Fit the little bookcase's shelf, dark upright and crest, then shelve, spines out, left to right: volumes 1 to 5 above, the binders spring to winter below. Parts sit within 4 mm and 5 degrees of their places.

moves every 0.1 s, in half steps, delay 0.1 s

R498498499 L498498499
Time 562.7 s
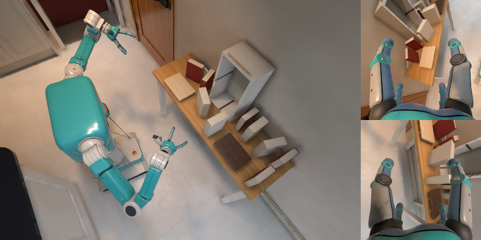C563 R492749345527564572596485478126t500427623i572500623m500572623r428500623e447764264 L426698473581555482480498402126t500573623i573500623m500427623r427500623e353723521

R498494499 L498494499
R497486500e497484495 L498486499e494488500
R497476500e494470492 L497476497e489474501
R498466499e492460491 L496466499e487464499
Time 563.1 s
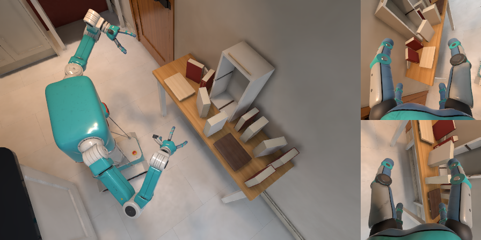C563 R492747345527564572596485478126t500427623i572500623m500572623r428500623e447762264 L426696473581555482479498402126t500573623i573500623m500427623r427500623e353722521

R498458499e494454492 L496458499e489458498
R498450499e495448493 L498450499e491452498
R498444499e498442493 L498444499e493448496
R500448500e498446496 L498448499e494452498
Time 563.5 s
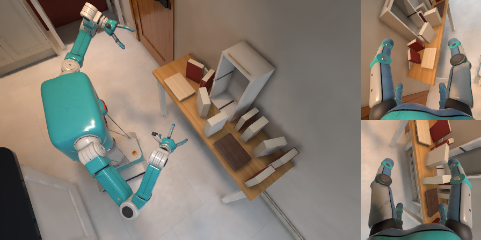C563 R492738345527564572596485478126t500427623i572500623m500572623r428500623e446752262 L425687473581555482479498402126t500573623i573500623m500427623r427500623e351713521

R500454500e497452497 L499452502e494456498
R500454500e495454496 L500456500e493458499
R497456500e495454496 L498456499e493458499
R497454500e495454496 L498454499e494456498
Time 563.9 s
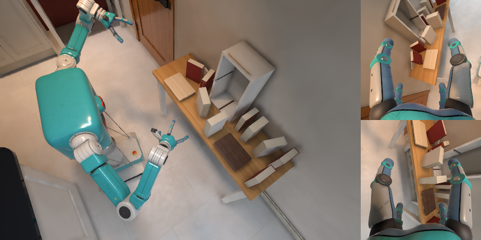C563 R492728345527564572596485478126t500427623i572500623m500572623r428500623e445740261 L425677473581555482479498402126t500573623i573500623m500427623r427500623e350702520

R498456499e495456496 L500456500e493458499
R498456499e497456497 L500458500e496460499
R500458500e497458497 L497458500e496462499
R500460500e497458497 L498460499e494462500
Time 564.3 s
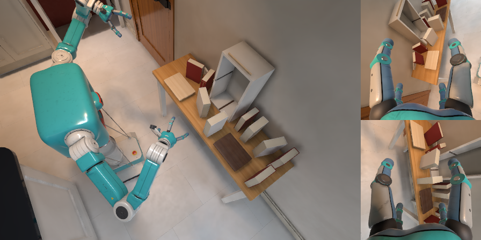C563 R492719345527564572596485478126t500427623i572500623m500572623r428500623e445730261 L425668473581555482480498402126t500573623i573500623m500427623r427500623e349693520

R498458499e497458497 L498458499e496460499
R498458499e497458497 L498458499e496460499
R500460500e497460497 L498460499e496462499
R500460500e497460497 L500460500e496462499
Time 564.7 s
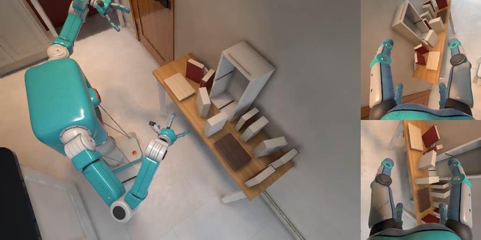C563 R492710345527564572596485478126t500427623i572500623m500572623r428500623e444721260 L425660473581555482480498402126t500573623i573500623m500427623r427500623e348684520

R498458499e497460497 L500458500e497462500
R498460499e497460497 L498458499e497462500
R497462500e497460497 L498460499e494462500
R499460502e497460497 L497460500e494462500
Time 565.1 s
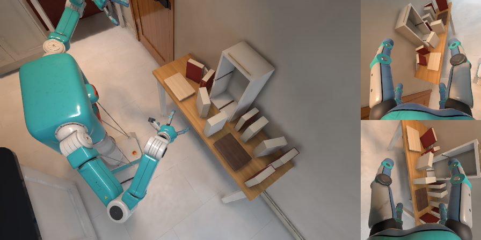C563 R492702345527564572596485478126t500427623i572500623m500572623r428500623e444712260 L426651473581555482480498402126t500573623i573500623m500427623r427500623e348675519

R500456500e497456497 L497458500e497460500
R498456499e495454496 L498458499e497458500
R498460499e494456495 L500460500e494458500
R498468499e494462495 L500468500e490464502
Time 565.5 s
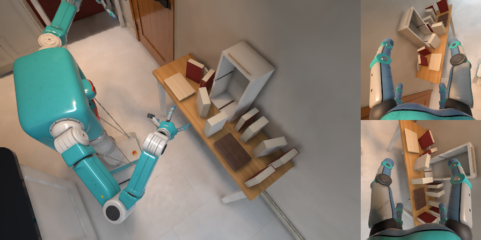C563 R492693345527564572596485478126t500427623i572500623m500572623r428500623e443702259 L426643473581555482480498402126t500573623i573500623m500427623r427500623e347666519

R498480499e495474496 L498480499e493476502
R497490500e497488497 L498490499
Re500498500
R500496500
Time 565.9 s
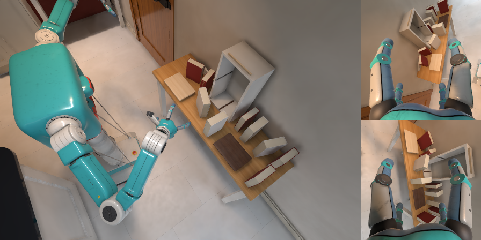C563 R492690345527564572596485478126t500427623i572500623m500572623r428500623e442696258 L426640473581555482480498402126t500573623i573500623m500427623r427500623e346661520

hold
hold
L499500504489500504500
L499506510476500506500
L501518517460502512500
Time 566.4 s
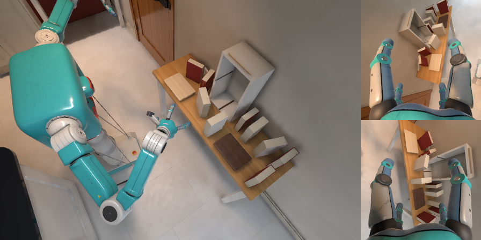C563 R492690345527564572596485478126t500427623i572500623m500572623r428500623e443696259 L426640473581556480480495402126t500573623i573500623m500427623r427500623e345661520

L503530524444502515500
L503546532428500519500
L504558535416498522500
L502568537408496523500
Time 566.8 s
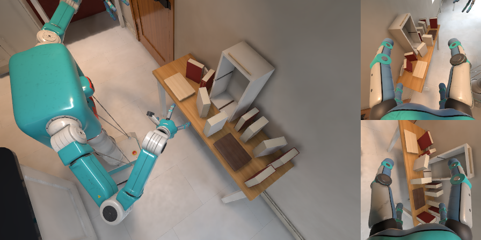C563 R492690345527564572596485478126t500427623i572500623m500572623r428500623e443696259 L426647478575551458482455413126t500573623i573500623m500427623r427500623e342673521

L504574535408494523500
L501578533409490521500
L499582528409488521500
L496584523412486521500
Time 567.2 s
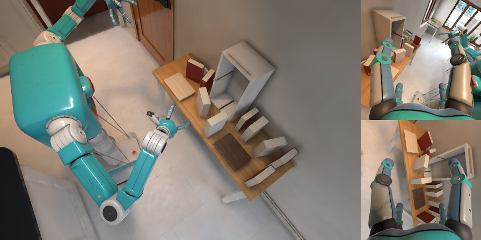C563 R492690345527564572596485478126t500427623i572500623m500572623r428500623e443696259 L427663485570525434497408462126t500573623i573500623m500427623r427500623e334697519

L496584520411482523500
L492578515412480524500
L491574513412480524500
L491570511412480521500
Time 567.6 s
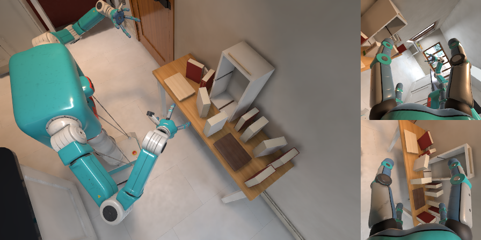C563 R492690345527564572596485478126t500427623i572500623m500572623r428500623e443696259 L427680490577493437514405528126t500573623i573500623m500427623r427500623e323719509

L488564511412478521500
L487556512411478523500
L488550514412478521500
L488548516412478518500
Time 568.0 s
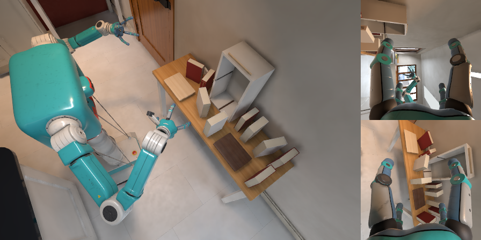C563 R492690345527564572596485478126t500427623i572500623m500572623r428500623e443696259 L425694493589472463518447583126t500573623i573500623m500427623r427500623e310732495

L487548518410480517500
L487548521410480517500
L487546521410480517500
L486548519410478517500
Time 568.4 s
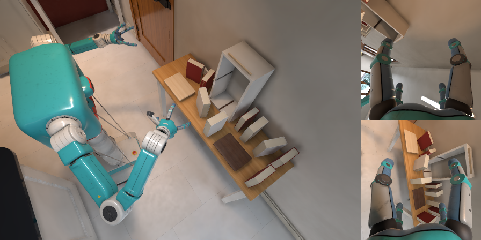C563 R492690345527564572596485478126t500427623i572500623m500572623r428500623e443696259 L423705498596472497507513599126t500573623i573500623m500427623r427500623e300734488

L484550518412478516500
L483554517410478517500
L484556512409478516500
L481558507412478516500
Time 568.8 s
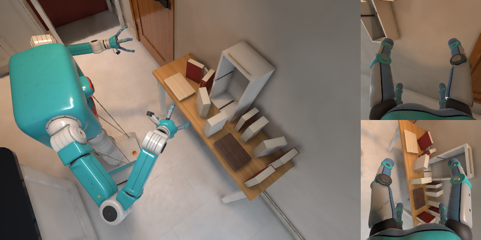C563 R492690345527564572596485478126t500427623i572500623m500572623r428500623e443696259 L419717502596493526487572568126t500573623i573500623m500427623r427500623e295732487

L479558500410476517500
L476558494412474518500
L474554490413472520500
L475544489428476519500
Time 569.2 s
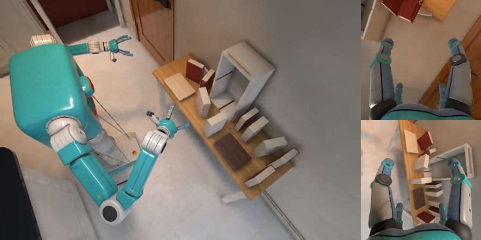C563 R492690345527564572596485478126t500427623i572500623m500572623r428500623e443696259 L415731503589527536469595506126t500573623i573500623m500427623r427500623e296734485

L479532487446480516500
L485520492464486511500
L491508495478492507500
L494502498490496505500
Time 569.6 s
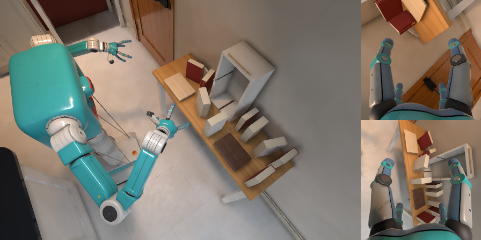C563 R492690345527564572596485478126t500427623i572500623m500572623r428500623e443696259 L410740500579552532461584461126t500573623i573500623m500427623r427500623e298736484

hold
L500498500500500500500
hold
B500500501
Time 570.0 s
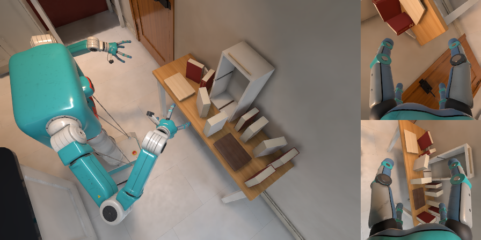C563 R492690345527564572596485478126t500427623i572500623m500572623r428500623e443696259 L409741500578555531460581457126t500573623i573500623m500427623r427500623e299736485

B503500507
B509500519
L499500502 B515501534
B520501547
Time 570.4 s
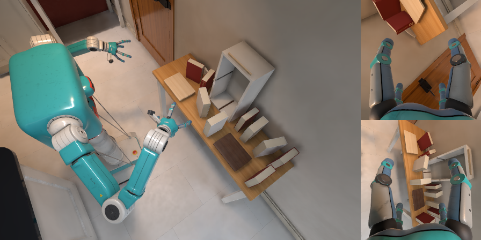C563 R494690348525564572597484480126t500427623i572500623m500572623r428500623e446696261 L408740502577555532461581456126t500573623i573500623m500427623r427500623e299736484

R502498504 B525501558
B529503565
L500498503 B531503571
L499498502500498500500 B533504574
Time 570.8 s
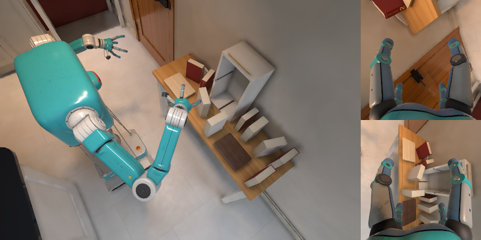C563 R506690376514564575599484495126t500427623i572500623m500572623r428500623e473696282 L397741513571555544469581450126t500573623i573500623m500427623r427500623e291736478

B534506571
B533507565
B530508553
B526509541
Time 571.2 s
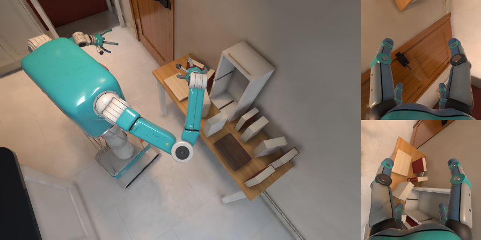C563 R515690420494564576597485520126t500427623i572500623m500572623r428500623e506696320 L375741526557555561482581444126t500573623i573500623m500427623r427500623e281736465

B522511527
B518512517
R500498497 L502498501500502500500 B512513504
B507514496
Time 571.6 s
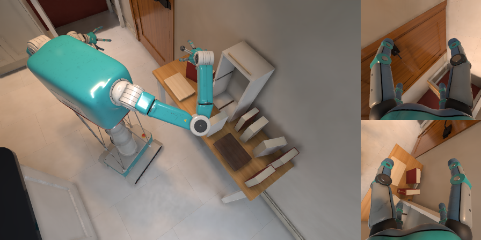C563 R517690446483565575593485534126t500427623i572500623m500572623r428500623e522696347 L363741531548555568491581442126t500573623i573500623m500427623r427500623e279736458

hold
hold
hold
hold
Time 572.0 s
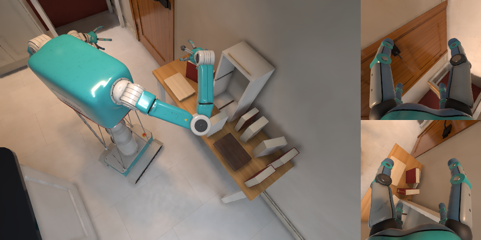C563 R517690445484564575593485533126t500427623i572500623m500572623r428500623e522696346 L364741532549555568490581442126t500573623i573500623m500427623r427500623e279736459

hold
hold
R498510511491498495500t500503500i497500500m500497500r503500500 B500500500
R500526527478494489500t500512500i489500500m500489500r511500500
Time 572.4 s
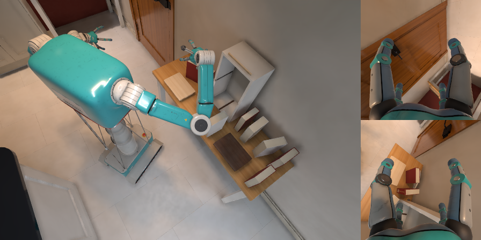C563 R517690445484564575593485533126t500427623i572500623m500572623r428500623e522696346 L364741532549555568490581442126t500573623i573500623m500427623r427500623e279736460

R500542540468490482500i488500500m500488500r512500500
R505558555458486479500t500510499i489500499m500489499r511500499
R512576559449482476500t500507499i490500499m500490499r510500499 L500500503
R520586547446480476500t500506500i491500500m500491500r509500500
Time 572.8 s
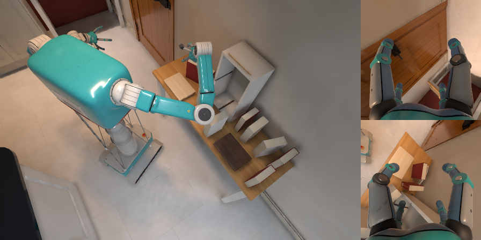C563 R518700453488581557588483544107t500440623i560500623m500560623r440500623e526689359 L364741532549555568490581442126t500573623i573500623m500427623r427500623e279736459

R529594528446480479500t500505500i495500500m500495500r505500500
R539600513448482483500t500505500i496500500m500496500r504500500
R548604500451482486500t500503501i487500500m500487500r513500500
R550602488452480487500t500499500i499500500m500499500r501500500
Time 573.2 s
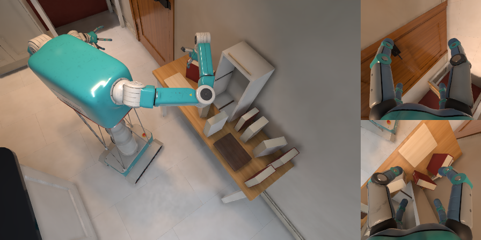C563 R525721459495598518578492562092t500447623i552500623m500552623r448500623e526689380 L364741532549555568490581442126t500573623i573500623m500427623r427500623e279736460

R547598477448478489500t500502500i495500500m500495500r505500500
R541590472447476491500i505500500m500505500r495500500e483504562
R532576467450474493500t500502500e482502554
R523562462457476497500e486500541
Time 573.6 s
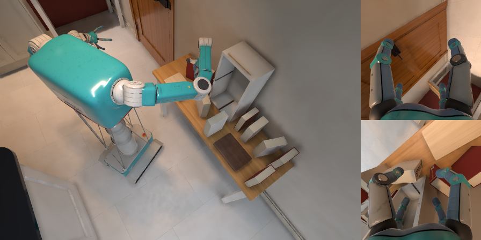C563 R535743454503598480567513573084t500449623i547500623m500547623r453500623e523692394 L364741532549555568490581442126t500573623i573500623m500427623r427500623e279736460

R512552465470484500500e490502523
R507540474484492500500
R502520486
R500506494
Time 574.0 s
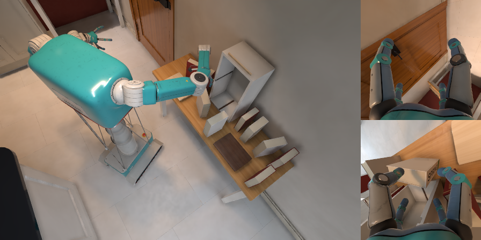C563 R539755447508591458557530576088t500449623i550500623m500550623r450500623e520693400 L364741532549555568490581442126t500573623i573500623m500427623r427500623e279736460

hold
hold
R500496497
hold
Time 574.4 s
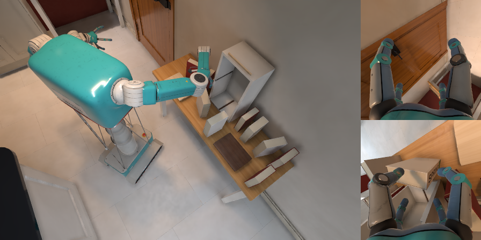C563 R539756447508590458557530576088t500449623i550500623m500550623r450500623e520693399 L364741532549555568490581442126t500573623i573500623m500427623r427500623e279736459

R501506493
R502520486 L500498500
R504530480
R507536477
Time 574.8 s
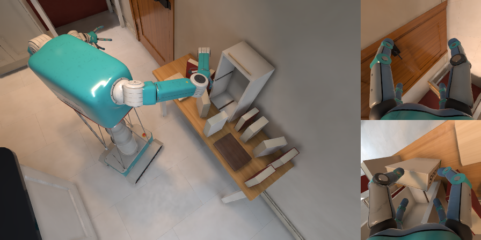C563 R539758445508590458557530576088t500449623i550500623m500550623r450500623e521694398 L364741532549555568490581442126t500573623i573500623m500427623r427500623e279736460

R506540478
R503538479
R503536481
R503532481
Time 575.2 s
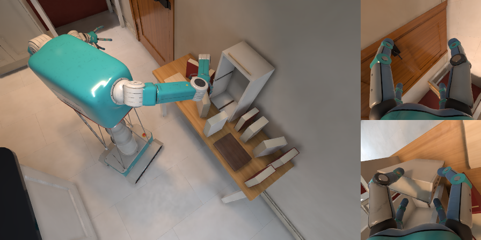C563 R540767441508590458557530576088t500449623i550500623m500551623r450500623e521698395 L364741532549555568490581442126t500573623i573500623m500427623r427500623e279736460

R501522487
R500510494
hold
hold
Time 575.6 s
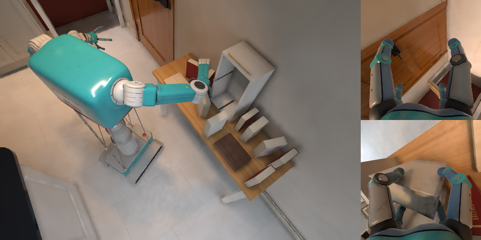C563 R541772438508590458557530576088t500449623i550500623m500551623r450500623e520701394 L364741532549555568490581442126t500573623i573500623m500427623r427500623e279736460

hold
hold
hold
R498494499
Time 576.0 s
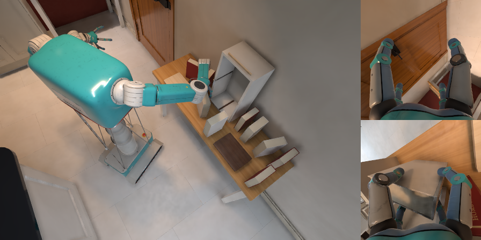C563 R541772438508590458557530576088t500449623i550500623m500551623r450500623e520701394 L364741532549555568490581442126t500573623i573500623m500427623r427500623e279736460

hold
hold
R500496500
hold
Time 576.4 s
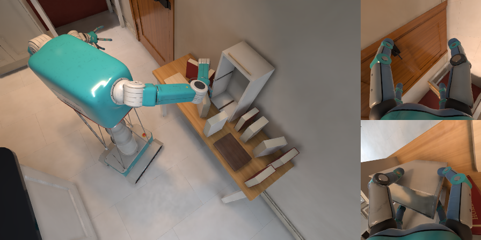C563 R541772438508590458557530576088t500449623i550500623m500551623r450500623e520701393 L364741532549555568490581442126t500573623i573500623m500427623r427500623e279736460

Rt500505500i496500500m500496500r504500500
Rt500513500i488500500m500488500r512500500
hold
Rt500507500i488500500m500488500r512500500
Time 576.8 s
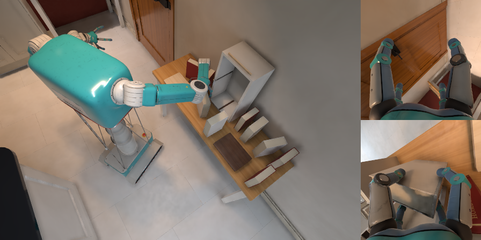C563 R541772438508590458557530576079t500454623i547500623m500547623r453500623e520700394 L364741532549555568490581442126t500573623i573500623m500427623r427500623e279736460

Rt500504499i492500499m500492499r508500499
Rt500518495i474500492m500474492r526500492
Rt500530489i458500482m500459482r541500482
Rt500533487i455500479m500456479r544500479
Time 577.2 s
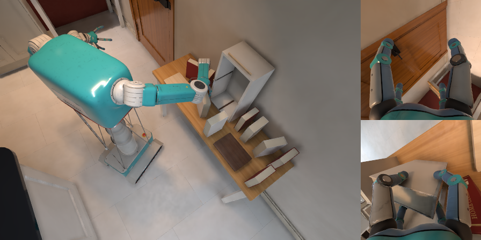C563 R541772438508590458557530576067t500459623i541500623m500540623r459500623e520701394 L364741532549555568490581442126t500573623i573500623m500427623r427500623e279736460

R498492499
R498474499501498498500t500531488m500458480
R496450499501490498500
R486430498503472500500
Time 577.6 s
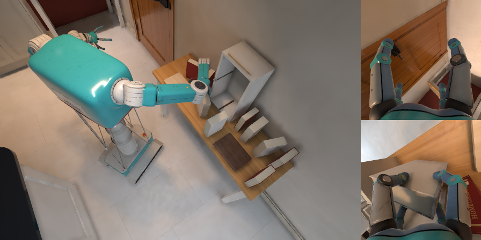C563 R541771438508591458557530577065t500461622i540500623m500539623r461500623e521700393 L364741532549555568490581442126t500573623i573500623m500427623r427500623e279736460

R473420495502454501500
R468430493503442503500e519456463
R468448493503438503500e515462465
R467462492502436501500e511472470
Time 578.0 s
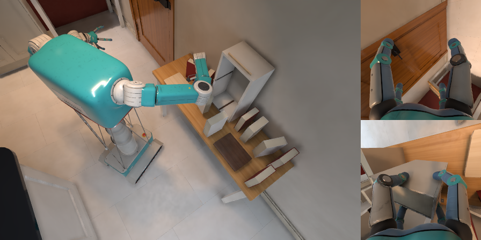C563 R536757438519592465530528591065t500461622i539500623m500539623r461500623e525692385 L364741532549555568490581442126t500573623i573500623m500427623r427500623e279736460

R466468494502434501500e509474468
R466476494500434500500e507478474
R466482494498434499500e504484477
R464492492497436497500e503488479
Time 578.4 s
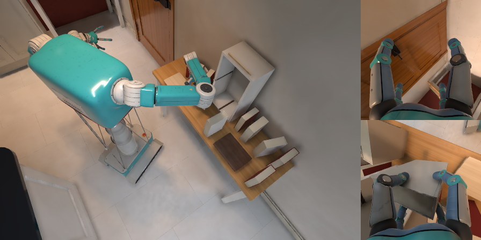C563 R530751437532593480483526595065t500461622i539500623m500539623r461500623e527686378 L364741532549555568490581442126t500573623i573500623m500427623r427500623e279736460

R466500494497436497500e503490479
R468508493498436496500e503492476
R471514493498436496500
R474518493500434497500
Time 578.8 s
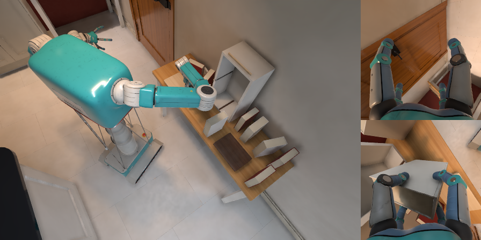C563 R523752436539592496440528575065t500461622i539500623m500539623r461500623e528684373 L364741532549555568490581442126t500573623i573500623m500427623r427500623e279736460

R476524494500436497500
R476534494501440496500
R480544496501446496500
R486546495503464497500
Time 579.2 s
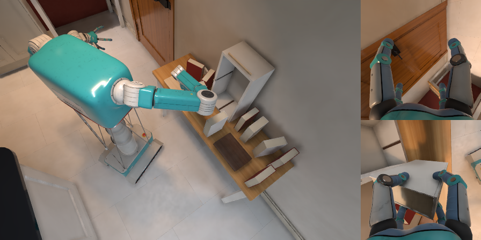C563 R518759435538591515413530539065t500461622i539500623m500539623r461500623e528684367 L364741532549555568490581442126t500573623i573500623m500427623r427500623e279736460

R493540496501482498500i457499479r542499480
R496522499501492498500i457499479r542499479
Ri457499479r542499479
Ri457499480r542499480
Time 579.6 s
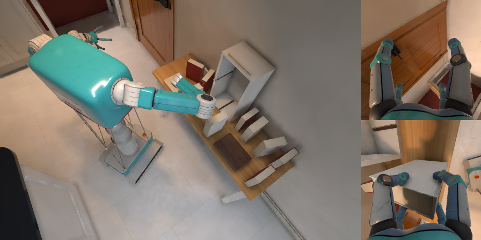C563 R516768435535591522407530522065t500461622i539500623m500539623r461500623e527688365 L364741532549555568490581442126t500573623i573500623m500427623r427500623e279736460

Ri457499479r542499480
R498496499i457499479r542499480
R499504502i457499479r542499479
R500514503504500498500i457499479r542499479
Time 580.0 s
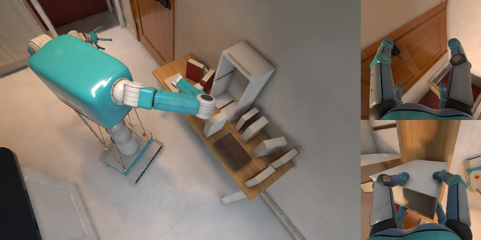C563 R516768435535591523407530522065t500461622i539500623m500539623r461500623e527688365 L364741532549555568490581442126t500573623i573500623m500427623r427500623e279736460

R500516503i457498479r542498480
R499512502i457498479r542498480
Ri457498479r542498479
R497500497i457498480r542498480
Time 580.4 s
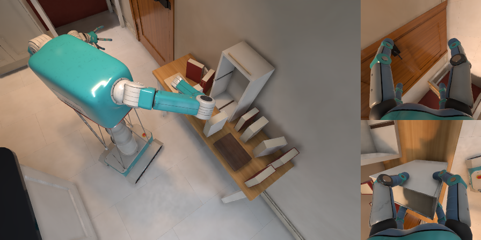C563 R516772436535590524407530522065t500461622i539500623m500539622r461500623e527691365 L364741532549555568490581442126t500573623i573500623m500427623r427500623e279736460

Ri457498480r542498480
Ri457498480r542498480
R498502499500500500500t500524492i466498487m500466487r534498487
Rt500508499i487499498m500488498r513499498
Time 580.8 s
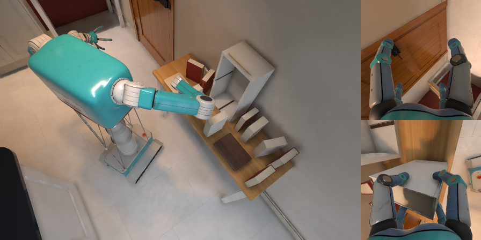C563 R516772436535590524407530522065t500461622i539500623m500539622r461500623e527691365 L364741532549555568490581442126t500573623i573500623m500427623r427500623e279736460

Rt500499500i501500500m500501500r499500500
Rt500498500i502500500m500502500r498500500
Rt500498500i502500500m500503500r497500500
Rt500497500i503500500m500503500r497500500
Rt500491500i509500500m500510500r491500500
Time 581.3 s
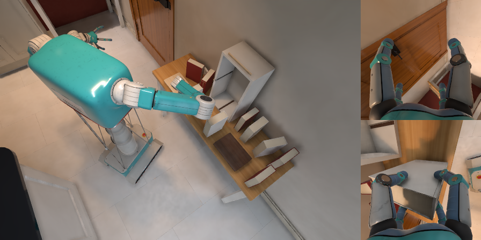C563 R516772436535590524407530522071t500457623i543500623m500542623r458500623e527691366 L364741532549555568490581442126t500573623i573500623m500427623r427500623e279736460

Rt500490500i510500500m500511500r491500500
Rt500494500i506500500m500507500r494500500
Rt500499500m500502500r498500500
R498496499i499500500m500499500
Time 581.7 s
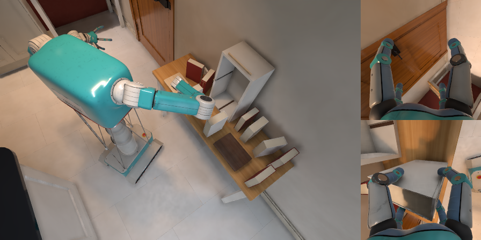C563 R516773436535590524407530522090t500448623i551500623m500552623r449500623e526691366 L364741532549555568490581442126t500573623i573500623m500427623r427500623e279736460

R494484495
R489468491
R482452487
R479446484
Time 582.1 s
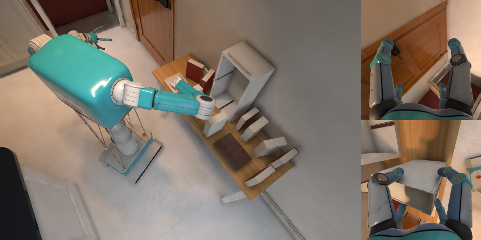C563 R515769435535590524407530522088t500449623i551500623m500551623r449500623e527690365 L364741532549555568490581442126t500573623i573500623m500427623r427500623e279736460

R482450487
R485464490
R492480493
hold
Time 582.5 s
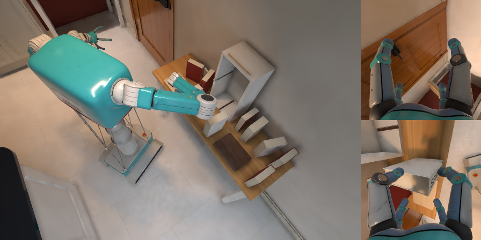C563 R511760432536590524407530522088t500449623i551500623m500551623r449500623e527684362 L364741532549555568490581442126t500573623i573500623m500427623r427500623e279736460

hold
hold
R485480505501502498500t500508500i491500500m500491500r509500500
R467466516504504498500t500512500i487500500m500487500r512500500
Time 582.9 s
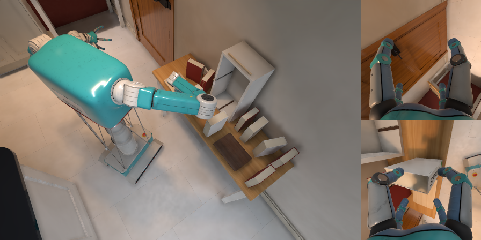C563 R511759432536590524407530523088t500449623i550500623m500551623r449500623e527684362 L364741532549555568490581442126t500573623i573500623m500427623r427500623e279736460

R445470545510508495500i488500500m500487500r512500500e499524568
R428486573514516493500t500511500i488500500m500488500r512500500e490558606
R417510585524526494500t500511500i488500500m500488500r512500500e469592620 L500498500
R413530581532538497500t500503499i495500499m500495499r505500499e449608615
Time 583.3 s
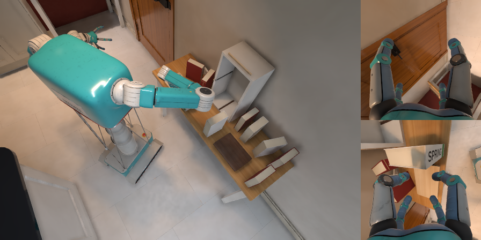C563 R498754444541587528411531534059t500463623i536500623m500536623r463500623e527690376 L364741532549555568490581442126t500573623i573500623m500427623r427500623e279736459

R423550557540546497500t500513496i480500494m500480494r520500494
R434560538545550500500t500503500i498500500m500498500r502500500
R449566524550552504500t500512497i484500495m500484495r516500495
R464564516551550505500t500498503i505500503m500506503r495500503
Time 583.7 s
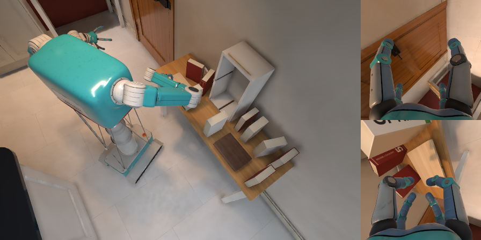C563 R483766456553576536429516569038t500473621i524500621m500524621r475500621e514713394 L364741532549555568490581442126t500573623i573500623m500427623r427500623e279736460

R474566512554548508500t500504499i493500498m500493498r508500498
R478562510556544509500t500495502i508500503m500508503r492500503
R481562510556542509500m500506502
R485562511557540511500e441556480
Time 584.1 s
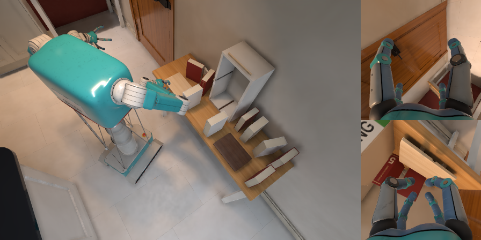C563 R477780459564563544458481589036t500474622i523500622m500523622r477500622e501731392 L364741532549555568490581442126t500573623i573500623m500427623r427500623e279736460

R492562512556536512500i504500501e445546484
R498560514552532511500e447538488
R507550517539522507500
R512536516524512506500
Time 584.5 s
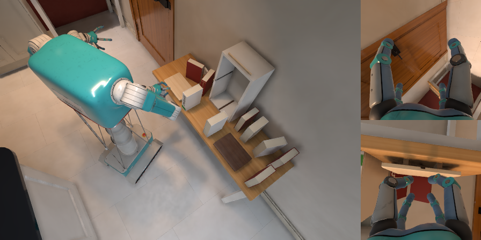C563 R476793462572550548483445582043t500471623i528500623m500528623r472500623e488742389 L364741532549555568490581442126t500573623i573500623m500427623r427500623e279736460

R511520509513506503500
hold
hold
hold
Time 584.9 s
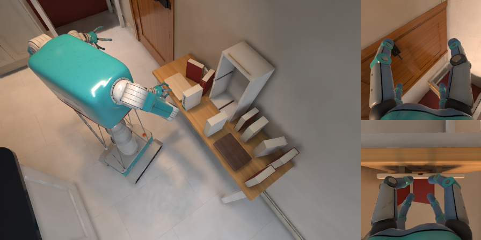C563 R478797464573547550488438577043t500471623i528500623m500528623r472500623e484744388 L364741532549555568490581442126t500573623i573500623m500427623r427500623e279736460

R509512505
R518526510
R525528514
R531524519
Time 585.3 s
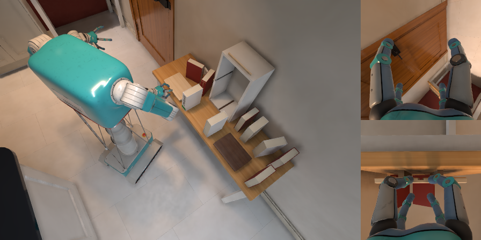C563 R480801465573547550488438577043t500471623i528500623m500528623r472500623e484744389 L364741532549555568490581442126t500573623i573500623m500427623r427500623e279736460

R534514522
R534504522
R532498521
R531496519
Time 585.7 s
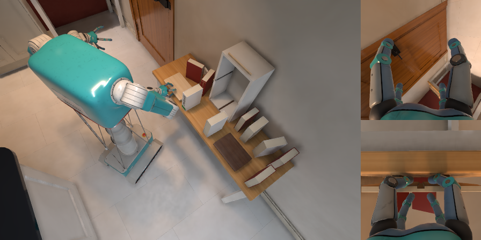C563 R488804470573547550487438577043t500471623i529500623m500528623r472500623e484743391 L364741532549555568490581442126t500573623i573500623m500427623r427500623e279736460

R518496513
hold
hold
hold
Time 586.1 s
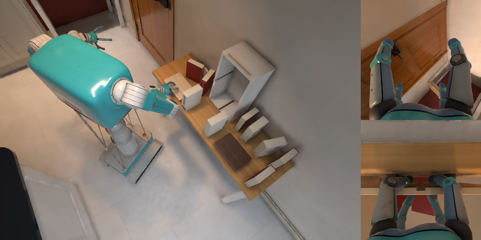C563 R491804472573547549488438578044t500471623i528500623m500528623r472500623e485742393 L364741532549555568490581442126t500573623i573500623m500427623r427500623e279736460

Ri492500500m500492500r508500500
Ri488500500m500488500r512500500
Ri488500500m500488500r512500500
Ri498500500m500487500r513500500
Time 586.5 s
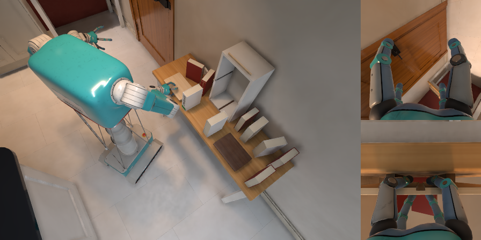C563 R491804472573547550488438577037t500471623i522500624m500521624r479500624e485742393 L364741532549555568490581442126t500573623i573500623m500427623r427500623e279736460

Rt500506498i491500495m500492496r508500496
Rt500518493i473500484m500476485r524500485
Rt500528485i460500469m500465469r535500470
Rt500527484i458500465m500462465r538500465
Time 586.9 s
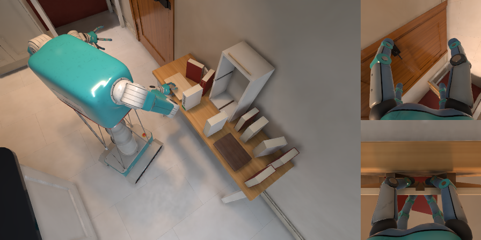C563 R491803472573546550487438577028t500476621i521500623m500518623r482500623e485742393 L364741532549555568490581442126t500573623i573500623m500427623r427500623e279736460

R497500497503500497500t500524486i459500466r539500465e500498506 L498494506500502500500
R497498495506500490500t500522488i460500467m500462467r538500467 L493488517503506500500
R495494496512500481500m500464468r538501466 L490482526504508498500
R495488496516500476500i462501468m500463467 L487482526504508498500
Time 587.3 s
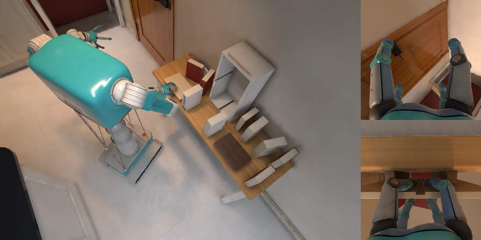C563 R491802472577537552481435573021t500481620i518500622m500516622r484500622e485742394 L363739535551554567488582443126t500573623i573500623m500427623r427500623e278734461

R495484496518500473500t500519489i463501470r536501468 L490484520
R497484497521500470500i463501470m500467471r533501471
R498476499519500472500i463501471r533501471
R498462499517500478500t500514493i466502475m500470475r529502476
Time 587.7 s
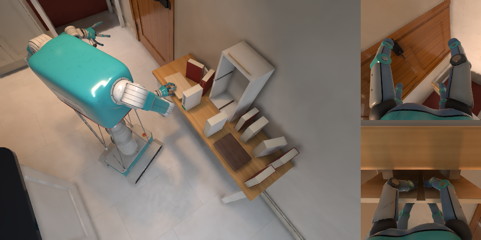C563 R491799472582512556466431564017t500482619i517500622m500513621r488500621e478745396 L362737538553553566487582445126t500573623i573500623m500427623r427500623e275731464

R496446499509498489500t500517490i463502470m500467471r532502471
R493426499497494503500i463502470m500467470r532502471
R492414501491492513500i463502470r532502471e575468481
R489404498486488519500t500517491i463502470m501467472r532502471e580458482
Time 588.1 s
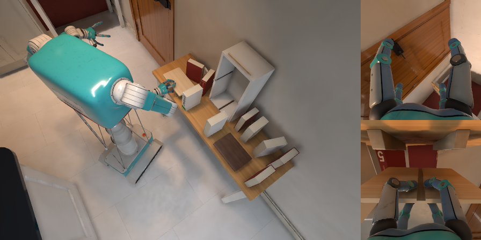C563 R490786472580508559462430561017t500482619i517500622m500513621r488500621e482743394 L362737538553553566487582445126t500573623i573500623m500427623r427500623e275731464

R483398495479484524500i463502470m501467471r532502471e579454479
R486392482480476523500i463503470m501467471r532503471e583446469
R499394456484462515500t500516491i463503470m501467471r532503471e598426440
R517406430496452505500i463503469m501467471r532503471e606406404
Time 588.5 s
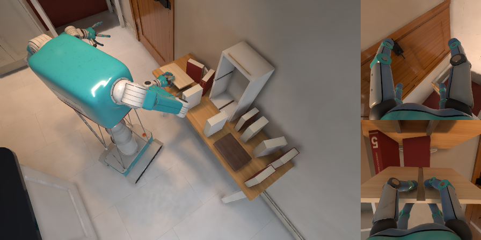C563 R487766470568530567464433565017t500482619i518500622m500513621r488500621e500733389 L362737538553553566487582445126t500573623i573500623m500427623r427500623e275731464

R532428406510446495500i463503469m501467471r532503471e598388368
R543444394521444489500i463503469m501467470r532503471e574374352
R544444395528450487500i463503469m501467470r532503471e548370355
R541436405528458490500i463503469m501467470r532503471e522376378
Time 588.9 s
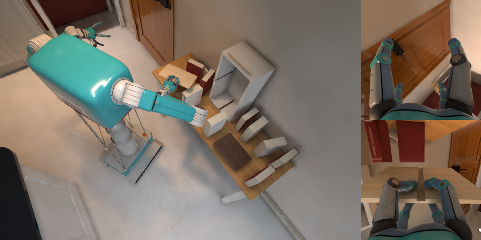C563 R494751450538522590440431541017t500482619i517500622m500513621r488500621e520709364 L362737538553553566487582445126t500573623i573500623m500427623r427500623e275731464

R535426424525468493500i463503469m501467470r532504471
R530426444522480493500i463504468m501467470r532504471
R523440462518488495500i463504468m501467470r532504471
R514458478513492498500t500515492i463504469m501467470r532504471
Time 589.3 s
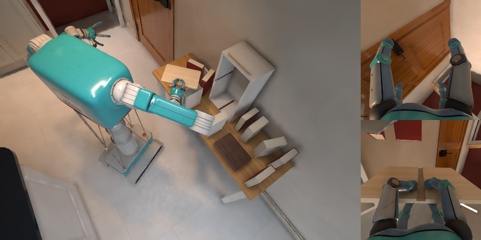C563 R500736436519504598431430516017t500482619i517500622m500513621r488500621e523685342 L362737538553553566487582445126t500573623i573500623m500427623r427500623e275731464

R506478490i463504468m501467470r532504471
R503492497i463504468m501467470r532504471
Ri463504468m501467470r532504471
Ri463504468m501467470r532504471
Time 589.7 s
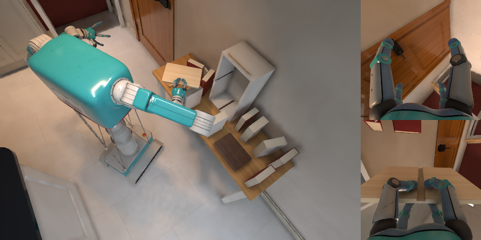C563 R502732434516501599430429512017t500482619i518500622m500513621r488500621e522679339 L362737538553553566487582445126t500573623i573500623m500427623r427500623e275731464

Ri463504468m501467470r532504471
Ri463504468m501467470r532505472
R498498499501500498500t500514493i463505468m502467470r532505472 L498496499
Ri463505468m502467470r532505472
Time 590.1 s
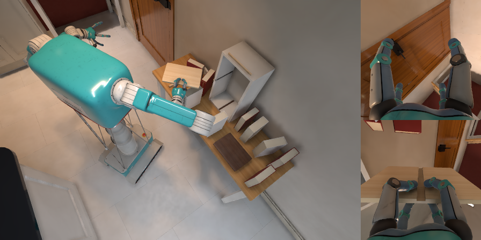C563 R502732434516501599430430512017t500482619i518500622m500513621r488500621e522680339 L362737538553553566487582445126t500573623i573500623m500427623r427500623e275731464

Ri463505468m502467470r532505472
R500496500i463505468m502467470r532505472
Ri463505468m502467470r531505472
Ri462505468m502467470r531505472
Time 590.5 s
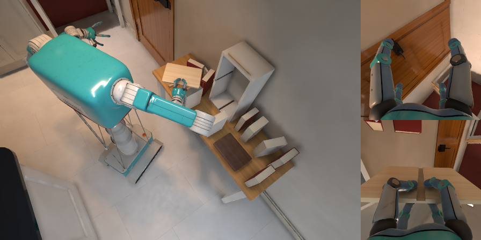C563 R502732434516501599430430512017t500482619i518500622m500513621r488500621e522680339 L362737538553553566487582445126t500573623i573500623m500427623r427500623e275731464

Ri462505468m502467470r531505472 B499500495
Ri462505467m502467469r531505472 B496500486
Rt500513493i462505467m502467469r531506472 B493500473
Ri462505467m502467469r531506472 B491500460
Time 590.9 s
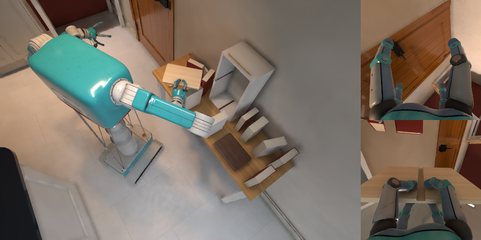C563 R502732431519501598430430514017t500482619i518500622m500513621r488500621e521680337 L364737538555553565486582445126t500573623i573500623m500427623r427500623e275731465

R497496495i462505467m502467469r531506472 L500496497 B488499450
R501498498t500513494i462506467m502467469r531506472 L504498501500502500500 B486498440
R501496498503502500500i462506467m502467469r531506472 B484498429
Ri462506467m502467469r531506472 B482497420
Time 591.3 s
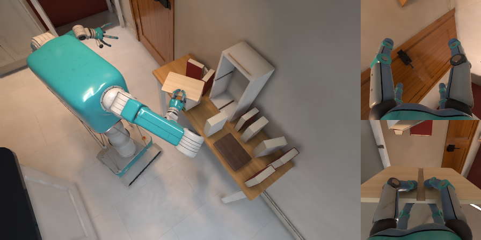C563 R501732410532501595433430523018t500482619i518500622m500513621r488500621e508680317 L380737535563553557478582448126t500573623i573500623m500427623r427500623e281731474

R498496499i462506467m502467469r531506472 L500498497 B481496413
Ri462506467m502467469r531506472 B481495406
R501498498i462506467m502467469r531506473 L503498500 B480494401
R498496499t500512494i462506467m502467469r531507473 B480493400
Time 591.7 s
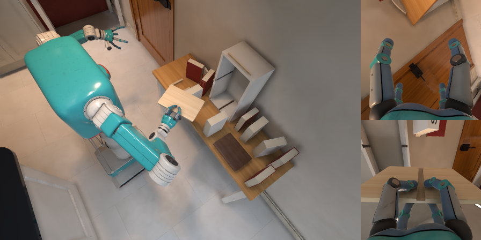C563 R495732382550500586439430536018t500482619i518500622m500513621r488500621e485680290 L401737528573553543468582453126t500573623i573500623m500427623r427500623e291731487

Ri462506467m502467469r531507473 B481491403
Ri462506466m502467469r531507472 B483490408
Ri462506467m502467469r531507473 B485489415
Ri462506467m502467469r531507473 B487489427
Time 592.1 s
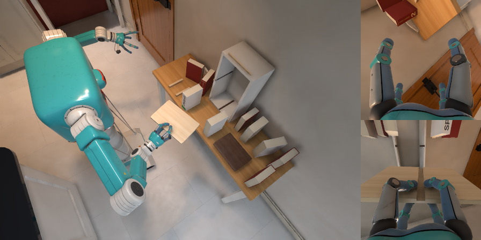C563 R485732354567500574447430548018t500482619i518500622m500513621r488500621e455680266 L422737517580553527460582460126t500573623i573500623m500427623r427500623e307731500

Ri462506467m502467469r531507473 B490487440
Ri462507466m502467469r531507473 L497498500 B493486454
R503498503t501511495i462507466m503467469r530507473 L500498500 B496485470
Ri462507466m503467469r530507473 B502485482
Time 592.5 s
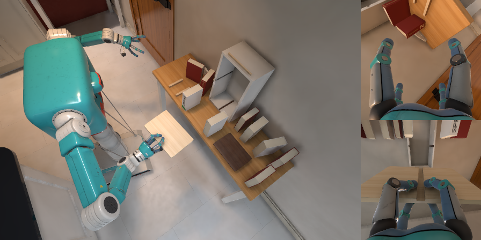C563 R476732340575500566453430553018t500482619i518500622m500513621r488500621e434680255 L433737509583553518455582465126t500573623i573500623m500427623r427500623e318731506

Ri462507466m503467469r530508473 L497498503 B512485490
R504498501500498500500i462507466m503467469r530508473 L500498503 B524485503
Ri462507466m503467469r530508473 B535487518
Ri462507466m503467469r530508473 B545488523
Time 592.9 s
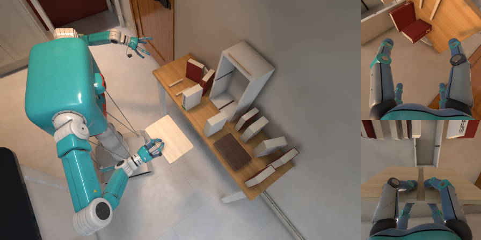C563 R479732335579500562456430556018t500482619i518500622m500513621r488500621e429680251 L446736506584552513453583468126t500573623i573500623m500427623r427500623e331730510

Ri462507466m503467469r530508474 B552489523
Ri462507466m503467469r530508474 L501498498500498500500 B559490523
Ri462507466m503467469r530508474 B566491523
Rt501510496i462507466m503467469r530508474 B569493524
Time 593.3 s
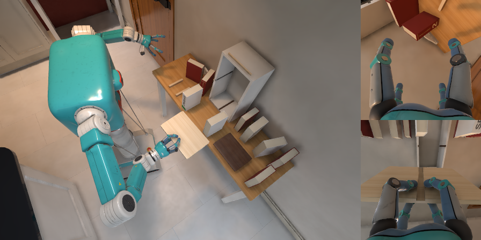C563 R501732341579500562456430556018t500482619i518500622m500513621r488500621e449680257 L467737512584553513454583468126t500573623i573500623m500427623r427500623e350730516

Rt501510496i462507466m503467469r530508474 L500500503 B570494524
Rt501510496i462507466m503467469r530509474 L497498500 B570495524
R497496500t501510495i462508465m503467468r530509474 B568496524
Rt501510495i462508465m503467468r530509474 B562497525
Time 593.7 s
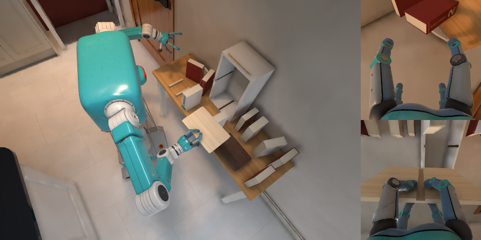C563 R529732349578500562456430556018t500482620i518500622m500513621r488500621e477680265 L495737521584553513453582468126t500573623i573500623m500427623r427500623e378731523

Ri462508465m503467468r529509474 B556498524
Ri462508465m503467468r529509474 B548499521
Rt501510496i462508465m503467468r529509474 B539499518
R494496498t501509496i462508465m503467468r529509474 L496496499 B529500516
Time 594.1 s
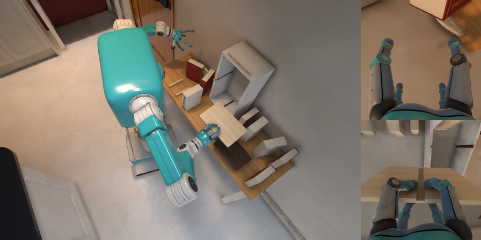C563 R551732358577500563455430555018t500482619i518500622m500513621r488500621e501680272 L515737528584553515454582467126t500573623i573500623m500427623r427500623e398731529

Rt501509496i462508465m503467468r529509474 B517500515
Rt501509496i462508465m503467469r529510475
Rt501509496i462508465m503467468r529510475
Rt501509496i462508465m503467468r529510475
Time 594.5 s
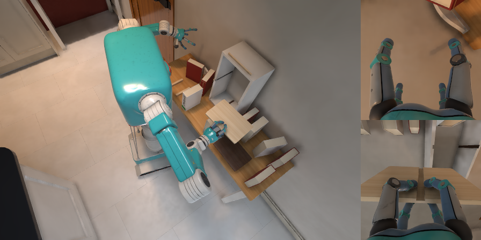C563 R558732362576500565454430554018t500482619i518500622m500513621r488500621e512680276 L517737531583553517455582466126t500573623i573500623m500427623r427500623e403731530

Rt501509496i462508465m503467468r529510475
Rt501509496i462508465m503467468r529510475
Rt501509496i462508465m504466468r529510475
Rt501509496i462508465m504466468r529510475
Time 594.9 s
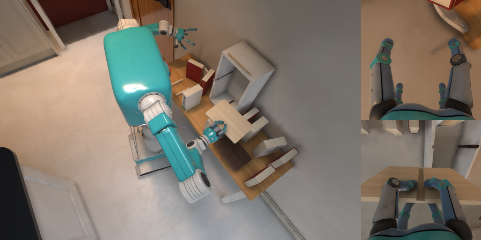C563 R558732362576500565454430554018t500482619i518500622m500513621r488500621e513680276 L517737532583553517455582466126t500573623i573500623m500427623r427500623e403731530

Rt501509496i462508465m504466468r529510475
Rt501509496i462508465m504466468r529510475
Rt501509496i462508465m504466468r529510475
R495498506501500498500t501509496i462508465m504466468r529510475 B500500500
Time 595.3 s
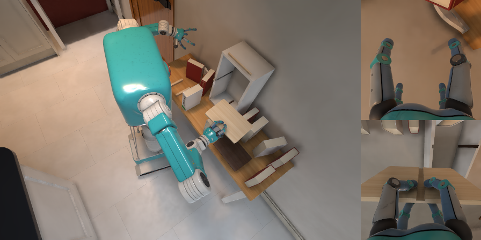C563 R558732362576500565454430554018t500482619i518500622m500513621r488500621e513680276 L517737531583553517455582466126t500573623i573500623m500427623r427500623e403731530

R486504522504500495500t501509496i462508465m504466468r529510475
R476514543508500491500t501509496i462508465m504466468r528510475
R466522563511502488500t501509496i462508465m504466468r528510476
R458528581509506487500t501509496i462508465m504466468r528510476
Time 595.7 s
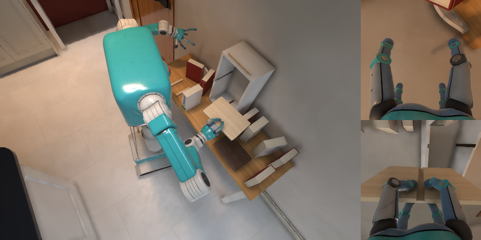C563 R554735368576495565451430552018t500482619i518500622m500513621r488500621e515687278 L517737531583553517455582466126t500573623i573500623m500427623r427500623e403731530

R455530594506510487500t501509496i462508465m504466468r528510476e517634563
R455532602504512490500t501509496i462508465m504466468r528510476e511636582
R461534607500514494500t501509496i462508465m504466468r528510476e500630594
R468536603495512503500t501509496i462508465m504466468r528510476e495608594
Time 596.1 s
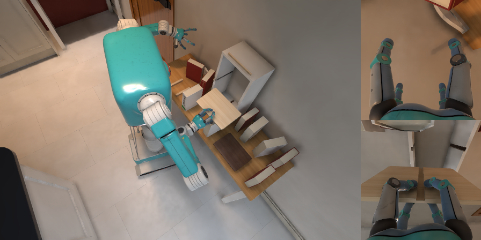C563 R545742389580486559449432553018t500482619i518500622m500513621r488500621e518715291 L517737531583553517455582466126t500573623i573500623m500427623r427500623e403731530

R482538593488506514500t501509496i462508465m504466468r528510476
R496532577487502515500t501509496i462508465m504466468r528510476
R513518554492500512500t501509497i462508465m504466468r528510477
R519506533t501509497i462508465m504466468r528510477
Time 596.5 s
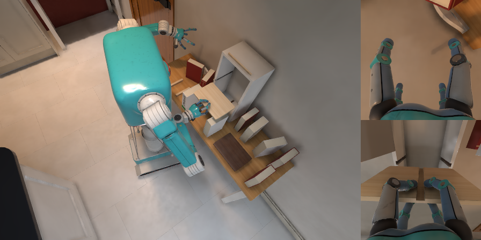C563 R543750407583498556458433561018t500481620i518500622m500513621r488500621e517733309 L517737532583553517455582466126t500573623i573500623m500427623r427500623e403731530

R512498516t501509496i462508465m504466468r528510477
Rt501509496i462508465m504466468r528510477
Rt501510496i462508465m504466468r527510477
Rt501509496i462508465m505466468r527510477
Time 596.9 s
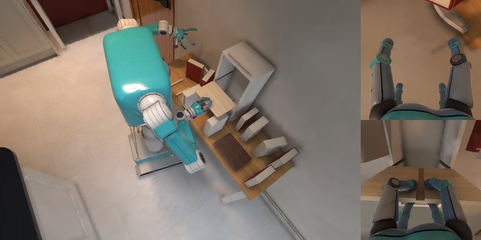C563 R545751410583499556459432561018t500481620i518500622m500513621r488500621e519734313 L517737531583553517455582466126t500573623i573500623m500427623r427500623e403731530

R502496501498500499500t501509496i462508465m505466468r527510477
R506496505t501509496i462508465m505466468r527510477
R508494509500502497500t501509496i462508465m505466468r527510478
R505494507500502497500t501509496i462508465m505466468r527510478
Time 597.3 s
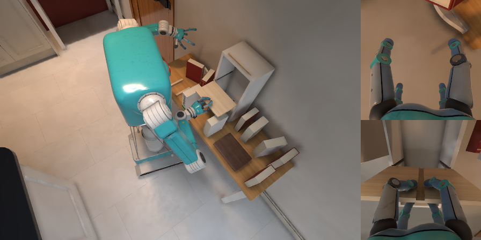C563 R546751411583500556459433561018t500481620i518500622m500513621r488500621e519734313 L517737531583553517455582466126t500573623i573500623m500427623r427500623e403731530

R502496501t501510496i462508465m505466468r527510478
Rt501510496i462508465m505466468r527510478
Rt501510496i462508465m505466468r527510478
Rt501510496i462508465m505466468r527510478
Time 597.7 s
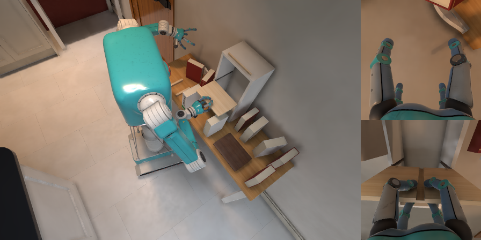C563 R547750412584499555459433562018t500481620i518500622m500513621r488500621e519734314 L517737531583553517455582466126t500573623i573500623m500427623r427500623e403731530

Rt501510496i462508465m505466468r527510478
R505496504t501510496i462508465m505466468r527510478
R512496511t501510495i462508465m505466468r527510478
R518496516t501510495i462508465m505466468r527510478
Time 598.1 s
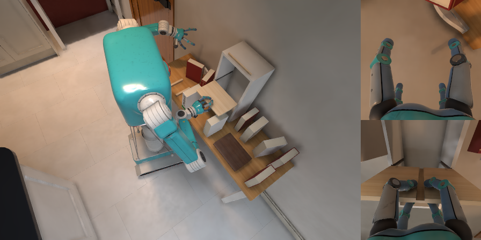C563 R548750412584499555459433562018t500481620i518500622m500513621r488500621e520734314 L517737531583553517455582466126t500573623i573500623m500427623r427500623e403731530

R521496516501500498500t501510495i462508465m505466467r527510478e517496517
R530496521t501509495i462508465m505466467r526510478
R541496529t501509496i462508465m505466468r526510479
R547496534t501509496i462508465m505466468r526510479
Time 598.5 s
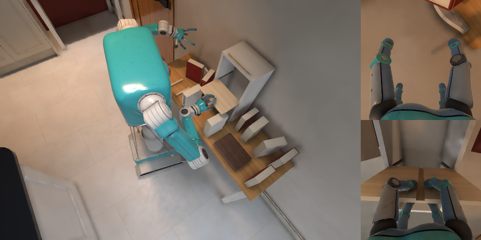C563 R554751416584499555458433562018t500481620i518500622m500513621r488500621e523734318 L517737531583553517455582466126t500573623i573500623m500427623r427500623e403731530

R547496534t501509496i462508465m505466468r526510479
R547496534t501509496i462508465m505466468r526510479e525490532
R549496532t501509496i462508465m505466467r526510479
R547494534t501509496i462508465m505466467r526510479
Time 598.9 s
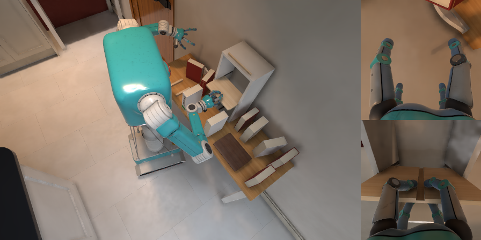C563 R565751424584499555458433562018t500481620i518500622m500513621r488500621e527732324 L517737531583553517455582466126t500573623i573500623m500427623r427500623e403731530

R547494534t501509496i462508465m505466467r526510479
R544496531t501510496i462508465m506466467r526510479
R543496530t500520487i463500470m500467471r531500472
R534496525e516490527
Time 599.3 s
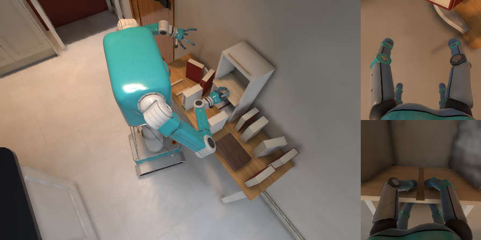C563 R575751431584499555458433562018t500481620i518500622m500513621r488500621e531731332 L517737531583553517455582466126t500573623i573500623m500427623r427500623e403731530

R525494517
R512494508
R503494503
hold
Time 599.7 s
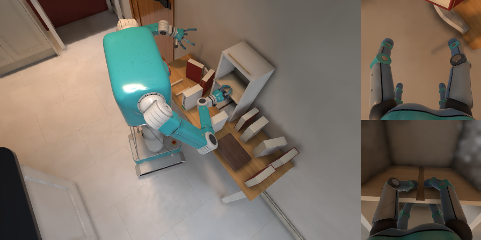C563 R579751434583499555458433562018t500482619i518500622m500513621r488500621e533729336 L517737531583553517455582466126t500573623i573500623m500427623r427500623e403731530

hold
R503496503t500512493i475500484m500478484r521500485
Rt500502499i495500498m500496498r504500498
Rt500499500i501500500m500501500r499500500
Rt500498500i503500500m500503500r497500500
Rt500497500i504500500m500504500r497500500
Rt500495501i507500501m500508501r492500501
Rt500491503i508500501m500512501r487500502
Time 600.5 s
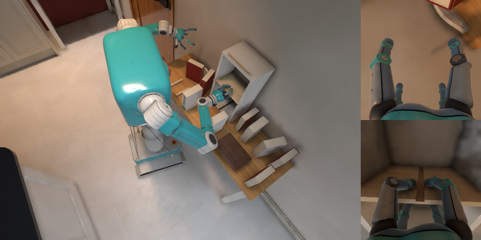C563 R580751434583499555458433562024t500478620i521500622m500516621r485500621e534729336 L517737531583553517455582466126t500573623i573500623m500427623r427500623e403731530

Rt500489503i509500501m500510501
R490498494t500490503i504500501m500507501
R469500478t500498501
R451500465t500504500r498500500
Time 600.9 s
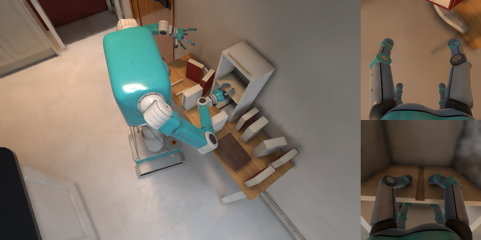C563 R579750434584498555458433562046t500467623i529500623m500527623r474500623e533730336 L517737532583553517455582466126t500573623i573500623m500427623r427500623e403731530

R445498462e484508464
R456498469
R476498484
hold
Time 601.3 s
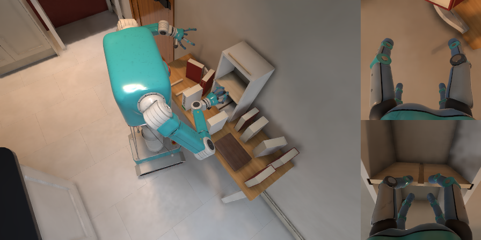C563 R569750427584499555458433562044t500471623i529500623m500528623r472500623e530731328 L517737531583553517455582466126t500573623i573500623m500427623r427500623e403731530

hold
hold
R486488485493500499500i498500499m500499500
R473474471483500495500t500506498i489500496m500490497r509500497
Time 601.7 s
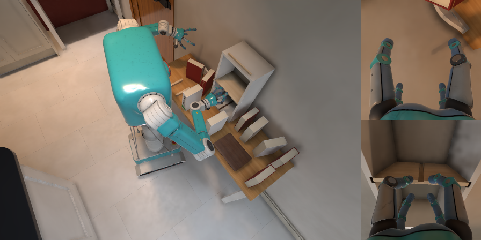C563 R568751426584498555458433562044t500471623i529500623m500528623r472500623e530731328 L517737531583553517455582466126t500573623i573500623m500427623r427500623e403731530

R473450458465500491500t500503500i497500500m500498500r502500500
R483430450450498488500t500506499i491500498m500491498r508500498e538434454
R500428436442496481500t500512496i483500493m500483493r517500493e545410443
R516442421440494474500t500499501i503500501m500503501r498500501e532400430
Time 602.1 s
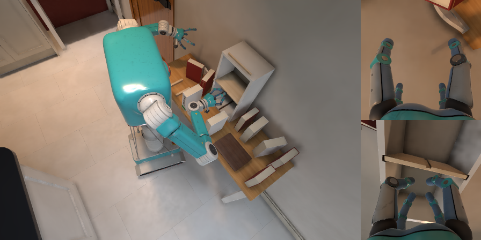C563 R564741418583507555454453575034t500475622i523500622m500523622r476500622e534723319 L517737531583553517455582466126t500573623i573500623m500427623r427500623e403731530

R528458405441492467500r493500503e512396417
R534470394444492464500e491394410
R540482388444492461500e473400410
R538494390447492461500e462412422
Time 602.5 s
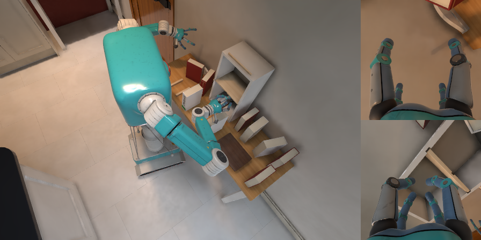C563 R569732398583512555445500583035t500475623i524500623m500524623r476500623e537701302 L517737531583553517455582466126t500573623i573500623m500427623r427500623e403731530

R532510395445492462500
R524522404444492464500
R513538413441492467500
R503548420440492468500
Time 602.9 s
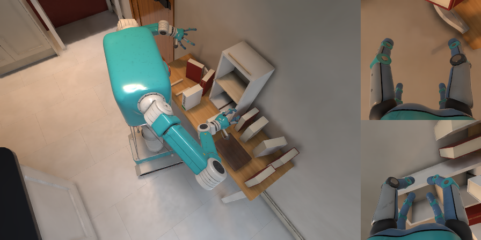C563 R576734375582512555447549569038t500474623i526500623m500526623r474500623e528685287 L517737531583553517455582466126t500573623i573500623m500427623r427500623e403731530

R497556428439490470500
R492560434440488471500
R486566440440486474500e493502496
R484572443439486476500
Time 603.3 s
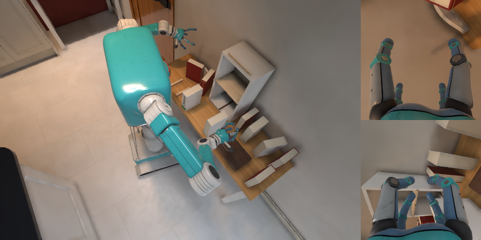C563 R576746360581519555458584534038t500474623i526500623m500526623r474500623e522682282 L517737531583553517455582466126t500573623i573500623m500427623r427500623e403731530

R481574449439484476500
R477580450439484476500
R476580452440482477500
R476584452439480478500
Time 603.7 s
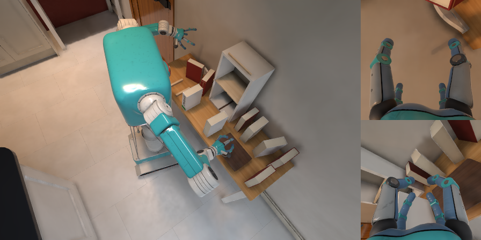C563 R572763348579529554473596488038t500474623i526500623m500526623r474500623e522685282 L517737531583553517455582466126t500573623i573500623m500427623r427500623e403731530

R479584455440476477500
R482582457442476478500e507538514
R485580460445476481500e511538518
R491574468449478482500
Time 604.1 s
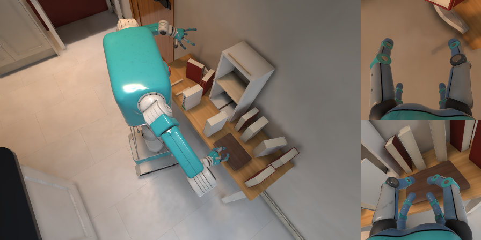C563 R566782338576540552495583444038t500474623i526500623m500526623r474500623e522693284 L517737531583553517455582466126t500573623i573500623m500427623r427500623e403731530

R500560482464482487500
R507544492475488492500
R507522498487494497500
R503506500
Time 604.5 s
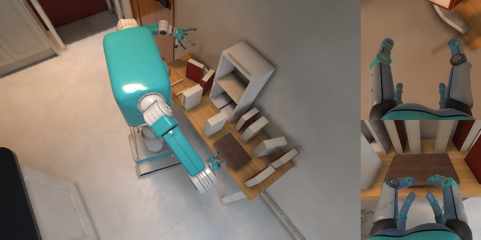C563 R566795333573546550512563424038t500474623i526500623m500526623r474500623e524700288 L517737531583553517455582466126t500573623i573500623m500427623r427500623e403731530

R500498500500500500500
hold
R500500500
R505516507
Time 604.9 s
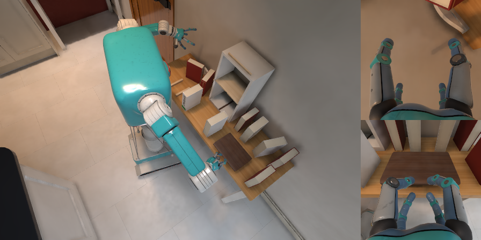C563 R566796333573547550513562423038t500474623i526500623m500526623r474500623e524701288 L517737531583553517455582466126t500573623i573500623m500427623r427500623e403731530

R511530512
R517536517499502502500
R524532521
R530520524
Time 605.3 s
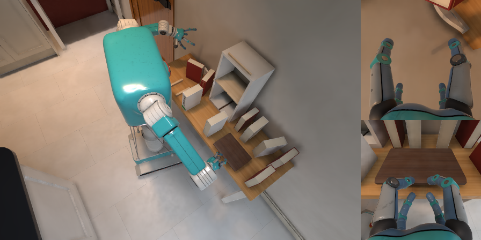C563 R569802335573547550513562422038t500474623i526500623m500526623r474500623e525706291 L517737531583553517455582466126t500573623i573500623m500427623r427500623e403731530

R534506525
R535498523
R540500527e520506526
R521500516
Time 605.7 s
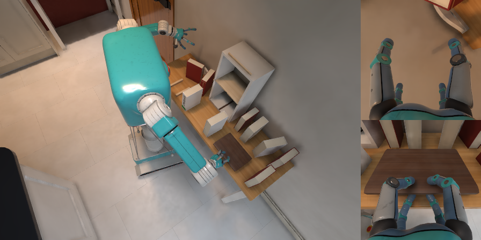C563 R575805340573548549512561422037t500474623i526500623m500525623r475500623e527709296 L517737531583552517455582466126t500573623i573500623m500427623r427500623e403731530

Rm500502501r498500501
R498500499
Rm500502501r497500501
Rt500504500i496500500m500497500r503500500
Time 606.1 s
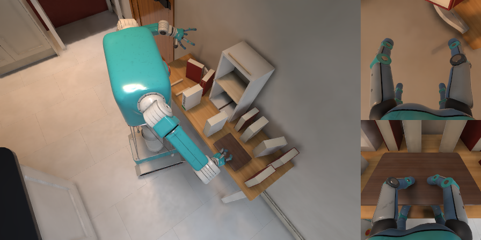C563 R578805342573548549512562422037t500474623i526500623m500525623r475500623e529710298 L517737531583553517455582466126t500573623i573500623m500427623r427500623e403731530

Rt500505500m500495500r505500500
Rt500505500i495500500m500495500
Rt500505500i495500500m500495500r505500500
Rt500500499i501500500m500495500r505500500
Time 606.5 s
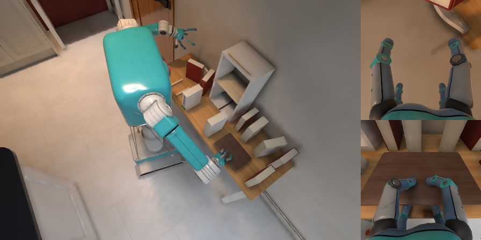C563 R579805342573548549512562422030t500478623i523500623m500521623r479500623e529710298 L517737531583553517455582466126t500573623i573500623m500427623r427500623e403731530

Rt500499500i501500500m500495500r505500500
Rm500495500r505500500
Rm500494500r505500500
Rm500494500r506500500
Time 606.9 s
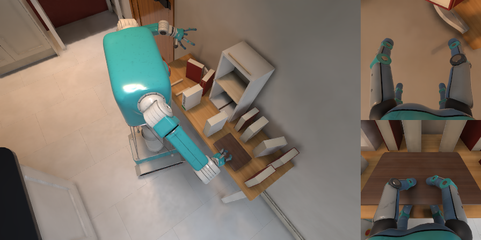C563 R578805342573548549512562422025t500478623i523500623m500516623r484500623e529710298 L517737531583553517455582466126t500573623i573500623m500427623r427500623e403731530

Rt500502499i497500499m500498499r502500499
Rt500514494i480500491m500482489r518500489
Rt500525486i465500478m500469475r531500475
R498498499501500498500t500530480i458500467m500462464r538500464 L496496502499500502500
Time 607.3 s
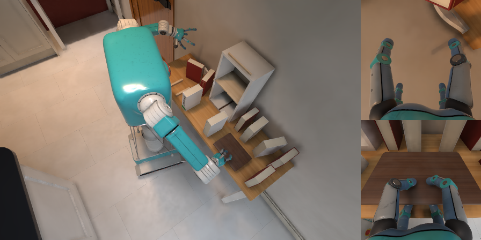C563 R578805342573548549512562422021t500479623i523500623m500513623r487500623e529710298 L517737531583553517455582466126t500573623i573500623m500427623r427500623e403731530

R498496499507500492500m500463465r537500465 L481490510498506509500
R497492497513500482500m500464466r536500466 L460484518497512519500
R495488496518500473500m500465467r535500467 L434488533497516521500
R495486496522500469500m500466469r534500469 L413496541497516519500
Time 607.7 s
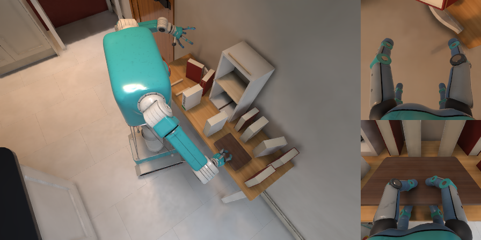C563 R579803342577538552518565426015t500482622i521500623m500510621r490500621e527713298 L513736534580558513448579467126t500573623i573500623m500427623r427500623e400724535

R496482499523500467500t500525483i463500470 L400500529498516509500
R498474499521500468500 L402498512498516499500
R497456495504498469500 L419496501501510493500
R494436489485496468500 L442496494501506493500
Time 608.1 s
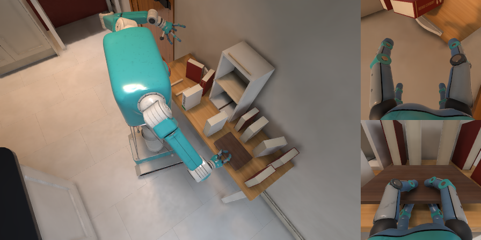C563 R578799342582510556535570437013t500483621i519500622m500509621r491500620e522723302 L492736540577564502439574472126t500573623i573500623m500427623r427500623e379705533

R493426483464494465500t500526482r533500471 L471496493
R490428481449492461500 L491498498
R487430478443492455500e508438464
R487432478446492452500
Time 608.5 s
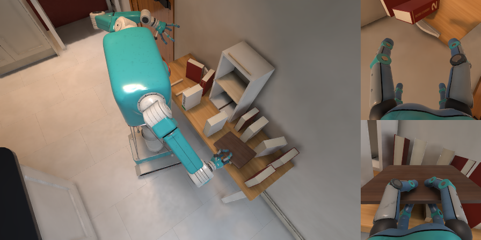C563 R577785339581503559552542426013t500483621i519500622m500509621r491500620e523713294 L485735539579562500440576474126t500573623i573500623m500427623r427500623e371702527

R489432479449492449500i463499470m501467471
R487434481448494447500
R489434479448494447500
R487436478449496449500
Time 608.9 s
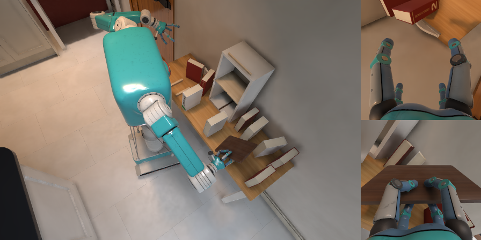C563 R574771335578499563563489423013t500483621i519500622m500510621r491500620e523701287 L485735539579562500440576474126t500573623i573500623m500427623r427500623e371702527

R487442478448496457500
R487446478448496462500
R490456481459496471500i463499469m501467471r532499472e490452484
R492468488472496481500e497462492
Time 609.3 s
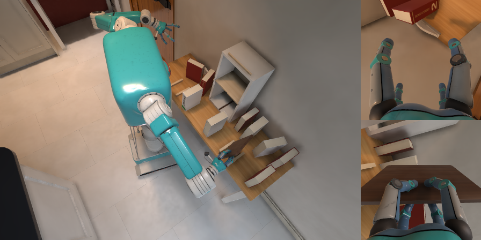C563 R571759330575500567554442439013t500483621i519500622m500510621r491500620e519689281 L485735539579562500440576474126t500573623i573500623m500427623r427500623e371702527

R495482493485498490500e500482497
Re498498499
R500498500501498498500i463499468m501467471r532499472
R500498500i463499468m501467471r532499472
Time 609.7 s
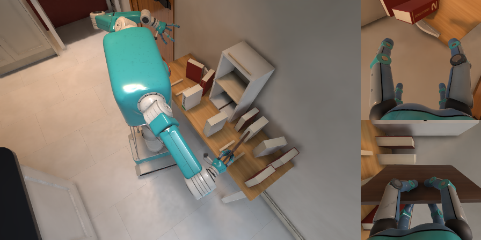C563 R570755328573502568549429449013t500483621i519500622m500510621r491500620e519684280 L485735539579562500440576474126t500573623i573500623m500427623r427500623e371702527

R500496500501500498500i463499468m501467471r532499472
R500496500i463499468m501467471r532499472
Ri463499468m501467472r532499473
Ri463499468m502467472r532499473
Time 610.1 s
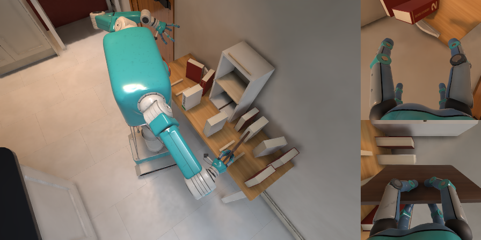C563 R571755328573501568549429449013t500483621i519500622m500510621r491500620e519684280 L485735539579562500440576474126t500573623i573500623m500427623r427500623e371702527

Ri463499468m502467472r532499473 B499500494
Ri463499468m502467472r532499473 B498500483
Ri463499468m502467472r532499473 B496500470
R495496496i462499468m502467472r532499473 L498496499 B494499458
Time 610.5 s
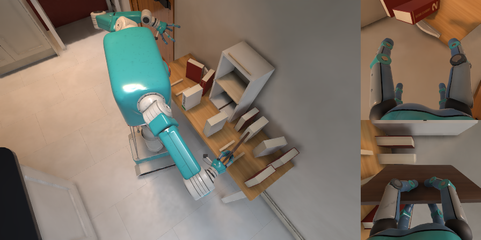C563 R569755326574501567548429448013t500483621i519500622m500510621r491500620e516684279 L487736538578562499440576475126t500573623i573500623m500427623r427500623e372702528

Ri462499467m502467472r532499473 B493499448
R498498499i462499467m502467472r532499473 B492498436
Ri462499467m502468472r532499473 L501498498 B491498428
R497496500i462499467m502468472r532499474 B491497421
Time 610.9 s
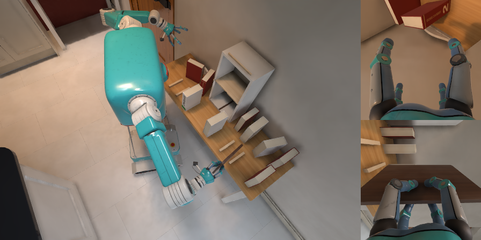C563 R553756310583502556541429442013t500483621i519500622m500510621r491500620e495684270 L501735531578562488437576483126t500573623i573500623m500427623r427500623e386702537

Ri462499467m502468472r532499474 L500498500 B490496416
Ri462499467m502468472r532499474 L503498500500502500500 B489495413
Ri462499467m502468472r531499474 B490495410
Ri462499467m502468472r531499474 B491493411
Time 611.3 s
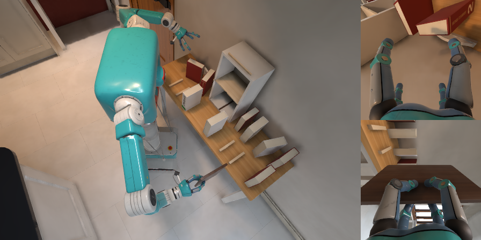C563 R526756290592501538528429435013t500483621i519500622m500510621r491500621e461684264 L520735517574562472435576497126t500573623i573500623m500427623r427500623e409702547

Ri462499467m502468472r531499474 B491493415
Ri462499466m502468472r531499474 B492492421
Ri462499466m502468472r531498474 B493491429
Ri462499466m502468472r531498474 L499500502 B495490442
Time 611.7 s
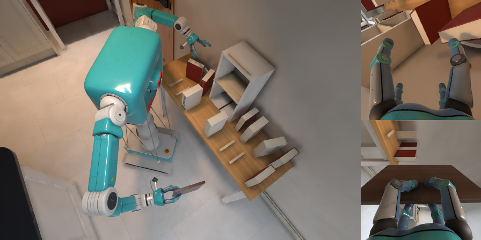C563 R496755276598501519514429431013t500483621i519500622m500510621r491500621e427684263 L537735499566562457436576510126t500573623i573500623m500427623r427500623e435702551

R503498500i462499466m502468472r531498474 B496489455
Ri462499466m502468473r531498475 L499498502 B497489470
R503496503i462499466m502468473r531498475 L497498503498498499500 B497489485
R503496503i462499466m502468473r531498475 L499498504 B492488502
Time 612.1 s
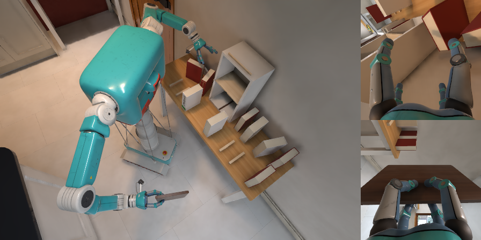C563 R479756270600501507506429430013t500483621i519500622m500510621r491500621e408684266 L546735488561562450437576518126t500573623i573500623m500427623r427500623e450702551

Ri462499466m502468473r531498475 B481488519
Ri462499466m502468473r531498475 B469489528
Ri462499466m502468473r531498475 L492494503 B460491530
R496494502i462499465m502468473r531498475 B453494538
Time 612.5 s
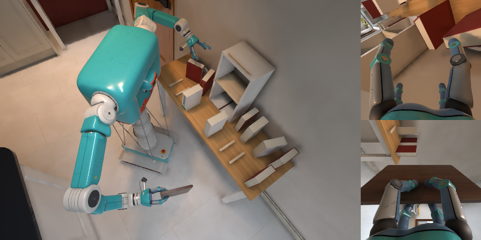C563 R485756277599502516512429431013t500483621i519500622m500510621r491500621e415684266 L531736499565561456436576511126t500573623i573500623m500427623r427500623e429702553

Ri462499465m502468473r531498475 B447495547
R500496500i462499465m502468473r531498475 B446496552
Ri462498465m502468473r531498475 L494496500 B450498553
Ri462498465m502468473r531498475 B456499551
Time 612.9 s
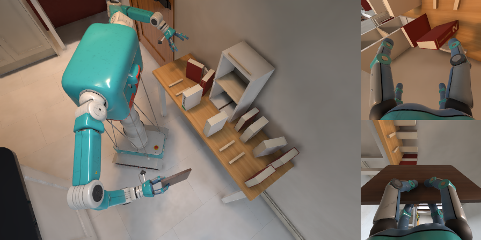C563 R484755291595501532523429434013t500483621i519500622m500510621r491500621e417684268 L494735518572561467435576501126t500573623i573500623m500427623r427500623e385702554

Rt501526481i462498465m502468473r531498475 B464499541
Ri462498465m502468474r530498476 B475499525
R498500496i462498465m502468474r530498476 L503498497 B488499509
R501500498i462498465m503468474r530498476 L510500498 B502499505
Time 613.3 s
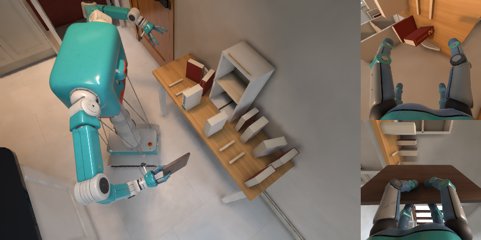C563 R485755304590501545532429437013t500483621i519500622m500510621r491500621e422684273 L462735530576561477436577492126t500573623i573500623m500427623r427500623e350702551

Ri462498464m503468473r530498476 B516499514
Ri462498464m503468473r530498476 B530500532
R507498501i462498464m503468473r530498476 L503500503 B543502552
R509498505i462498464m503468473r530498476 B553503566
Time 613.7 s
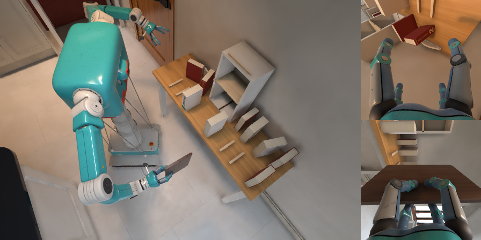C563 R492755305589501545533429438013t500483621i519500622m500510621r490500621e429684273 L468735531576561478436577491126t500573623i573500623m500427623r427500623e355702551

Ri462498464m503468473r530498476 B558503570
Ri462498464m503468474r530498477 L498498499 B560504574
Ri462498464m503468474r530498477 B558505569
R500496503i462498464m503468474r530498477 B550506558
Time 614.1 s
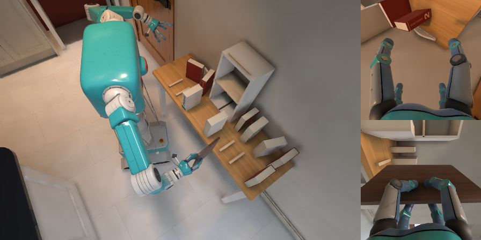C563 R533756325581501559542429444013t500483621i519500622m500510621r490500621e476684283 L472735544579561491438576481126t500573623i573500623m500427623r427500623e358702545

Ri462498464m503468474r530498477 B539506544
R493494496i462498464m503468474r530498477 L494496498 B527507522
Ri462498464m503468474r530498477
R491494495i462498464m503469474r530498477 L497496500
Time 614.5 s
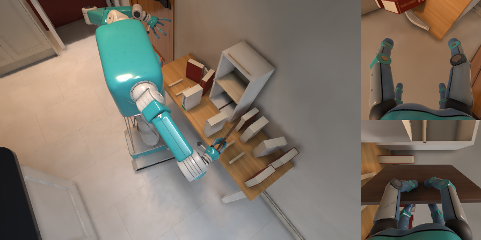C563 R563756346571501570550429451013t500483621i518500622m500510621r490500621e512684296 L471736554579561502442576472126t500573623i573500623m500427623r427500623e356702538

Ri462498463m503469474r530498477
Ri462498463m503469474r530498477
Ri462498463m503469474r530498477
R503498503i462498463m503469474r530498477
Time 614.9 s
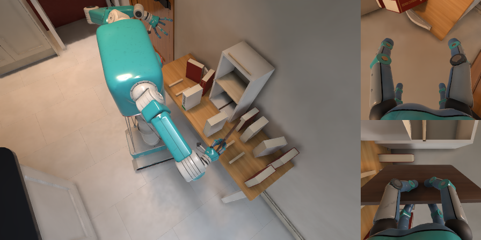C563 R562755344572501569549429450013t500483621i518500622m500510621r490500621e511684295 L473735554579561501441576473126t500573623i573500623m500427623r427500623e359702540

Ri462498463m503469474r530498477
Ri462498463m503469474r530498477
Ri462498463m503469475r529498478
Ri462498463m503469475r529498478
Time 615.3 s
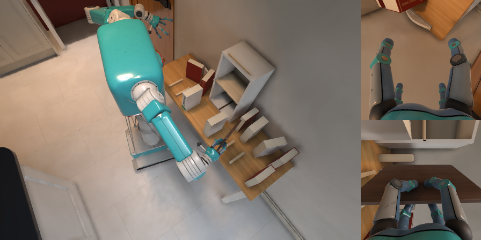C563 R562755344572501569549429450013t500483621i518500622m500510621r490500621e511684296 L474735554579561501441576473126t500573623i573500623m500427623r427500623e360702540

R496494502501500498500i462498463m503469475r529498478 B500500500
R473486506508502491500i462498463m503469475r529498478
R450476512515502483500i461498463m503469475r529498478
R419466519524504476500i462498463m503469475r529498478
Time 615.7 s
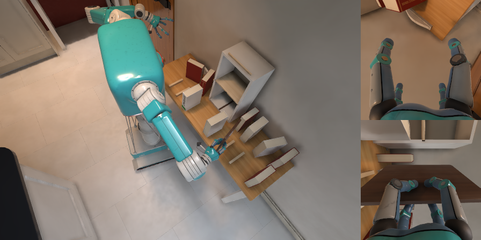C563 R561754345573498569547429448013t500483621i518500622m500510621r490500621e511684295 L474735554579561501441576473126t500573623i573500623m500427623r427500623e360702540

R399456523531504468500i462498462m503469474r529498478
R391452527533506462500i462498462m503469474r529498478
R392452532533506462500i462498462m503469474r529498478e470562498
R390460547533506462500i462498462m503469474r529498478e452580497
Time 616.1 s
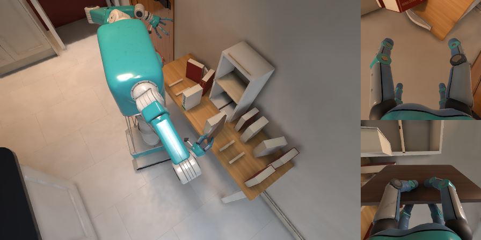C563 R540745350571469563530432433013t500483621i518500622m500510621r490500621e506692294 L474735554579561501441576473126t500573623i573500623m500427623r427500623e360702540

R398472562529506464500t501526482i462498462m503469475r529498478e439594502
R430498580520506475500t501526482i462498462m503469475r529498478e424604510 L497498500
R462522595512508486500t501526482i462498462m503469475r529498478e404610522
R495544600501508498500t501526482i462498462m503469475r529498478e410606538
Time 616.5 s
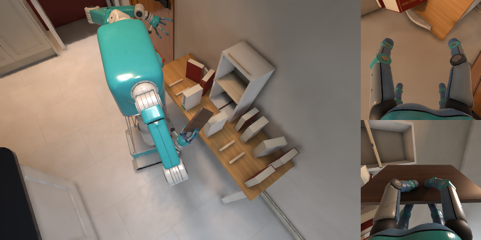C563 R520740363563441551512442419013t500483621i518500622m500510621r490500621e493712295 L474735554579561501441576473126t500573623i573500623m500427623r427500623e360702540

R519560602493508508500t501526482i462498462m503469475r529498479e434596554
R536572601488506516500t501526482i462498462m503469475r529498479e450586563
R546578599482506524500t501526482i462498462m503469475r529498479e449576567
R554582590477508533500t501526482i462498462m503469475r529498478e435564568
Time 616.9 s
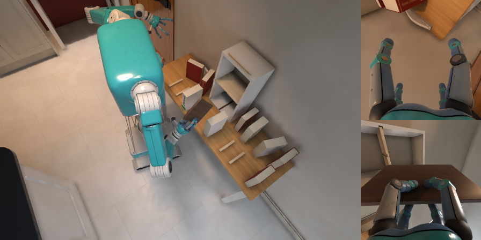C563 R522753384568445548508440420013t500483621i518500622m500510621r490500621e477733306 L474735554579561501441576473126t500573623i573500623m500427623r427500623e360702540

R559584581474510541500t501526482i462498462m503469475r529498478e414558573
R565582568473510546500t501526482i462498462m503469475r529498478e402552584
R569576558472510547500t501526482i462498462m503469475r529498478e403546601
R564558546478508540500t501526482i462498462m503469475r529498478e433536598
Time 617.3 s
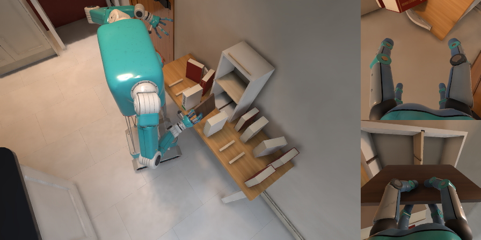C563 R535771402583474550520430431013t500483621i518500622m500510621r490500621e460746322 L474735554579561501441576473126t500573623i573500623m500427623r427500623e360702540

R552534535489504525500t501526482i462498462m503469475r529498478e472524577
R533514523495500512500t501526482i462498462m503469475r529498478
Rt501526482i462498462m503469475r529498478
Rt501526482i462498462m503469475r529498478
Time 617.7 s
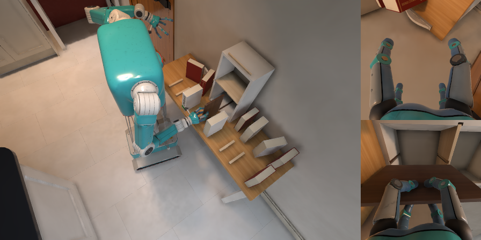C563 R546781409588497548531428438013t500483621i518500621m500510621r490500621e452752338 L474735554579561501441576473126t500573623i573500623m500427623r427500623e360702540

Rt501526482i462498462m503469475r529498479 L500498500
R500496500t501526482i462498462m503469475r529498479
Rt501526482i462498462m503469475r529498479
Rt501526482i462498462m503469475r529498478
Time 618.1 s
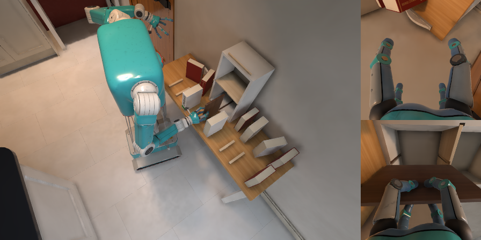C563 R546781409588497548532428438013t500483621i518500622m500510621r490500621e452752338 L474735554579561501441576473126t500573623i573500623m500427623r427500623e360702540

R502496501t501526482i462498461m503469475r529498478
Rt501526482i462498461m503469475r529498478
Rt501526482i462498461m503469475r529498478
Rt501526482i462498461m503469475r529498478
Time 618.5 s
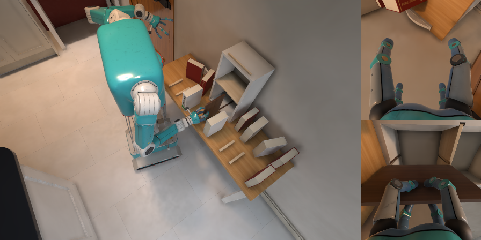C563 R546781409588497548532428438013t500483621i518500622m500510621r490500621e452752338 L474735554579561501441576473126t500573623i573500623m500427623r427500623e360702540

Rt501526482i462498461m503469475r529498478
R502496501t501526482i462498461m503469475r529498478
R508492509501498496500t501526482i462498461m503469475r529498478
R509488514501496496500t501526482i462498461m503469475r529498478
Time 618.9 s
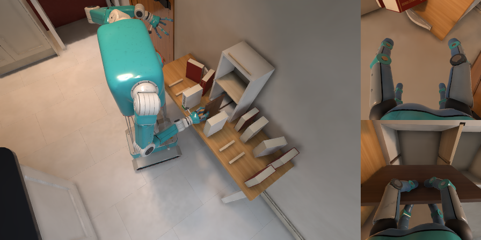C563 R546781410588497548532428438013t500483621i518500622m500510621r490500621e452752338 L474735554579561501441576473126t500573623i573500623m500427623r427500623e360702540

R508490509i462498461m503469475r529498478
Rt501526482i462498461m503469475r529498479
Rt501526482i462498461m503469475r529498479
R497498500t501526482i462498461m504469475r529498479
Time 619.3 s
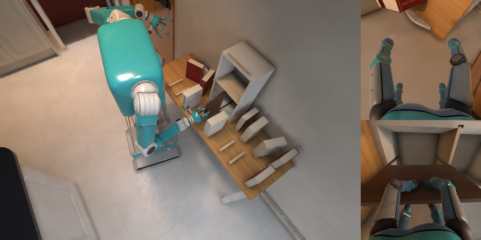C563 R548780411587496550532428438013t500483621i518500622m500510621r490500621e454753339 L474735554579561501441576473126t500573623i573500623m500427623r427500623e360702540

R499498502t501526482i462498461m504469475r529498478
R502502504501502498500t501526482i462498461m504469475r529498478
R505504507501504498500t501526482i462498461m504469475r529498478
R509500511t501526482i462498461m504469476r529498479
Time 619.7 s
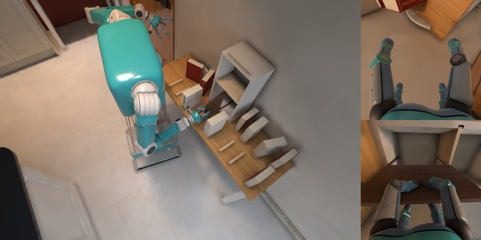C563 R548780412587496549531428438013t500483621i518500622m500510621r490500621e455753339 L474735554579561501441576473126t500573623i573500623m500427623r427500623e360702540

R518496513t501526482i462498461m504469476r528498479
R528496519t501526482i462498461m504469476r528498479
R535498523t501526482i462498461m504469475r529498479
R541498529t501526482i462498461m504469475r529498479
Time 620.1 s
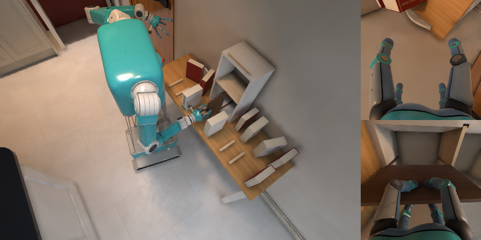C563 R552781415588495548530428438013t500483621i518500622m500510621r490500621e458754343 L474735554579561501441576473126t500573623i573500623m500427623r427500623e360702540

R543498530t501526482i462498461m504469475r528498479
R544498531i462498460m504469475r528498478
R544498531i462498460m504469475r528498478
R544498531t501526482i462498461m504469476r528498479
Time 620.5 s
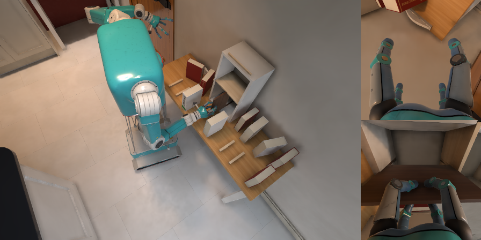C563 R561781421588495548530428438013t500483621i518500622m500510621r490500621e466755350 L474735554579561501441576473126t500573623i573500623m500427623r427500623e360702540

R544500531t501526482i462498461m504469476r528498479
R544500531t501526482i462498460m504469475r528498479
R544500531t501526482i462498460m504469475r528498479
R541500529t501525482i462498461m504469475r529498479
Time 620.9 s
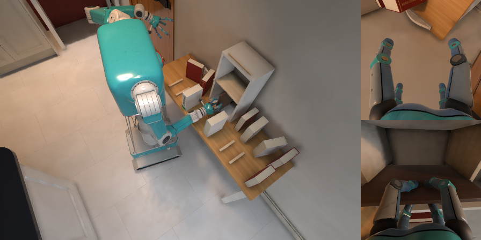C563 R571781428588495548530428438013t500483621i518500621m500510621r490500621e475755357 L474735554579561501441576473126t500573623i573500623m500427623r427500623e360702540

R537502525t501525482i462498461m504469475r529498479
R530502521t501525482i462498461m504469475r529498479
R519500514t501525482i462498461m504469475r529498478
Rt501525482i462498461m504469475r529498478
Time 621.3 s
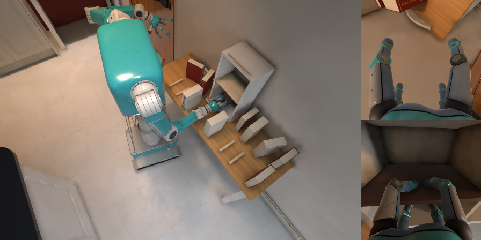C563 R579781433588495548530428438013t500483621i518500621m500510621r490500621e484754363 L474735554579561501441576473126t500573623i573500623m500427623r427500623e360702540

R502500501t501525482i462498461m504469475r529498478
Rt501525482i462498461m504469475r529498478
Rt501525482i462498461m504468475r529498478
Rt501518489i470499477m502478485r520498487
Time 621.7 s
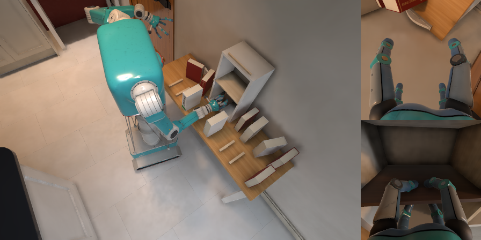C563 R579781434588495548530428438013t500483621i518500621m500510621r490500621e485753363 L474735554579561501441576473126t500573623i573500623m500427623r427500623e360702540

Rt500504498i492500496m501494497r505500498
Rt500499500i501500500m500501500r499500500
R503500503499500502500t500498500i503500500m500502500r498500500
Rt500497500i504500500m500503500r497500500
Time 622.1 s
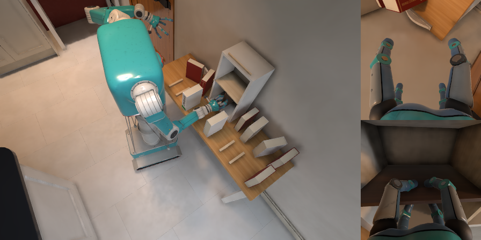C563 R579781434588495548530428437016t500482621i518500621m500512622r489500622e485753363 L474735554579561501441576473126t500573623i573500623m500427623r427500623e360702540

Rt500495500i506500500m500506500r494500500
R500498500t500492501i507500501m500513500r486500500
Rt500492502i504500502m500513501r486500501
Rt500497501m500508501r491500501
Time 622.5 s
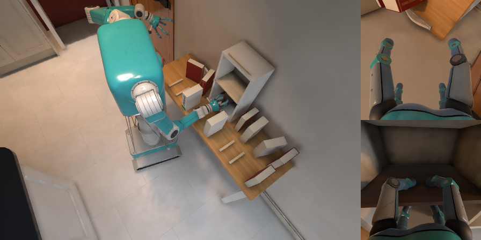C563 R580781434588496548531428438028t500476622i524500622m500518622r482500622e485753364 L474735554579561501441576473126t500573623i573500623m500427623r427500623e360702540

Rt500501501r497500501
R492498493t500502500
R472498481
R454498467
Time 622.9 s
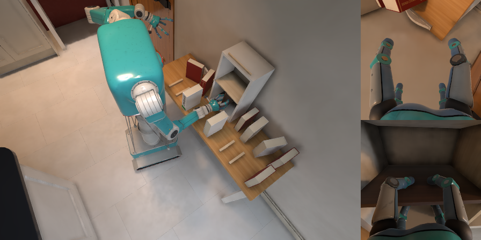C563 R579781434588496548530428438038t500474623i526500623m500526623r474500623e484754363 L474735554579561501441576473126t500573623i573500623m500427623r427500623e360702540

R447498464
R453496469
R475498483
R494498495
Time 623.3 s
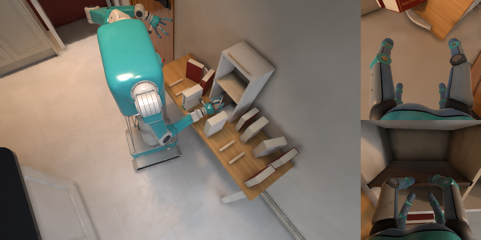C563 R569781427588496548531428438038t500474623i526500623m500526623r474500623e474755356 L474735554579561501441576473126t500573623i573500623m500427623r427500623e360702540

R500498500
hold
hold
hold
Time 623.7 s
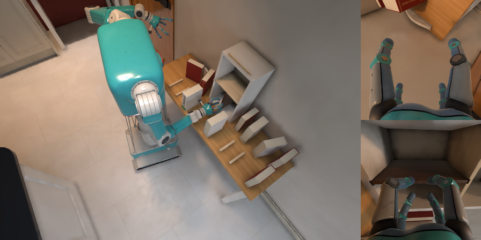C563 R568781426588496548531428438038t500474623i526500623m500526623r474500623e473755355 L474735554579561501441576473126t500573623i573500623m500427623r427500623e360702540

hold
R498498499
hold
hold
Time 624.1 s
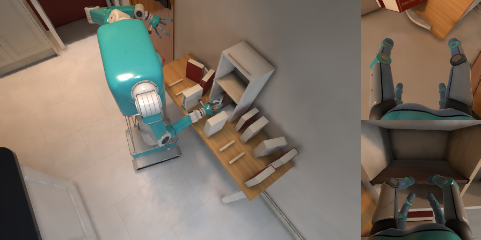C563 R568781426588496548531428438038t500474623i526500623m500526623r474500623e473755355 L474735554579561501441576473126t500573623i573500623m500427623r427500623e360702540

hold
R482488490498496499500
R465474480494492498500
R449452473487486494500
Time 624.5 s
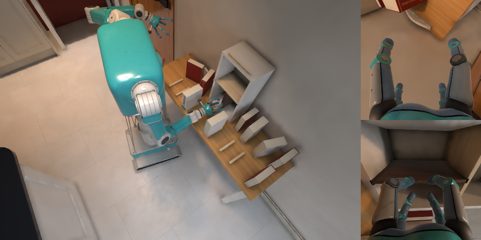C563 R567780426587496549531427439038t500474623i526500623m500526623r474500623e472755354 L474736554579561501441576473126t500573623i573500623m500427623r427500623e360702540

R439428470481480488500
R437410469476474484500
R441402464475470483500
R456404448475470486500
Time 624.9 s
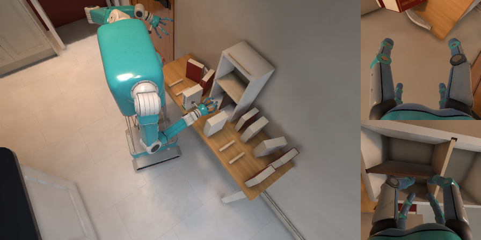C563 R555767420579497561533418453038t500474623i526500623m500526623r474500623e459753341 L474735554579561501441576473126t500573623i573500623m500427623r427500623e360702540

R473410428477474490500
R500428409483482495500
R523450398486492501500
R543470394491500508500
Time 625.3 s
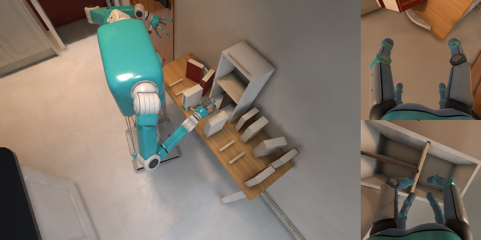C563 R549749405566504575534410474038t500474623i526500623m500526623r474500623e462742314 L474735554579561501441576473126t500573623i573500623m500427623r427500623e360702540

R551482393494504510500
R556492394494504510500
R557500393492502512500e562378429
R555512404491500508500e571378450
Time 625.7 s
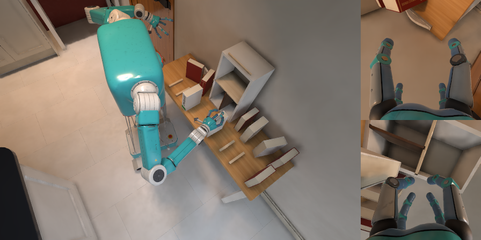C563 R559745382567514573540411480038t500474623i526500623m500526623r474500623e473720294 L474735554579561501441576473126t500573623i573500623m500427623r427500623e360702540

R547524419489494504500e572394473
R536530441487490499500e565426493
R520534465487488497500e550460504
R509522484493492496500e527486505
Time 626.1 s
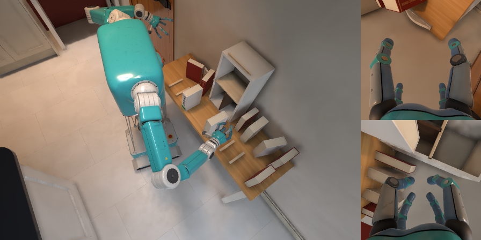C563 R569750364563522574544411489038t500474623i526500623m500526623r474500623e488698287 L474735554579561501441576473126t500573623i573500623m500427623r427500623e360702540

Re509498502
hold
hold
B500500499
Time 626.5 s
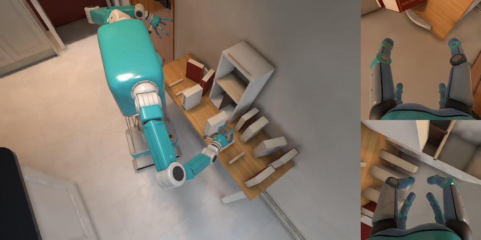C563 R570753362561523576543410493038t500474623i526500623m500526623r474500623e491696288 L474735554579561501441576473126t500573623i573500623m500427623r427500623e360702540

B498500490
B496500474
L498496499 B493500456
R497498497 B491499442
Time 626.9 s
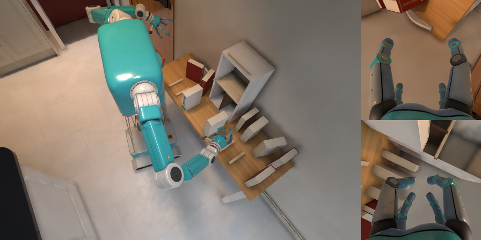C563 R568753358563523574543410492038t500474623i526500623m500526623r474500623e487696286 L476735553579561499441576474126t500573623i573500623m500427623r427500623e362702542

R498498496 L501498498 B490499433
B490498431
B490498434
B492497445
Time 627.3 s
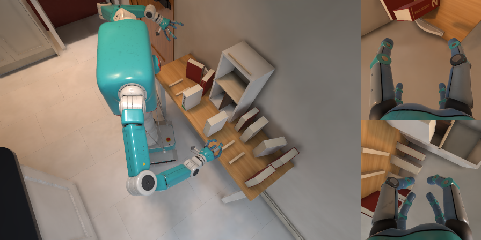C563 R550753337574523563541410485038t500474623i526500623m500526623r474500623e459696280 L493735544578561486437576485126t500573623i573500623m500427623r427500623e378702552

B494496459
R503500500 B497496477
R503498503 L500498500
R502498504 L497498503
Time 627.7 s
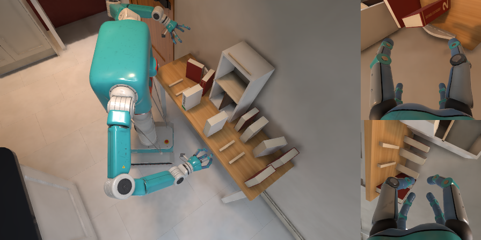C563 R538753325580523555539410481038t500474623i526500623m500526623r474500623e441696277 L503735537576561478436576491126t500573623i573500623m500427623r427500623e390702557

hold
hold
hold
hold
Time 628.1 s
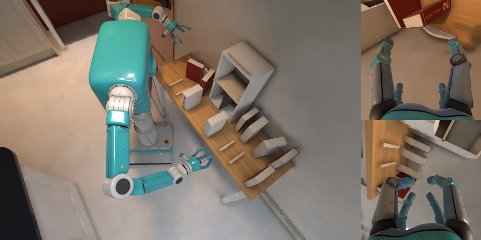C563 R538753325581523554539410481038t500474623i526500623m500526623r474500623e441696277 L502735537576561478436576491126t500573623i573500623m500427623r427500623e390702557

L513516503499502504500t500496500i496500500m500504500r504500500 B500500500
L523536507499504510500t500488500i488500500m500512500r512500500
L532548509501504511500t500488500i488500500m500512500r512500500
L537552509499504513500t500490500i489500500m500511500r511500500
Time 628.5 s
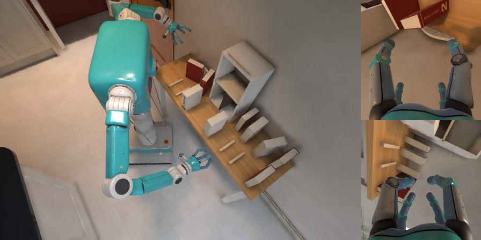C563 R537753325581523554539410481038t500474623i526500623m500526623r474500623e440696277 L505739537573564476433574492122t500568624i568500624m500432624r432500624e393702559

L537552509499504513500t500494500i489500500m500511500r511500500
L536552510501504514500t500495500i489500500m500511500r511500500
L533554511501504514500t500495500i489500500m500511500r511500500
L536554510501504514500t500494500i489500500m500511500r511500500
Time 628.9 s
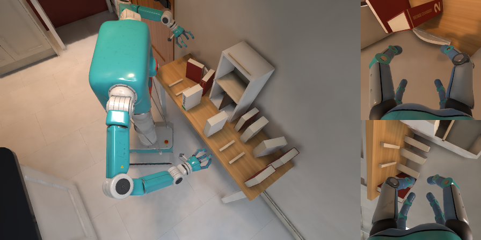C563 R537753325581523554539410481038t500474623i526500623m500526623r474500623e440696277 L513751539566570474426567495097t500557624i553500624m500447624r447500624e405705564

L537554509501504514500t500493500i489500500m500511500r511500500
L536552508502504513500t500492500i488500500m500512500r512500500
L533548505502504510500t500491500i488500500m500512500r512500500
L530548502501502508500t500491500i488500500m500512500r512500500
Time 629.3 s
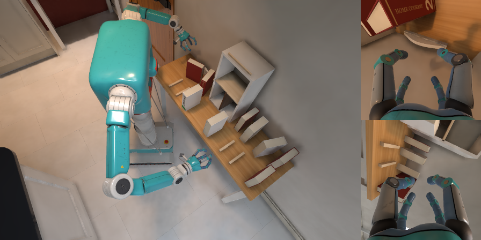C563 R538753325581523554539410481038t500474623i526500623m500526623r474500623e440696277 L521763541558577473420560498076t500548624i541500624m500459624r459500624e418710565

L528544498502500507500t500489500i494500500m500506500r506500500
L527540497502500504500t500488500i494500500m500506500r506500500
L524536494500502503500t500487500i496500500m500504500r504500500
L521532492t500492498i486500496m500514496r514500496
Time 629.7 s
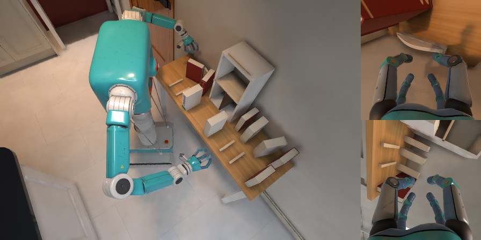C563 R538753325581523554539410481038t500474623i526500623m500526623r474500623e440696277 L527774541554580473417555499053t500536624i531500624m500469624r469500624e427716563

L521530489t500497500i498500500m500502500r502500500
L521530489t500498500i501500500m500499500r499500500
L518528492
L517524493500498500500
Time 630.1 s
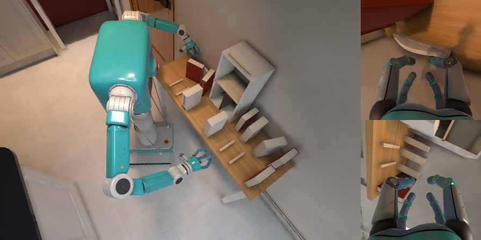C563 R538753325581523554539410481038t500474623i526500623m500526623r474500623e440696277 L532781539553580472416555500039t500528623i525500623m500475623r475500623e433721560

L510514495
L503502497
hold
hold
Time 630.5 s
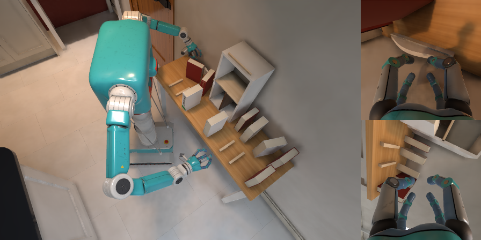C563 R538753325581523554539410481038t500474623i526500623m500526623r474500623e440696277 L534785538553580473416555500040t500527623i527500623m500473623r473500623e435724558

L511514502
L523528501500502500500
L525534498500502497500
L521534494
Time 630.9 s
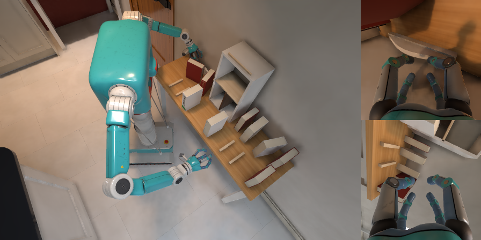C563 R538753325581523554539410481038t500474623i526500623m500526623r474500623e440696277 L538789538553580472417555500040t500527623i527500623m500473623r473500623e438726556

L515532489
L512526486500500500500
L509526487
L509526487
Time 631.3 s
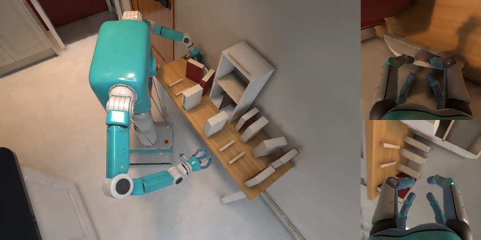C563 R538753325581523554539410481038t500474623i526500623m500526623r474500623e440696277 L541795535553580472417556500040t500527623i527500623m500473623r473500623e442730552

L510524485
L509522487
L504512493
hold
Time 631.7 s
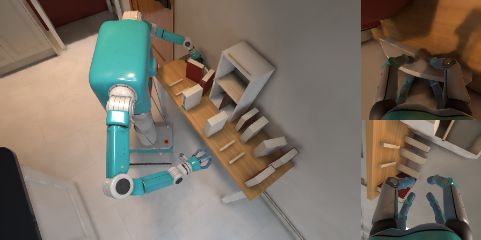C563 R538753325581523554539410481038t500474623i526500623m500526623r474500623e440696277 L543801533553580472417556500040t500527623i527500623m500473623r473500623e445733549

hold
Lt500496500i496500500m500504500r504500500
Lt500488500i488500500m500512500r512500500
L500498500t500488500
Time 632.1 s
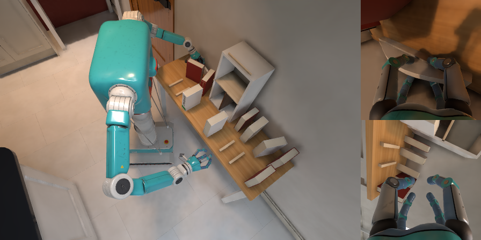C563 R538753325581523554539410481038t500474623i526500623m500526623r474500623e440696277 L543801533553580472417556501037t500525623i525500623m500475623r475500623e446733548

Lt500488500i488500500m500510500r504500500
Lt500492496i493500496m500509496r510500495
Lt500481487i478500485m500525483r527500483
Lt500471478i466500471m500537469r540500469
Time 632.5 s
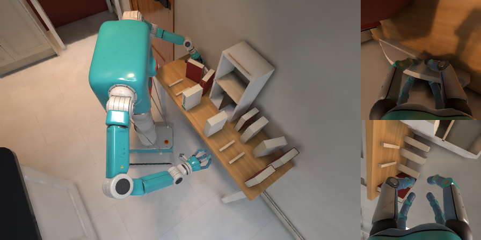C563 R538753325581523554539410481038t500474623i526500623m500526623r474500623e440696277 L543801533553580472417556501025t500519625i517500623m500481624r478500624e446733548

Lt500470477i463500468m500537469r540500468
L497496500m500535472r538500471
L493482499m500536470r538500470
L487462499t500470478
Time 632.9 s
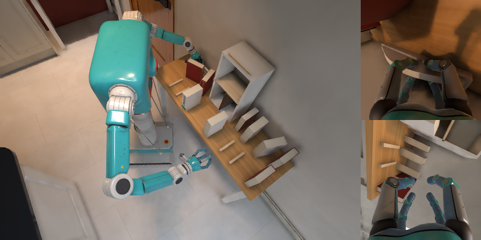C563 R538753325581523554539410481038t500474623i526500623m500526623r474500623e440696277 L543801533553580472417556501022t500519623i517500623m500483622r481500622e446733548

L486442498
L484430500
L487418499
L487410499
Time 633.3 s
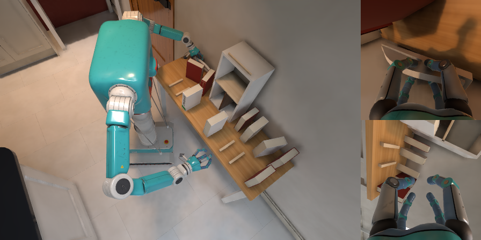C563 R538753325581523554539410481038t500474623i526500623m500526623r474500623e440696277 L540788533553580473417556500022t500519623i517500623m500484622r481500622e441729553

L489406498
L488408495
L489408491
L486408488
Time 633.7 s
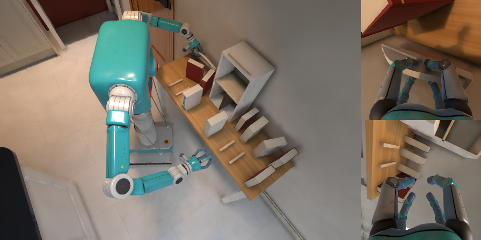C563 R538753325581523554539410481038t500474623i526500623m500526623r474500623e440696277 L537769532554580473417556500022t500519623i517500623m500484622r481500622e437721560

L486410485
L489412485500502500500e498470517
L491424486e502474513
L492440488
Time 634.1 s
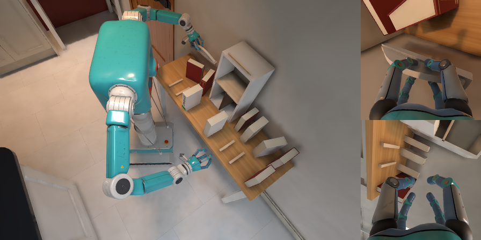C563 R538753325581523554539410481038t500474623i526500623m500526623r474500623e440696277 L535750529553580473417556501022t500519623i517500623m500484622r481500622e436713565

L495466493
hold
hold
L500498500498500499500
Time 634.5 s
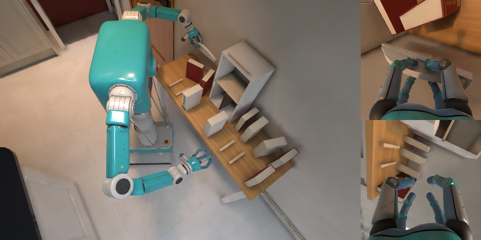C563 R538753325581523554539410481038t500474623i526500623m500526623r474500623e440696277 L534745528553580473417555501022t500519623i517500623m500484622r481500622e436709566

hold
L498494499
L495474490498500499500
L489450479497502497500
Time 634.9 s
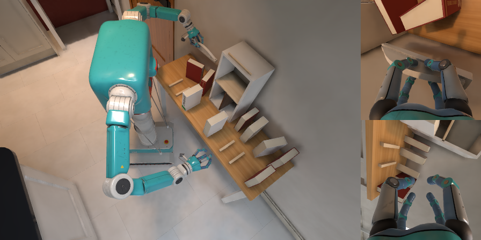C563 R538753325581523554539410481038t500474623i526500623m500526623r474500623e440696277 L534744527553580472417556500022t500519623i517500623m500484622r481500622e436709566

L481420464496502499500
L476398455494502500500
L474384448493502499500
L474382445491504498500
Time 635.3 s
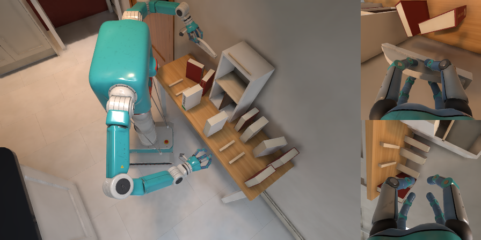C563 R538753325581523554539410481038t500474623i526500623m500526623r474500623e440696277 L530726520554578469417556499022t500519623i517500623m500484622r481500622e437703568

L476380442493504499500
L480380437492504501500
L487384433493504502500
L496386429493502502500e583438490
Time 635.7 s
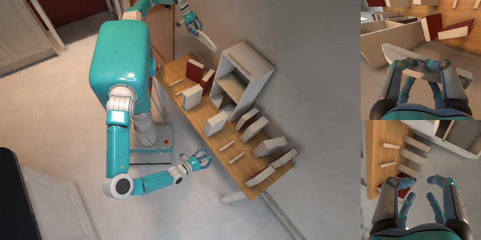C563 R538753325581523554539410481038t500474623i526500623m500526623r474500623e440696277 L525701507553576463418557498022t500519623i517500623m500484622r481500622e446692571

L504396429495502503500e601452477
L510404429496504505500e610462466
L517408427496504505500e615456452
L522408421498504506500
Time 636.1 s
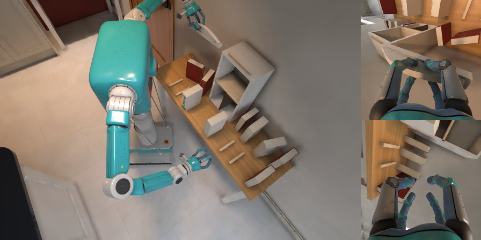C563 R538753325581523554539410481038t500474623i526500623m500526623r474500623e440696277 L526679491550577461416554498022t500519623i517500623m500484622r481500622e466680566

L530410414498504506500
L538412408498502506500
L549418405498502509500
L560426401498504509500
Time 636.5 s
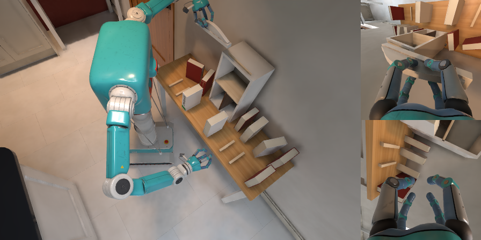C563 R538753325581523554539410481038t500474623i526500623m500526623r474500623e440696277 L533661472545579459413549499022t500519623i517500623m500484622r481500622e490667550

L573446405498504509500
L589472414496504507500
L600504426495504506500
L605536438495502506500
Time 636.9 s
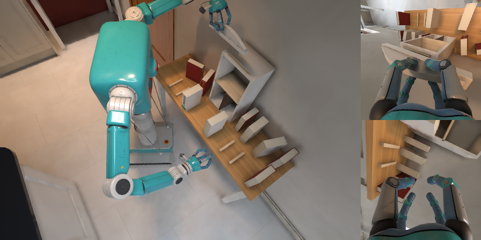C563 R538753325581523554539410481038t500474623i526500623m500526623r474500623e440696277 L551652452537582457409542501022t500519623i517500623m500484622r481500622e505657527

L598564453496502505500
L577586467496502502500
L551588481
L525572493497500500500
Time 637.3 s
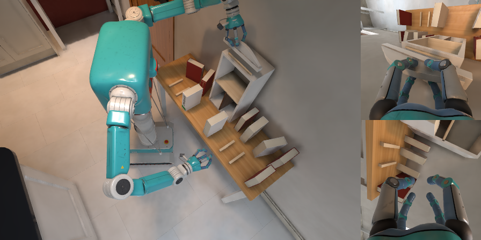C563 R538753325581523554539410481038t500474623i526500623m500526623r474500623e440696277 L569668442533583455408538501022t500519623i517500623m500484622r481500622e511662514

L507546498
L498520499
hold
hold
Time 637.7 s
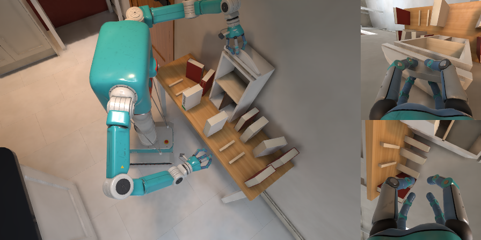C563 R538753325581523554539410481038t500474623i526500623m500526623r474500623e440696277 L571677442533583454407538501022t500519623i517500623m500484622r481500622e512669514

hold
L499496502
hold
L496502502501500498500
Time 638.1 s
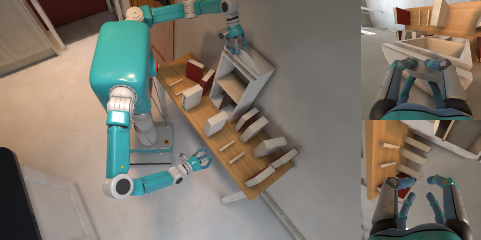C563 R538753325581523554539410481038t500474623i526500623m500526623r474500623e440696277 L572677442533583454407538501022t500519623i517500623m500484622r481500622e512669514

L490510502503498500500
L492514503503498500500
L496514502
L497512500
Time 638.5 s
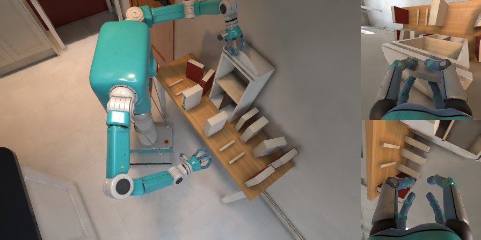C563 R538753325581523554539410481038t500474623i526500623m500526623r474500623e440696277 L571679442534583456408538501022t500519623i517500623m500484622r481500622e512670515

L499512502
L499506502
hold
hold
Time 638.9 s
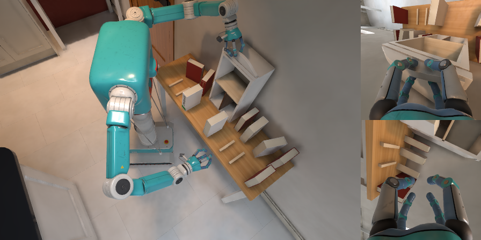C563 R538753325581523554539410481038t500474623i526500623m500526623r474500623e440696277 L570681442534583456408538501022t500519623i517500623m500484622r481500621e512672515

L499504502
Lt500477484i470500477m500529479r531500479
Lt500492495i489500493m500510494r512500494
Lt500506499i507500500m500493501r495500501
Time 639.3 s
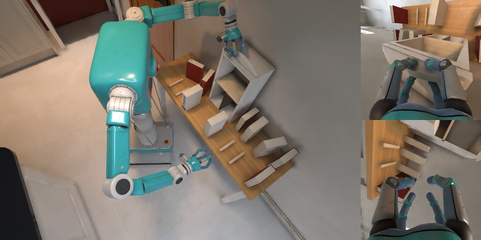C563 R538753325581523554539410481038t500474623i526500623m500526623r474500623e440696277 L570681442534583456408538501022t500519623i517500623m500484622r481500621e512672515

Lt500508500i510500501m500489502r491500502
Lt500509501i511500501m500488502r490500503
L498502499i509500500m500492501r488500503
Lt500501500i503500500m500498500r487500503
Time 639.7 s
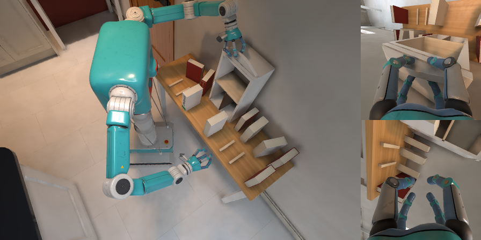C563 R538753325581523554539410481038t500474623i526500623m500526623r474500623e440696277 L571681442534583456408539501040t500527623i527500623m500474623r480500621e512672515

L499502502i499500500r486500503
L492488512t500499500r486500504
L484470521502500501500r485500504
L482456524r492500502
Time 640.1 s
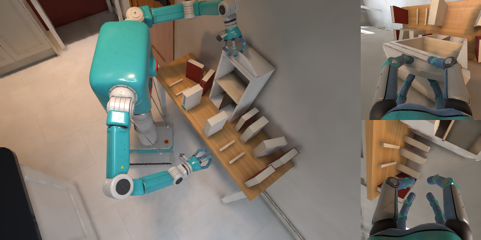C563 R538753325581523554539410481038t500474623i526500623m500526623r474500623e440696277 L570679444534583456408538501041t500527623i527500623m500473623r470500624e512671516

L481454521r503500499
L487472512r507500499
L495488506
Lr504500499
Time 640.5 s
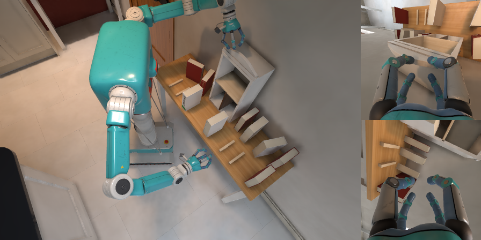C563 R538753325581523554539410481038t500474623i526500623m500526623r474500623e440696277 L567672447534583456408538501041t500527623i527500623m500473623r470500624e511668519

hold
hold
Re510490498
Re520476496
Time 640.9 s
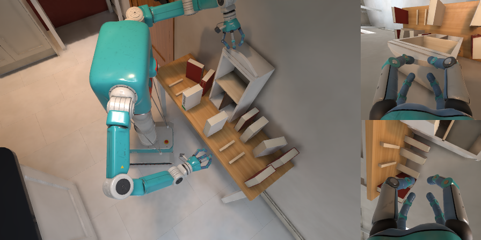C563 R538753325581523554539410481038t500474623i526500623m500526623r474500623e440696277 L567672447534583456408538501041t500527623i527500623m500473623r473500623e511668519

Re527472497
Re528474498
R499498502e533474499
Re530474500
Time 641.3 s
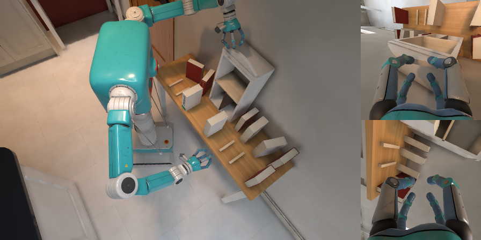C563 R538753325581523554539410481038t500474623i526500623m500526623r474500623e445691277 L567672447534583456408538501041t500527623i527500623m500473623r473500623e511667519

Re528476501
Re526476501
Re527478503
Re529480504
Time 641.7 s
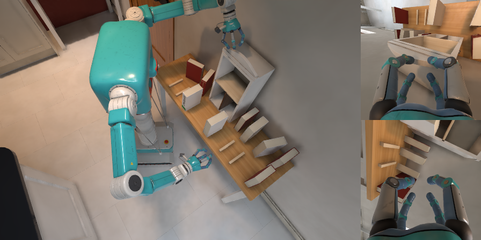C563 R538753325581523554539410481038t500474623i526500623m500526623r474500623e451685277 L567672447534583456408538501041t500527623i527500623m500473623r473500623e511668519

Re530480505
Re527484505
Re523482504
Re524484506
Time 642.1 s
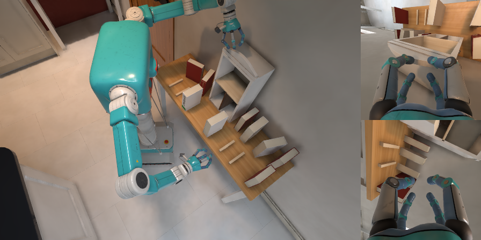C563 R538753325581523555539410481038t500474623i526500623m500526623r474500623e457681278 L567673447534583456408538501041t500527623i527500623m500473623r473500623e511668519

Re529484507
Re529486507
Re527486508 Le500500500
Re529484510 Le500498500
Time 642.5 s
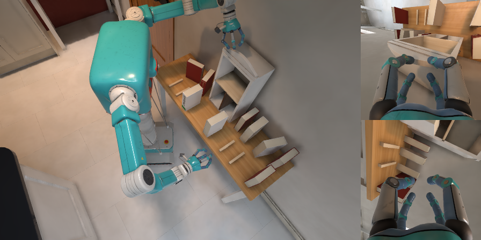C563 R538753325581523555539410481038t500474623i526500623m500526623r474500623e463677279 L567673447534583456408538501041t500527623i527500623m500473623r473500623e511668519

Re530486511 L497496500e500498500
Re532486512 Le500498500
Re535484515
R499500502e538486517
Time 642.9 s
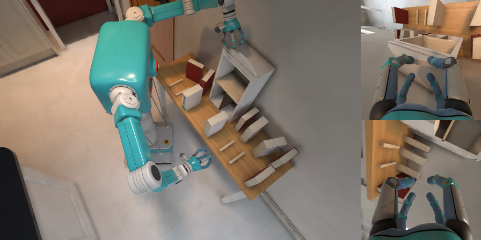C563 R538753325581523555539410481038t500474623i526500623m500526623r474500623e469674281 L567672447534583456408538501041t500527623i527500623m500473623r473500623e510667519

R498500499e539486519
Re522492511
hold
hold
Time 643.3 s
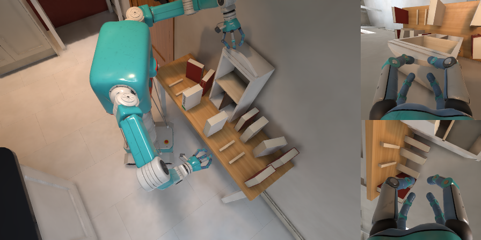C563 R538753325580523555539410481038t500474623i526500623m500526623r474500623e476671284 L567673448534583456408538501041t500527623i527500623m500473623r473500623e510667519

hold
R499496502
R500502500503502500500t500495500i505500500m500505500r495500500 L496498505
R504518498510510501500t500486500i514500500m500514500r486500500 L489490522502500501500
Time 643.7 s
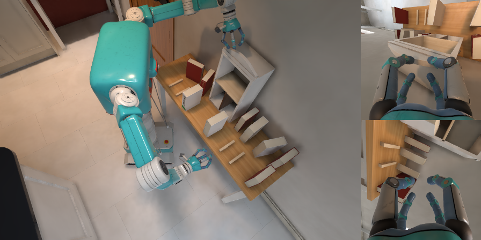C563 R538753325581523555539410481038t500474623i526500623m500526623r474500623e476671284 L567672447534583456408538501041t500527623i527500623m500473623r473500623e510667519

R507538498520522502500t500479500i521500500m500521500r479500500 L480488544503498503500
R510552501532534507500t500481500i520500500m500520500r480500500e505576504 L472506571506496502500
R511552502538542515500t500488500e497572503 L466530593507496504500
R508536507538550523500 L458550602501496498500
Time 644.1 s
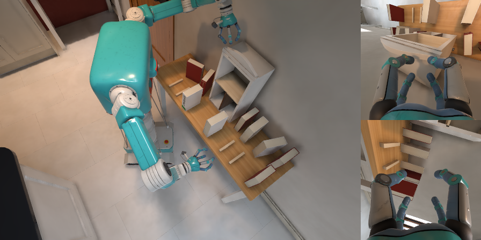C563 R540762324589517542536417458080t500453623i546500624m500546623r454500624e478681286 L562673459533585460407536501041t500527623i527500623m500473623r473500623e508668526

R505514515537552530500 L457564601492498491500
R504502517536552535500 L455574599488498484500
R501498517538550533500e520488510 L452578594485496481500
R500494516539552532500 L452582585487492478500
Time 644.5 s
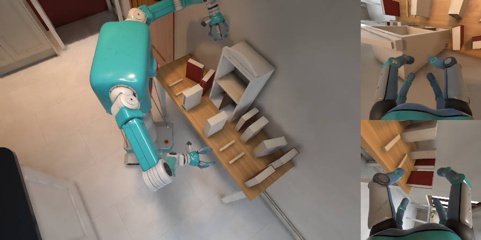C563 R542766327594530512529441425086t500450623i550500623m500550623r450500623e479686286 L554688480541580455410544496041t500527623i527500623m500473623r473500623e493681548

R500492516537554530500 L454586582491486476500
R500492516537556527500 L457594579497482476500
R500490516538556523500 L456596574503478476500
R501490517540556522500 L458600569510472474500
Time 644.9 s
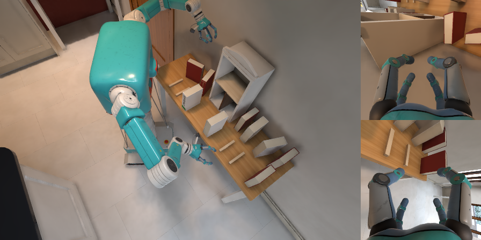C563 R542765329586549487503469405087t500450623i550500623m500550623r450500623e484684289 L545708498559568457420559485041t500527623i527500623m500473623r473500623e465693565

R502488515540558522500 L457602566513470474500
R501486514537558519500 L463596560516470476500
R500488516536558516500 L465586555517472480500
R502488515536560513500 L473566543516476485500
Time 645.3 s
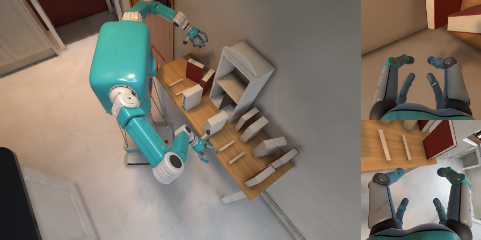C563 R542763333568567470464495407087t500450623i550500623m500550623r450500623e489684293 L537729512578559477437574476041t500527623i527500623m500473623r473500623e440701569

R502488515535560512500 L482542532514482491500
R501488514535562512500 L491522516507490495500
R501490514535564509500
R500490516533564508500
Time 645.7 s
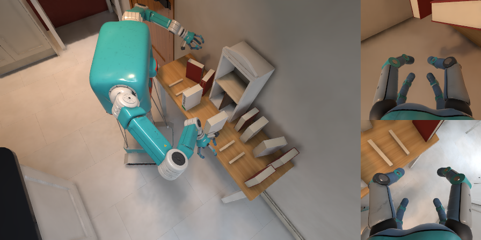C563 R542761336546581463426512434087t500450623i550500623m500550623r450500623e493684296 L534737518583555490445580475041t500527623i527500623m500473623r473500623e430712566

R500490516533564508500
R500490516532564507500
R500490516529564504500 L499498502
R500492516529564504500
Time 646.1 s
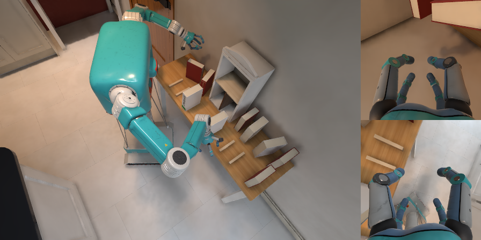C563 R542760339525591467404519481087t500450623i550500623m500550623r450500623e495685298 L534737518583555490445579475041t500527623i527500623m500473623r473500623e430712565

R500492516530566502500
R500492516527566503500
R498492517527566503500
R498494517527566503500
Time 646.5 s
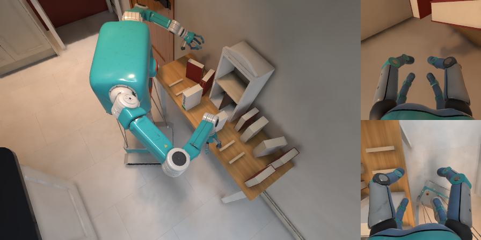C563 R542759343509597478407516532087t500450623i550500623m500550623r450500623e495687299 L534737518583555490445579475041t500527623i527500623m500473623r473500623e430712566

R497494516527566503500
R495494517524566503500
R495494517524568503500
R495496517524568503500
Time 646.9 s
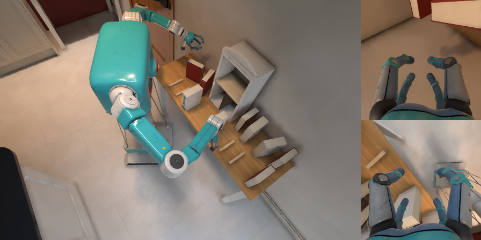C563 R541758347500600495434504575087t500450623i550500623m500550623r450500623e494690298 L534737518583555490445579475041t500527623i527500623m500473623r473500623e430712566

R495496517524566503500
R496498520526566504500
R494498522526568504500
R493498520526568504500
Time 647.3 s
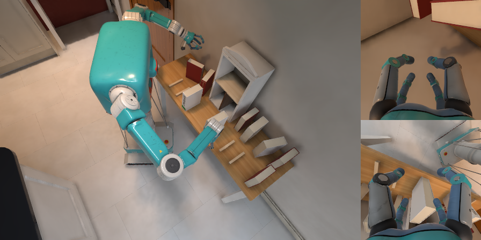C563 R540758352500599514479486597087t500450623i550500623m500550623r450500623e490692295 L534737518583555490445579475041t500527623i527500623m500473623r473500623e430712566

R491500522526568504500
R491500522527566503500
R492500525527566503500
R492500525529566504500
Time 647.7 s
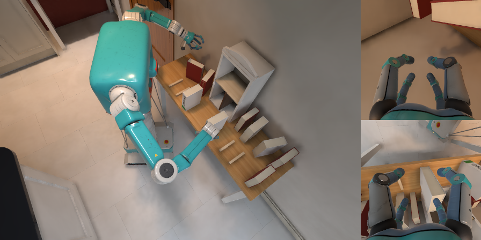C563 R539758357510595531528468590087t500450623i550500623m500550623r450500623e484695291 L534737518583555490445579475041t500527623i527500623m500473623r473500623e430712566

R492502525529566504500
R493504523530566502500
R492504525530566502500
R490504526533566502500
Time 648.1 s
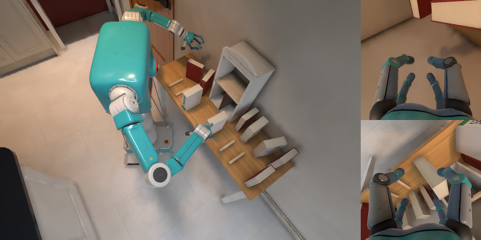C563 R538759363526587541567453558087t500450623i550500623m500550623r450500623e477700288 L534737518583555490445579475041t500527623i527500623m500473623r473500623e430712566

R492504527534564501500
R495506527534564501500
R496506529535562499500
R499508528535560496500
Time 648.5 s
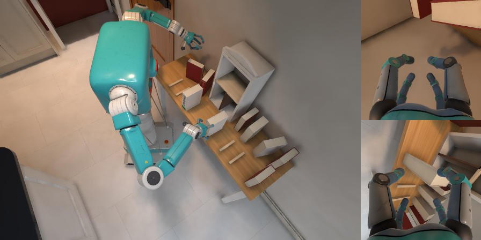C563 R537761369546577544583445508087t500450623i550500623m500550623r450500623e469710289 L534737518583555490445579475041t500527623i527500623m500473623r473500623e430712566

R502510528532554497500
R507514525524540497500
R511514521517528496500
R506508511510514498500
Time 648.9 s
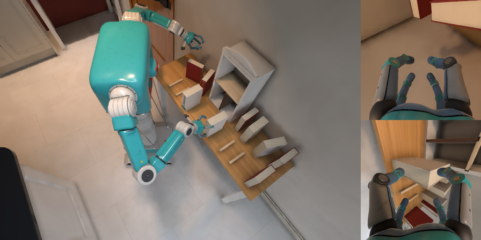C563 R539763375563566540578446468087t500450623i550500623m500550623r450500623e459729297 L534737518583555490445579475041t500527623i527500623m500473623r473500623e430712566

R500502503503504500500
hold
hold
R512508508500498500500
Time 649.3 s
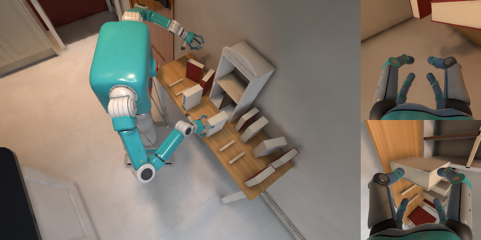C563 R539764376565565540576446464087t500450623i550500623m500550623r450500623e457733300 L534737518583555490445579475041t500527623i527500623m500473623r473500623e430712566

R525518517
R532524521501498498500
R532526521500498497500
R531528519
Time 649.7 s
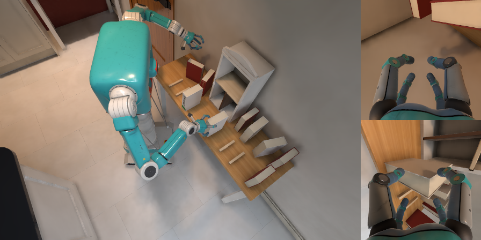C563 R545769379565565541576446465087t500450623i550500623m500550623r450500623e461735304 L534737518583555490445579475041t500527623i527500623m500473623r473500623e430712566

R529526518
R528524517
R522520514
R513510509
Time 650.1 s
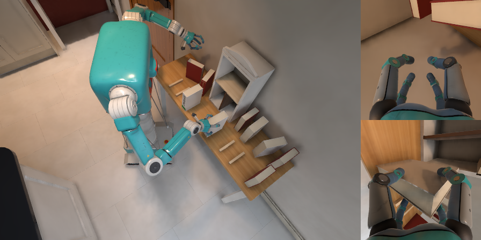C563 R551775383565564541576445465087t500450623i550500623m500550623r450500623e465738310 L534737518583555490445579475041t500527623i527500623m500473623r473500623e430712566

R503502503
hold
hold
hold
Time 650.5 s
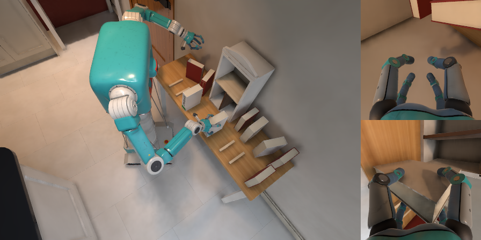C563 R552776384565564541576445465087t500450623i550500623m500550623r450500623e466738311 L534737518583555490445579475041t500527623i527500623m500473623r473500623e430712566

Rt500505500i496500500m500496500r504500500 Lt500505500i505500500m500496500r496500500
Rt500513500i488500500m500488500r512500500 Lt500513500i513500500m500487500r487500500
Rm500488500 Lt500520500i521500500m500479500r479500500
Rt500497500i488500500m500488500r512500500 Lt500519500i520500500m500480500r480500500
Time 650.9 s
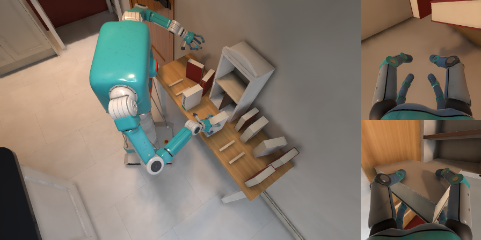C563 R552776384565564541576445465074t500456623i544500623m500544623r456500623e466738311 L534737518583555490445579475056t500535623i534500623m500466623r466500623e430712566

Rt500505499i493500499m500491499r508500499 Lt500512500i513500500
Rt500520495i474500493m500474493r525500493
Rt500533489i458500481m500458481r541500481
Rt500533487i455500477m500455477r544500477 Lm500499500r499500500
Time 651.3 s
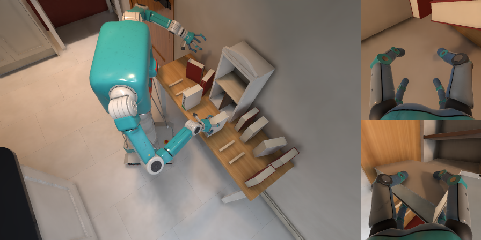C563 R552776384565564541576445465067t500459623i540500623m500540623r462500623e466738311 L534737518583555490445579475087t500550623i550500623m500450623r450500623e430712566

R497492500t500532488r543500478 L498494499
R497474500500498500500i456500478m500456478 L504474495499506502500
R495450503500494500500i457500479m500457479 L511450491497514503500
R489418509501484498500 L513426479493526508500
R477398514501474498500 L509410465491536511500
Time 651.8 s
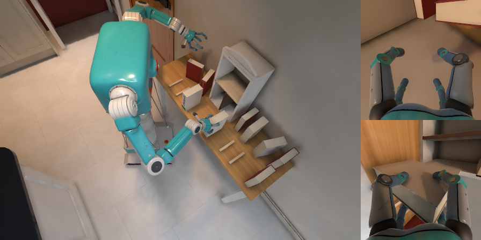C563 R552772384564565541577446467066t500460622i539500623m500539623r462500623e468737310 L535732517582556485443579477088t500551623i550500623m500449623r449500623e433707568

R469392518503464497500 L492418442488548514500e537360522
R462396522503456497500 L474438427488552516500e532390509
R458392530503452497500 L459450413490556518500e535456499
R454394537501452498500 L447462403487560518500e538514496
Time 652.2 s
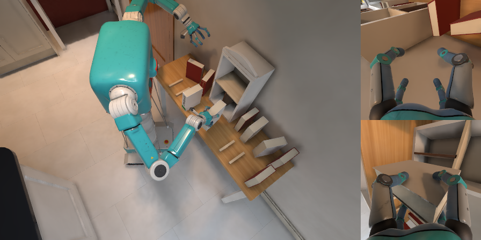C563 R546751388552564557583446486066t500460622i539500623m500539623r462500623e475722300 L534716505567561457430571492088t500551623i550500623m500449623r449500623e441681573

R448394547501456498500 L440470396484560515500e545546491
R441400552501460498500 L434476396481556513500
R429416560501460498500i457501478m500456478r542501478 L433482398479552511500
R421434566500456500500i457501478r542501478 L437486405481548510500
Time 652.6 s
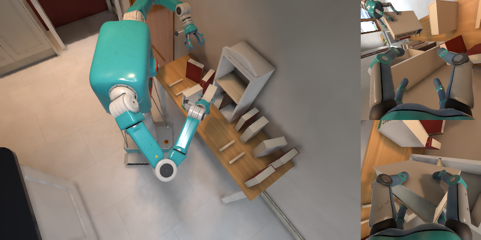C563 R535730397531564570583446513066t500460622i539500623m500539623r462500623e485708297 L521710483535561429424563517088t500551623i550500623m500449623r449500623e450688571

R416454568500454500500i457502479r542502479 L448488422484538510500
R422468562500456500500i457502479m500457479r542502479 L464490447488528508500
R432478550500464500500i457502479r542502479 L477494469493516505500
R449482537503472500500i457502479r542502479 L489496488
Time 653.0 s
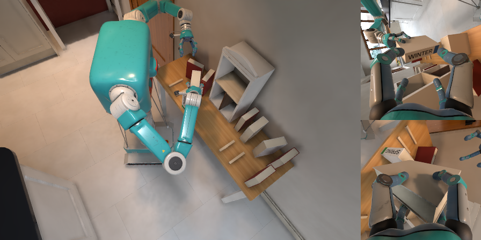C563 R518720412507565575574446540066t500460622i539500623m500539623r462500623e494704304 L510707466508553415427561531088t500551623i550500623m500449623r449500623e461698565

R469488520503484500500i457502478m500456478r542502479
Ri457502478r542502479
Ri457502479m500457479r542502479
Ri457502479r542502479
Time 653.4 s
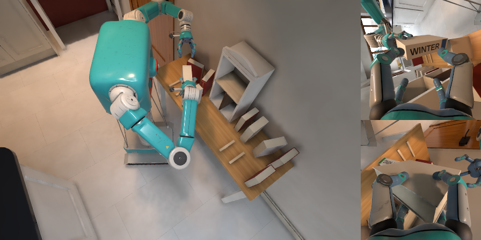C563 R510719417497565576569446549066t500460622i539500623m500539623r462500623e498705309 L509707464506552415427561532088t500551623i550500623m500449623r449500623e462699565

Ri457502479r542502479 L497498500
Ri457503478r542503478 L498502485
Ri457503478m500457478r542503479 L499510465497502500500
Ri457503478r542503479 L501516448496502502500
Ri457503479r542503479 L500518439497500503500
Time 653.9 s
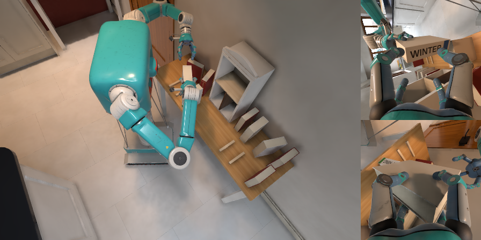C563 R510719417497565576569446549066t500460622i539500623m500539623r462500623e498705309 L509709459505551414427561532088t500551623i550500623m500449623r449500623e464701563

Ri457503479m500457479r542503479 L499520438497500503500
Ri457503479r542503479 L499520443
Ri457503478r542503478 L500522449
Ri457503478m500457478r542503479 L500522455498500499500
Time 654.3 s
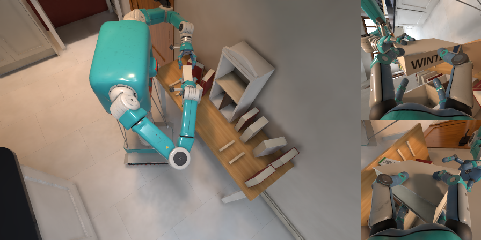C563 R510719417497565576569446549066t500460622i539500623m500539623r462500623e498705309 L509714447504550413426560531088t500551623i550500623m500449623r449500623e474707556

Ri457503478r542503479 L499522456
Ri457503479r542503479 L500520460500500500500
Ri457504479m500457479r542504479 L500512473
Ri457504479r542504479
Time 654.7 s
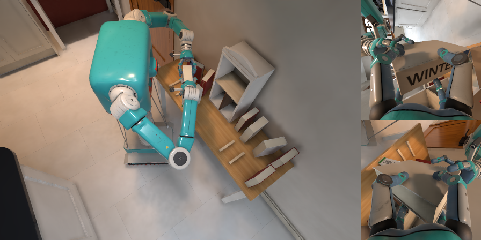C563 R510719417497565576569446549066t500460622i539500623m500539623r462500623e498705309 L510719438504549413426560531088t500551623i550500623m500449623r449500623e479712549

Ri457504478r542504478
Ri457504478m500457478r542504479
Ri457504479r542504479
Ri457504479r542504479
Rt500531489i457504479r542504479 Lt500494500i494500500m500506500r506500500
Ri457504479r542504479 Lt500488500i488500500m500512500r512500500
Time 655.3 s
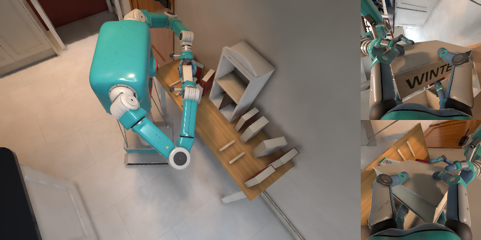C563 R511719417497565576569446549066t500460622i539500623m500539623r462500623e498705309 L510719437504550413426560531088t500551623i550500623m500449623r449500623e480713548

Ri457504479r542504479 Lm500512500r512500500
Ri457504478m500457479r542504479 Lt500489500i497500500m500512500r512500500
Ri457504478r542504479 Lt500493498i488500497m500511498r511500498
Ri457504478r542504479 Lt500480494i469500490m500528491r529500491
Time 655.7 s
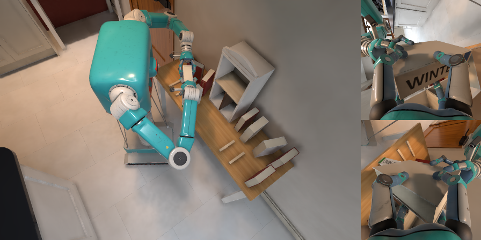C563 R511719417497565576569446549066t500460623i539500623m500539623r462500623e498705309 L510719437504550413426560531069t500541624i544500624m500460624r459500624e480713548

Ri457504478r542504479 Lt500469488i454500479m500542480r543500480
Rt500530489i457504478r542504479 Lt500468487i455500478m500542479r544500478
Ri457504478r542504479 Lt500469488i456500479m500541480r543500479
Ri457504478r542504479
Ri457504478r542504479
Ri457504478r542504479
Ri457504478r542504479
R497498500500498500500t500520494i469502489m500469489r530502489
Rt500505499i492501499m500492499r508501499
Rt500499500i501500500m500501500r499500500
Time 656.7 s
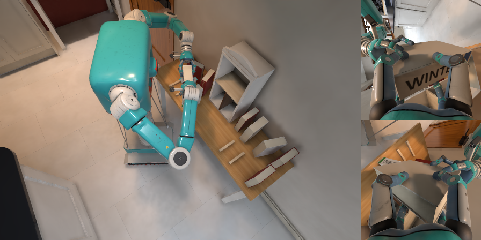C563 R511719417497565576569446549066t500459622i539500623m500539623r462500623e498705309 L510720437504550413426560531064t500539623i540500622m500462622r461500623e480713548

Rt500498500i502500500m500502500r498500500
Rt500497500i503500500m500503500r498500500
Rt500496500i505500500m500505500r494500500
Rt500491500i510500500m500509500r489500500
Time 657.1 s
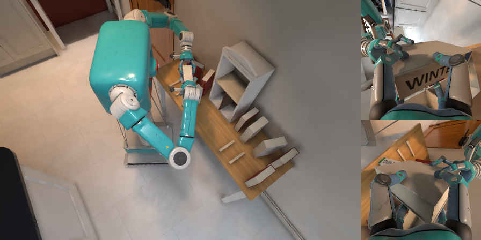C563 R511719417497565576568446549074t500455623i543500623m500543623r458500623e498705309 L510720437504550413427560532064t500539623i540500622m500462623r461500623e480713548

Rt500494500i508500500m500509500r490500500
Ri505500500m500506500r495500500
Ri501500500m500501500
R497492495
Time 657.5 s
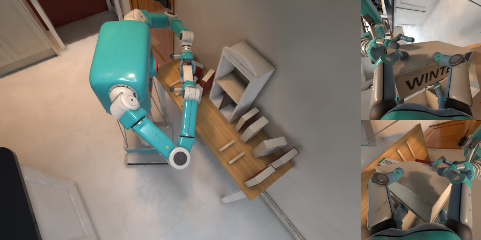C563 R510719417497565576568446549089t500449623i551500623m500552623r449500623e498705309 L510720437504550414426560532064t500539623i540500622m500462623r461500622e480713548

R499478477
R500464460
R499454446
R499450441 L502494501497496500500
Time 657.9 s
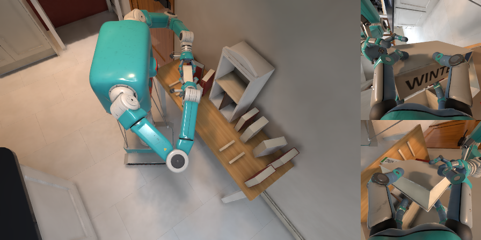C563 R511713411497565576568446549089t500449623i551500623m500551623r449500623e496702305 L510720437504550414426560532064t500539623i540500622m500462623r461500623e480713548

R500458449500502500500 L516492506497486500500
R503470457501504498500 L536492510496470499500
R507482461501506498500 L557492511496454499500
R513490458503508497500 L567492503498442499500
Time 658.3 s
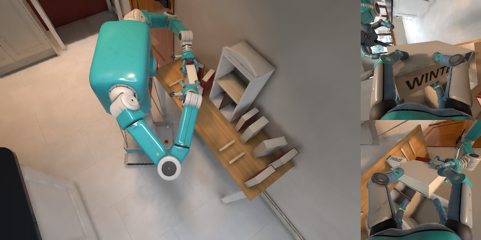C563 R512706400499564577569445547088t500449623i551500623m500551623r449500623e490695296 L516719438517549415423560519064t500539623i540500622m500462623r461500623e479713548

R520496453502514494500 L564492479501436498500
R525502445504518493500 L553490458500434500500
R535510427504526490500 L533482457500436500500i456501479m501541480r542501479
R547520411503534487500 L515478465500438500500i456501479m501541480r542501479
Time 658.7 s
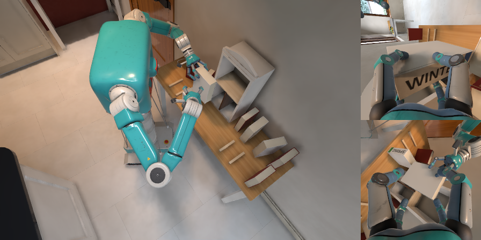C563 R517706389510562578572441538088t500449623i551500623m500551623r449500623e480693288 L530719433554550432422561483064t500539622i540500622m500462623r461500622e483722536

R552528402503540484500 L503474476498452499500i456501479m501541480r542501479
R556536400503544481500 L499480483498468499500i456501480m501541480r542501480
R559550406499550480500 L498488493500482497500i456501480m501541480r542501480
R554564417496552480500 Li456501480m501541480r542501480
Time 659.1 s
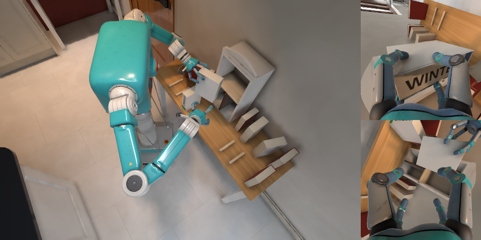C563 R530713367541558570572432514088t500449623i551500623m500551623r449500623e460688279 L532715429572550453431561460064t500539622i540500623m500462623r461500622e490729516

R538568432492550482500e453564502 Li456501479m501541480r542501480
R526570440490548484500e452626521 Li456502479m501541480r542502480
R516572439488550487500e446642537 Li456502479m501541480r542502480
R503576436484554491500e441628546 L496492499497500497500i456502479m501541480r542502480
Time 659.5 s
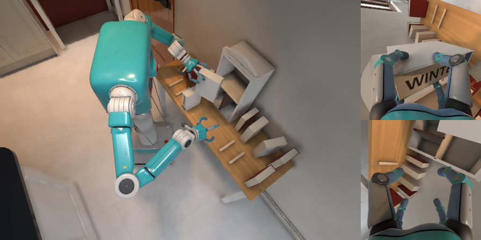C563 R539729352569555547564424494088t500449623i551500623m500551623r449500623e448701279 L532715429573550454432561459064t500539622i540500623m500462623r461500622e490730514

R493570438484552494500 Li456502479m501541480r542502480
R490554451487542497500 Li456502479m501541480r542502480
R492532469491528498500 Li456502479m501541480r542502480
R495514488 Li456502480m501541480r542502480
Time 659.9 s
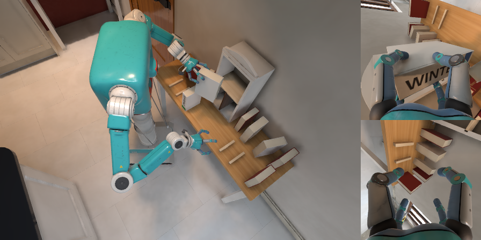C563 R538743339582555516557420483088t500449623i551500623m500551623r449500623e437722288 L531715429573549453432561459064t500539622i540500623m500462623r461500622e490730514

Li456502480m501541480r542502480
Li456502479m501541480r542502480
R499498502 Li456502479m501541480r542502480
Li456502479m501541480r542502480 B500500498
Li456502479m501541480r542502480 B500500493
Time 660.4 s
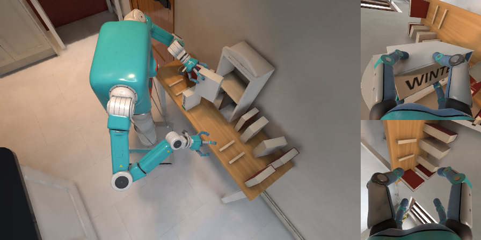C563 R537744339583555513556420482088t500449623i551500623m500551623r449500623e435725290 L532715429573549453432561459064t500539622i540500623m500462623r461500622e490730514

Li456502480m502541480r542502480 B499500485
L497494500i456502480m502541480r542502480 B498500474
Li456502479m502541480r542502480 B497499466
R496496499 L496494499i456502479m502541480r542502480 B497498459
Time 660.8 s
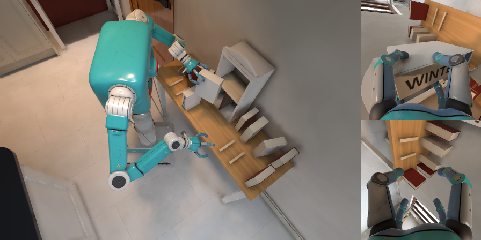C563 R534744335583555510556420480088t500449623i551500623m500551623r449500623e430725291 L532715426571550451431561461064t500539622i540500623m500462623r461500622e493730512

Li456502479m502541480r542502480 B497497451
L500496497i456502479m502541480r542502480 B496496443
R497498500 Li456502479m502541480r542502479 B495495436
R496496499 Li456502479m502541480r542502479 B495493431
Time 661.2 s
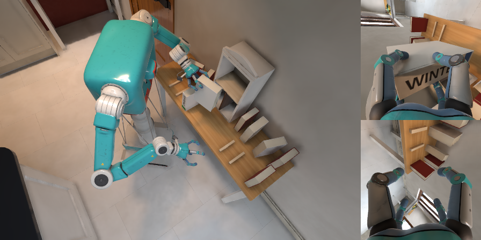C563 R520744323583555499553420472088t500449623i551500623m500551623r449500623e411725293 L529715413564550442426561471064t500539622i540500623m500462623r461500622e502730504

R498498499500502500500 Li456502479m502541480r542502480 B495491425
R498498499 L500496500498502499500i456502479m502541480r542502480 B494490418
Li456502479m502541480r542502480 B494488413
Li456502479m502541480r542502480 B494486410
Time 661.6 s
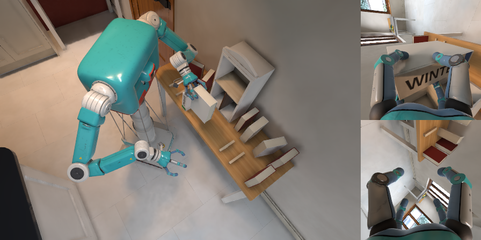C563 R497744309581555482546420462088t500449623i551500623m500551623r449500623e384725301 L523715396551550430422561486064t500539622i540500623m500462623r461500622e515730490

L498494499i456503479m502541480r542503480 B494484410
Li456503479m502541480r542503480 B494482410
Li456503479m502541480r542503480 B494480410
Li456503479m502541480r542503480 B493477414
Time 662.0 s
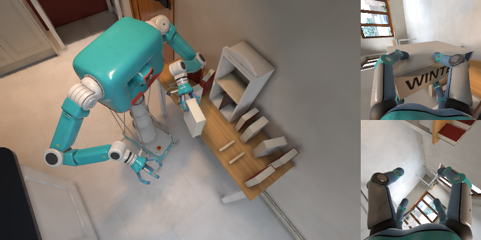C563 R465744298574555462535420452088t500449623i551500623m500551623r449500623e354725318 L512715375532549419421561506064t500539622i540500623m500462623r461500622e527730469

Li456503479m502541480r542503480 B493475417
L499496502498500499500i456503479m502541480r542503480 B493473417
R498498499 Li456503479m502541480r542503480 B493470424
Li456503479m502541480r542503480 B493468432
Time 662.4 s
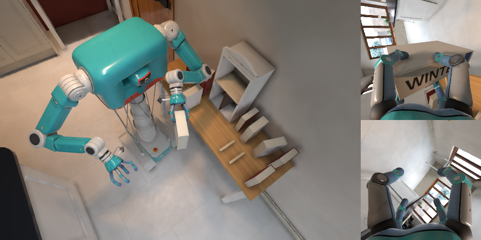C563 R433744295563555446523420445088t500449623i551500623m500551623r449500623e330725340 L497715358512549414425561525064t500539622i540500623m500462623r461500622e534730446

L500494503i456503479m502541480r542503480 B493466437
Li456503479m502541480r542503480 B492464443
Li456503479m502541480r542503480 B493462450
Li456503479m502541480r542503480 B493460452
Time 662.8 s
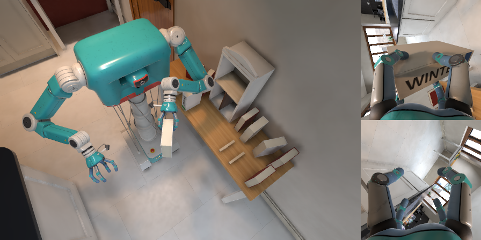C563 R410744297553555436513420442088t500449623i551500623m500551623r449500623e316725360 L484715348497550413430561537064t500539622i540500623m500462623r461500622e536730428

Li456503479m502541480r542503480 B495459458
R503496500 Li456503479m502541480r542503480 B496458464
L499494502i456503479m502541480r542503480 B498457473
Li456503479m502541480r542503480 B500456479
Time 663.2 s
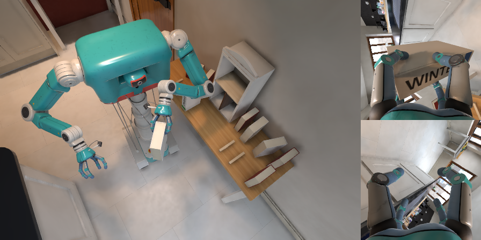C563 R397744301546555431507420441088t500449623i551500623m500551623r449500623e310725372 L476715345488549414434561544064t500539622i540500623m500462623r461500622e535730419

Li456503479m502541480r542503480 B503455487
Li456503479m502541480r542503480 B509455495
L500494503i456503479m502541480r542503480 B517454502
R503500497500498500500 Li456503479m502541480r542503480 B525455517
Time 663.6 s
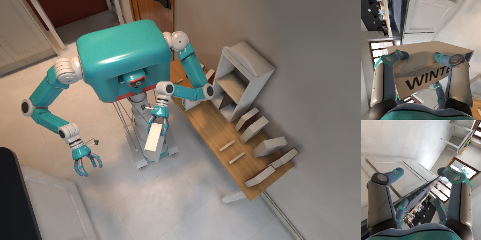C563 R389744303542555428503420441088t500449623i551500623m500551623r449500623e307725380 L471715342483549415437561548064t500539622i540500623m500462623r461500622e535730411

L505498497499498502500i456503479m502541480r542503480 B532456521
Li456503479m502541480r542503480 B538456521
Li456503479m502541480r542503480 B543457521
R499496502 Li456503479m502541480r542503480 B550458522
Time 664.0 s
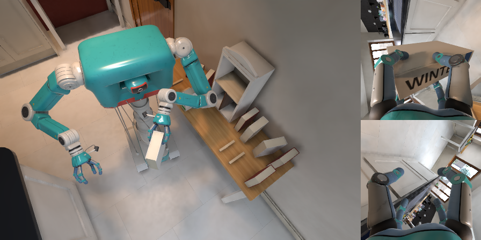C563 R393744293542555428503420441088t500449623i551500623m500551623r449500623e311725371 L475715331483550415437561548064t500539622i540500623m500462623r461500622e539730400

Li456503479m502541480r542503480 B555459522
Li456503479m502541480r542503480 B560460521
Li456503478m502541480r542503480 B565461521
Li456503478m502541480r542503480 B570462521
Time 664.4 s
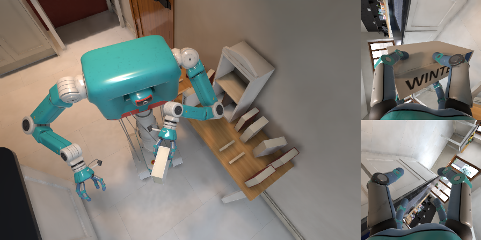C563 R401744273541555428503420441088t500449623i551500623m500551623r449500623e319725351 L483715311482550415437561548064t500539622i540500623m500462623r461500622e547730381

Li456503478m502541480r542503480 B573463521
Li456503478m502541480r542503480 B574464521
L500494503i456503478m502541480r542503480 B577465521
Li456503478m502541480r542503480 B579466521
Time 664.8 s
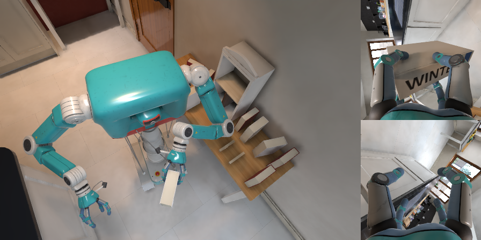C563 R412744247541555428503420441088t500449623i551500623m500551623r449500623e330725326 L494715285482550415438561549064t500539622i540500623m500462623r461500622e558730354

Li456503478m502540480r542503480 B580467521
Li456503478m502540480r542503480 B580469521
Li456503478m502540480r542503480 B580470521
Li456503478m502540480r542503480 B578471521
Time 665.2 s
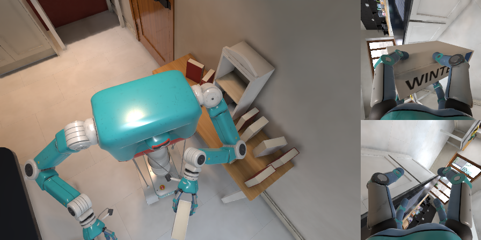C563 R424744218541555427503420441088t500449623i551500623m500551623r449500623e342725297 L506715256482550415438561549064t500539622i540500623m500462622r461500622e571730325

Li456503478m502540480r542503480 B576472522
Li456503478m502540480r542503480 B574473522
Li456503478m502540480r542503480 B570474522
Li456503478m502540480r542503480 B566475522
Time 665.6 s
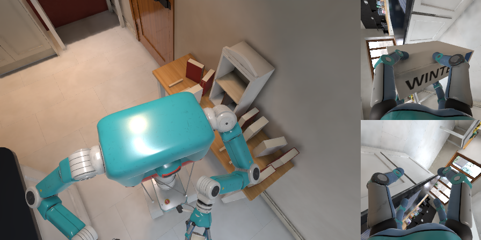C563 R435744190541555427503420441088t500449623i551500623m500551623r449500623e354725269 L518715227482550415438561549064t500539622i540500623m500462622r461500622e583730296

R499496504 Li456503478m502540480r542503480 B562476522
Li456503478m502540480r542503480 B557477522
Li456503478m502540480r542503480 B552478522
Li456503479m502540481r542503480 B546478522
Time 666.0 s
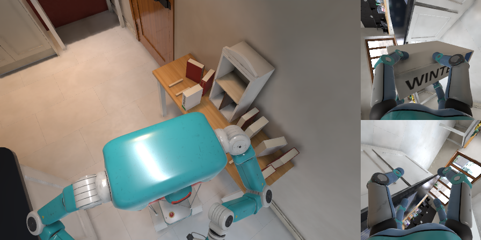C563 R445744167541555427503420441088t500449623i551500623m500551623r449500623e364725246 L527715204482550415438561549064t500539622i540500623m500462622r461500622e592730273

Li456503478m502540481r542504480 B540479522
Li456503478m502540481r542504480 B533479522
Li456503478m503540481r542504480 B526479522
Li456503478m503540481r542504480 B519480523
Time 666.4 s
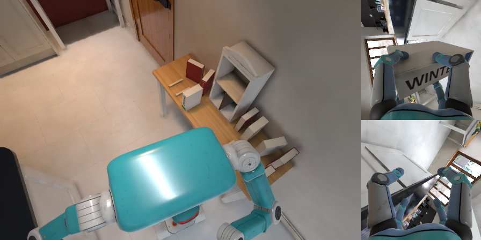C563 R450744153540555427503420440088t500449623i551500623m500551623r449500623e370725232 L533715190481550415438561549064t500539622i540500623m500462623r461500622e598730259

Li456503478m503540481r542504480 B513480523
R499496504 Li456504478m503540481r542504480 B507480524
L500494506i456504478m503540481r542504480 B504480521
Li456504478m503540481r542504480 B503482513
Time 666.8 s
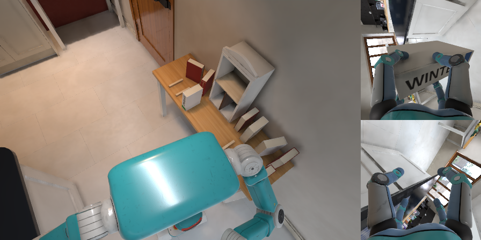C563 R456744147543555429505420441088t500449623i551500623m500551623r449500623e373725224 L537715187484550415436561547064t500539622i540500623m500462622r461500622e600730258

Li456504478m503540481r542504480 B503482517
Li456504478m503540481r542504480 B502482523
Li456504478m503540481r542504480 B502483529
Li456504478m503540481r542504480 B502484531
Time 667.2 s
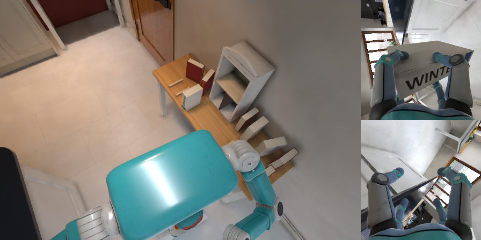C563 R463744145547555431508420441088t500449623i551500623m500551623r449500623e376725217 L542715190489550414434561543064t500539622i540500623m500462623r461500622e601730264

Li456504478m503540481r541504480 B501485539
Li456504478m503540481r541504480 B501485546
Li456504478m503540481r541504480 B501487549
R502498501 L500494503i456504478m503540481r541504480 B500488554
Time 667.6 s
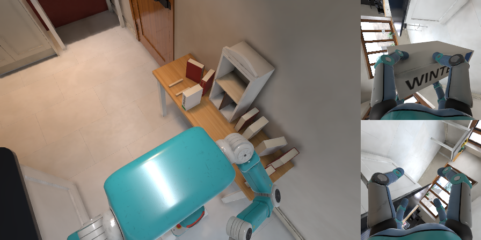C563 R478744143555555437515420442088t500449623i551500623m500551623r449500623e382725204 L551715196499550413429561535064t500539622i540500623m500462623r461500622e601730277

Lt500469488i456504478m503540481r541504480 B500489560
Li456504478m503540481r541504480 B500490564
Li456504478m503540481r541504480 B499492568
Li455504478m503540481r541504480 B498494572
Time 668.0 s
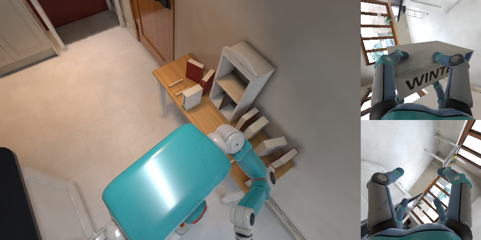C563 R500744142565555447524420446088t500449623i551500623m500551623r449500623e396725185 L563715207514549414424561523064t500539622i540500623m500462623r461500622e598730295

Li456504478m503540481r541504480 B499496574
Li456504478m503540481r541504480 B499498578
R502498501 L502496501i456504478m503540481r541504480 B498500581
Li456504478m503540481r541504480 B498502584
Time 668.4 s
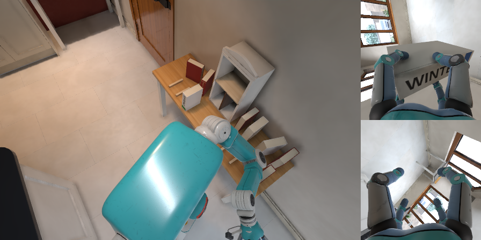C563 R528744147575555462535420452088t500449623i551500623m500551623r449500623e417725166 L575715224532549419421561506064t500539622i540500623m500462623r461500622e590730317

L497494503i456504478m503540481r541504481 B499504584
Li456504478m503540481r541504480 B499506587
Li456504478m503540481r541504480 B499508590
Li456504478m503540481r541504481 B500510590
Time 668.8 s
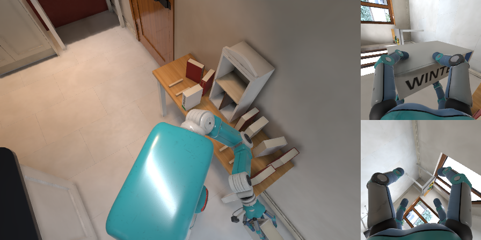C563 R557744159581555482546420462088t500449623i551500623m500551623r449500623e444726151 L584715245551549430422561487064t500539622i540500623m500462623r461500622e576730339

Li456504478m503540481r541504481 B499513586
Li456504478m503540481r541504481 B498515584
R497496500 Li456504478m503540481r541504481 B499517586
Li455504478m503540481r541504481 B499520583
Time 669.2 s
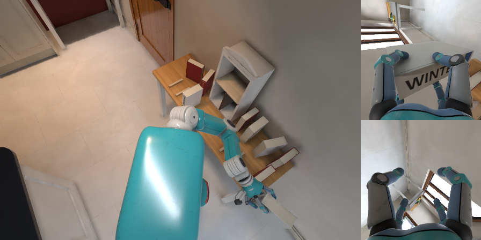C563 R584744178583555503554420475088t500449623i551500623m500551623r449500623e477726142 L589715268567549445428561467064t500539622i540500623m500462623r461500622e557730357

Li456504478m503540481r541504481 B499522577
Li456504478m503540481r541504481 B498524576
Li456504478m503540481r541504481 B499527567
Li456504478m503540481r541504481 B498529561
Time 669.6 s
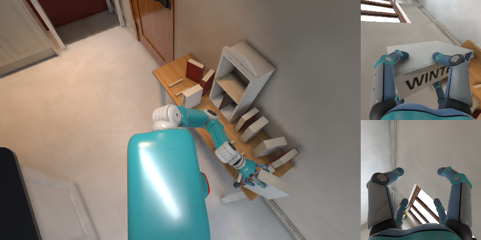C563 R606744203580555523558419489088t500449623i551500623m500551623r449500623e512726142 L588715292579550463438561451064t500539622i540500623m500462623r461500622e536730371

Li456504478m503539481r541504480 B497531560
Li456504478m503539481r541504481 B497532558
Li456504478m503539481r541504481 B497534555
R499498502 Li455504478m503539481r541504481 B497536548
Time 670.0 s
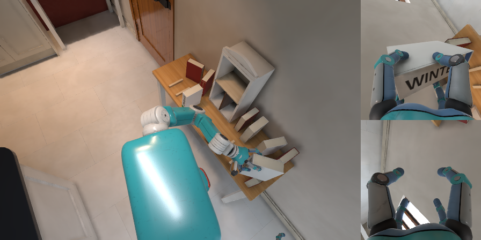C563 R619744225574555538559420500088t500449623i551500623m500551623r449500623e537726147 L584715309584549478449561440064t500539622i540500623m500462622r461500622e518730376

Li455504478m503539481r541504481 B496538544
R497498497 Li456504478m503539481r541504481 B496539538
Li456504479m503539482r541504481 B496541535
Li456504478m503539481r541504481 B496542528
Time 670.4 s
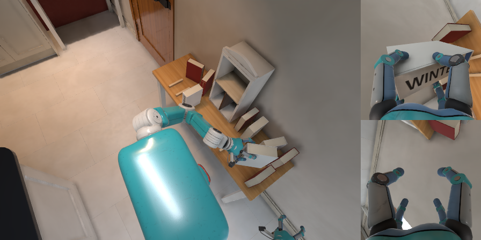C563 R625744242568555548559420508088t500449623i551500623m500551623r449500623e555726154 L580715321586549490457561433064t500539622i540500623m500462622r461500622e505730379

Li456504478m503539481r541504481 B495543522
Li456504478m503539482r541504481 B495544517
Li456504478m503539482r541504481 B495544518
Li456504478m503539482r541504481 B496545513
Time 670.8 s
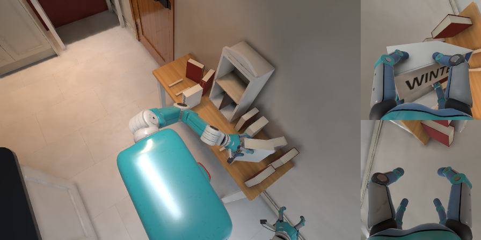C563 R628744250565555552558420512088t500449623i551500623m500551623r449500623e563726158 L578715326587550495461561431064t500539622i540500623m500462622r461500622e500730379

Li456504478m503539481r541504481
Li456504478m503539482r541504481
Li456504478m503539482r541504481
R497496497 L497494497i456504478m503539482r541505481
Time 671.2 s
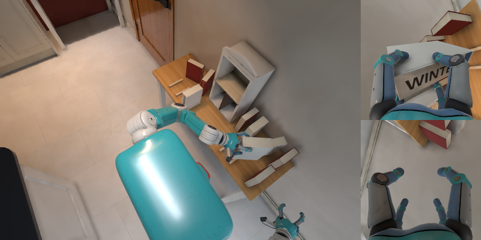C563 R628744253564555553558420513088t500449623i551500623m500551623r449500623e565726159 L577715327587550497463561430064t500539622i540500623m500462622r461500622e497730379

Li456504478m503539482r541505481
Li456504478m503539482r541505481
Li456504478m503539482r541505481
Li456504478m503539482r541505481
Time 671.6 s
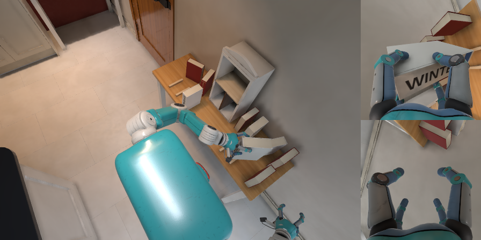C563 R628744252564555553558420513088t500449623i551500623m500551623r449500623e565725159 L577715327587550497463561430064t500539622i540500623m500462623r461500622e497730379

Li456504478m503539482r541505481
L497496500i456504478m503539482r541505481 B500500500
L495508512501494496500i456504478m503539482r541505481
L492524530501488493500i456504478m503539482r541505481
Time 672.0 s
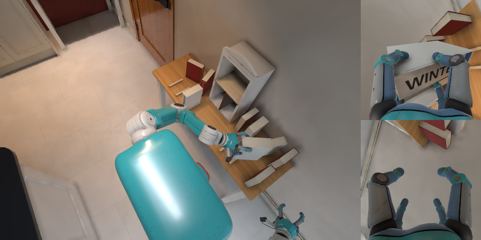C563 R628744253564555553558420513088t500449623i551500623m500551623r449500623e565725159 L577715327587549497463561430064t500539622i540500623m500462623r461500622e497730379

L485544551501480490500i455504478m503539482r541505481
L479560569502472489500i455504478m503539482r541505481e415534508
L476572585502470491500i455504478m503539482r541505481
L469572590501472493500i456505478m503539482r541505481
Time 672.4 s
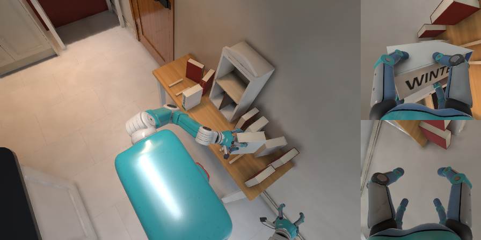C563 R628744253564555553558420513088t500449623i551500623m500551623r449500623e565725159 L574725338589545510477563426064t500539622i540500623m500462623r461500622e484736380

L462572595501474496500t500470489i456505478m503539482r541505481e397514511
L456570592501476498500t500470488i455505478m503539482r541505481e404504512
L455568594501478498500t500469488i456505478m503539482r541505481e411498507
L455568594500478500500i456505478m503539482r541505481e418494502
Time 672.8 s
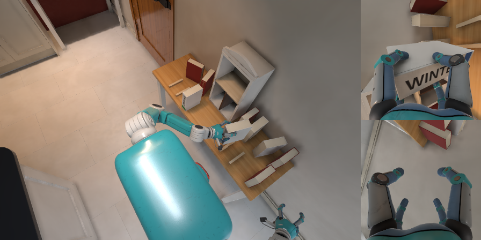C563 R628744253564555553558420513088t500449623i551500623m500551623r449500623e565726159 L567741359586543527493564423064t500539622i540500623m500462623r461500622e463739383

L456568595502478501500t500470489i455505478m503539482r541505481e429492499
L458566593500476503500i455505478m503539482r541505481e445494496
L466564590499476504500i456505478m503539482r541505481
L480558583497476503500t500469488i456505478m503539482r541505481
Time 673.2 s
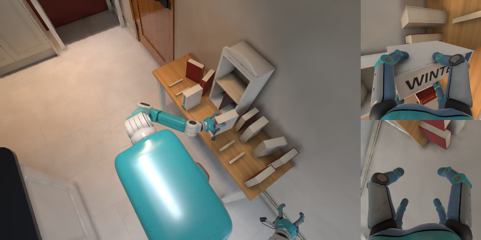C563 R628744253564555553558420513088t500449623i551500623m500551623r449500623e565725159 L558757380579545541504563423064t500539622i540500623m500462623r461500622e447738383

L497542567499482502500i456505478m503539482r541505481
L514526544500490500500t500470489i455505478m503539482r541505481
L517508523i456505478m503539482r541505481
Li456505478m503539482r541505481
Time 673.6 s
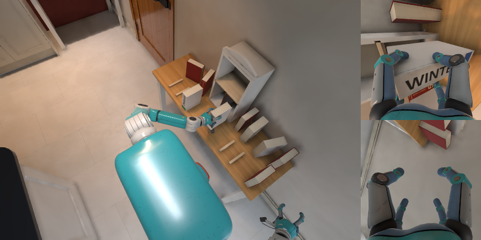C563 R628744253564555553558420513088t500449623i551500623m500551623r449500623e565725159 L557768395572548550513562423064t500539622i540500623m500462623r461500622e447739382

Lt500470488i456505478m503539482r541505481
Li456505478m503539482r541505481
Li456505478m503539482r541505481
Lt500470489i456505478m503539482r541505481
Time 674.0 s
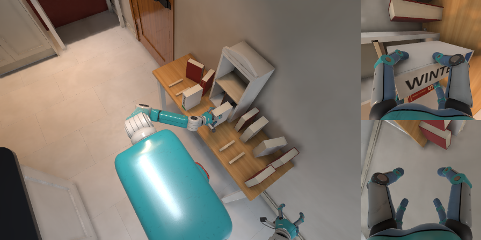C563 R628744253564555553558420513088t500449623i551500623m500551623r449500623e565725159 L558769396572548550513562423064t500539622i540500623m500462623r461500622e448739382

L500494497503500500500i456505478m503539482r541505481
L500492497i456505478m503539482r541505481
Li456505478m503539482r541505481
Li456505478m503539482r541505481
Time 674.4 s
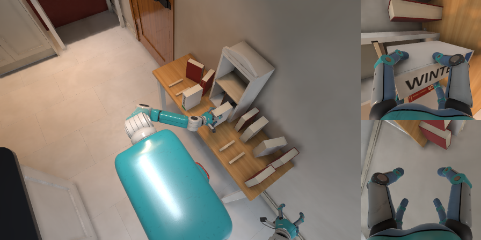C563 R628744253564555553558420513088t500449623i551500623m500551623r449500623e565725159 L558769396572548551513563423064t500539622i540500623m500462623r461500622e448739382

Li456505478m503539482r541505481
Li456505478m504539482r541505481
L503496500i456505478m504539482r541505481
L512498505498500499500i456505478m504539482r541505481
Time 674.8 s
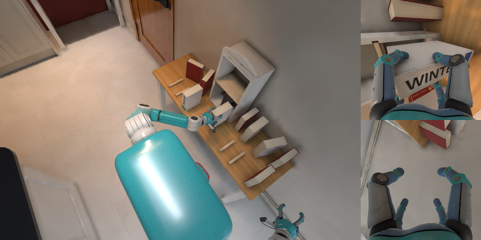C563 R628744253564555553558420513088t500449623i551500623m500551623r449500623e565725159 L558769396572548551513563423064t500539622i540500623m500462623r461500622e448739382

L520500510i456505478m504539482r541505481e520494510
L523498513500500497500i456505478m504539482r541505481e522494511
L523496513500502497500i456505478m504538482r541505481e522496506
L525496514i456505478m504538482r541505481
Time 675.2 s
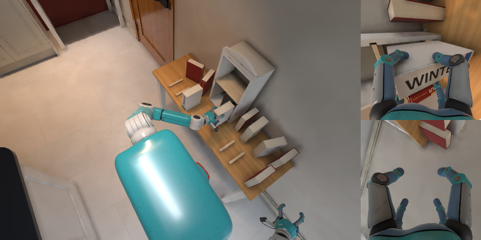C563 R628744253564555553558420513088t500449623i551500623m500551623r449500623e565725159 L563769398572548550513562422064t500539622i540500623m500462623r461500622e452738384

L529494518i456505478m504538482r541505481
L532496521i455505478m504538482r541505481
L540494524i456505478m504538482r541505481
L544496526i456505478m504538482r540505481
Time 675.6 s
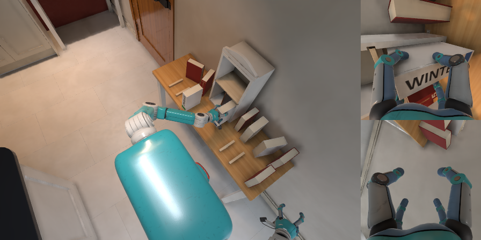C563 R628744253564555553558420513088t500449623i551500623m500551623r449500623e565725159 L569770402572548549512561422064t500539622i540500623m500462622r461500622e458737384

L545496524i456505478m504538482r540505481
L538500523i456505478m504538482r540505481
L528500517i456505477m504538482r540505481e533492505
L512500508i455505478m504538483r540505482e517494505
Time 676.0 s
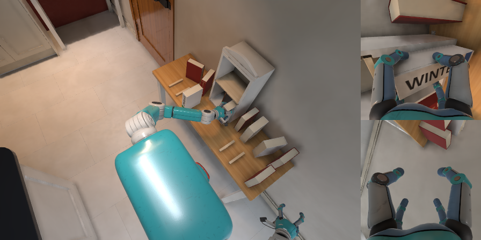C563 R628744253564555553558420513088t500449623i551500623m500551623r449500623e565725159 L579770408572548549512562422064t500539622i540500623m500462622r461500622e467736385

Li455505477m504538482r540505481e504500501
Li455505477m504538482r540505481
Li455505477m504538482r540505481
L500500500497500500500t500481495i470502490m502525492r526502492
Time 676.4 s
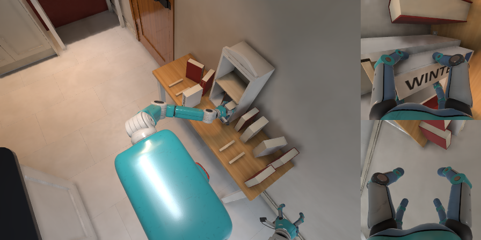C563 R628744253564555553558420513088t500449623i551500623m500551623r449500623e565726159 L581770409572548550512562422064t500539622i540500623m500462622r461500622e469735386

Lt500497500i494501500m500505500r505501500
Lt500501500i501500500m500499500r499500500
L498502499501500498500t500502500i502500500m500498500r498500500
Lt500503500i502500500m500497500r497500500
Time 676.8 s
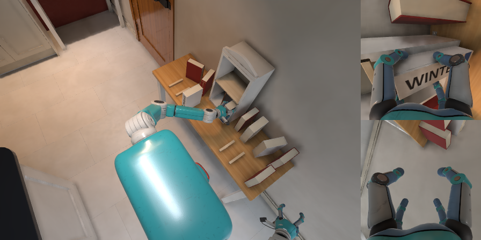C563 R628744253564555553558420513088t500449623i551500623m500551623r449500623e565725159 L581770409572549549512561422068t500541623i542500623m500460623r459500623e470735386

Lt500505500i504500500m500495500r496500500
Lt500505500i504500500m500495500r496500500
Lt500503500i504500500r496500500
Lt500501500i504500500r498500500
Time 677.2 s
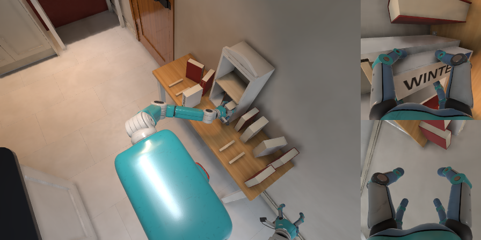C563 R628744253564555553558420513088t500449623i551500623m500551623r449500623e565725159 L581771409572548549512561422077t500546623i544500623m500455623r455500623e469735386

Li505500500
L493496496
L475496483
L457496470i501500500
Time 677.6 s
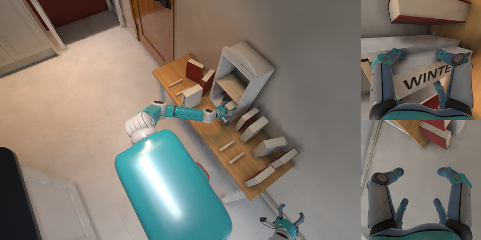C563 R628744253564555553558420513088t500449623i551500623m500551623r449500623e565725159 L580771409572548549512561422080t500547623i548500623m500453623r453500623e469736386

L447496464i498500500
L448502465505502504500
L459520474512510516500
L475536483520518526500e491486516
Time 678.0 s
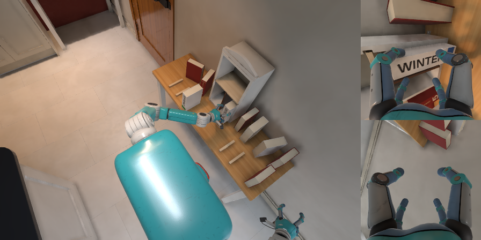C563 R628744253564555553558420513088t500449623i551500623m500551623r449500623e565725159 L570771402572549549511562423080t500547623i548500623m500453623r453500623e459738384

L487544491525522530500e507480522
L493548496526524531500i499500500
L494548498525526532500
L493548496525528532500
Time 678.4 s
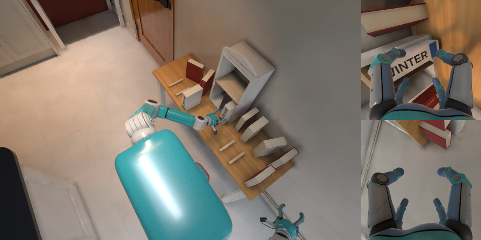C563 R628744253564555553558420513088t500449623i551500623m500551623r449500623e565725159 L566781399569555548486574435080t500547623i547500623m500453623r453500623e459735387

L493548496523528531500
L496546499522528530500
L505536504519524524500
L516526512514516518500
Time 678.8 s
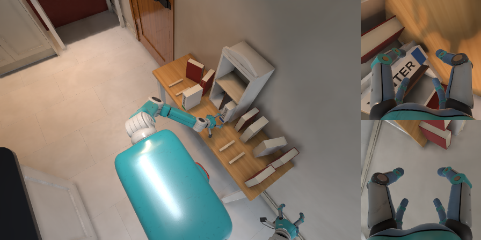C563 R628744253564555553558420513088t500449623i551500623m500551623r449500623e565725159 L565792399564562545456578455080t500547623i547500623m500453623r453500623e464732390

L528512517506508508500
L534502522
L536498526e538488502
L537498527m500498501r500500501
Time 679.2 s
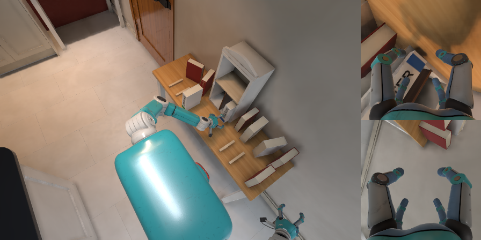C563 R628744252564555553558420513088t500449623i551500623m500551623r449500623e565725159 L570795403563564544447577464078t500547623i547500623m500455622r453500623e471731390

L538498526
L535498523m500497501
L527498518r501500500
L518498513m500496501
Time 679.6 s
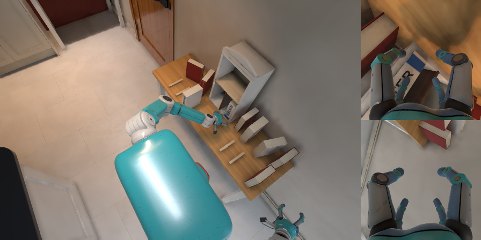C563 R628744252564555553558420513088t500449623i551500623m500551623r449500623e565725159 L578795408563564544447577464077t500547623i547500623m500456623r453500623e479729389

Lm500495500
hold
Lm500495500
Lm500495500
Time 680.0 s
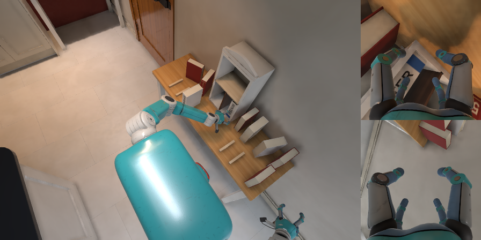C563 R628744253564555553558420513088t500449623i551500623m500551623r449500623e565725159 L580795410563564544447577464078t500547623i547500623m500455623r454500623e481729389

L494496498t500504500i504500500m500490500r496500500
L481492491498498499500m500489500
L465482482494494495500m500490500
L451464480489488488500m500498500
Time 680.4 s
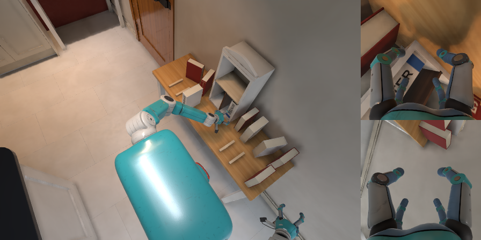C563 R628744253564555553558420513088t500449623i551500623m500551623r449500623e565725159 L578795409563564544448577463088t500549623i549500623m500448623r451500623e479729389

L442440484483480480500m500503500e423498518
L439416491474470469500m500504500e413494517
L436398500468464464500m500504500e409492513
L432394507466464462500m500502500e407488509
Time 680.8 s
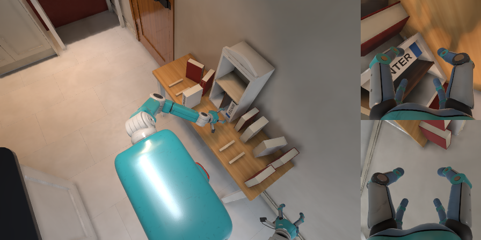C563 R628744253564555553558420513088t500449623i551500623m500551623r449500623e565725159 L567783406565561545466577446090t500550623i550500623m500447623r450500623e463728393

L426400512469468465500e406478507
L415416515474474472500
L401430519477480480500
L391450521485488490500
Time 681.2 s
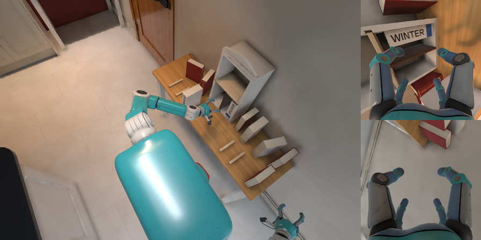C563 R628744253564555553558420513088t500449623i551500623m500551623r449500623e565725159 L551763408569555548499566425088t500550623i550500623m500449623r450500623e442724395

L384466523491494495500e391416500
L380478525496498499500
L381488526499500502500
L381498529
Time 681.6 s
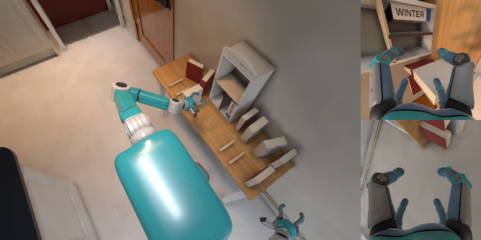C563 R628744253564555553558420513088t500449623i551500623m500551623r449500623e565725159 L526755413569556547507559420088t500550623i550500623m500449623r450500623e419706395

L390510534503500497500
L406530540507500492500e432496441
L430542543508500491500e452534442
L470540537505500494500
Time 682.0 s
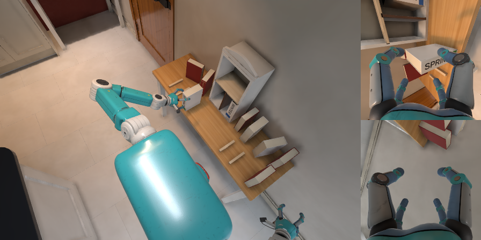C563 R628744252564555553558420513088t500449623i551500623m500551623r449500623e565725159 L503758420570553547508560420088t500550623i550500623m500449623r450500623e402695385

L500530527503498497500
L507514514
hold
hold
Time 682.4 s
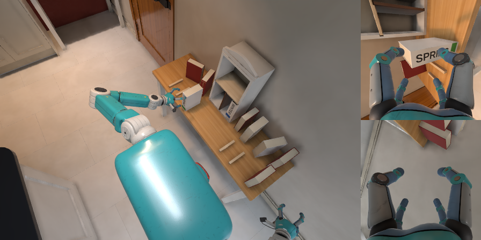C563 R628744253564555553558420513088t500449623i551500623m500551623r449500623e565725159 L500764426572550549510562422088t500550623i550500623m500449623r450500623e400702381

hold
hold
hold
L499498502
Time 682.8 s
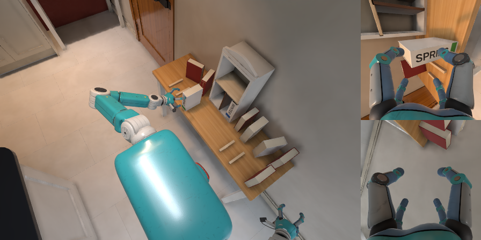C563 R628744253564555553558420513088t500449623i551500623m500551623r449500623e565725159 L500764426571550549510562422088t500550623i550500623m500449623r450500623e400702381

hold
hold
hold
L512510508
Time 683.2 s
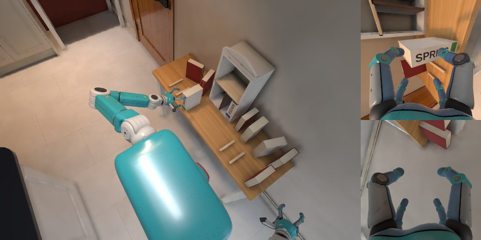C563 R628744252564555553558420513088t500449623i551500623m500551623r449500623e565725159 L499764426571550549510562422088t500550623i550500623m500449623r450500623e400702381

L525524517
L532530521498498499500
L534528522
L534526522
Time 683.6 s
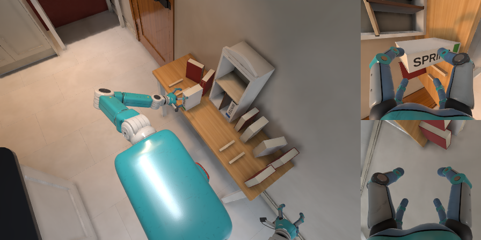C563 R628744253564555553558420513088t500449623i551500623m500551623r449500623e565725159 L504769429571550549511562422088t500550623i550500623m500449623r450500623e405707383

L532522521
L530520521
L525516520
L515508510
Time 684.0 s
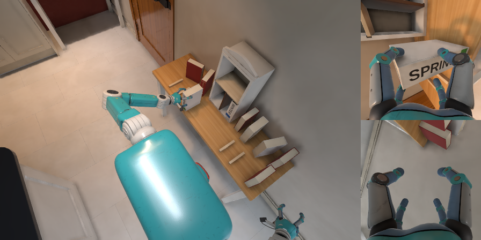C563 R628744253564555553558420513088t500449623i551500623m500551623r449500623e565725159 L511774434571550549511561422088t500550623i550500623m500449623r450500623e412713386

L504502501
hold
hold
Lt500496500i495500500m500504500r504500500
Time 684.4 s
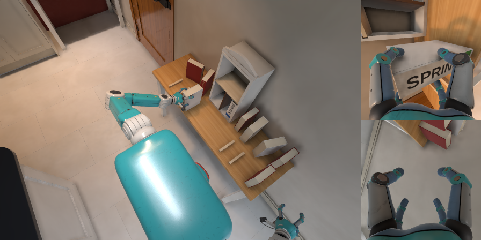C563 R628744252564555553558420513088t500449623i551500623m500551623r449500623e565725159 L513776435571550549511561422088t500550623i550500623m500449623r450500623e414715387

Lt500489500i488500500m500512500r512500500
Lt500489500i488500500
Lt500489500i492500500m500512500r512500500
Lt500495500i493500499m500508499r508500499
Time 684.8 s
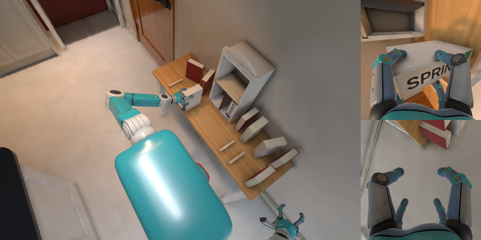C563 R628744252564555553558420513088t500449623i551500623m500551623r449500623e565725159 L513776435571550549511561422073t500543623i543500623m500457623r458500623e414715387

Lt500482496i474500493m500526493r526500493
Lt500470489i458500482m500541482r541500481
Lt500467487i455500478m500544479r544500478
L500494500i456500479
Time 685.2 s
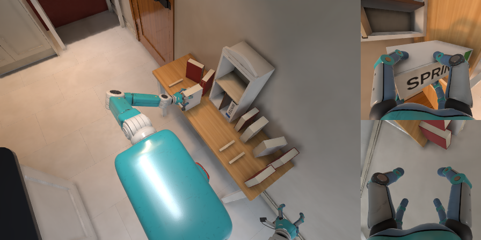C563 R628744253564555553558420513088t500449623i551500623m500551623r449500623e565725159 L513776435571550549511561422067t500540623i540500623m500461623r461500623e414715387

L500474500
L508450494e496460520
L534440474e509464526
L559448454e526492522
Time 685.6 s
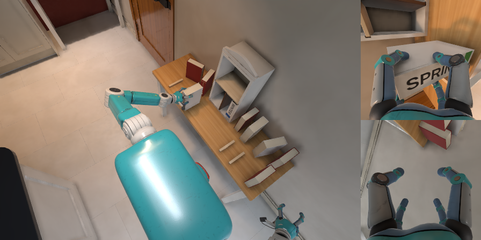C563 R628744253564555553558420513088t500449623i551500623m500551623r449500623e565725159 L514772435571550549511561422065t500540623i539500623m500461623r461500623e414711389

L584476456e551528518
L590504473e567548514
L575514494500502497500
L549510511
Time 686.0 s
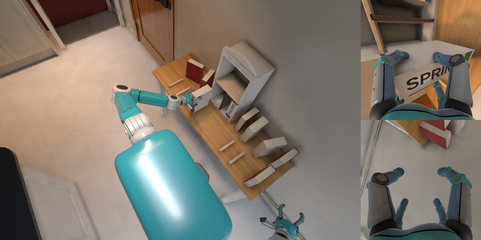C563 R628744253564555553558420513088t500449623i551500623m500551623r449500623e565725159 L530767427571551550511561422065t500540622i539500622m500461623r461500623e424714394

L525504511
hold
hold
hold
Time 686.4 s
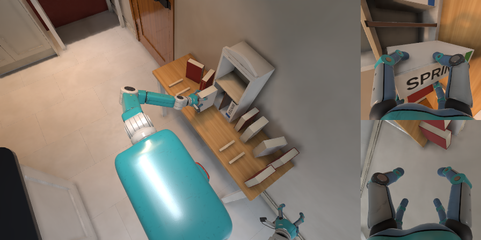C563 R628744253564555553558420513088t500449623i551500623m500551623r449500623e565725159 L537770429571551549511561421065t500540622i539500622m500461623r461500623e431717395

hold
hold
L498492499503500497500
L497492497
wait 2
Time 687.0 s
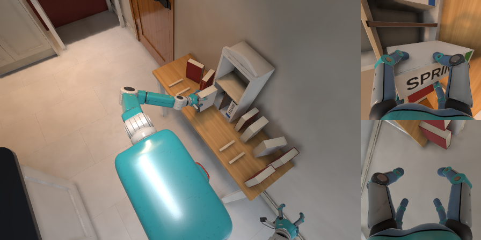C563 R628744253564555553558420513088t500449623i551500623m500551623r449500623e565725159 L537769429572550549511561422065t500540622i539500622m500461623r461500623e430718395

hold
L509494505503498497500
L518496510
L523496513503500497500
L522496514
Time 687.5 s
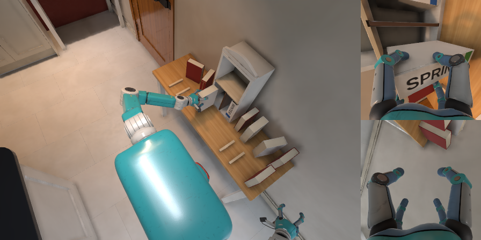C563 R628744253564555553558420513088t500449623i551500623m500551623r449500623e565725159 L539769430571549550512562422065t500540622i539500622m500461623r461500623e432719395

L524494516
L524496518
L531496522
L537494527
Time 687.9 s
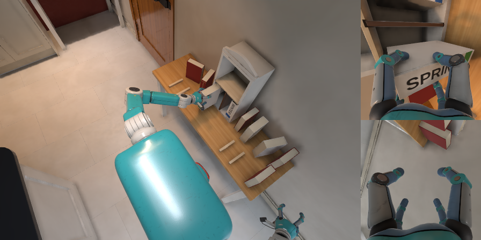C563 R628744253564555553558420513088t500449623i551500623m500551623r449500623e565725159 L544770434572549550512562422065t500540622i539500622m500461623r461500623e438720396

L542494531
L539496532e549496514
L536500529e546496511
L527502524e537502503
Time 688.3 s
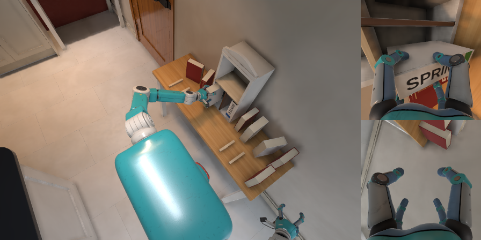C563 R628744253564555553558420513088t500449623i551500623m500551623r449500623e565725159 L553770441572549550512562422065t500540622i539500622m500461623r461500623e447720399

L514500515e521506500
Li457501479r543501479e507506498
Li457501479r543501479
Li457501479r543501479
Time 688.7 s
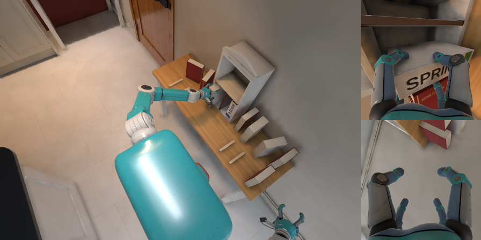C563 R628744252564555553558420513088t500449623i551500623m500551623r449500623e565726159 L557770444572548550511563423065t500540622i539500622m500461623r461500623e453719400

L496502502500498500500t500476492i465501487m500534487r534501487
Lt500492499i487500498m500512498r513500498
Lt500501500i501500500m500499500r499500500
Lt500502500i502500500m500498500r498500500
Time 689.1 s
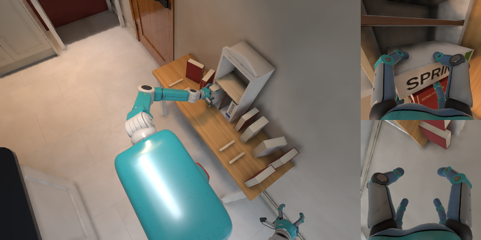C563 R628744252564555553558420513088t500449623i551500623m500551623r449500623e565725159 L558770444572548550512563423066t500540622i540500623m500461623r461500623e453719399

Lt500502500i502500500m500497500r497500500
Lt500503500i503500500m500496500r497500500
Lt500504500i503500500m500493500r494500500
Lt500504500i503500500m500492501
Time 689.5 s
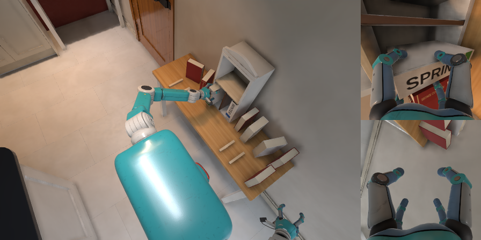C563 R628744252564555553558420513088t500449623i551500623m500551623r449500623e565725159 L557770444572548550512563423071t500544623i544500623m500460622r458500623e453720399

Li503500500m500491501r497500500
L497500500t500500501i501500500m500490501
L494500498m500489501
L479500487t500499500m500489500
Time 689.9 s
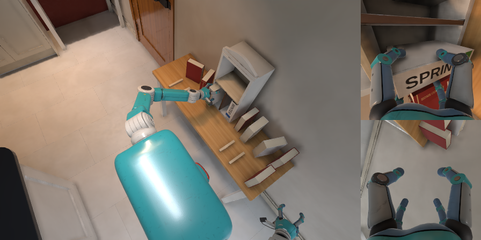C563 R628744252564555553558420513088t500449623i551500623m500551623r449500623e565725159 L557770444572548551512563423076t500548623i547500623m500458623r454500623e453720399

L462500474m500490500
L447500464m500499500
L444500461500502503500m500504500
L456516469509508511500m500505500
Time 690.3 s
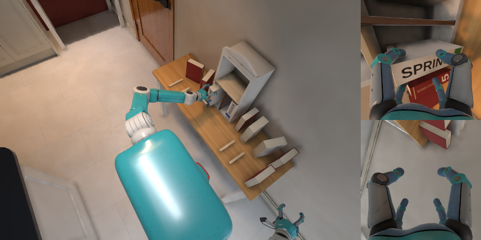C563 R628744253564555553558420513088t500449623i551500623m500551623r449500623e565725159 L550771439572548550512563423086t500547623i547500623m500448623r454500623e445720398

L473534479518516522500m500504500
L485546487523522528500
L491548492525524532500
L495548493525526532500
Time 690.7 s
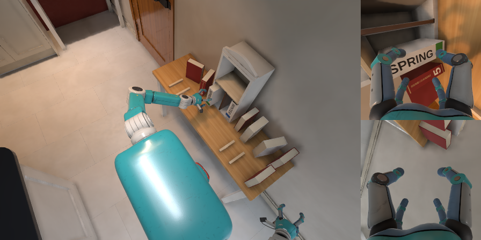C563 R628744253564555553558420513088t500449623i551500623m500551623r449500623e565725159 L544777434570552549495571430081t500547623i547500623m500453623r454500623e440719397

L495548493523526531500e529488515
L494550492523526531500
L495548493523526531500
L504540498519524527500
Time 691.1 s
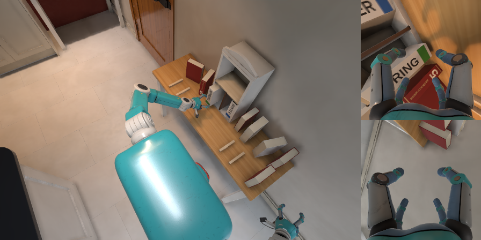C563 R628744253564555553558420513088t500449623i551500623m500551623r449500623e565726159 L542788433565560546465578448080t500547623i547500623m500453623r454500623e446718400

L513532506514520520500
L524518516506512511500
L531504522
L535498523500500500500
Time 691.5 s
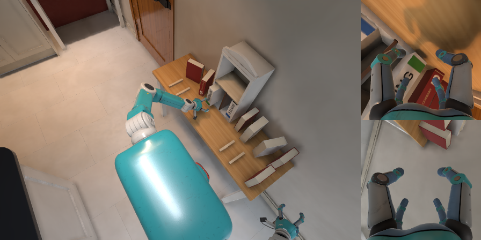C563 R628744253564555553558420513088t500449623i551500623m500551623r449500623e565726159 L545796435562565544447576463080t500547623i547500623m500453623r454500623e454717401

L536496526
L536498526
L534498528m500496500
L528498519
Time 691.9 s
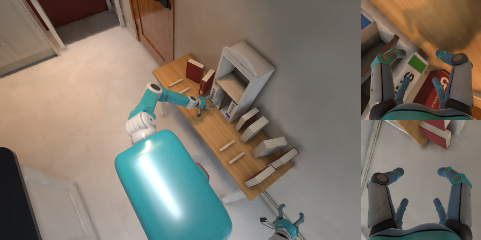C563 R628744252564555553558420513088t500449623i551500623m500551623r449500623e565726159 L552796440563564544447577463077t500547623i547500623m500457623r454500623e463718401

L519498514m500494501
L512498508
Lm500493501
hold
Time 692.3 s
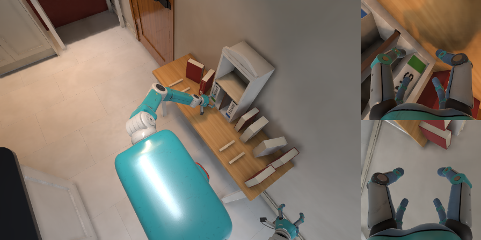C563 R628744252564555553558420513088t500449623i551500623m500551623r449500623e565726159 L557796443563564544447577463078t500547623i547500623m500456623r454500623e468718400

Lm500494500
L497498497t500499500i499500500m500499500r501500500
L482496487503500500500m500498500
L463490478507502498500
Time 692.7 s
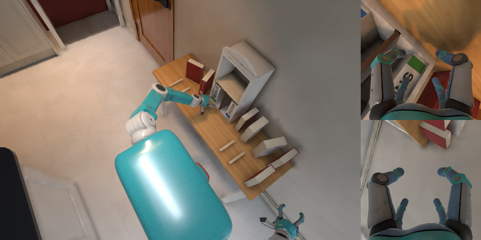C563 R628744253564555553558420513088t500449623i551500623m500551623r449500623e565726159 L557796443563564544447576463080t500547623i547500623m500454623r454500623e468718400

L443472471521508494500i499500500m500501499e418508497
L436454470538514493500
L442442478554518497500m500501500
L457440489564520503500
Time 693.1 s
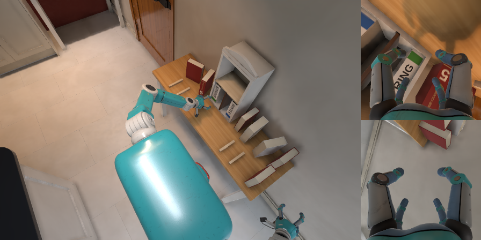C563 R628744253564555553558420513088t500449623i551500623m500551623r449500623e565725159 L547791438567556549448582478079t500546623i546500623m500454623r454500623e452719400

L470450495567520514500
L479464497565518526500
L483474501560516534500e499480513
L486478501556514539500e510476516
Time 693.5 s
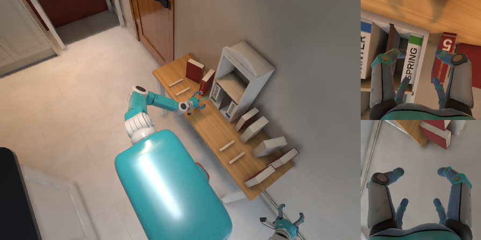C563 R628744253564555553558420513088t500449623i551500623m500551623r449500623e565725159 L540780436571536561440576525079t500546623i546500623m500454623r454500623e442719398

L489480504555512543500e511478515
L490484502554512545500e514484512
L489488504551512548500e514484512
L490488505550512549500e516484512
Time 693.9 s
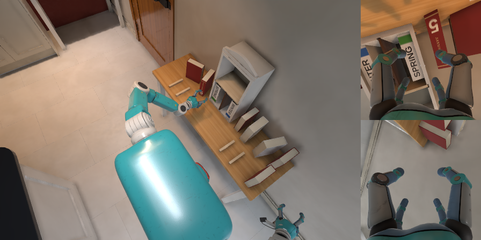C563 R628744253564555553558420513088t500449623i551500623m500551623r449500623e565725159 L537776437567531568426537556079t500546623i546500623m500454623r454500623e444714401

L489486506550510549500e516484512
L486486509551510551500
L487488515550508552500
L488490519549508551500
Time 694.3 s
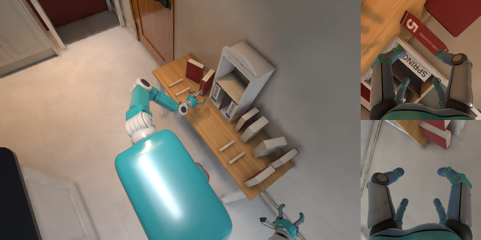C563 R628744253564555553558420513088t500449623i551500623m500551623r449500623e565726159 L534774439561527574427484566079t500546623i546500623m500454623r454500623e447711404

L489492528546506548500
L491496537542504543500
L501500544529504531500
L510504540517502520500
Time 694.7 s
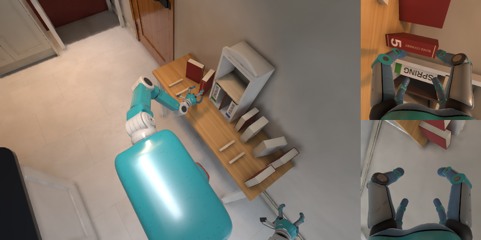C563 R628744253564555553558420513088t500449623i551500623m500551623r449500623e565726159 L532772445556521580443439555079t500546623i546500623m500454623r454500623e451709405

L510500525
L503500508503500503500
hold
hold
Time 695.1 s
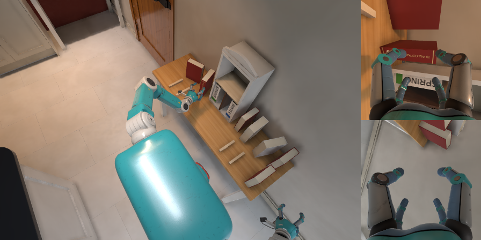C563 R628744253564555553558420513088t500449623i551500623m500551623r449500623e565726159 L534773451554520582450430550079t500546623i546500623m500454623r454500623e454710405

hold
hold
L498498499
L498500499
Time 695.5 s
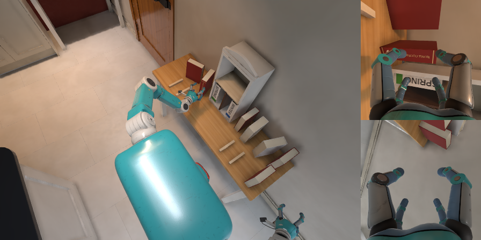C563 R628744253564555553558420513088t500449623i551500623m500551623r449500623e565726159 L534773451554519582450430550079t500546623i546500623m500454623r454500623e454710405

hold
hold
hold
L511498515498500499500
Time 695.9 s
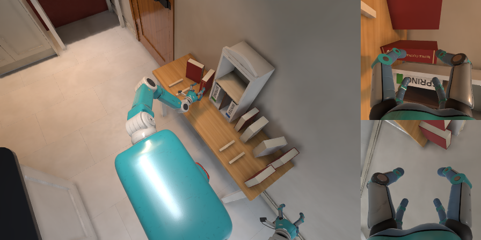C563 R628744253564555553558420513088t500449623i551500623m500551623r449500623e565726159 L533773451554519582450430550079t500546623i546500623m500454623r454500623e454710404

L522500530498502499500e524502500
L528502538500502497500e533504499
L527506539
L527506539
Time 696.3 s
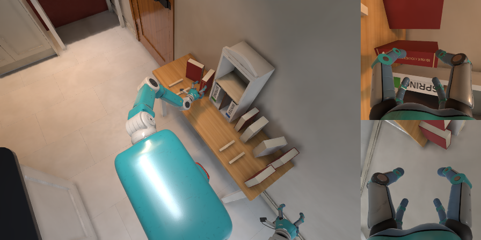C563 R628744253564555553558420513088t500449623i551500623m500551623r449500623e565725159 L537774456556519581449431551079t500546623i546500623m500454623r454500623e458711404

L525506538
L522506533
L519506527
L511502518
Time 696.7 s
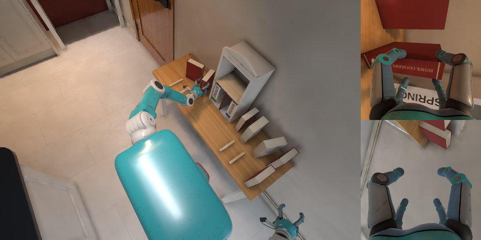C563 R628744253564555553558420513088t500449623i551500623m500551623r449500623e565725159 L543775464556519581449431551079t500546623i546500623m500454623r454500623e465714403

hold
hold
hold
Lt500492500i491500500m500508500r509500500
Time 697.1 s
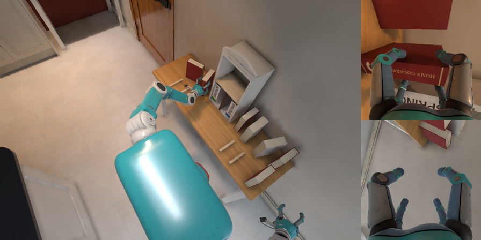C563 R628744253564555553558420513088t500449623i551500623m500551623r449500623e565725159 L545776467556519581449431551079t500546623i546500623m500454623r454500623e467715402

Lt500488500i488500500m500512500r512500500
Lt500488500i488500500m500512500r512500500
Lt500492500m500512500r511500500
Lt500490497i483500496m500515496r516500496
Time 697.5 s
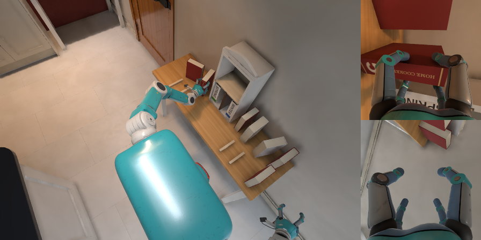C563 R628744253564555553558420513088t500449623i551500623m500551623r449500623e565725159 L545776467556519581449431551061t500537623i538500623m500463623r463500623e467715402

Lt500477491i467500486m500532486r533500486
Lt500468484i456500475m500542475r543500475
hold
L497486495t500470486i458500477m500540477
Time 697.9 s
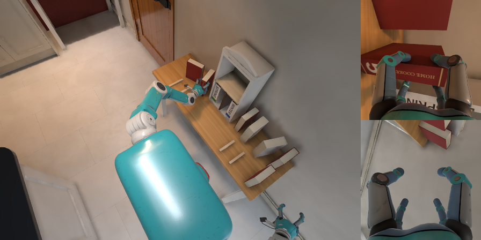C563 R628744253564555553558420513088t500449623i551500623m500551623r449500623e565725159 L545776467556519581449431551055t500535622i535500622m500466623r466500623e467715402

L494464489
L480442474r541500477
L462428453505500497500
L443434426507502495500
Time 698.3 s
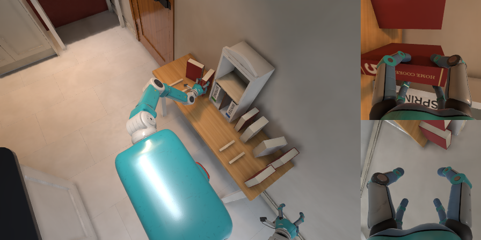C563 R628744253564555553558420513088t500449623i551500623m500551623r449500623e565726159 L543771464555520581450431552055t500534622i535500622m500466623r466500623e462710405

L435446411508500494500e431462509
L443452399508500494500e449472503
L465450392508500494500
L490444387509500492500
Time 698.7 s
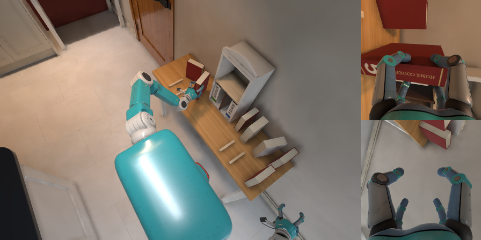C563 R628744253564555553558420513088t500449623i551500623m500551623r449500623e565725159 L530761446556517581448431550055t500534622i535500622m500466623r466500623e448701407

L514438390511500494500
L536434396511502494500
L552432402509502492500e548528497
L559428406507504492500e558524498
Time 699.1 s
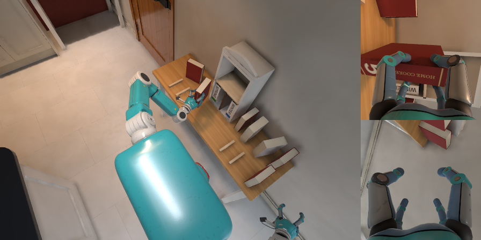C563 R628744253564555553558420513088t500449623i551500623m500551623r449500623e565725159 L531750422557512582447430547055t500534622i535500622m500466622r466500623e448703407

L559420408504510495500e555516498
L553410419501518498500e544494504
L547404429499526502500e532468512
L546398442496532505500e518446519
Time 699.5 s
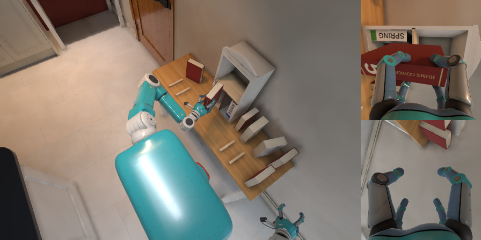C563 R628744253564555553558420513088t500449623i551500623m500551623r449500623e565726159 L544734403562510578449430550055t500534622i535500622m500466622r466500623e459705407

L544398456493538508500e503422521
L541418475493534508500e498422517
L539450495496522505500
L530478505499512502500
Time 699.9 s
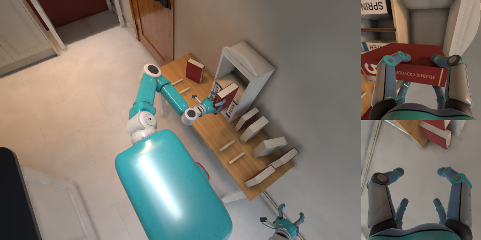C563 R628744253564555553558420513088t500449623i551500623m500551623r449500623e565725159 L554715393578519559468431564055t500534622i535500622m500466622r466500623e461691411

L514488505
L502492501
hold
hold
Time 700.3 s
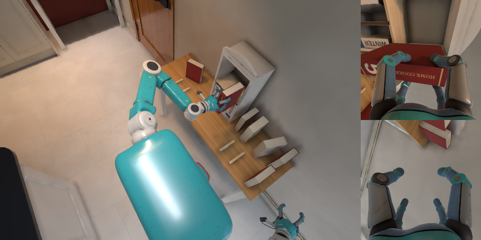C563 R628744253564555553558420513088t500449623i551500623m500551623r449500623e565726159 L558713394581521555472431567055t500534622i535500622m500466622r466500623e461687411

L506498505504498495500
L514500512505498491500
L519500514505498491500
L521498513
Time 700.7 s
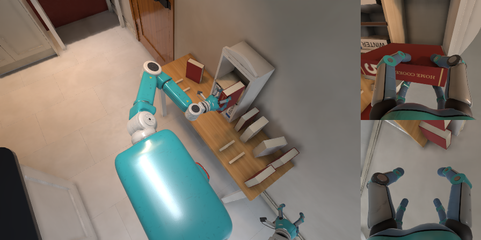C563 R628744253564555553558420513088t500449623i551500623m500551623r449500623e565725159 L560713396581518556470431566055t500534622i535500622m500466622r466500623e462689411

L524496516i459501478m500540478r541501477
L528494517503500497500i459501477r541501476
L528494517i459501478r541501477
L528494517i459501478r541501477
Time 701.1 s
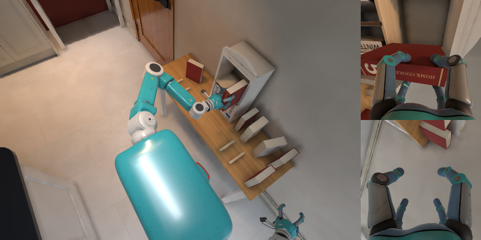C563 R628744253564555553558420513088t500449623i551500623m500551623r449500623e565725159 L565714399581516557469430565055t500534622i535500622m500466623r466500623e465690411

L534494522i459501478r541501477
L540494524i459501478r541501476
L543494527i459501478r541501476
L544494526i459501478r541501476
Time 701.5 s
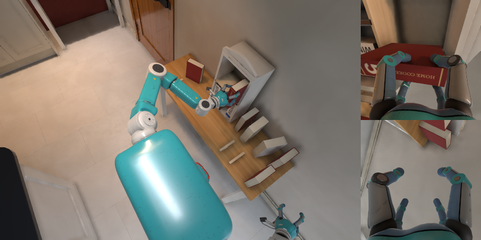C563 R628744253564555553558420513088t500449623i551500623m500551623r449500623e565725159 L573714404581516557469430564055t500534622i535500622m500466623r466500623e469691410

L538496523i459501478r541501476
L529500518i459501478r541501476
L513498509i459501478r541501476
L503498500i459502478r541501476
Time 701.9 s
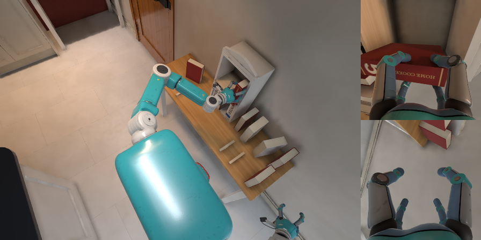C563 R628744253564555553558420513088t500449623i551500623m500551623r449500623e565725159 L582715410581516557469430564055t500534622i535500622m500466622r466500623e474691410

Li459502478r541502476
Li459502478r541502476
L498500499500500500500t500477491i467501485m500532485r533501484
Lt500492498i488501497m500512497r512501497
Lt500501500i501500500m500499500r499500500
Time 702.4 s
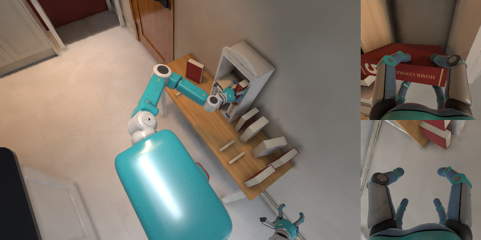C563 R628744253564555553558420513088t500449623i551500623m500551623r449500623e565725159 L583715410581516557469430565055t500534622i535500622m500466623r466500623e475692409

Lt500502500i502500500m500498500r498500500
Lt500502500i502500500m500498500r497500500
Lt500503500i503500500m500497500r497500500
L498498499i503500500m500497500
Lt500502500r498500500
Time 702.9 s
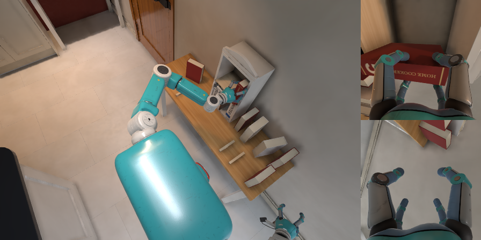C563 R628744253564555553558420513088t500449623i551500623m500551623r449500623e565726159 L583715410581516557469430564064t500539623i540500622m500462623r461500623e475692409

L495496496r499500500
L481496486m500498500r498500500e492490503
L465498477498500499500e480494504
L456502472493500499500
L456510472483498501500
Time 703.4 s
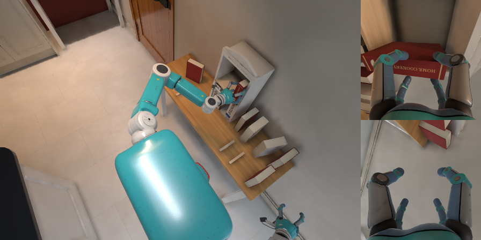C563 R628744253564555553558420513088t500449623i551500623m500551623r449500623e565725159 L579715407581516556468431565067t500541623i541500622m500460623r460500623e473691410

L469520481470494500500
L485528492460492500500
L493532496456490501500t500501500
L493532496455488500500
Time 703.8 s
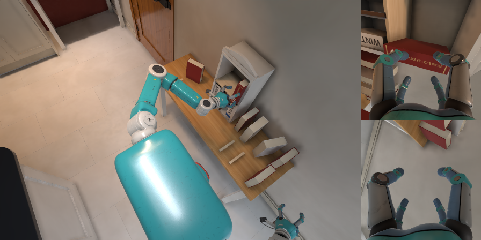C563 R628744252564555553558420513088t500449623i551500623m500551623r449500623e565725159 L572720403579527555466445576068t500541623i541500622m500459623r459500623e468692410

L493532496455486500500i501500501
L493532496456484501500
L491532498458482503500
L491532498459482504500
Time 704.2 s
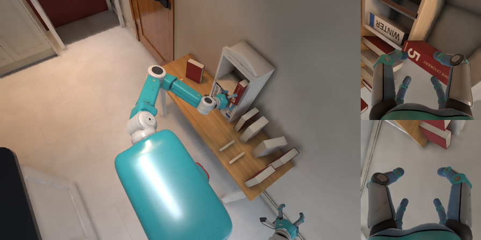C563 R628744253564555553558420513088t500449623i551500623m500551623r449500623e565725159 L571728403573545551457473586069t500541623i542500623m500459623r459500623e468694410

L494530498460482503500
L500528500463482502500
L515518510476486503500
L528506519490494502500
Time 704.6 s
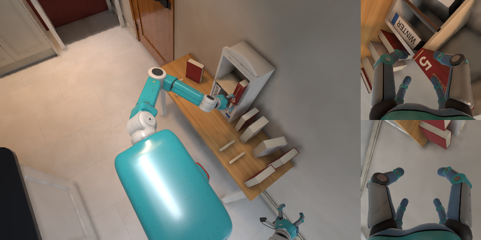C563 R628744253564555553558420513088t500449623i551500623m500551623r449500623e565725159 L570735402566561545446497584069t500541623i542500623m500459623r459500623e469697409

L535498523e525494498
L535496523
L535498523r497500501
L534498522r496500501
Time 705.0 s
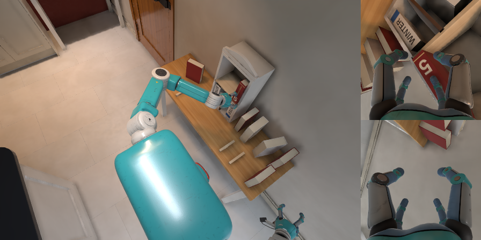C563 R628744252564555553558420513088t500449623i551500623m500551623r449500623e565725159 L576736407564563544443500582069t500541623i542500623m500459623r461500622e474697408

L528498517
L519498512r496500501
L509498508r495500501
L503496503
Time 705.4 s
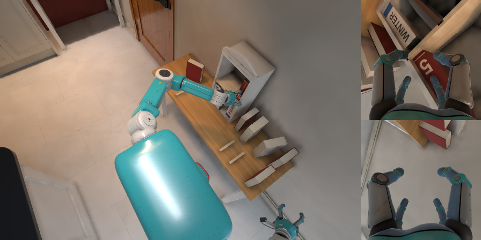C563 R628744253564555553558420513088t500449623i551500623m500551623r449500623e565725159 L582736410564563544444500583069t500541623i542500623m500459623r461500623e478697407

hold
Lr495500501
R497500503t500505501i496500500m500496500r504500500 L498498499
R489506522505504504500i495500500m500495500r505500500 L487498491498498499500r494500501
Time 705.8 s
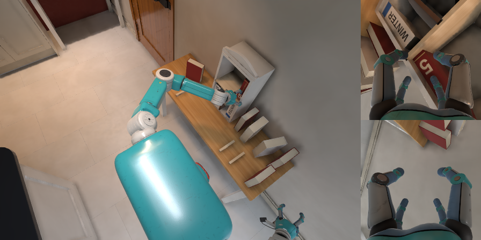C563 R628744253564555553558420513088t500449623i551500623m500551623r449500623e565725159 L583736411564563544444500583069t500541623i542500623m500459623r460500623e479697407

R479514545508510509500t500501500i499500500m500499500r501500500 L469498484497496497500r494500500
R466526574512516513500t500508499i488500499m500487499r513500499 L453500477488490492500r500500499
R452534597518520516500t500501500i498500500m500498500r502500500 L442500478479482487500r503500499
R433540601525526517500t500507500i488500499m500488499r513500499 L436500481469472481500
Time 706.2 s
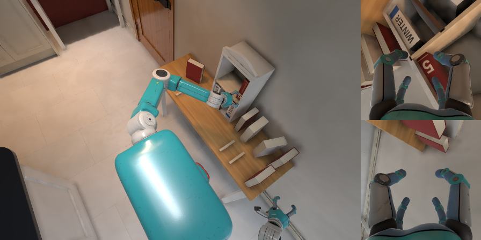C563 R622749265565556551565424502074t500456623i543500623m500543623r457500623e564736169 L576737407564563543439508579069t500541623i542500623m500459623r456500624e474698408

R419540592529530518500t500498500i504500500m500504500r496500500e408580614 L437500487460466476500
R410540578523530525500t500498500i504500500e405560605 L437502493456462474500
R415540566515528532500e417538597 L439502497454460473500
R449540551506520527500 L436504497454460470500
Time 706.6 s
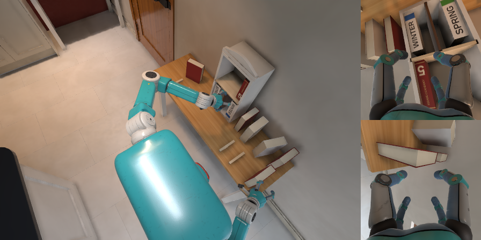C563 R605758284566558547574437475075t500455623i544500623m500544623r456500623e547754194 L562738405565564541426540554069t500541623i542500623m500459623r458500623e461702408

R483534538502510515500 L428506497457460467500e416510487
R498520520502504507500 L429506496458462466500
L432506496457462464500
L443506495457462467500
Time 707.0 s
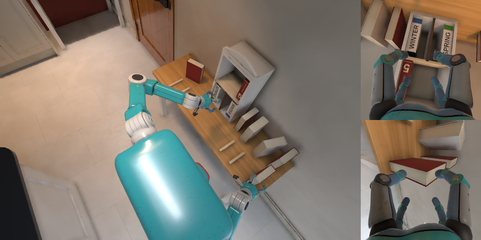C563 R601765291563564544578446467077t500455623i545500623m500546623r454500623e540756206 L547739404569561540430570514069t500541623i542500623m500459623r458500623e443705405

L453504496456464469500
R501498498 L461502495456466472500
L467502495459470474500
L474502496468476479500
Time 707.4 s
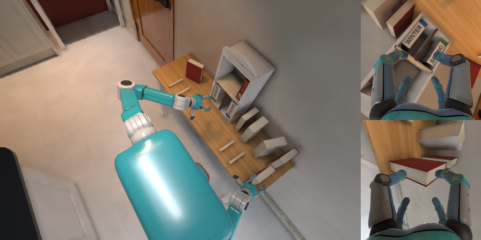C563 R601765291563564544578446467077t500455623i545500623m500546623r454500623e540756206 L538741403572558539449581472069t500541623i542500623m500459623r458500623e429709399

L483502498478482486500
L493500499490492494500
hold
L498496499500500500500
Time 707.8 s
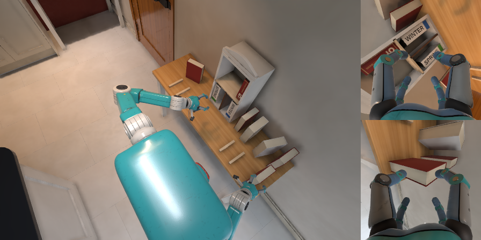C563 R601765291563564544578446467077t500455623i545500623m500546623r454500623e540756206 L535741403573557538460580456069t500541623i542500623m500459623r458500623e424713394

hold
R502500501
R511510509 L500498500
R522522517
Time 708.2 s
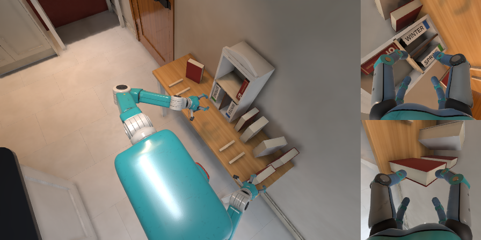C563 R601765291563564544578446468077t500455623i545500623m500546623r454500623e540756206 L535741402573557538460580456069t500541623i542500623m500459623r458500623e424713394

R528528522498500499500
R530530524
R530530521
R530528521
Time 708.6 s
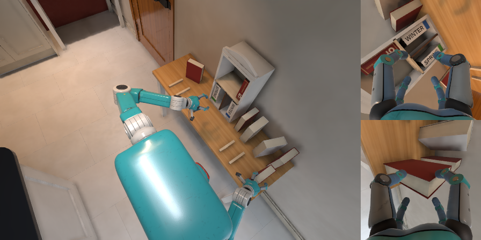C563 R607772296563564543577445468077t500455623i545500623m500546623r454500623e544756209 L535741402573557538460580456069t500541623i542500623m500459623r458500623e424713394

R527526518
R524522516
R513512509
hold
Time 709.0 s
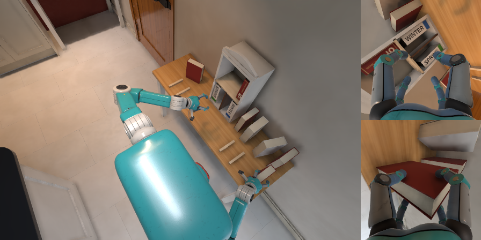C563 R613778299563564543577445468078t500454623i546500623m500546623r454500623e547756213 L535741402573557538460580456069t500541623i542500623m500459623r458500623e424713394

hold
hold
Rt500509500i492500500m500491500r509500500 Lt500504501i504500500m500495501r496500500
Rt500512500i488500500m500488500r512500500
Rt500499500i488500500m500488500r512500500 Lm500496500r497500500
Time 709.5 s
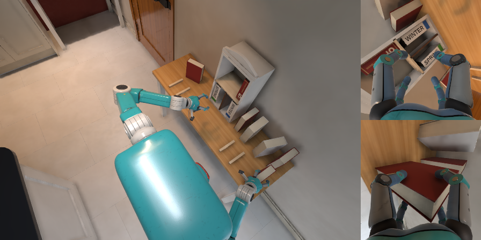C563 R613778300563564543577445468071t500457623i543500623m500542623r458500623e547756213 L535741402573557538460580456073t500543623i543500623m500457623r457500623e424713394

Rt500495500i488500500m500489500r511500500
Rt500513497i485500496m500485496r514500496
Rt500529491i468500486m500468486r530500487
Rt500536485i456500475m500458475r540500476
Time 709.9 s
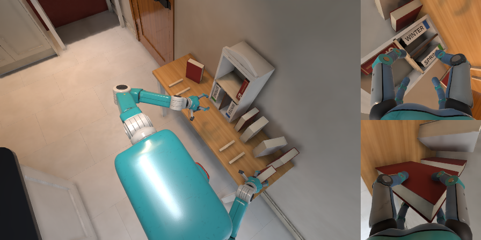C563 R613778300563564543577445468060t500461623i536500623m500535623r467500623e547756213 L535741402573557538460580456077t500545624i545500623m500455623r455500623e424713394

Rm500458476
R498484499499498502500t500532486 L504500490497504497500
R498462499499492502500e522496493 L511502472493512496500
R500438500500478500500t500531487e545490479 L523492453488524492500
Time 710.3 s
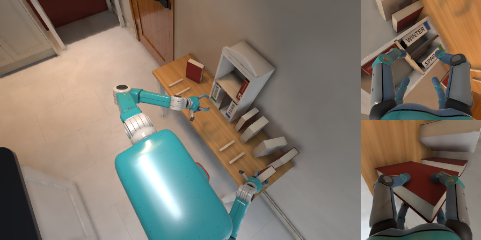C563 R613777299562566543578446469057t500463622i535500623m500534622r468500622e548756213 L536742401574557535460580455077t500545624i546500623m500455623r455500623e424713394

R499428502500458500500i459501477m500460477r539501477e571480459 L536470435485534487500
R497430497499442502500 L545448428482538481500
R497444497497434500500 L549432429479540479500
R500452500497430500500i458501477m500459477r539501478 L548426428477540480500
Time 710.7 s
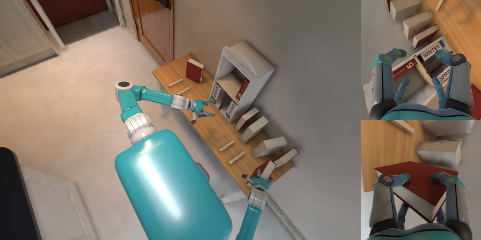C563 R612764300543568560585447498057t500463622i535500623m500534622r468500622e562752205 L544734387585551509457579456077t500545624i546500623m500455623r455500623e427710397

R499450502500430500500i458501477r539501478 L546426423476540482500
R497442503504430498500i459501477r539501478 L544430416476538484500
R497438503507430498500i459501477r539501477 L541436411477534487500
R498428506508430499500i459502477r539502477 L538440405477532487500
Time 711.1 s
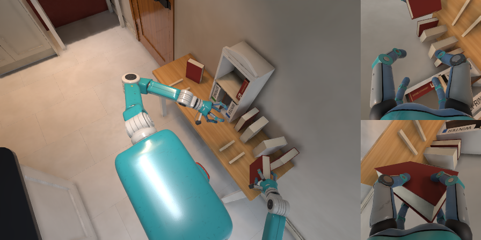C563 R611755300508568573575448541057t500463622i535500623m500534622r468500622e582738196 L555719369589539476454577455077t500545624i546500623m500455623r455500623e436703404

R498420509510430501500i459502477r539502477 L536444401478530489500
R495416509509432502500i459502477r539502477 L532450406480528493500
R492408509506430502500i459502477r539502477 L528454410480526493500
R491404508503432500500i459502477r539502477 L522464426483522495500
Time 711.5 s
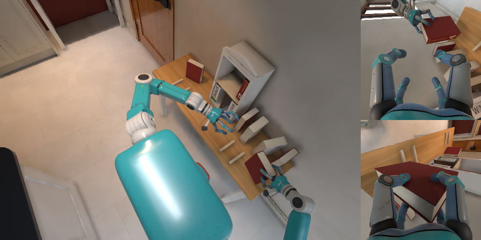C563 R610740302469565570547447571057t500463622i535500623m500534622r468500622e597725199 L563708348583527452449573454077t500545624i546500623m500455623r455500623e452705406

R486402509503436500500i459502477r539502477 L516472442487516497500
R486414507501446498500i459502477r539502477 L510480464491510498500
R489434504500460500500i459503477r539503477 L502490483
R493458502500476500500i459503477r539503477
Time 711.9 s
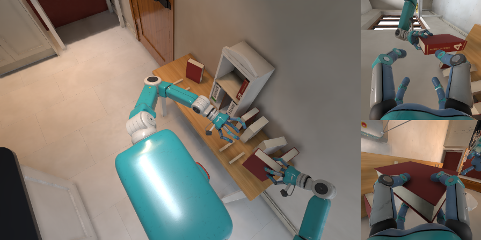C563 R607722303443565550512446584057t500463622i535500623m500534622r468500622e607712214 L566703337578521441446569453077t500545624i546500623m500455623r455500623e463709405

Ri459503477r539503478
Ri459503477r539503478
R500494497i459503477r539503477
Ri459503477r539503477
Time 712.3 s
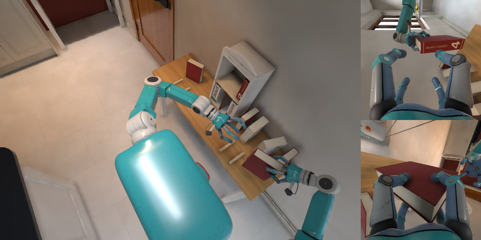C563 R606719304439565545505446584057t500463622i535500623m500534622r468500622e609708219 L566703337578521441446570453077t500545624i546500623m500455623r455500623e464709405

Ri459503477r539503477
R498494499503500503500i459504477r539503477
R497494497i459504477r539504477 L496496499
R496492499i459504477r539504477
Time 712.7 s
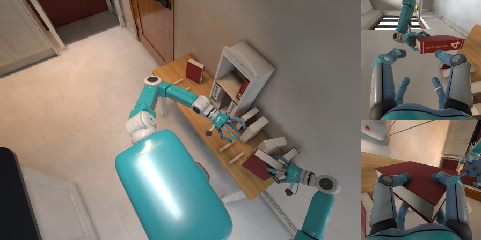C563 R606719304439564546506446584057t500463622i535500623m500534622r468500622e608708218 L566703337578521441446570453077t500545624i546500623m500455623r455500623e464709405

Ri459504477r539504477
Ri459504477r539504477
Ri459504477r539504477
Ri459504477r539504477 L500500497
Ri459504477r539504477 L511510488
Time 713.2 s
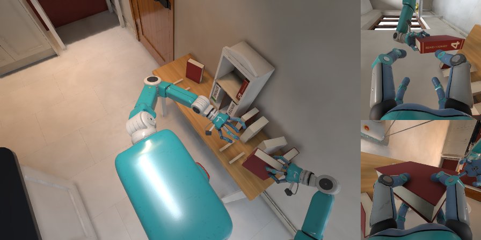C563 R606719304439564546506446584057t500463622i535500623m500534622r468500622e608709218 L566703337578521441446570453077t500545624i546500623m500455623r455500623e463708405

Ri459504477r539504477 L523524477499500502500
Ri459504477r539504477 L531534468
Rt500530487i459504477m499459477r539504477 L533538465499500502500
Ri459504477m499459477r539504477 L535538464
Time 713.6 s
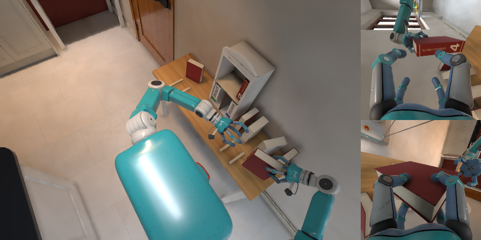C563 R606719304439564546506446584057t500463622i535500623m500534622r468500622e608709218 L570708333578521441445569453077t500545624i546500623m500455623r455500623e469714402

Ri459504477m499459477r539504477 L536538465499500502500
Ri459504477m499459477r539504477 L538532466
Ri459505477m499459477r539504477 L538524466
Ri459505477m499459477r539505478 L538516466
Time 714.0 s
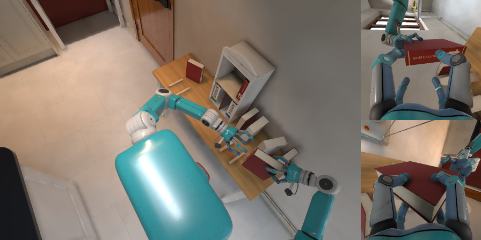C563 R606719304439564546506446584057t500463622i535500623m500534622r468500622e608709218 L579716325577521441444568452077t500545624i546500623m500455623r455500623e477723395

Rt500530488i459505477m499459477r539505477 L536510468
Ri459505477m499459477r539505477 L534508471499498502500
Ri459505477m499459477r539505477 L530506475
Ri459505477m499459477r539505477 L518502486
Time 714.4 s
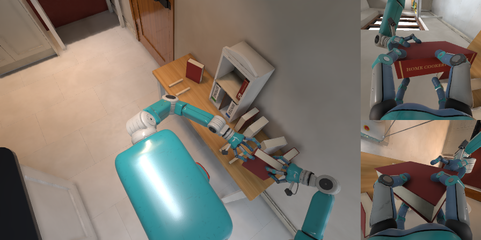C563 R606719304439564546506446584057t500463622i535500623m500534622r468500622e608709218 L587720319578522441444568452077t500545624i546500623m500455623r455500623e486727388

Ri459505477m499459477r539505477
Ri459505477m499460477r539505477 L497496497
Ri459505477m499460477r539505477
Ri459505477m499459477r539505477 Lt500496500i496500500m500504500r504500500
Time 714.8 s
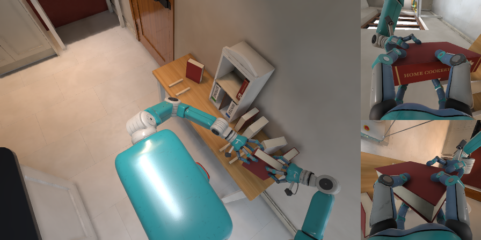C563 R606719304439564546506446584057t500463622i535500623m500534622r468500622e608709218 L589720317578522441444567451077t500545624i546500623m500455623r455500623e489728386

Rt500529488i459505477m499459476r539505477 Lt500488500i488500500m500512500r512500500
Ri459505477m499459477r539505477 Lt500488500i488500500m500512500r512500500
Ri459505477m499460477r539505477 Lt500500499i501500500m500512500r512500500
Ri459505477m499460477r539505477 Lt500494498i491500498m500507498r508500498
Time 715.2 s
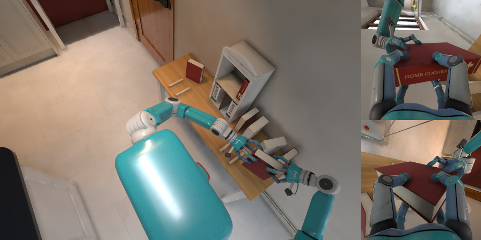C563 R606719304439564546506446584057t500463622i535500623m500534622r468500622e608709218 L589720316578522441444567451062t500538624i540500624m500463623r463500623e489728386

Ri459506477m499460477r539505477 Lt500480493i472500491m500523492r525500491
Ri459506477m499460477r539506477 Lt500467487i456500479m500535482r537500481
Ri459506477m499460477r539506477 Lt500466485i455500476m500539479r540500477
Ri459506477m499460477r539506478 Lt500468485m500538479
Ri459506477m499460477r539506478
Ri459506477m499460477r539506477 Li457501477r539501478
Ri459506477m499460477r539506477 Li457501477r539501478
Ri459506477m499460477r539506477
R498498496498500499500t500522492i467502485m499467485r531502485
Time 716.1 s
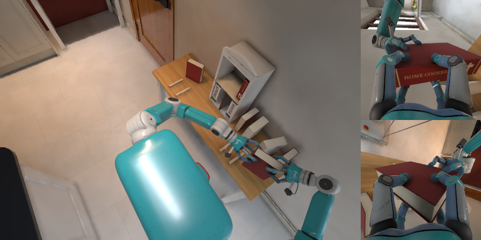C563 R606719304439564546506446584057t500463622i535500623m500534622r468500622e608709218 L589720316578522441444567452054t500535622i537500623m500468622r467500622e489728386

Rt500508498i488502497m500488497r512502497 Lt500469486i457501477m501538479r539501478
Rt500499500i501500500m500501500r499500500 Li457501477m501538479r539501478
Rt500498500i502500500m500502500r498500500 Li457501477m501538479r539501478
Rt500497500i503500500m500502500r498500500 Li457501477m501538479r539501478
R497496497t500497500i503500500m500503500r497500500 L497494500500500497500i457502477m501538479r540502478
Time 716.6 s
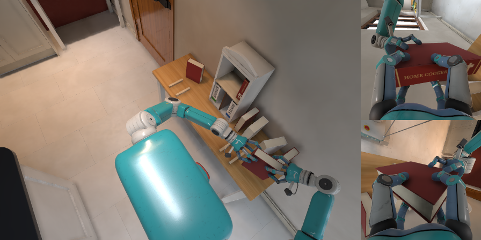C563 R606719304439565546506446584063t500460622i537500623m500537623r465500622e608709218 L589721317578522441444567452054t500535622i537500623m500468622r467500622e489728386

Rt500493500i509500500m500509500r490500500 Li457502477m501538479r540502478
Ri508500500m500510500r488500500 Li457502477m501538479r540502478
Rt500497500i505500500m500509500 Li457502477m501538479r540502478
Rm500503500r496500500 Li457502477m501538479r540502478
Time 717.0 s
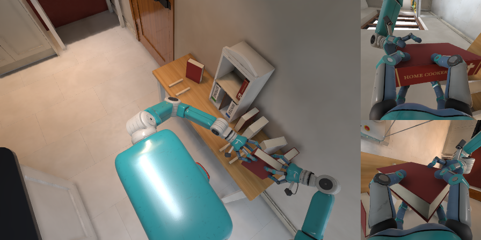C563 R606719304439565546506446584078t500454622i545500623m500545623r455500623e608709218 L590721317578522441444568452054t500535622i537500623m500468622r467500622e489727387

R501496496m500499500r500500501 Li457502477m501538479r540502478
R512482486 Li457502477m501538479r540502478
R527464476 Li457502477m501538479r540502478
R540450466t500500501r501500500 Li457502477m502538479r540502478
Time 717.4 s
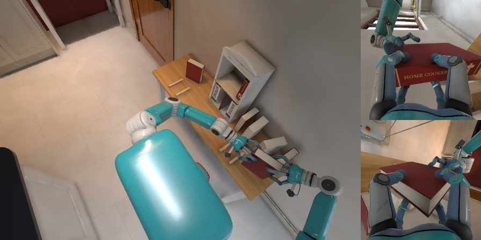C563 R608717302439565546506446584079t500454622i545500623m500546623r454500623e609708218 L589721317578522441444568452054t500535622i537500623m500468622r467500622e489728387

R547446462 L496494502498498499500i457503477m502538479r540503478
R540454463503502500500 L483498517500488500500i457503477m502538479r540503478
R529466470503508500500 L468502536500476500500i457503477m502538479r540503478
R520480475503514497500 L451508558501464498500i457503477m502538479r540503478
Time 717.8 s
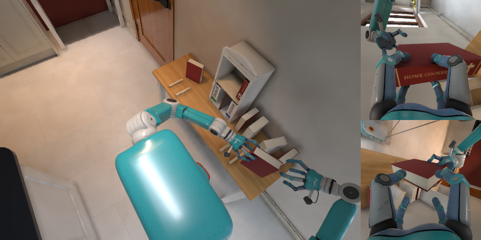C563 R618707295440564548508445583078t500454623i545500623m500546623r454500623e611701215 L588721319581523446447567449054t500535622i537500623m500468622r467500622e487730386

R516488476504520495500 L440510578503452500500i457503477m502538479r539503478
R511496478505524494500 L431514594503444503500i457503477m502537479r539503478
R509498478507524495500 L428512599502442501500i457503477m502537479r539503478e398552440
R506502481507524495500 L434514602503448497500i457503476m502537479r539503478e406536449
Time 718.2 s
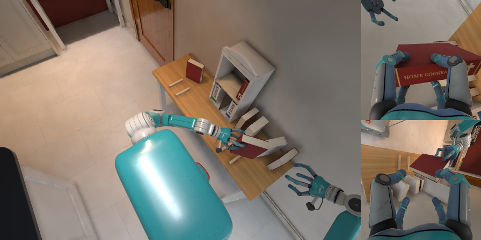C563 R622706290450565558518442580078t500454623i545500623m500546623r454500623e611701207 L575725338594526478467568435054t500535622i537500623m500468622r467500622e468743376

R507504483505526494500 L440514607502454494500i457503476m502537479r539503478e409522458
R506506481505530494500 L448514611502462491500i457503476m502537479r539503478e415508473
R506508478504532493500 L455510612502470489500i457503476m502537479r539503478e423496488
R507512471506538490500 L458508617502474486500i457503476m502537479r539503478e432490496
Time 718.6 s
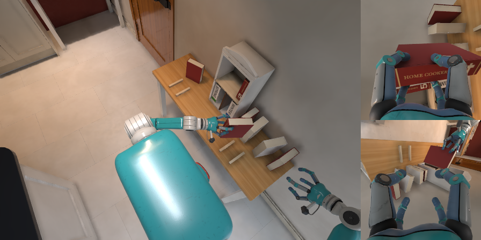C563 R624707287466564569531438572078t500454623i545500623m500546623r454500623e608705197 L564728362597522509491569429054t500535622i537500623m500468622r467500622e449748368

R509518465508546488500 L460496614503476487500i457503476m502537479r539503478e446488498
R508532451509556484500 L456476608504468493500i457503476m502537479r539503478e468496493
R505546440510564480500e424532399 L454452595503462497500i457503476m502537479r539503478
R500566428510566477500e405546403 L458432578500458503500i457503476m502537479r539504478
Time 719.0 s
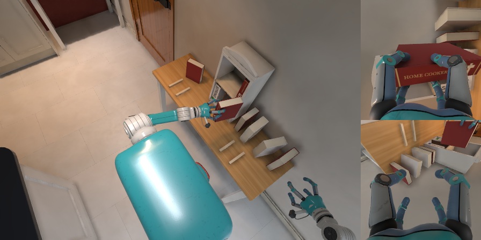C563 R627713278502562579548430554078t500454623i545500623m500546623r454500623e599709180 L555727388594517531510571430054t500535622i537500623m500468622r467500622e437745368

R495582424510564477500e387564422 L469424563498456506500i457504476m502537479r539504478
R494594428506562478500e378586451 L490442547496466505500i457504475m502537479r539504478
R496592435502558480500e377594485 L509468535499480502500i457504475m502537479r539504478
R497574449499546483500 L511484521500490500500i457504476m502537480r539504478
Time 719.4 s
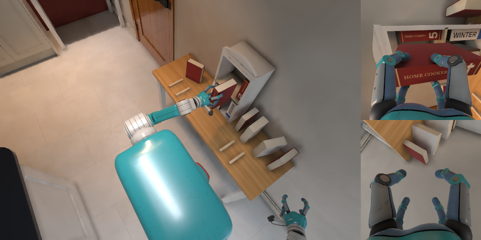C563 R627731263547553570554420525078t500454623i545500623m500546623r454500623e576722164 L550715401581522554525570433054t500535622i537500623m500468622r467500622e447747370

R496550465496532486500 Li457504476m502537480r539504478
R499526480497518492500 Li457504475m502537479r539504478
L500494497i456504475m502537479r539504478
L500494497503500497500i456504475m502537479r539504478
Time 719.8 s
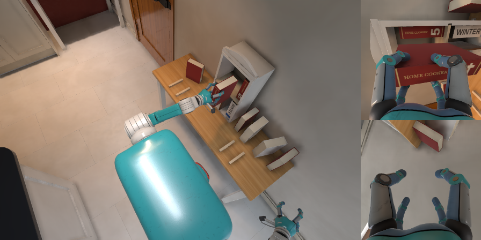C563 R627741256564550558551415516078t500454623i545500623m500546623r454500623e559735165 L551714403580522556527570434054t500535622i537500623m500468622r467500622e451747371

Li456504475m502536480r539504478
R498498499 Li456504475m502536480r539504478
L498494499i456504475m502536480r539504478
Li456504475m502536480r539504478
Li456504475m503536480r539504478
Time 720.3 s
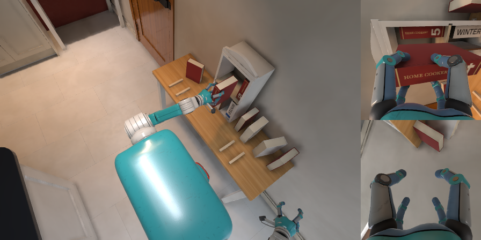C563 R627741256564550558551416516078t500454623i545500623m500546623r454500623e559735165 L552714403580522556527570434054t500535622i537500623m500468622r467500622e451747370

R500498497 L498494499503500497500i456504475m503536480r539504478
Li456504475m503536480r539504478
Li456504475m503536480r539504478
R498498499 Li456504475m503536480r539505478
Li456504475m503536481r539505479
L503496500500500497500i456504475m503536481r538505479
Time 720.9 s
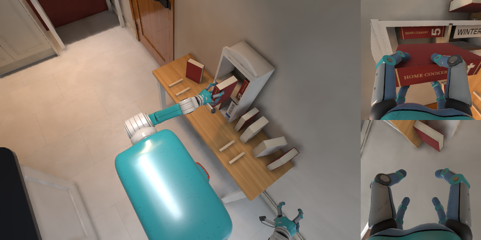C563 R627741256564550558551416516078t500454623i545500623m500546623r454500623e559735165 L552714403580521556528570435054t500535622i537500623m500468622r467500622e451747370

L511498502498500496500i456504475m503536481r538505479
L519498506498502493500i456504475m503536481r538505479
L522498509498502493500i456505475m503536481r538505479
L522498511i456505475m503536481r538505479
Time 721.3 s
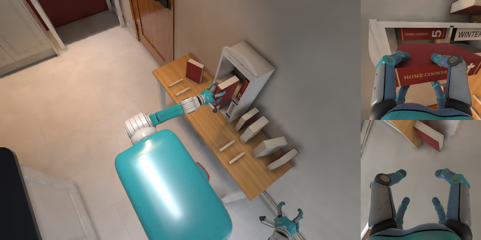C563 R627741256564550558551416516078t500454623i545500623m500546623r454500623e558735165 L555715404581521555528568433054t500535622i537500623m500468622r467500622e453747370

L523496513i456505475m503536481r538505479
L524494516i456505475m503536481r538505479
L525494517i456505475m503536481r538505479
L527494518i456505475m503535481r538505479
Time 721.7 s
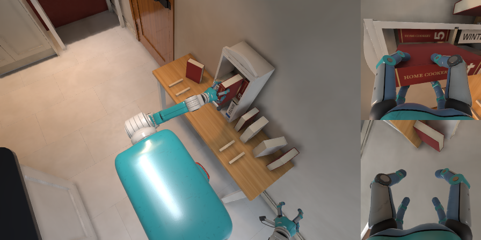C563 R627741256564550558551416516078t500454623i545500623m500546623r454500623e558735165 L560715408581521555529568432054t500535622i537500623m500468622r467500622e457747372

L532494521i456505475m503535481r538505479
L538494523i456505475m503535481r538505479
L541496526i456505474m503535481r538505479
L544494526i456505474m503535481r538505479
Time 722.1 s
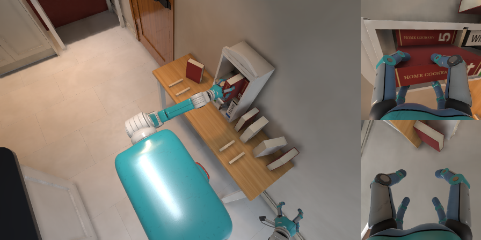C563 R627741256564550558551416516078t500454623i545500623m500546623r454500623e558735165 L568715413581520555529568433054t500535622i537500623m500468622r467500622e464745374

L544494526500500497500i456505474m503535481r538505479e536484516
L538496523i456505474m503535481r538505479
L532500521i457505475m503535481r538505479
L522502511i456505474m503535481r538506479
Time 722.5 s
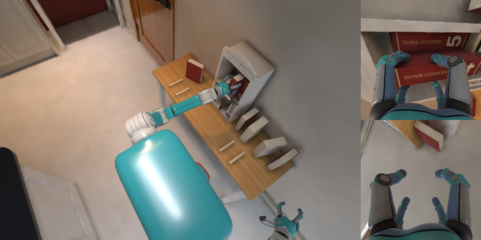C563 R627741256564550558551416516078t500454623i545500623m500546623r454500623e558735165 L578716419581521555529568432054t500535622i537500623m500468622r467500622e472742377

Li456505474m503535481r538506479
L500500500i456505474m503535481r538506479
Li456505475m503535482r538506480
R500498500 Li456505474m503535481r538506479
L500502500500500500500t500484495i475502491m502519493r521502492
Lt500501500i499500500m500501500r501500500
L499502502498500499500t500501500i501500500m500499500r499500500
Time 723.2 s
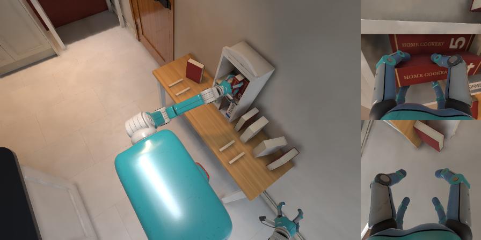C563 R627741256564550558551416516078t500454623i545500623m500546623r454500623e558735165 L580716420581520555529568433054t500535622i537500623m500468622r467500622e474741378

Lt500502500i502500500m500498500r498500500
Lt500503500i502500500m500497500r497500500
Li502500500m500497500r497500500
Lt500502500
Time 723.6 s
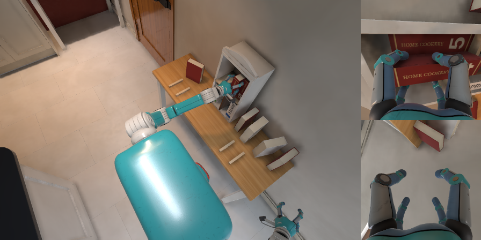C563 R627741256564550558551416516078t500454623i545500623m500546623r454500623e559735165 L580716420581520555529568432061t500539623i541500623m500465622r464500622e474741378

Li501500500
L488496492
L470496479
L457500470502500504500t500499500
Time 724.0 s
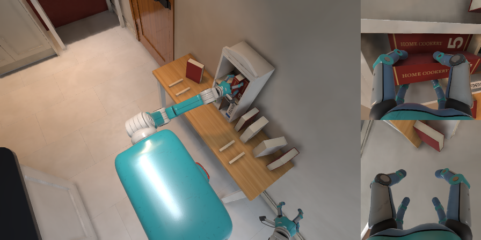C563 R627741256564550558551416516078t500454623i545500623m500546623r454500623e559735165 L578716419581520555529568432065t500541623i543500623m500463622r462500622e473741377

L453506466506502511500
L462514474510506522500i499500500m500497500r498500500
L478524486513508533500t500501500
L490530494517512541500m500497500r497500500
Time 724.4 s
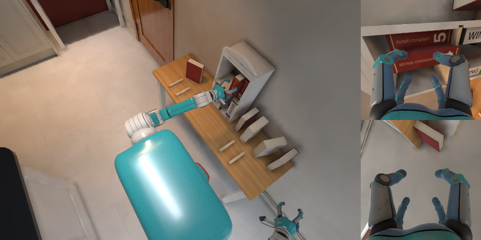C563 R627741256564550558551416516078t500454623i545500623m500546623r454500623e559735165 L570719413580527554519574435065t500540623i542500623m500462622r461500622e465743376

L494532495517514544500m500498501r498500501e489462549
L494534495517516544500
L494534495515518543500
L493532496514520542500t500500501
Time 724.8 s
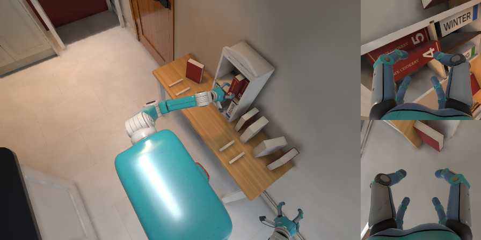C563 R627741256564550558551416516078t500454623i545500623m500546623r454500623e558735165 L568728412573545551487583446069t500541623i542500623m500459623r459500623e463736386

L493532496514522542500
L497532497512522537500
L504528501511520533500
L515518510507514522500
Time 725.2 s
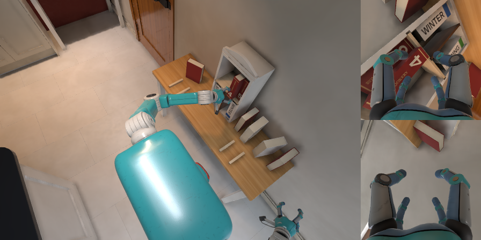C563 R627741256564550558551416516078t500454623i545500623m500546623r454500623e558735165 L567735411565560546456580459069t500541623i542500623m500459623r459500623e463729393

L528506519502508510500
L534500525
L536498526m500498500
L533498523
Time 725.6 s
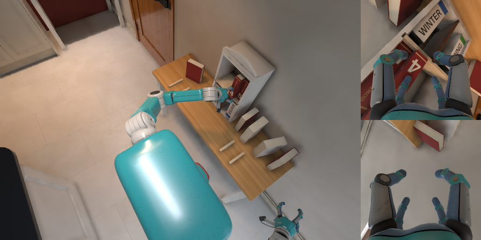C563 R627741256564550558551416516078t500454623i545500623m500546623r454500623e558735165 L573737416563564544448577463067t500541623i542500623m500461623r459500623e468725395

L525498517m500497500
L515498510m500496500
hold
Lm500495501
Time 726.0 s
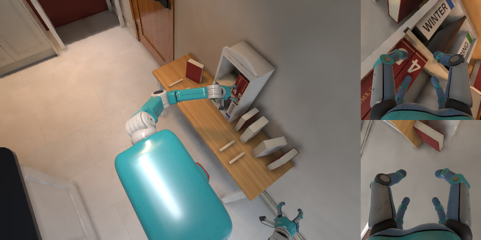C563 R627741256564550558551416516078t500454623i545500623m500546623r454500623e558735165 L577737419563564544448577463067t500541623i542500623m500461623r459500623e473724395

hold
Lm500495501
L494496495m500495501
L478496486m500494501
L457498476m500497500
L440500466m500502500
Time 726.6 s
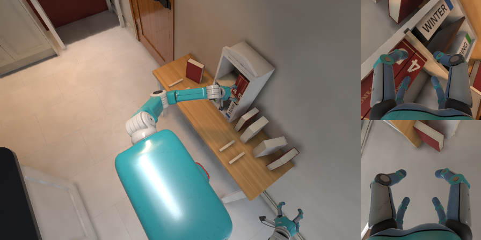C563 R627741256564550558551416516078t500454623i545500623m500546623r454500623e558735165 L575737418563564544448577463072t500541623i542500623m500456624r459500623e471724395

L420500461500500497500m500503499
L395504458497500492500e389512490
L381506459490502484500e358508479
L379506462487502475500e344502459
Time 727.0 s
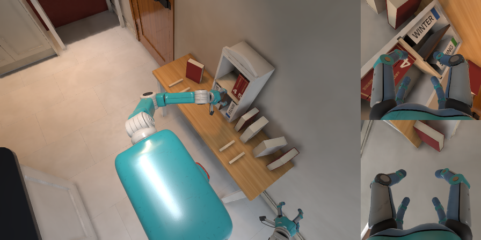C563 R627741256564550558551416516078t500454623i545500623m500546623r454500623e559735165 L558738410565563543450578462070t500541624i542500623m500458623r459500623e454727394

L397506468489502477500
L425504476
L454502486
L481500494500500500500
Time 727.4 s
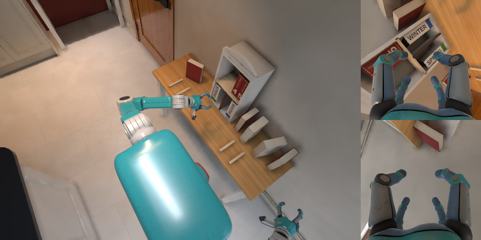C563 R627741256564550558551416516078t500454623i545500623m500546623r454500623e558735165 L536740403574556537461581456069t500541624i542500623m500458623r459500623e426727385

hold
hold
hold
hold
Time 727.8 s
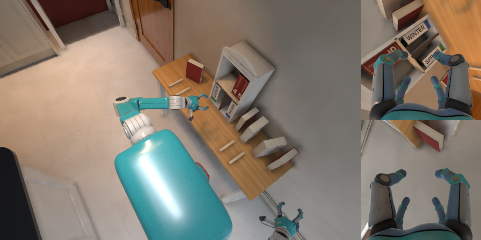C563 R627741256564550558551416516078t500454623i545500623m500546623r454500623e558735165 L534740402574556537461581456069t500541624i542500623m500458623r459500623e423726384

L502500501
hold
hold
hold
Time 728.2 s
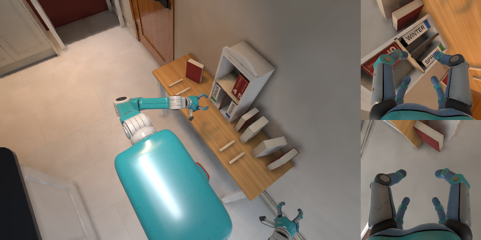C563 R627741256564550558551416516078t500454623i545500623m500546623r454500623e558735165 L534740402574556537461581456069t500541624i542500623m500458623r459500623e423726384

B504500504
B517500514
B532501528
B542501537
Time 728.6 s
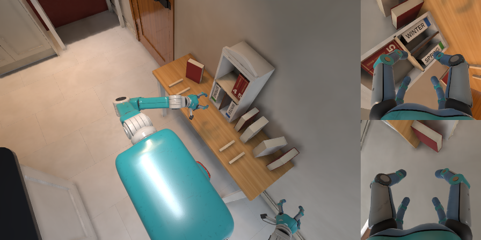C563 R630740261563549560550415517078t500454623i545500623m500546623r454500623e562735168 L534740405573555539462581456069t500541624i542500623m500458623r459500623e424726385

R506502508 B543500539
R498498499 L497496497 B536500535
B523501520
R494494495 L495496496
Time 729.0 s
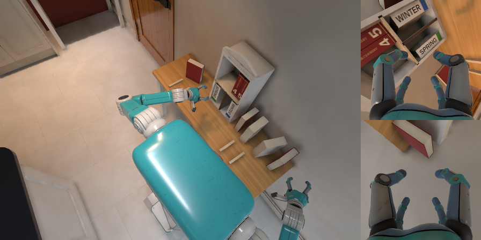C563 R646741287556550566549416523078t500454623i545500623m500546623r454500623e587735186 L534741419568556546467581452069t500541624i542500623m500458623r459500623e426726387

L497496497
hold
hold
hold
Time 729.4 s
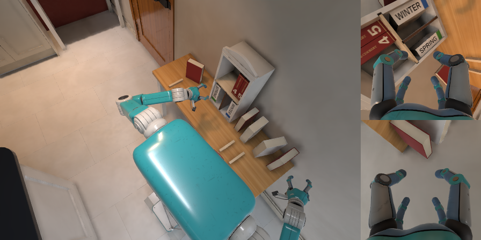C563 R646741287556550566548416523078t500454623i545500623m500546623r454500623e590735188 L535740420569556547467581452069t500541624i542500623m500458623r459500623e427726387

hold
hold
hold
hold
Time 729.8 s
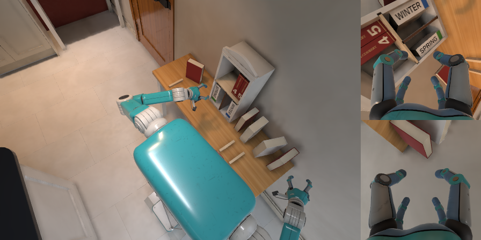C563 R646741287556550566549416523078t500454623i545500623m500546623r454500623e590735188 L535740420569556547467581452069t500541624i542500623m500458623r459500623e427726387

hold
R500498500501498511500 B500500500
R499498502502494525500
R502500504501492541500
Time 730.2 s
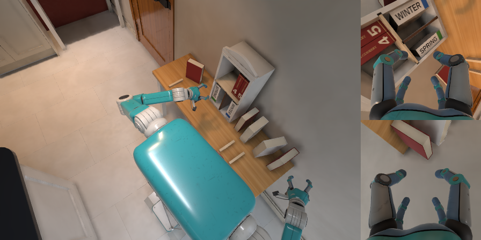C563 R646741287552553567553418523078t500454623i545500623m500546623r454500623e591735188 L535740420569556546467581452069t500541624i542500623m500458623r459500623e427726387

R503502505499490552500
R503502505492492560500
R502502507486494565500
R499502510476500564500
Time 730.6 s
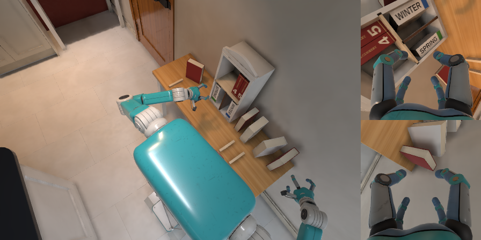C563 R646742288524570567579446528078t500454623i545500623m500546623r454500623e603726189 L535740420569556546467581452069t500541624i542500623m500458623r459500623e427726387

R501502511465502557500
R501504511456508550500
R499506513449512540500
R498508517443518525500
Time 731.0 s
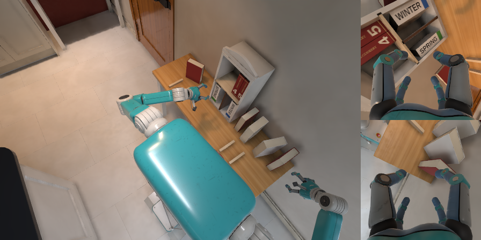C563 R646744290494589545594491532078t500454623i545500623m500546623r454500623e619718201 L535740420569556546467581452069t500541624i542500623m500458623r459500623e427726387

R497508524441524509500e554464596
R498514533444530491500e546460593
R497522540454534473500e534462586
R490530547472532456500e517486574
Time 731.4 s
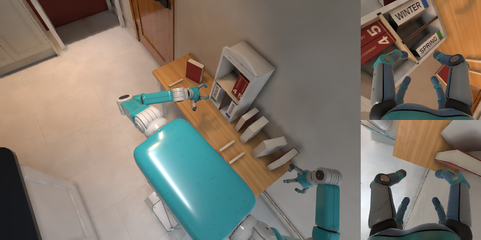C563 R646748295496600506599503514078t500454623i545500623m500546623r454500623e631710221 L535740420569556546467581452069t500541624i542500623m500458623r459500623e427726387

R485534551491528444500e500514561
R476534551510522440500
R473530548526516443500
R474532544539512447500
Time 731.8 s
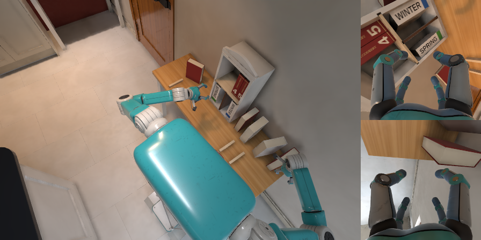C563 R643755306536593500593464494078t500454623i545500623m500546623r454500623e632711234 L535741420569556546467581452069t500541624i542500623m500458623r459500623e428726388

R479530542548506454500
R483530541553500464500
R491530537551498473500
R503530532540498482500
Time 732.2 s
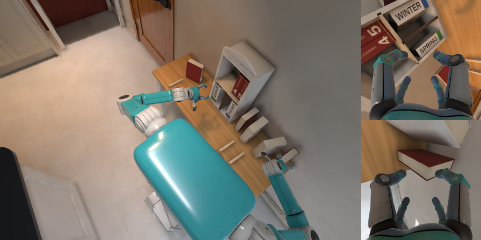C563 R639762316563573528578443474078t500454623i545500623m500546623r454500623e626722232 L535740420569556546467581452069t500541624i542500623m500458623r459500623e428726388

R513528525525498490500
R509516514512498495500
R503504503504498498500
hold
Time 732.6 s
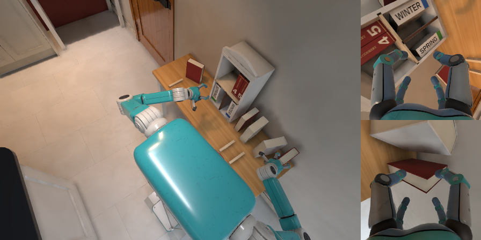C563 R641767321567563539574443466078t500454623i545500623m500546623r454500623e621728230 L535740420569556546467581452069t500541624i542500623m500458623r459500623e428726388

hold
hold
hold
R500496500
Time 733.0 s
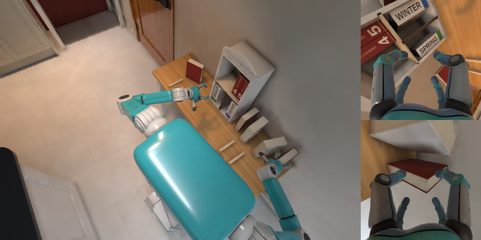C563 R641767321567563540574443466078t500454623i545500623m500546623r454500623e621728229 L535740420569556546467581452069t500541624i542500623m500458623r459500623e428726388

R502496501
hold
hold
hold
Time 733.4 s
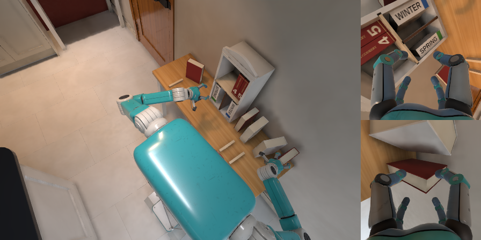C563 R642767321567563540574443466078t500454623i545500623m500546623r454500623e621728229 L535740420569556546467581452069t500541624i542500623m500458623r459500623e427726388

R516510500502496504500
R534524504503494505500
R542532507502494504500
R539534516
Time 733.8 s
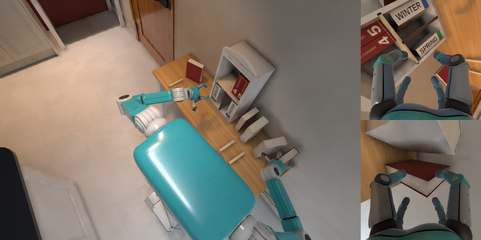C563 R646771321564564542577445467078t500454623i545500623m500546623r454500623e622727228 L535740420569556546467581452069t500541624i542500623m500458623r459500623e428726388

R534530522
R528526517
R516514509
R506502502
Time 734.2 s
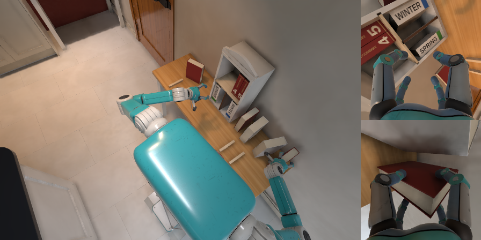C563 R653777325563565543577445468078t500454623i546500623m500546623r454500623e621728231 L535741420569556546467581452069t500541624i542500623m500458623r459500623e428726388

Rt500501500
hold
Rt500500499i496500500m500496500r504500500 Lt500504500i504500500m500496500r496500500
Ri488500500m500488500r512500500
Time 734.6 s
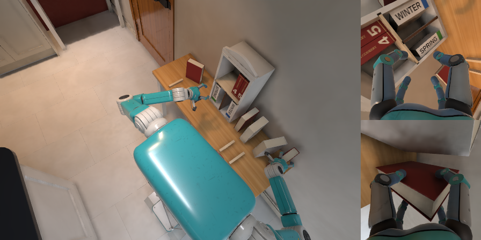C563 R653778325563565543577445468078t500454623i545500623m500546623r454500623e621728232 L535740420569556546467581452070t500541624i542500623m500458623r459500623e428726388

Ri492500500m500488500r512500500
Ri502500500m500488500r512500500
Rt500507500i492500499m500493499r507500498
Rt500521497i473500492m500477492r523500491
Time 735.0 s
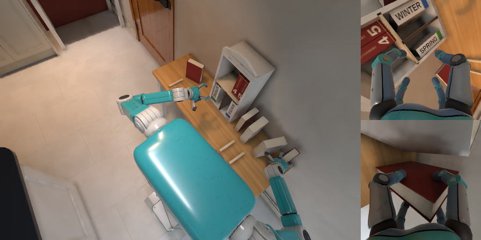C563 R653778325563565543577445468067t500454622i541500623m500534623r467500623e621728232 L535740420569556546467581452077t500545623i545500623m500455623r455500623e428726388

Rt500532491i457500481m500464481r535500481
Rt500532488i455500476m500461476r538500477
R498494499t500530489r537500478 L498494499500502500500
R498472499i457500477m500462477e510486498 L503476497498510499500
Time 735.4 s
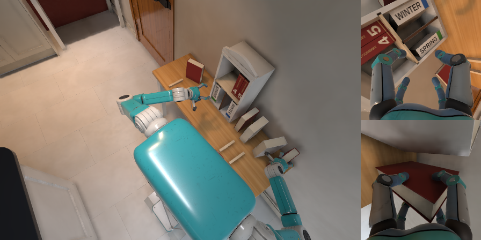C563 R653778326563565543578445468057t500460622i537500623m500531622r470500622e621728232 L535740420569556546467581452077t500545623i546500623m500455623r455500623e428726388

R497442497501500498500e518476495 L510452495494518498500
R498404499504500495500e525466490 L517426493490530496500
R495380496504500493500e528462490 L521408492488540495500
R495368496505498491500e529458491 L521398489488546492500e495390554
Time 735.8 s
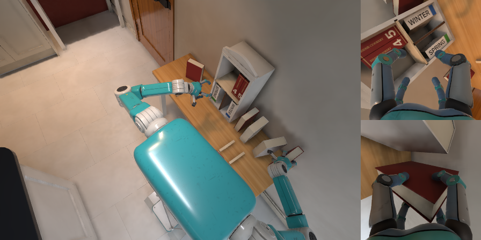C563 R653765325564564543577445468057t500461622i537500623m500531622r470500622e624724231 L538729419576557531460579454077t500545623i546500623m500455623r455500623e426716395

R494370495508498491500e528456493 L521396489487548491500e508428539
R483372495509492489500e525454490 L520410486483550483500e520488517
R466370499509482489500i457501477r537501478e525448487 L520428480480554472500e529536504
R439384505508464491500i457501477m499462477r537501478e521450476 L514452478478552467500e541566496
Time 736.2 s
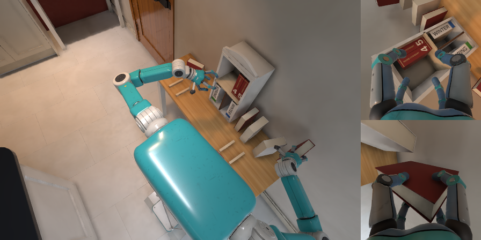C563 R651739324565559548575442469057t500461622i537500623m500531622r470500622e630714229 L543709416586550496452579461077t500545623i546500623m500455623r455500623e428702403

R411408510507444492500i457502477m499462477r537502478e516452466 L511472478477552466500e556578494
R393440515505432494500i457502477m499462477r537502478e512460462 L514486478474554475500
R388464518505428497500i457502477m499462477r537502478e508466470 L517492480472558486500
R385482521503428500500i457502477m499462477r537502478e507472483 L519494485476560497500
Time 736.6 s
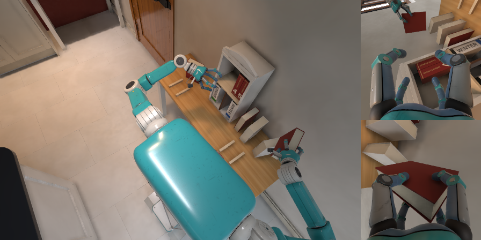C563 R631723328541555573580440500057t500461622i537500623m500531622r470500622e634704223 L547704410584528453454581465077t500545623i546500623m500455623r455500623e439716403

R383490524503426500500i457502477m499462477r537502478e507474498 L520496486479562506500
R379492532500428500500i457502477m499462477r537502478e512474526 L518498486484560512500
R376492538500434500500i457502477m499462477r536502479e515476553 L518498486488556514500
R375490548497442500500i457503477m499462477r537503479e513482586 L512498489492544512500
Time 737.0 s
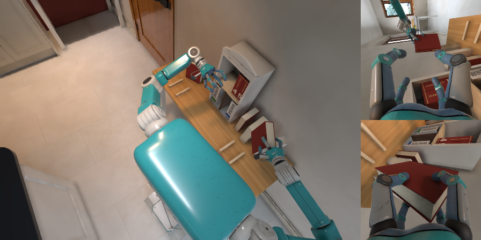C563 R605722334499556583570441541057t500461622i537500623m500531622r470500622e636698223 L550703406553521418436574478077t500545623i546500623m500455623r455500623e461715410

R376488556493454499500i457503477m499462477r536503479e506490612 L509498492495532509500e559476512
R385486561491470498500i457503477m499462477r536503479e493496629 L502498494498518506500
R395484565489482498500i457503477m499462477r536503479e481496633
R417486555490490496500t500529489i457503477m499462477r536503479e475492614 L497498497
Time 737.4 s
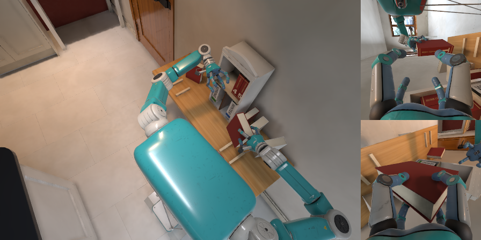C563 R580721347475561575554444563057t500461622i537500623m500531622r470500622e637695246 L552703405534521408429569489077t500545623i546500623m500455623r455500623e475710413

R437488541493494496500i457503477m498462477r536503479e477490584
R466490521i457503477m498462477r536503479e484496545
R488492505i457503477m498462477r537503479e494502513
R498494499502500501500i457503477m498462477r537503479
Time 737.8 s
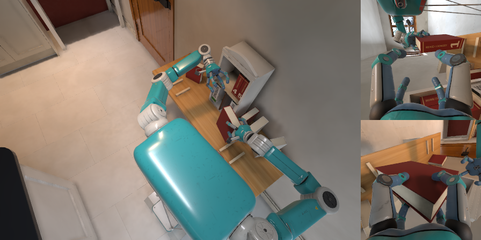C563 R569720355474566571550447568057t500461622i537500623m500531622r470500622e633694266 L552703405534521408429569489077t500545623i546500623m500455623r455500623e475710413

Ri457504477m498462477r537504479
Ri457504477m498461477r537504479
Ri457504477m498462477r537504479
R498492496i457504477m498462477r537504478
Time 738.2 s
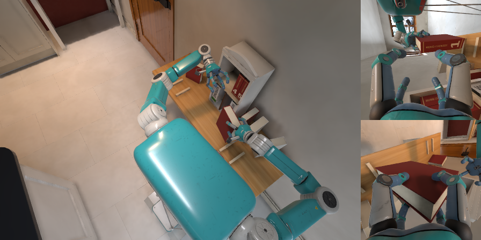C563 R569720355474566570550447568057t500461622i537500623m500531622r470500622e632694266 L552703405534521408429569489077t500545623i546500623m500455623r455500623e475710413

Ri457504477m498462477r537504478
R498494496504500501500i457504477m498462477r537504478 L497496495
Ri457504477m498462477r537504478
Ri457504477m498462477r537504478 L497496497
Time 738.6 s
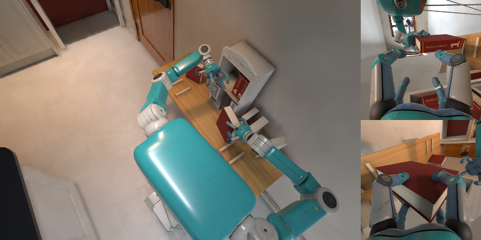C563 R569720355473565571550447568057t500461622i537500623m500531622r470500622e632694266 L552703405534521408429569489077t500545623i546500623m500455623r455500623e475710413

Ri457504477m498462477r537504478
R498494499i457504477m498462477r537504478
Ri457504477m498462477r537504478 L498500493
Rt500528489i457504477m498462477r537504478 L504512477500502500500
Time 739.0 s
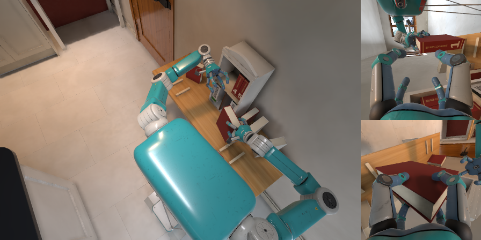C563 R569720355473565571551447568057t500461622i537500623m500531622r470500622e632694265 L552703405534521408429569489077t500545623i546500623m500455623r455500623e475710413

Ri457504477m498462477r537504478 L509526463500502503500
Ri457505477m498462477r537504478 L511534454
Rt500528490i457505478m498461477r537505479 L512538450500500503500
Ri458505478m498461477r537505479 L512538447497502503500
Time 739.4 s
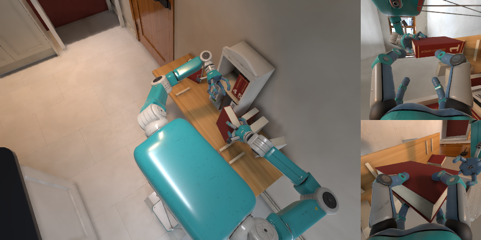C563 R569720355473565571551447568057t500461622i537500623m500531622r470500622e632694265 L554709397533521408428568490077t500545623i546500623m500455623r455500623e474714411

Ri458505478m498462477r537505479 L514538445
Ri458505478m498462477r537505478 L515532447
Ri458505478m498462477r537505478 L514520448502500501500
Ri458505478m498461477r537505478 L514514448
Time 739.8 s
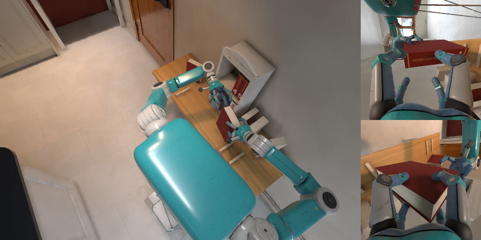C563 R569720355473565571551447568057t500461622i537500623m500531622r470500622e632694265 L557717386532521408427567490077t500545623i546500623m500455623r455500623e474721407

Ri458505478m498461477r537505478 L515510452
Ri458505478m498461477r537505478 L514508457
Ri458505478m498462477r537505478 L510504464
Rt500527490i458505478m498462477r537505478 L503500479
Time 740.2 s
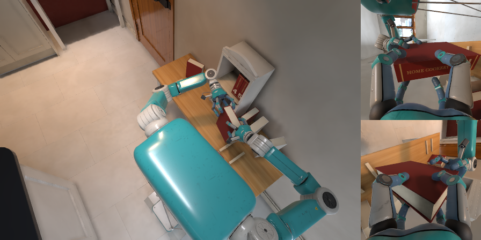C563 R569720355473565571551447568057t500461622i537500623m500531622r470500622e632694265 L561720376532521408426567490077t500545623i546500623m500455623r455500623e475725404

Ri458505478m498462477r537505478 L499498492
Ri458505478m498461477r537505478
Ri458505478m497461477r537505478
Ri458506478m497461477r537505478
Ri458506478m497462477r537505478 Lt500498500i498500500m500502500r502500500
Ri458506478m497462477r537506478 Lt500490500i490500500m500510500r510500500
Ri458506478m497461477r537506478 Lt500488500i488500500m500512500r512500500
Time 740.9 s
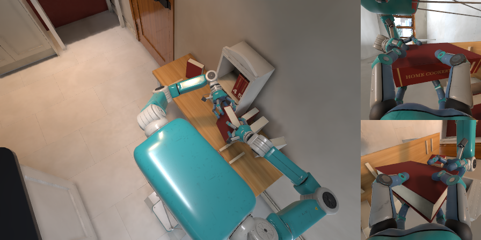C563 R569720355473565571551447568057t500461622i537500623m500531622r470500622e632694265 L561721374532521408426567490077t500545623i545500623m500455623r455500623e475725403

Ri458506478m497461477r537506478 Lt500488500i488500500m500512500r512500500
Ri458506478m497463478r537506478 Lt500497499i497500500m500502500r503500499
Rt500527491i458506478m497463478r537506478 Lt500485495i480500494m500520494r521500493
Ri458506478m497462478r537506478 Lt500473488i464500483m500536483r537500482
Ri458506478m497462477r537506478 Lt500467484i457500476m500543476r543500476
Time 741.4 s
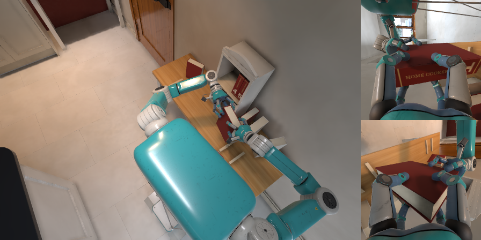C563 R569719355474565571551446568057t500461622i537500623m500531622r470500622e632694265 L561720374532521408426567490059t500536623i537500623m500464623r464500623e475725403

Ri458506478m497462477r537506478 Lt500469485m500541477
Ri458506478m497462477r537506478 Li459500478
Rt500526491i458506478m497462478r537506478
Ri458506478m497462478r537506478
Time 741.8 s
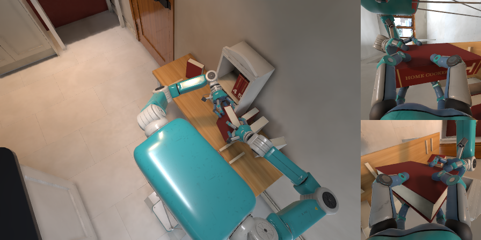C563 R569720355474565571551446568057t500461622i537500623m500531622r470500622e632694265 L561721374532522408426567490055t500534622i535500622m500466622r466500622e475725403

Ri458507478m497462477r537506478
R497496497498500499500t500524492i460503480m498465480r536503480
Rt500511498i481503495m498482494r517503494
Rt500499500i500500501m500500501r500500501
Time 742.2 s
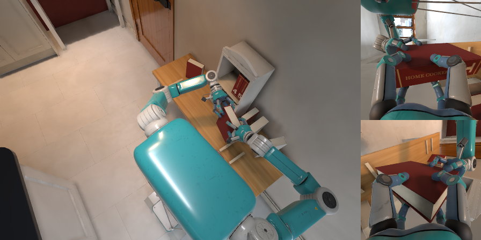C563 R569720355474565571551447568057t500460622i537500623m500531622r470500622e632694266 L561721374532522408426567490055t500534622i535500622m500466622r465500622e475725403

Rt500498500i502500500m500502500r498500500
Rt500498500i502500500m500503500r498500500
Rt500497499i503500499m500503499r497500499
Rt500494500i506500500m500511500r488500500
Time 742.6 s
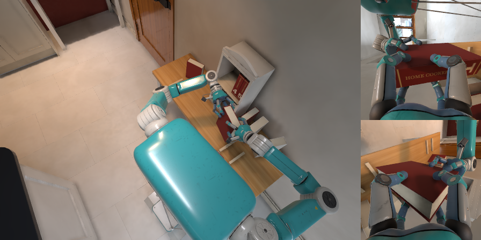C563 R569719355474565571551447568064t500457622i540500623m500535623r467500623e632694266 L561721374532522408426567490055t500534622i535500622m500466622r465500622e475725403

Rt500494501i506500500m500513500r486500500
Rt500498501i504500500m500510500r490500500
Rt500502501i501500500m500504500r496500500
R500498497
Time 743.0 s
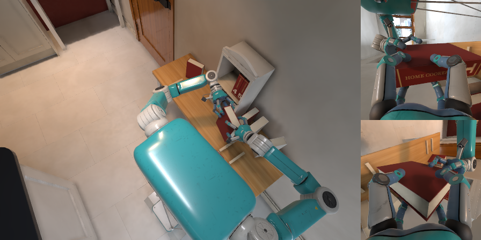C563 R569719355474565571550447568081t500451623i546500623m500546623r455500623e632694266 L561721374532522408426567491055t500534622i535500622m500466622r465500622e475725403

R505488486m500499500
R509472468
R514456454
R518448444
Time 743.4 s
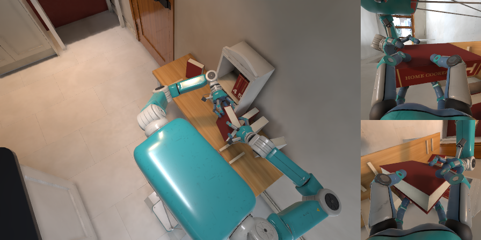C563 R570717352474565571551447568078t500454623i546500623m500546623r455500623e634692263 L561721374532522408426567491055t500534622i535500622m500466622r465500622e475725404

R518450446500500497500 L494490510500492500500e483494507
R514460457500502494500 L489482530502480501500
R510468471496506489500e508456488 L479474557504466501500
R509472481493510483500 L472466577504454501500
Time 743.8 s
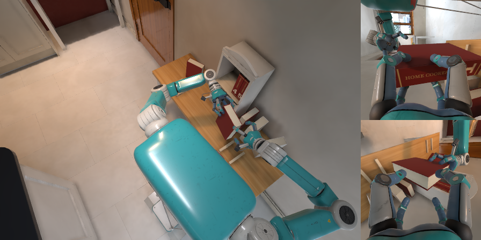C563 R574707342476566571550446567078t500454623i546500623m500546623r455500623e638685254 L561720377538524411426566487055t500534622i535500622m500466622r465500622e472724405

R509476487492510479500 L465462592506444502500
R508480488492510479500 L458464596507438504500
R508482491490510481500 L449468594506434505500
R507482492487510481500 L443474583503436503500
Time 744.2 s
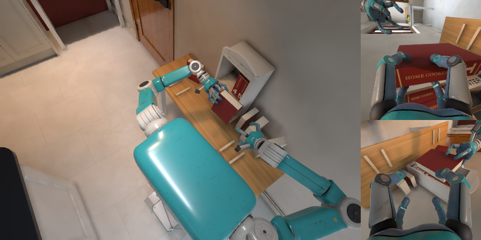C563 R577702338490572569547443567078t500454623i546500623m500546623r455500623e638674257 L555713397569530434435566462055t500534622i535500622m500466622r465500622e452718406

R508480491483512480500 L444482570501434498500e390470470
R509478492480514477500 L448488553501434496500
R514476493474514478500 L457492537500438494500
R517472493466516478500 L463492526501444493500
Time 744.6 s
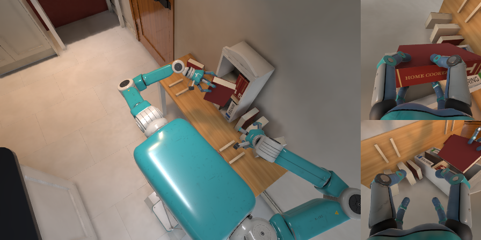C563 R579699337507580560545444570078t500454623i546500623m500546623r455500623e635664265 L544711414591533476460566437055t500534622i535500622m500466622r465500622e429711400

R521472492462516483500 L470496516501450493500e443458471
R521474492463514491500 L476496509501458490500e468506467
R522480490463512497500 L481494507501464490500e494574455
R523482489465510501500 L482496511502464491500e514606445
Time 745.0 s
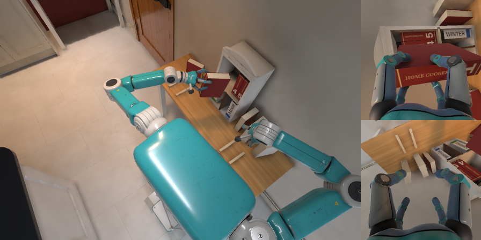C563 R584694335522591535547458578078t500454623i546500623m500546623r455500623e629653272 L537711419595529512488568428055t500534622i535500622m500466622r465500622e416704394

R536486481461512517500e498478490 L481498518504456493500e532616440
R553496470460516534500e516492464 L483502522504450493500
R572518452477516547500e545536425 L496504523504456493500
R585544437503514554500e566574374 L510506522504470495500
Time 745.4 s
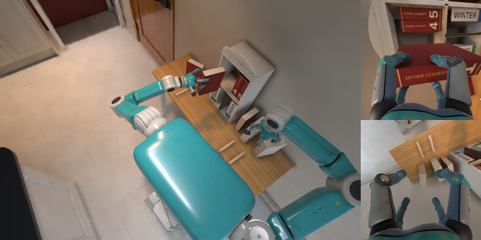C563 R592692331512599505557488581078t500454623i546500623m500546623r455500623e629649270 L533712424588525542514569429055t500534622i535500622m500466622r465500622e423728381

R586562429525512544500e561596340 L514504515503484497500
R582568428541512529500
R575570430549514511500 Lt500470486m499540477r541501478
R575572430552516498500 Lm499540477
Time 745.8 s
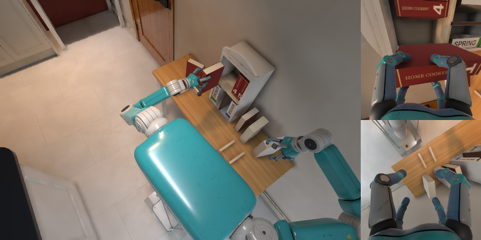C563 R610705317482596520566497575078t500454623i546500623m500546623r455500623e640667239 L535714428581523555526570433055t500534622i535500622m500466622r465500622e431737378

R576576429551516484500 Lm499540477
R578580430549518471500 L500494497503500497500m499540477
R565570438540518466500 L498494499m499541477
R552556447529518467500 Lm499541477
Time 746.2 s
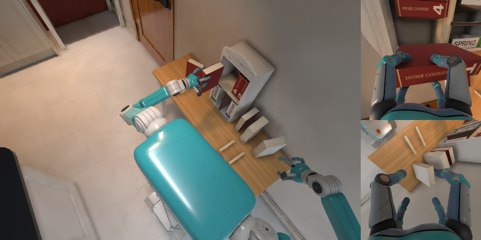C563 R627722303496583556572464559078t500454623i546500623m500546623r455500623e632674201 L535714428581522554526570433055t500534622i535500622m500466622r465500622e431737378

R545548457522518466500 Lm499541477
R544548459519518463500e470530458 Lm499541477
R545550457514520459500e469560459 Lm499541477e499500492
R545548457510522458500e469576465 Lm498541477r541501478
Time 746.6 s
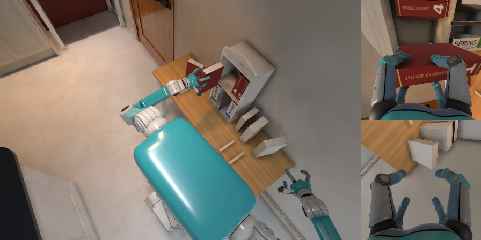C563 R638733293524569568565437541078t500454623i546500623m500546623r455500623e624675187 L535714428581522554526570433055t500534622i535500622m500466622r465500622e431737377

R539538465506520463500e471576475 Lm498541477r541501478
R530526475502516470500e479558484 Lm498541477r541501478
R518512486e489534498 Lm498541477r541501478
R505504494500504494500 Lm498541477r541501478
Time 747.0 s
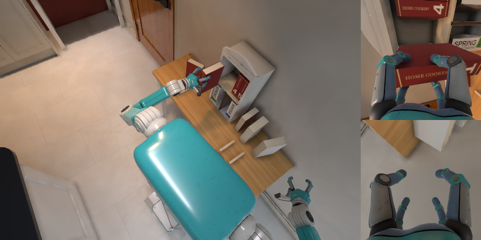C563 R647742286549556566551420530078t500454623i546500623m500546623r455500623e618689181 L535714428581522554526570433055t500534622i535500622m500466622r465500622e432737377

Lm498541477r541501478
Lm498541477r541501478
Li459501477m498541476
Li459501477m498541476
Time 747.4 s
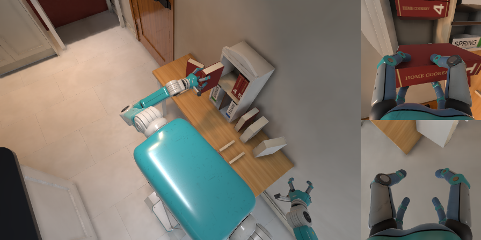C563 R648743285552555565550418530078t500454623i546500623m500546623r455500623e617691181 L535714428581522554526570433055t500534622i535500622m500466622r465500622e432737377

L503496500503500497500m498541477r541501478
L510500506502498494500m498541477r541501478
L518502510501498493500m498541477r541501478
L522500511499498492500i459501477m498541476
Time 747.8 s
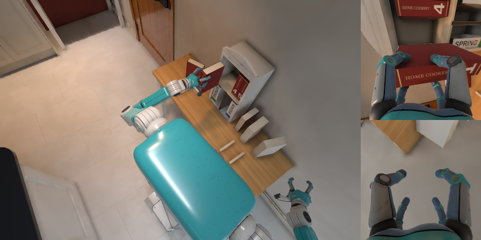C563 R648743285552555565550418530078t500454623i546500623m500546623r455500623e617691181 L536714429581521555527570434055t500534622i535500622m500466622r465500622e433738377

L522498514i459501477m498541476
R498496499 L525496517m498541477r541501478
L525496520m498541477r541501478
L527496518i459501477m498541476r541501478
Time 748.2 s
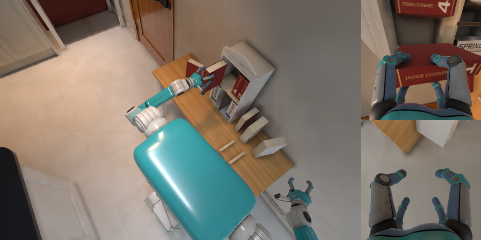C563 R648743285552555565550418530078t500454623i546500623m500546623r455500623e617691181 L542715432581519556530568433055t500534622i535500622m500466622r465500622e439740379

L530494521i459501477m498541476r541501478
L536494526i459501477m498541476r541501478
L540494530i459501477m498541476r541501478
L542494531i459501477m498541476r541501478
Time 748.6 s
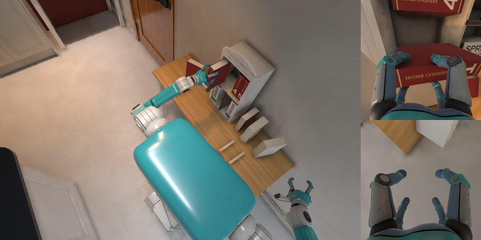C563 R648742285552555565550418530078t500454623i546500623m500546623r455500623e617691181 L549715438581519556529569433055t500534622i535500622m500466622r465500622e446740383

L537496530i459501477m498541476r541501478
L533502526i459501477m498541476r541501478
L521502519i459501477m498541476r541501478
L508500509i459501477m498541476r541501478
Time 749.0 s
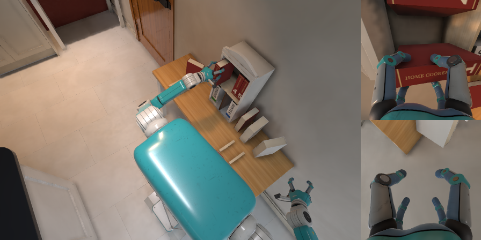C563 R648743285552555565550418530078t500454623i546500623m500546623r455500623e617691181 L558716444581519555529569434055t500534622i535500622m500466622r466500622e455739388

Lt500471487i459501477m498541476r541501478
Li459501477m498541476r541501478
Li459501477m498541476r541501478
L497502503498498499500t500484495i477501492m499523491r523501492
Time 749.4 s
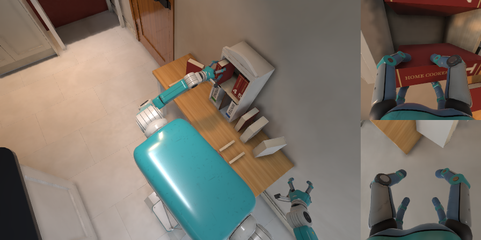C563 R648743285552555565550418530078t500454623i546500623m500546623r455500623e617691181 L559716445581519555529569434055t500534622i535500622m500466622r466500622e456739388

Lt500499500i499500500m500501500r501500500
Lt500501500i501500500m500499500r499500500
L496502502500500500500t500502500i502500500m500498500r498500500
Lt500503500i502500500m500497500r497500500
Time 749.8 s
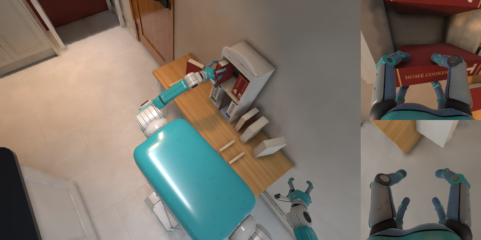C563 R648743285552555565550418530078t500454623i546500623m500546623r455500623e617691181 L559716445581519556530569434059t500536623i537500623m500464623r464500622e457739388

Lt500504500i503500500m500496500r496500500
Lt500504500i503500500m500495500r496500500
Lt500503500i503500500m500497500
L488500492
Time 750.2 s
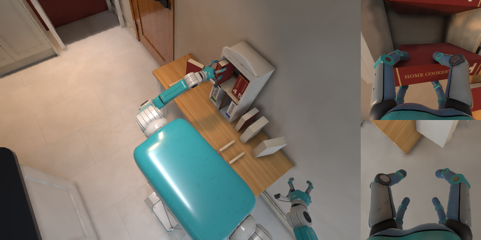C563 R648743285552555565550418530078t500454623i546500623m500546623r455500623e617691181 L559716445581519556529569434067t500541623i541500623m500460623r460500622e456739388

L472498481i502500500
L457502470500500503500t500500501i500500501r500500501e452500485
L453506466505502510500e445494486
L463514473508504521500t500499500i499500500e450484499
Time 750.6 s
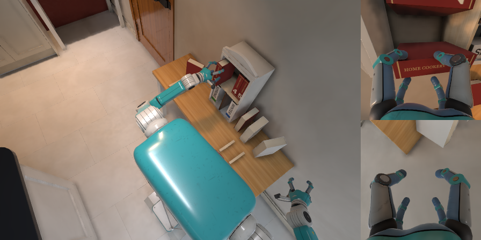C563 R648743285552555565550418530078t500454623i546500623m500546623r455500623e617691181 L554716441581520556529569434070t500542623i543500623m500459623r459500623e451740386

L480524483512508532500
L492532491515512540500
L497534492517514541500
L497532492517514541500
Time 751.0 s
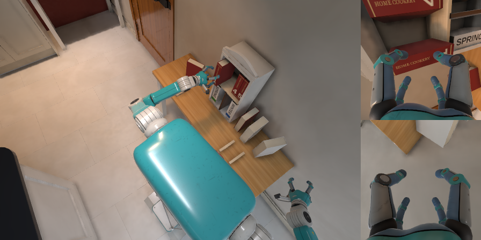C563 R648742285552555565550418530078t500454623i546500623m500546623r455500623e617691181 L548722437578532554509579439069t500541623i542500623m500459623r459500623e442734389

L495532493514516542500
L495532493514518542500
L495534493514520542500
L497532495512520537500
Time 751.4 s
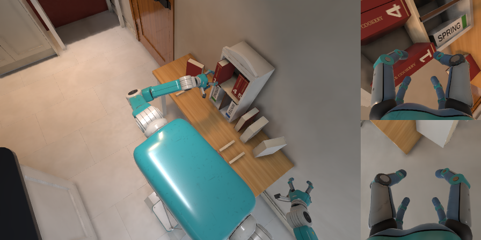C563 R648743285552555565550418530078t500454623i546500623m500546623r455500623e617691181 L547730436571549550477584450069t500541623i542500623m500459623r459500623e440724397

L500530494511520536500
L510522504507516528500
L524510516504510514500
L533502523
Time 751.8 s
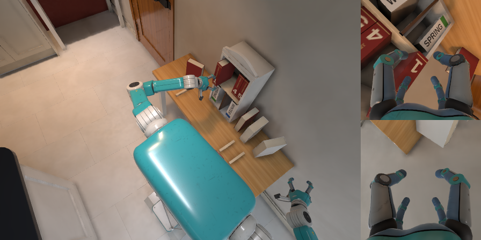C563 R648742285552555565550418529078t500454623i546500623m500546623r455500623e617691181 L547737436563563545450578462069t500541623i542500623m500459623r459500623e442717403

L534498525
L536498526m500497501
L537498527
L530498524m500496501
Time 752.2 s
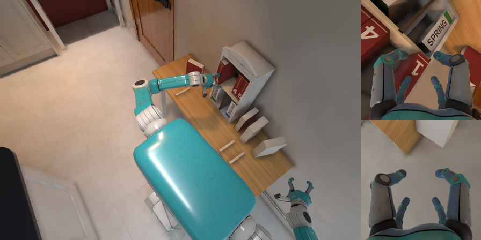C563 R647742285552555565550418529078t500454623i546500623m500546623r455500623e617691181 L554738441563563544448577463067t500541623i542500623m500461622r459500623e449717406

L522498517m500496501
L515498510m500496501
Lm500495501
hold
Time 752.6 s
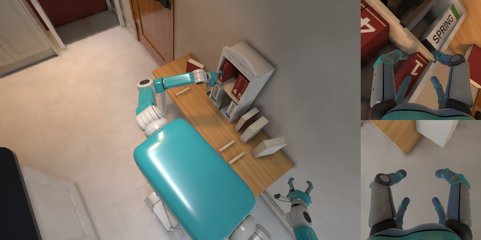C563 R648742285552555565550418530078t500454623i546500623m500546623r455500623e617691181 L559738445563563544448577463068t500541623i542500623m500460623r459500623e455717408

hold
R492506509494496489500t500496500i504500500m500504500r496500500 L487498491m500495501
R486514519484490478500t500495500i505500500m500505500r495500500 L473498482
R476522530475486465500 L462498474498498499500m500499500
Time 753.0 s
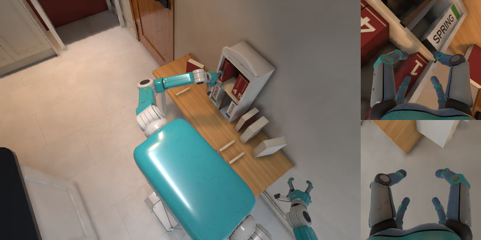C563 R647743285553555565547418532079t500454623i546500623m500546623r454500623e617693182 L559738444563563544448577463071t500541623i542500623m500457624r459500623e454717407

R471528539467484455500 L455498466497498497500m500502499
R466534547459482450500 L443506450497494492500m500503499
R465532552454480452500 L432512438495490488500
R459528562450480454500e521568601 L430514431492486482500
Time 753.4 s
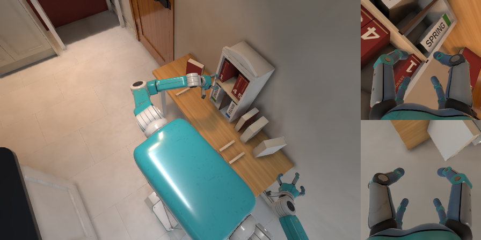C563 R642750294562552559516418555087t500450623i550500623m500550623r450500623e620708192 L549739437564562545451578461070t500541623i542500623m500457623r459500623e443718403

R455522575448480457500e519564623 L436516433492486479500
R451510595445482462500e518556649 L451514449492488482500
R446502607441482467500e512540671 L467510465493490486500
R448498604439480470500e506516668 L483504483497494492500
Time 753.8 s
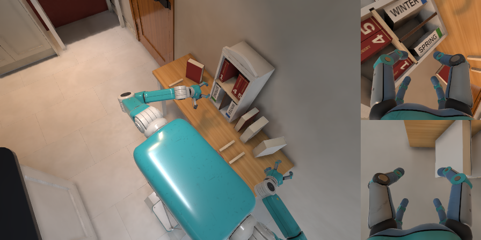C563 R633755310570552549483445582087t500449623i550500623m500550623r450500623e624721218 L536742423568556547466581452070t500541623i542500623m500458623r459500623e428725389

R456500589437478474500e498496650 L494500495
R462502573438478477500e493484629
R468506560438476480500
R472508553437474484500
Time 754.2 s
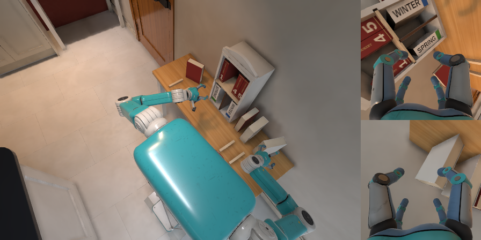C563 R623755330574556536462493592087t500449623i550500623m500550623r450500623e624722251 L534743421568555548471581450070t500541623i542500623m500458623r459500623e426727385

R476512548435474486500
R483516546438474488500
R490518542446476492500
R503520532459482496500
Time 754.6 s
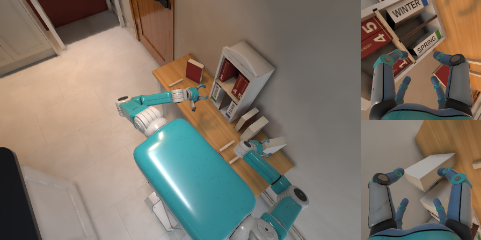C563 R618759340576562522447538576087t500449623i550500623m500550623r450500623e620716270 L534743421568555548470581450070t500541623i542500623m500458623r459500623e426727385

R511522523473486497500
R511514512
R503502503497498500500
hold
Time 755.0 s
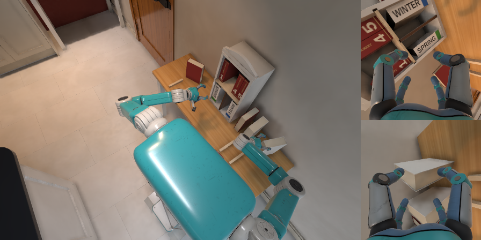C563 R620763346575564516441555559087t500449623i550500623m500550623r450500623e617713277 L534743421568555548470581450070t500541623i542500623m500458623r459500623e426727385

hold
hold
hold
hold
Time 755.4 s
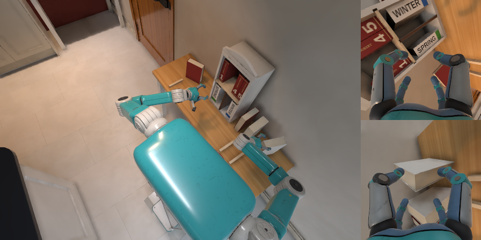C563 R620763346575564516441555559087t500449623i550500623m500550623r450500623e617713277 L534743421568555548470581450070t500541623i542500623m500458623r459500623e426727385

R500498500 L500500500
hold
hold
hold
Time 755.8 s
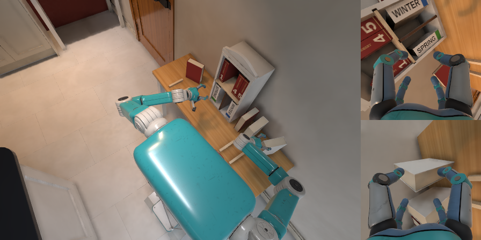C563 R620763346575564516441555559087t500449623i550500623m500550623r450500623e617713277 L534743421568555548470581450070t500541623i542500623m500458623r459500623e426727385

R516512503500498500500
R533528508500496500500
R543536509
R543536511
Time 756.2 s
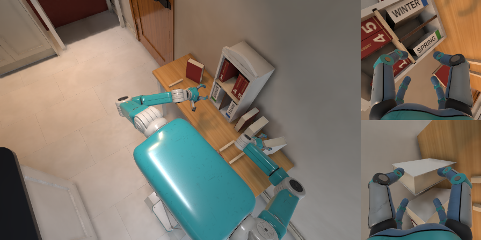C563 R623766346575564516440555558087t500449623i550500623m500550623r450500623e617714276 L534743421568555548470581450070t500541623i542500623m500458623r459500623e426727385

R539534510
R533528508
R520514504
hold
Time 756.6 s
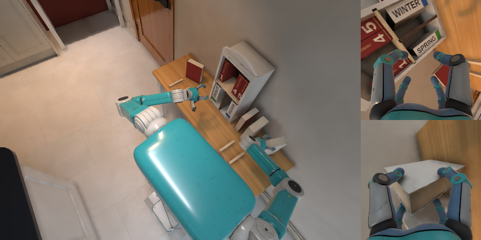C563 R632774349575564517440555558087t500449623i550500623m500550623r450500623e617715276 L534743421568555548470581450070t500541623i542500623m500458623r459500623e426727385

R498498499
hold
hold
hold
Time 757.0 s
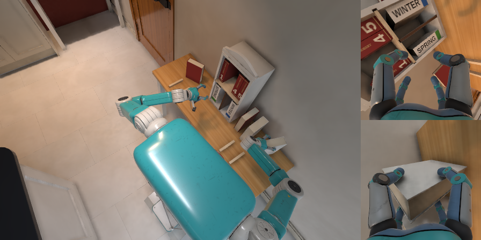C563 R633775349575564517440555558087t500449623i550500623m500550623r450500623e616716276 L534743421568555548470581450070t500541623i542500623m500458623r459500623e426727385

Rt500509500i491500500m500491500r510500500 Lt500509500i508500500m500492500r491500500
Rt500513500i488500500m500487500r513500500 Li509500500m500491500
Ri488500500m500488500r513500500
Rt500500499i499500500m500499500r501500500 Lt500503500
Rt500511498i482500497m500484497r518500497
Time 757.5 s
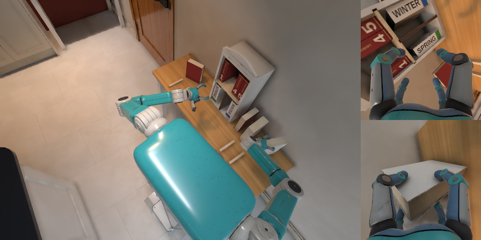C563 R633775349575564517440555558070t500458624i543500623m500541623r458500623e617716276 L534743421568555548470581450085t500549623i549500623m500451623r451500623e426727385

Rt500524493i464500488m500466489r535500488 Lr499500500
Rt500533487i454500478m500456479r545500478
Rt500532488m500458480r543500479
R497482500502498501500t500531488i456500479 L502488491497506500500
R494458498501494498500 L507474480494516500500
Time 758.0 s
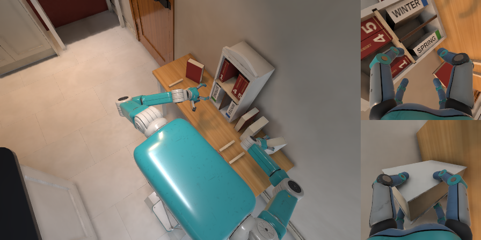C563 R633775349575564517440555558064t500460622i540500623m500538622r461500622e617716276 L534743421568555548470581450087t500550623i550500623m500450623r450500623e426727385

R488424492503488497500 L515456465490530502500
R477396487501476496500e549446474 L522440448485544505500
R465376482502464494500e557430465 L527428436482554505500
R457368476502454494500 L530424430482560505500
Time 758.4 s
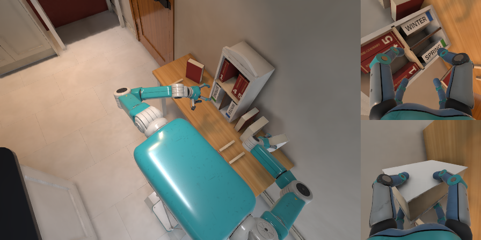C563 R630762348573564525434554552064t500460622i540500623m500538622r461500623e623709272 L538735414575559529458577451088t500550623i550500623m500450623r450500623e425715395

R450370475502448494500 L524428433482562503500e520410550
R442374475504442493500 L516440442480562496500e520454528
R425382482504436495500 L509450457478562491500e524498516
R410402490503434497500 L502460470480562493500
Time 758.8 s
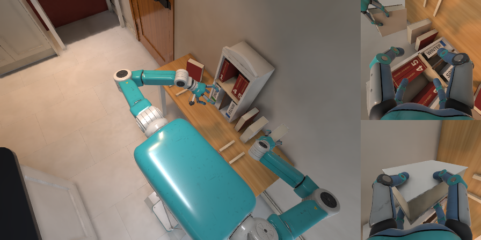C563 R620735344560561552421556525064t500460622i540500623m500538622r461500623e634693262 L543721399577562486438570465088t500550623i550500623m500449623r450500623e429697406

R394424502501432498500 L500464479479564497500
R380452512498432499500 L499466483479564503500
R372470518498432499500 L499466486481562507500
R368482517497432500500 L499468486485556508500
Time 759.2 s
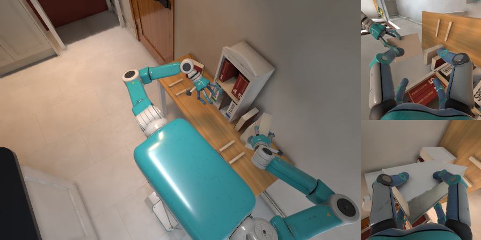C563 R597720344528562574419556484064t500460622i540500623m500538622r461500623e637681258 L543713393562555443427567485088t500550623i550500623m500449623r450500623e441703410

R372488510497434500500 L498474487488546508500
R375488497497436500500 L498480490491536508500
R394488487499444502500 L498488493495522506500
R423490485499456502500 L498494496499510502500
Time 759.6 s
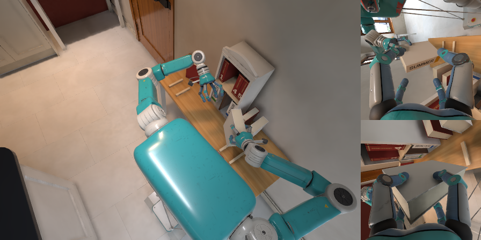C563 R569718347490564576436554446064t500460622i540500623m500538622r461500623e635677267 L542708391534550421422562506088t500550623i550500623m500449623r450500623e457703414

R454492489500472500500
R478494494
hold
hold
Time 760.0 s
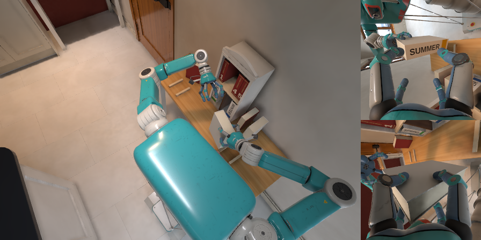C563 R558717345474565571449554432064t500460622i540500623m500538622r461500623e633674270 L542707390530550419422561509088t500550623i550500623m500449623r450500623e459703415

R500494497t500530489i457499479r543499479
hold
Ri457499479r543499479
R497494497i457499479r543499479 L497496497
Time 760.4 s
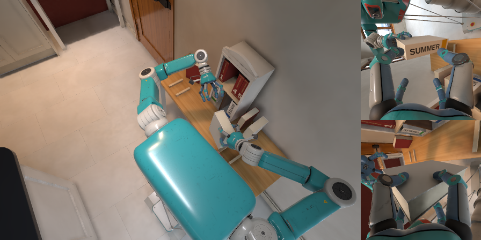C563 R558717345474565571449553432064t500460623i540500623m500538622r461500623e633674270 L542707390530550419422561509088t500550623i550500623m500449623r450500623e459703415

Ri457499479r543499478
Ri457499480r543499479
R498494499503500500500i457499480r542499479
Ri457499479r542499479
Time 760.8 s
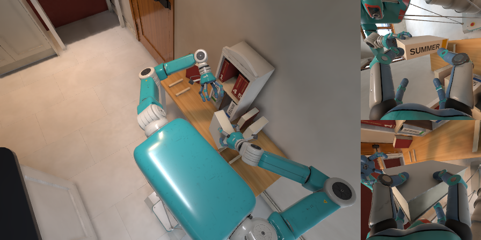C563 R558717345474565571449553432064t500460623i540500623m500538622r461500623e633674270 L542707390530550419422561509088t500550623i550500623m500449623r450500623e459703415

Ri457498479r543498479 L498498496
Ri457498480r543498479 L503504479
Ri457498480r543498479 L510510458
Ri457498480r543498479 L516514445499500502500
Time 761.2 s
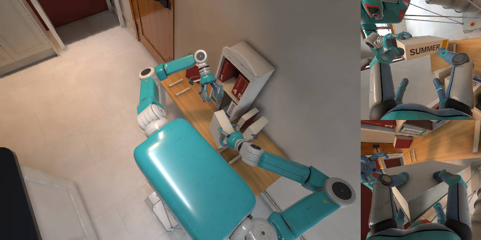C563 R557717345474565572449554433064t500460623i540500623m500538622r461500623e633674270 L542708389530550419422561509088t500550623i550500623m500449623r450500623e459704415

Ri457498480r543498479 L518516441
Ri457498479r543498478 L518518441
Ri457498479r543498478 L516520445
Ri457498480r543498479 L515520449
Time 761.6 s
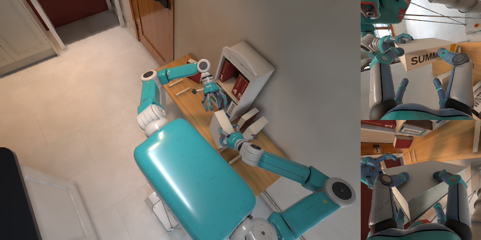C563 R558717345474565572449554433064t500460623i540500623m500538622r461500623e633674270 L546712377530550419421561509088t500550623i550500623m500449623r450500623e461708413

Ri457498480r542498479 L513522455
Ri457498479r543498478 L513522458
Ri457498479r543498478 L510518464
Ri457498479r543498478 L506508478
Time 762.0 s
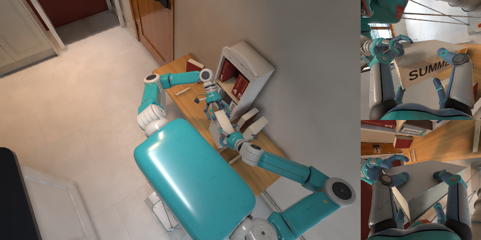C563 R558717345474565572449554433064t500460623i540500623m500538622r461500623e633674270 L550717367530550419421561509088t500550623i550500623m500449623r450500623e464713412

Ri457498479r543498478 L501500493
Ri457498479r543498478
Ri457498479r543498478
Ri457498479r543498478 Lt500496500i496500500m500504500r504500500
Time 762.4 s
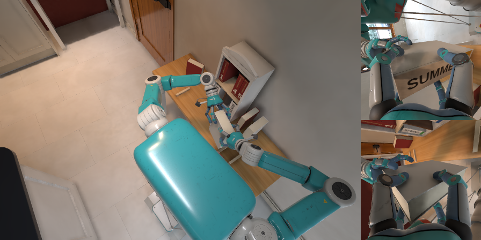C563 R558717345474565572449554433064t500460623i540500623m500538622r461500623e633674270 L551719364530550419421561509088t500550623i550500623m500449623r450500623e465714411

Ri457498479r543498478 Lt500488500i488500500m500512500r512500500
Ri457498479r543498478 Li488500500m500512500
Ri457498479r543498478 Lt500489500i488500500m500512500r512500500
Ri457498479r542498478 Lt500496499i491500499m500507499r508500499
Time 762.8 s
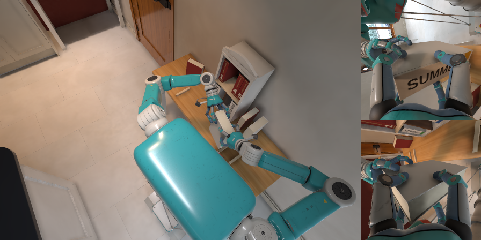C563 R558717345474565572449554433064t500460623i540500623m500538622r461500623e633674270 L551719364529550419421561509071t500542623i543500623m500458623r458500623e465714411

Ri457498479r542498478 Lt500482495i473500493m500525493r526500492
Ri457498479r542498478 Lt500470489i458500482m500541482r542500481
Ri457497479r542498478 Lt500468487i454500478m500543479r544500478
Ri457497479r542497478 Lr543500479
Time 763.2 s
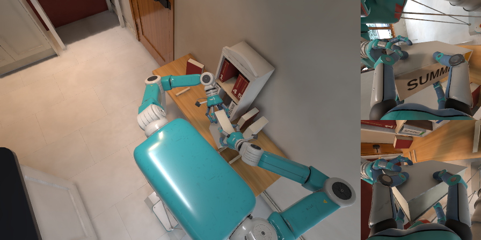C563 R558717345474565572449554433064t500460623i540500623m500538622r461500622e633674270 L551719364529550419421561509065t500540623i541500623m500461623r461500623e465714411

Ri457497479r542497478 Li456500479
Ri457497479r542497478 Lt500470488
Ri457497479r542497478
Ri457497479r542497478
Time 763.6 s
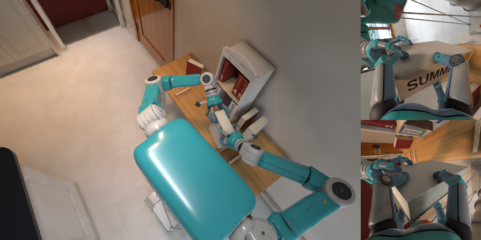C563 R558717345474565572449554433064t500460623i540500623m500538622r461500622e633674270 L551719364529550419421561509064t500539622i540500623m500462623r461500623e465714411

R497498497t500523493i465498487m500467487r534498486
Rt500508499i487499498m500488498r513499498
Rt500499500i501500500m500501500r499500500
Rt500498500i502500500m500502500r498500500
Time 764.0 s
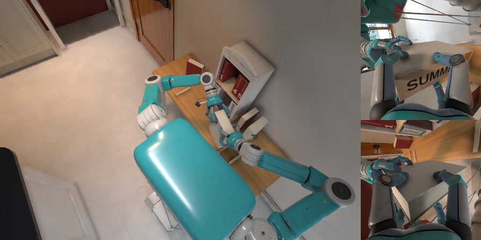C563 R558717345474565572449554433066t500460623i541500623m500539623r461500623e633674270 L551719364529550419421561509064t500539622i540500623m500462623r461500623e465714411

Rt500498500i502500500m500503500r497500500
Rt500497500i503500500m500503500r497500500 L498496499499498502500
Rt500491500i508500500m500510500r490500500
Rt500491500i509500500
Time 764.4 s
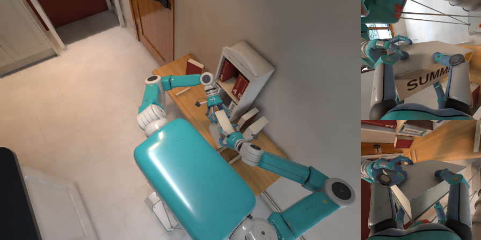C563 R557717345474564572449554433073t500456623i545500623m500542623r458500623e633675270 L551719364529550419421560509064t500539622i540500623m500462623r461500623e465714411

Rt500492500i507500500m500506500r494500500
Rt500499500i501500500
R500494497t500502500
R498474499 L498494499
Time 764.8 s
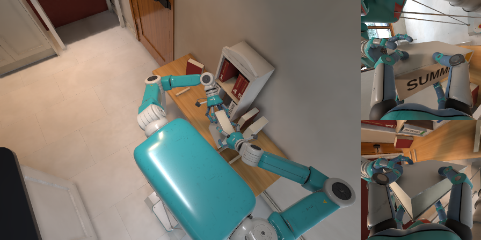C563 R557717345474564572449554433090t500447623i552500623m500550623r450500623e633675270 L551719364530551419420560509064t500539622i540500623m500462623r461500623e465714411

R497450500
R497430500
R499418502498500499500
R508416499496506499500
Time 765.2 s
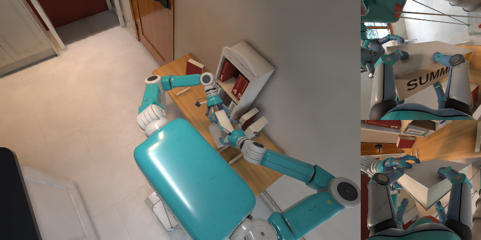C563 R557708345474564572449554433087t500449623i551500623m500550623r450500623e633666270 L551719364530551419420560509064t500539622i540500623m500462623r461500623e465714411

R524426497491516498500 L497496500498498499500
R552456492486534495500 L492506506498488499500
R579494489481548494500 L483518517498476499500
R590528491483558495500 L475532529500462500500
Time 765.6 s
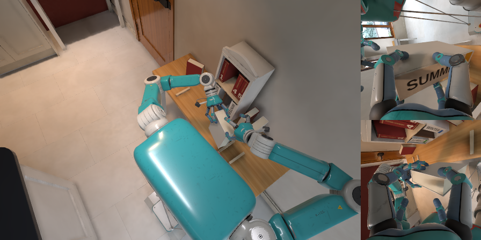C563 R564694345484569570442551437087t500449623i551500623m500550623r450500623e631651266 L550720365533551420420560506064t500539622i540500623m500462623r461500623e463714411

R588552497491560498500 L468544539500448500500e392496474
R578576502501558498500 L465556549501440498500e380492464
R570588506510554498500 L464562556501436498500
R564592506513552498500 L470564564500436497500
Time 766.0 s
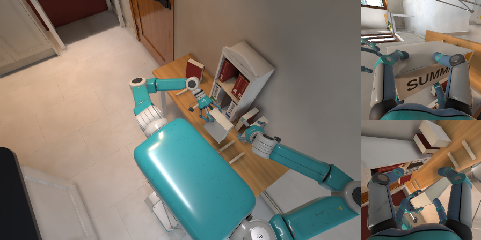C563 R584705344515574565420548463087t500449623i551500623m500550623r450500623e632654266 L545731374559551437423560478064t500539622i540500623m500462623r461500623e441713405

R564594506511550496500 L476564572500434497500
R561590509511548494500 L481560573500434500500
R557582508511546494500 L484554566500434500500
R544564504510536495500 L487550560501434498500e474564429
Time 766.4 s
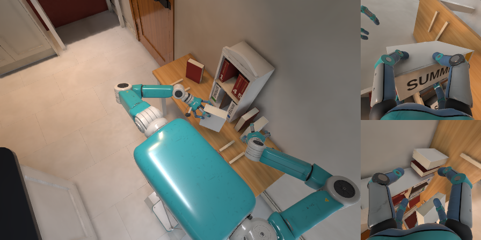C563 R598726346541568561415552499087t500449623i551500623m500550623r450500623e633671271 L540745389581552473443561445064t500539622i540500623m500462623r461500623e424713396

R530544502505526497500 L491546559501434496500t500470489i456501479r543501480e492608397
R514522499503514497500 L491546561503432497500i456501479r543501480
L494548564501432498500i456501479r543501480
R501498498500500500500 L500548564501436498500i456501479r543501480
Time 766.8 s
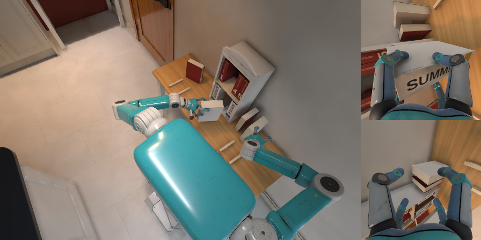C563 R606736346554564554418554518087t500449623i551500623m500550623r450500623e631681274 L538757404585551514475562425064t500539622i540500623m500462623r461500623e423731377

L508544558501444498500i456501478r543501479
L517536547501458498500i456501479r543501480
L522522533501476498500i457501479r543501480
L517508517500488497500i457501479r543501480
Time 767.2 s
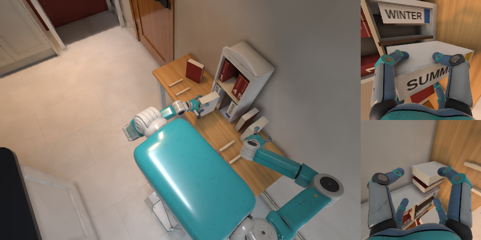C563 R606737346554564554418554518087t500449623i551500623m500550623r450500623e631681274 L540767417572551546506562422064t500539622i540500623m500462623r461500623e437749356

Li456501479r543501480
R497496497 L501492498501500498500i456501479r543501480
L500492497i456501478r543501479
Li456501478r543502479
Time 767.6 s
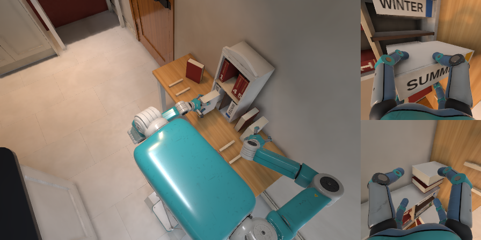C563 R606737346554564554418554518087t500449623i551500623m500550623r450500623e631681274 L542769419570551550510562422064t500539622i540500623m500462623r461500623e442751355

Li457502479r543502480
L500492497i457502479r543502480
L500490497i456502479r543502480
Li456502478r543502479
Li456502478r543502479
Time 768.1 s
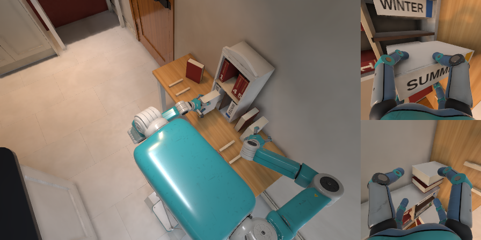C563 R606736346554564554418554518087t500449623i551500623m500550623r450500623e631681274 L542769419570552550510562422064t500539622i540500623m500462623r461500623e442751355

Li456502479r543502480
Li457502478r543502480
L506496500i456502478r543502480
L514498502500502494500i456502478r543502480
L522500506501502493500i457502478r543502480
L523500507501502493500i457502478r543502480
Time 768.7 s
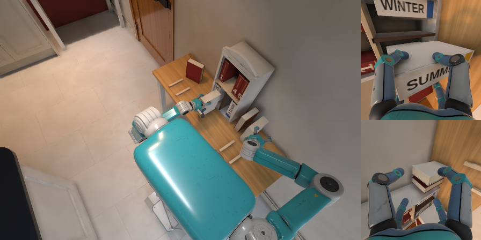C563 R606736346554564554418554518087t500449623i551500623m500550623r450500623e631681274 L544769420571551549510561422064t500539622i540500623m500462623r461500623e443751356

L522498506i457502478r543502480
L520496504i457502478r543502480
L520496504i457502478r543502480
L523494507i457502478r543502480
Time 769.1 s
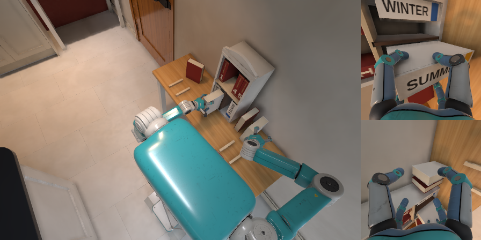C563 R606737346554564554418554518087t500449623i551500623m500550623r450500623e631681274 L549770421572549548511561422064t500539622i540500623m500462623r461500623e448752358

L526494513500500497500i457502478r543502480
L532494521i457502478r543502480
L538496526i457502478r543502480
L543494530i457502478r543502480
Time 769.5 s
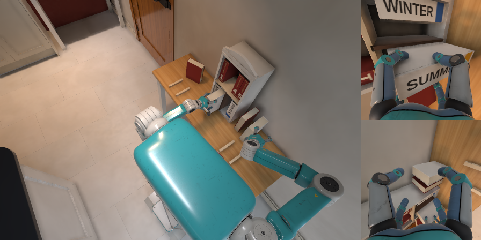C563 R606736346554564554418554518087t500449623i551500623m500550623r450500623e631681274 L555770425572549548511561421064t500539622i540500623m500462623r461500623e454753361

L541496529i457502478r543502480
L537500525i457502478r543502480
L524502516i457502478r543502480
L509500505i457502478r543502480
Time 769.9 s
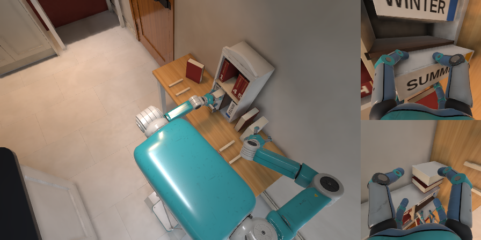C563 R606737346554564554418554518087t500449623i551500623m500550623r450500623e631681274 L564770431573549548511561421064t500539622i540500623m500462623r461500623e463752367

Li457502478r543502480
Li457502478r543502480
Li457502478r543502480
Li457502478r543502480
Lt500477493i465502486m500533487r534502487
Lt500492499i487501498m500512498r513501498
Lt500501500i501500500m500499500r499500500
Lt500502500i502500500m500498500r498500500
Lt500503500i502500500m500498500r497500500
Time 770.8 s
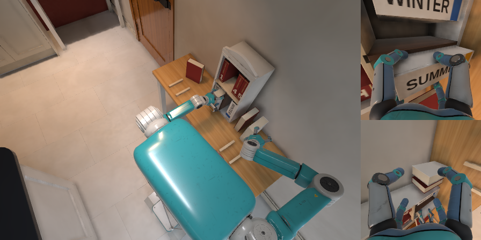C563 R606736346554564554418554518087t500449623i551500623m500550623r450500623e631681274 L565770432573549549511561422068t500541623i542500623m500460623r459500623e464752368

Lt500503500i503500500m500497500r497500500
Lt500505500i504500500m500495500r496500500
Lm500494500r496500500
Lt500502500i502500500m500497500
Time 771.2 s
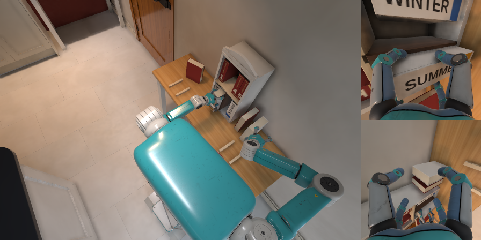C563 R606736346554564554418554518087t500449623i551500623m500550623r450500623e631681274 L565771432573549548512561422077t500546622i546500623m500456623r455500623e464752368

Li501500500r499500500
L497496497
L479496487
L460496473
L447496464e444502470
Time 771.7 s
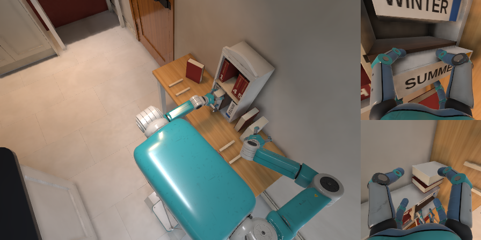C563 R606737346554564554418554518087t500449623i551500623m500550623r450500623e631681274 L564771431573548548512561422080t500547622i547500623m500453623r453500623e462752367

L444498461502502501500e439498470
L456514469509508511500e447494485
L470532479518516522500
L484542488524522527500
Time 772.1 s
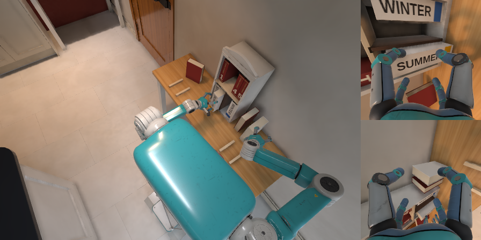C563 R606736346554564554418554518087t500449623i551500623m500550623r450500623e631681274 L553772423572549548508563423080t500547622i547500623m500453623r453500623e451752361

L491546495526524531500
L494548495528526532500
L495548496526528534500
L495548496525530532500
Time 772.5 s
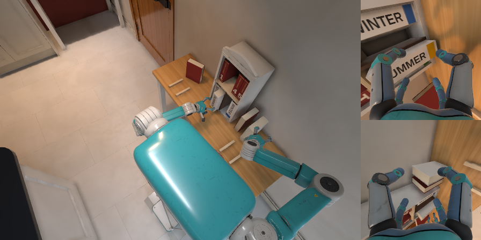C563 R606736346554564554418554518087t500449623i551500623m500550623r450500623e631681274 L550783422569556546480576438080t500547622i547500623m500453623r453500623e447749366

L495546496523528528500
L504540501520524526500
L515530508515518519500
L527514518508510509500
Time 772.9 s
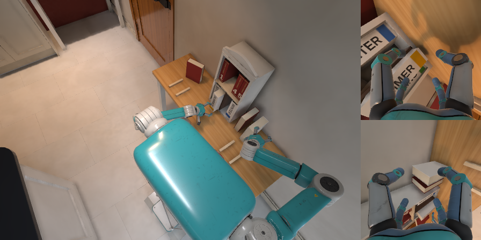C563 R606736346554564554418554518087t500449623i551500623m500550623r450500623e631681274 L550793421565563543452578459080t500547622i547500623m500453623r453500623e447746374

L534504522
L537498525
L540498524t500500501
L538496526m500496501
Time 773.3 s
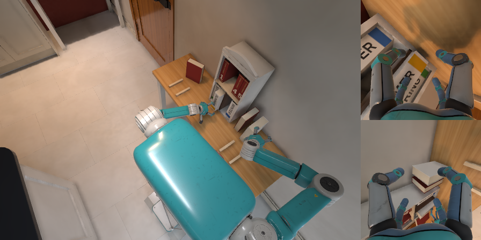C563 R606736346555564554418554518087t500449623i551500623m500550623r450500623e631681274 L556796426564564543447577464077t500547622i547500623m500457622r453500623e455745379

L537496525
L531496519m500495501
L522498514m500495501
L512498508m500494501
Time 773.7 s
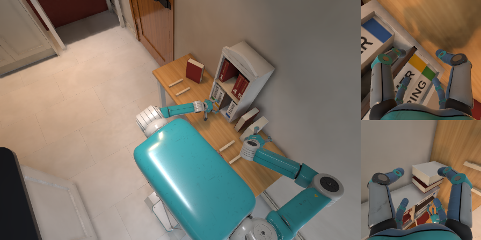C563 R606736346554564554418554518087t500449623i551500623m500550623r450500623e631681274 L564795431564564543447577464077t500547623i547500623m500456623r453500623e463744383

hold
Lm500495500
hold
R499500502 L497496497
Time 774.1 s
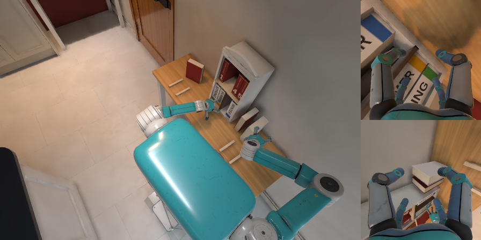C563 R606736346554564554418554518087t500449623i551500623m500550623r450500623e631681274 L565795432564564543447577464080t500547623i547500623m500454624r453500623e465744383

R491514513 L482492490
R483532528503502497500 L466486481
R477554547508514491500 L449466473501500498500m500501500
R476572561509524489500 L440440468502500494500m500503500
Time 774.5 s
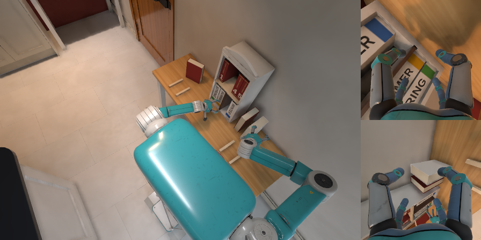C563 R604741351557563554419555521087t500449623i551500623m500550623r450500623e629684277 L561793429564564543447577464083t500547623i547500623m500451624r453500623e460744382

R480580565503520497500 L436410470504500493500
R492576560493510508500 L440388474504498490500e416474498
R509560545494504510500 L445376475499494486500
R516540530496500507500 L446376476493488483500
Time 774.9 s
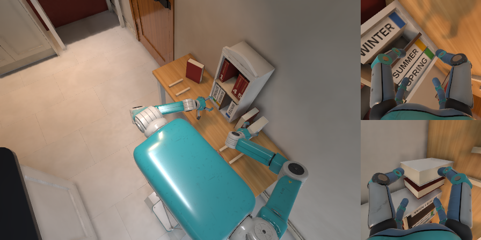C563 R602758364563563546423556530087t500449623i551500623m500550623r450500623e615697290 L547774423567559545453581464080t500547623i547500623m500453624r453500623e443741380

R511520515 L448380478485482481500
L452392479480480480500
L461416484486486488500
L471440488494494495500
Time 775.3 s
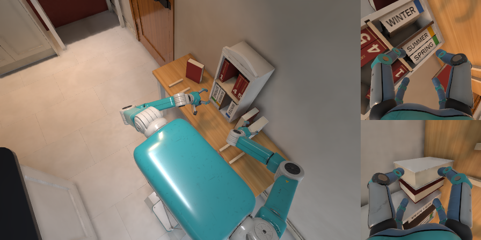C563 R603763367561564546421554529087t500449623i551500623m500550623r450500623e613700291 L537750419569555547469581450080t500547623i547500623m500453624r453500623e431737378

L485468492
hold
L500496500
hold
hold
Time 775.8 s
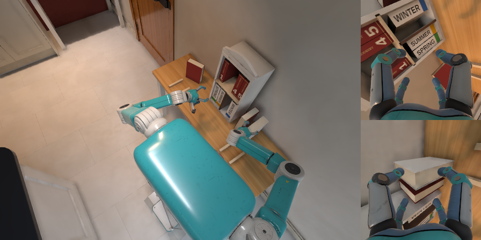C563 R604762367561564546421554529087t500449623i551500623m500550623r450500623e613700291 L534744418569555547471580448080t500547623i547500623m500453624r453500623e428734378

hold
L499500502
hold
L499500502
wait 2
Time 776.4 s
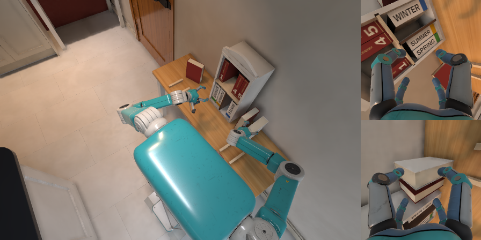C563 R604762367561564546421554529087t500449623i551500623m500550623r450500623e613700291 L534744418569555547471581448080t500547623i547500623m500453624r453500623e428734378

hold
R510510506
R522522514
R527528518
R527528518
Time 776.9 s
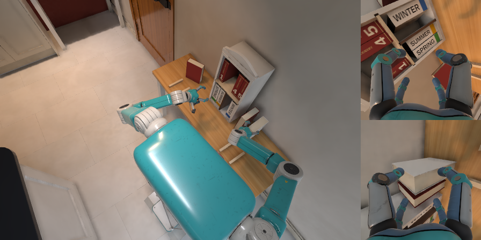C563 R607766369561565545421554529087t500449623i551500623m500550623r450500623e613701291 L534745418569555547471581448080t500547623i547500623m500453624r453500623e428734378

R528526519e488508508
R528526519
R524524518
R519520514
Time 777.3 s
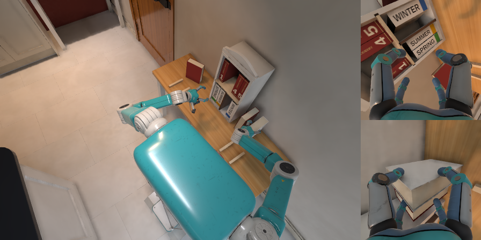C563 R613772373561564545421554529087t500449623i551500623m500550623r450500623e610703292 L534744418569555547471581448080t500547623i547500623m500453624r453500623e428734378

R512510508
R503502503
hold
hold
R498496499500502500500t500504500i496500500m500495500r504500500 Lt500504500i504500500m500496500r496500501
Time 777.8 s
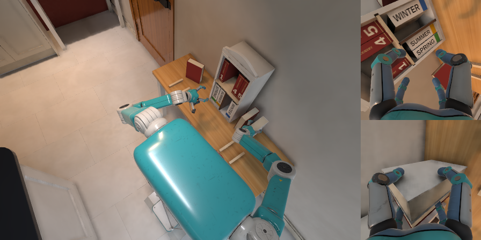C563 R615775375561564546421554529087t500449623i551500623m500550623r450500623e608705292 L534745418569555547471581448080t500547623i547500623m500453624r453500623e428734378

Rt500511500i488500500m500488500r512500500
Rt500511500i488500500m500488500r512500500 Lr497500500
Rt500510500i488500500m500488500r512500500
Rt500504499i492500499m500492499r508500499
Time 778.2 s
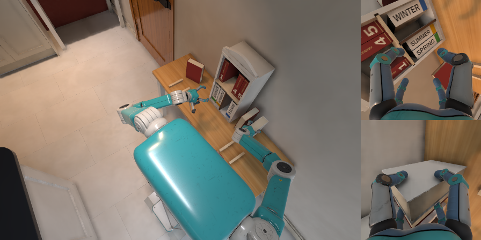C563 R615775375562565545422554530070t500458623i543500623m500541623r458500623e608705292 L534744418569555547471581448087t500550623i550500623m500450624r450500623e428734378

Rt500517496i473500493m500475493r526500493
Rt500529490i457500482m500459482r541500482
Rt500532488i455500479m500457479r544500479
R498492499 L500494497500502500500
R498474499 L512484486495512503500
R498448499 L528468471489524506500
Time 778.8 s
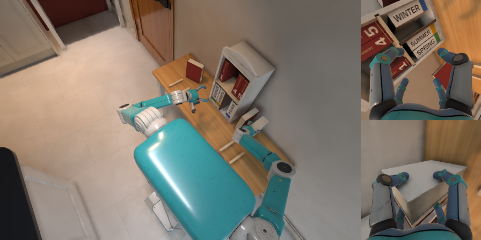C563 R615774374561565545421554530064t500460622i541500623m500538623r461500623e608705292 L534744418569556546470580448088t500551623i550500623m500450624r450500623e428734378

R500414497500500500500 L542452455484542510500
R498390490499500502500 L546442445479556511500
R498372487497500503500 L537436442481566507500
R495370485497498503500e535416491 L525438445480570498500
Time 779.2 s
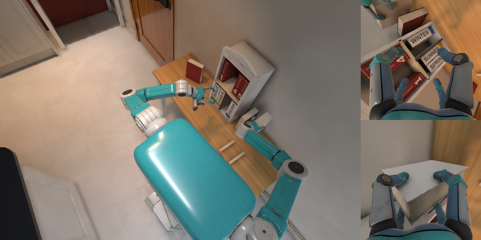C563 R615756373560566544420553529064t500460622i541500623m500538623r461500623e614696291 L543734408575565514447571453088t500551623i550500623m500450624r450500623e432723394

R487368478497494503500 L511440451478570491500e516458536
R475376470496486505500 L504442456478568489500e530488524
R455390458493470505500 L503444457475568492500e550500525
R432408448495456503500 L501444456474568496500
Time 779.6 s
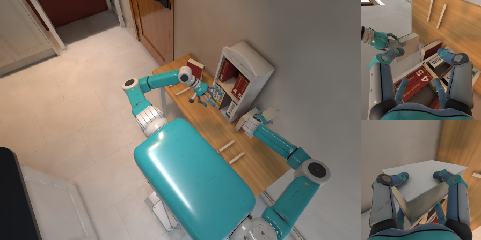C563 R611731369554570546416550521064t500460622i540500623m500538623r461500623e622679287 L546722396572560465431568474088t500551623i550500623m500450624r450500623e437713403

R413436439495444503500 L499446456479566500500
R402458435495436503500 L496450456483560504500
R398474434496432502500 L496458462486548507500
R398484437496432502500 L497468470491536508500
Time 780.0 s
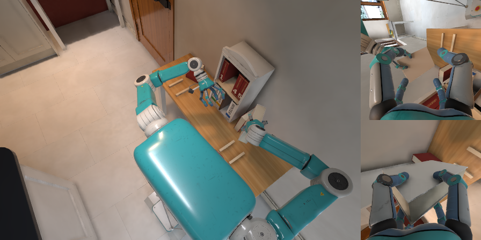C563 R592719356528574561414548481064t500460622i540500623m500538623r461500623e629669277 L545711387546552428424564498088t500551623i550500623m500450624r450500623e452712410

R397488444499432502500 L497476479495528506500
R398488450503432500500 L498480485496522505500
R404490464510438501500 L499488489497512503500
R418492481517446502500
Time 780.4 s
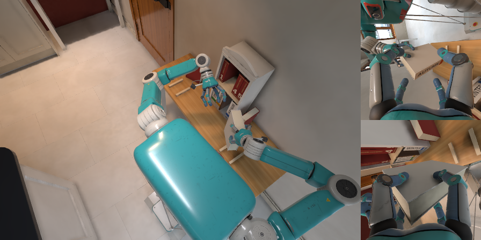C563 R570717345496575567434548442064t500460622i540500623m500538623r461500623e632666272 L544707382529550419422561510088t500551623i550500623m500450624r450500623e463710413

R436496497520460504500 L498498499500500500500
R458496506519474506500
R480496504512486505500
R494494500
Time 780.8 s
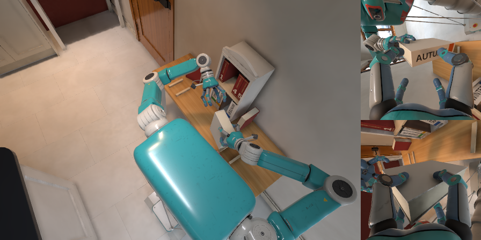C563 R558717346475566571449554433064t500460622i540500623m500538623r461500623e632671271 L544707382528550418422561511088t500551623i550500623m500450624r450500623e464710413

L497496497
hold
L498500496
L505512483
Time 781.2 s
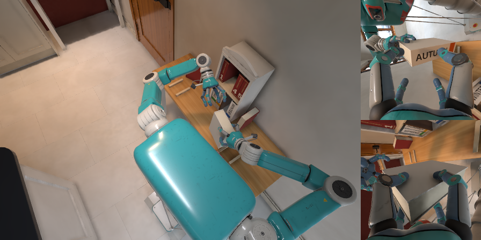C563 R557717346474565571449554433064t500460622i540500623m500538623r461500623e633672271 L544707382528550418422561510088t500551623i550500623m500450624r450500623e464710413

R498494496503500500500 L511522467498498499500
L514528457
L516528455500498500500
L514526454
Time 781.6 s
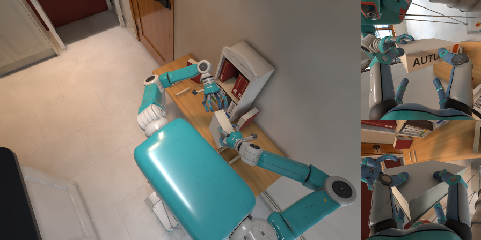C563 R557717345475565572449554433064t500460622i540500623m500538623r461500623e633672271 L547712375529550418422562509088t500551623i550500623m500450624r450500623e464714411

L513524455
R498494499 L512522460
L512518465
L506510478
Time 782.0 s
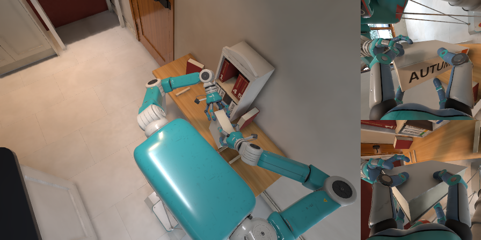C563 R557717346475565572449554433064t500460622i540500623m500538623r461500623e633672271 L550718366529550419422561509088t500551623i550500623m500450624r450500623e466718409

hold
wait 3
Lt500495500i496500500m500503500r504500500
Lt500487500i488500500m500511500r512500500
Li488500500r512500500
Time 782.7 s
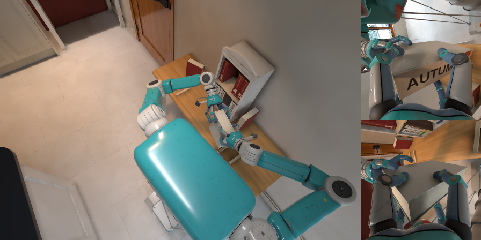C563 R557717346475565572449554433064t500460622i540500623m500538623r461500623e633672271 L551719365530550419422561509087t500550623i550500623m500450624r450500623e467719408

Rt500530489i456499479m501459479r542499479 Lt500493500i488500500m500511500r512500500
Ri456499479m501459479r542499479 Lt500495499i492500499m500507499r508500499
Ri456499479m501459479r542499479 Lt500482495i474500493m500525493r526500493
Ri456499480m501459480r542499480 Lt500469488i458500482m500540482r541500482
Ri456499480m501459480r542499480 Lt500466486i454500478m500543479r545500478
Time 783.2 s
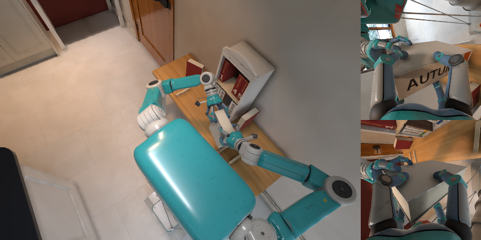C563 R558717346475565572449554433064t500460622i540500623m500538622r461500623e633672271 L551719365529550419422561509065t500540623i540500623m500461623r460500623e467719408

Ri456499480m501459480r542499480
Ri456499479m501459479r542499479 Lt500468487
Ri456499479m501459479r542499479 Li456500479
Ri456499480m501459480r542499480
Ri456498480m501459480r542498480
R497498497t500523493i465499487m501467487r534499487
Rt500508499i487499498m500488498r512499498
Rt500499500i501500500m500501500r499500500
Rt500498500i502500500m500502500r498500500
Rt500497500i502500500m500502500r497500500
Rt500497500i503500500m500503500r497500500
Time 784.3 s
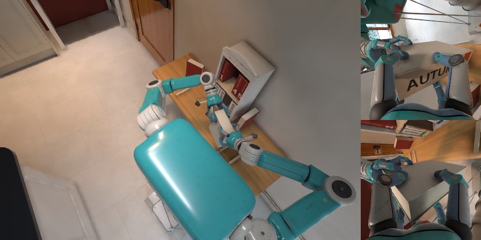C563 R557717346475564572449554433070t500457623i544500623m500541623r459500623e633673271 L550719365529550419422561510064t500539623i540500623m500461623r461500623e467719408

Rt500491500i508500500m500511500r490500500
Rt500491500i508500500m500510500r491500500 L500494497
Rm500507500r494500500
Rt500499500i501500500m500502500
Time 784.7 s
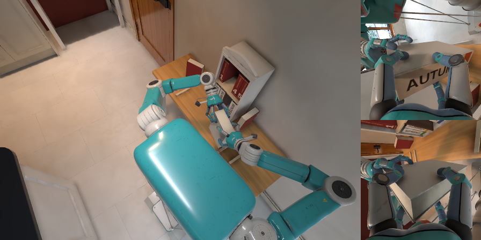C563 R557717346474564572449555433088t500448623i551500623m500550623r450500623e633673271 L551719365529551419421561510064t500539623i540500623m500461623r461500622e467719408

R501494498t500502500
R498476499
R498452499i499500500 Lt500469487i456501478r544501478
R498430499 Li456501478r544501478
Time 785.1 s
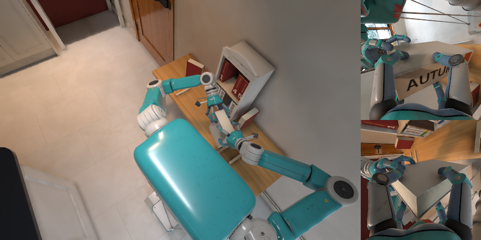C563 R557714346474564572449554433088t500449623i551500623m500551623r450500623e633671271 L551719365529551419421561510064t500539623i540500623m500461623r461500622e467719408

R500418497 Li456501479r544501479
R511416499500504500500 Li456501479r544501479
R527426505501510498500 L497496500498498499500t500469488i456501479r544501479
R562456515505522497500 L493506508498488499500i456501478r544501478
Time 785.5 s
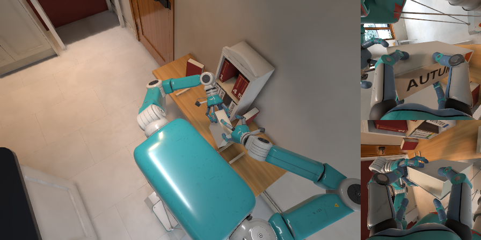C563 R560697346476564573447555435088t500449623i551500623m500551623r450500623e632657268 L551719365529551419421561510064t500539622i540500623m500461623r461500622e467719408

R592490520508536497500 L485520517498474499500i456502478r544501478
R597526517507546498500 L479534527500460500500i456502478r544502478
R590554507504554498500 L472546534500448500500i456502478r544502478
R574576498500558500500 L473554540498442499500i456502478r544502478
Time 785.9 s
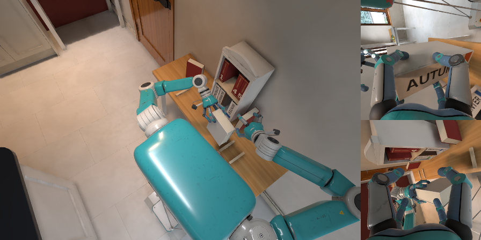C563 R579698350499561579433558454088t500449623i551500623m500551623r450500623e634656262 L548726369547551428421561492064t500539622i540500623m500461623r461500622e456721406

R562588493497560503500 L474560544498436499500i456502478r544502478
R559596491497560503500 L480562549500434497500i456502478r544502478
R559596491497560503500 L488564553498434496500i456502478r544502478
R556590491499556504500 L496564553498434496500i456502478r544502479
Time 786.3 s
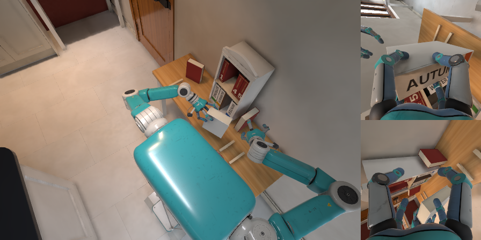C563 R594718348531563571419556486088t500449623i551500623m500551623r450500623e635671267 L544740380575551458434562457064t500539622i540500623m500461623r461500622e434724395

R552584492499552504500 L501566554498434496500i456502478r544502478
R541566493500542503500 L505562549501434496500i456502478r544502479e495574400
R528546495500530500500 L504556544500432497500i456502478r544502478e519592376
R514522496500516500500 L504550535501432498500i456502478r544502478e543594357
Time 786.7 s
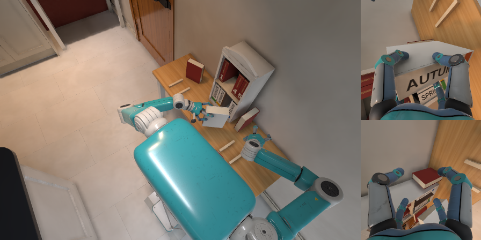C563 R605735347552564556417554515088t500449623i551500623m500551623r450500623e632685271 L546755393587549499464563431064t500539622i540500623m500461623r461500622e428734378

L505544528502434501500i456502478r544502478e566582350
L512540526500438500500i456502478r544502478e587566356
R498498499 L517536526500444500500i456502478r544502478e598546376
L524528524500462500500i456502478m499542480r544502478
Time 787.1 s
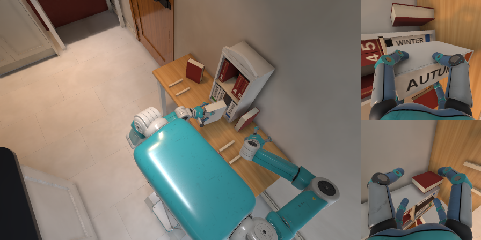C563 R606737346555564554418554519088t500449623i551500623m500551623r450500623e631687272 L547765400578550538498563422064t500539622i540500623m500461623r461500622e441752348

L530518521500478500500i456502478m499542480r544502478
L523506513i456502478m499542480r544502478
Li456502478m499542480r544502478
Li456503478m499542480r544503478
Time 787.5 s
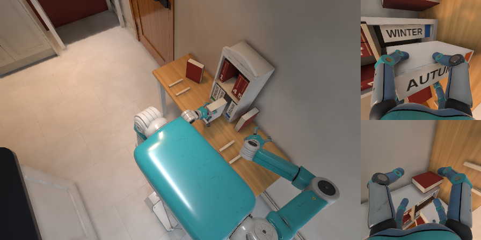C563 R606737346555564554418554518088t500449623i551500623m500551623r450500623e631687272 L552770405571551549509562422064t500539622i540500623m500461623r461500622e454756338

Li456503478m499542480r544503478
L500494497501498498500i456503478m499542480r544503478
Li456503478m499542480r544503478
Li456503478m499542480r544503478
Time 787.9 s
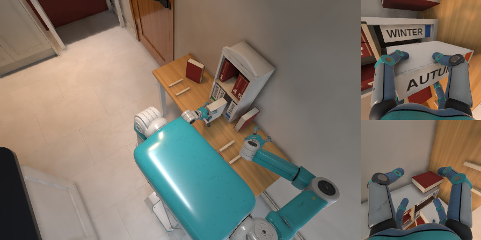C563 R606737346554564554418554518088t500449623i551500623m500551623r450500623e631687272 L552769405570551550510562422064t500539622i540500623m500461623r461500622e455756337

R501498498 Li456503478m499542480r544503478
Li456503478m499542480r544503478
Li456503478m499542480r544503478
Li456503478m499542480r544503478
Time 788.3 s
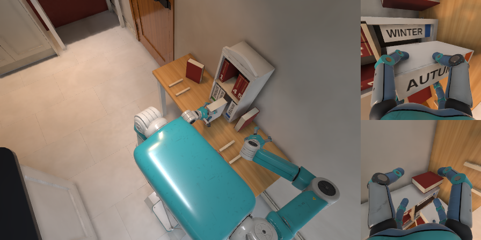C563 R606737346555564554418554518088t500449623i551500623m500551623r450500623e631687272 L552769405570551550510562422064t500539622i540500623m500461623r461500622e455756337

Li456503478m499542480r544503478
L504494498500502497500i456503478m499542480r544503478
L514494502500502494500i456503478m499542480r544503478
R498496499 L522494506499502492500i456503478m499542480r544503478
L523494507499502492500i456503478m499542480r544503478
L520494510i456503478m499542480r544503478
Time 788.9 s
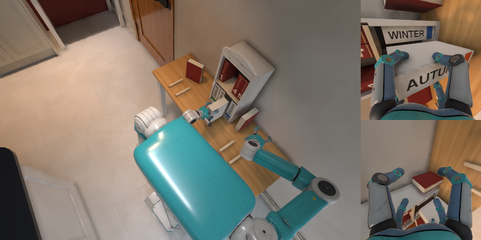C563 R606737346555564554418554518088t500449623i551500623m500551623r450500623e631687272 L555769405572549548510561422064t500539622i540500623m500461623r461500622e457756339

L515494513i456503478m499542480r544503478
L515494516i456503478m499542480r544503478
L517494517i456503478m499541480r544503478
L524494518i456503478m499541480r544503478
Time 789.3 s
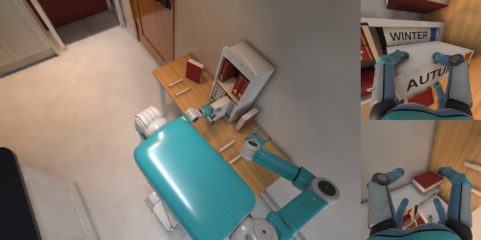C563 R606737346554564554418554518088t500449623i551500623m500551623r450500623e631687272 L559769408573549548511561421064t500539622i540500623m500461623r461500622e460757342

L532496521500500497500i456503477m499541480r544503478
L540496524i456503477m499541480r544503478
L543496527i457503478m499541481r544503478
L541496526i457503478m499541481r544503478
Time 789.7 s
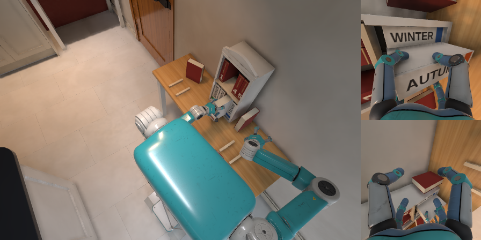C563 R606737346555564554418554518088t500449623i551500623m500551623r450500623e631687272 L566770413573549547511560421064t500539622i540500623m500461623r461500622e467757348

L537500522i457503478m499541481r544503478
L524500516i457503478m499541481r544503478
L509498505i457503478m499541481r544503478
L500498500i457503478m499541481r544503478
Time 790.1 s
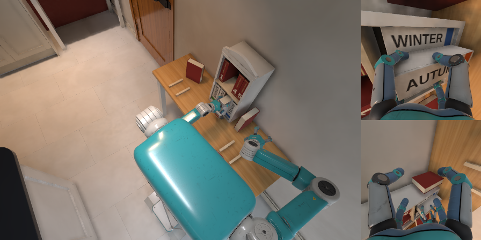C563 R606737346555564554418554518088t500449623i551500623m500551623r450500623e631687272 L574770418573548548511561421064t500539622i540500623m500461623r461500622e475756353

Li457504478m499541481r544504478
Li457504478m499541481r544504478
Lt500484496i475502493m499523494r525502493
Lt500500499i499500500m500501500r501500500
Lt500501500i501500500m500499500r499500500
Lt500502500i502500500m500498500r498500500
Lt500503500i502500500m500497500r497500500
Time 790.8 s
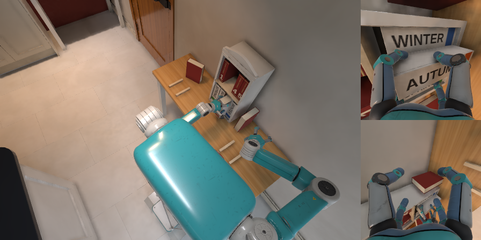C563 R606737346554564554418554518088t500449623i551500623m500551623r450500623e631687272 L575770419574548548511561422070t500542622i543500623m500459623r458500623e475756353

Lt500505500i504500500m500495500r496500500
Li504500500m500494500r495500501
Lt500503501m500496500
Lt500501501m500499500r499500500
Li500500501
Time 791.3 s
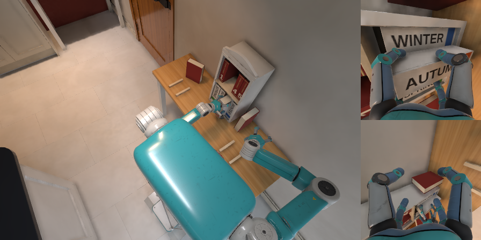C563 R606737346555564554418554518088t500449623i551500623m500551623r450500623e631687272 L575770419574548548511561421080t500547623i547500623m500454623r453500623e475756353

L488498492i499500500
L470498479i499500500
L454496467
L444496461
L448506465506504505500
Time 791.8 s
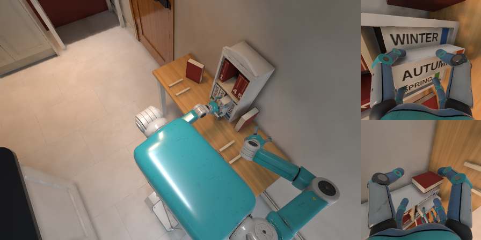C563 R606737346554564554418554518088t500449623i551500623m500551623r450500623e631687272 L569770415574548548511561421080t500547623i546500623m500454623r454500623e470756349

L463522475515512516500
L479536484523520525500
L489544491526522531500
L494546495526524531500
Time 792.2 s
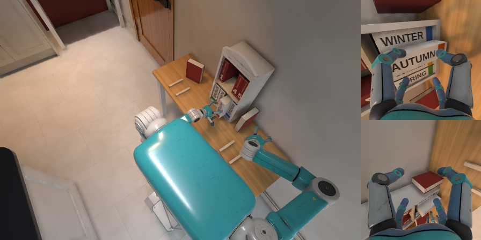C563 R606737346555564554418554518088t500449623i551500623m500551623r450500623e631687272 L561775409572551547498569428080t500547623i546500623m500454623r454500623e460756346

L495546496526526531500
L495548496526528531500
L495548493526528531500
L500542497523526528500
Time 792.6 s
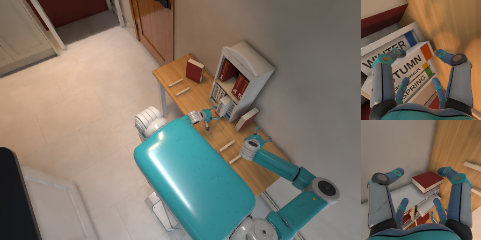C563 R606737346555564554418554518088t500449623i551500623m500551623r450500623e631687272 L559786408568558545469578446080t500547623i546500623m500454623r454500623e456755354

L509534505517522523500
L521522513511516515500
L531508519505508507500
L535500523
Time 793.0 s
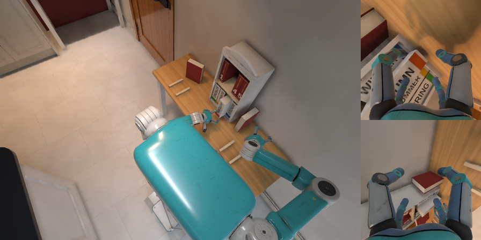C563 R606737346555564554418554518088t500449623i551500623m500551623r450500623e631687272 L561794409565563542448577464080t500547623i546500623m500454623r454500623e458753362

L536498526
L537498527m500497500
L537498527
L533498523
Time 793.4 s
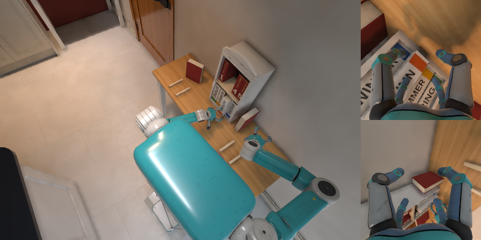C563 R606737346555564554418554518088t500449623i551500623m500551623r450500623e631687272 L569795415565563542447577465078t500547623i546500623m500456623r454500623e466752367

L525498517m500496501
L515498510
Lm500496501
L500496500
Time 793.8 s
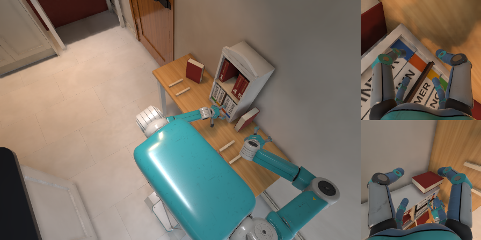C563 R606737346555564554418554518088t500449623i551500623m500551623r450500623e631687272 L574795419565564542447577464079t500547623i546500623m500455623r454500623e472751370

hold
hold
L485496490m500496500
L468490482e464504492
L449478476m500500499e444502491
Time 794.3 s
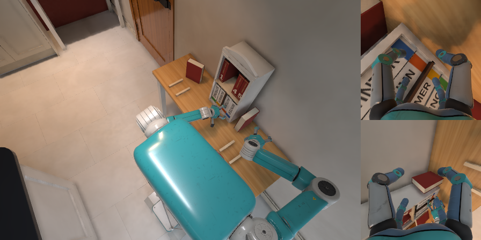C563 R606737346554564554418554518088t500449623i551500623m500551623r450500623e631687272 L574794418565564542447577464081t500547623i546500623m500452624r454500623e471751370

L436460476m500502500
L431434485
L430410497498498496500m500502500
L431398506496492486500
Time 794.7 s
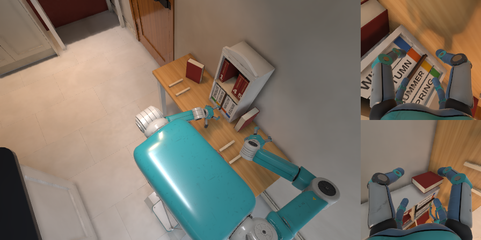C563 R606737346555564554418554518088t500449623i551500623m500551623r450500623e631687272 L561786414565564542447577464081t500547623i546500623m500453623r454500623e457751368

L432398507493490481500
L432396507491488476500
L434396508491490476500
L438402510495494485500
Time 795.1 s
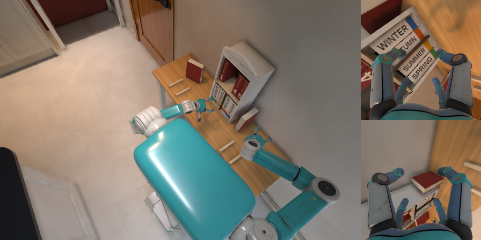C563 R606737346554564554418554518088t500449623i551500623m500551623r450500623e631687272 L546765415569557544460581457080t500547623i546500623m500454623r454500623e441747368

L447412509497498495500
L459430507
L472450505
L486474501
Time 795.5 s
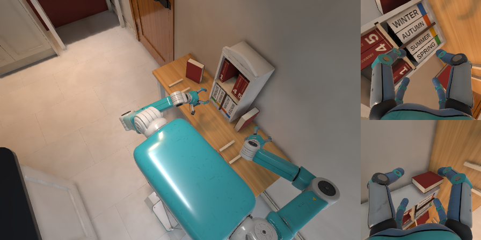C563 R606737346555564554418554518088t500449623i551500623m500551623r450500623e631687272 L535747417572554544467582453080t500547623i546500623m500454623r454500623e430740371

hold
hold
L500498500
B501500501
B505500511
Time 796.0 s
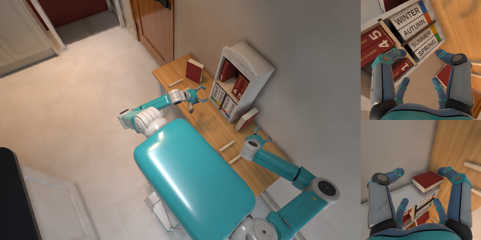C563 R606737346555564554418554518088t500449623i551500623m500551623r450500623e631687272 L533744417572554544467582453080t500547623i546500623m500454623r454500623e429738372

B513500528
R500500503 L499500502 B520501546
R500500506 L499500504 B525502557
B526502558
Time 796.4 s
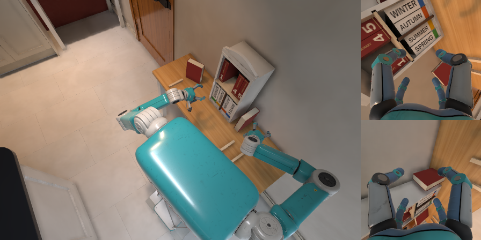C563 R605737356551564557417554513088t500449623i551500623m500551623r450500623e635687283 L527744422569554549470582451080t500547623i546500623m500454623r454500623e427738370

B523504547
B517505527
B509506506
L501496498
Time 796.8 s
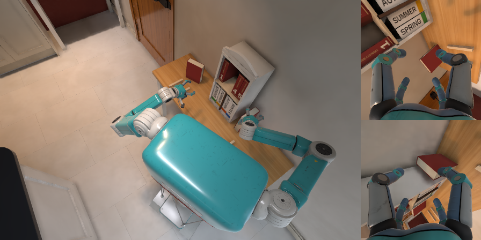C563 R601737377541564565416554499088t500449623i551500623m500551623r450500623e642687310 L513744429560554559478582446080t500547623i546500623m500454623r454500623e422738361

R497494492
hold
hold
hold
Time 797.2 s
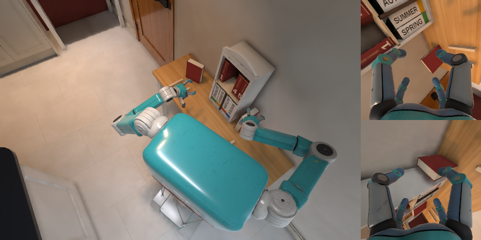C563 R602737375542564564416554500088t500449623i551500623m500551623r450500623e642687308 L515743429561554558478582447080t500547623i546500623m500454623r454500623e423738363

hold
hold
R489516504504508498500t500504500i495500500m500495500r505500500 B500500500
R477538511505518497500
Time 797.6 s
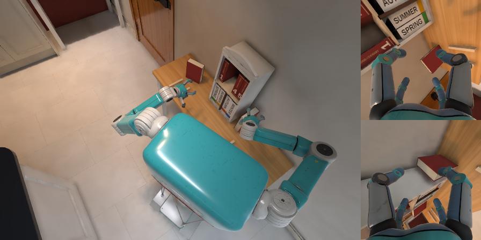C563 R602737375542564564416554500088t500449623i551500623m500551623r450500623e642687308 L515744429561554558478582447080t500547623i546500623m500454623r454500623e423738362

R464560519503528497500t500504500r504500500
R461578529499536502500i495500500m500495500r504500500
R468586536497536503500t500510499i484500498m500484498r516500498
R480582535497530503500t500501500i499500500m500501500r500500499
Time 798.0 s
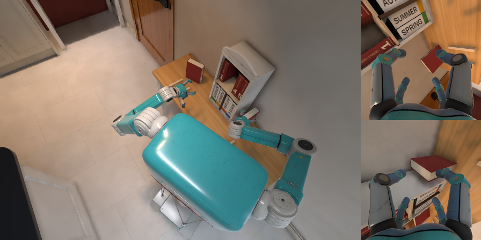C563 R595750379554563556418555517078t500454623i546500623m500546623r454500623e629699317 L515744429561554558478582447080t500547623i546500623m500454623r454500623e423738362

R497564527499520502500i503500500m500504500r496500500
R511542521
R514520512500502500500
R505504504i502500500
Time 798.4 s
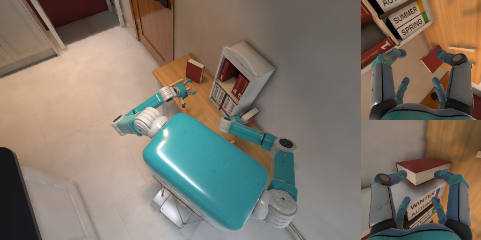C563 R595764386562564546421555529075t500455623i544500623m500544623r456500623e618708320 L515744429561554558478582447080t500547623i546500623m500454623r454500623e423738363

hold
hold
R511508509502502501500
R521518521502504501500
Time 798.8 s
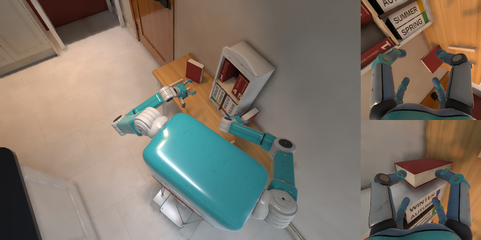C563 R595765386562564546421554529077t500455623i545500623m500545623r454500623e617709320 L515744429561554558478582447080t500547623i546500623m500454623r454500623e423738363

R526526525500504500500
R529528525
R530528524501502498500
R530526521
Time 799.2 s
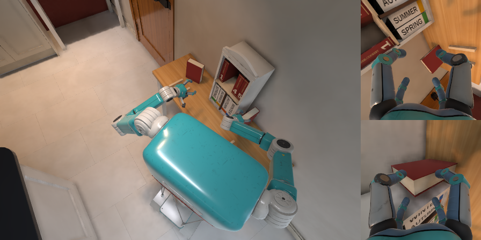C563 R601770391563564544422554532077t500455623i545500623m500545623r454500623e616710320 L515744429561554558478582447080t500547623i546500623m500454623r454500623e423738363

R525524520
R521520516
R512512508
R503502503
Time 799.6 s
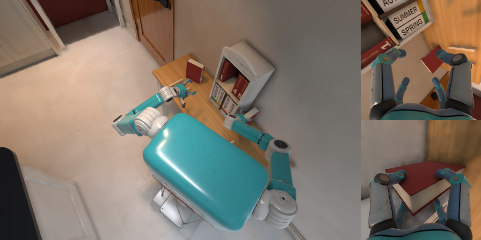C563 R607776396563563544423555532077t500455623i546500623m500545623r454500623e614712320 L515744429561554558478582447080t500547623i546500623m500454623r454500623e423738363

hold
hold
Ri498500500
hold
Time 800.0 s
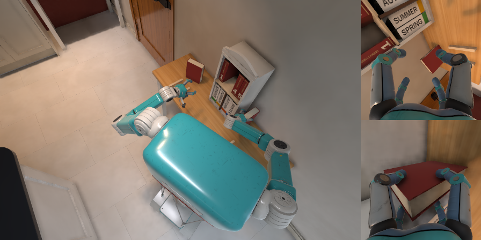C563 R607777396563563544423555532077t500455623i547500623m500545623r454500623e613713320 L515744429561554558478582447080t500547623i546500623m500454623r454500623e423738363

Rt500509500i499500500m500491500r508500500 Lt500497500i496500500m500504500r504500500
Rt500512500m500488500r512500500 Lt500493499i490500499m500510499r510500499
Rt500502500m500488500r512500500 Lt500499500i500500499m500500499r500500501
Rt500495500i501500500m500489500r511500500 Li503500500m500497500r497500500
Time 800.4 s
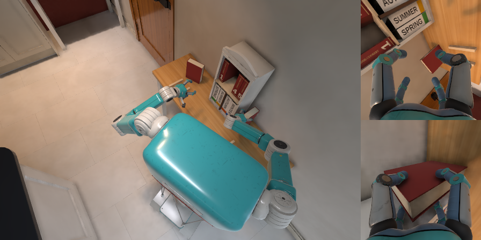C563 R607777396563563544423555532066t500460623i546500623m500540623r460500623e613713320 L515744429561554558478582447074t500544623i543500623m500457623r457500623e423738363

Rt500512497i481500497m500485496r515500496
Rt500527492i463500489m500471487r530500487
Rt500537485i453500479m500463477r538500477 Lr499500500
Ri456500480
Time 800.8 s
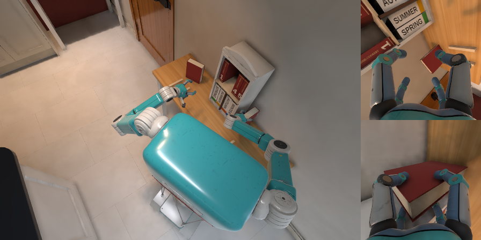C563 R607777396563563544423555532055t500461623i542500623m500529622r469500622e613713320 L515744429561554558478582447077t500545623i545500623m500455623r455500623e423738363

R495484496 L505490494497506500500
R494464492499498502500 L515478486493518499500
R487436481497494503500e538464499 L528460477489532498500
R478414462496490505500e553454494 L543444466484546500500
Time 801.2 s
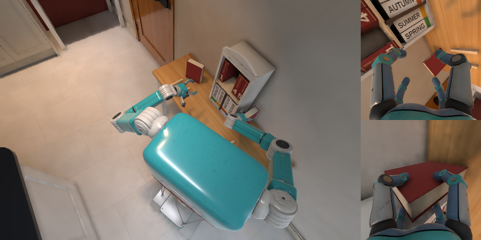C563 R606773395562565544422554531053t500462623i540500622m500529622r469500622e615711320 L517741427566556550473580446077t500545623i546500623m500454623r454500623e422736366

R462404440496486507500e557454486 L548434457482556500500
R454408428493482508500e553458482 L545432452480562498500e507438583
R445410420492474509500e547458483 L541428448480564496500e522448575
R440414420491464508500 L535430445479566497500e536462569
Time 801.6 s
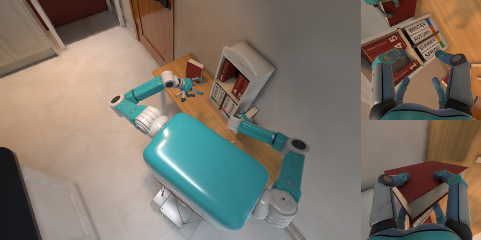C563 R597755382552571548415550518053t500462623i540500622m500529622r469500622e627702317 L527728418579560512452573451077t500545623i546500623m500454623r454500623e421723384

R439416430493452505500 L528434447479566500500
R438428446496440502500 L524440449480564501500
R442436463498434499500 L518448455482558505500
R449446476501432498500i458501481m499464479 L513460464486548507500
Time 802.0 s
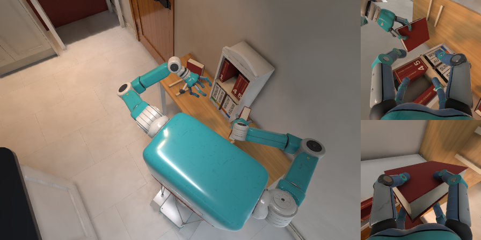C563 R584740369528576559413546482053t500462623i540500622m500529622r469500622e636692313 L533715406573559466432566469077t500545623i546500623m500454623r454500623e431715398

R454452486504432498500i458501481m499464479r537501479 L511470472491538508500
R455456490504432498500i458501481m498464479r537501479 L507476477493530508500
R454456494507430498500i458501481m498464479r537501479 L506480481496526507500
R450456496508430499500i458501481m498464479r537501479 L505482483498524506500
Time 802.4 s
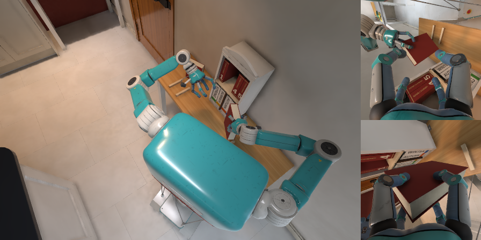C563 R574731367496575566433547443053t500462623i540500622m500529622r469500622e642682308 L535709400557560444422560485077t500545623i546500623m500454623r454500623e442711407

R446454495510436504500i458501481m498464479r537501479 L505482483498522506500
R437450493513444506500i458501481m498464479r537501479 L505482483498520506500
R437454493515460508500i458501481m498464479r537501479 L503486487499514504500
R444462491515478508500i458501481m498464479r537501479 L501494493499508502500
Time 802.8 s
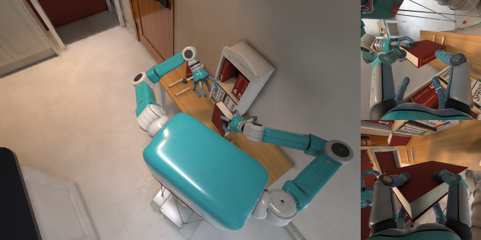C563 R561722366465569563462551423053t500462623i540500622m500529622r469500622e646674305 L536705396545561435418556496077t500545623i546500623m500454623r454500623e450709411

R463474491510490506500i458502481m498464479r537501478
R483486495i458502481m498464479r537502478
Ri458502480m497464478r537502478
R500494497i458502480m497464478r537502478 L498496499
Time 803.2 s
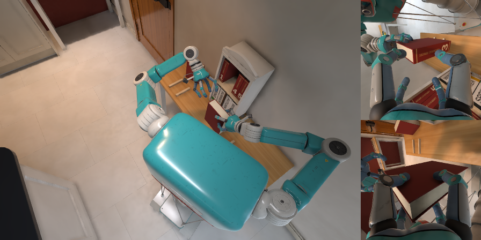C563 R554718365458565564466554423053t500462623i540500622m500529622r469500622e644674307 L536705396543561434417556498077t500545623i546500623m500454623r454500623e452708411

Ri458502480m497464478r537502478
Ri458502481m497464479r537502479
Ri458502481m497464479r537502479
R500494497503500500500i458502481m497464479r537502479 L498498496
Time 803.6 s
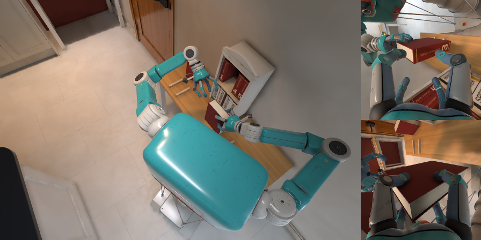C563 R554718365458565564466554423053t500462623i540500622m500529622r469500622e644674307 L536705396543561434417556498077t500545623i546500623m500454623r454500623e452708411

Ri458502481m497464479r537502478
Ri458502481m497464479r537502478 L498496496
Ri458502481m497464479r537502479
Ri458502481m497464479r537502479
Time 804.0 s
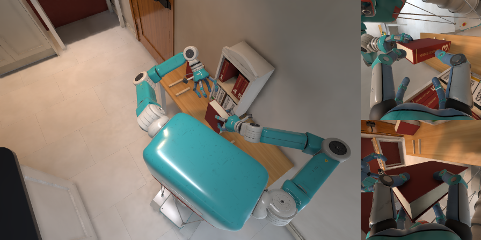C563 R554718365458564564466554423053t500462623i540500622m500529622r469500622e644674307 L536705396543561434417556498077t500545623i546500623m500454623r454500623e452708411

Ri458502481m497464478r537502478 L501500496
Ri458502481m497464478r537502478 L506510481500498500500
Ri458502481m497464478r537502478 L512522468501496498500
Ri458502481m497464478r537502478 L516530461501496498500
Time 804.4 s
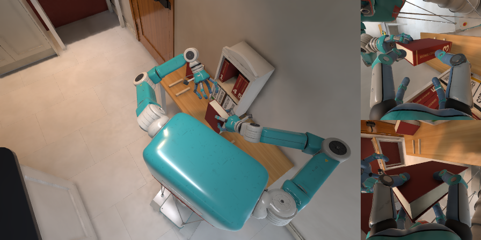C563 R554718365458564564466554423053t500462623i540500622m500529622r469500622e644674307 L537707394544561434417556497077t500545623i546500623m500454623r454500623e452709411

Ri458502481m496464478r537502478 L520534459501496498500
Ri459502481m496464478r537502478 L522532460
Ri459502481m496464478r537502478 L522530463
Ri459503481m496464478r537502478 L522526466
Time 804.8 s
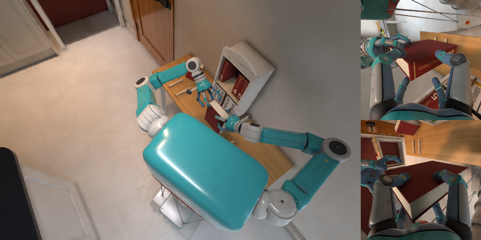C563 R554718365458564564466554423053t500462623i540500622m500529622r469500622e644674307 L541715386546561436418557496077t500545623i546500623m500454623r454500623e452714408

Ri459503481m496464478r537502478 L518522471
Rt500533486i459503482m496464479r537502479 L510512482
Ri459503482m496464479r537502479
Ri459503482m496464478r537503478
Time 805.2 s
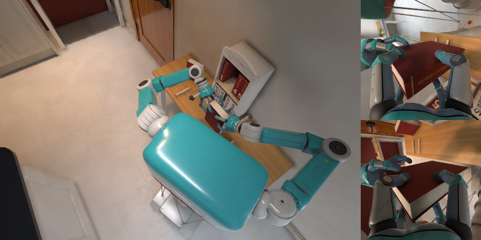C563 R554718365458564564466554423053t500462623i540500622m500529622r469500622e644674307 L545719381546561436418557496077t500545623i546500623m500454623r454500623e455718407

Ri459503482m496464478r537503478
Ri459503482m496464478r537503478 Lt500496500i496500500m500504500r504500500
Ri459503482m496464478r537503478 Lt500488500i488500500m500512500r512500500
Ri459503482m496464478r537503478 Lt500488500i488500500m500512500r512500500
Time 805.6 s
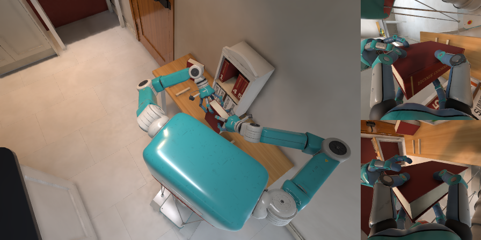C563 R554718365458564564466554423053t500462623i540500622m500529622r469500622e644674307 L545719381546561436418557496074t500543623i544500623m500456623r456500623e455718407

Rt500532486i459503482m496464478r538503477 Lt500491500i488500500m500512500r512500500
R497494497502500501500i459503482m496464478r538503477 Lt500494498i492500498m500507498r507500498
Ri459503482m496463478r538503477 Lt500481493i474500491m500524491r525500491
Ri459503482m496463478r537503478 Lt500470486i459500479m500538480r539500480
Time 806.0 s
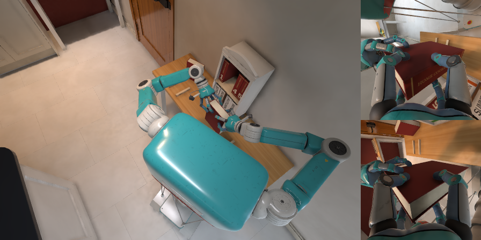C563 R554718365459564564465554423053t500462622i540500622m500529622r469500622e644674307 L545719381546561436418557496058t500536624i537500623m500465623r464500623e455718407

Ri460503482m496463478r538503478 Lt500468484i456500475m500541476r542500476
Ri460503482m496463478r538503477 Lt500469485i458500477m500540478r541500477
Ri460503482m496463478r538503477
Ri460503482m495463478r538503477
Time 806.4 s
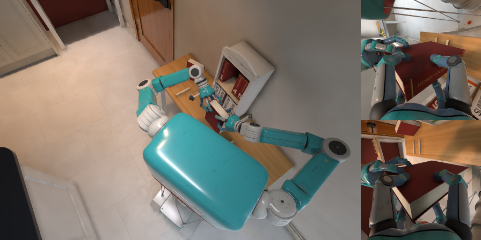C563 R554718365458564564465554424053t500462622i540500622m500529622r469500622e644674307 L545719381546561436418557496054t500534622i535500622m500466622r465500622e455718407

Ri460503482m495463478r538503477
Ri460503482m495463478r538503477
R498498496t500525491i468502489m498471485r530502485
Rt500509498i488501498m498489497r511501497
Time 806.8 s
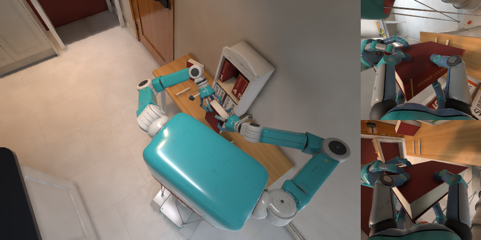C563 R554718365458564564465554424053t500462622i540500622m500529622r469500622e644674307 L545719381546561436418557496054t500534622i535500622m500466622r465500622e455718407

Rt500499500i501500500m500501500r499500500
Rt500498500i502500500m500502500r498500500
Rt500498500i502500500m500503500r497500500
R500496497t500497500i503500500m500503500r496500500
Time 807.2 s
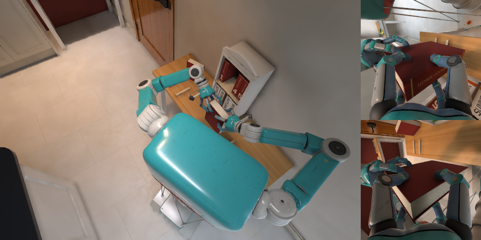C563 R554718365458564565465555424059t500459623i544500622m500532622r467500623e644675307 L545719381546562436418557496054t500534622i535500622m500466622r465500622e455718407

Rt500493500i506500500m500514500r487500500
R500498497498500499500t500493500i506500500
Rm500510500r491500500
Rt500501500i500500501r497500500
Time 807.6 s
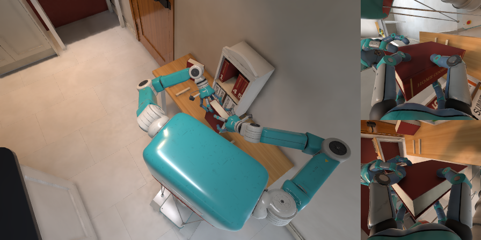C563 R554718365458564564466554423077t500452623i549500623m500543622r456500623e644674307 L545719381546562436418557496054t500534622i535500622m500466622r465500622e455718407

R500494497i497500501m500502501
R502474491i496500500
R508452485
R511432478i498500500
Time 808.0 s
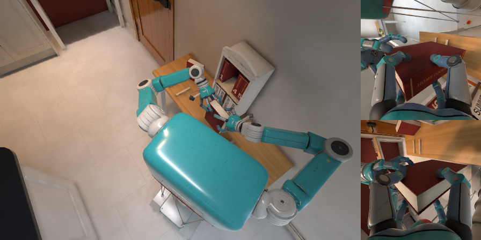C563 R555715364458564564466554423079t500454623i547500623m500546623r455500623e644672307 L545719381546562436418557496054t500534622i535500622m500466622r465500622e455718407

R517424475499502502500
R536450481495512509500
R556490491488524519500 L499492502500500500500
R574534501485534529500 L498486517508498507500
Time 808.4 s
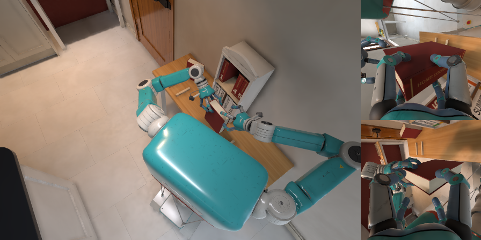C563 R561703361459564565458550424079t500454623i546500623m500546623r455500623e648661300 L544719381546562436418557496054t500534622i535500622m500466622r465500622e455718407

R586564509482540535500 L495476539518496513500
R589578511481544537500 L493470566525488520500
R590580513483544538500 L493464584529476525500
R587578513484544536500 L495466581521458521500
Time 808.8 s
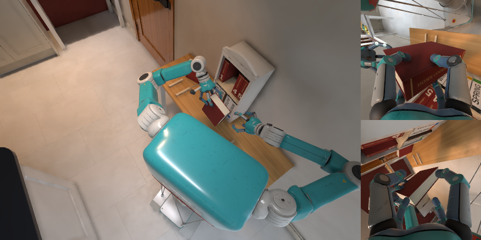C563 R580718363463563568427526437079t500454623i546500623m500546623r455500623e656675285 L544716392541576450411546498054t500534622i535500622m500466622r465500622e456710412

R587578513484544536500 L497472564512446513500
R586576512484544539500 L496480544503438503500
R583572506487544539500 L495486527497436495500
R570562493490548539500 L495490514495436488500e456514483
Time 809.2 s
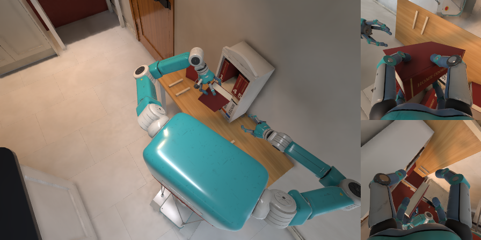C563 R599735366468562572407495463079t500454623i546500623m500546623r455500623e659689271 L543712406550583475416540465054t500534622i535500622m500466622r465500622e453700415

R552548477493550539500 L496492507496438483500
R537532464497552540500 L496492502497438482500
R526522456503554540500 L497492500499438480500
R517514448505554539500 L500496500499438480500
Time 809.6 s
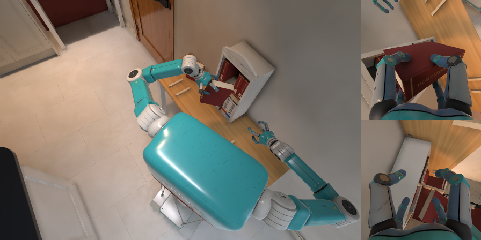C563 R610745360479557579406465500079t500454623i546500623m500546623r455500623e656703257 L543711409565576501446547430054t500534622i535500622m500466622r465500622e444703411

R512512444507552538500 L503498503502438480500
R511510445509552538500 L509498505505442483500
R512512444511552539500 L512498508506448484500
R512512441514552539500 L516500512505462486500
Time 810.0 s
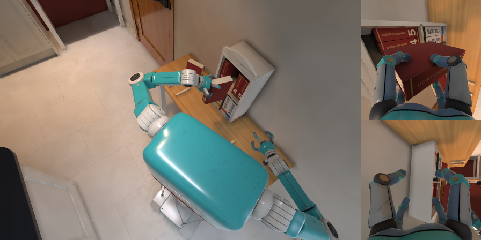C563 R613748349497549587426440531079t500454623i546500623m500546623r455500623e645721238 L545712411567567533487554416054t500534622i535500622m500466622r465500622e445708409

R511512443515552540500 L519502514504474490500
R509512441518552540500 L513500509504486495500
R511510443522548538500
R512512441524548537500 L497494497501500498500
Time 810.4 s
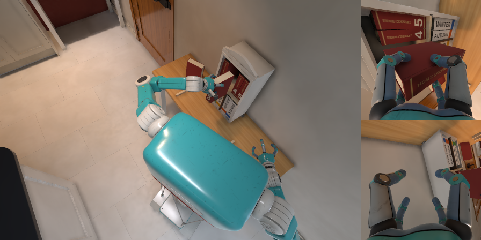C563 R616751337518540590463418544079t500454623i546500623m500546623r455500623e622736220 L549713413564563545504556417054t500534622i535500622m500466622r465500622e453713409

R510512440526548537500 Lt500470486i458501476r541501477
R510512440528548535500
R513512440531546535500 L498494499503500497500
R512512441532544533500
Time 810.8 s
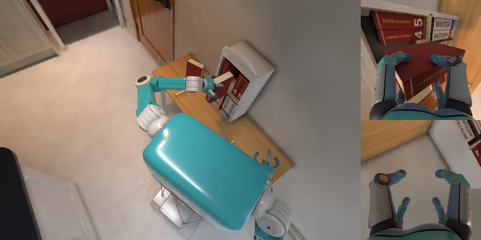C563 R619753324540531587501406533079t500454623i546500623m500546623r455500623e588742208 L548713413564563545504556417054t500534622i535500622m500466622r465500622e453713409

R511512445532542531500 Li458501476r541501477
R509508457526532522500 Li458501476r541501477
R505504470519522514500 Li458501476r541501477
R503502484510512506500 Li458501476r541501477
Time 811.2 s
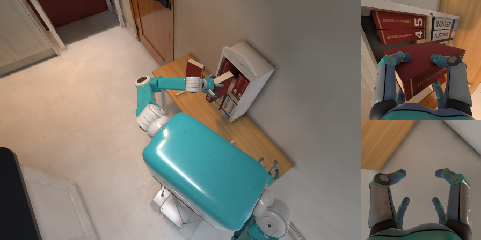C563 R622755314557523579526404509079t500454623i546500623m500546623r455500623e557739209 L548713413564562545504556417054t500534622i535500622m500466622r465500622e453713409

R501500493 Li458501476r541501477
Li458501476r541501477
Li458501476r541501477
Li458501476r541501477
Li458501476r541501477
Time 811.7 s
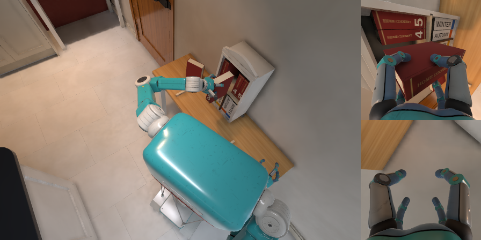C563 R622756312559522578528404505079t500454623i546500623m500546623r455500623e551738211 L549713413564562545504556417054t500534622i535500622m500466622r465500622e453713409

L500494500i458501476r541501477
Li458501476r541501477
Li458501476r541501477
Li458501476r541501477
Li458501476r541501477
Li458501476r541501477
L503496503i458501476r541501477
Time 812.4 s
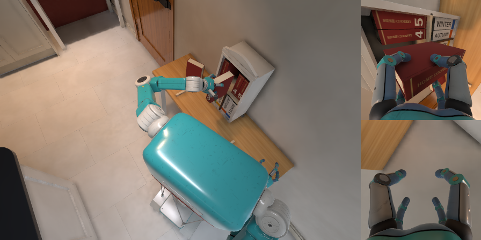C563 R622756312559522578528404505079t500454623i546500623m500546623r455500623e551738211 L549713414564562545504556417054t500534622i535500622m500466622r465500622e453713409

L512498508503498497500i458501476r541501477
L521500513502498494500i458501476r541502477
L525498517i458502476r541502477
L527494518i458502476r541502477
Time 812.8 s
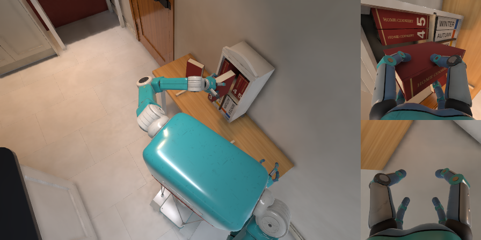C563 R622756312559522578528404505079t500454623i546500623m500546623r455500623e551738211 L552714416565561546506556418054t500534622i535500622m500466622r465500622e455714409

L527492518i458502476r541502477
L531494519i458502476r541502477
L538494523i458502476r541502477
L544494528i458502476m499540478r541502477
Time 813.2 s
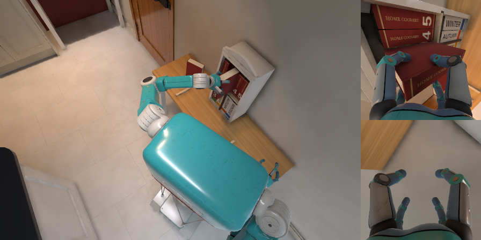C563 R622756312559522578528404505079t500454623i546500623m500546623r455500623e551738211 L559714421565561546506556418054t500534622i535500622m500466622r465500622e460714410

L549494530i458502476m499540478r541502477
L546498527i458502476m499540478r541502477
L541500523i458502476m499540478r541502477
L526500515i458502476m499540478r541502477
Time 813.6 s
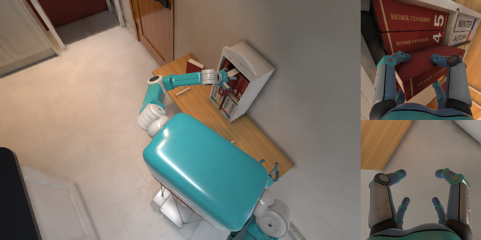C563 R622756312559522578528404505079t500454623i546500623m500546623r455500623e551738211 L569715427565561546506557418054t500534622i535500622m500466622r465500622e469714411

L509498505i458502476m499540478r541502478
Li458502476m499540478r541502478
Li458502476m499540478r541502478
R500498500 Li458502476m499540478r541502478
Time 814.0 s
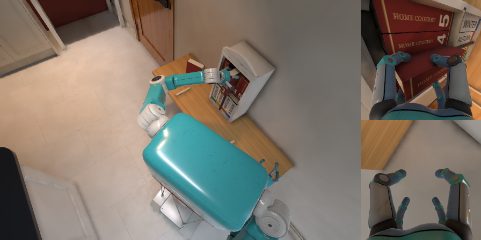C563 R622756312559522578528404505079t500454623i546500623m500546623r455500623e551738211 L572715429565560546506557418054t500534622i535500622m500466622r466500622e472714411

L500500500500500500500t500484495i476501491m500522492r523501492
Lt500501500i499500500m500501500r501500500
Lt500501500i501500500m500499500r499500500
Lt500502500i502500500m500498500r498500500
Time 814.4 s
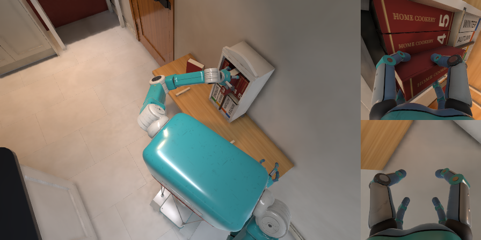C563 R622756312559522578528404505079t500454623i546500623m500546623r455500623e552738211 L572715429564561546506557418058t500536623i537500623m500465622r464500622e472713411

Lt500503500i502500500m500497500r497500500
Lt500503500i503500500m500497500r497500500
Lt500503500
Lt500501500i502500500r498500500
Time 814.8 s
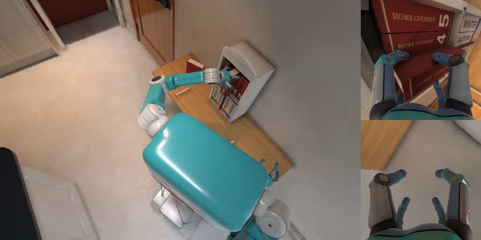C563 R622756312559522578528404505079t500454623i546500623m500546623r455500623e552738211 L572715429565561546506557418064t500539623i540500623m500462622r461500622e472714411

L491498492i501500500m500498500r499500500
L473498479t500501500
L456496469r499500501
L445496462m500499501
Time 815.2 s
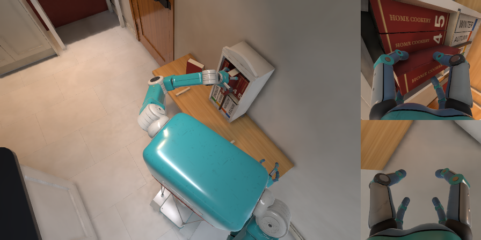C563 R622756312559522578528404505079t500454623i546500623m500546623r455500623e552738211 L568715426565560546506557418067t500540623i541500623m500460622r460500622e469714411

L448504465505504504500m500499501
L460518473512512511500e454494497
L473530482518520516500
L485536492525526520500t500501501
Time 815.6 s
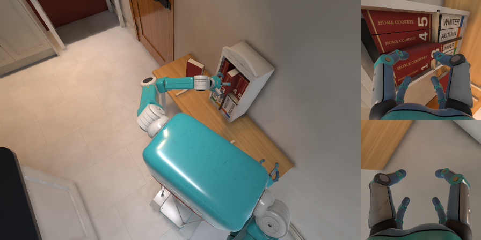C563 R622756312559522578528404505079t500454623i546500623m500546623r455500623e552738211 L558718419565561546498562421069t500541623i541500623m500459623r459500623e460715410

L493544499528528522500
L494544500527530524500
L496544499527530524500
L496544499527530524500
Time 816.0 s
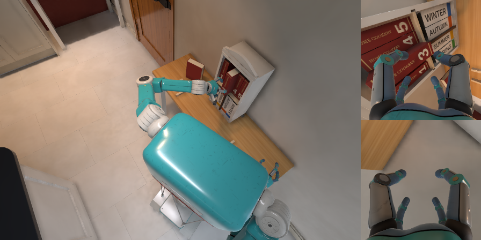C563 R622756312559522578528404505079t500454623i546500623m500546623r455500623e552738211 L556727419564563545472573438070t500542623i541500623m500459623r459500623e454713410

L497542500527528521500
L502536504525526520500
L511528509518520516500
L525512517509510508500
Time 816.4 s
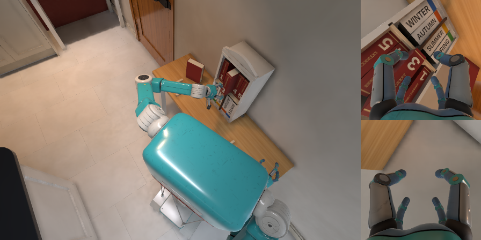C563 R622756312559522578528404505079t500454623i546500623m500546623r455500623e552738211 L556737420563564544449577461070t500542623i541500623m500459623r459500623e452711410

L534502522
L538498523m500499500
L538498523
L538498523m500497500
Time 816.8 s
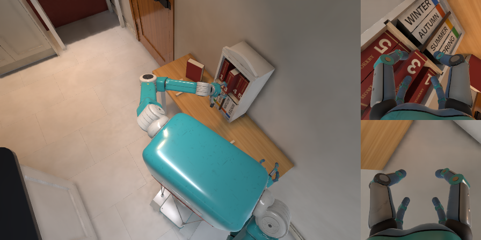C563 R622756312559522578528404505079t500454623i546500623m500546623r455500623e551738211 L563738424563564544447577464068t500542623i541500623m500461623r459500623e457711411

L532498521m500496500
L524498516
L513498509
L507498504m500496501
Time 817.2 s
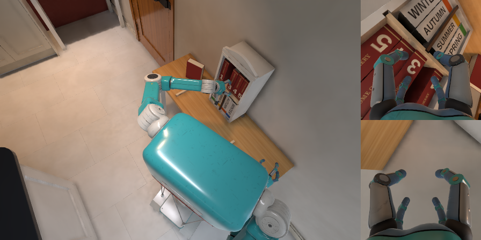C563 R622756312559522578528404505079t500454623i546500623m500546623r455500623e551738211 L569738428563564544447577464068t500542623i541500623m500460623r459500623e464711412

Lm500495501e502492504
hold
hold
hold
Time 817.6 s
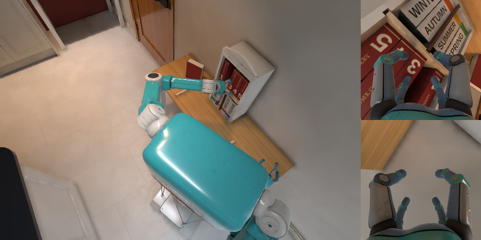C563 R622756312559522578528404505079t500454623i546500623m500546623r455500623e552738211 L570738429563564544447577464069t500542623i541500623m500460623r459500623e464710413

L485498490498498499500t500504499i505500500m500490500r495500500
L469498481497494497500
L459502474494484495500t500503500m500496500r496500500
L459504474491472489500m500501500
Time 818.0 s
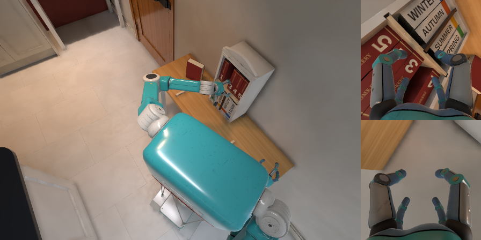C563 R622756312559522578528404505079t500454623i546500623m500546623r455500623e552738211 L566738426562564545449577461080t500545623i544500623m500451623r455500623e462711412

L465506480486458482500m500503500
L468508485481446476500
L467514487480440472500
L459522486483438471500e504566453
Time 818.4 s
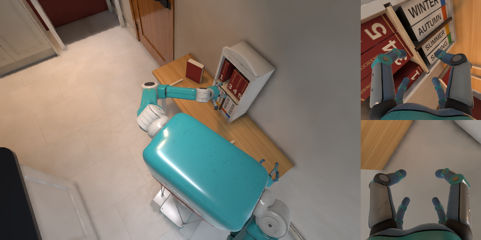C563 R622756312559522578528404505079t500454623i546500623m500546623r455500623e552738211 L558740422554561558478577440079t500546623i545500623m500454623r455500623e459721406

L443534479483436471500e489566443
L429544472482436469500e473568428
L416552468485436468500e459564416
L413556469488438468500e453558411
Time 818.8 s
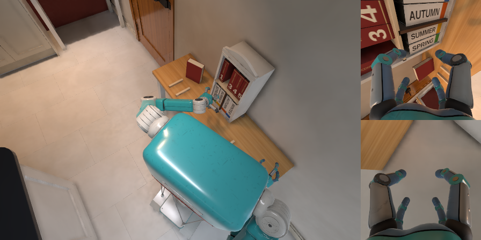C563 R622756312559522578528404505079t500454623i546500623m500546623r455500623e552738211 L545748418538559571526567431078t500546623i545500623m500454623r455500623e456735393

L417556473491440468500e455548409
L425552476492446469500e459538416
L441540482494458476500
L460526488498470485500
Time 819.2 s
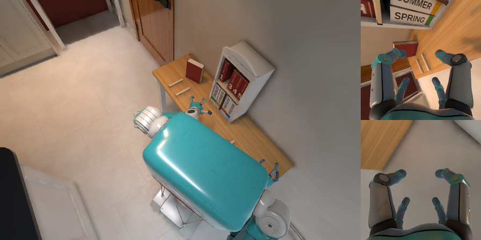C563 R622756312559522578528404505079t500454623i546500623m500546623r455500623e552738211 L527760412520558579566552446078t500546623i545500623m500454623r455500623e447745375

L480512496499484492500
L493504499500494497500
hold
hold
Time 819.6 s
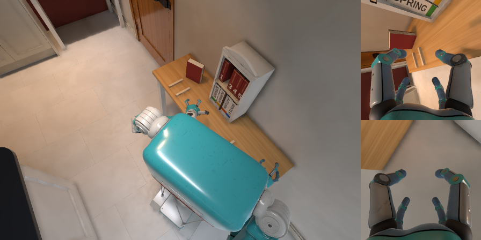C563 R622756312559522578528404505079t500454623i546500623m500546623r455500623e552739211 L523762411515557581574547453078t500546623i545500623m500454623r455500623e444748368

hold
hold
hold
L502498501
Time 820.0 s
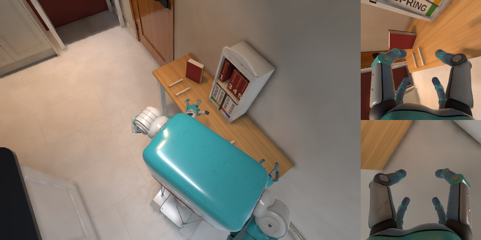C563 R622756312559522578528404505079t500454623i546500623m500546623r455500623e552739211 L523762411515557581574547453078t500546623i545500623m500454623r455500623e444748368

hold
hold
hold
B500500502
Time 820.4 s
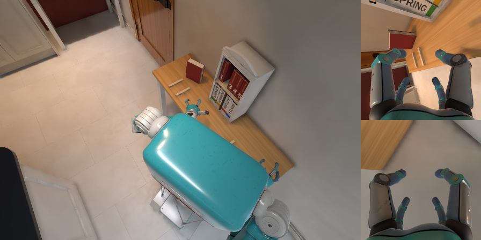C563 R622756312559522578528404505079t500454623i546500623m500546623r455500623e552739211 L524763411515557581574547453078t500546623i545500623m500454623r455500623e444748368

B500500506
B500500514
B500500524
B499500532
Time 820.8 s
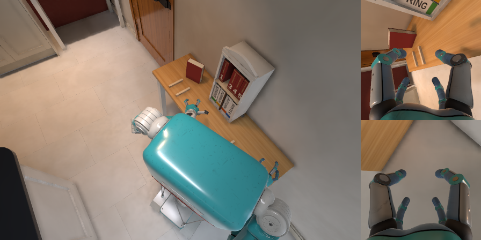C563 R622756314557522579528404506079t500454623i546500623m500546623r455500623e553739211 L521762411513557581575547454078t500546623i545500623m500454623r455500623e443748367

R499498502 B499501538
L498498499 B499501544
B499501551
B499502557
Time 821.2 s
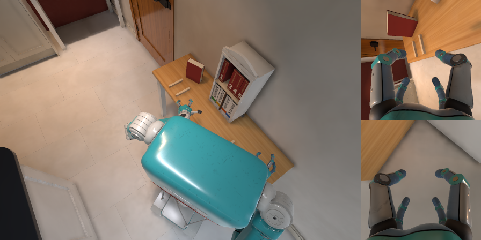C563 R619756325549522585527404509079t500454623i546500623m500546623r455500623e561739214 L508763410504557582580547463078t500546623i545500623m500454623r455500623e436748358

R500498500 B499502563
L499500502 B499503568
B499503574
B498503578
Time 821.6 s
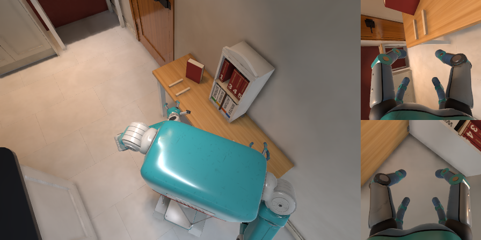C563 R612756341533522592525404514079t500454623i546500623m500546623r455500623e573739222 L487763405490557581585547477078t500546623i545500623m500454623r455500623e426748342

B498504580
B498505585
R499498502 B498506587
L498498499 B498506591
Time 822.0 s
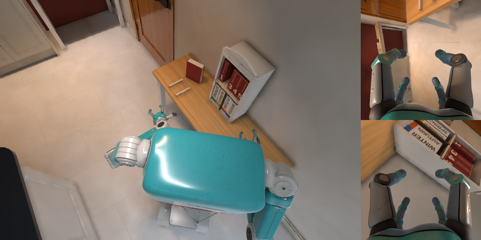C563 R599756359512522597522404519079t500454623i546500623m500546623r455500623e588739234 L464763394472557577588547497078t500546623i545500623m500454623r455500623e418748320

R500498500 B498508591
B498509592
B498509591
B498510588
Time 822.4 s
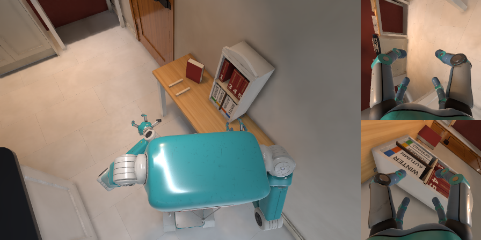C563 R580756376487522597516404524079t500454623i546500623m500546623r455500623e601739252 L440763376454557567586547519078t500546623i545500623m500454623r455500623e415747293

B497511584
B497512582
B496514579
B496515575
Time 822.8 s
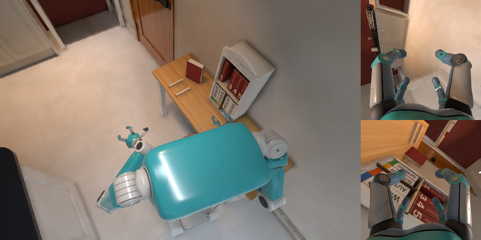C563 R559756388464522591510404527079t500454623i546500623m500546623r455500623e609739272 L424763355439557555579547539078t500546623i545500623m500454623r455500623e419747268

B496516571
L500498500 B496517564
B495518557
B495519553
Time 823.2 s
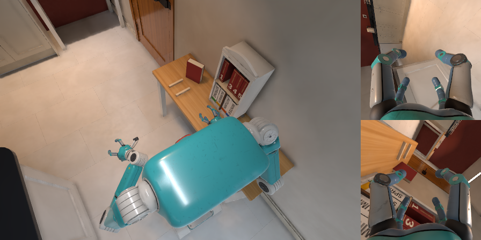C563 R540756394448522582505404528079t500454623i546500623m500546623r455500623e611739291 L414763335430557542570547553078t500546623i545500623m500454623r455500623e426747248

B496520548
L499498502 B496520543
R500498500 B497520537
B498521532
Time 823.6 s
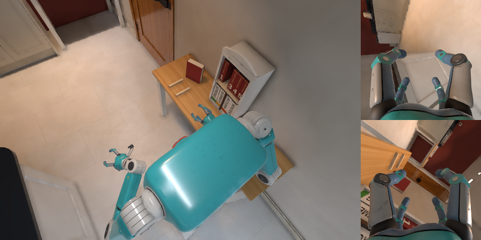C563 R529756395438522576501404529079t500454623i546500623m500546623r455500623e611739302 L410763322425557533563547561078t500546623i545500623m500454623r455500623e433748236

B499522523
R500498500 B500522514
B502522507
L502498501 B507522502
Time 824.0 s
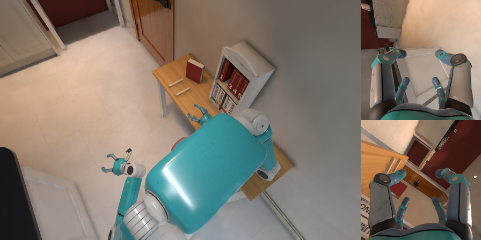C563 R524756395434522572500404529079t500454623i546500623m500546623r455500623e611739307 L409763316423557529560547565078t500546623i545500623m500454623r455500623e437748230

L502498501 B515522494
R499498502 B525521480
B534520469
B542518464
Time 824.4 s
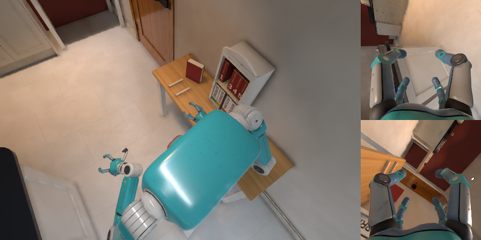C563 R515756400432521570499404529079t500454623i546500623m500546623r455500623e607739314 L403763317422557526558547567078t500546623i545500623m500454623r455500623e436748231

B549517459
L497498503 B555516456
B561515454
L499500504 B566513453
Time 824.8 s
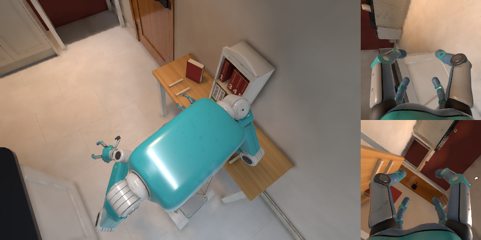C563 R505756415434522572500404529079t500454623i546500623m500546623r455500623e594738326 L390762336423557529560547565078t500546623i545500623m500454623r455500623e420748248

R500498500 B570512451
B572510449
B572508449
B572506449
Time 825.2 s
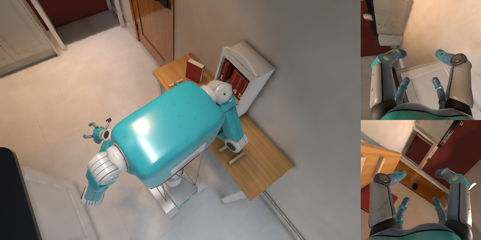C563 R492756437438522576502404529079t500454623i546500623m500546623r455500623e576738342 L372763365425557533564547561078t500546623i545500623m500454623r455500623e399748274

B571505450
B570503452
B567501453
B561500458
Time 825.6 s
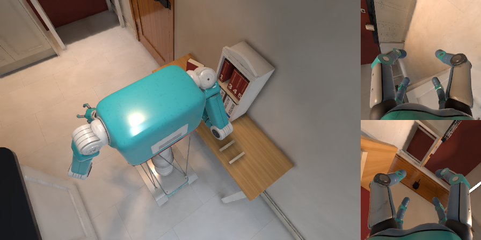C563 R481756460444522580504404529079t500454623i546500623m500546623r455500623e558738360 L356763397428557539568547556078t500546623i545500623m500454623r455500623e376748304

B556499465
B550499471
B543498475
B536497478
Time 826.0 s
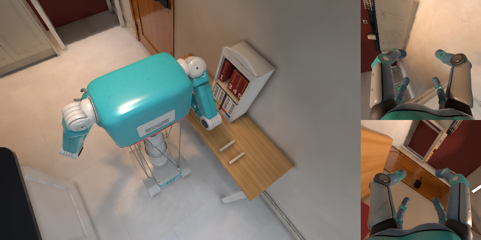C563 R474756478449522583505404528079t500454623i546500623m500546623r455500623e544738373 L346763423431558543571547552078t500546623i545500623m500454623r455500623e359748331

B527497484
L502496494 B518496492
B510496497
B503495500
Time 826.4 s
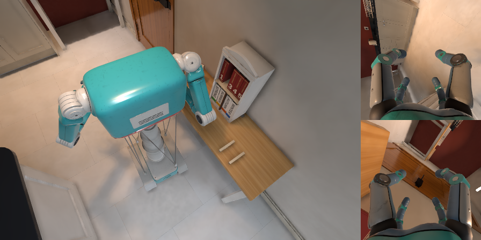C563 R473756486453522586507404528079t500454623i546500623m500546623r455500623e537738379 L342763436433558546574547548078t500546623i545500623m500454623r455500623e350748345

B500495498
B499495492
B497495484
B496495476
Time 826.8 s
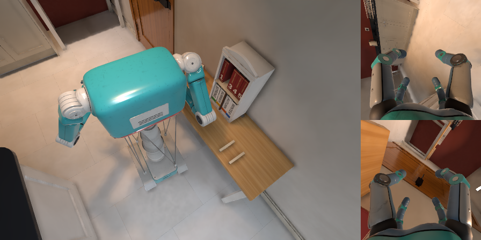C563 R474756485454522586507404528079t500454623i546500623m500546623r455500623e537738379 L343763437433557547574547548078t500546623i545500623m500454623r455500623e349748347

L501496498 B496495469
B496494464
B495494458
R502498501 B495495453
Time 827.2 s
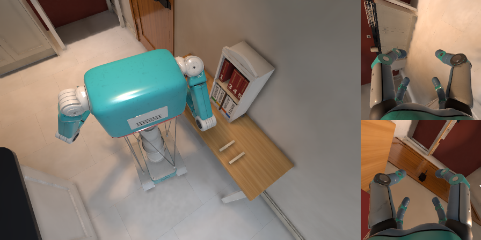C563 R482756482461522589509404527079t500454623i546500623m500546623r455500623e537738372 L348763444437557552578547542078t500546623i545500623m500454623r455500623e347748353

L501498498 B495494447
B494494443
B493494437
R501498498500502500500 B493493431
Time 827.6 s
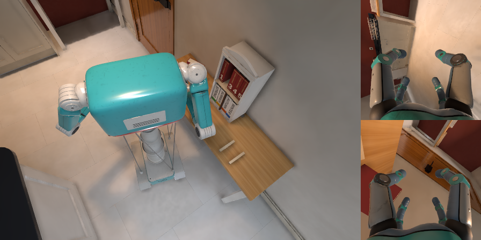C563 R495756474473522594513404526079t500454623i546500623m500546623r455500623e535738359 L357763455444557560582547531078t500546623i545500623m500454623r455500623e345748364

B493492426
L500498503 B493492420
B493493415
L500498500 B492492412
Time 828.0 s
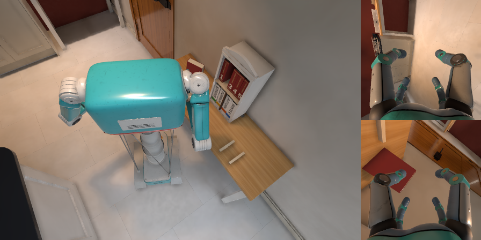C563 R512756461491522597517404523079t500454623i546500623m500546623r455500623e529738341 L372763467456557569587547516078t500546623i545500623m500454623r455500623e343748379

B492491409
L501498498500502500500 B492491403
L502498501 B492491402
R500498500 B491491400
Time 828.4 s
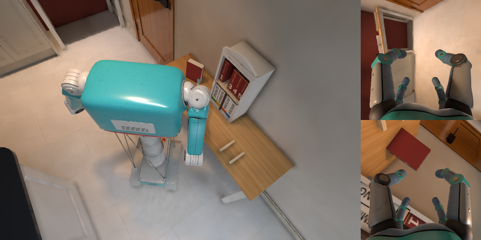C563 R528756442513522597522404519079t500454623i546500623m500546623r455500623e519738321 L393763478473557577588547496078t500546623i545500623m500454623r455500623e346748398

B491490399
B491489396
B490489394
B489489394
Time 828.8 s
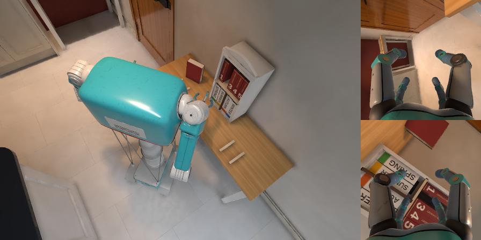C563 R541756418536522591526404513079t500454623i546500623m500546623r455500623e502738303 L419763486493557582584547474078t500546623i545500623m500454623r455500623e353748420

L498498499 B489488394
B489487394
B487487395
B487487394
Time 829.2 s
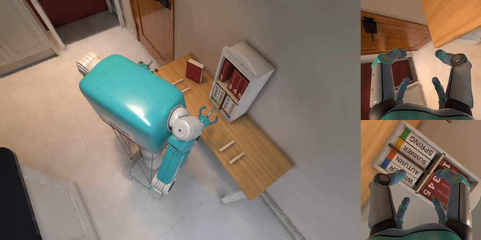C563 R548756391558522579528404506079t500454623i546500623m500546623r455500623e482738289 L447763487513557581575547454078t500546623i545500623m500454623r455500623e366748440

B488485396
B487485401
B486486403
B487484402
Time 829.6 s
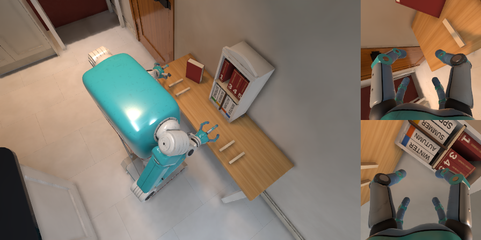C563 R547756363575522562529404499079t500454623i546500623m500546623r455500623e458738281 L474763482533557575561548437078t500546623i545500623m500454623r455500623e384748455

B488482406
B487483409
B487483410
B490481413
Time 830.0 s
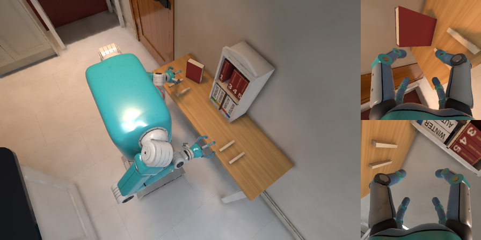C563 R541756340587522545528404493079t500454623i546500623m500546623r455500623e436738278 L494763471548557566546547425078t500546623i545500623m500454623r455500623e402748465

B491480416
L505498497 B491482421
B493482423
B495480429
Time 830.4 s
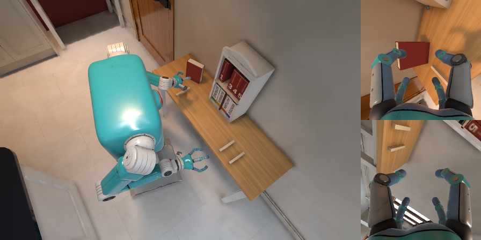C563 R531756321594522528526404488079t500454623i546500623m500546623r455500623e416738280 L509763459559557556532547418078t500546623i545500623m500454623r455500623e417748470

B497480436
B498481440
R496496505 L496498505 B499480449
B500479459
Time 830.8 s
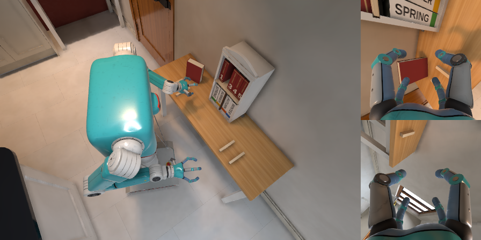C563 R521756307597522514524404484079t500454623i546500623m500546623r455500623e401738284 L520763447567557547520547414078t500546623i545500623m500454623r455500623e432748471

B501480464
R502498501 L500498500500498500500 B501480471
B501479480
L499498502 B501479486
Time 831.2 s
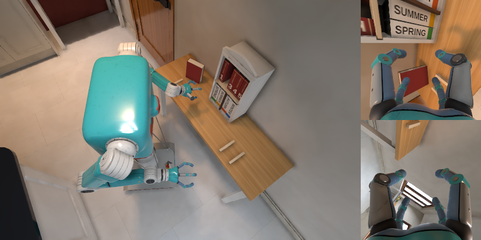C563 R516756301597522506522404482079t500454623i546500623m500546623r455500623e393738288 L526763440570557542513547413078t500546623i545500623m500454623r455500623e441748471

hold
hold
hold
L497496500
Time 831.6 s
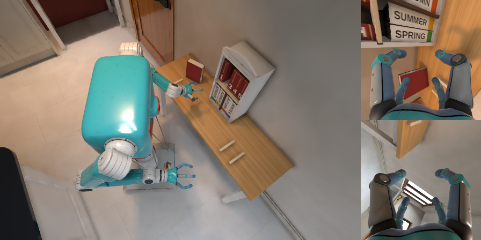C563 R515756299598522504522404482079t500454623i546500623m500546623r455500623e391738289 L528763438571557540511547413078t500546623i545500623m500454623r455500623e443748471

R500498500500498500500
hold
hold
R500498500
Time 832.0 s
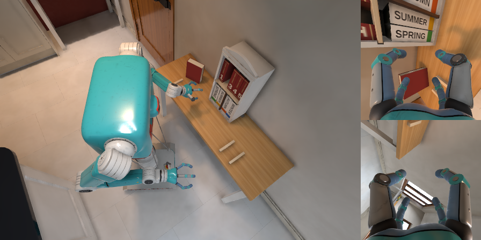C563 R515756299597522505522404482079t500454623i546500623m500546623r455500623e391738288 L527763438571557540511547413078t500546623i545500623m500454623r455500623e443748471

hold
hold
L490502518502500513500 B500500500
L477508538507500528500
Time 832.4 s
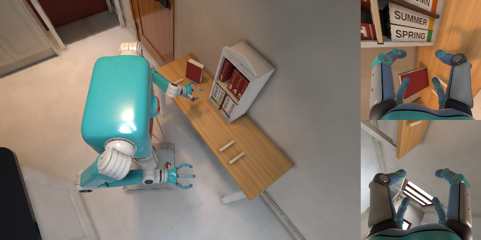C563 R515756299597522505522404482079t500454623i546500623m500546623r455500623e391739288 L527763439571558541511548413078t500546623i545500623m500454623r455500623e443748471

L462514565507502543500
L452520588506506556500e489464557
L445524601500510564500e479450572
R502498501 L440526610491514567500e469442574
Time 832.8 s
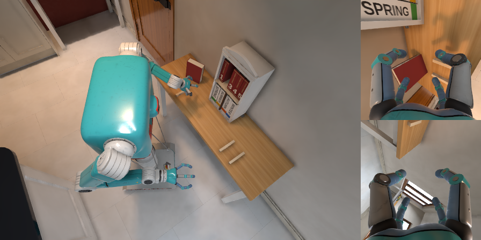C563 R514756299598522504522404482079t500454623i546500623m500546623r455500623e391739288 L518767454548577542490552415078t500546623i545500623m500454623r454500623e441743479

L436524612481520564500e455432575
L436520615471526557500
L439510614463530548500
L442498617456536538500
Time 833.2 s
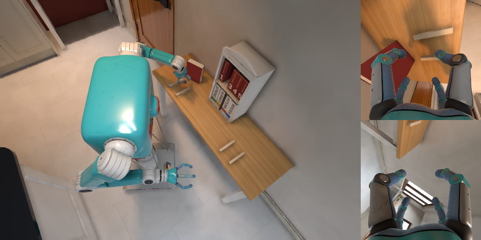C563 R515756299598522504522404482079t500454623i546500623m500546623r455500623e391739288 L504773479513596524457527414078t500546623i545500623m500454623r454500623e432729495

L449472612453544523500
L461448604454550504500e451426529
L479442588455550484500
L495448573461548468500
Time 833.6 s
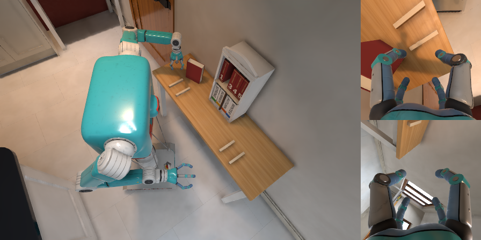C563 R515756299598522504522404482079t500454623i546500623m500546623r455500623e392739288 L494766501503599488429493430078t500546623i545500623m500454623r454500623e420710505

L508462560469542454500
L517480550474534445500
L524494540482528439500
L528504532492522434500
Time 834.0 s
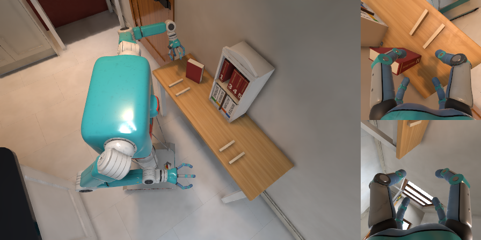C563 R515756299598522504522404482079t500454623i546500623m500546623r455500623e392738288 L497760513529587461412508453078t500546623i545500623m500454623r454500623e415711503

L530510526502514435500
L532514521508508440500
L532518509510504455500
L530520500510502471500
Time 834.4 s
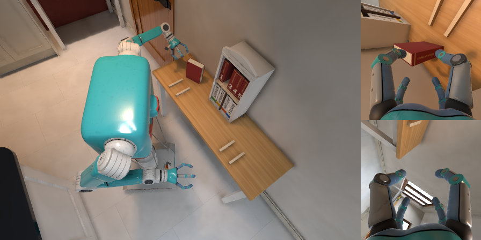C563 R515756299598522504522404482079t500454623i546500623m500546623r455500623e392738288 L505762518561566456421548462078t500546623i545500623m500454623r454500623e415723496

L518512497506500487500
hold
hold
R498498499 L501498498500500500500
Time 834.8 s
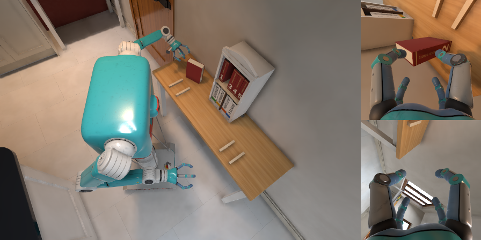C563 R515756299598522505522404482079t500454623i546500623m500546623r455500623e392738288 L508764518567562458426556464078t500546623i545500623m500454623r454500623e417728492

L503500497
L514510491500502500500
L525522484499502502500
L533528481
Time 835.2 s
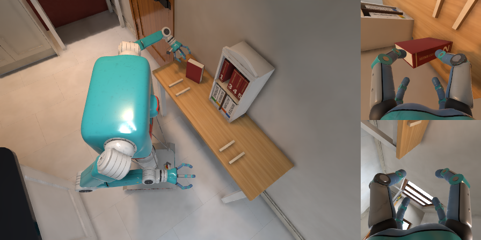C563 R515756299598522504522404482079t500454623i546500623m500546623r455500623e391738288 L510766516567561458425556464078t500546623i545500623m500454623r454500623e418729492

L535532478499500502500
L534530477
L531528480
L527526481
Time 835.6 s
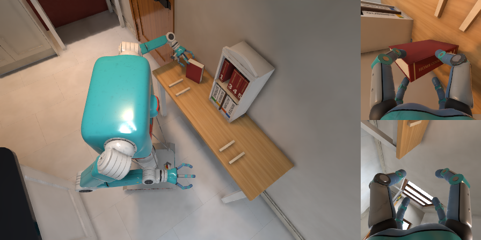C563 R515756299598522505522404482079t500454623i546500623m500546623r455500623e392738288 L518773512566562457425555464078t500546623i545500623m500454623r454500623e424732491

L525522484
L516512490
hold
hold
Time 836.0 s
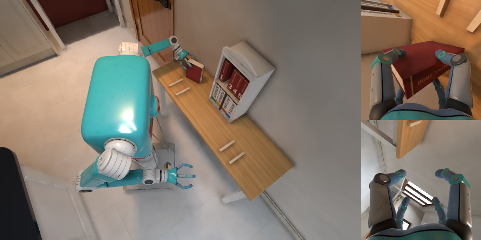C563 R515756299597522505522404482079t500454623i546500623m500546623r455500623e392738288 L522777509566562457425555464078t500546623i545500623m500454623r454500623e428734489

hold
hold
hold
L497498500
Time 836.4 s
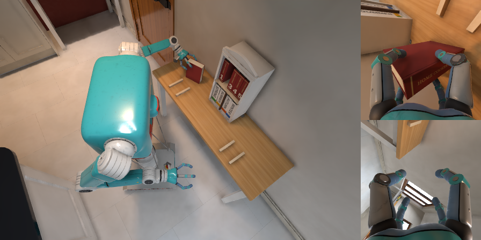C563 R515756299598522505522404482079t500454623i546500623m500546623r455500623e392738288 L522777509566562457425555464078t500546623i545500623m500454623r454500623e428735489

hold
hold
hold
Lt500492500i491500500m500508500r508500500
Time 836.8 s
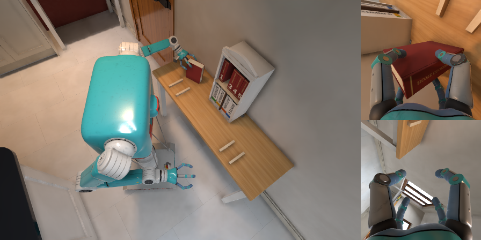C563 R515756299598522505522404482079t500454623i546500623m500546623r455500623e392738288 L521777509566562457425555464078t500546623i545500623m500454623r454500623e427734489

Lt500488500i488500500m500512500r512500500
Lt500488500i488500500m500512500r512500500
Lt500495500m500512500r511500500
Lt500489497i484500496m500516496r516500496
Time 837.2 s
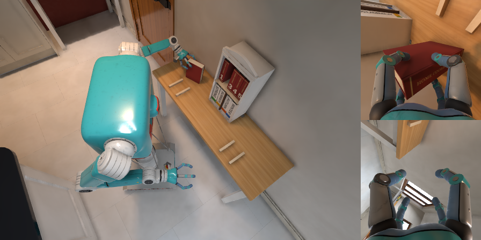C563 R515756299598522505522404482079t500454623i546500623m500546623r455500623e392738288 L521777509566562457425555464061t500537624i537500623m500463624r463500623e427735489

Lt500476490i467500486m500532486r532500486
Lt500467484i456500475m500542475r543500475
Lm500541476r541500476
L500484500i458500477
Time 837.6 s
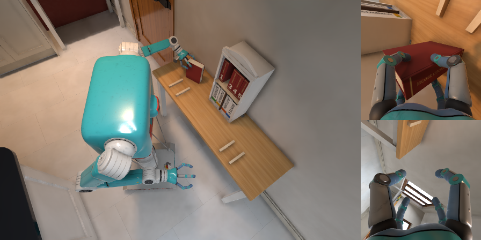C563 R515756299598522505522404482079t500454623i546500623m500546623r455500623e392738288 L522777509566562457425555464055t500535623i535500622m500466623r466500623e427735489

L501462498498498499500m500540477
L509434487498490496500
L520412465498476496500
L536410441500464497500
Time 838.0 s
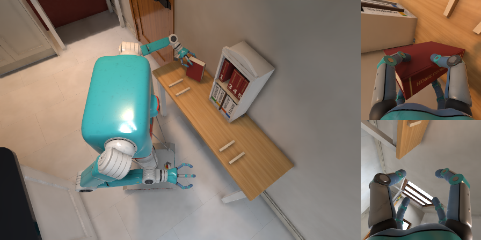C563 R515756299597522505522404482079t500454623i546500623m500546623r455500623e392738288 L523769507568562461427555460055t500534622i535500622m500466623r466500622e425734489

L553424419500458503500e491512486
L562446405500454506500e520530475
R500498500 L563462401499454502500
L547474413498458496500
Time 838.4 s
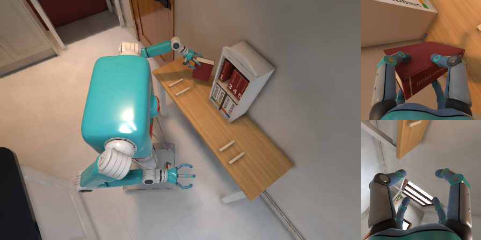C563 R515756299598522504522404482079t500454623i546500623m500546623r455500623e392739288 L534756490574565485441554440055t500534622i535500622m500466623r466500622e423736486

L530480433498464493500
L514486459498476493500
L506490484500490494500
L500494497
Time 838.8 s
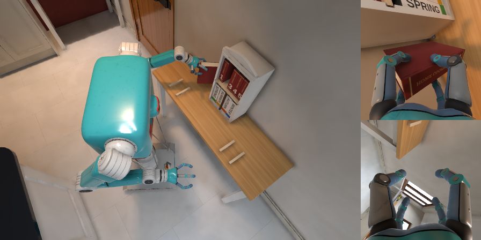C563 R515756299597522505522404482079t500454623i546500623m500546623r455500623e391739288 L541753478578563502458554428055t500534622i535500622m500466623r466500622e431746475

hold
hold
hold
B499500500
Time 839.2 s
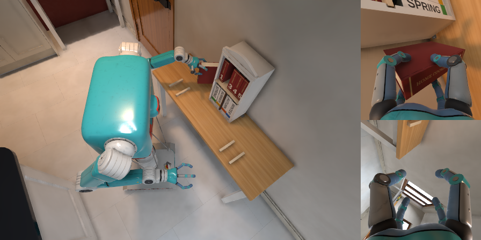C563 R515756299597522505522404482079t500454623i546500623m500546623r455500623e391739288 L541753478578563502458555428055t500534622i535500622m500466623r466500622e431746474

B491500500
B477500500
L490490499501500496500 B463500498
Lt500470486i459501477m501540477r540501477 B453501496
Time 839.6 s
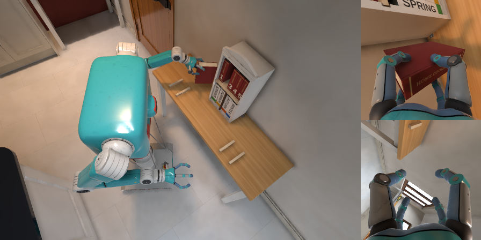C563 R509756300597522505523404482079t500454623i546500623m500546623r455500623e387739287 L534754479578563502458555427055t500534622i535500622m500466623r466500622e425746474

Li459501477m501540477r540501477 B446501495
Li459501477m501540477r540501477 B446501495
Li459501477m501540477r540501477 B451501496
Li459501477m501540477r540501477 B461501497
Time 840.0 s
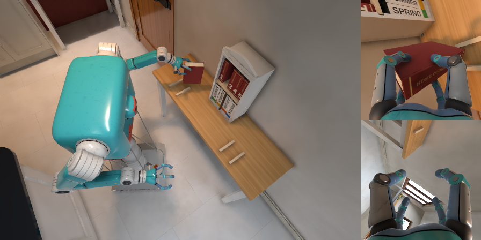C563 R486756298597522505522404482079t500454623i546500623m500546623r455500623e365739286 L511753477578562502458555428055t500534622i535500622m500466623r466500622e403746473

Li459501477m501540477r540501477 B476501498
Li459501477m501540477r540501477
Li459502477m501540477r540502477
Li459502477m501540477r540502477
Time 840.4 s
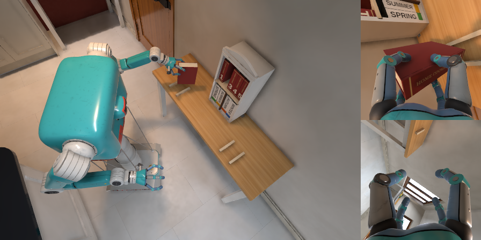C563 R477756297598522504522404482079t500454623i546500623m500546623r455500623e354739286 L504753476578562502458555428055t500534622i535500622m500466623r466500622e394746472

Li459502477m501540477r540502477
Li459502477m501540477r540502477
Li459502476m501540477r540502477
Li459502476m501540477r540502477
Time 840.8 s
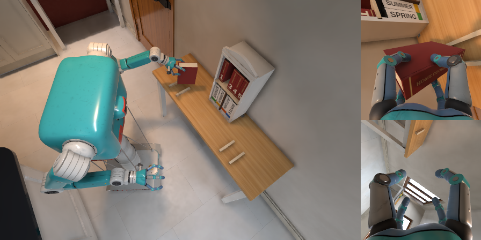C563 R477756297598522504522404482079t500454623i546500623m500546623r455500623e354739286 L503753476578562502458555428055t500534622i535500622m500466623r466500622e393746472

Li459502477m501540477r540502477
Li459502477m501540477r540502477
Li459502476m501540477r540502477
L501488493500498497500i459502476m501540477r540502477 B500500500
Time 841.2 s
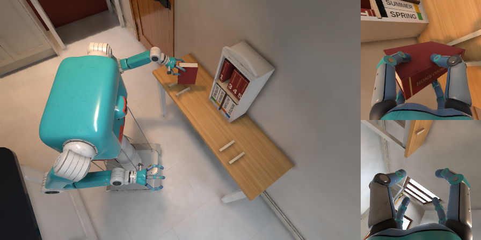C563 R477756297598522504522404482079t500454623i546500623m500546623r455500623e354739286 L504753476578562502458555428055t500534622i535500622m500466623r466500622e393746472

L507474474500494497500i459502476m501540477r540502477
L518456449500490497500i459502476m501540477r540502477
L529440424500486497500i459502476m501540476r540502477
L535426408500482497500i459502476m501540476r540502477
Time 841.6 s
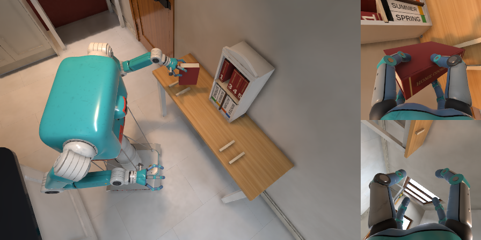C563 R477756297598522504522404482079t500454623i546500623m500546623r455500623e354739286 L507747469578562506462555426055t500534622i535500622m500466623r466500622e398748469

L540418400500478497500i459502476m501540477r540502477
L546418399500478494500i459502476m501540477r540502477
L555420399501478493500i459502476m501540477r540502477
L563428401501476493500i459502476m501540476r540502477e623470427
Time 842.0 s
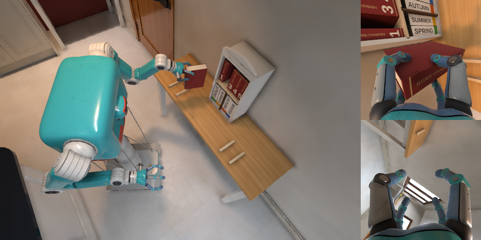C563 R477756297598522504522404482079t500454623i546500623m500546623r455500623e354739286 L516731448577560519476556421055t500534622i535500622m500466623r466500622e422750456

L572432401502474491500i459502476m501540476r540502477
L576436404501470493500i459502476m501540476r540502477
L573438407498468499500i459502476m501540477r540503477
L565448424497472503500i459503476m501540476r540503477
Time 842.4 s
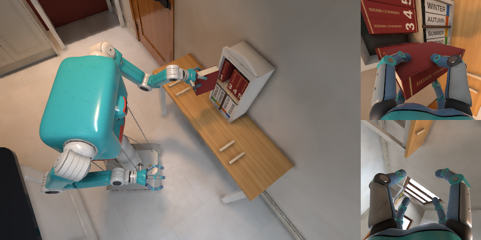C563 R477756297598522504522404482079t500454623i546500623m500546623r455500623e354739286 L532718427573558536495557418055t500534622i535500622m500466623r466500622e447742438

L558468458499480502500i459503476m501540476r540503477
L543486490500488500500i459503476m501540476r540503477
L520494504500496500500i459503476m501540476r540503477
Li459503476m501540476r540503477
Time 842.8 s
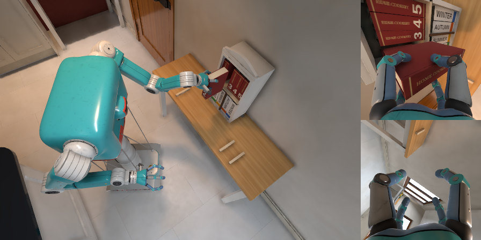C563 R477756297597522504522404482079t500454623i546500623m500546623r455500623e354739286 L543713420566560545505556417055t500534622i535500622m500466623r466500622e461730426

Li459503476m501540476r540503477
Li459503476m501540477r540503477
Li459503476m501540477r540503477
Li459503476m501540477r540503477
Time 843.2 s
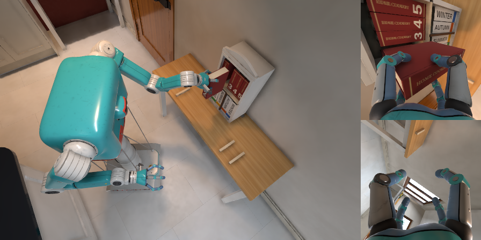C563 R477756297597522504522404482079t500454623i546500623m500546623r455500623e354739286 L543713420566561544504556417055t500534622i535500622m500466623r466500622e461729426

L505492504503500497500i459503476m502540477r540503477
L514490512504498495500i458503476m502540477r540503477e507494514
L521490519504498495500i458503476m502540477r540503477e508490518
L524492521i458503476m502540477r540503477
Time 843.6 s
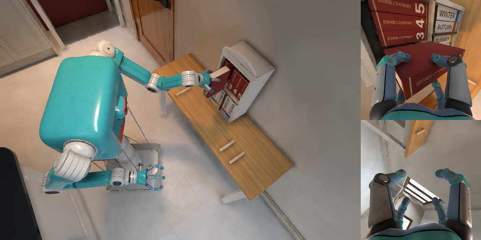C563 R477756297598522504522404482079t500454623i546500623m500546623r455500623e354739286 L545713422566559546506557418055t500534622i535500622m500466623r466500622e462729427

L525492520i459503476m502540477r540503477
L525494520i459503476m502540477r540503477
L531494522i458503476m502540477r540503477
L537494527i458503476m502540477r540503477
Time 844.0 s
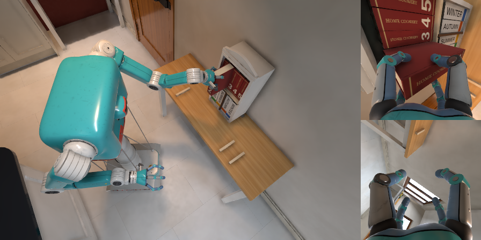C563 R477756297597522504522404482079t500454623i546500623m500546623r455500623e354738286 L551713427566559546506557418055t500534622i535500622m500466623r466500622e464726429

L542492531501500496500i459503476m502540477r540503477
L544492531i459503476m502540477r540503477
L542496531i459503476m502540477r540503477
L534500525i459503476m502540477r540503477
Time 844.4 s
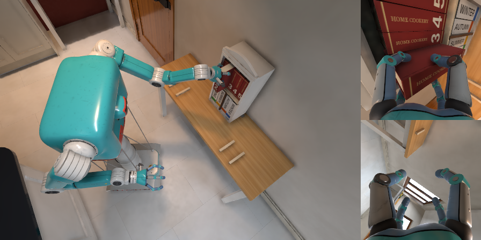C563 R477756297597522504522404482079t500454623i546500623m500546623r455500623e354738286 L562712434567558546506557418055t500534622i535500622m500466623r466500622e468721432

L519500514i459503476m502540477r540503477
Li458503476m502540477r540503478
L499496502i458503476m502540477r540503478
Li458503476m502540477r540503478
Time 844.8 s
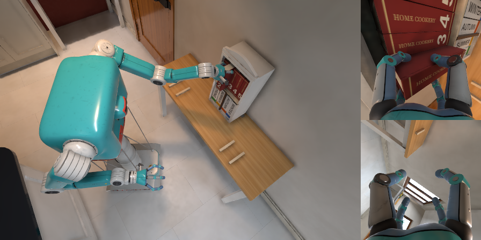C563 R477756297598522504522404482079t500454623i546500623m500546623r455500623e354738286 L565713436567558546506557418055t500534622i535500622m500466623r466500622e470718433

L499498502500500500500t500474489i463502481m502535482r535502483
Lt500489497i483502495m501516495r516502495
Lt500501500i500500501m500499500r500500501
Lt500502500i502500500m500498500r499500500
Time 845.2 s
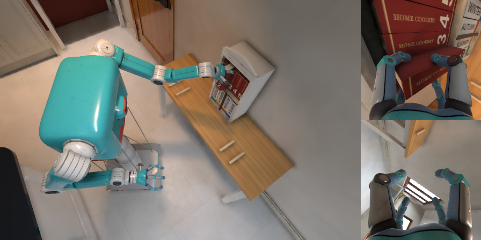C563 R477756297598522504522404482079t500454623i546500623m500546623r455500623e354738286 L566713436566559546506557418057t500535622i535500623m500465623r465500622e470718433

Lt500502500i502500500m500498500r498500500
Lt500503500i503500500m500497500r497500500
Lt500504500i504500500m500495500r495500500
Lt500504500m500495500r495500500
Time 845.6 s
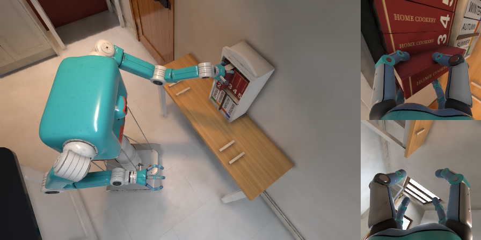C563 R477756297598522504522404482079t500454623i546500623m500546623r455500623e354738286 L565713436567559546506557418064t500539623i539500623m500462623r462500623e470718433

L497500500i503500500m500497500r497500500
L485498490t500501500i502500500
L467498477
L453496466t500499500
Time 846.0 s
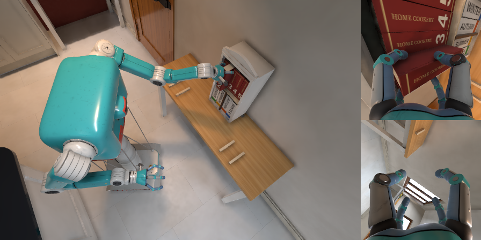C563 R477756297598522504522404482079t500454623i546500623m500546623r455500623e354738286 L563713435567558546506557418070t500542623i543500623m500458623r459500623e469719433

L445498462i499500500
L453508469508506507500e480528498
L466522478515514513500e484522510
L479534487523522520500
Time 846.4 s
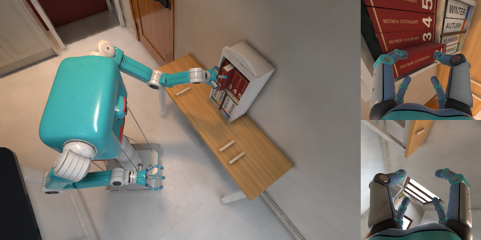C563 R477756297598522504522404482079t500454623i546500623m500546623r455500623e354739286 L553715428567559546502560420070t500541623i542500623m500458623r459500623e465725431

L490540494526526522500
L495542496527528524500
L497542497527528524500
L496542499527528524500
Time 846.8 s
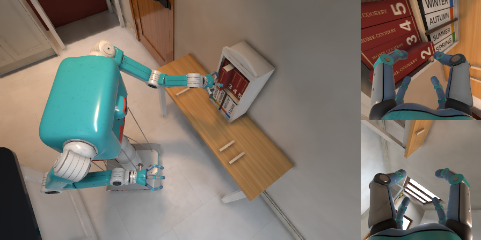C563 R477756297598522504522404482079t500454623i546500623m500546623r455500623e354739286 L551724426565561545476573436070t500541623i542500623m500458623r459500623e462728434

L494544498527528524500
L500540500526528522500
L505536504523526520500
L515522510515516513500
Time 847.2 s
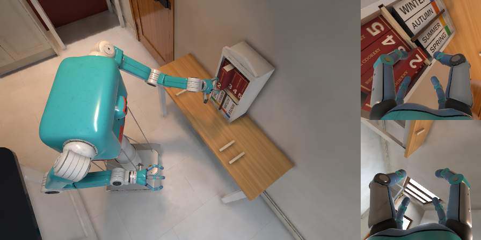C563 R477756297598522504522404482079t500454623i546500623m500546623r455500623e354739286 L551734427564563544453577458070t500541623i542500623m500458623r459500623e460730438

L528508519506506505500
L534498522
L536498526
L537498527
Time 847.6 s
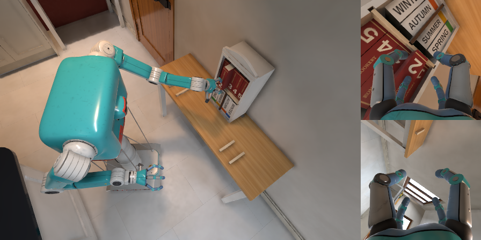C563 R477756297598522504522404482079t500454623i546500623m500546623r455500623e354738286 L557736430563564544447577464068t500541623i542500623m500460623r459500623e462728440

L536498526
L528498519m500497501
L519498514
L512498508m500496501
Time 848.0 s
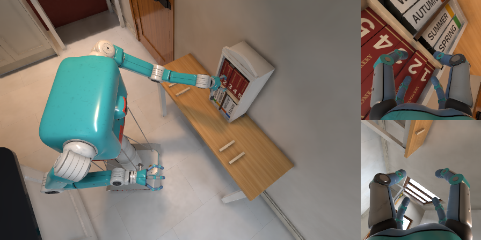C563 R477756297598522504522404482079t500454623i546500623m500546623r455500623e354738286 L564736435563564544448577464068t500541623i542500623m500460623r459500623e466723441

hold
hold
L484498488t500503500i502500500m500493500r497500500
L465498477t500505500i505500500m500489500r495500500e485520505
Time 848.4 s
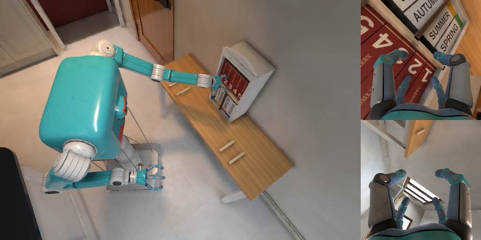C563 R477756297598522504522404482079t500454623i546500623m500546623r455500623e354739286 L564736436563564544448577464069t500541623i542500623m500459623r459500623e466722441

L447498464m500493500
L438496459m500498500
L432498453m500501500
L433500455m500502500
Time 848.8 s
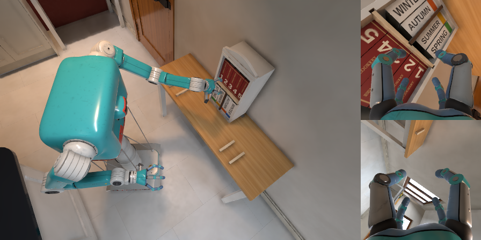C563 R477756297598522504522404482079t500454623i546500623m500546623r455500623e354739286 L553736428563564544448577464081t500546623i546500623m500451623r454500623e462728441

L445500462
L460498473
L479498487
L494498495
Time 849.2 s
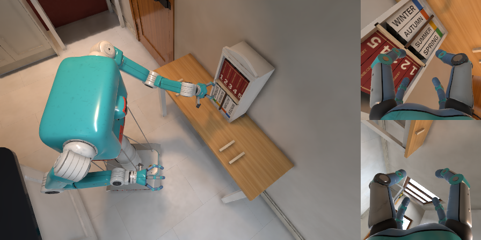C563 R477756297598522504522404482079t500454623i546500623m500546623r455500623e354739286 L542736420564564544448577464080t500546623i547500623m500453623r454500623e457734438

hold
hold
hold
hold
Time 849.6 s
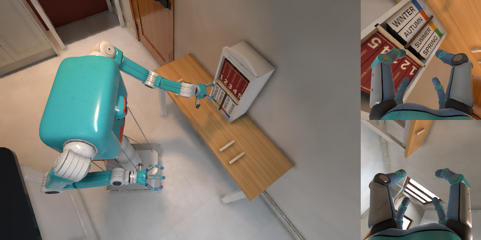C563 R477756297598522504522404482079t500454623i546500623m500546623r455500623e354739286 L542736420563564544448577464080t500546623i547500623m500453623r454500623e456734438

hold
hold
hold
hold
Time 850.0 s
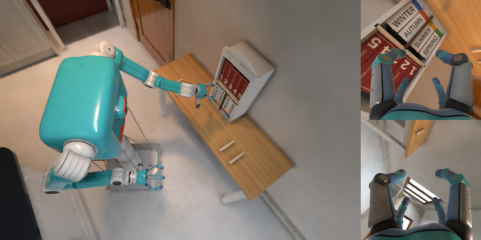C563 R477756297598522504522404482079t500454623i546500623m500546623r455500623e354739286 L542736420563564544447577464080t500546623i547500623m500453623r454500623e456734438

hold
hold
hold
hold
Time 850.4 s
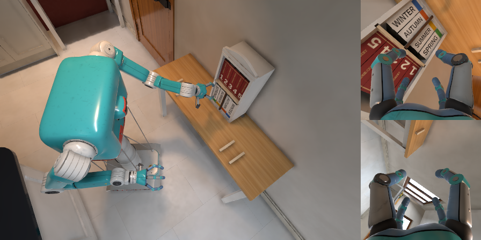C563 R477756297598522504522404482079t500454623i546500623m500546623r455500623e354739286 L542736420563564544447577464080t500546623i547500623m500453623r454500623e456734438

hold
hold
hold
hold
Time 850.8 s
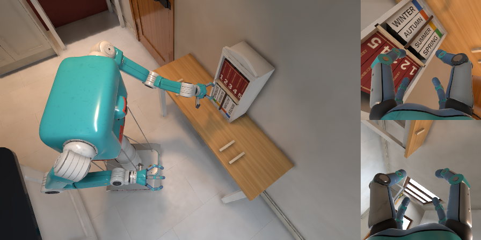C563 R477756297598522504522404482079t500454623i546500623m500546623r455500623e354739286 L542736420563564544447577464080t500546623i547500623m500453623r454500623e456734438

done
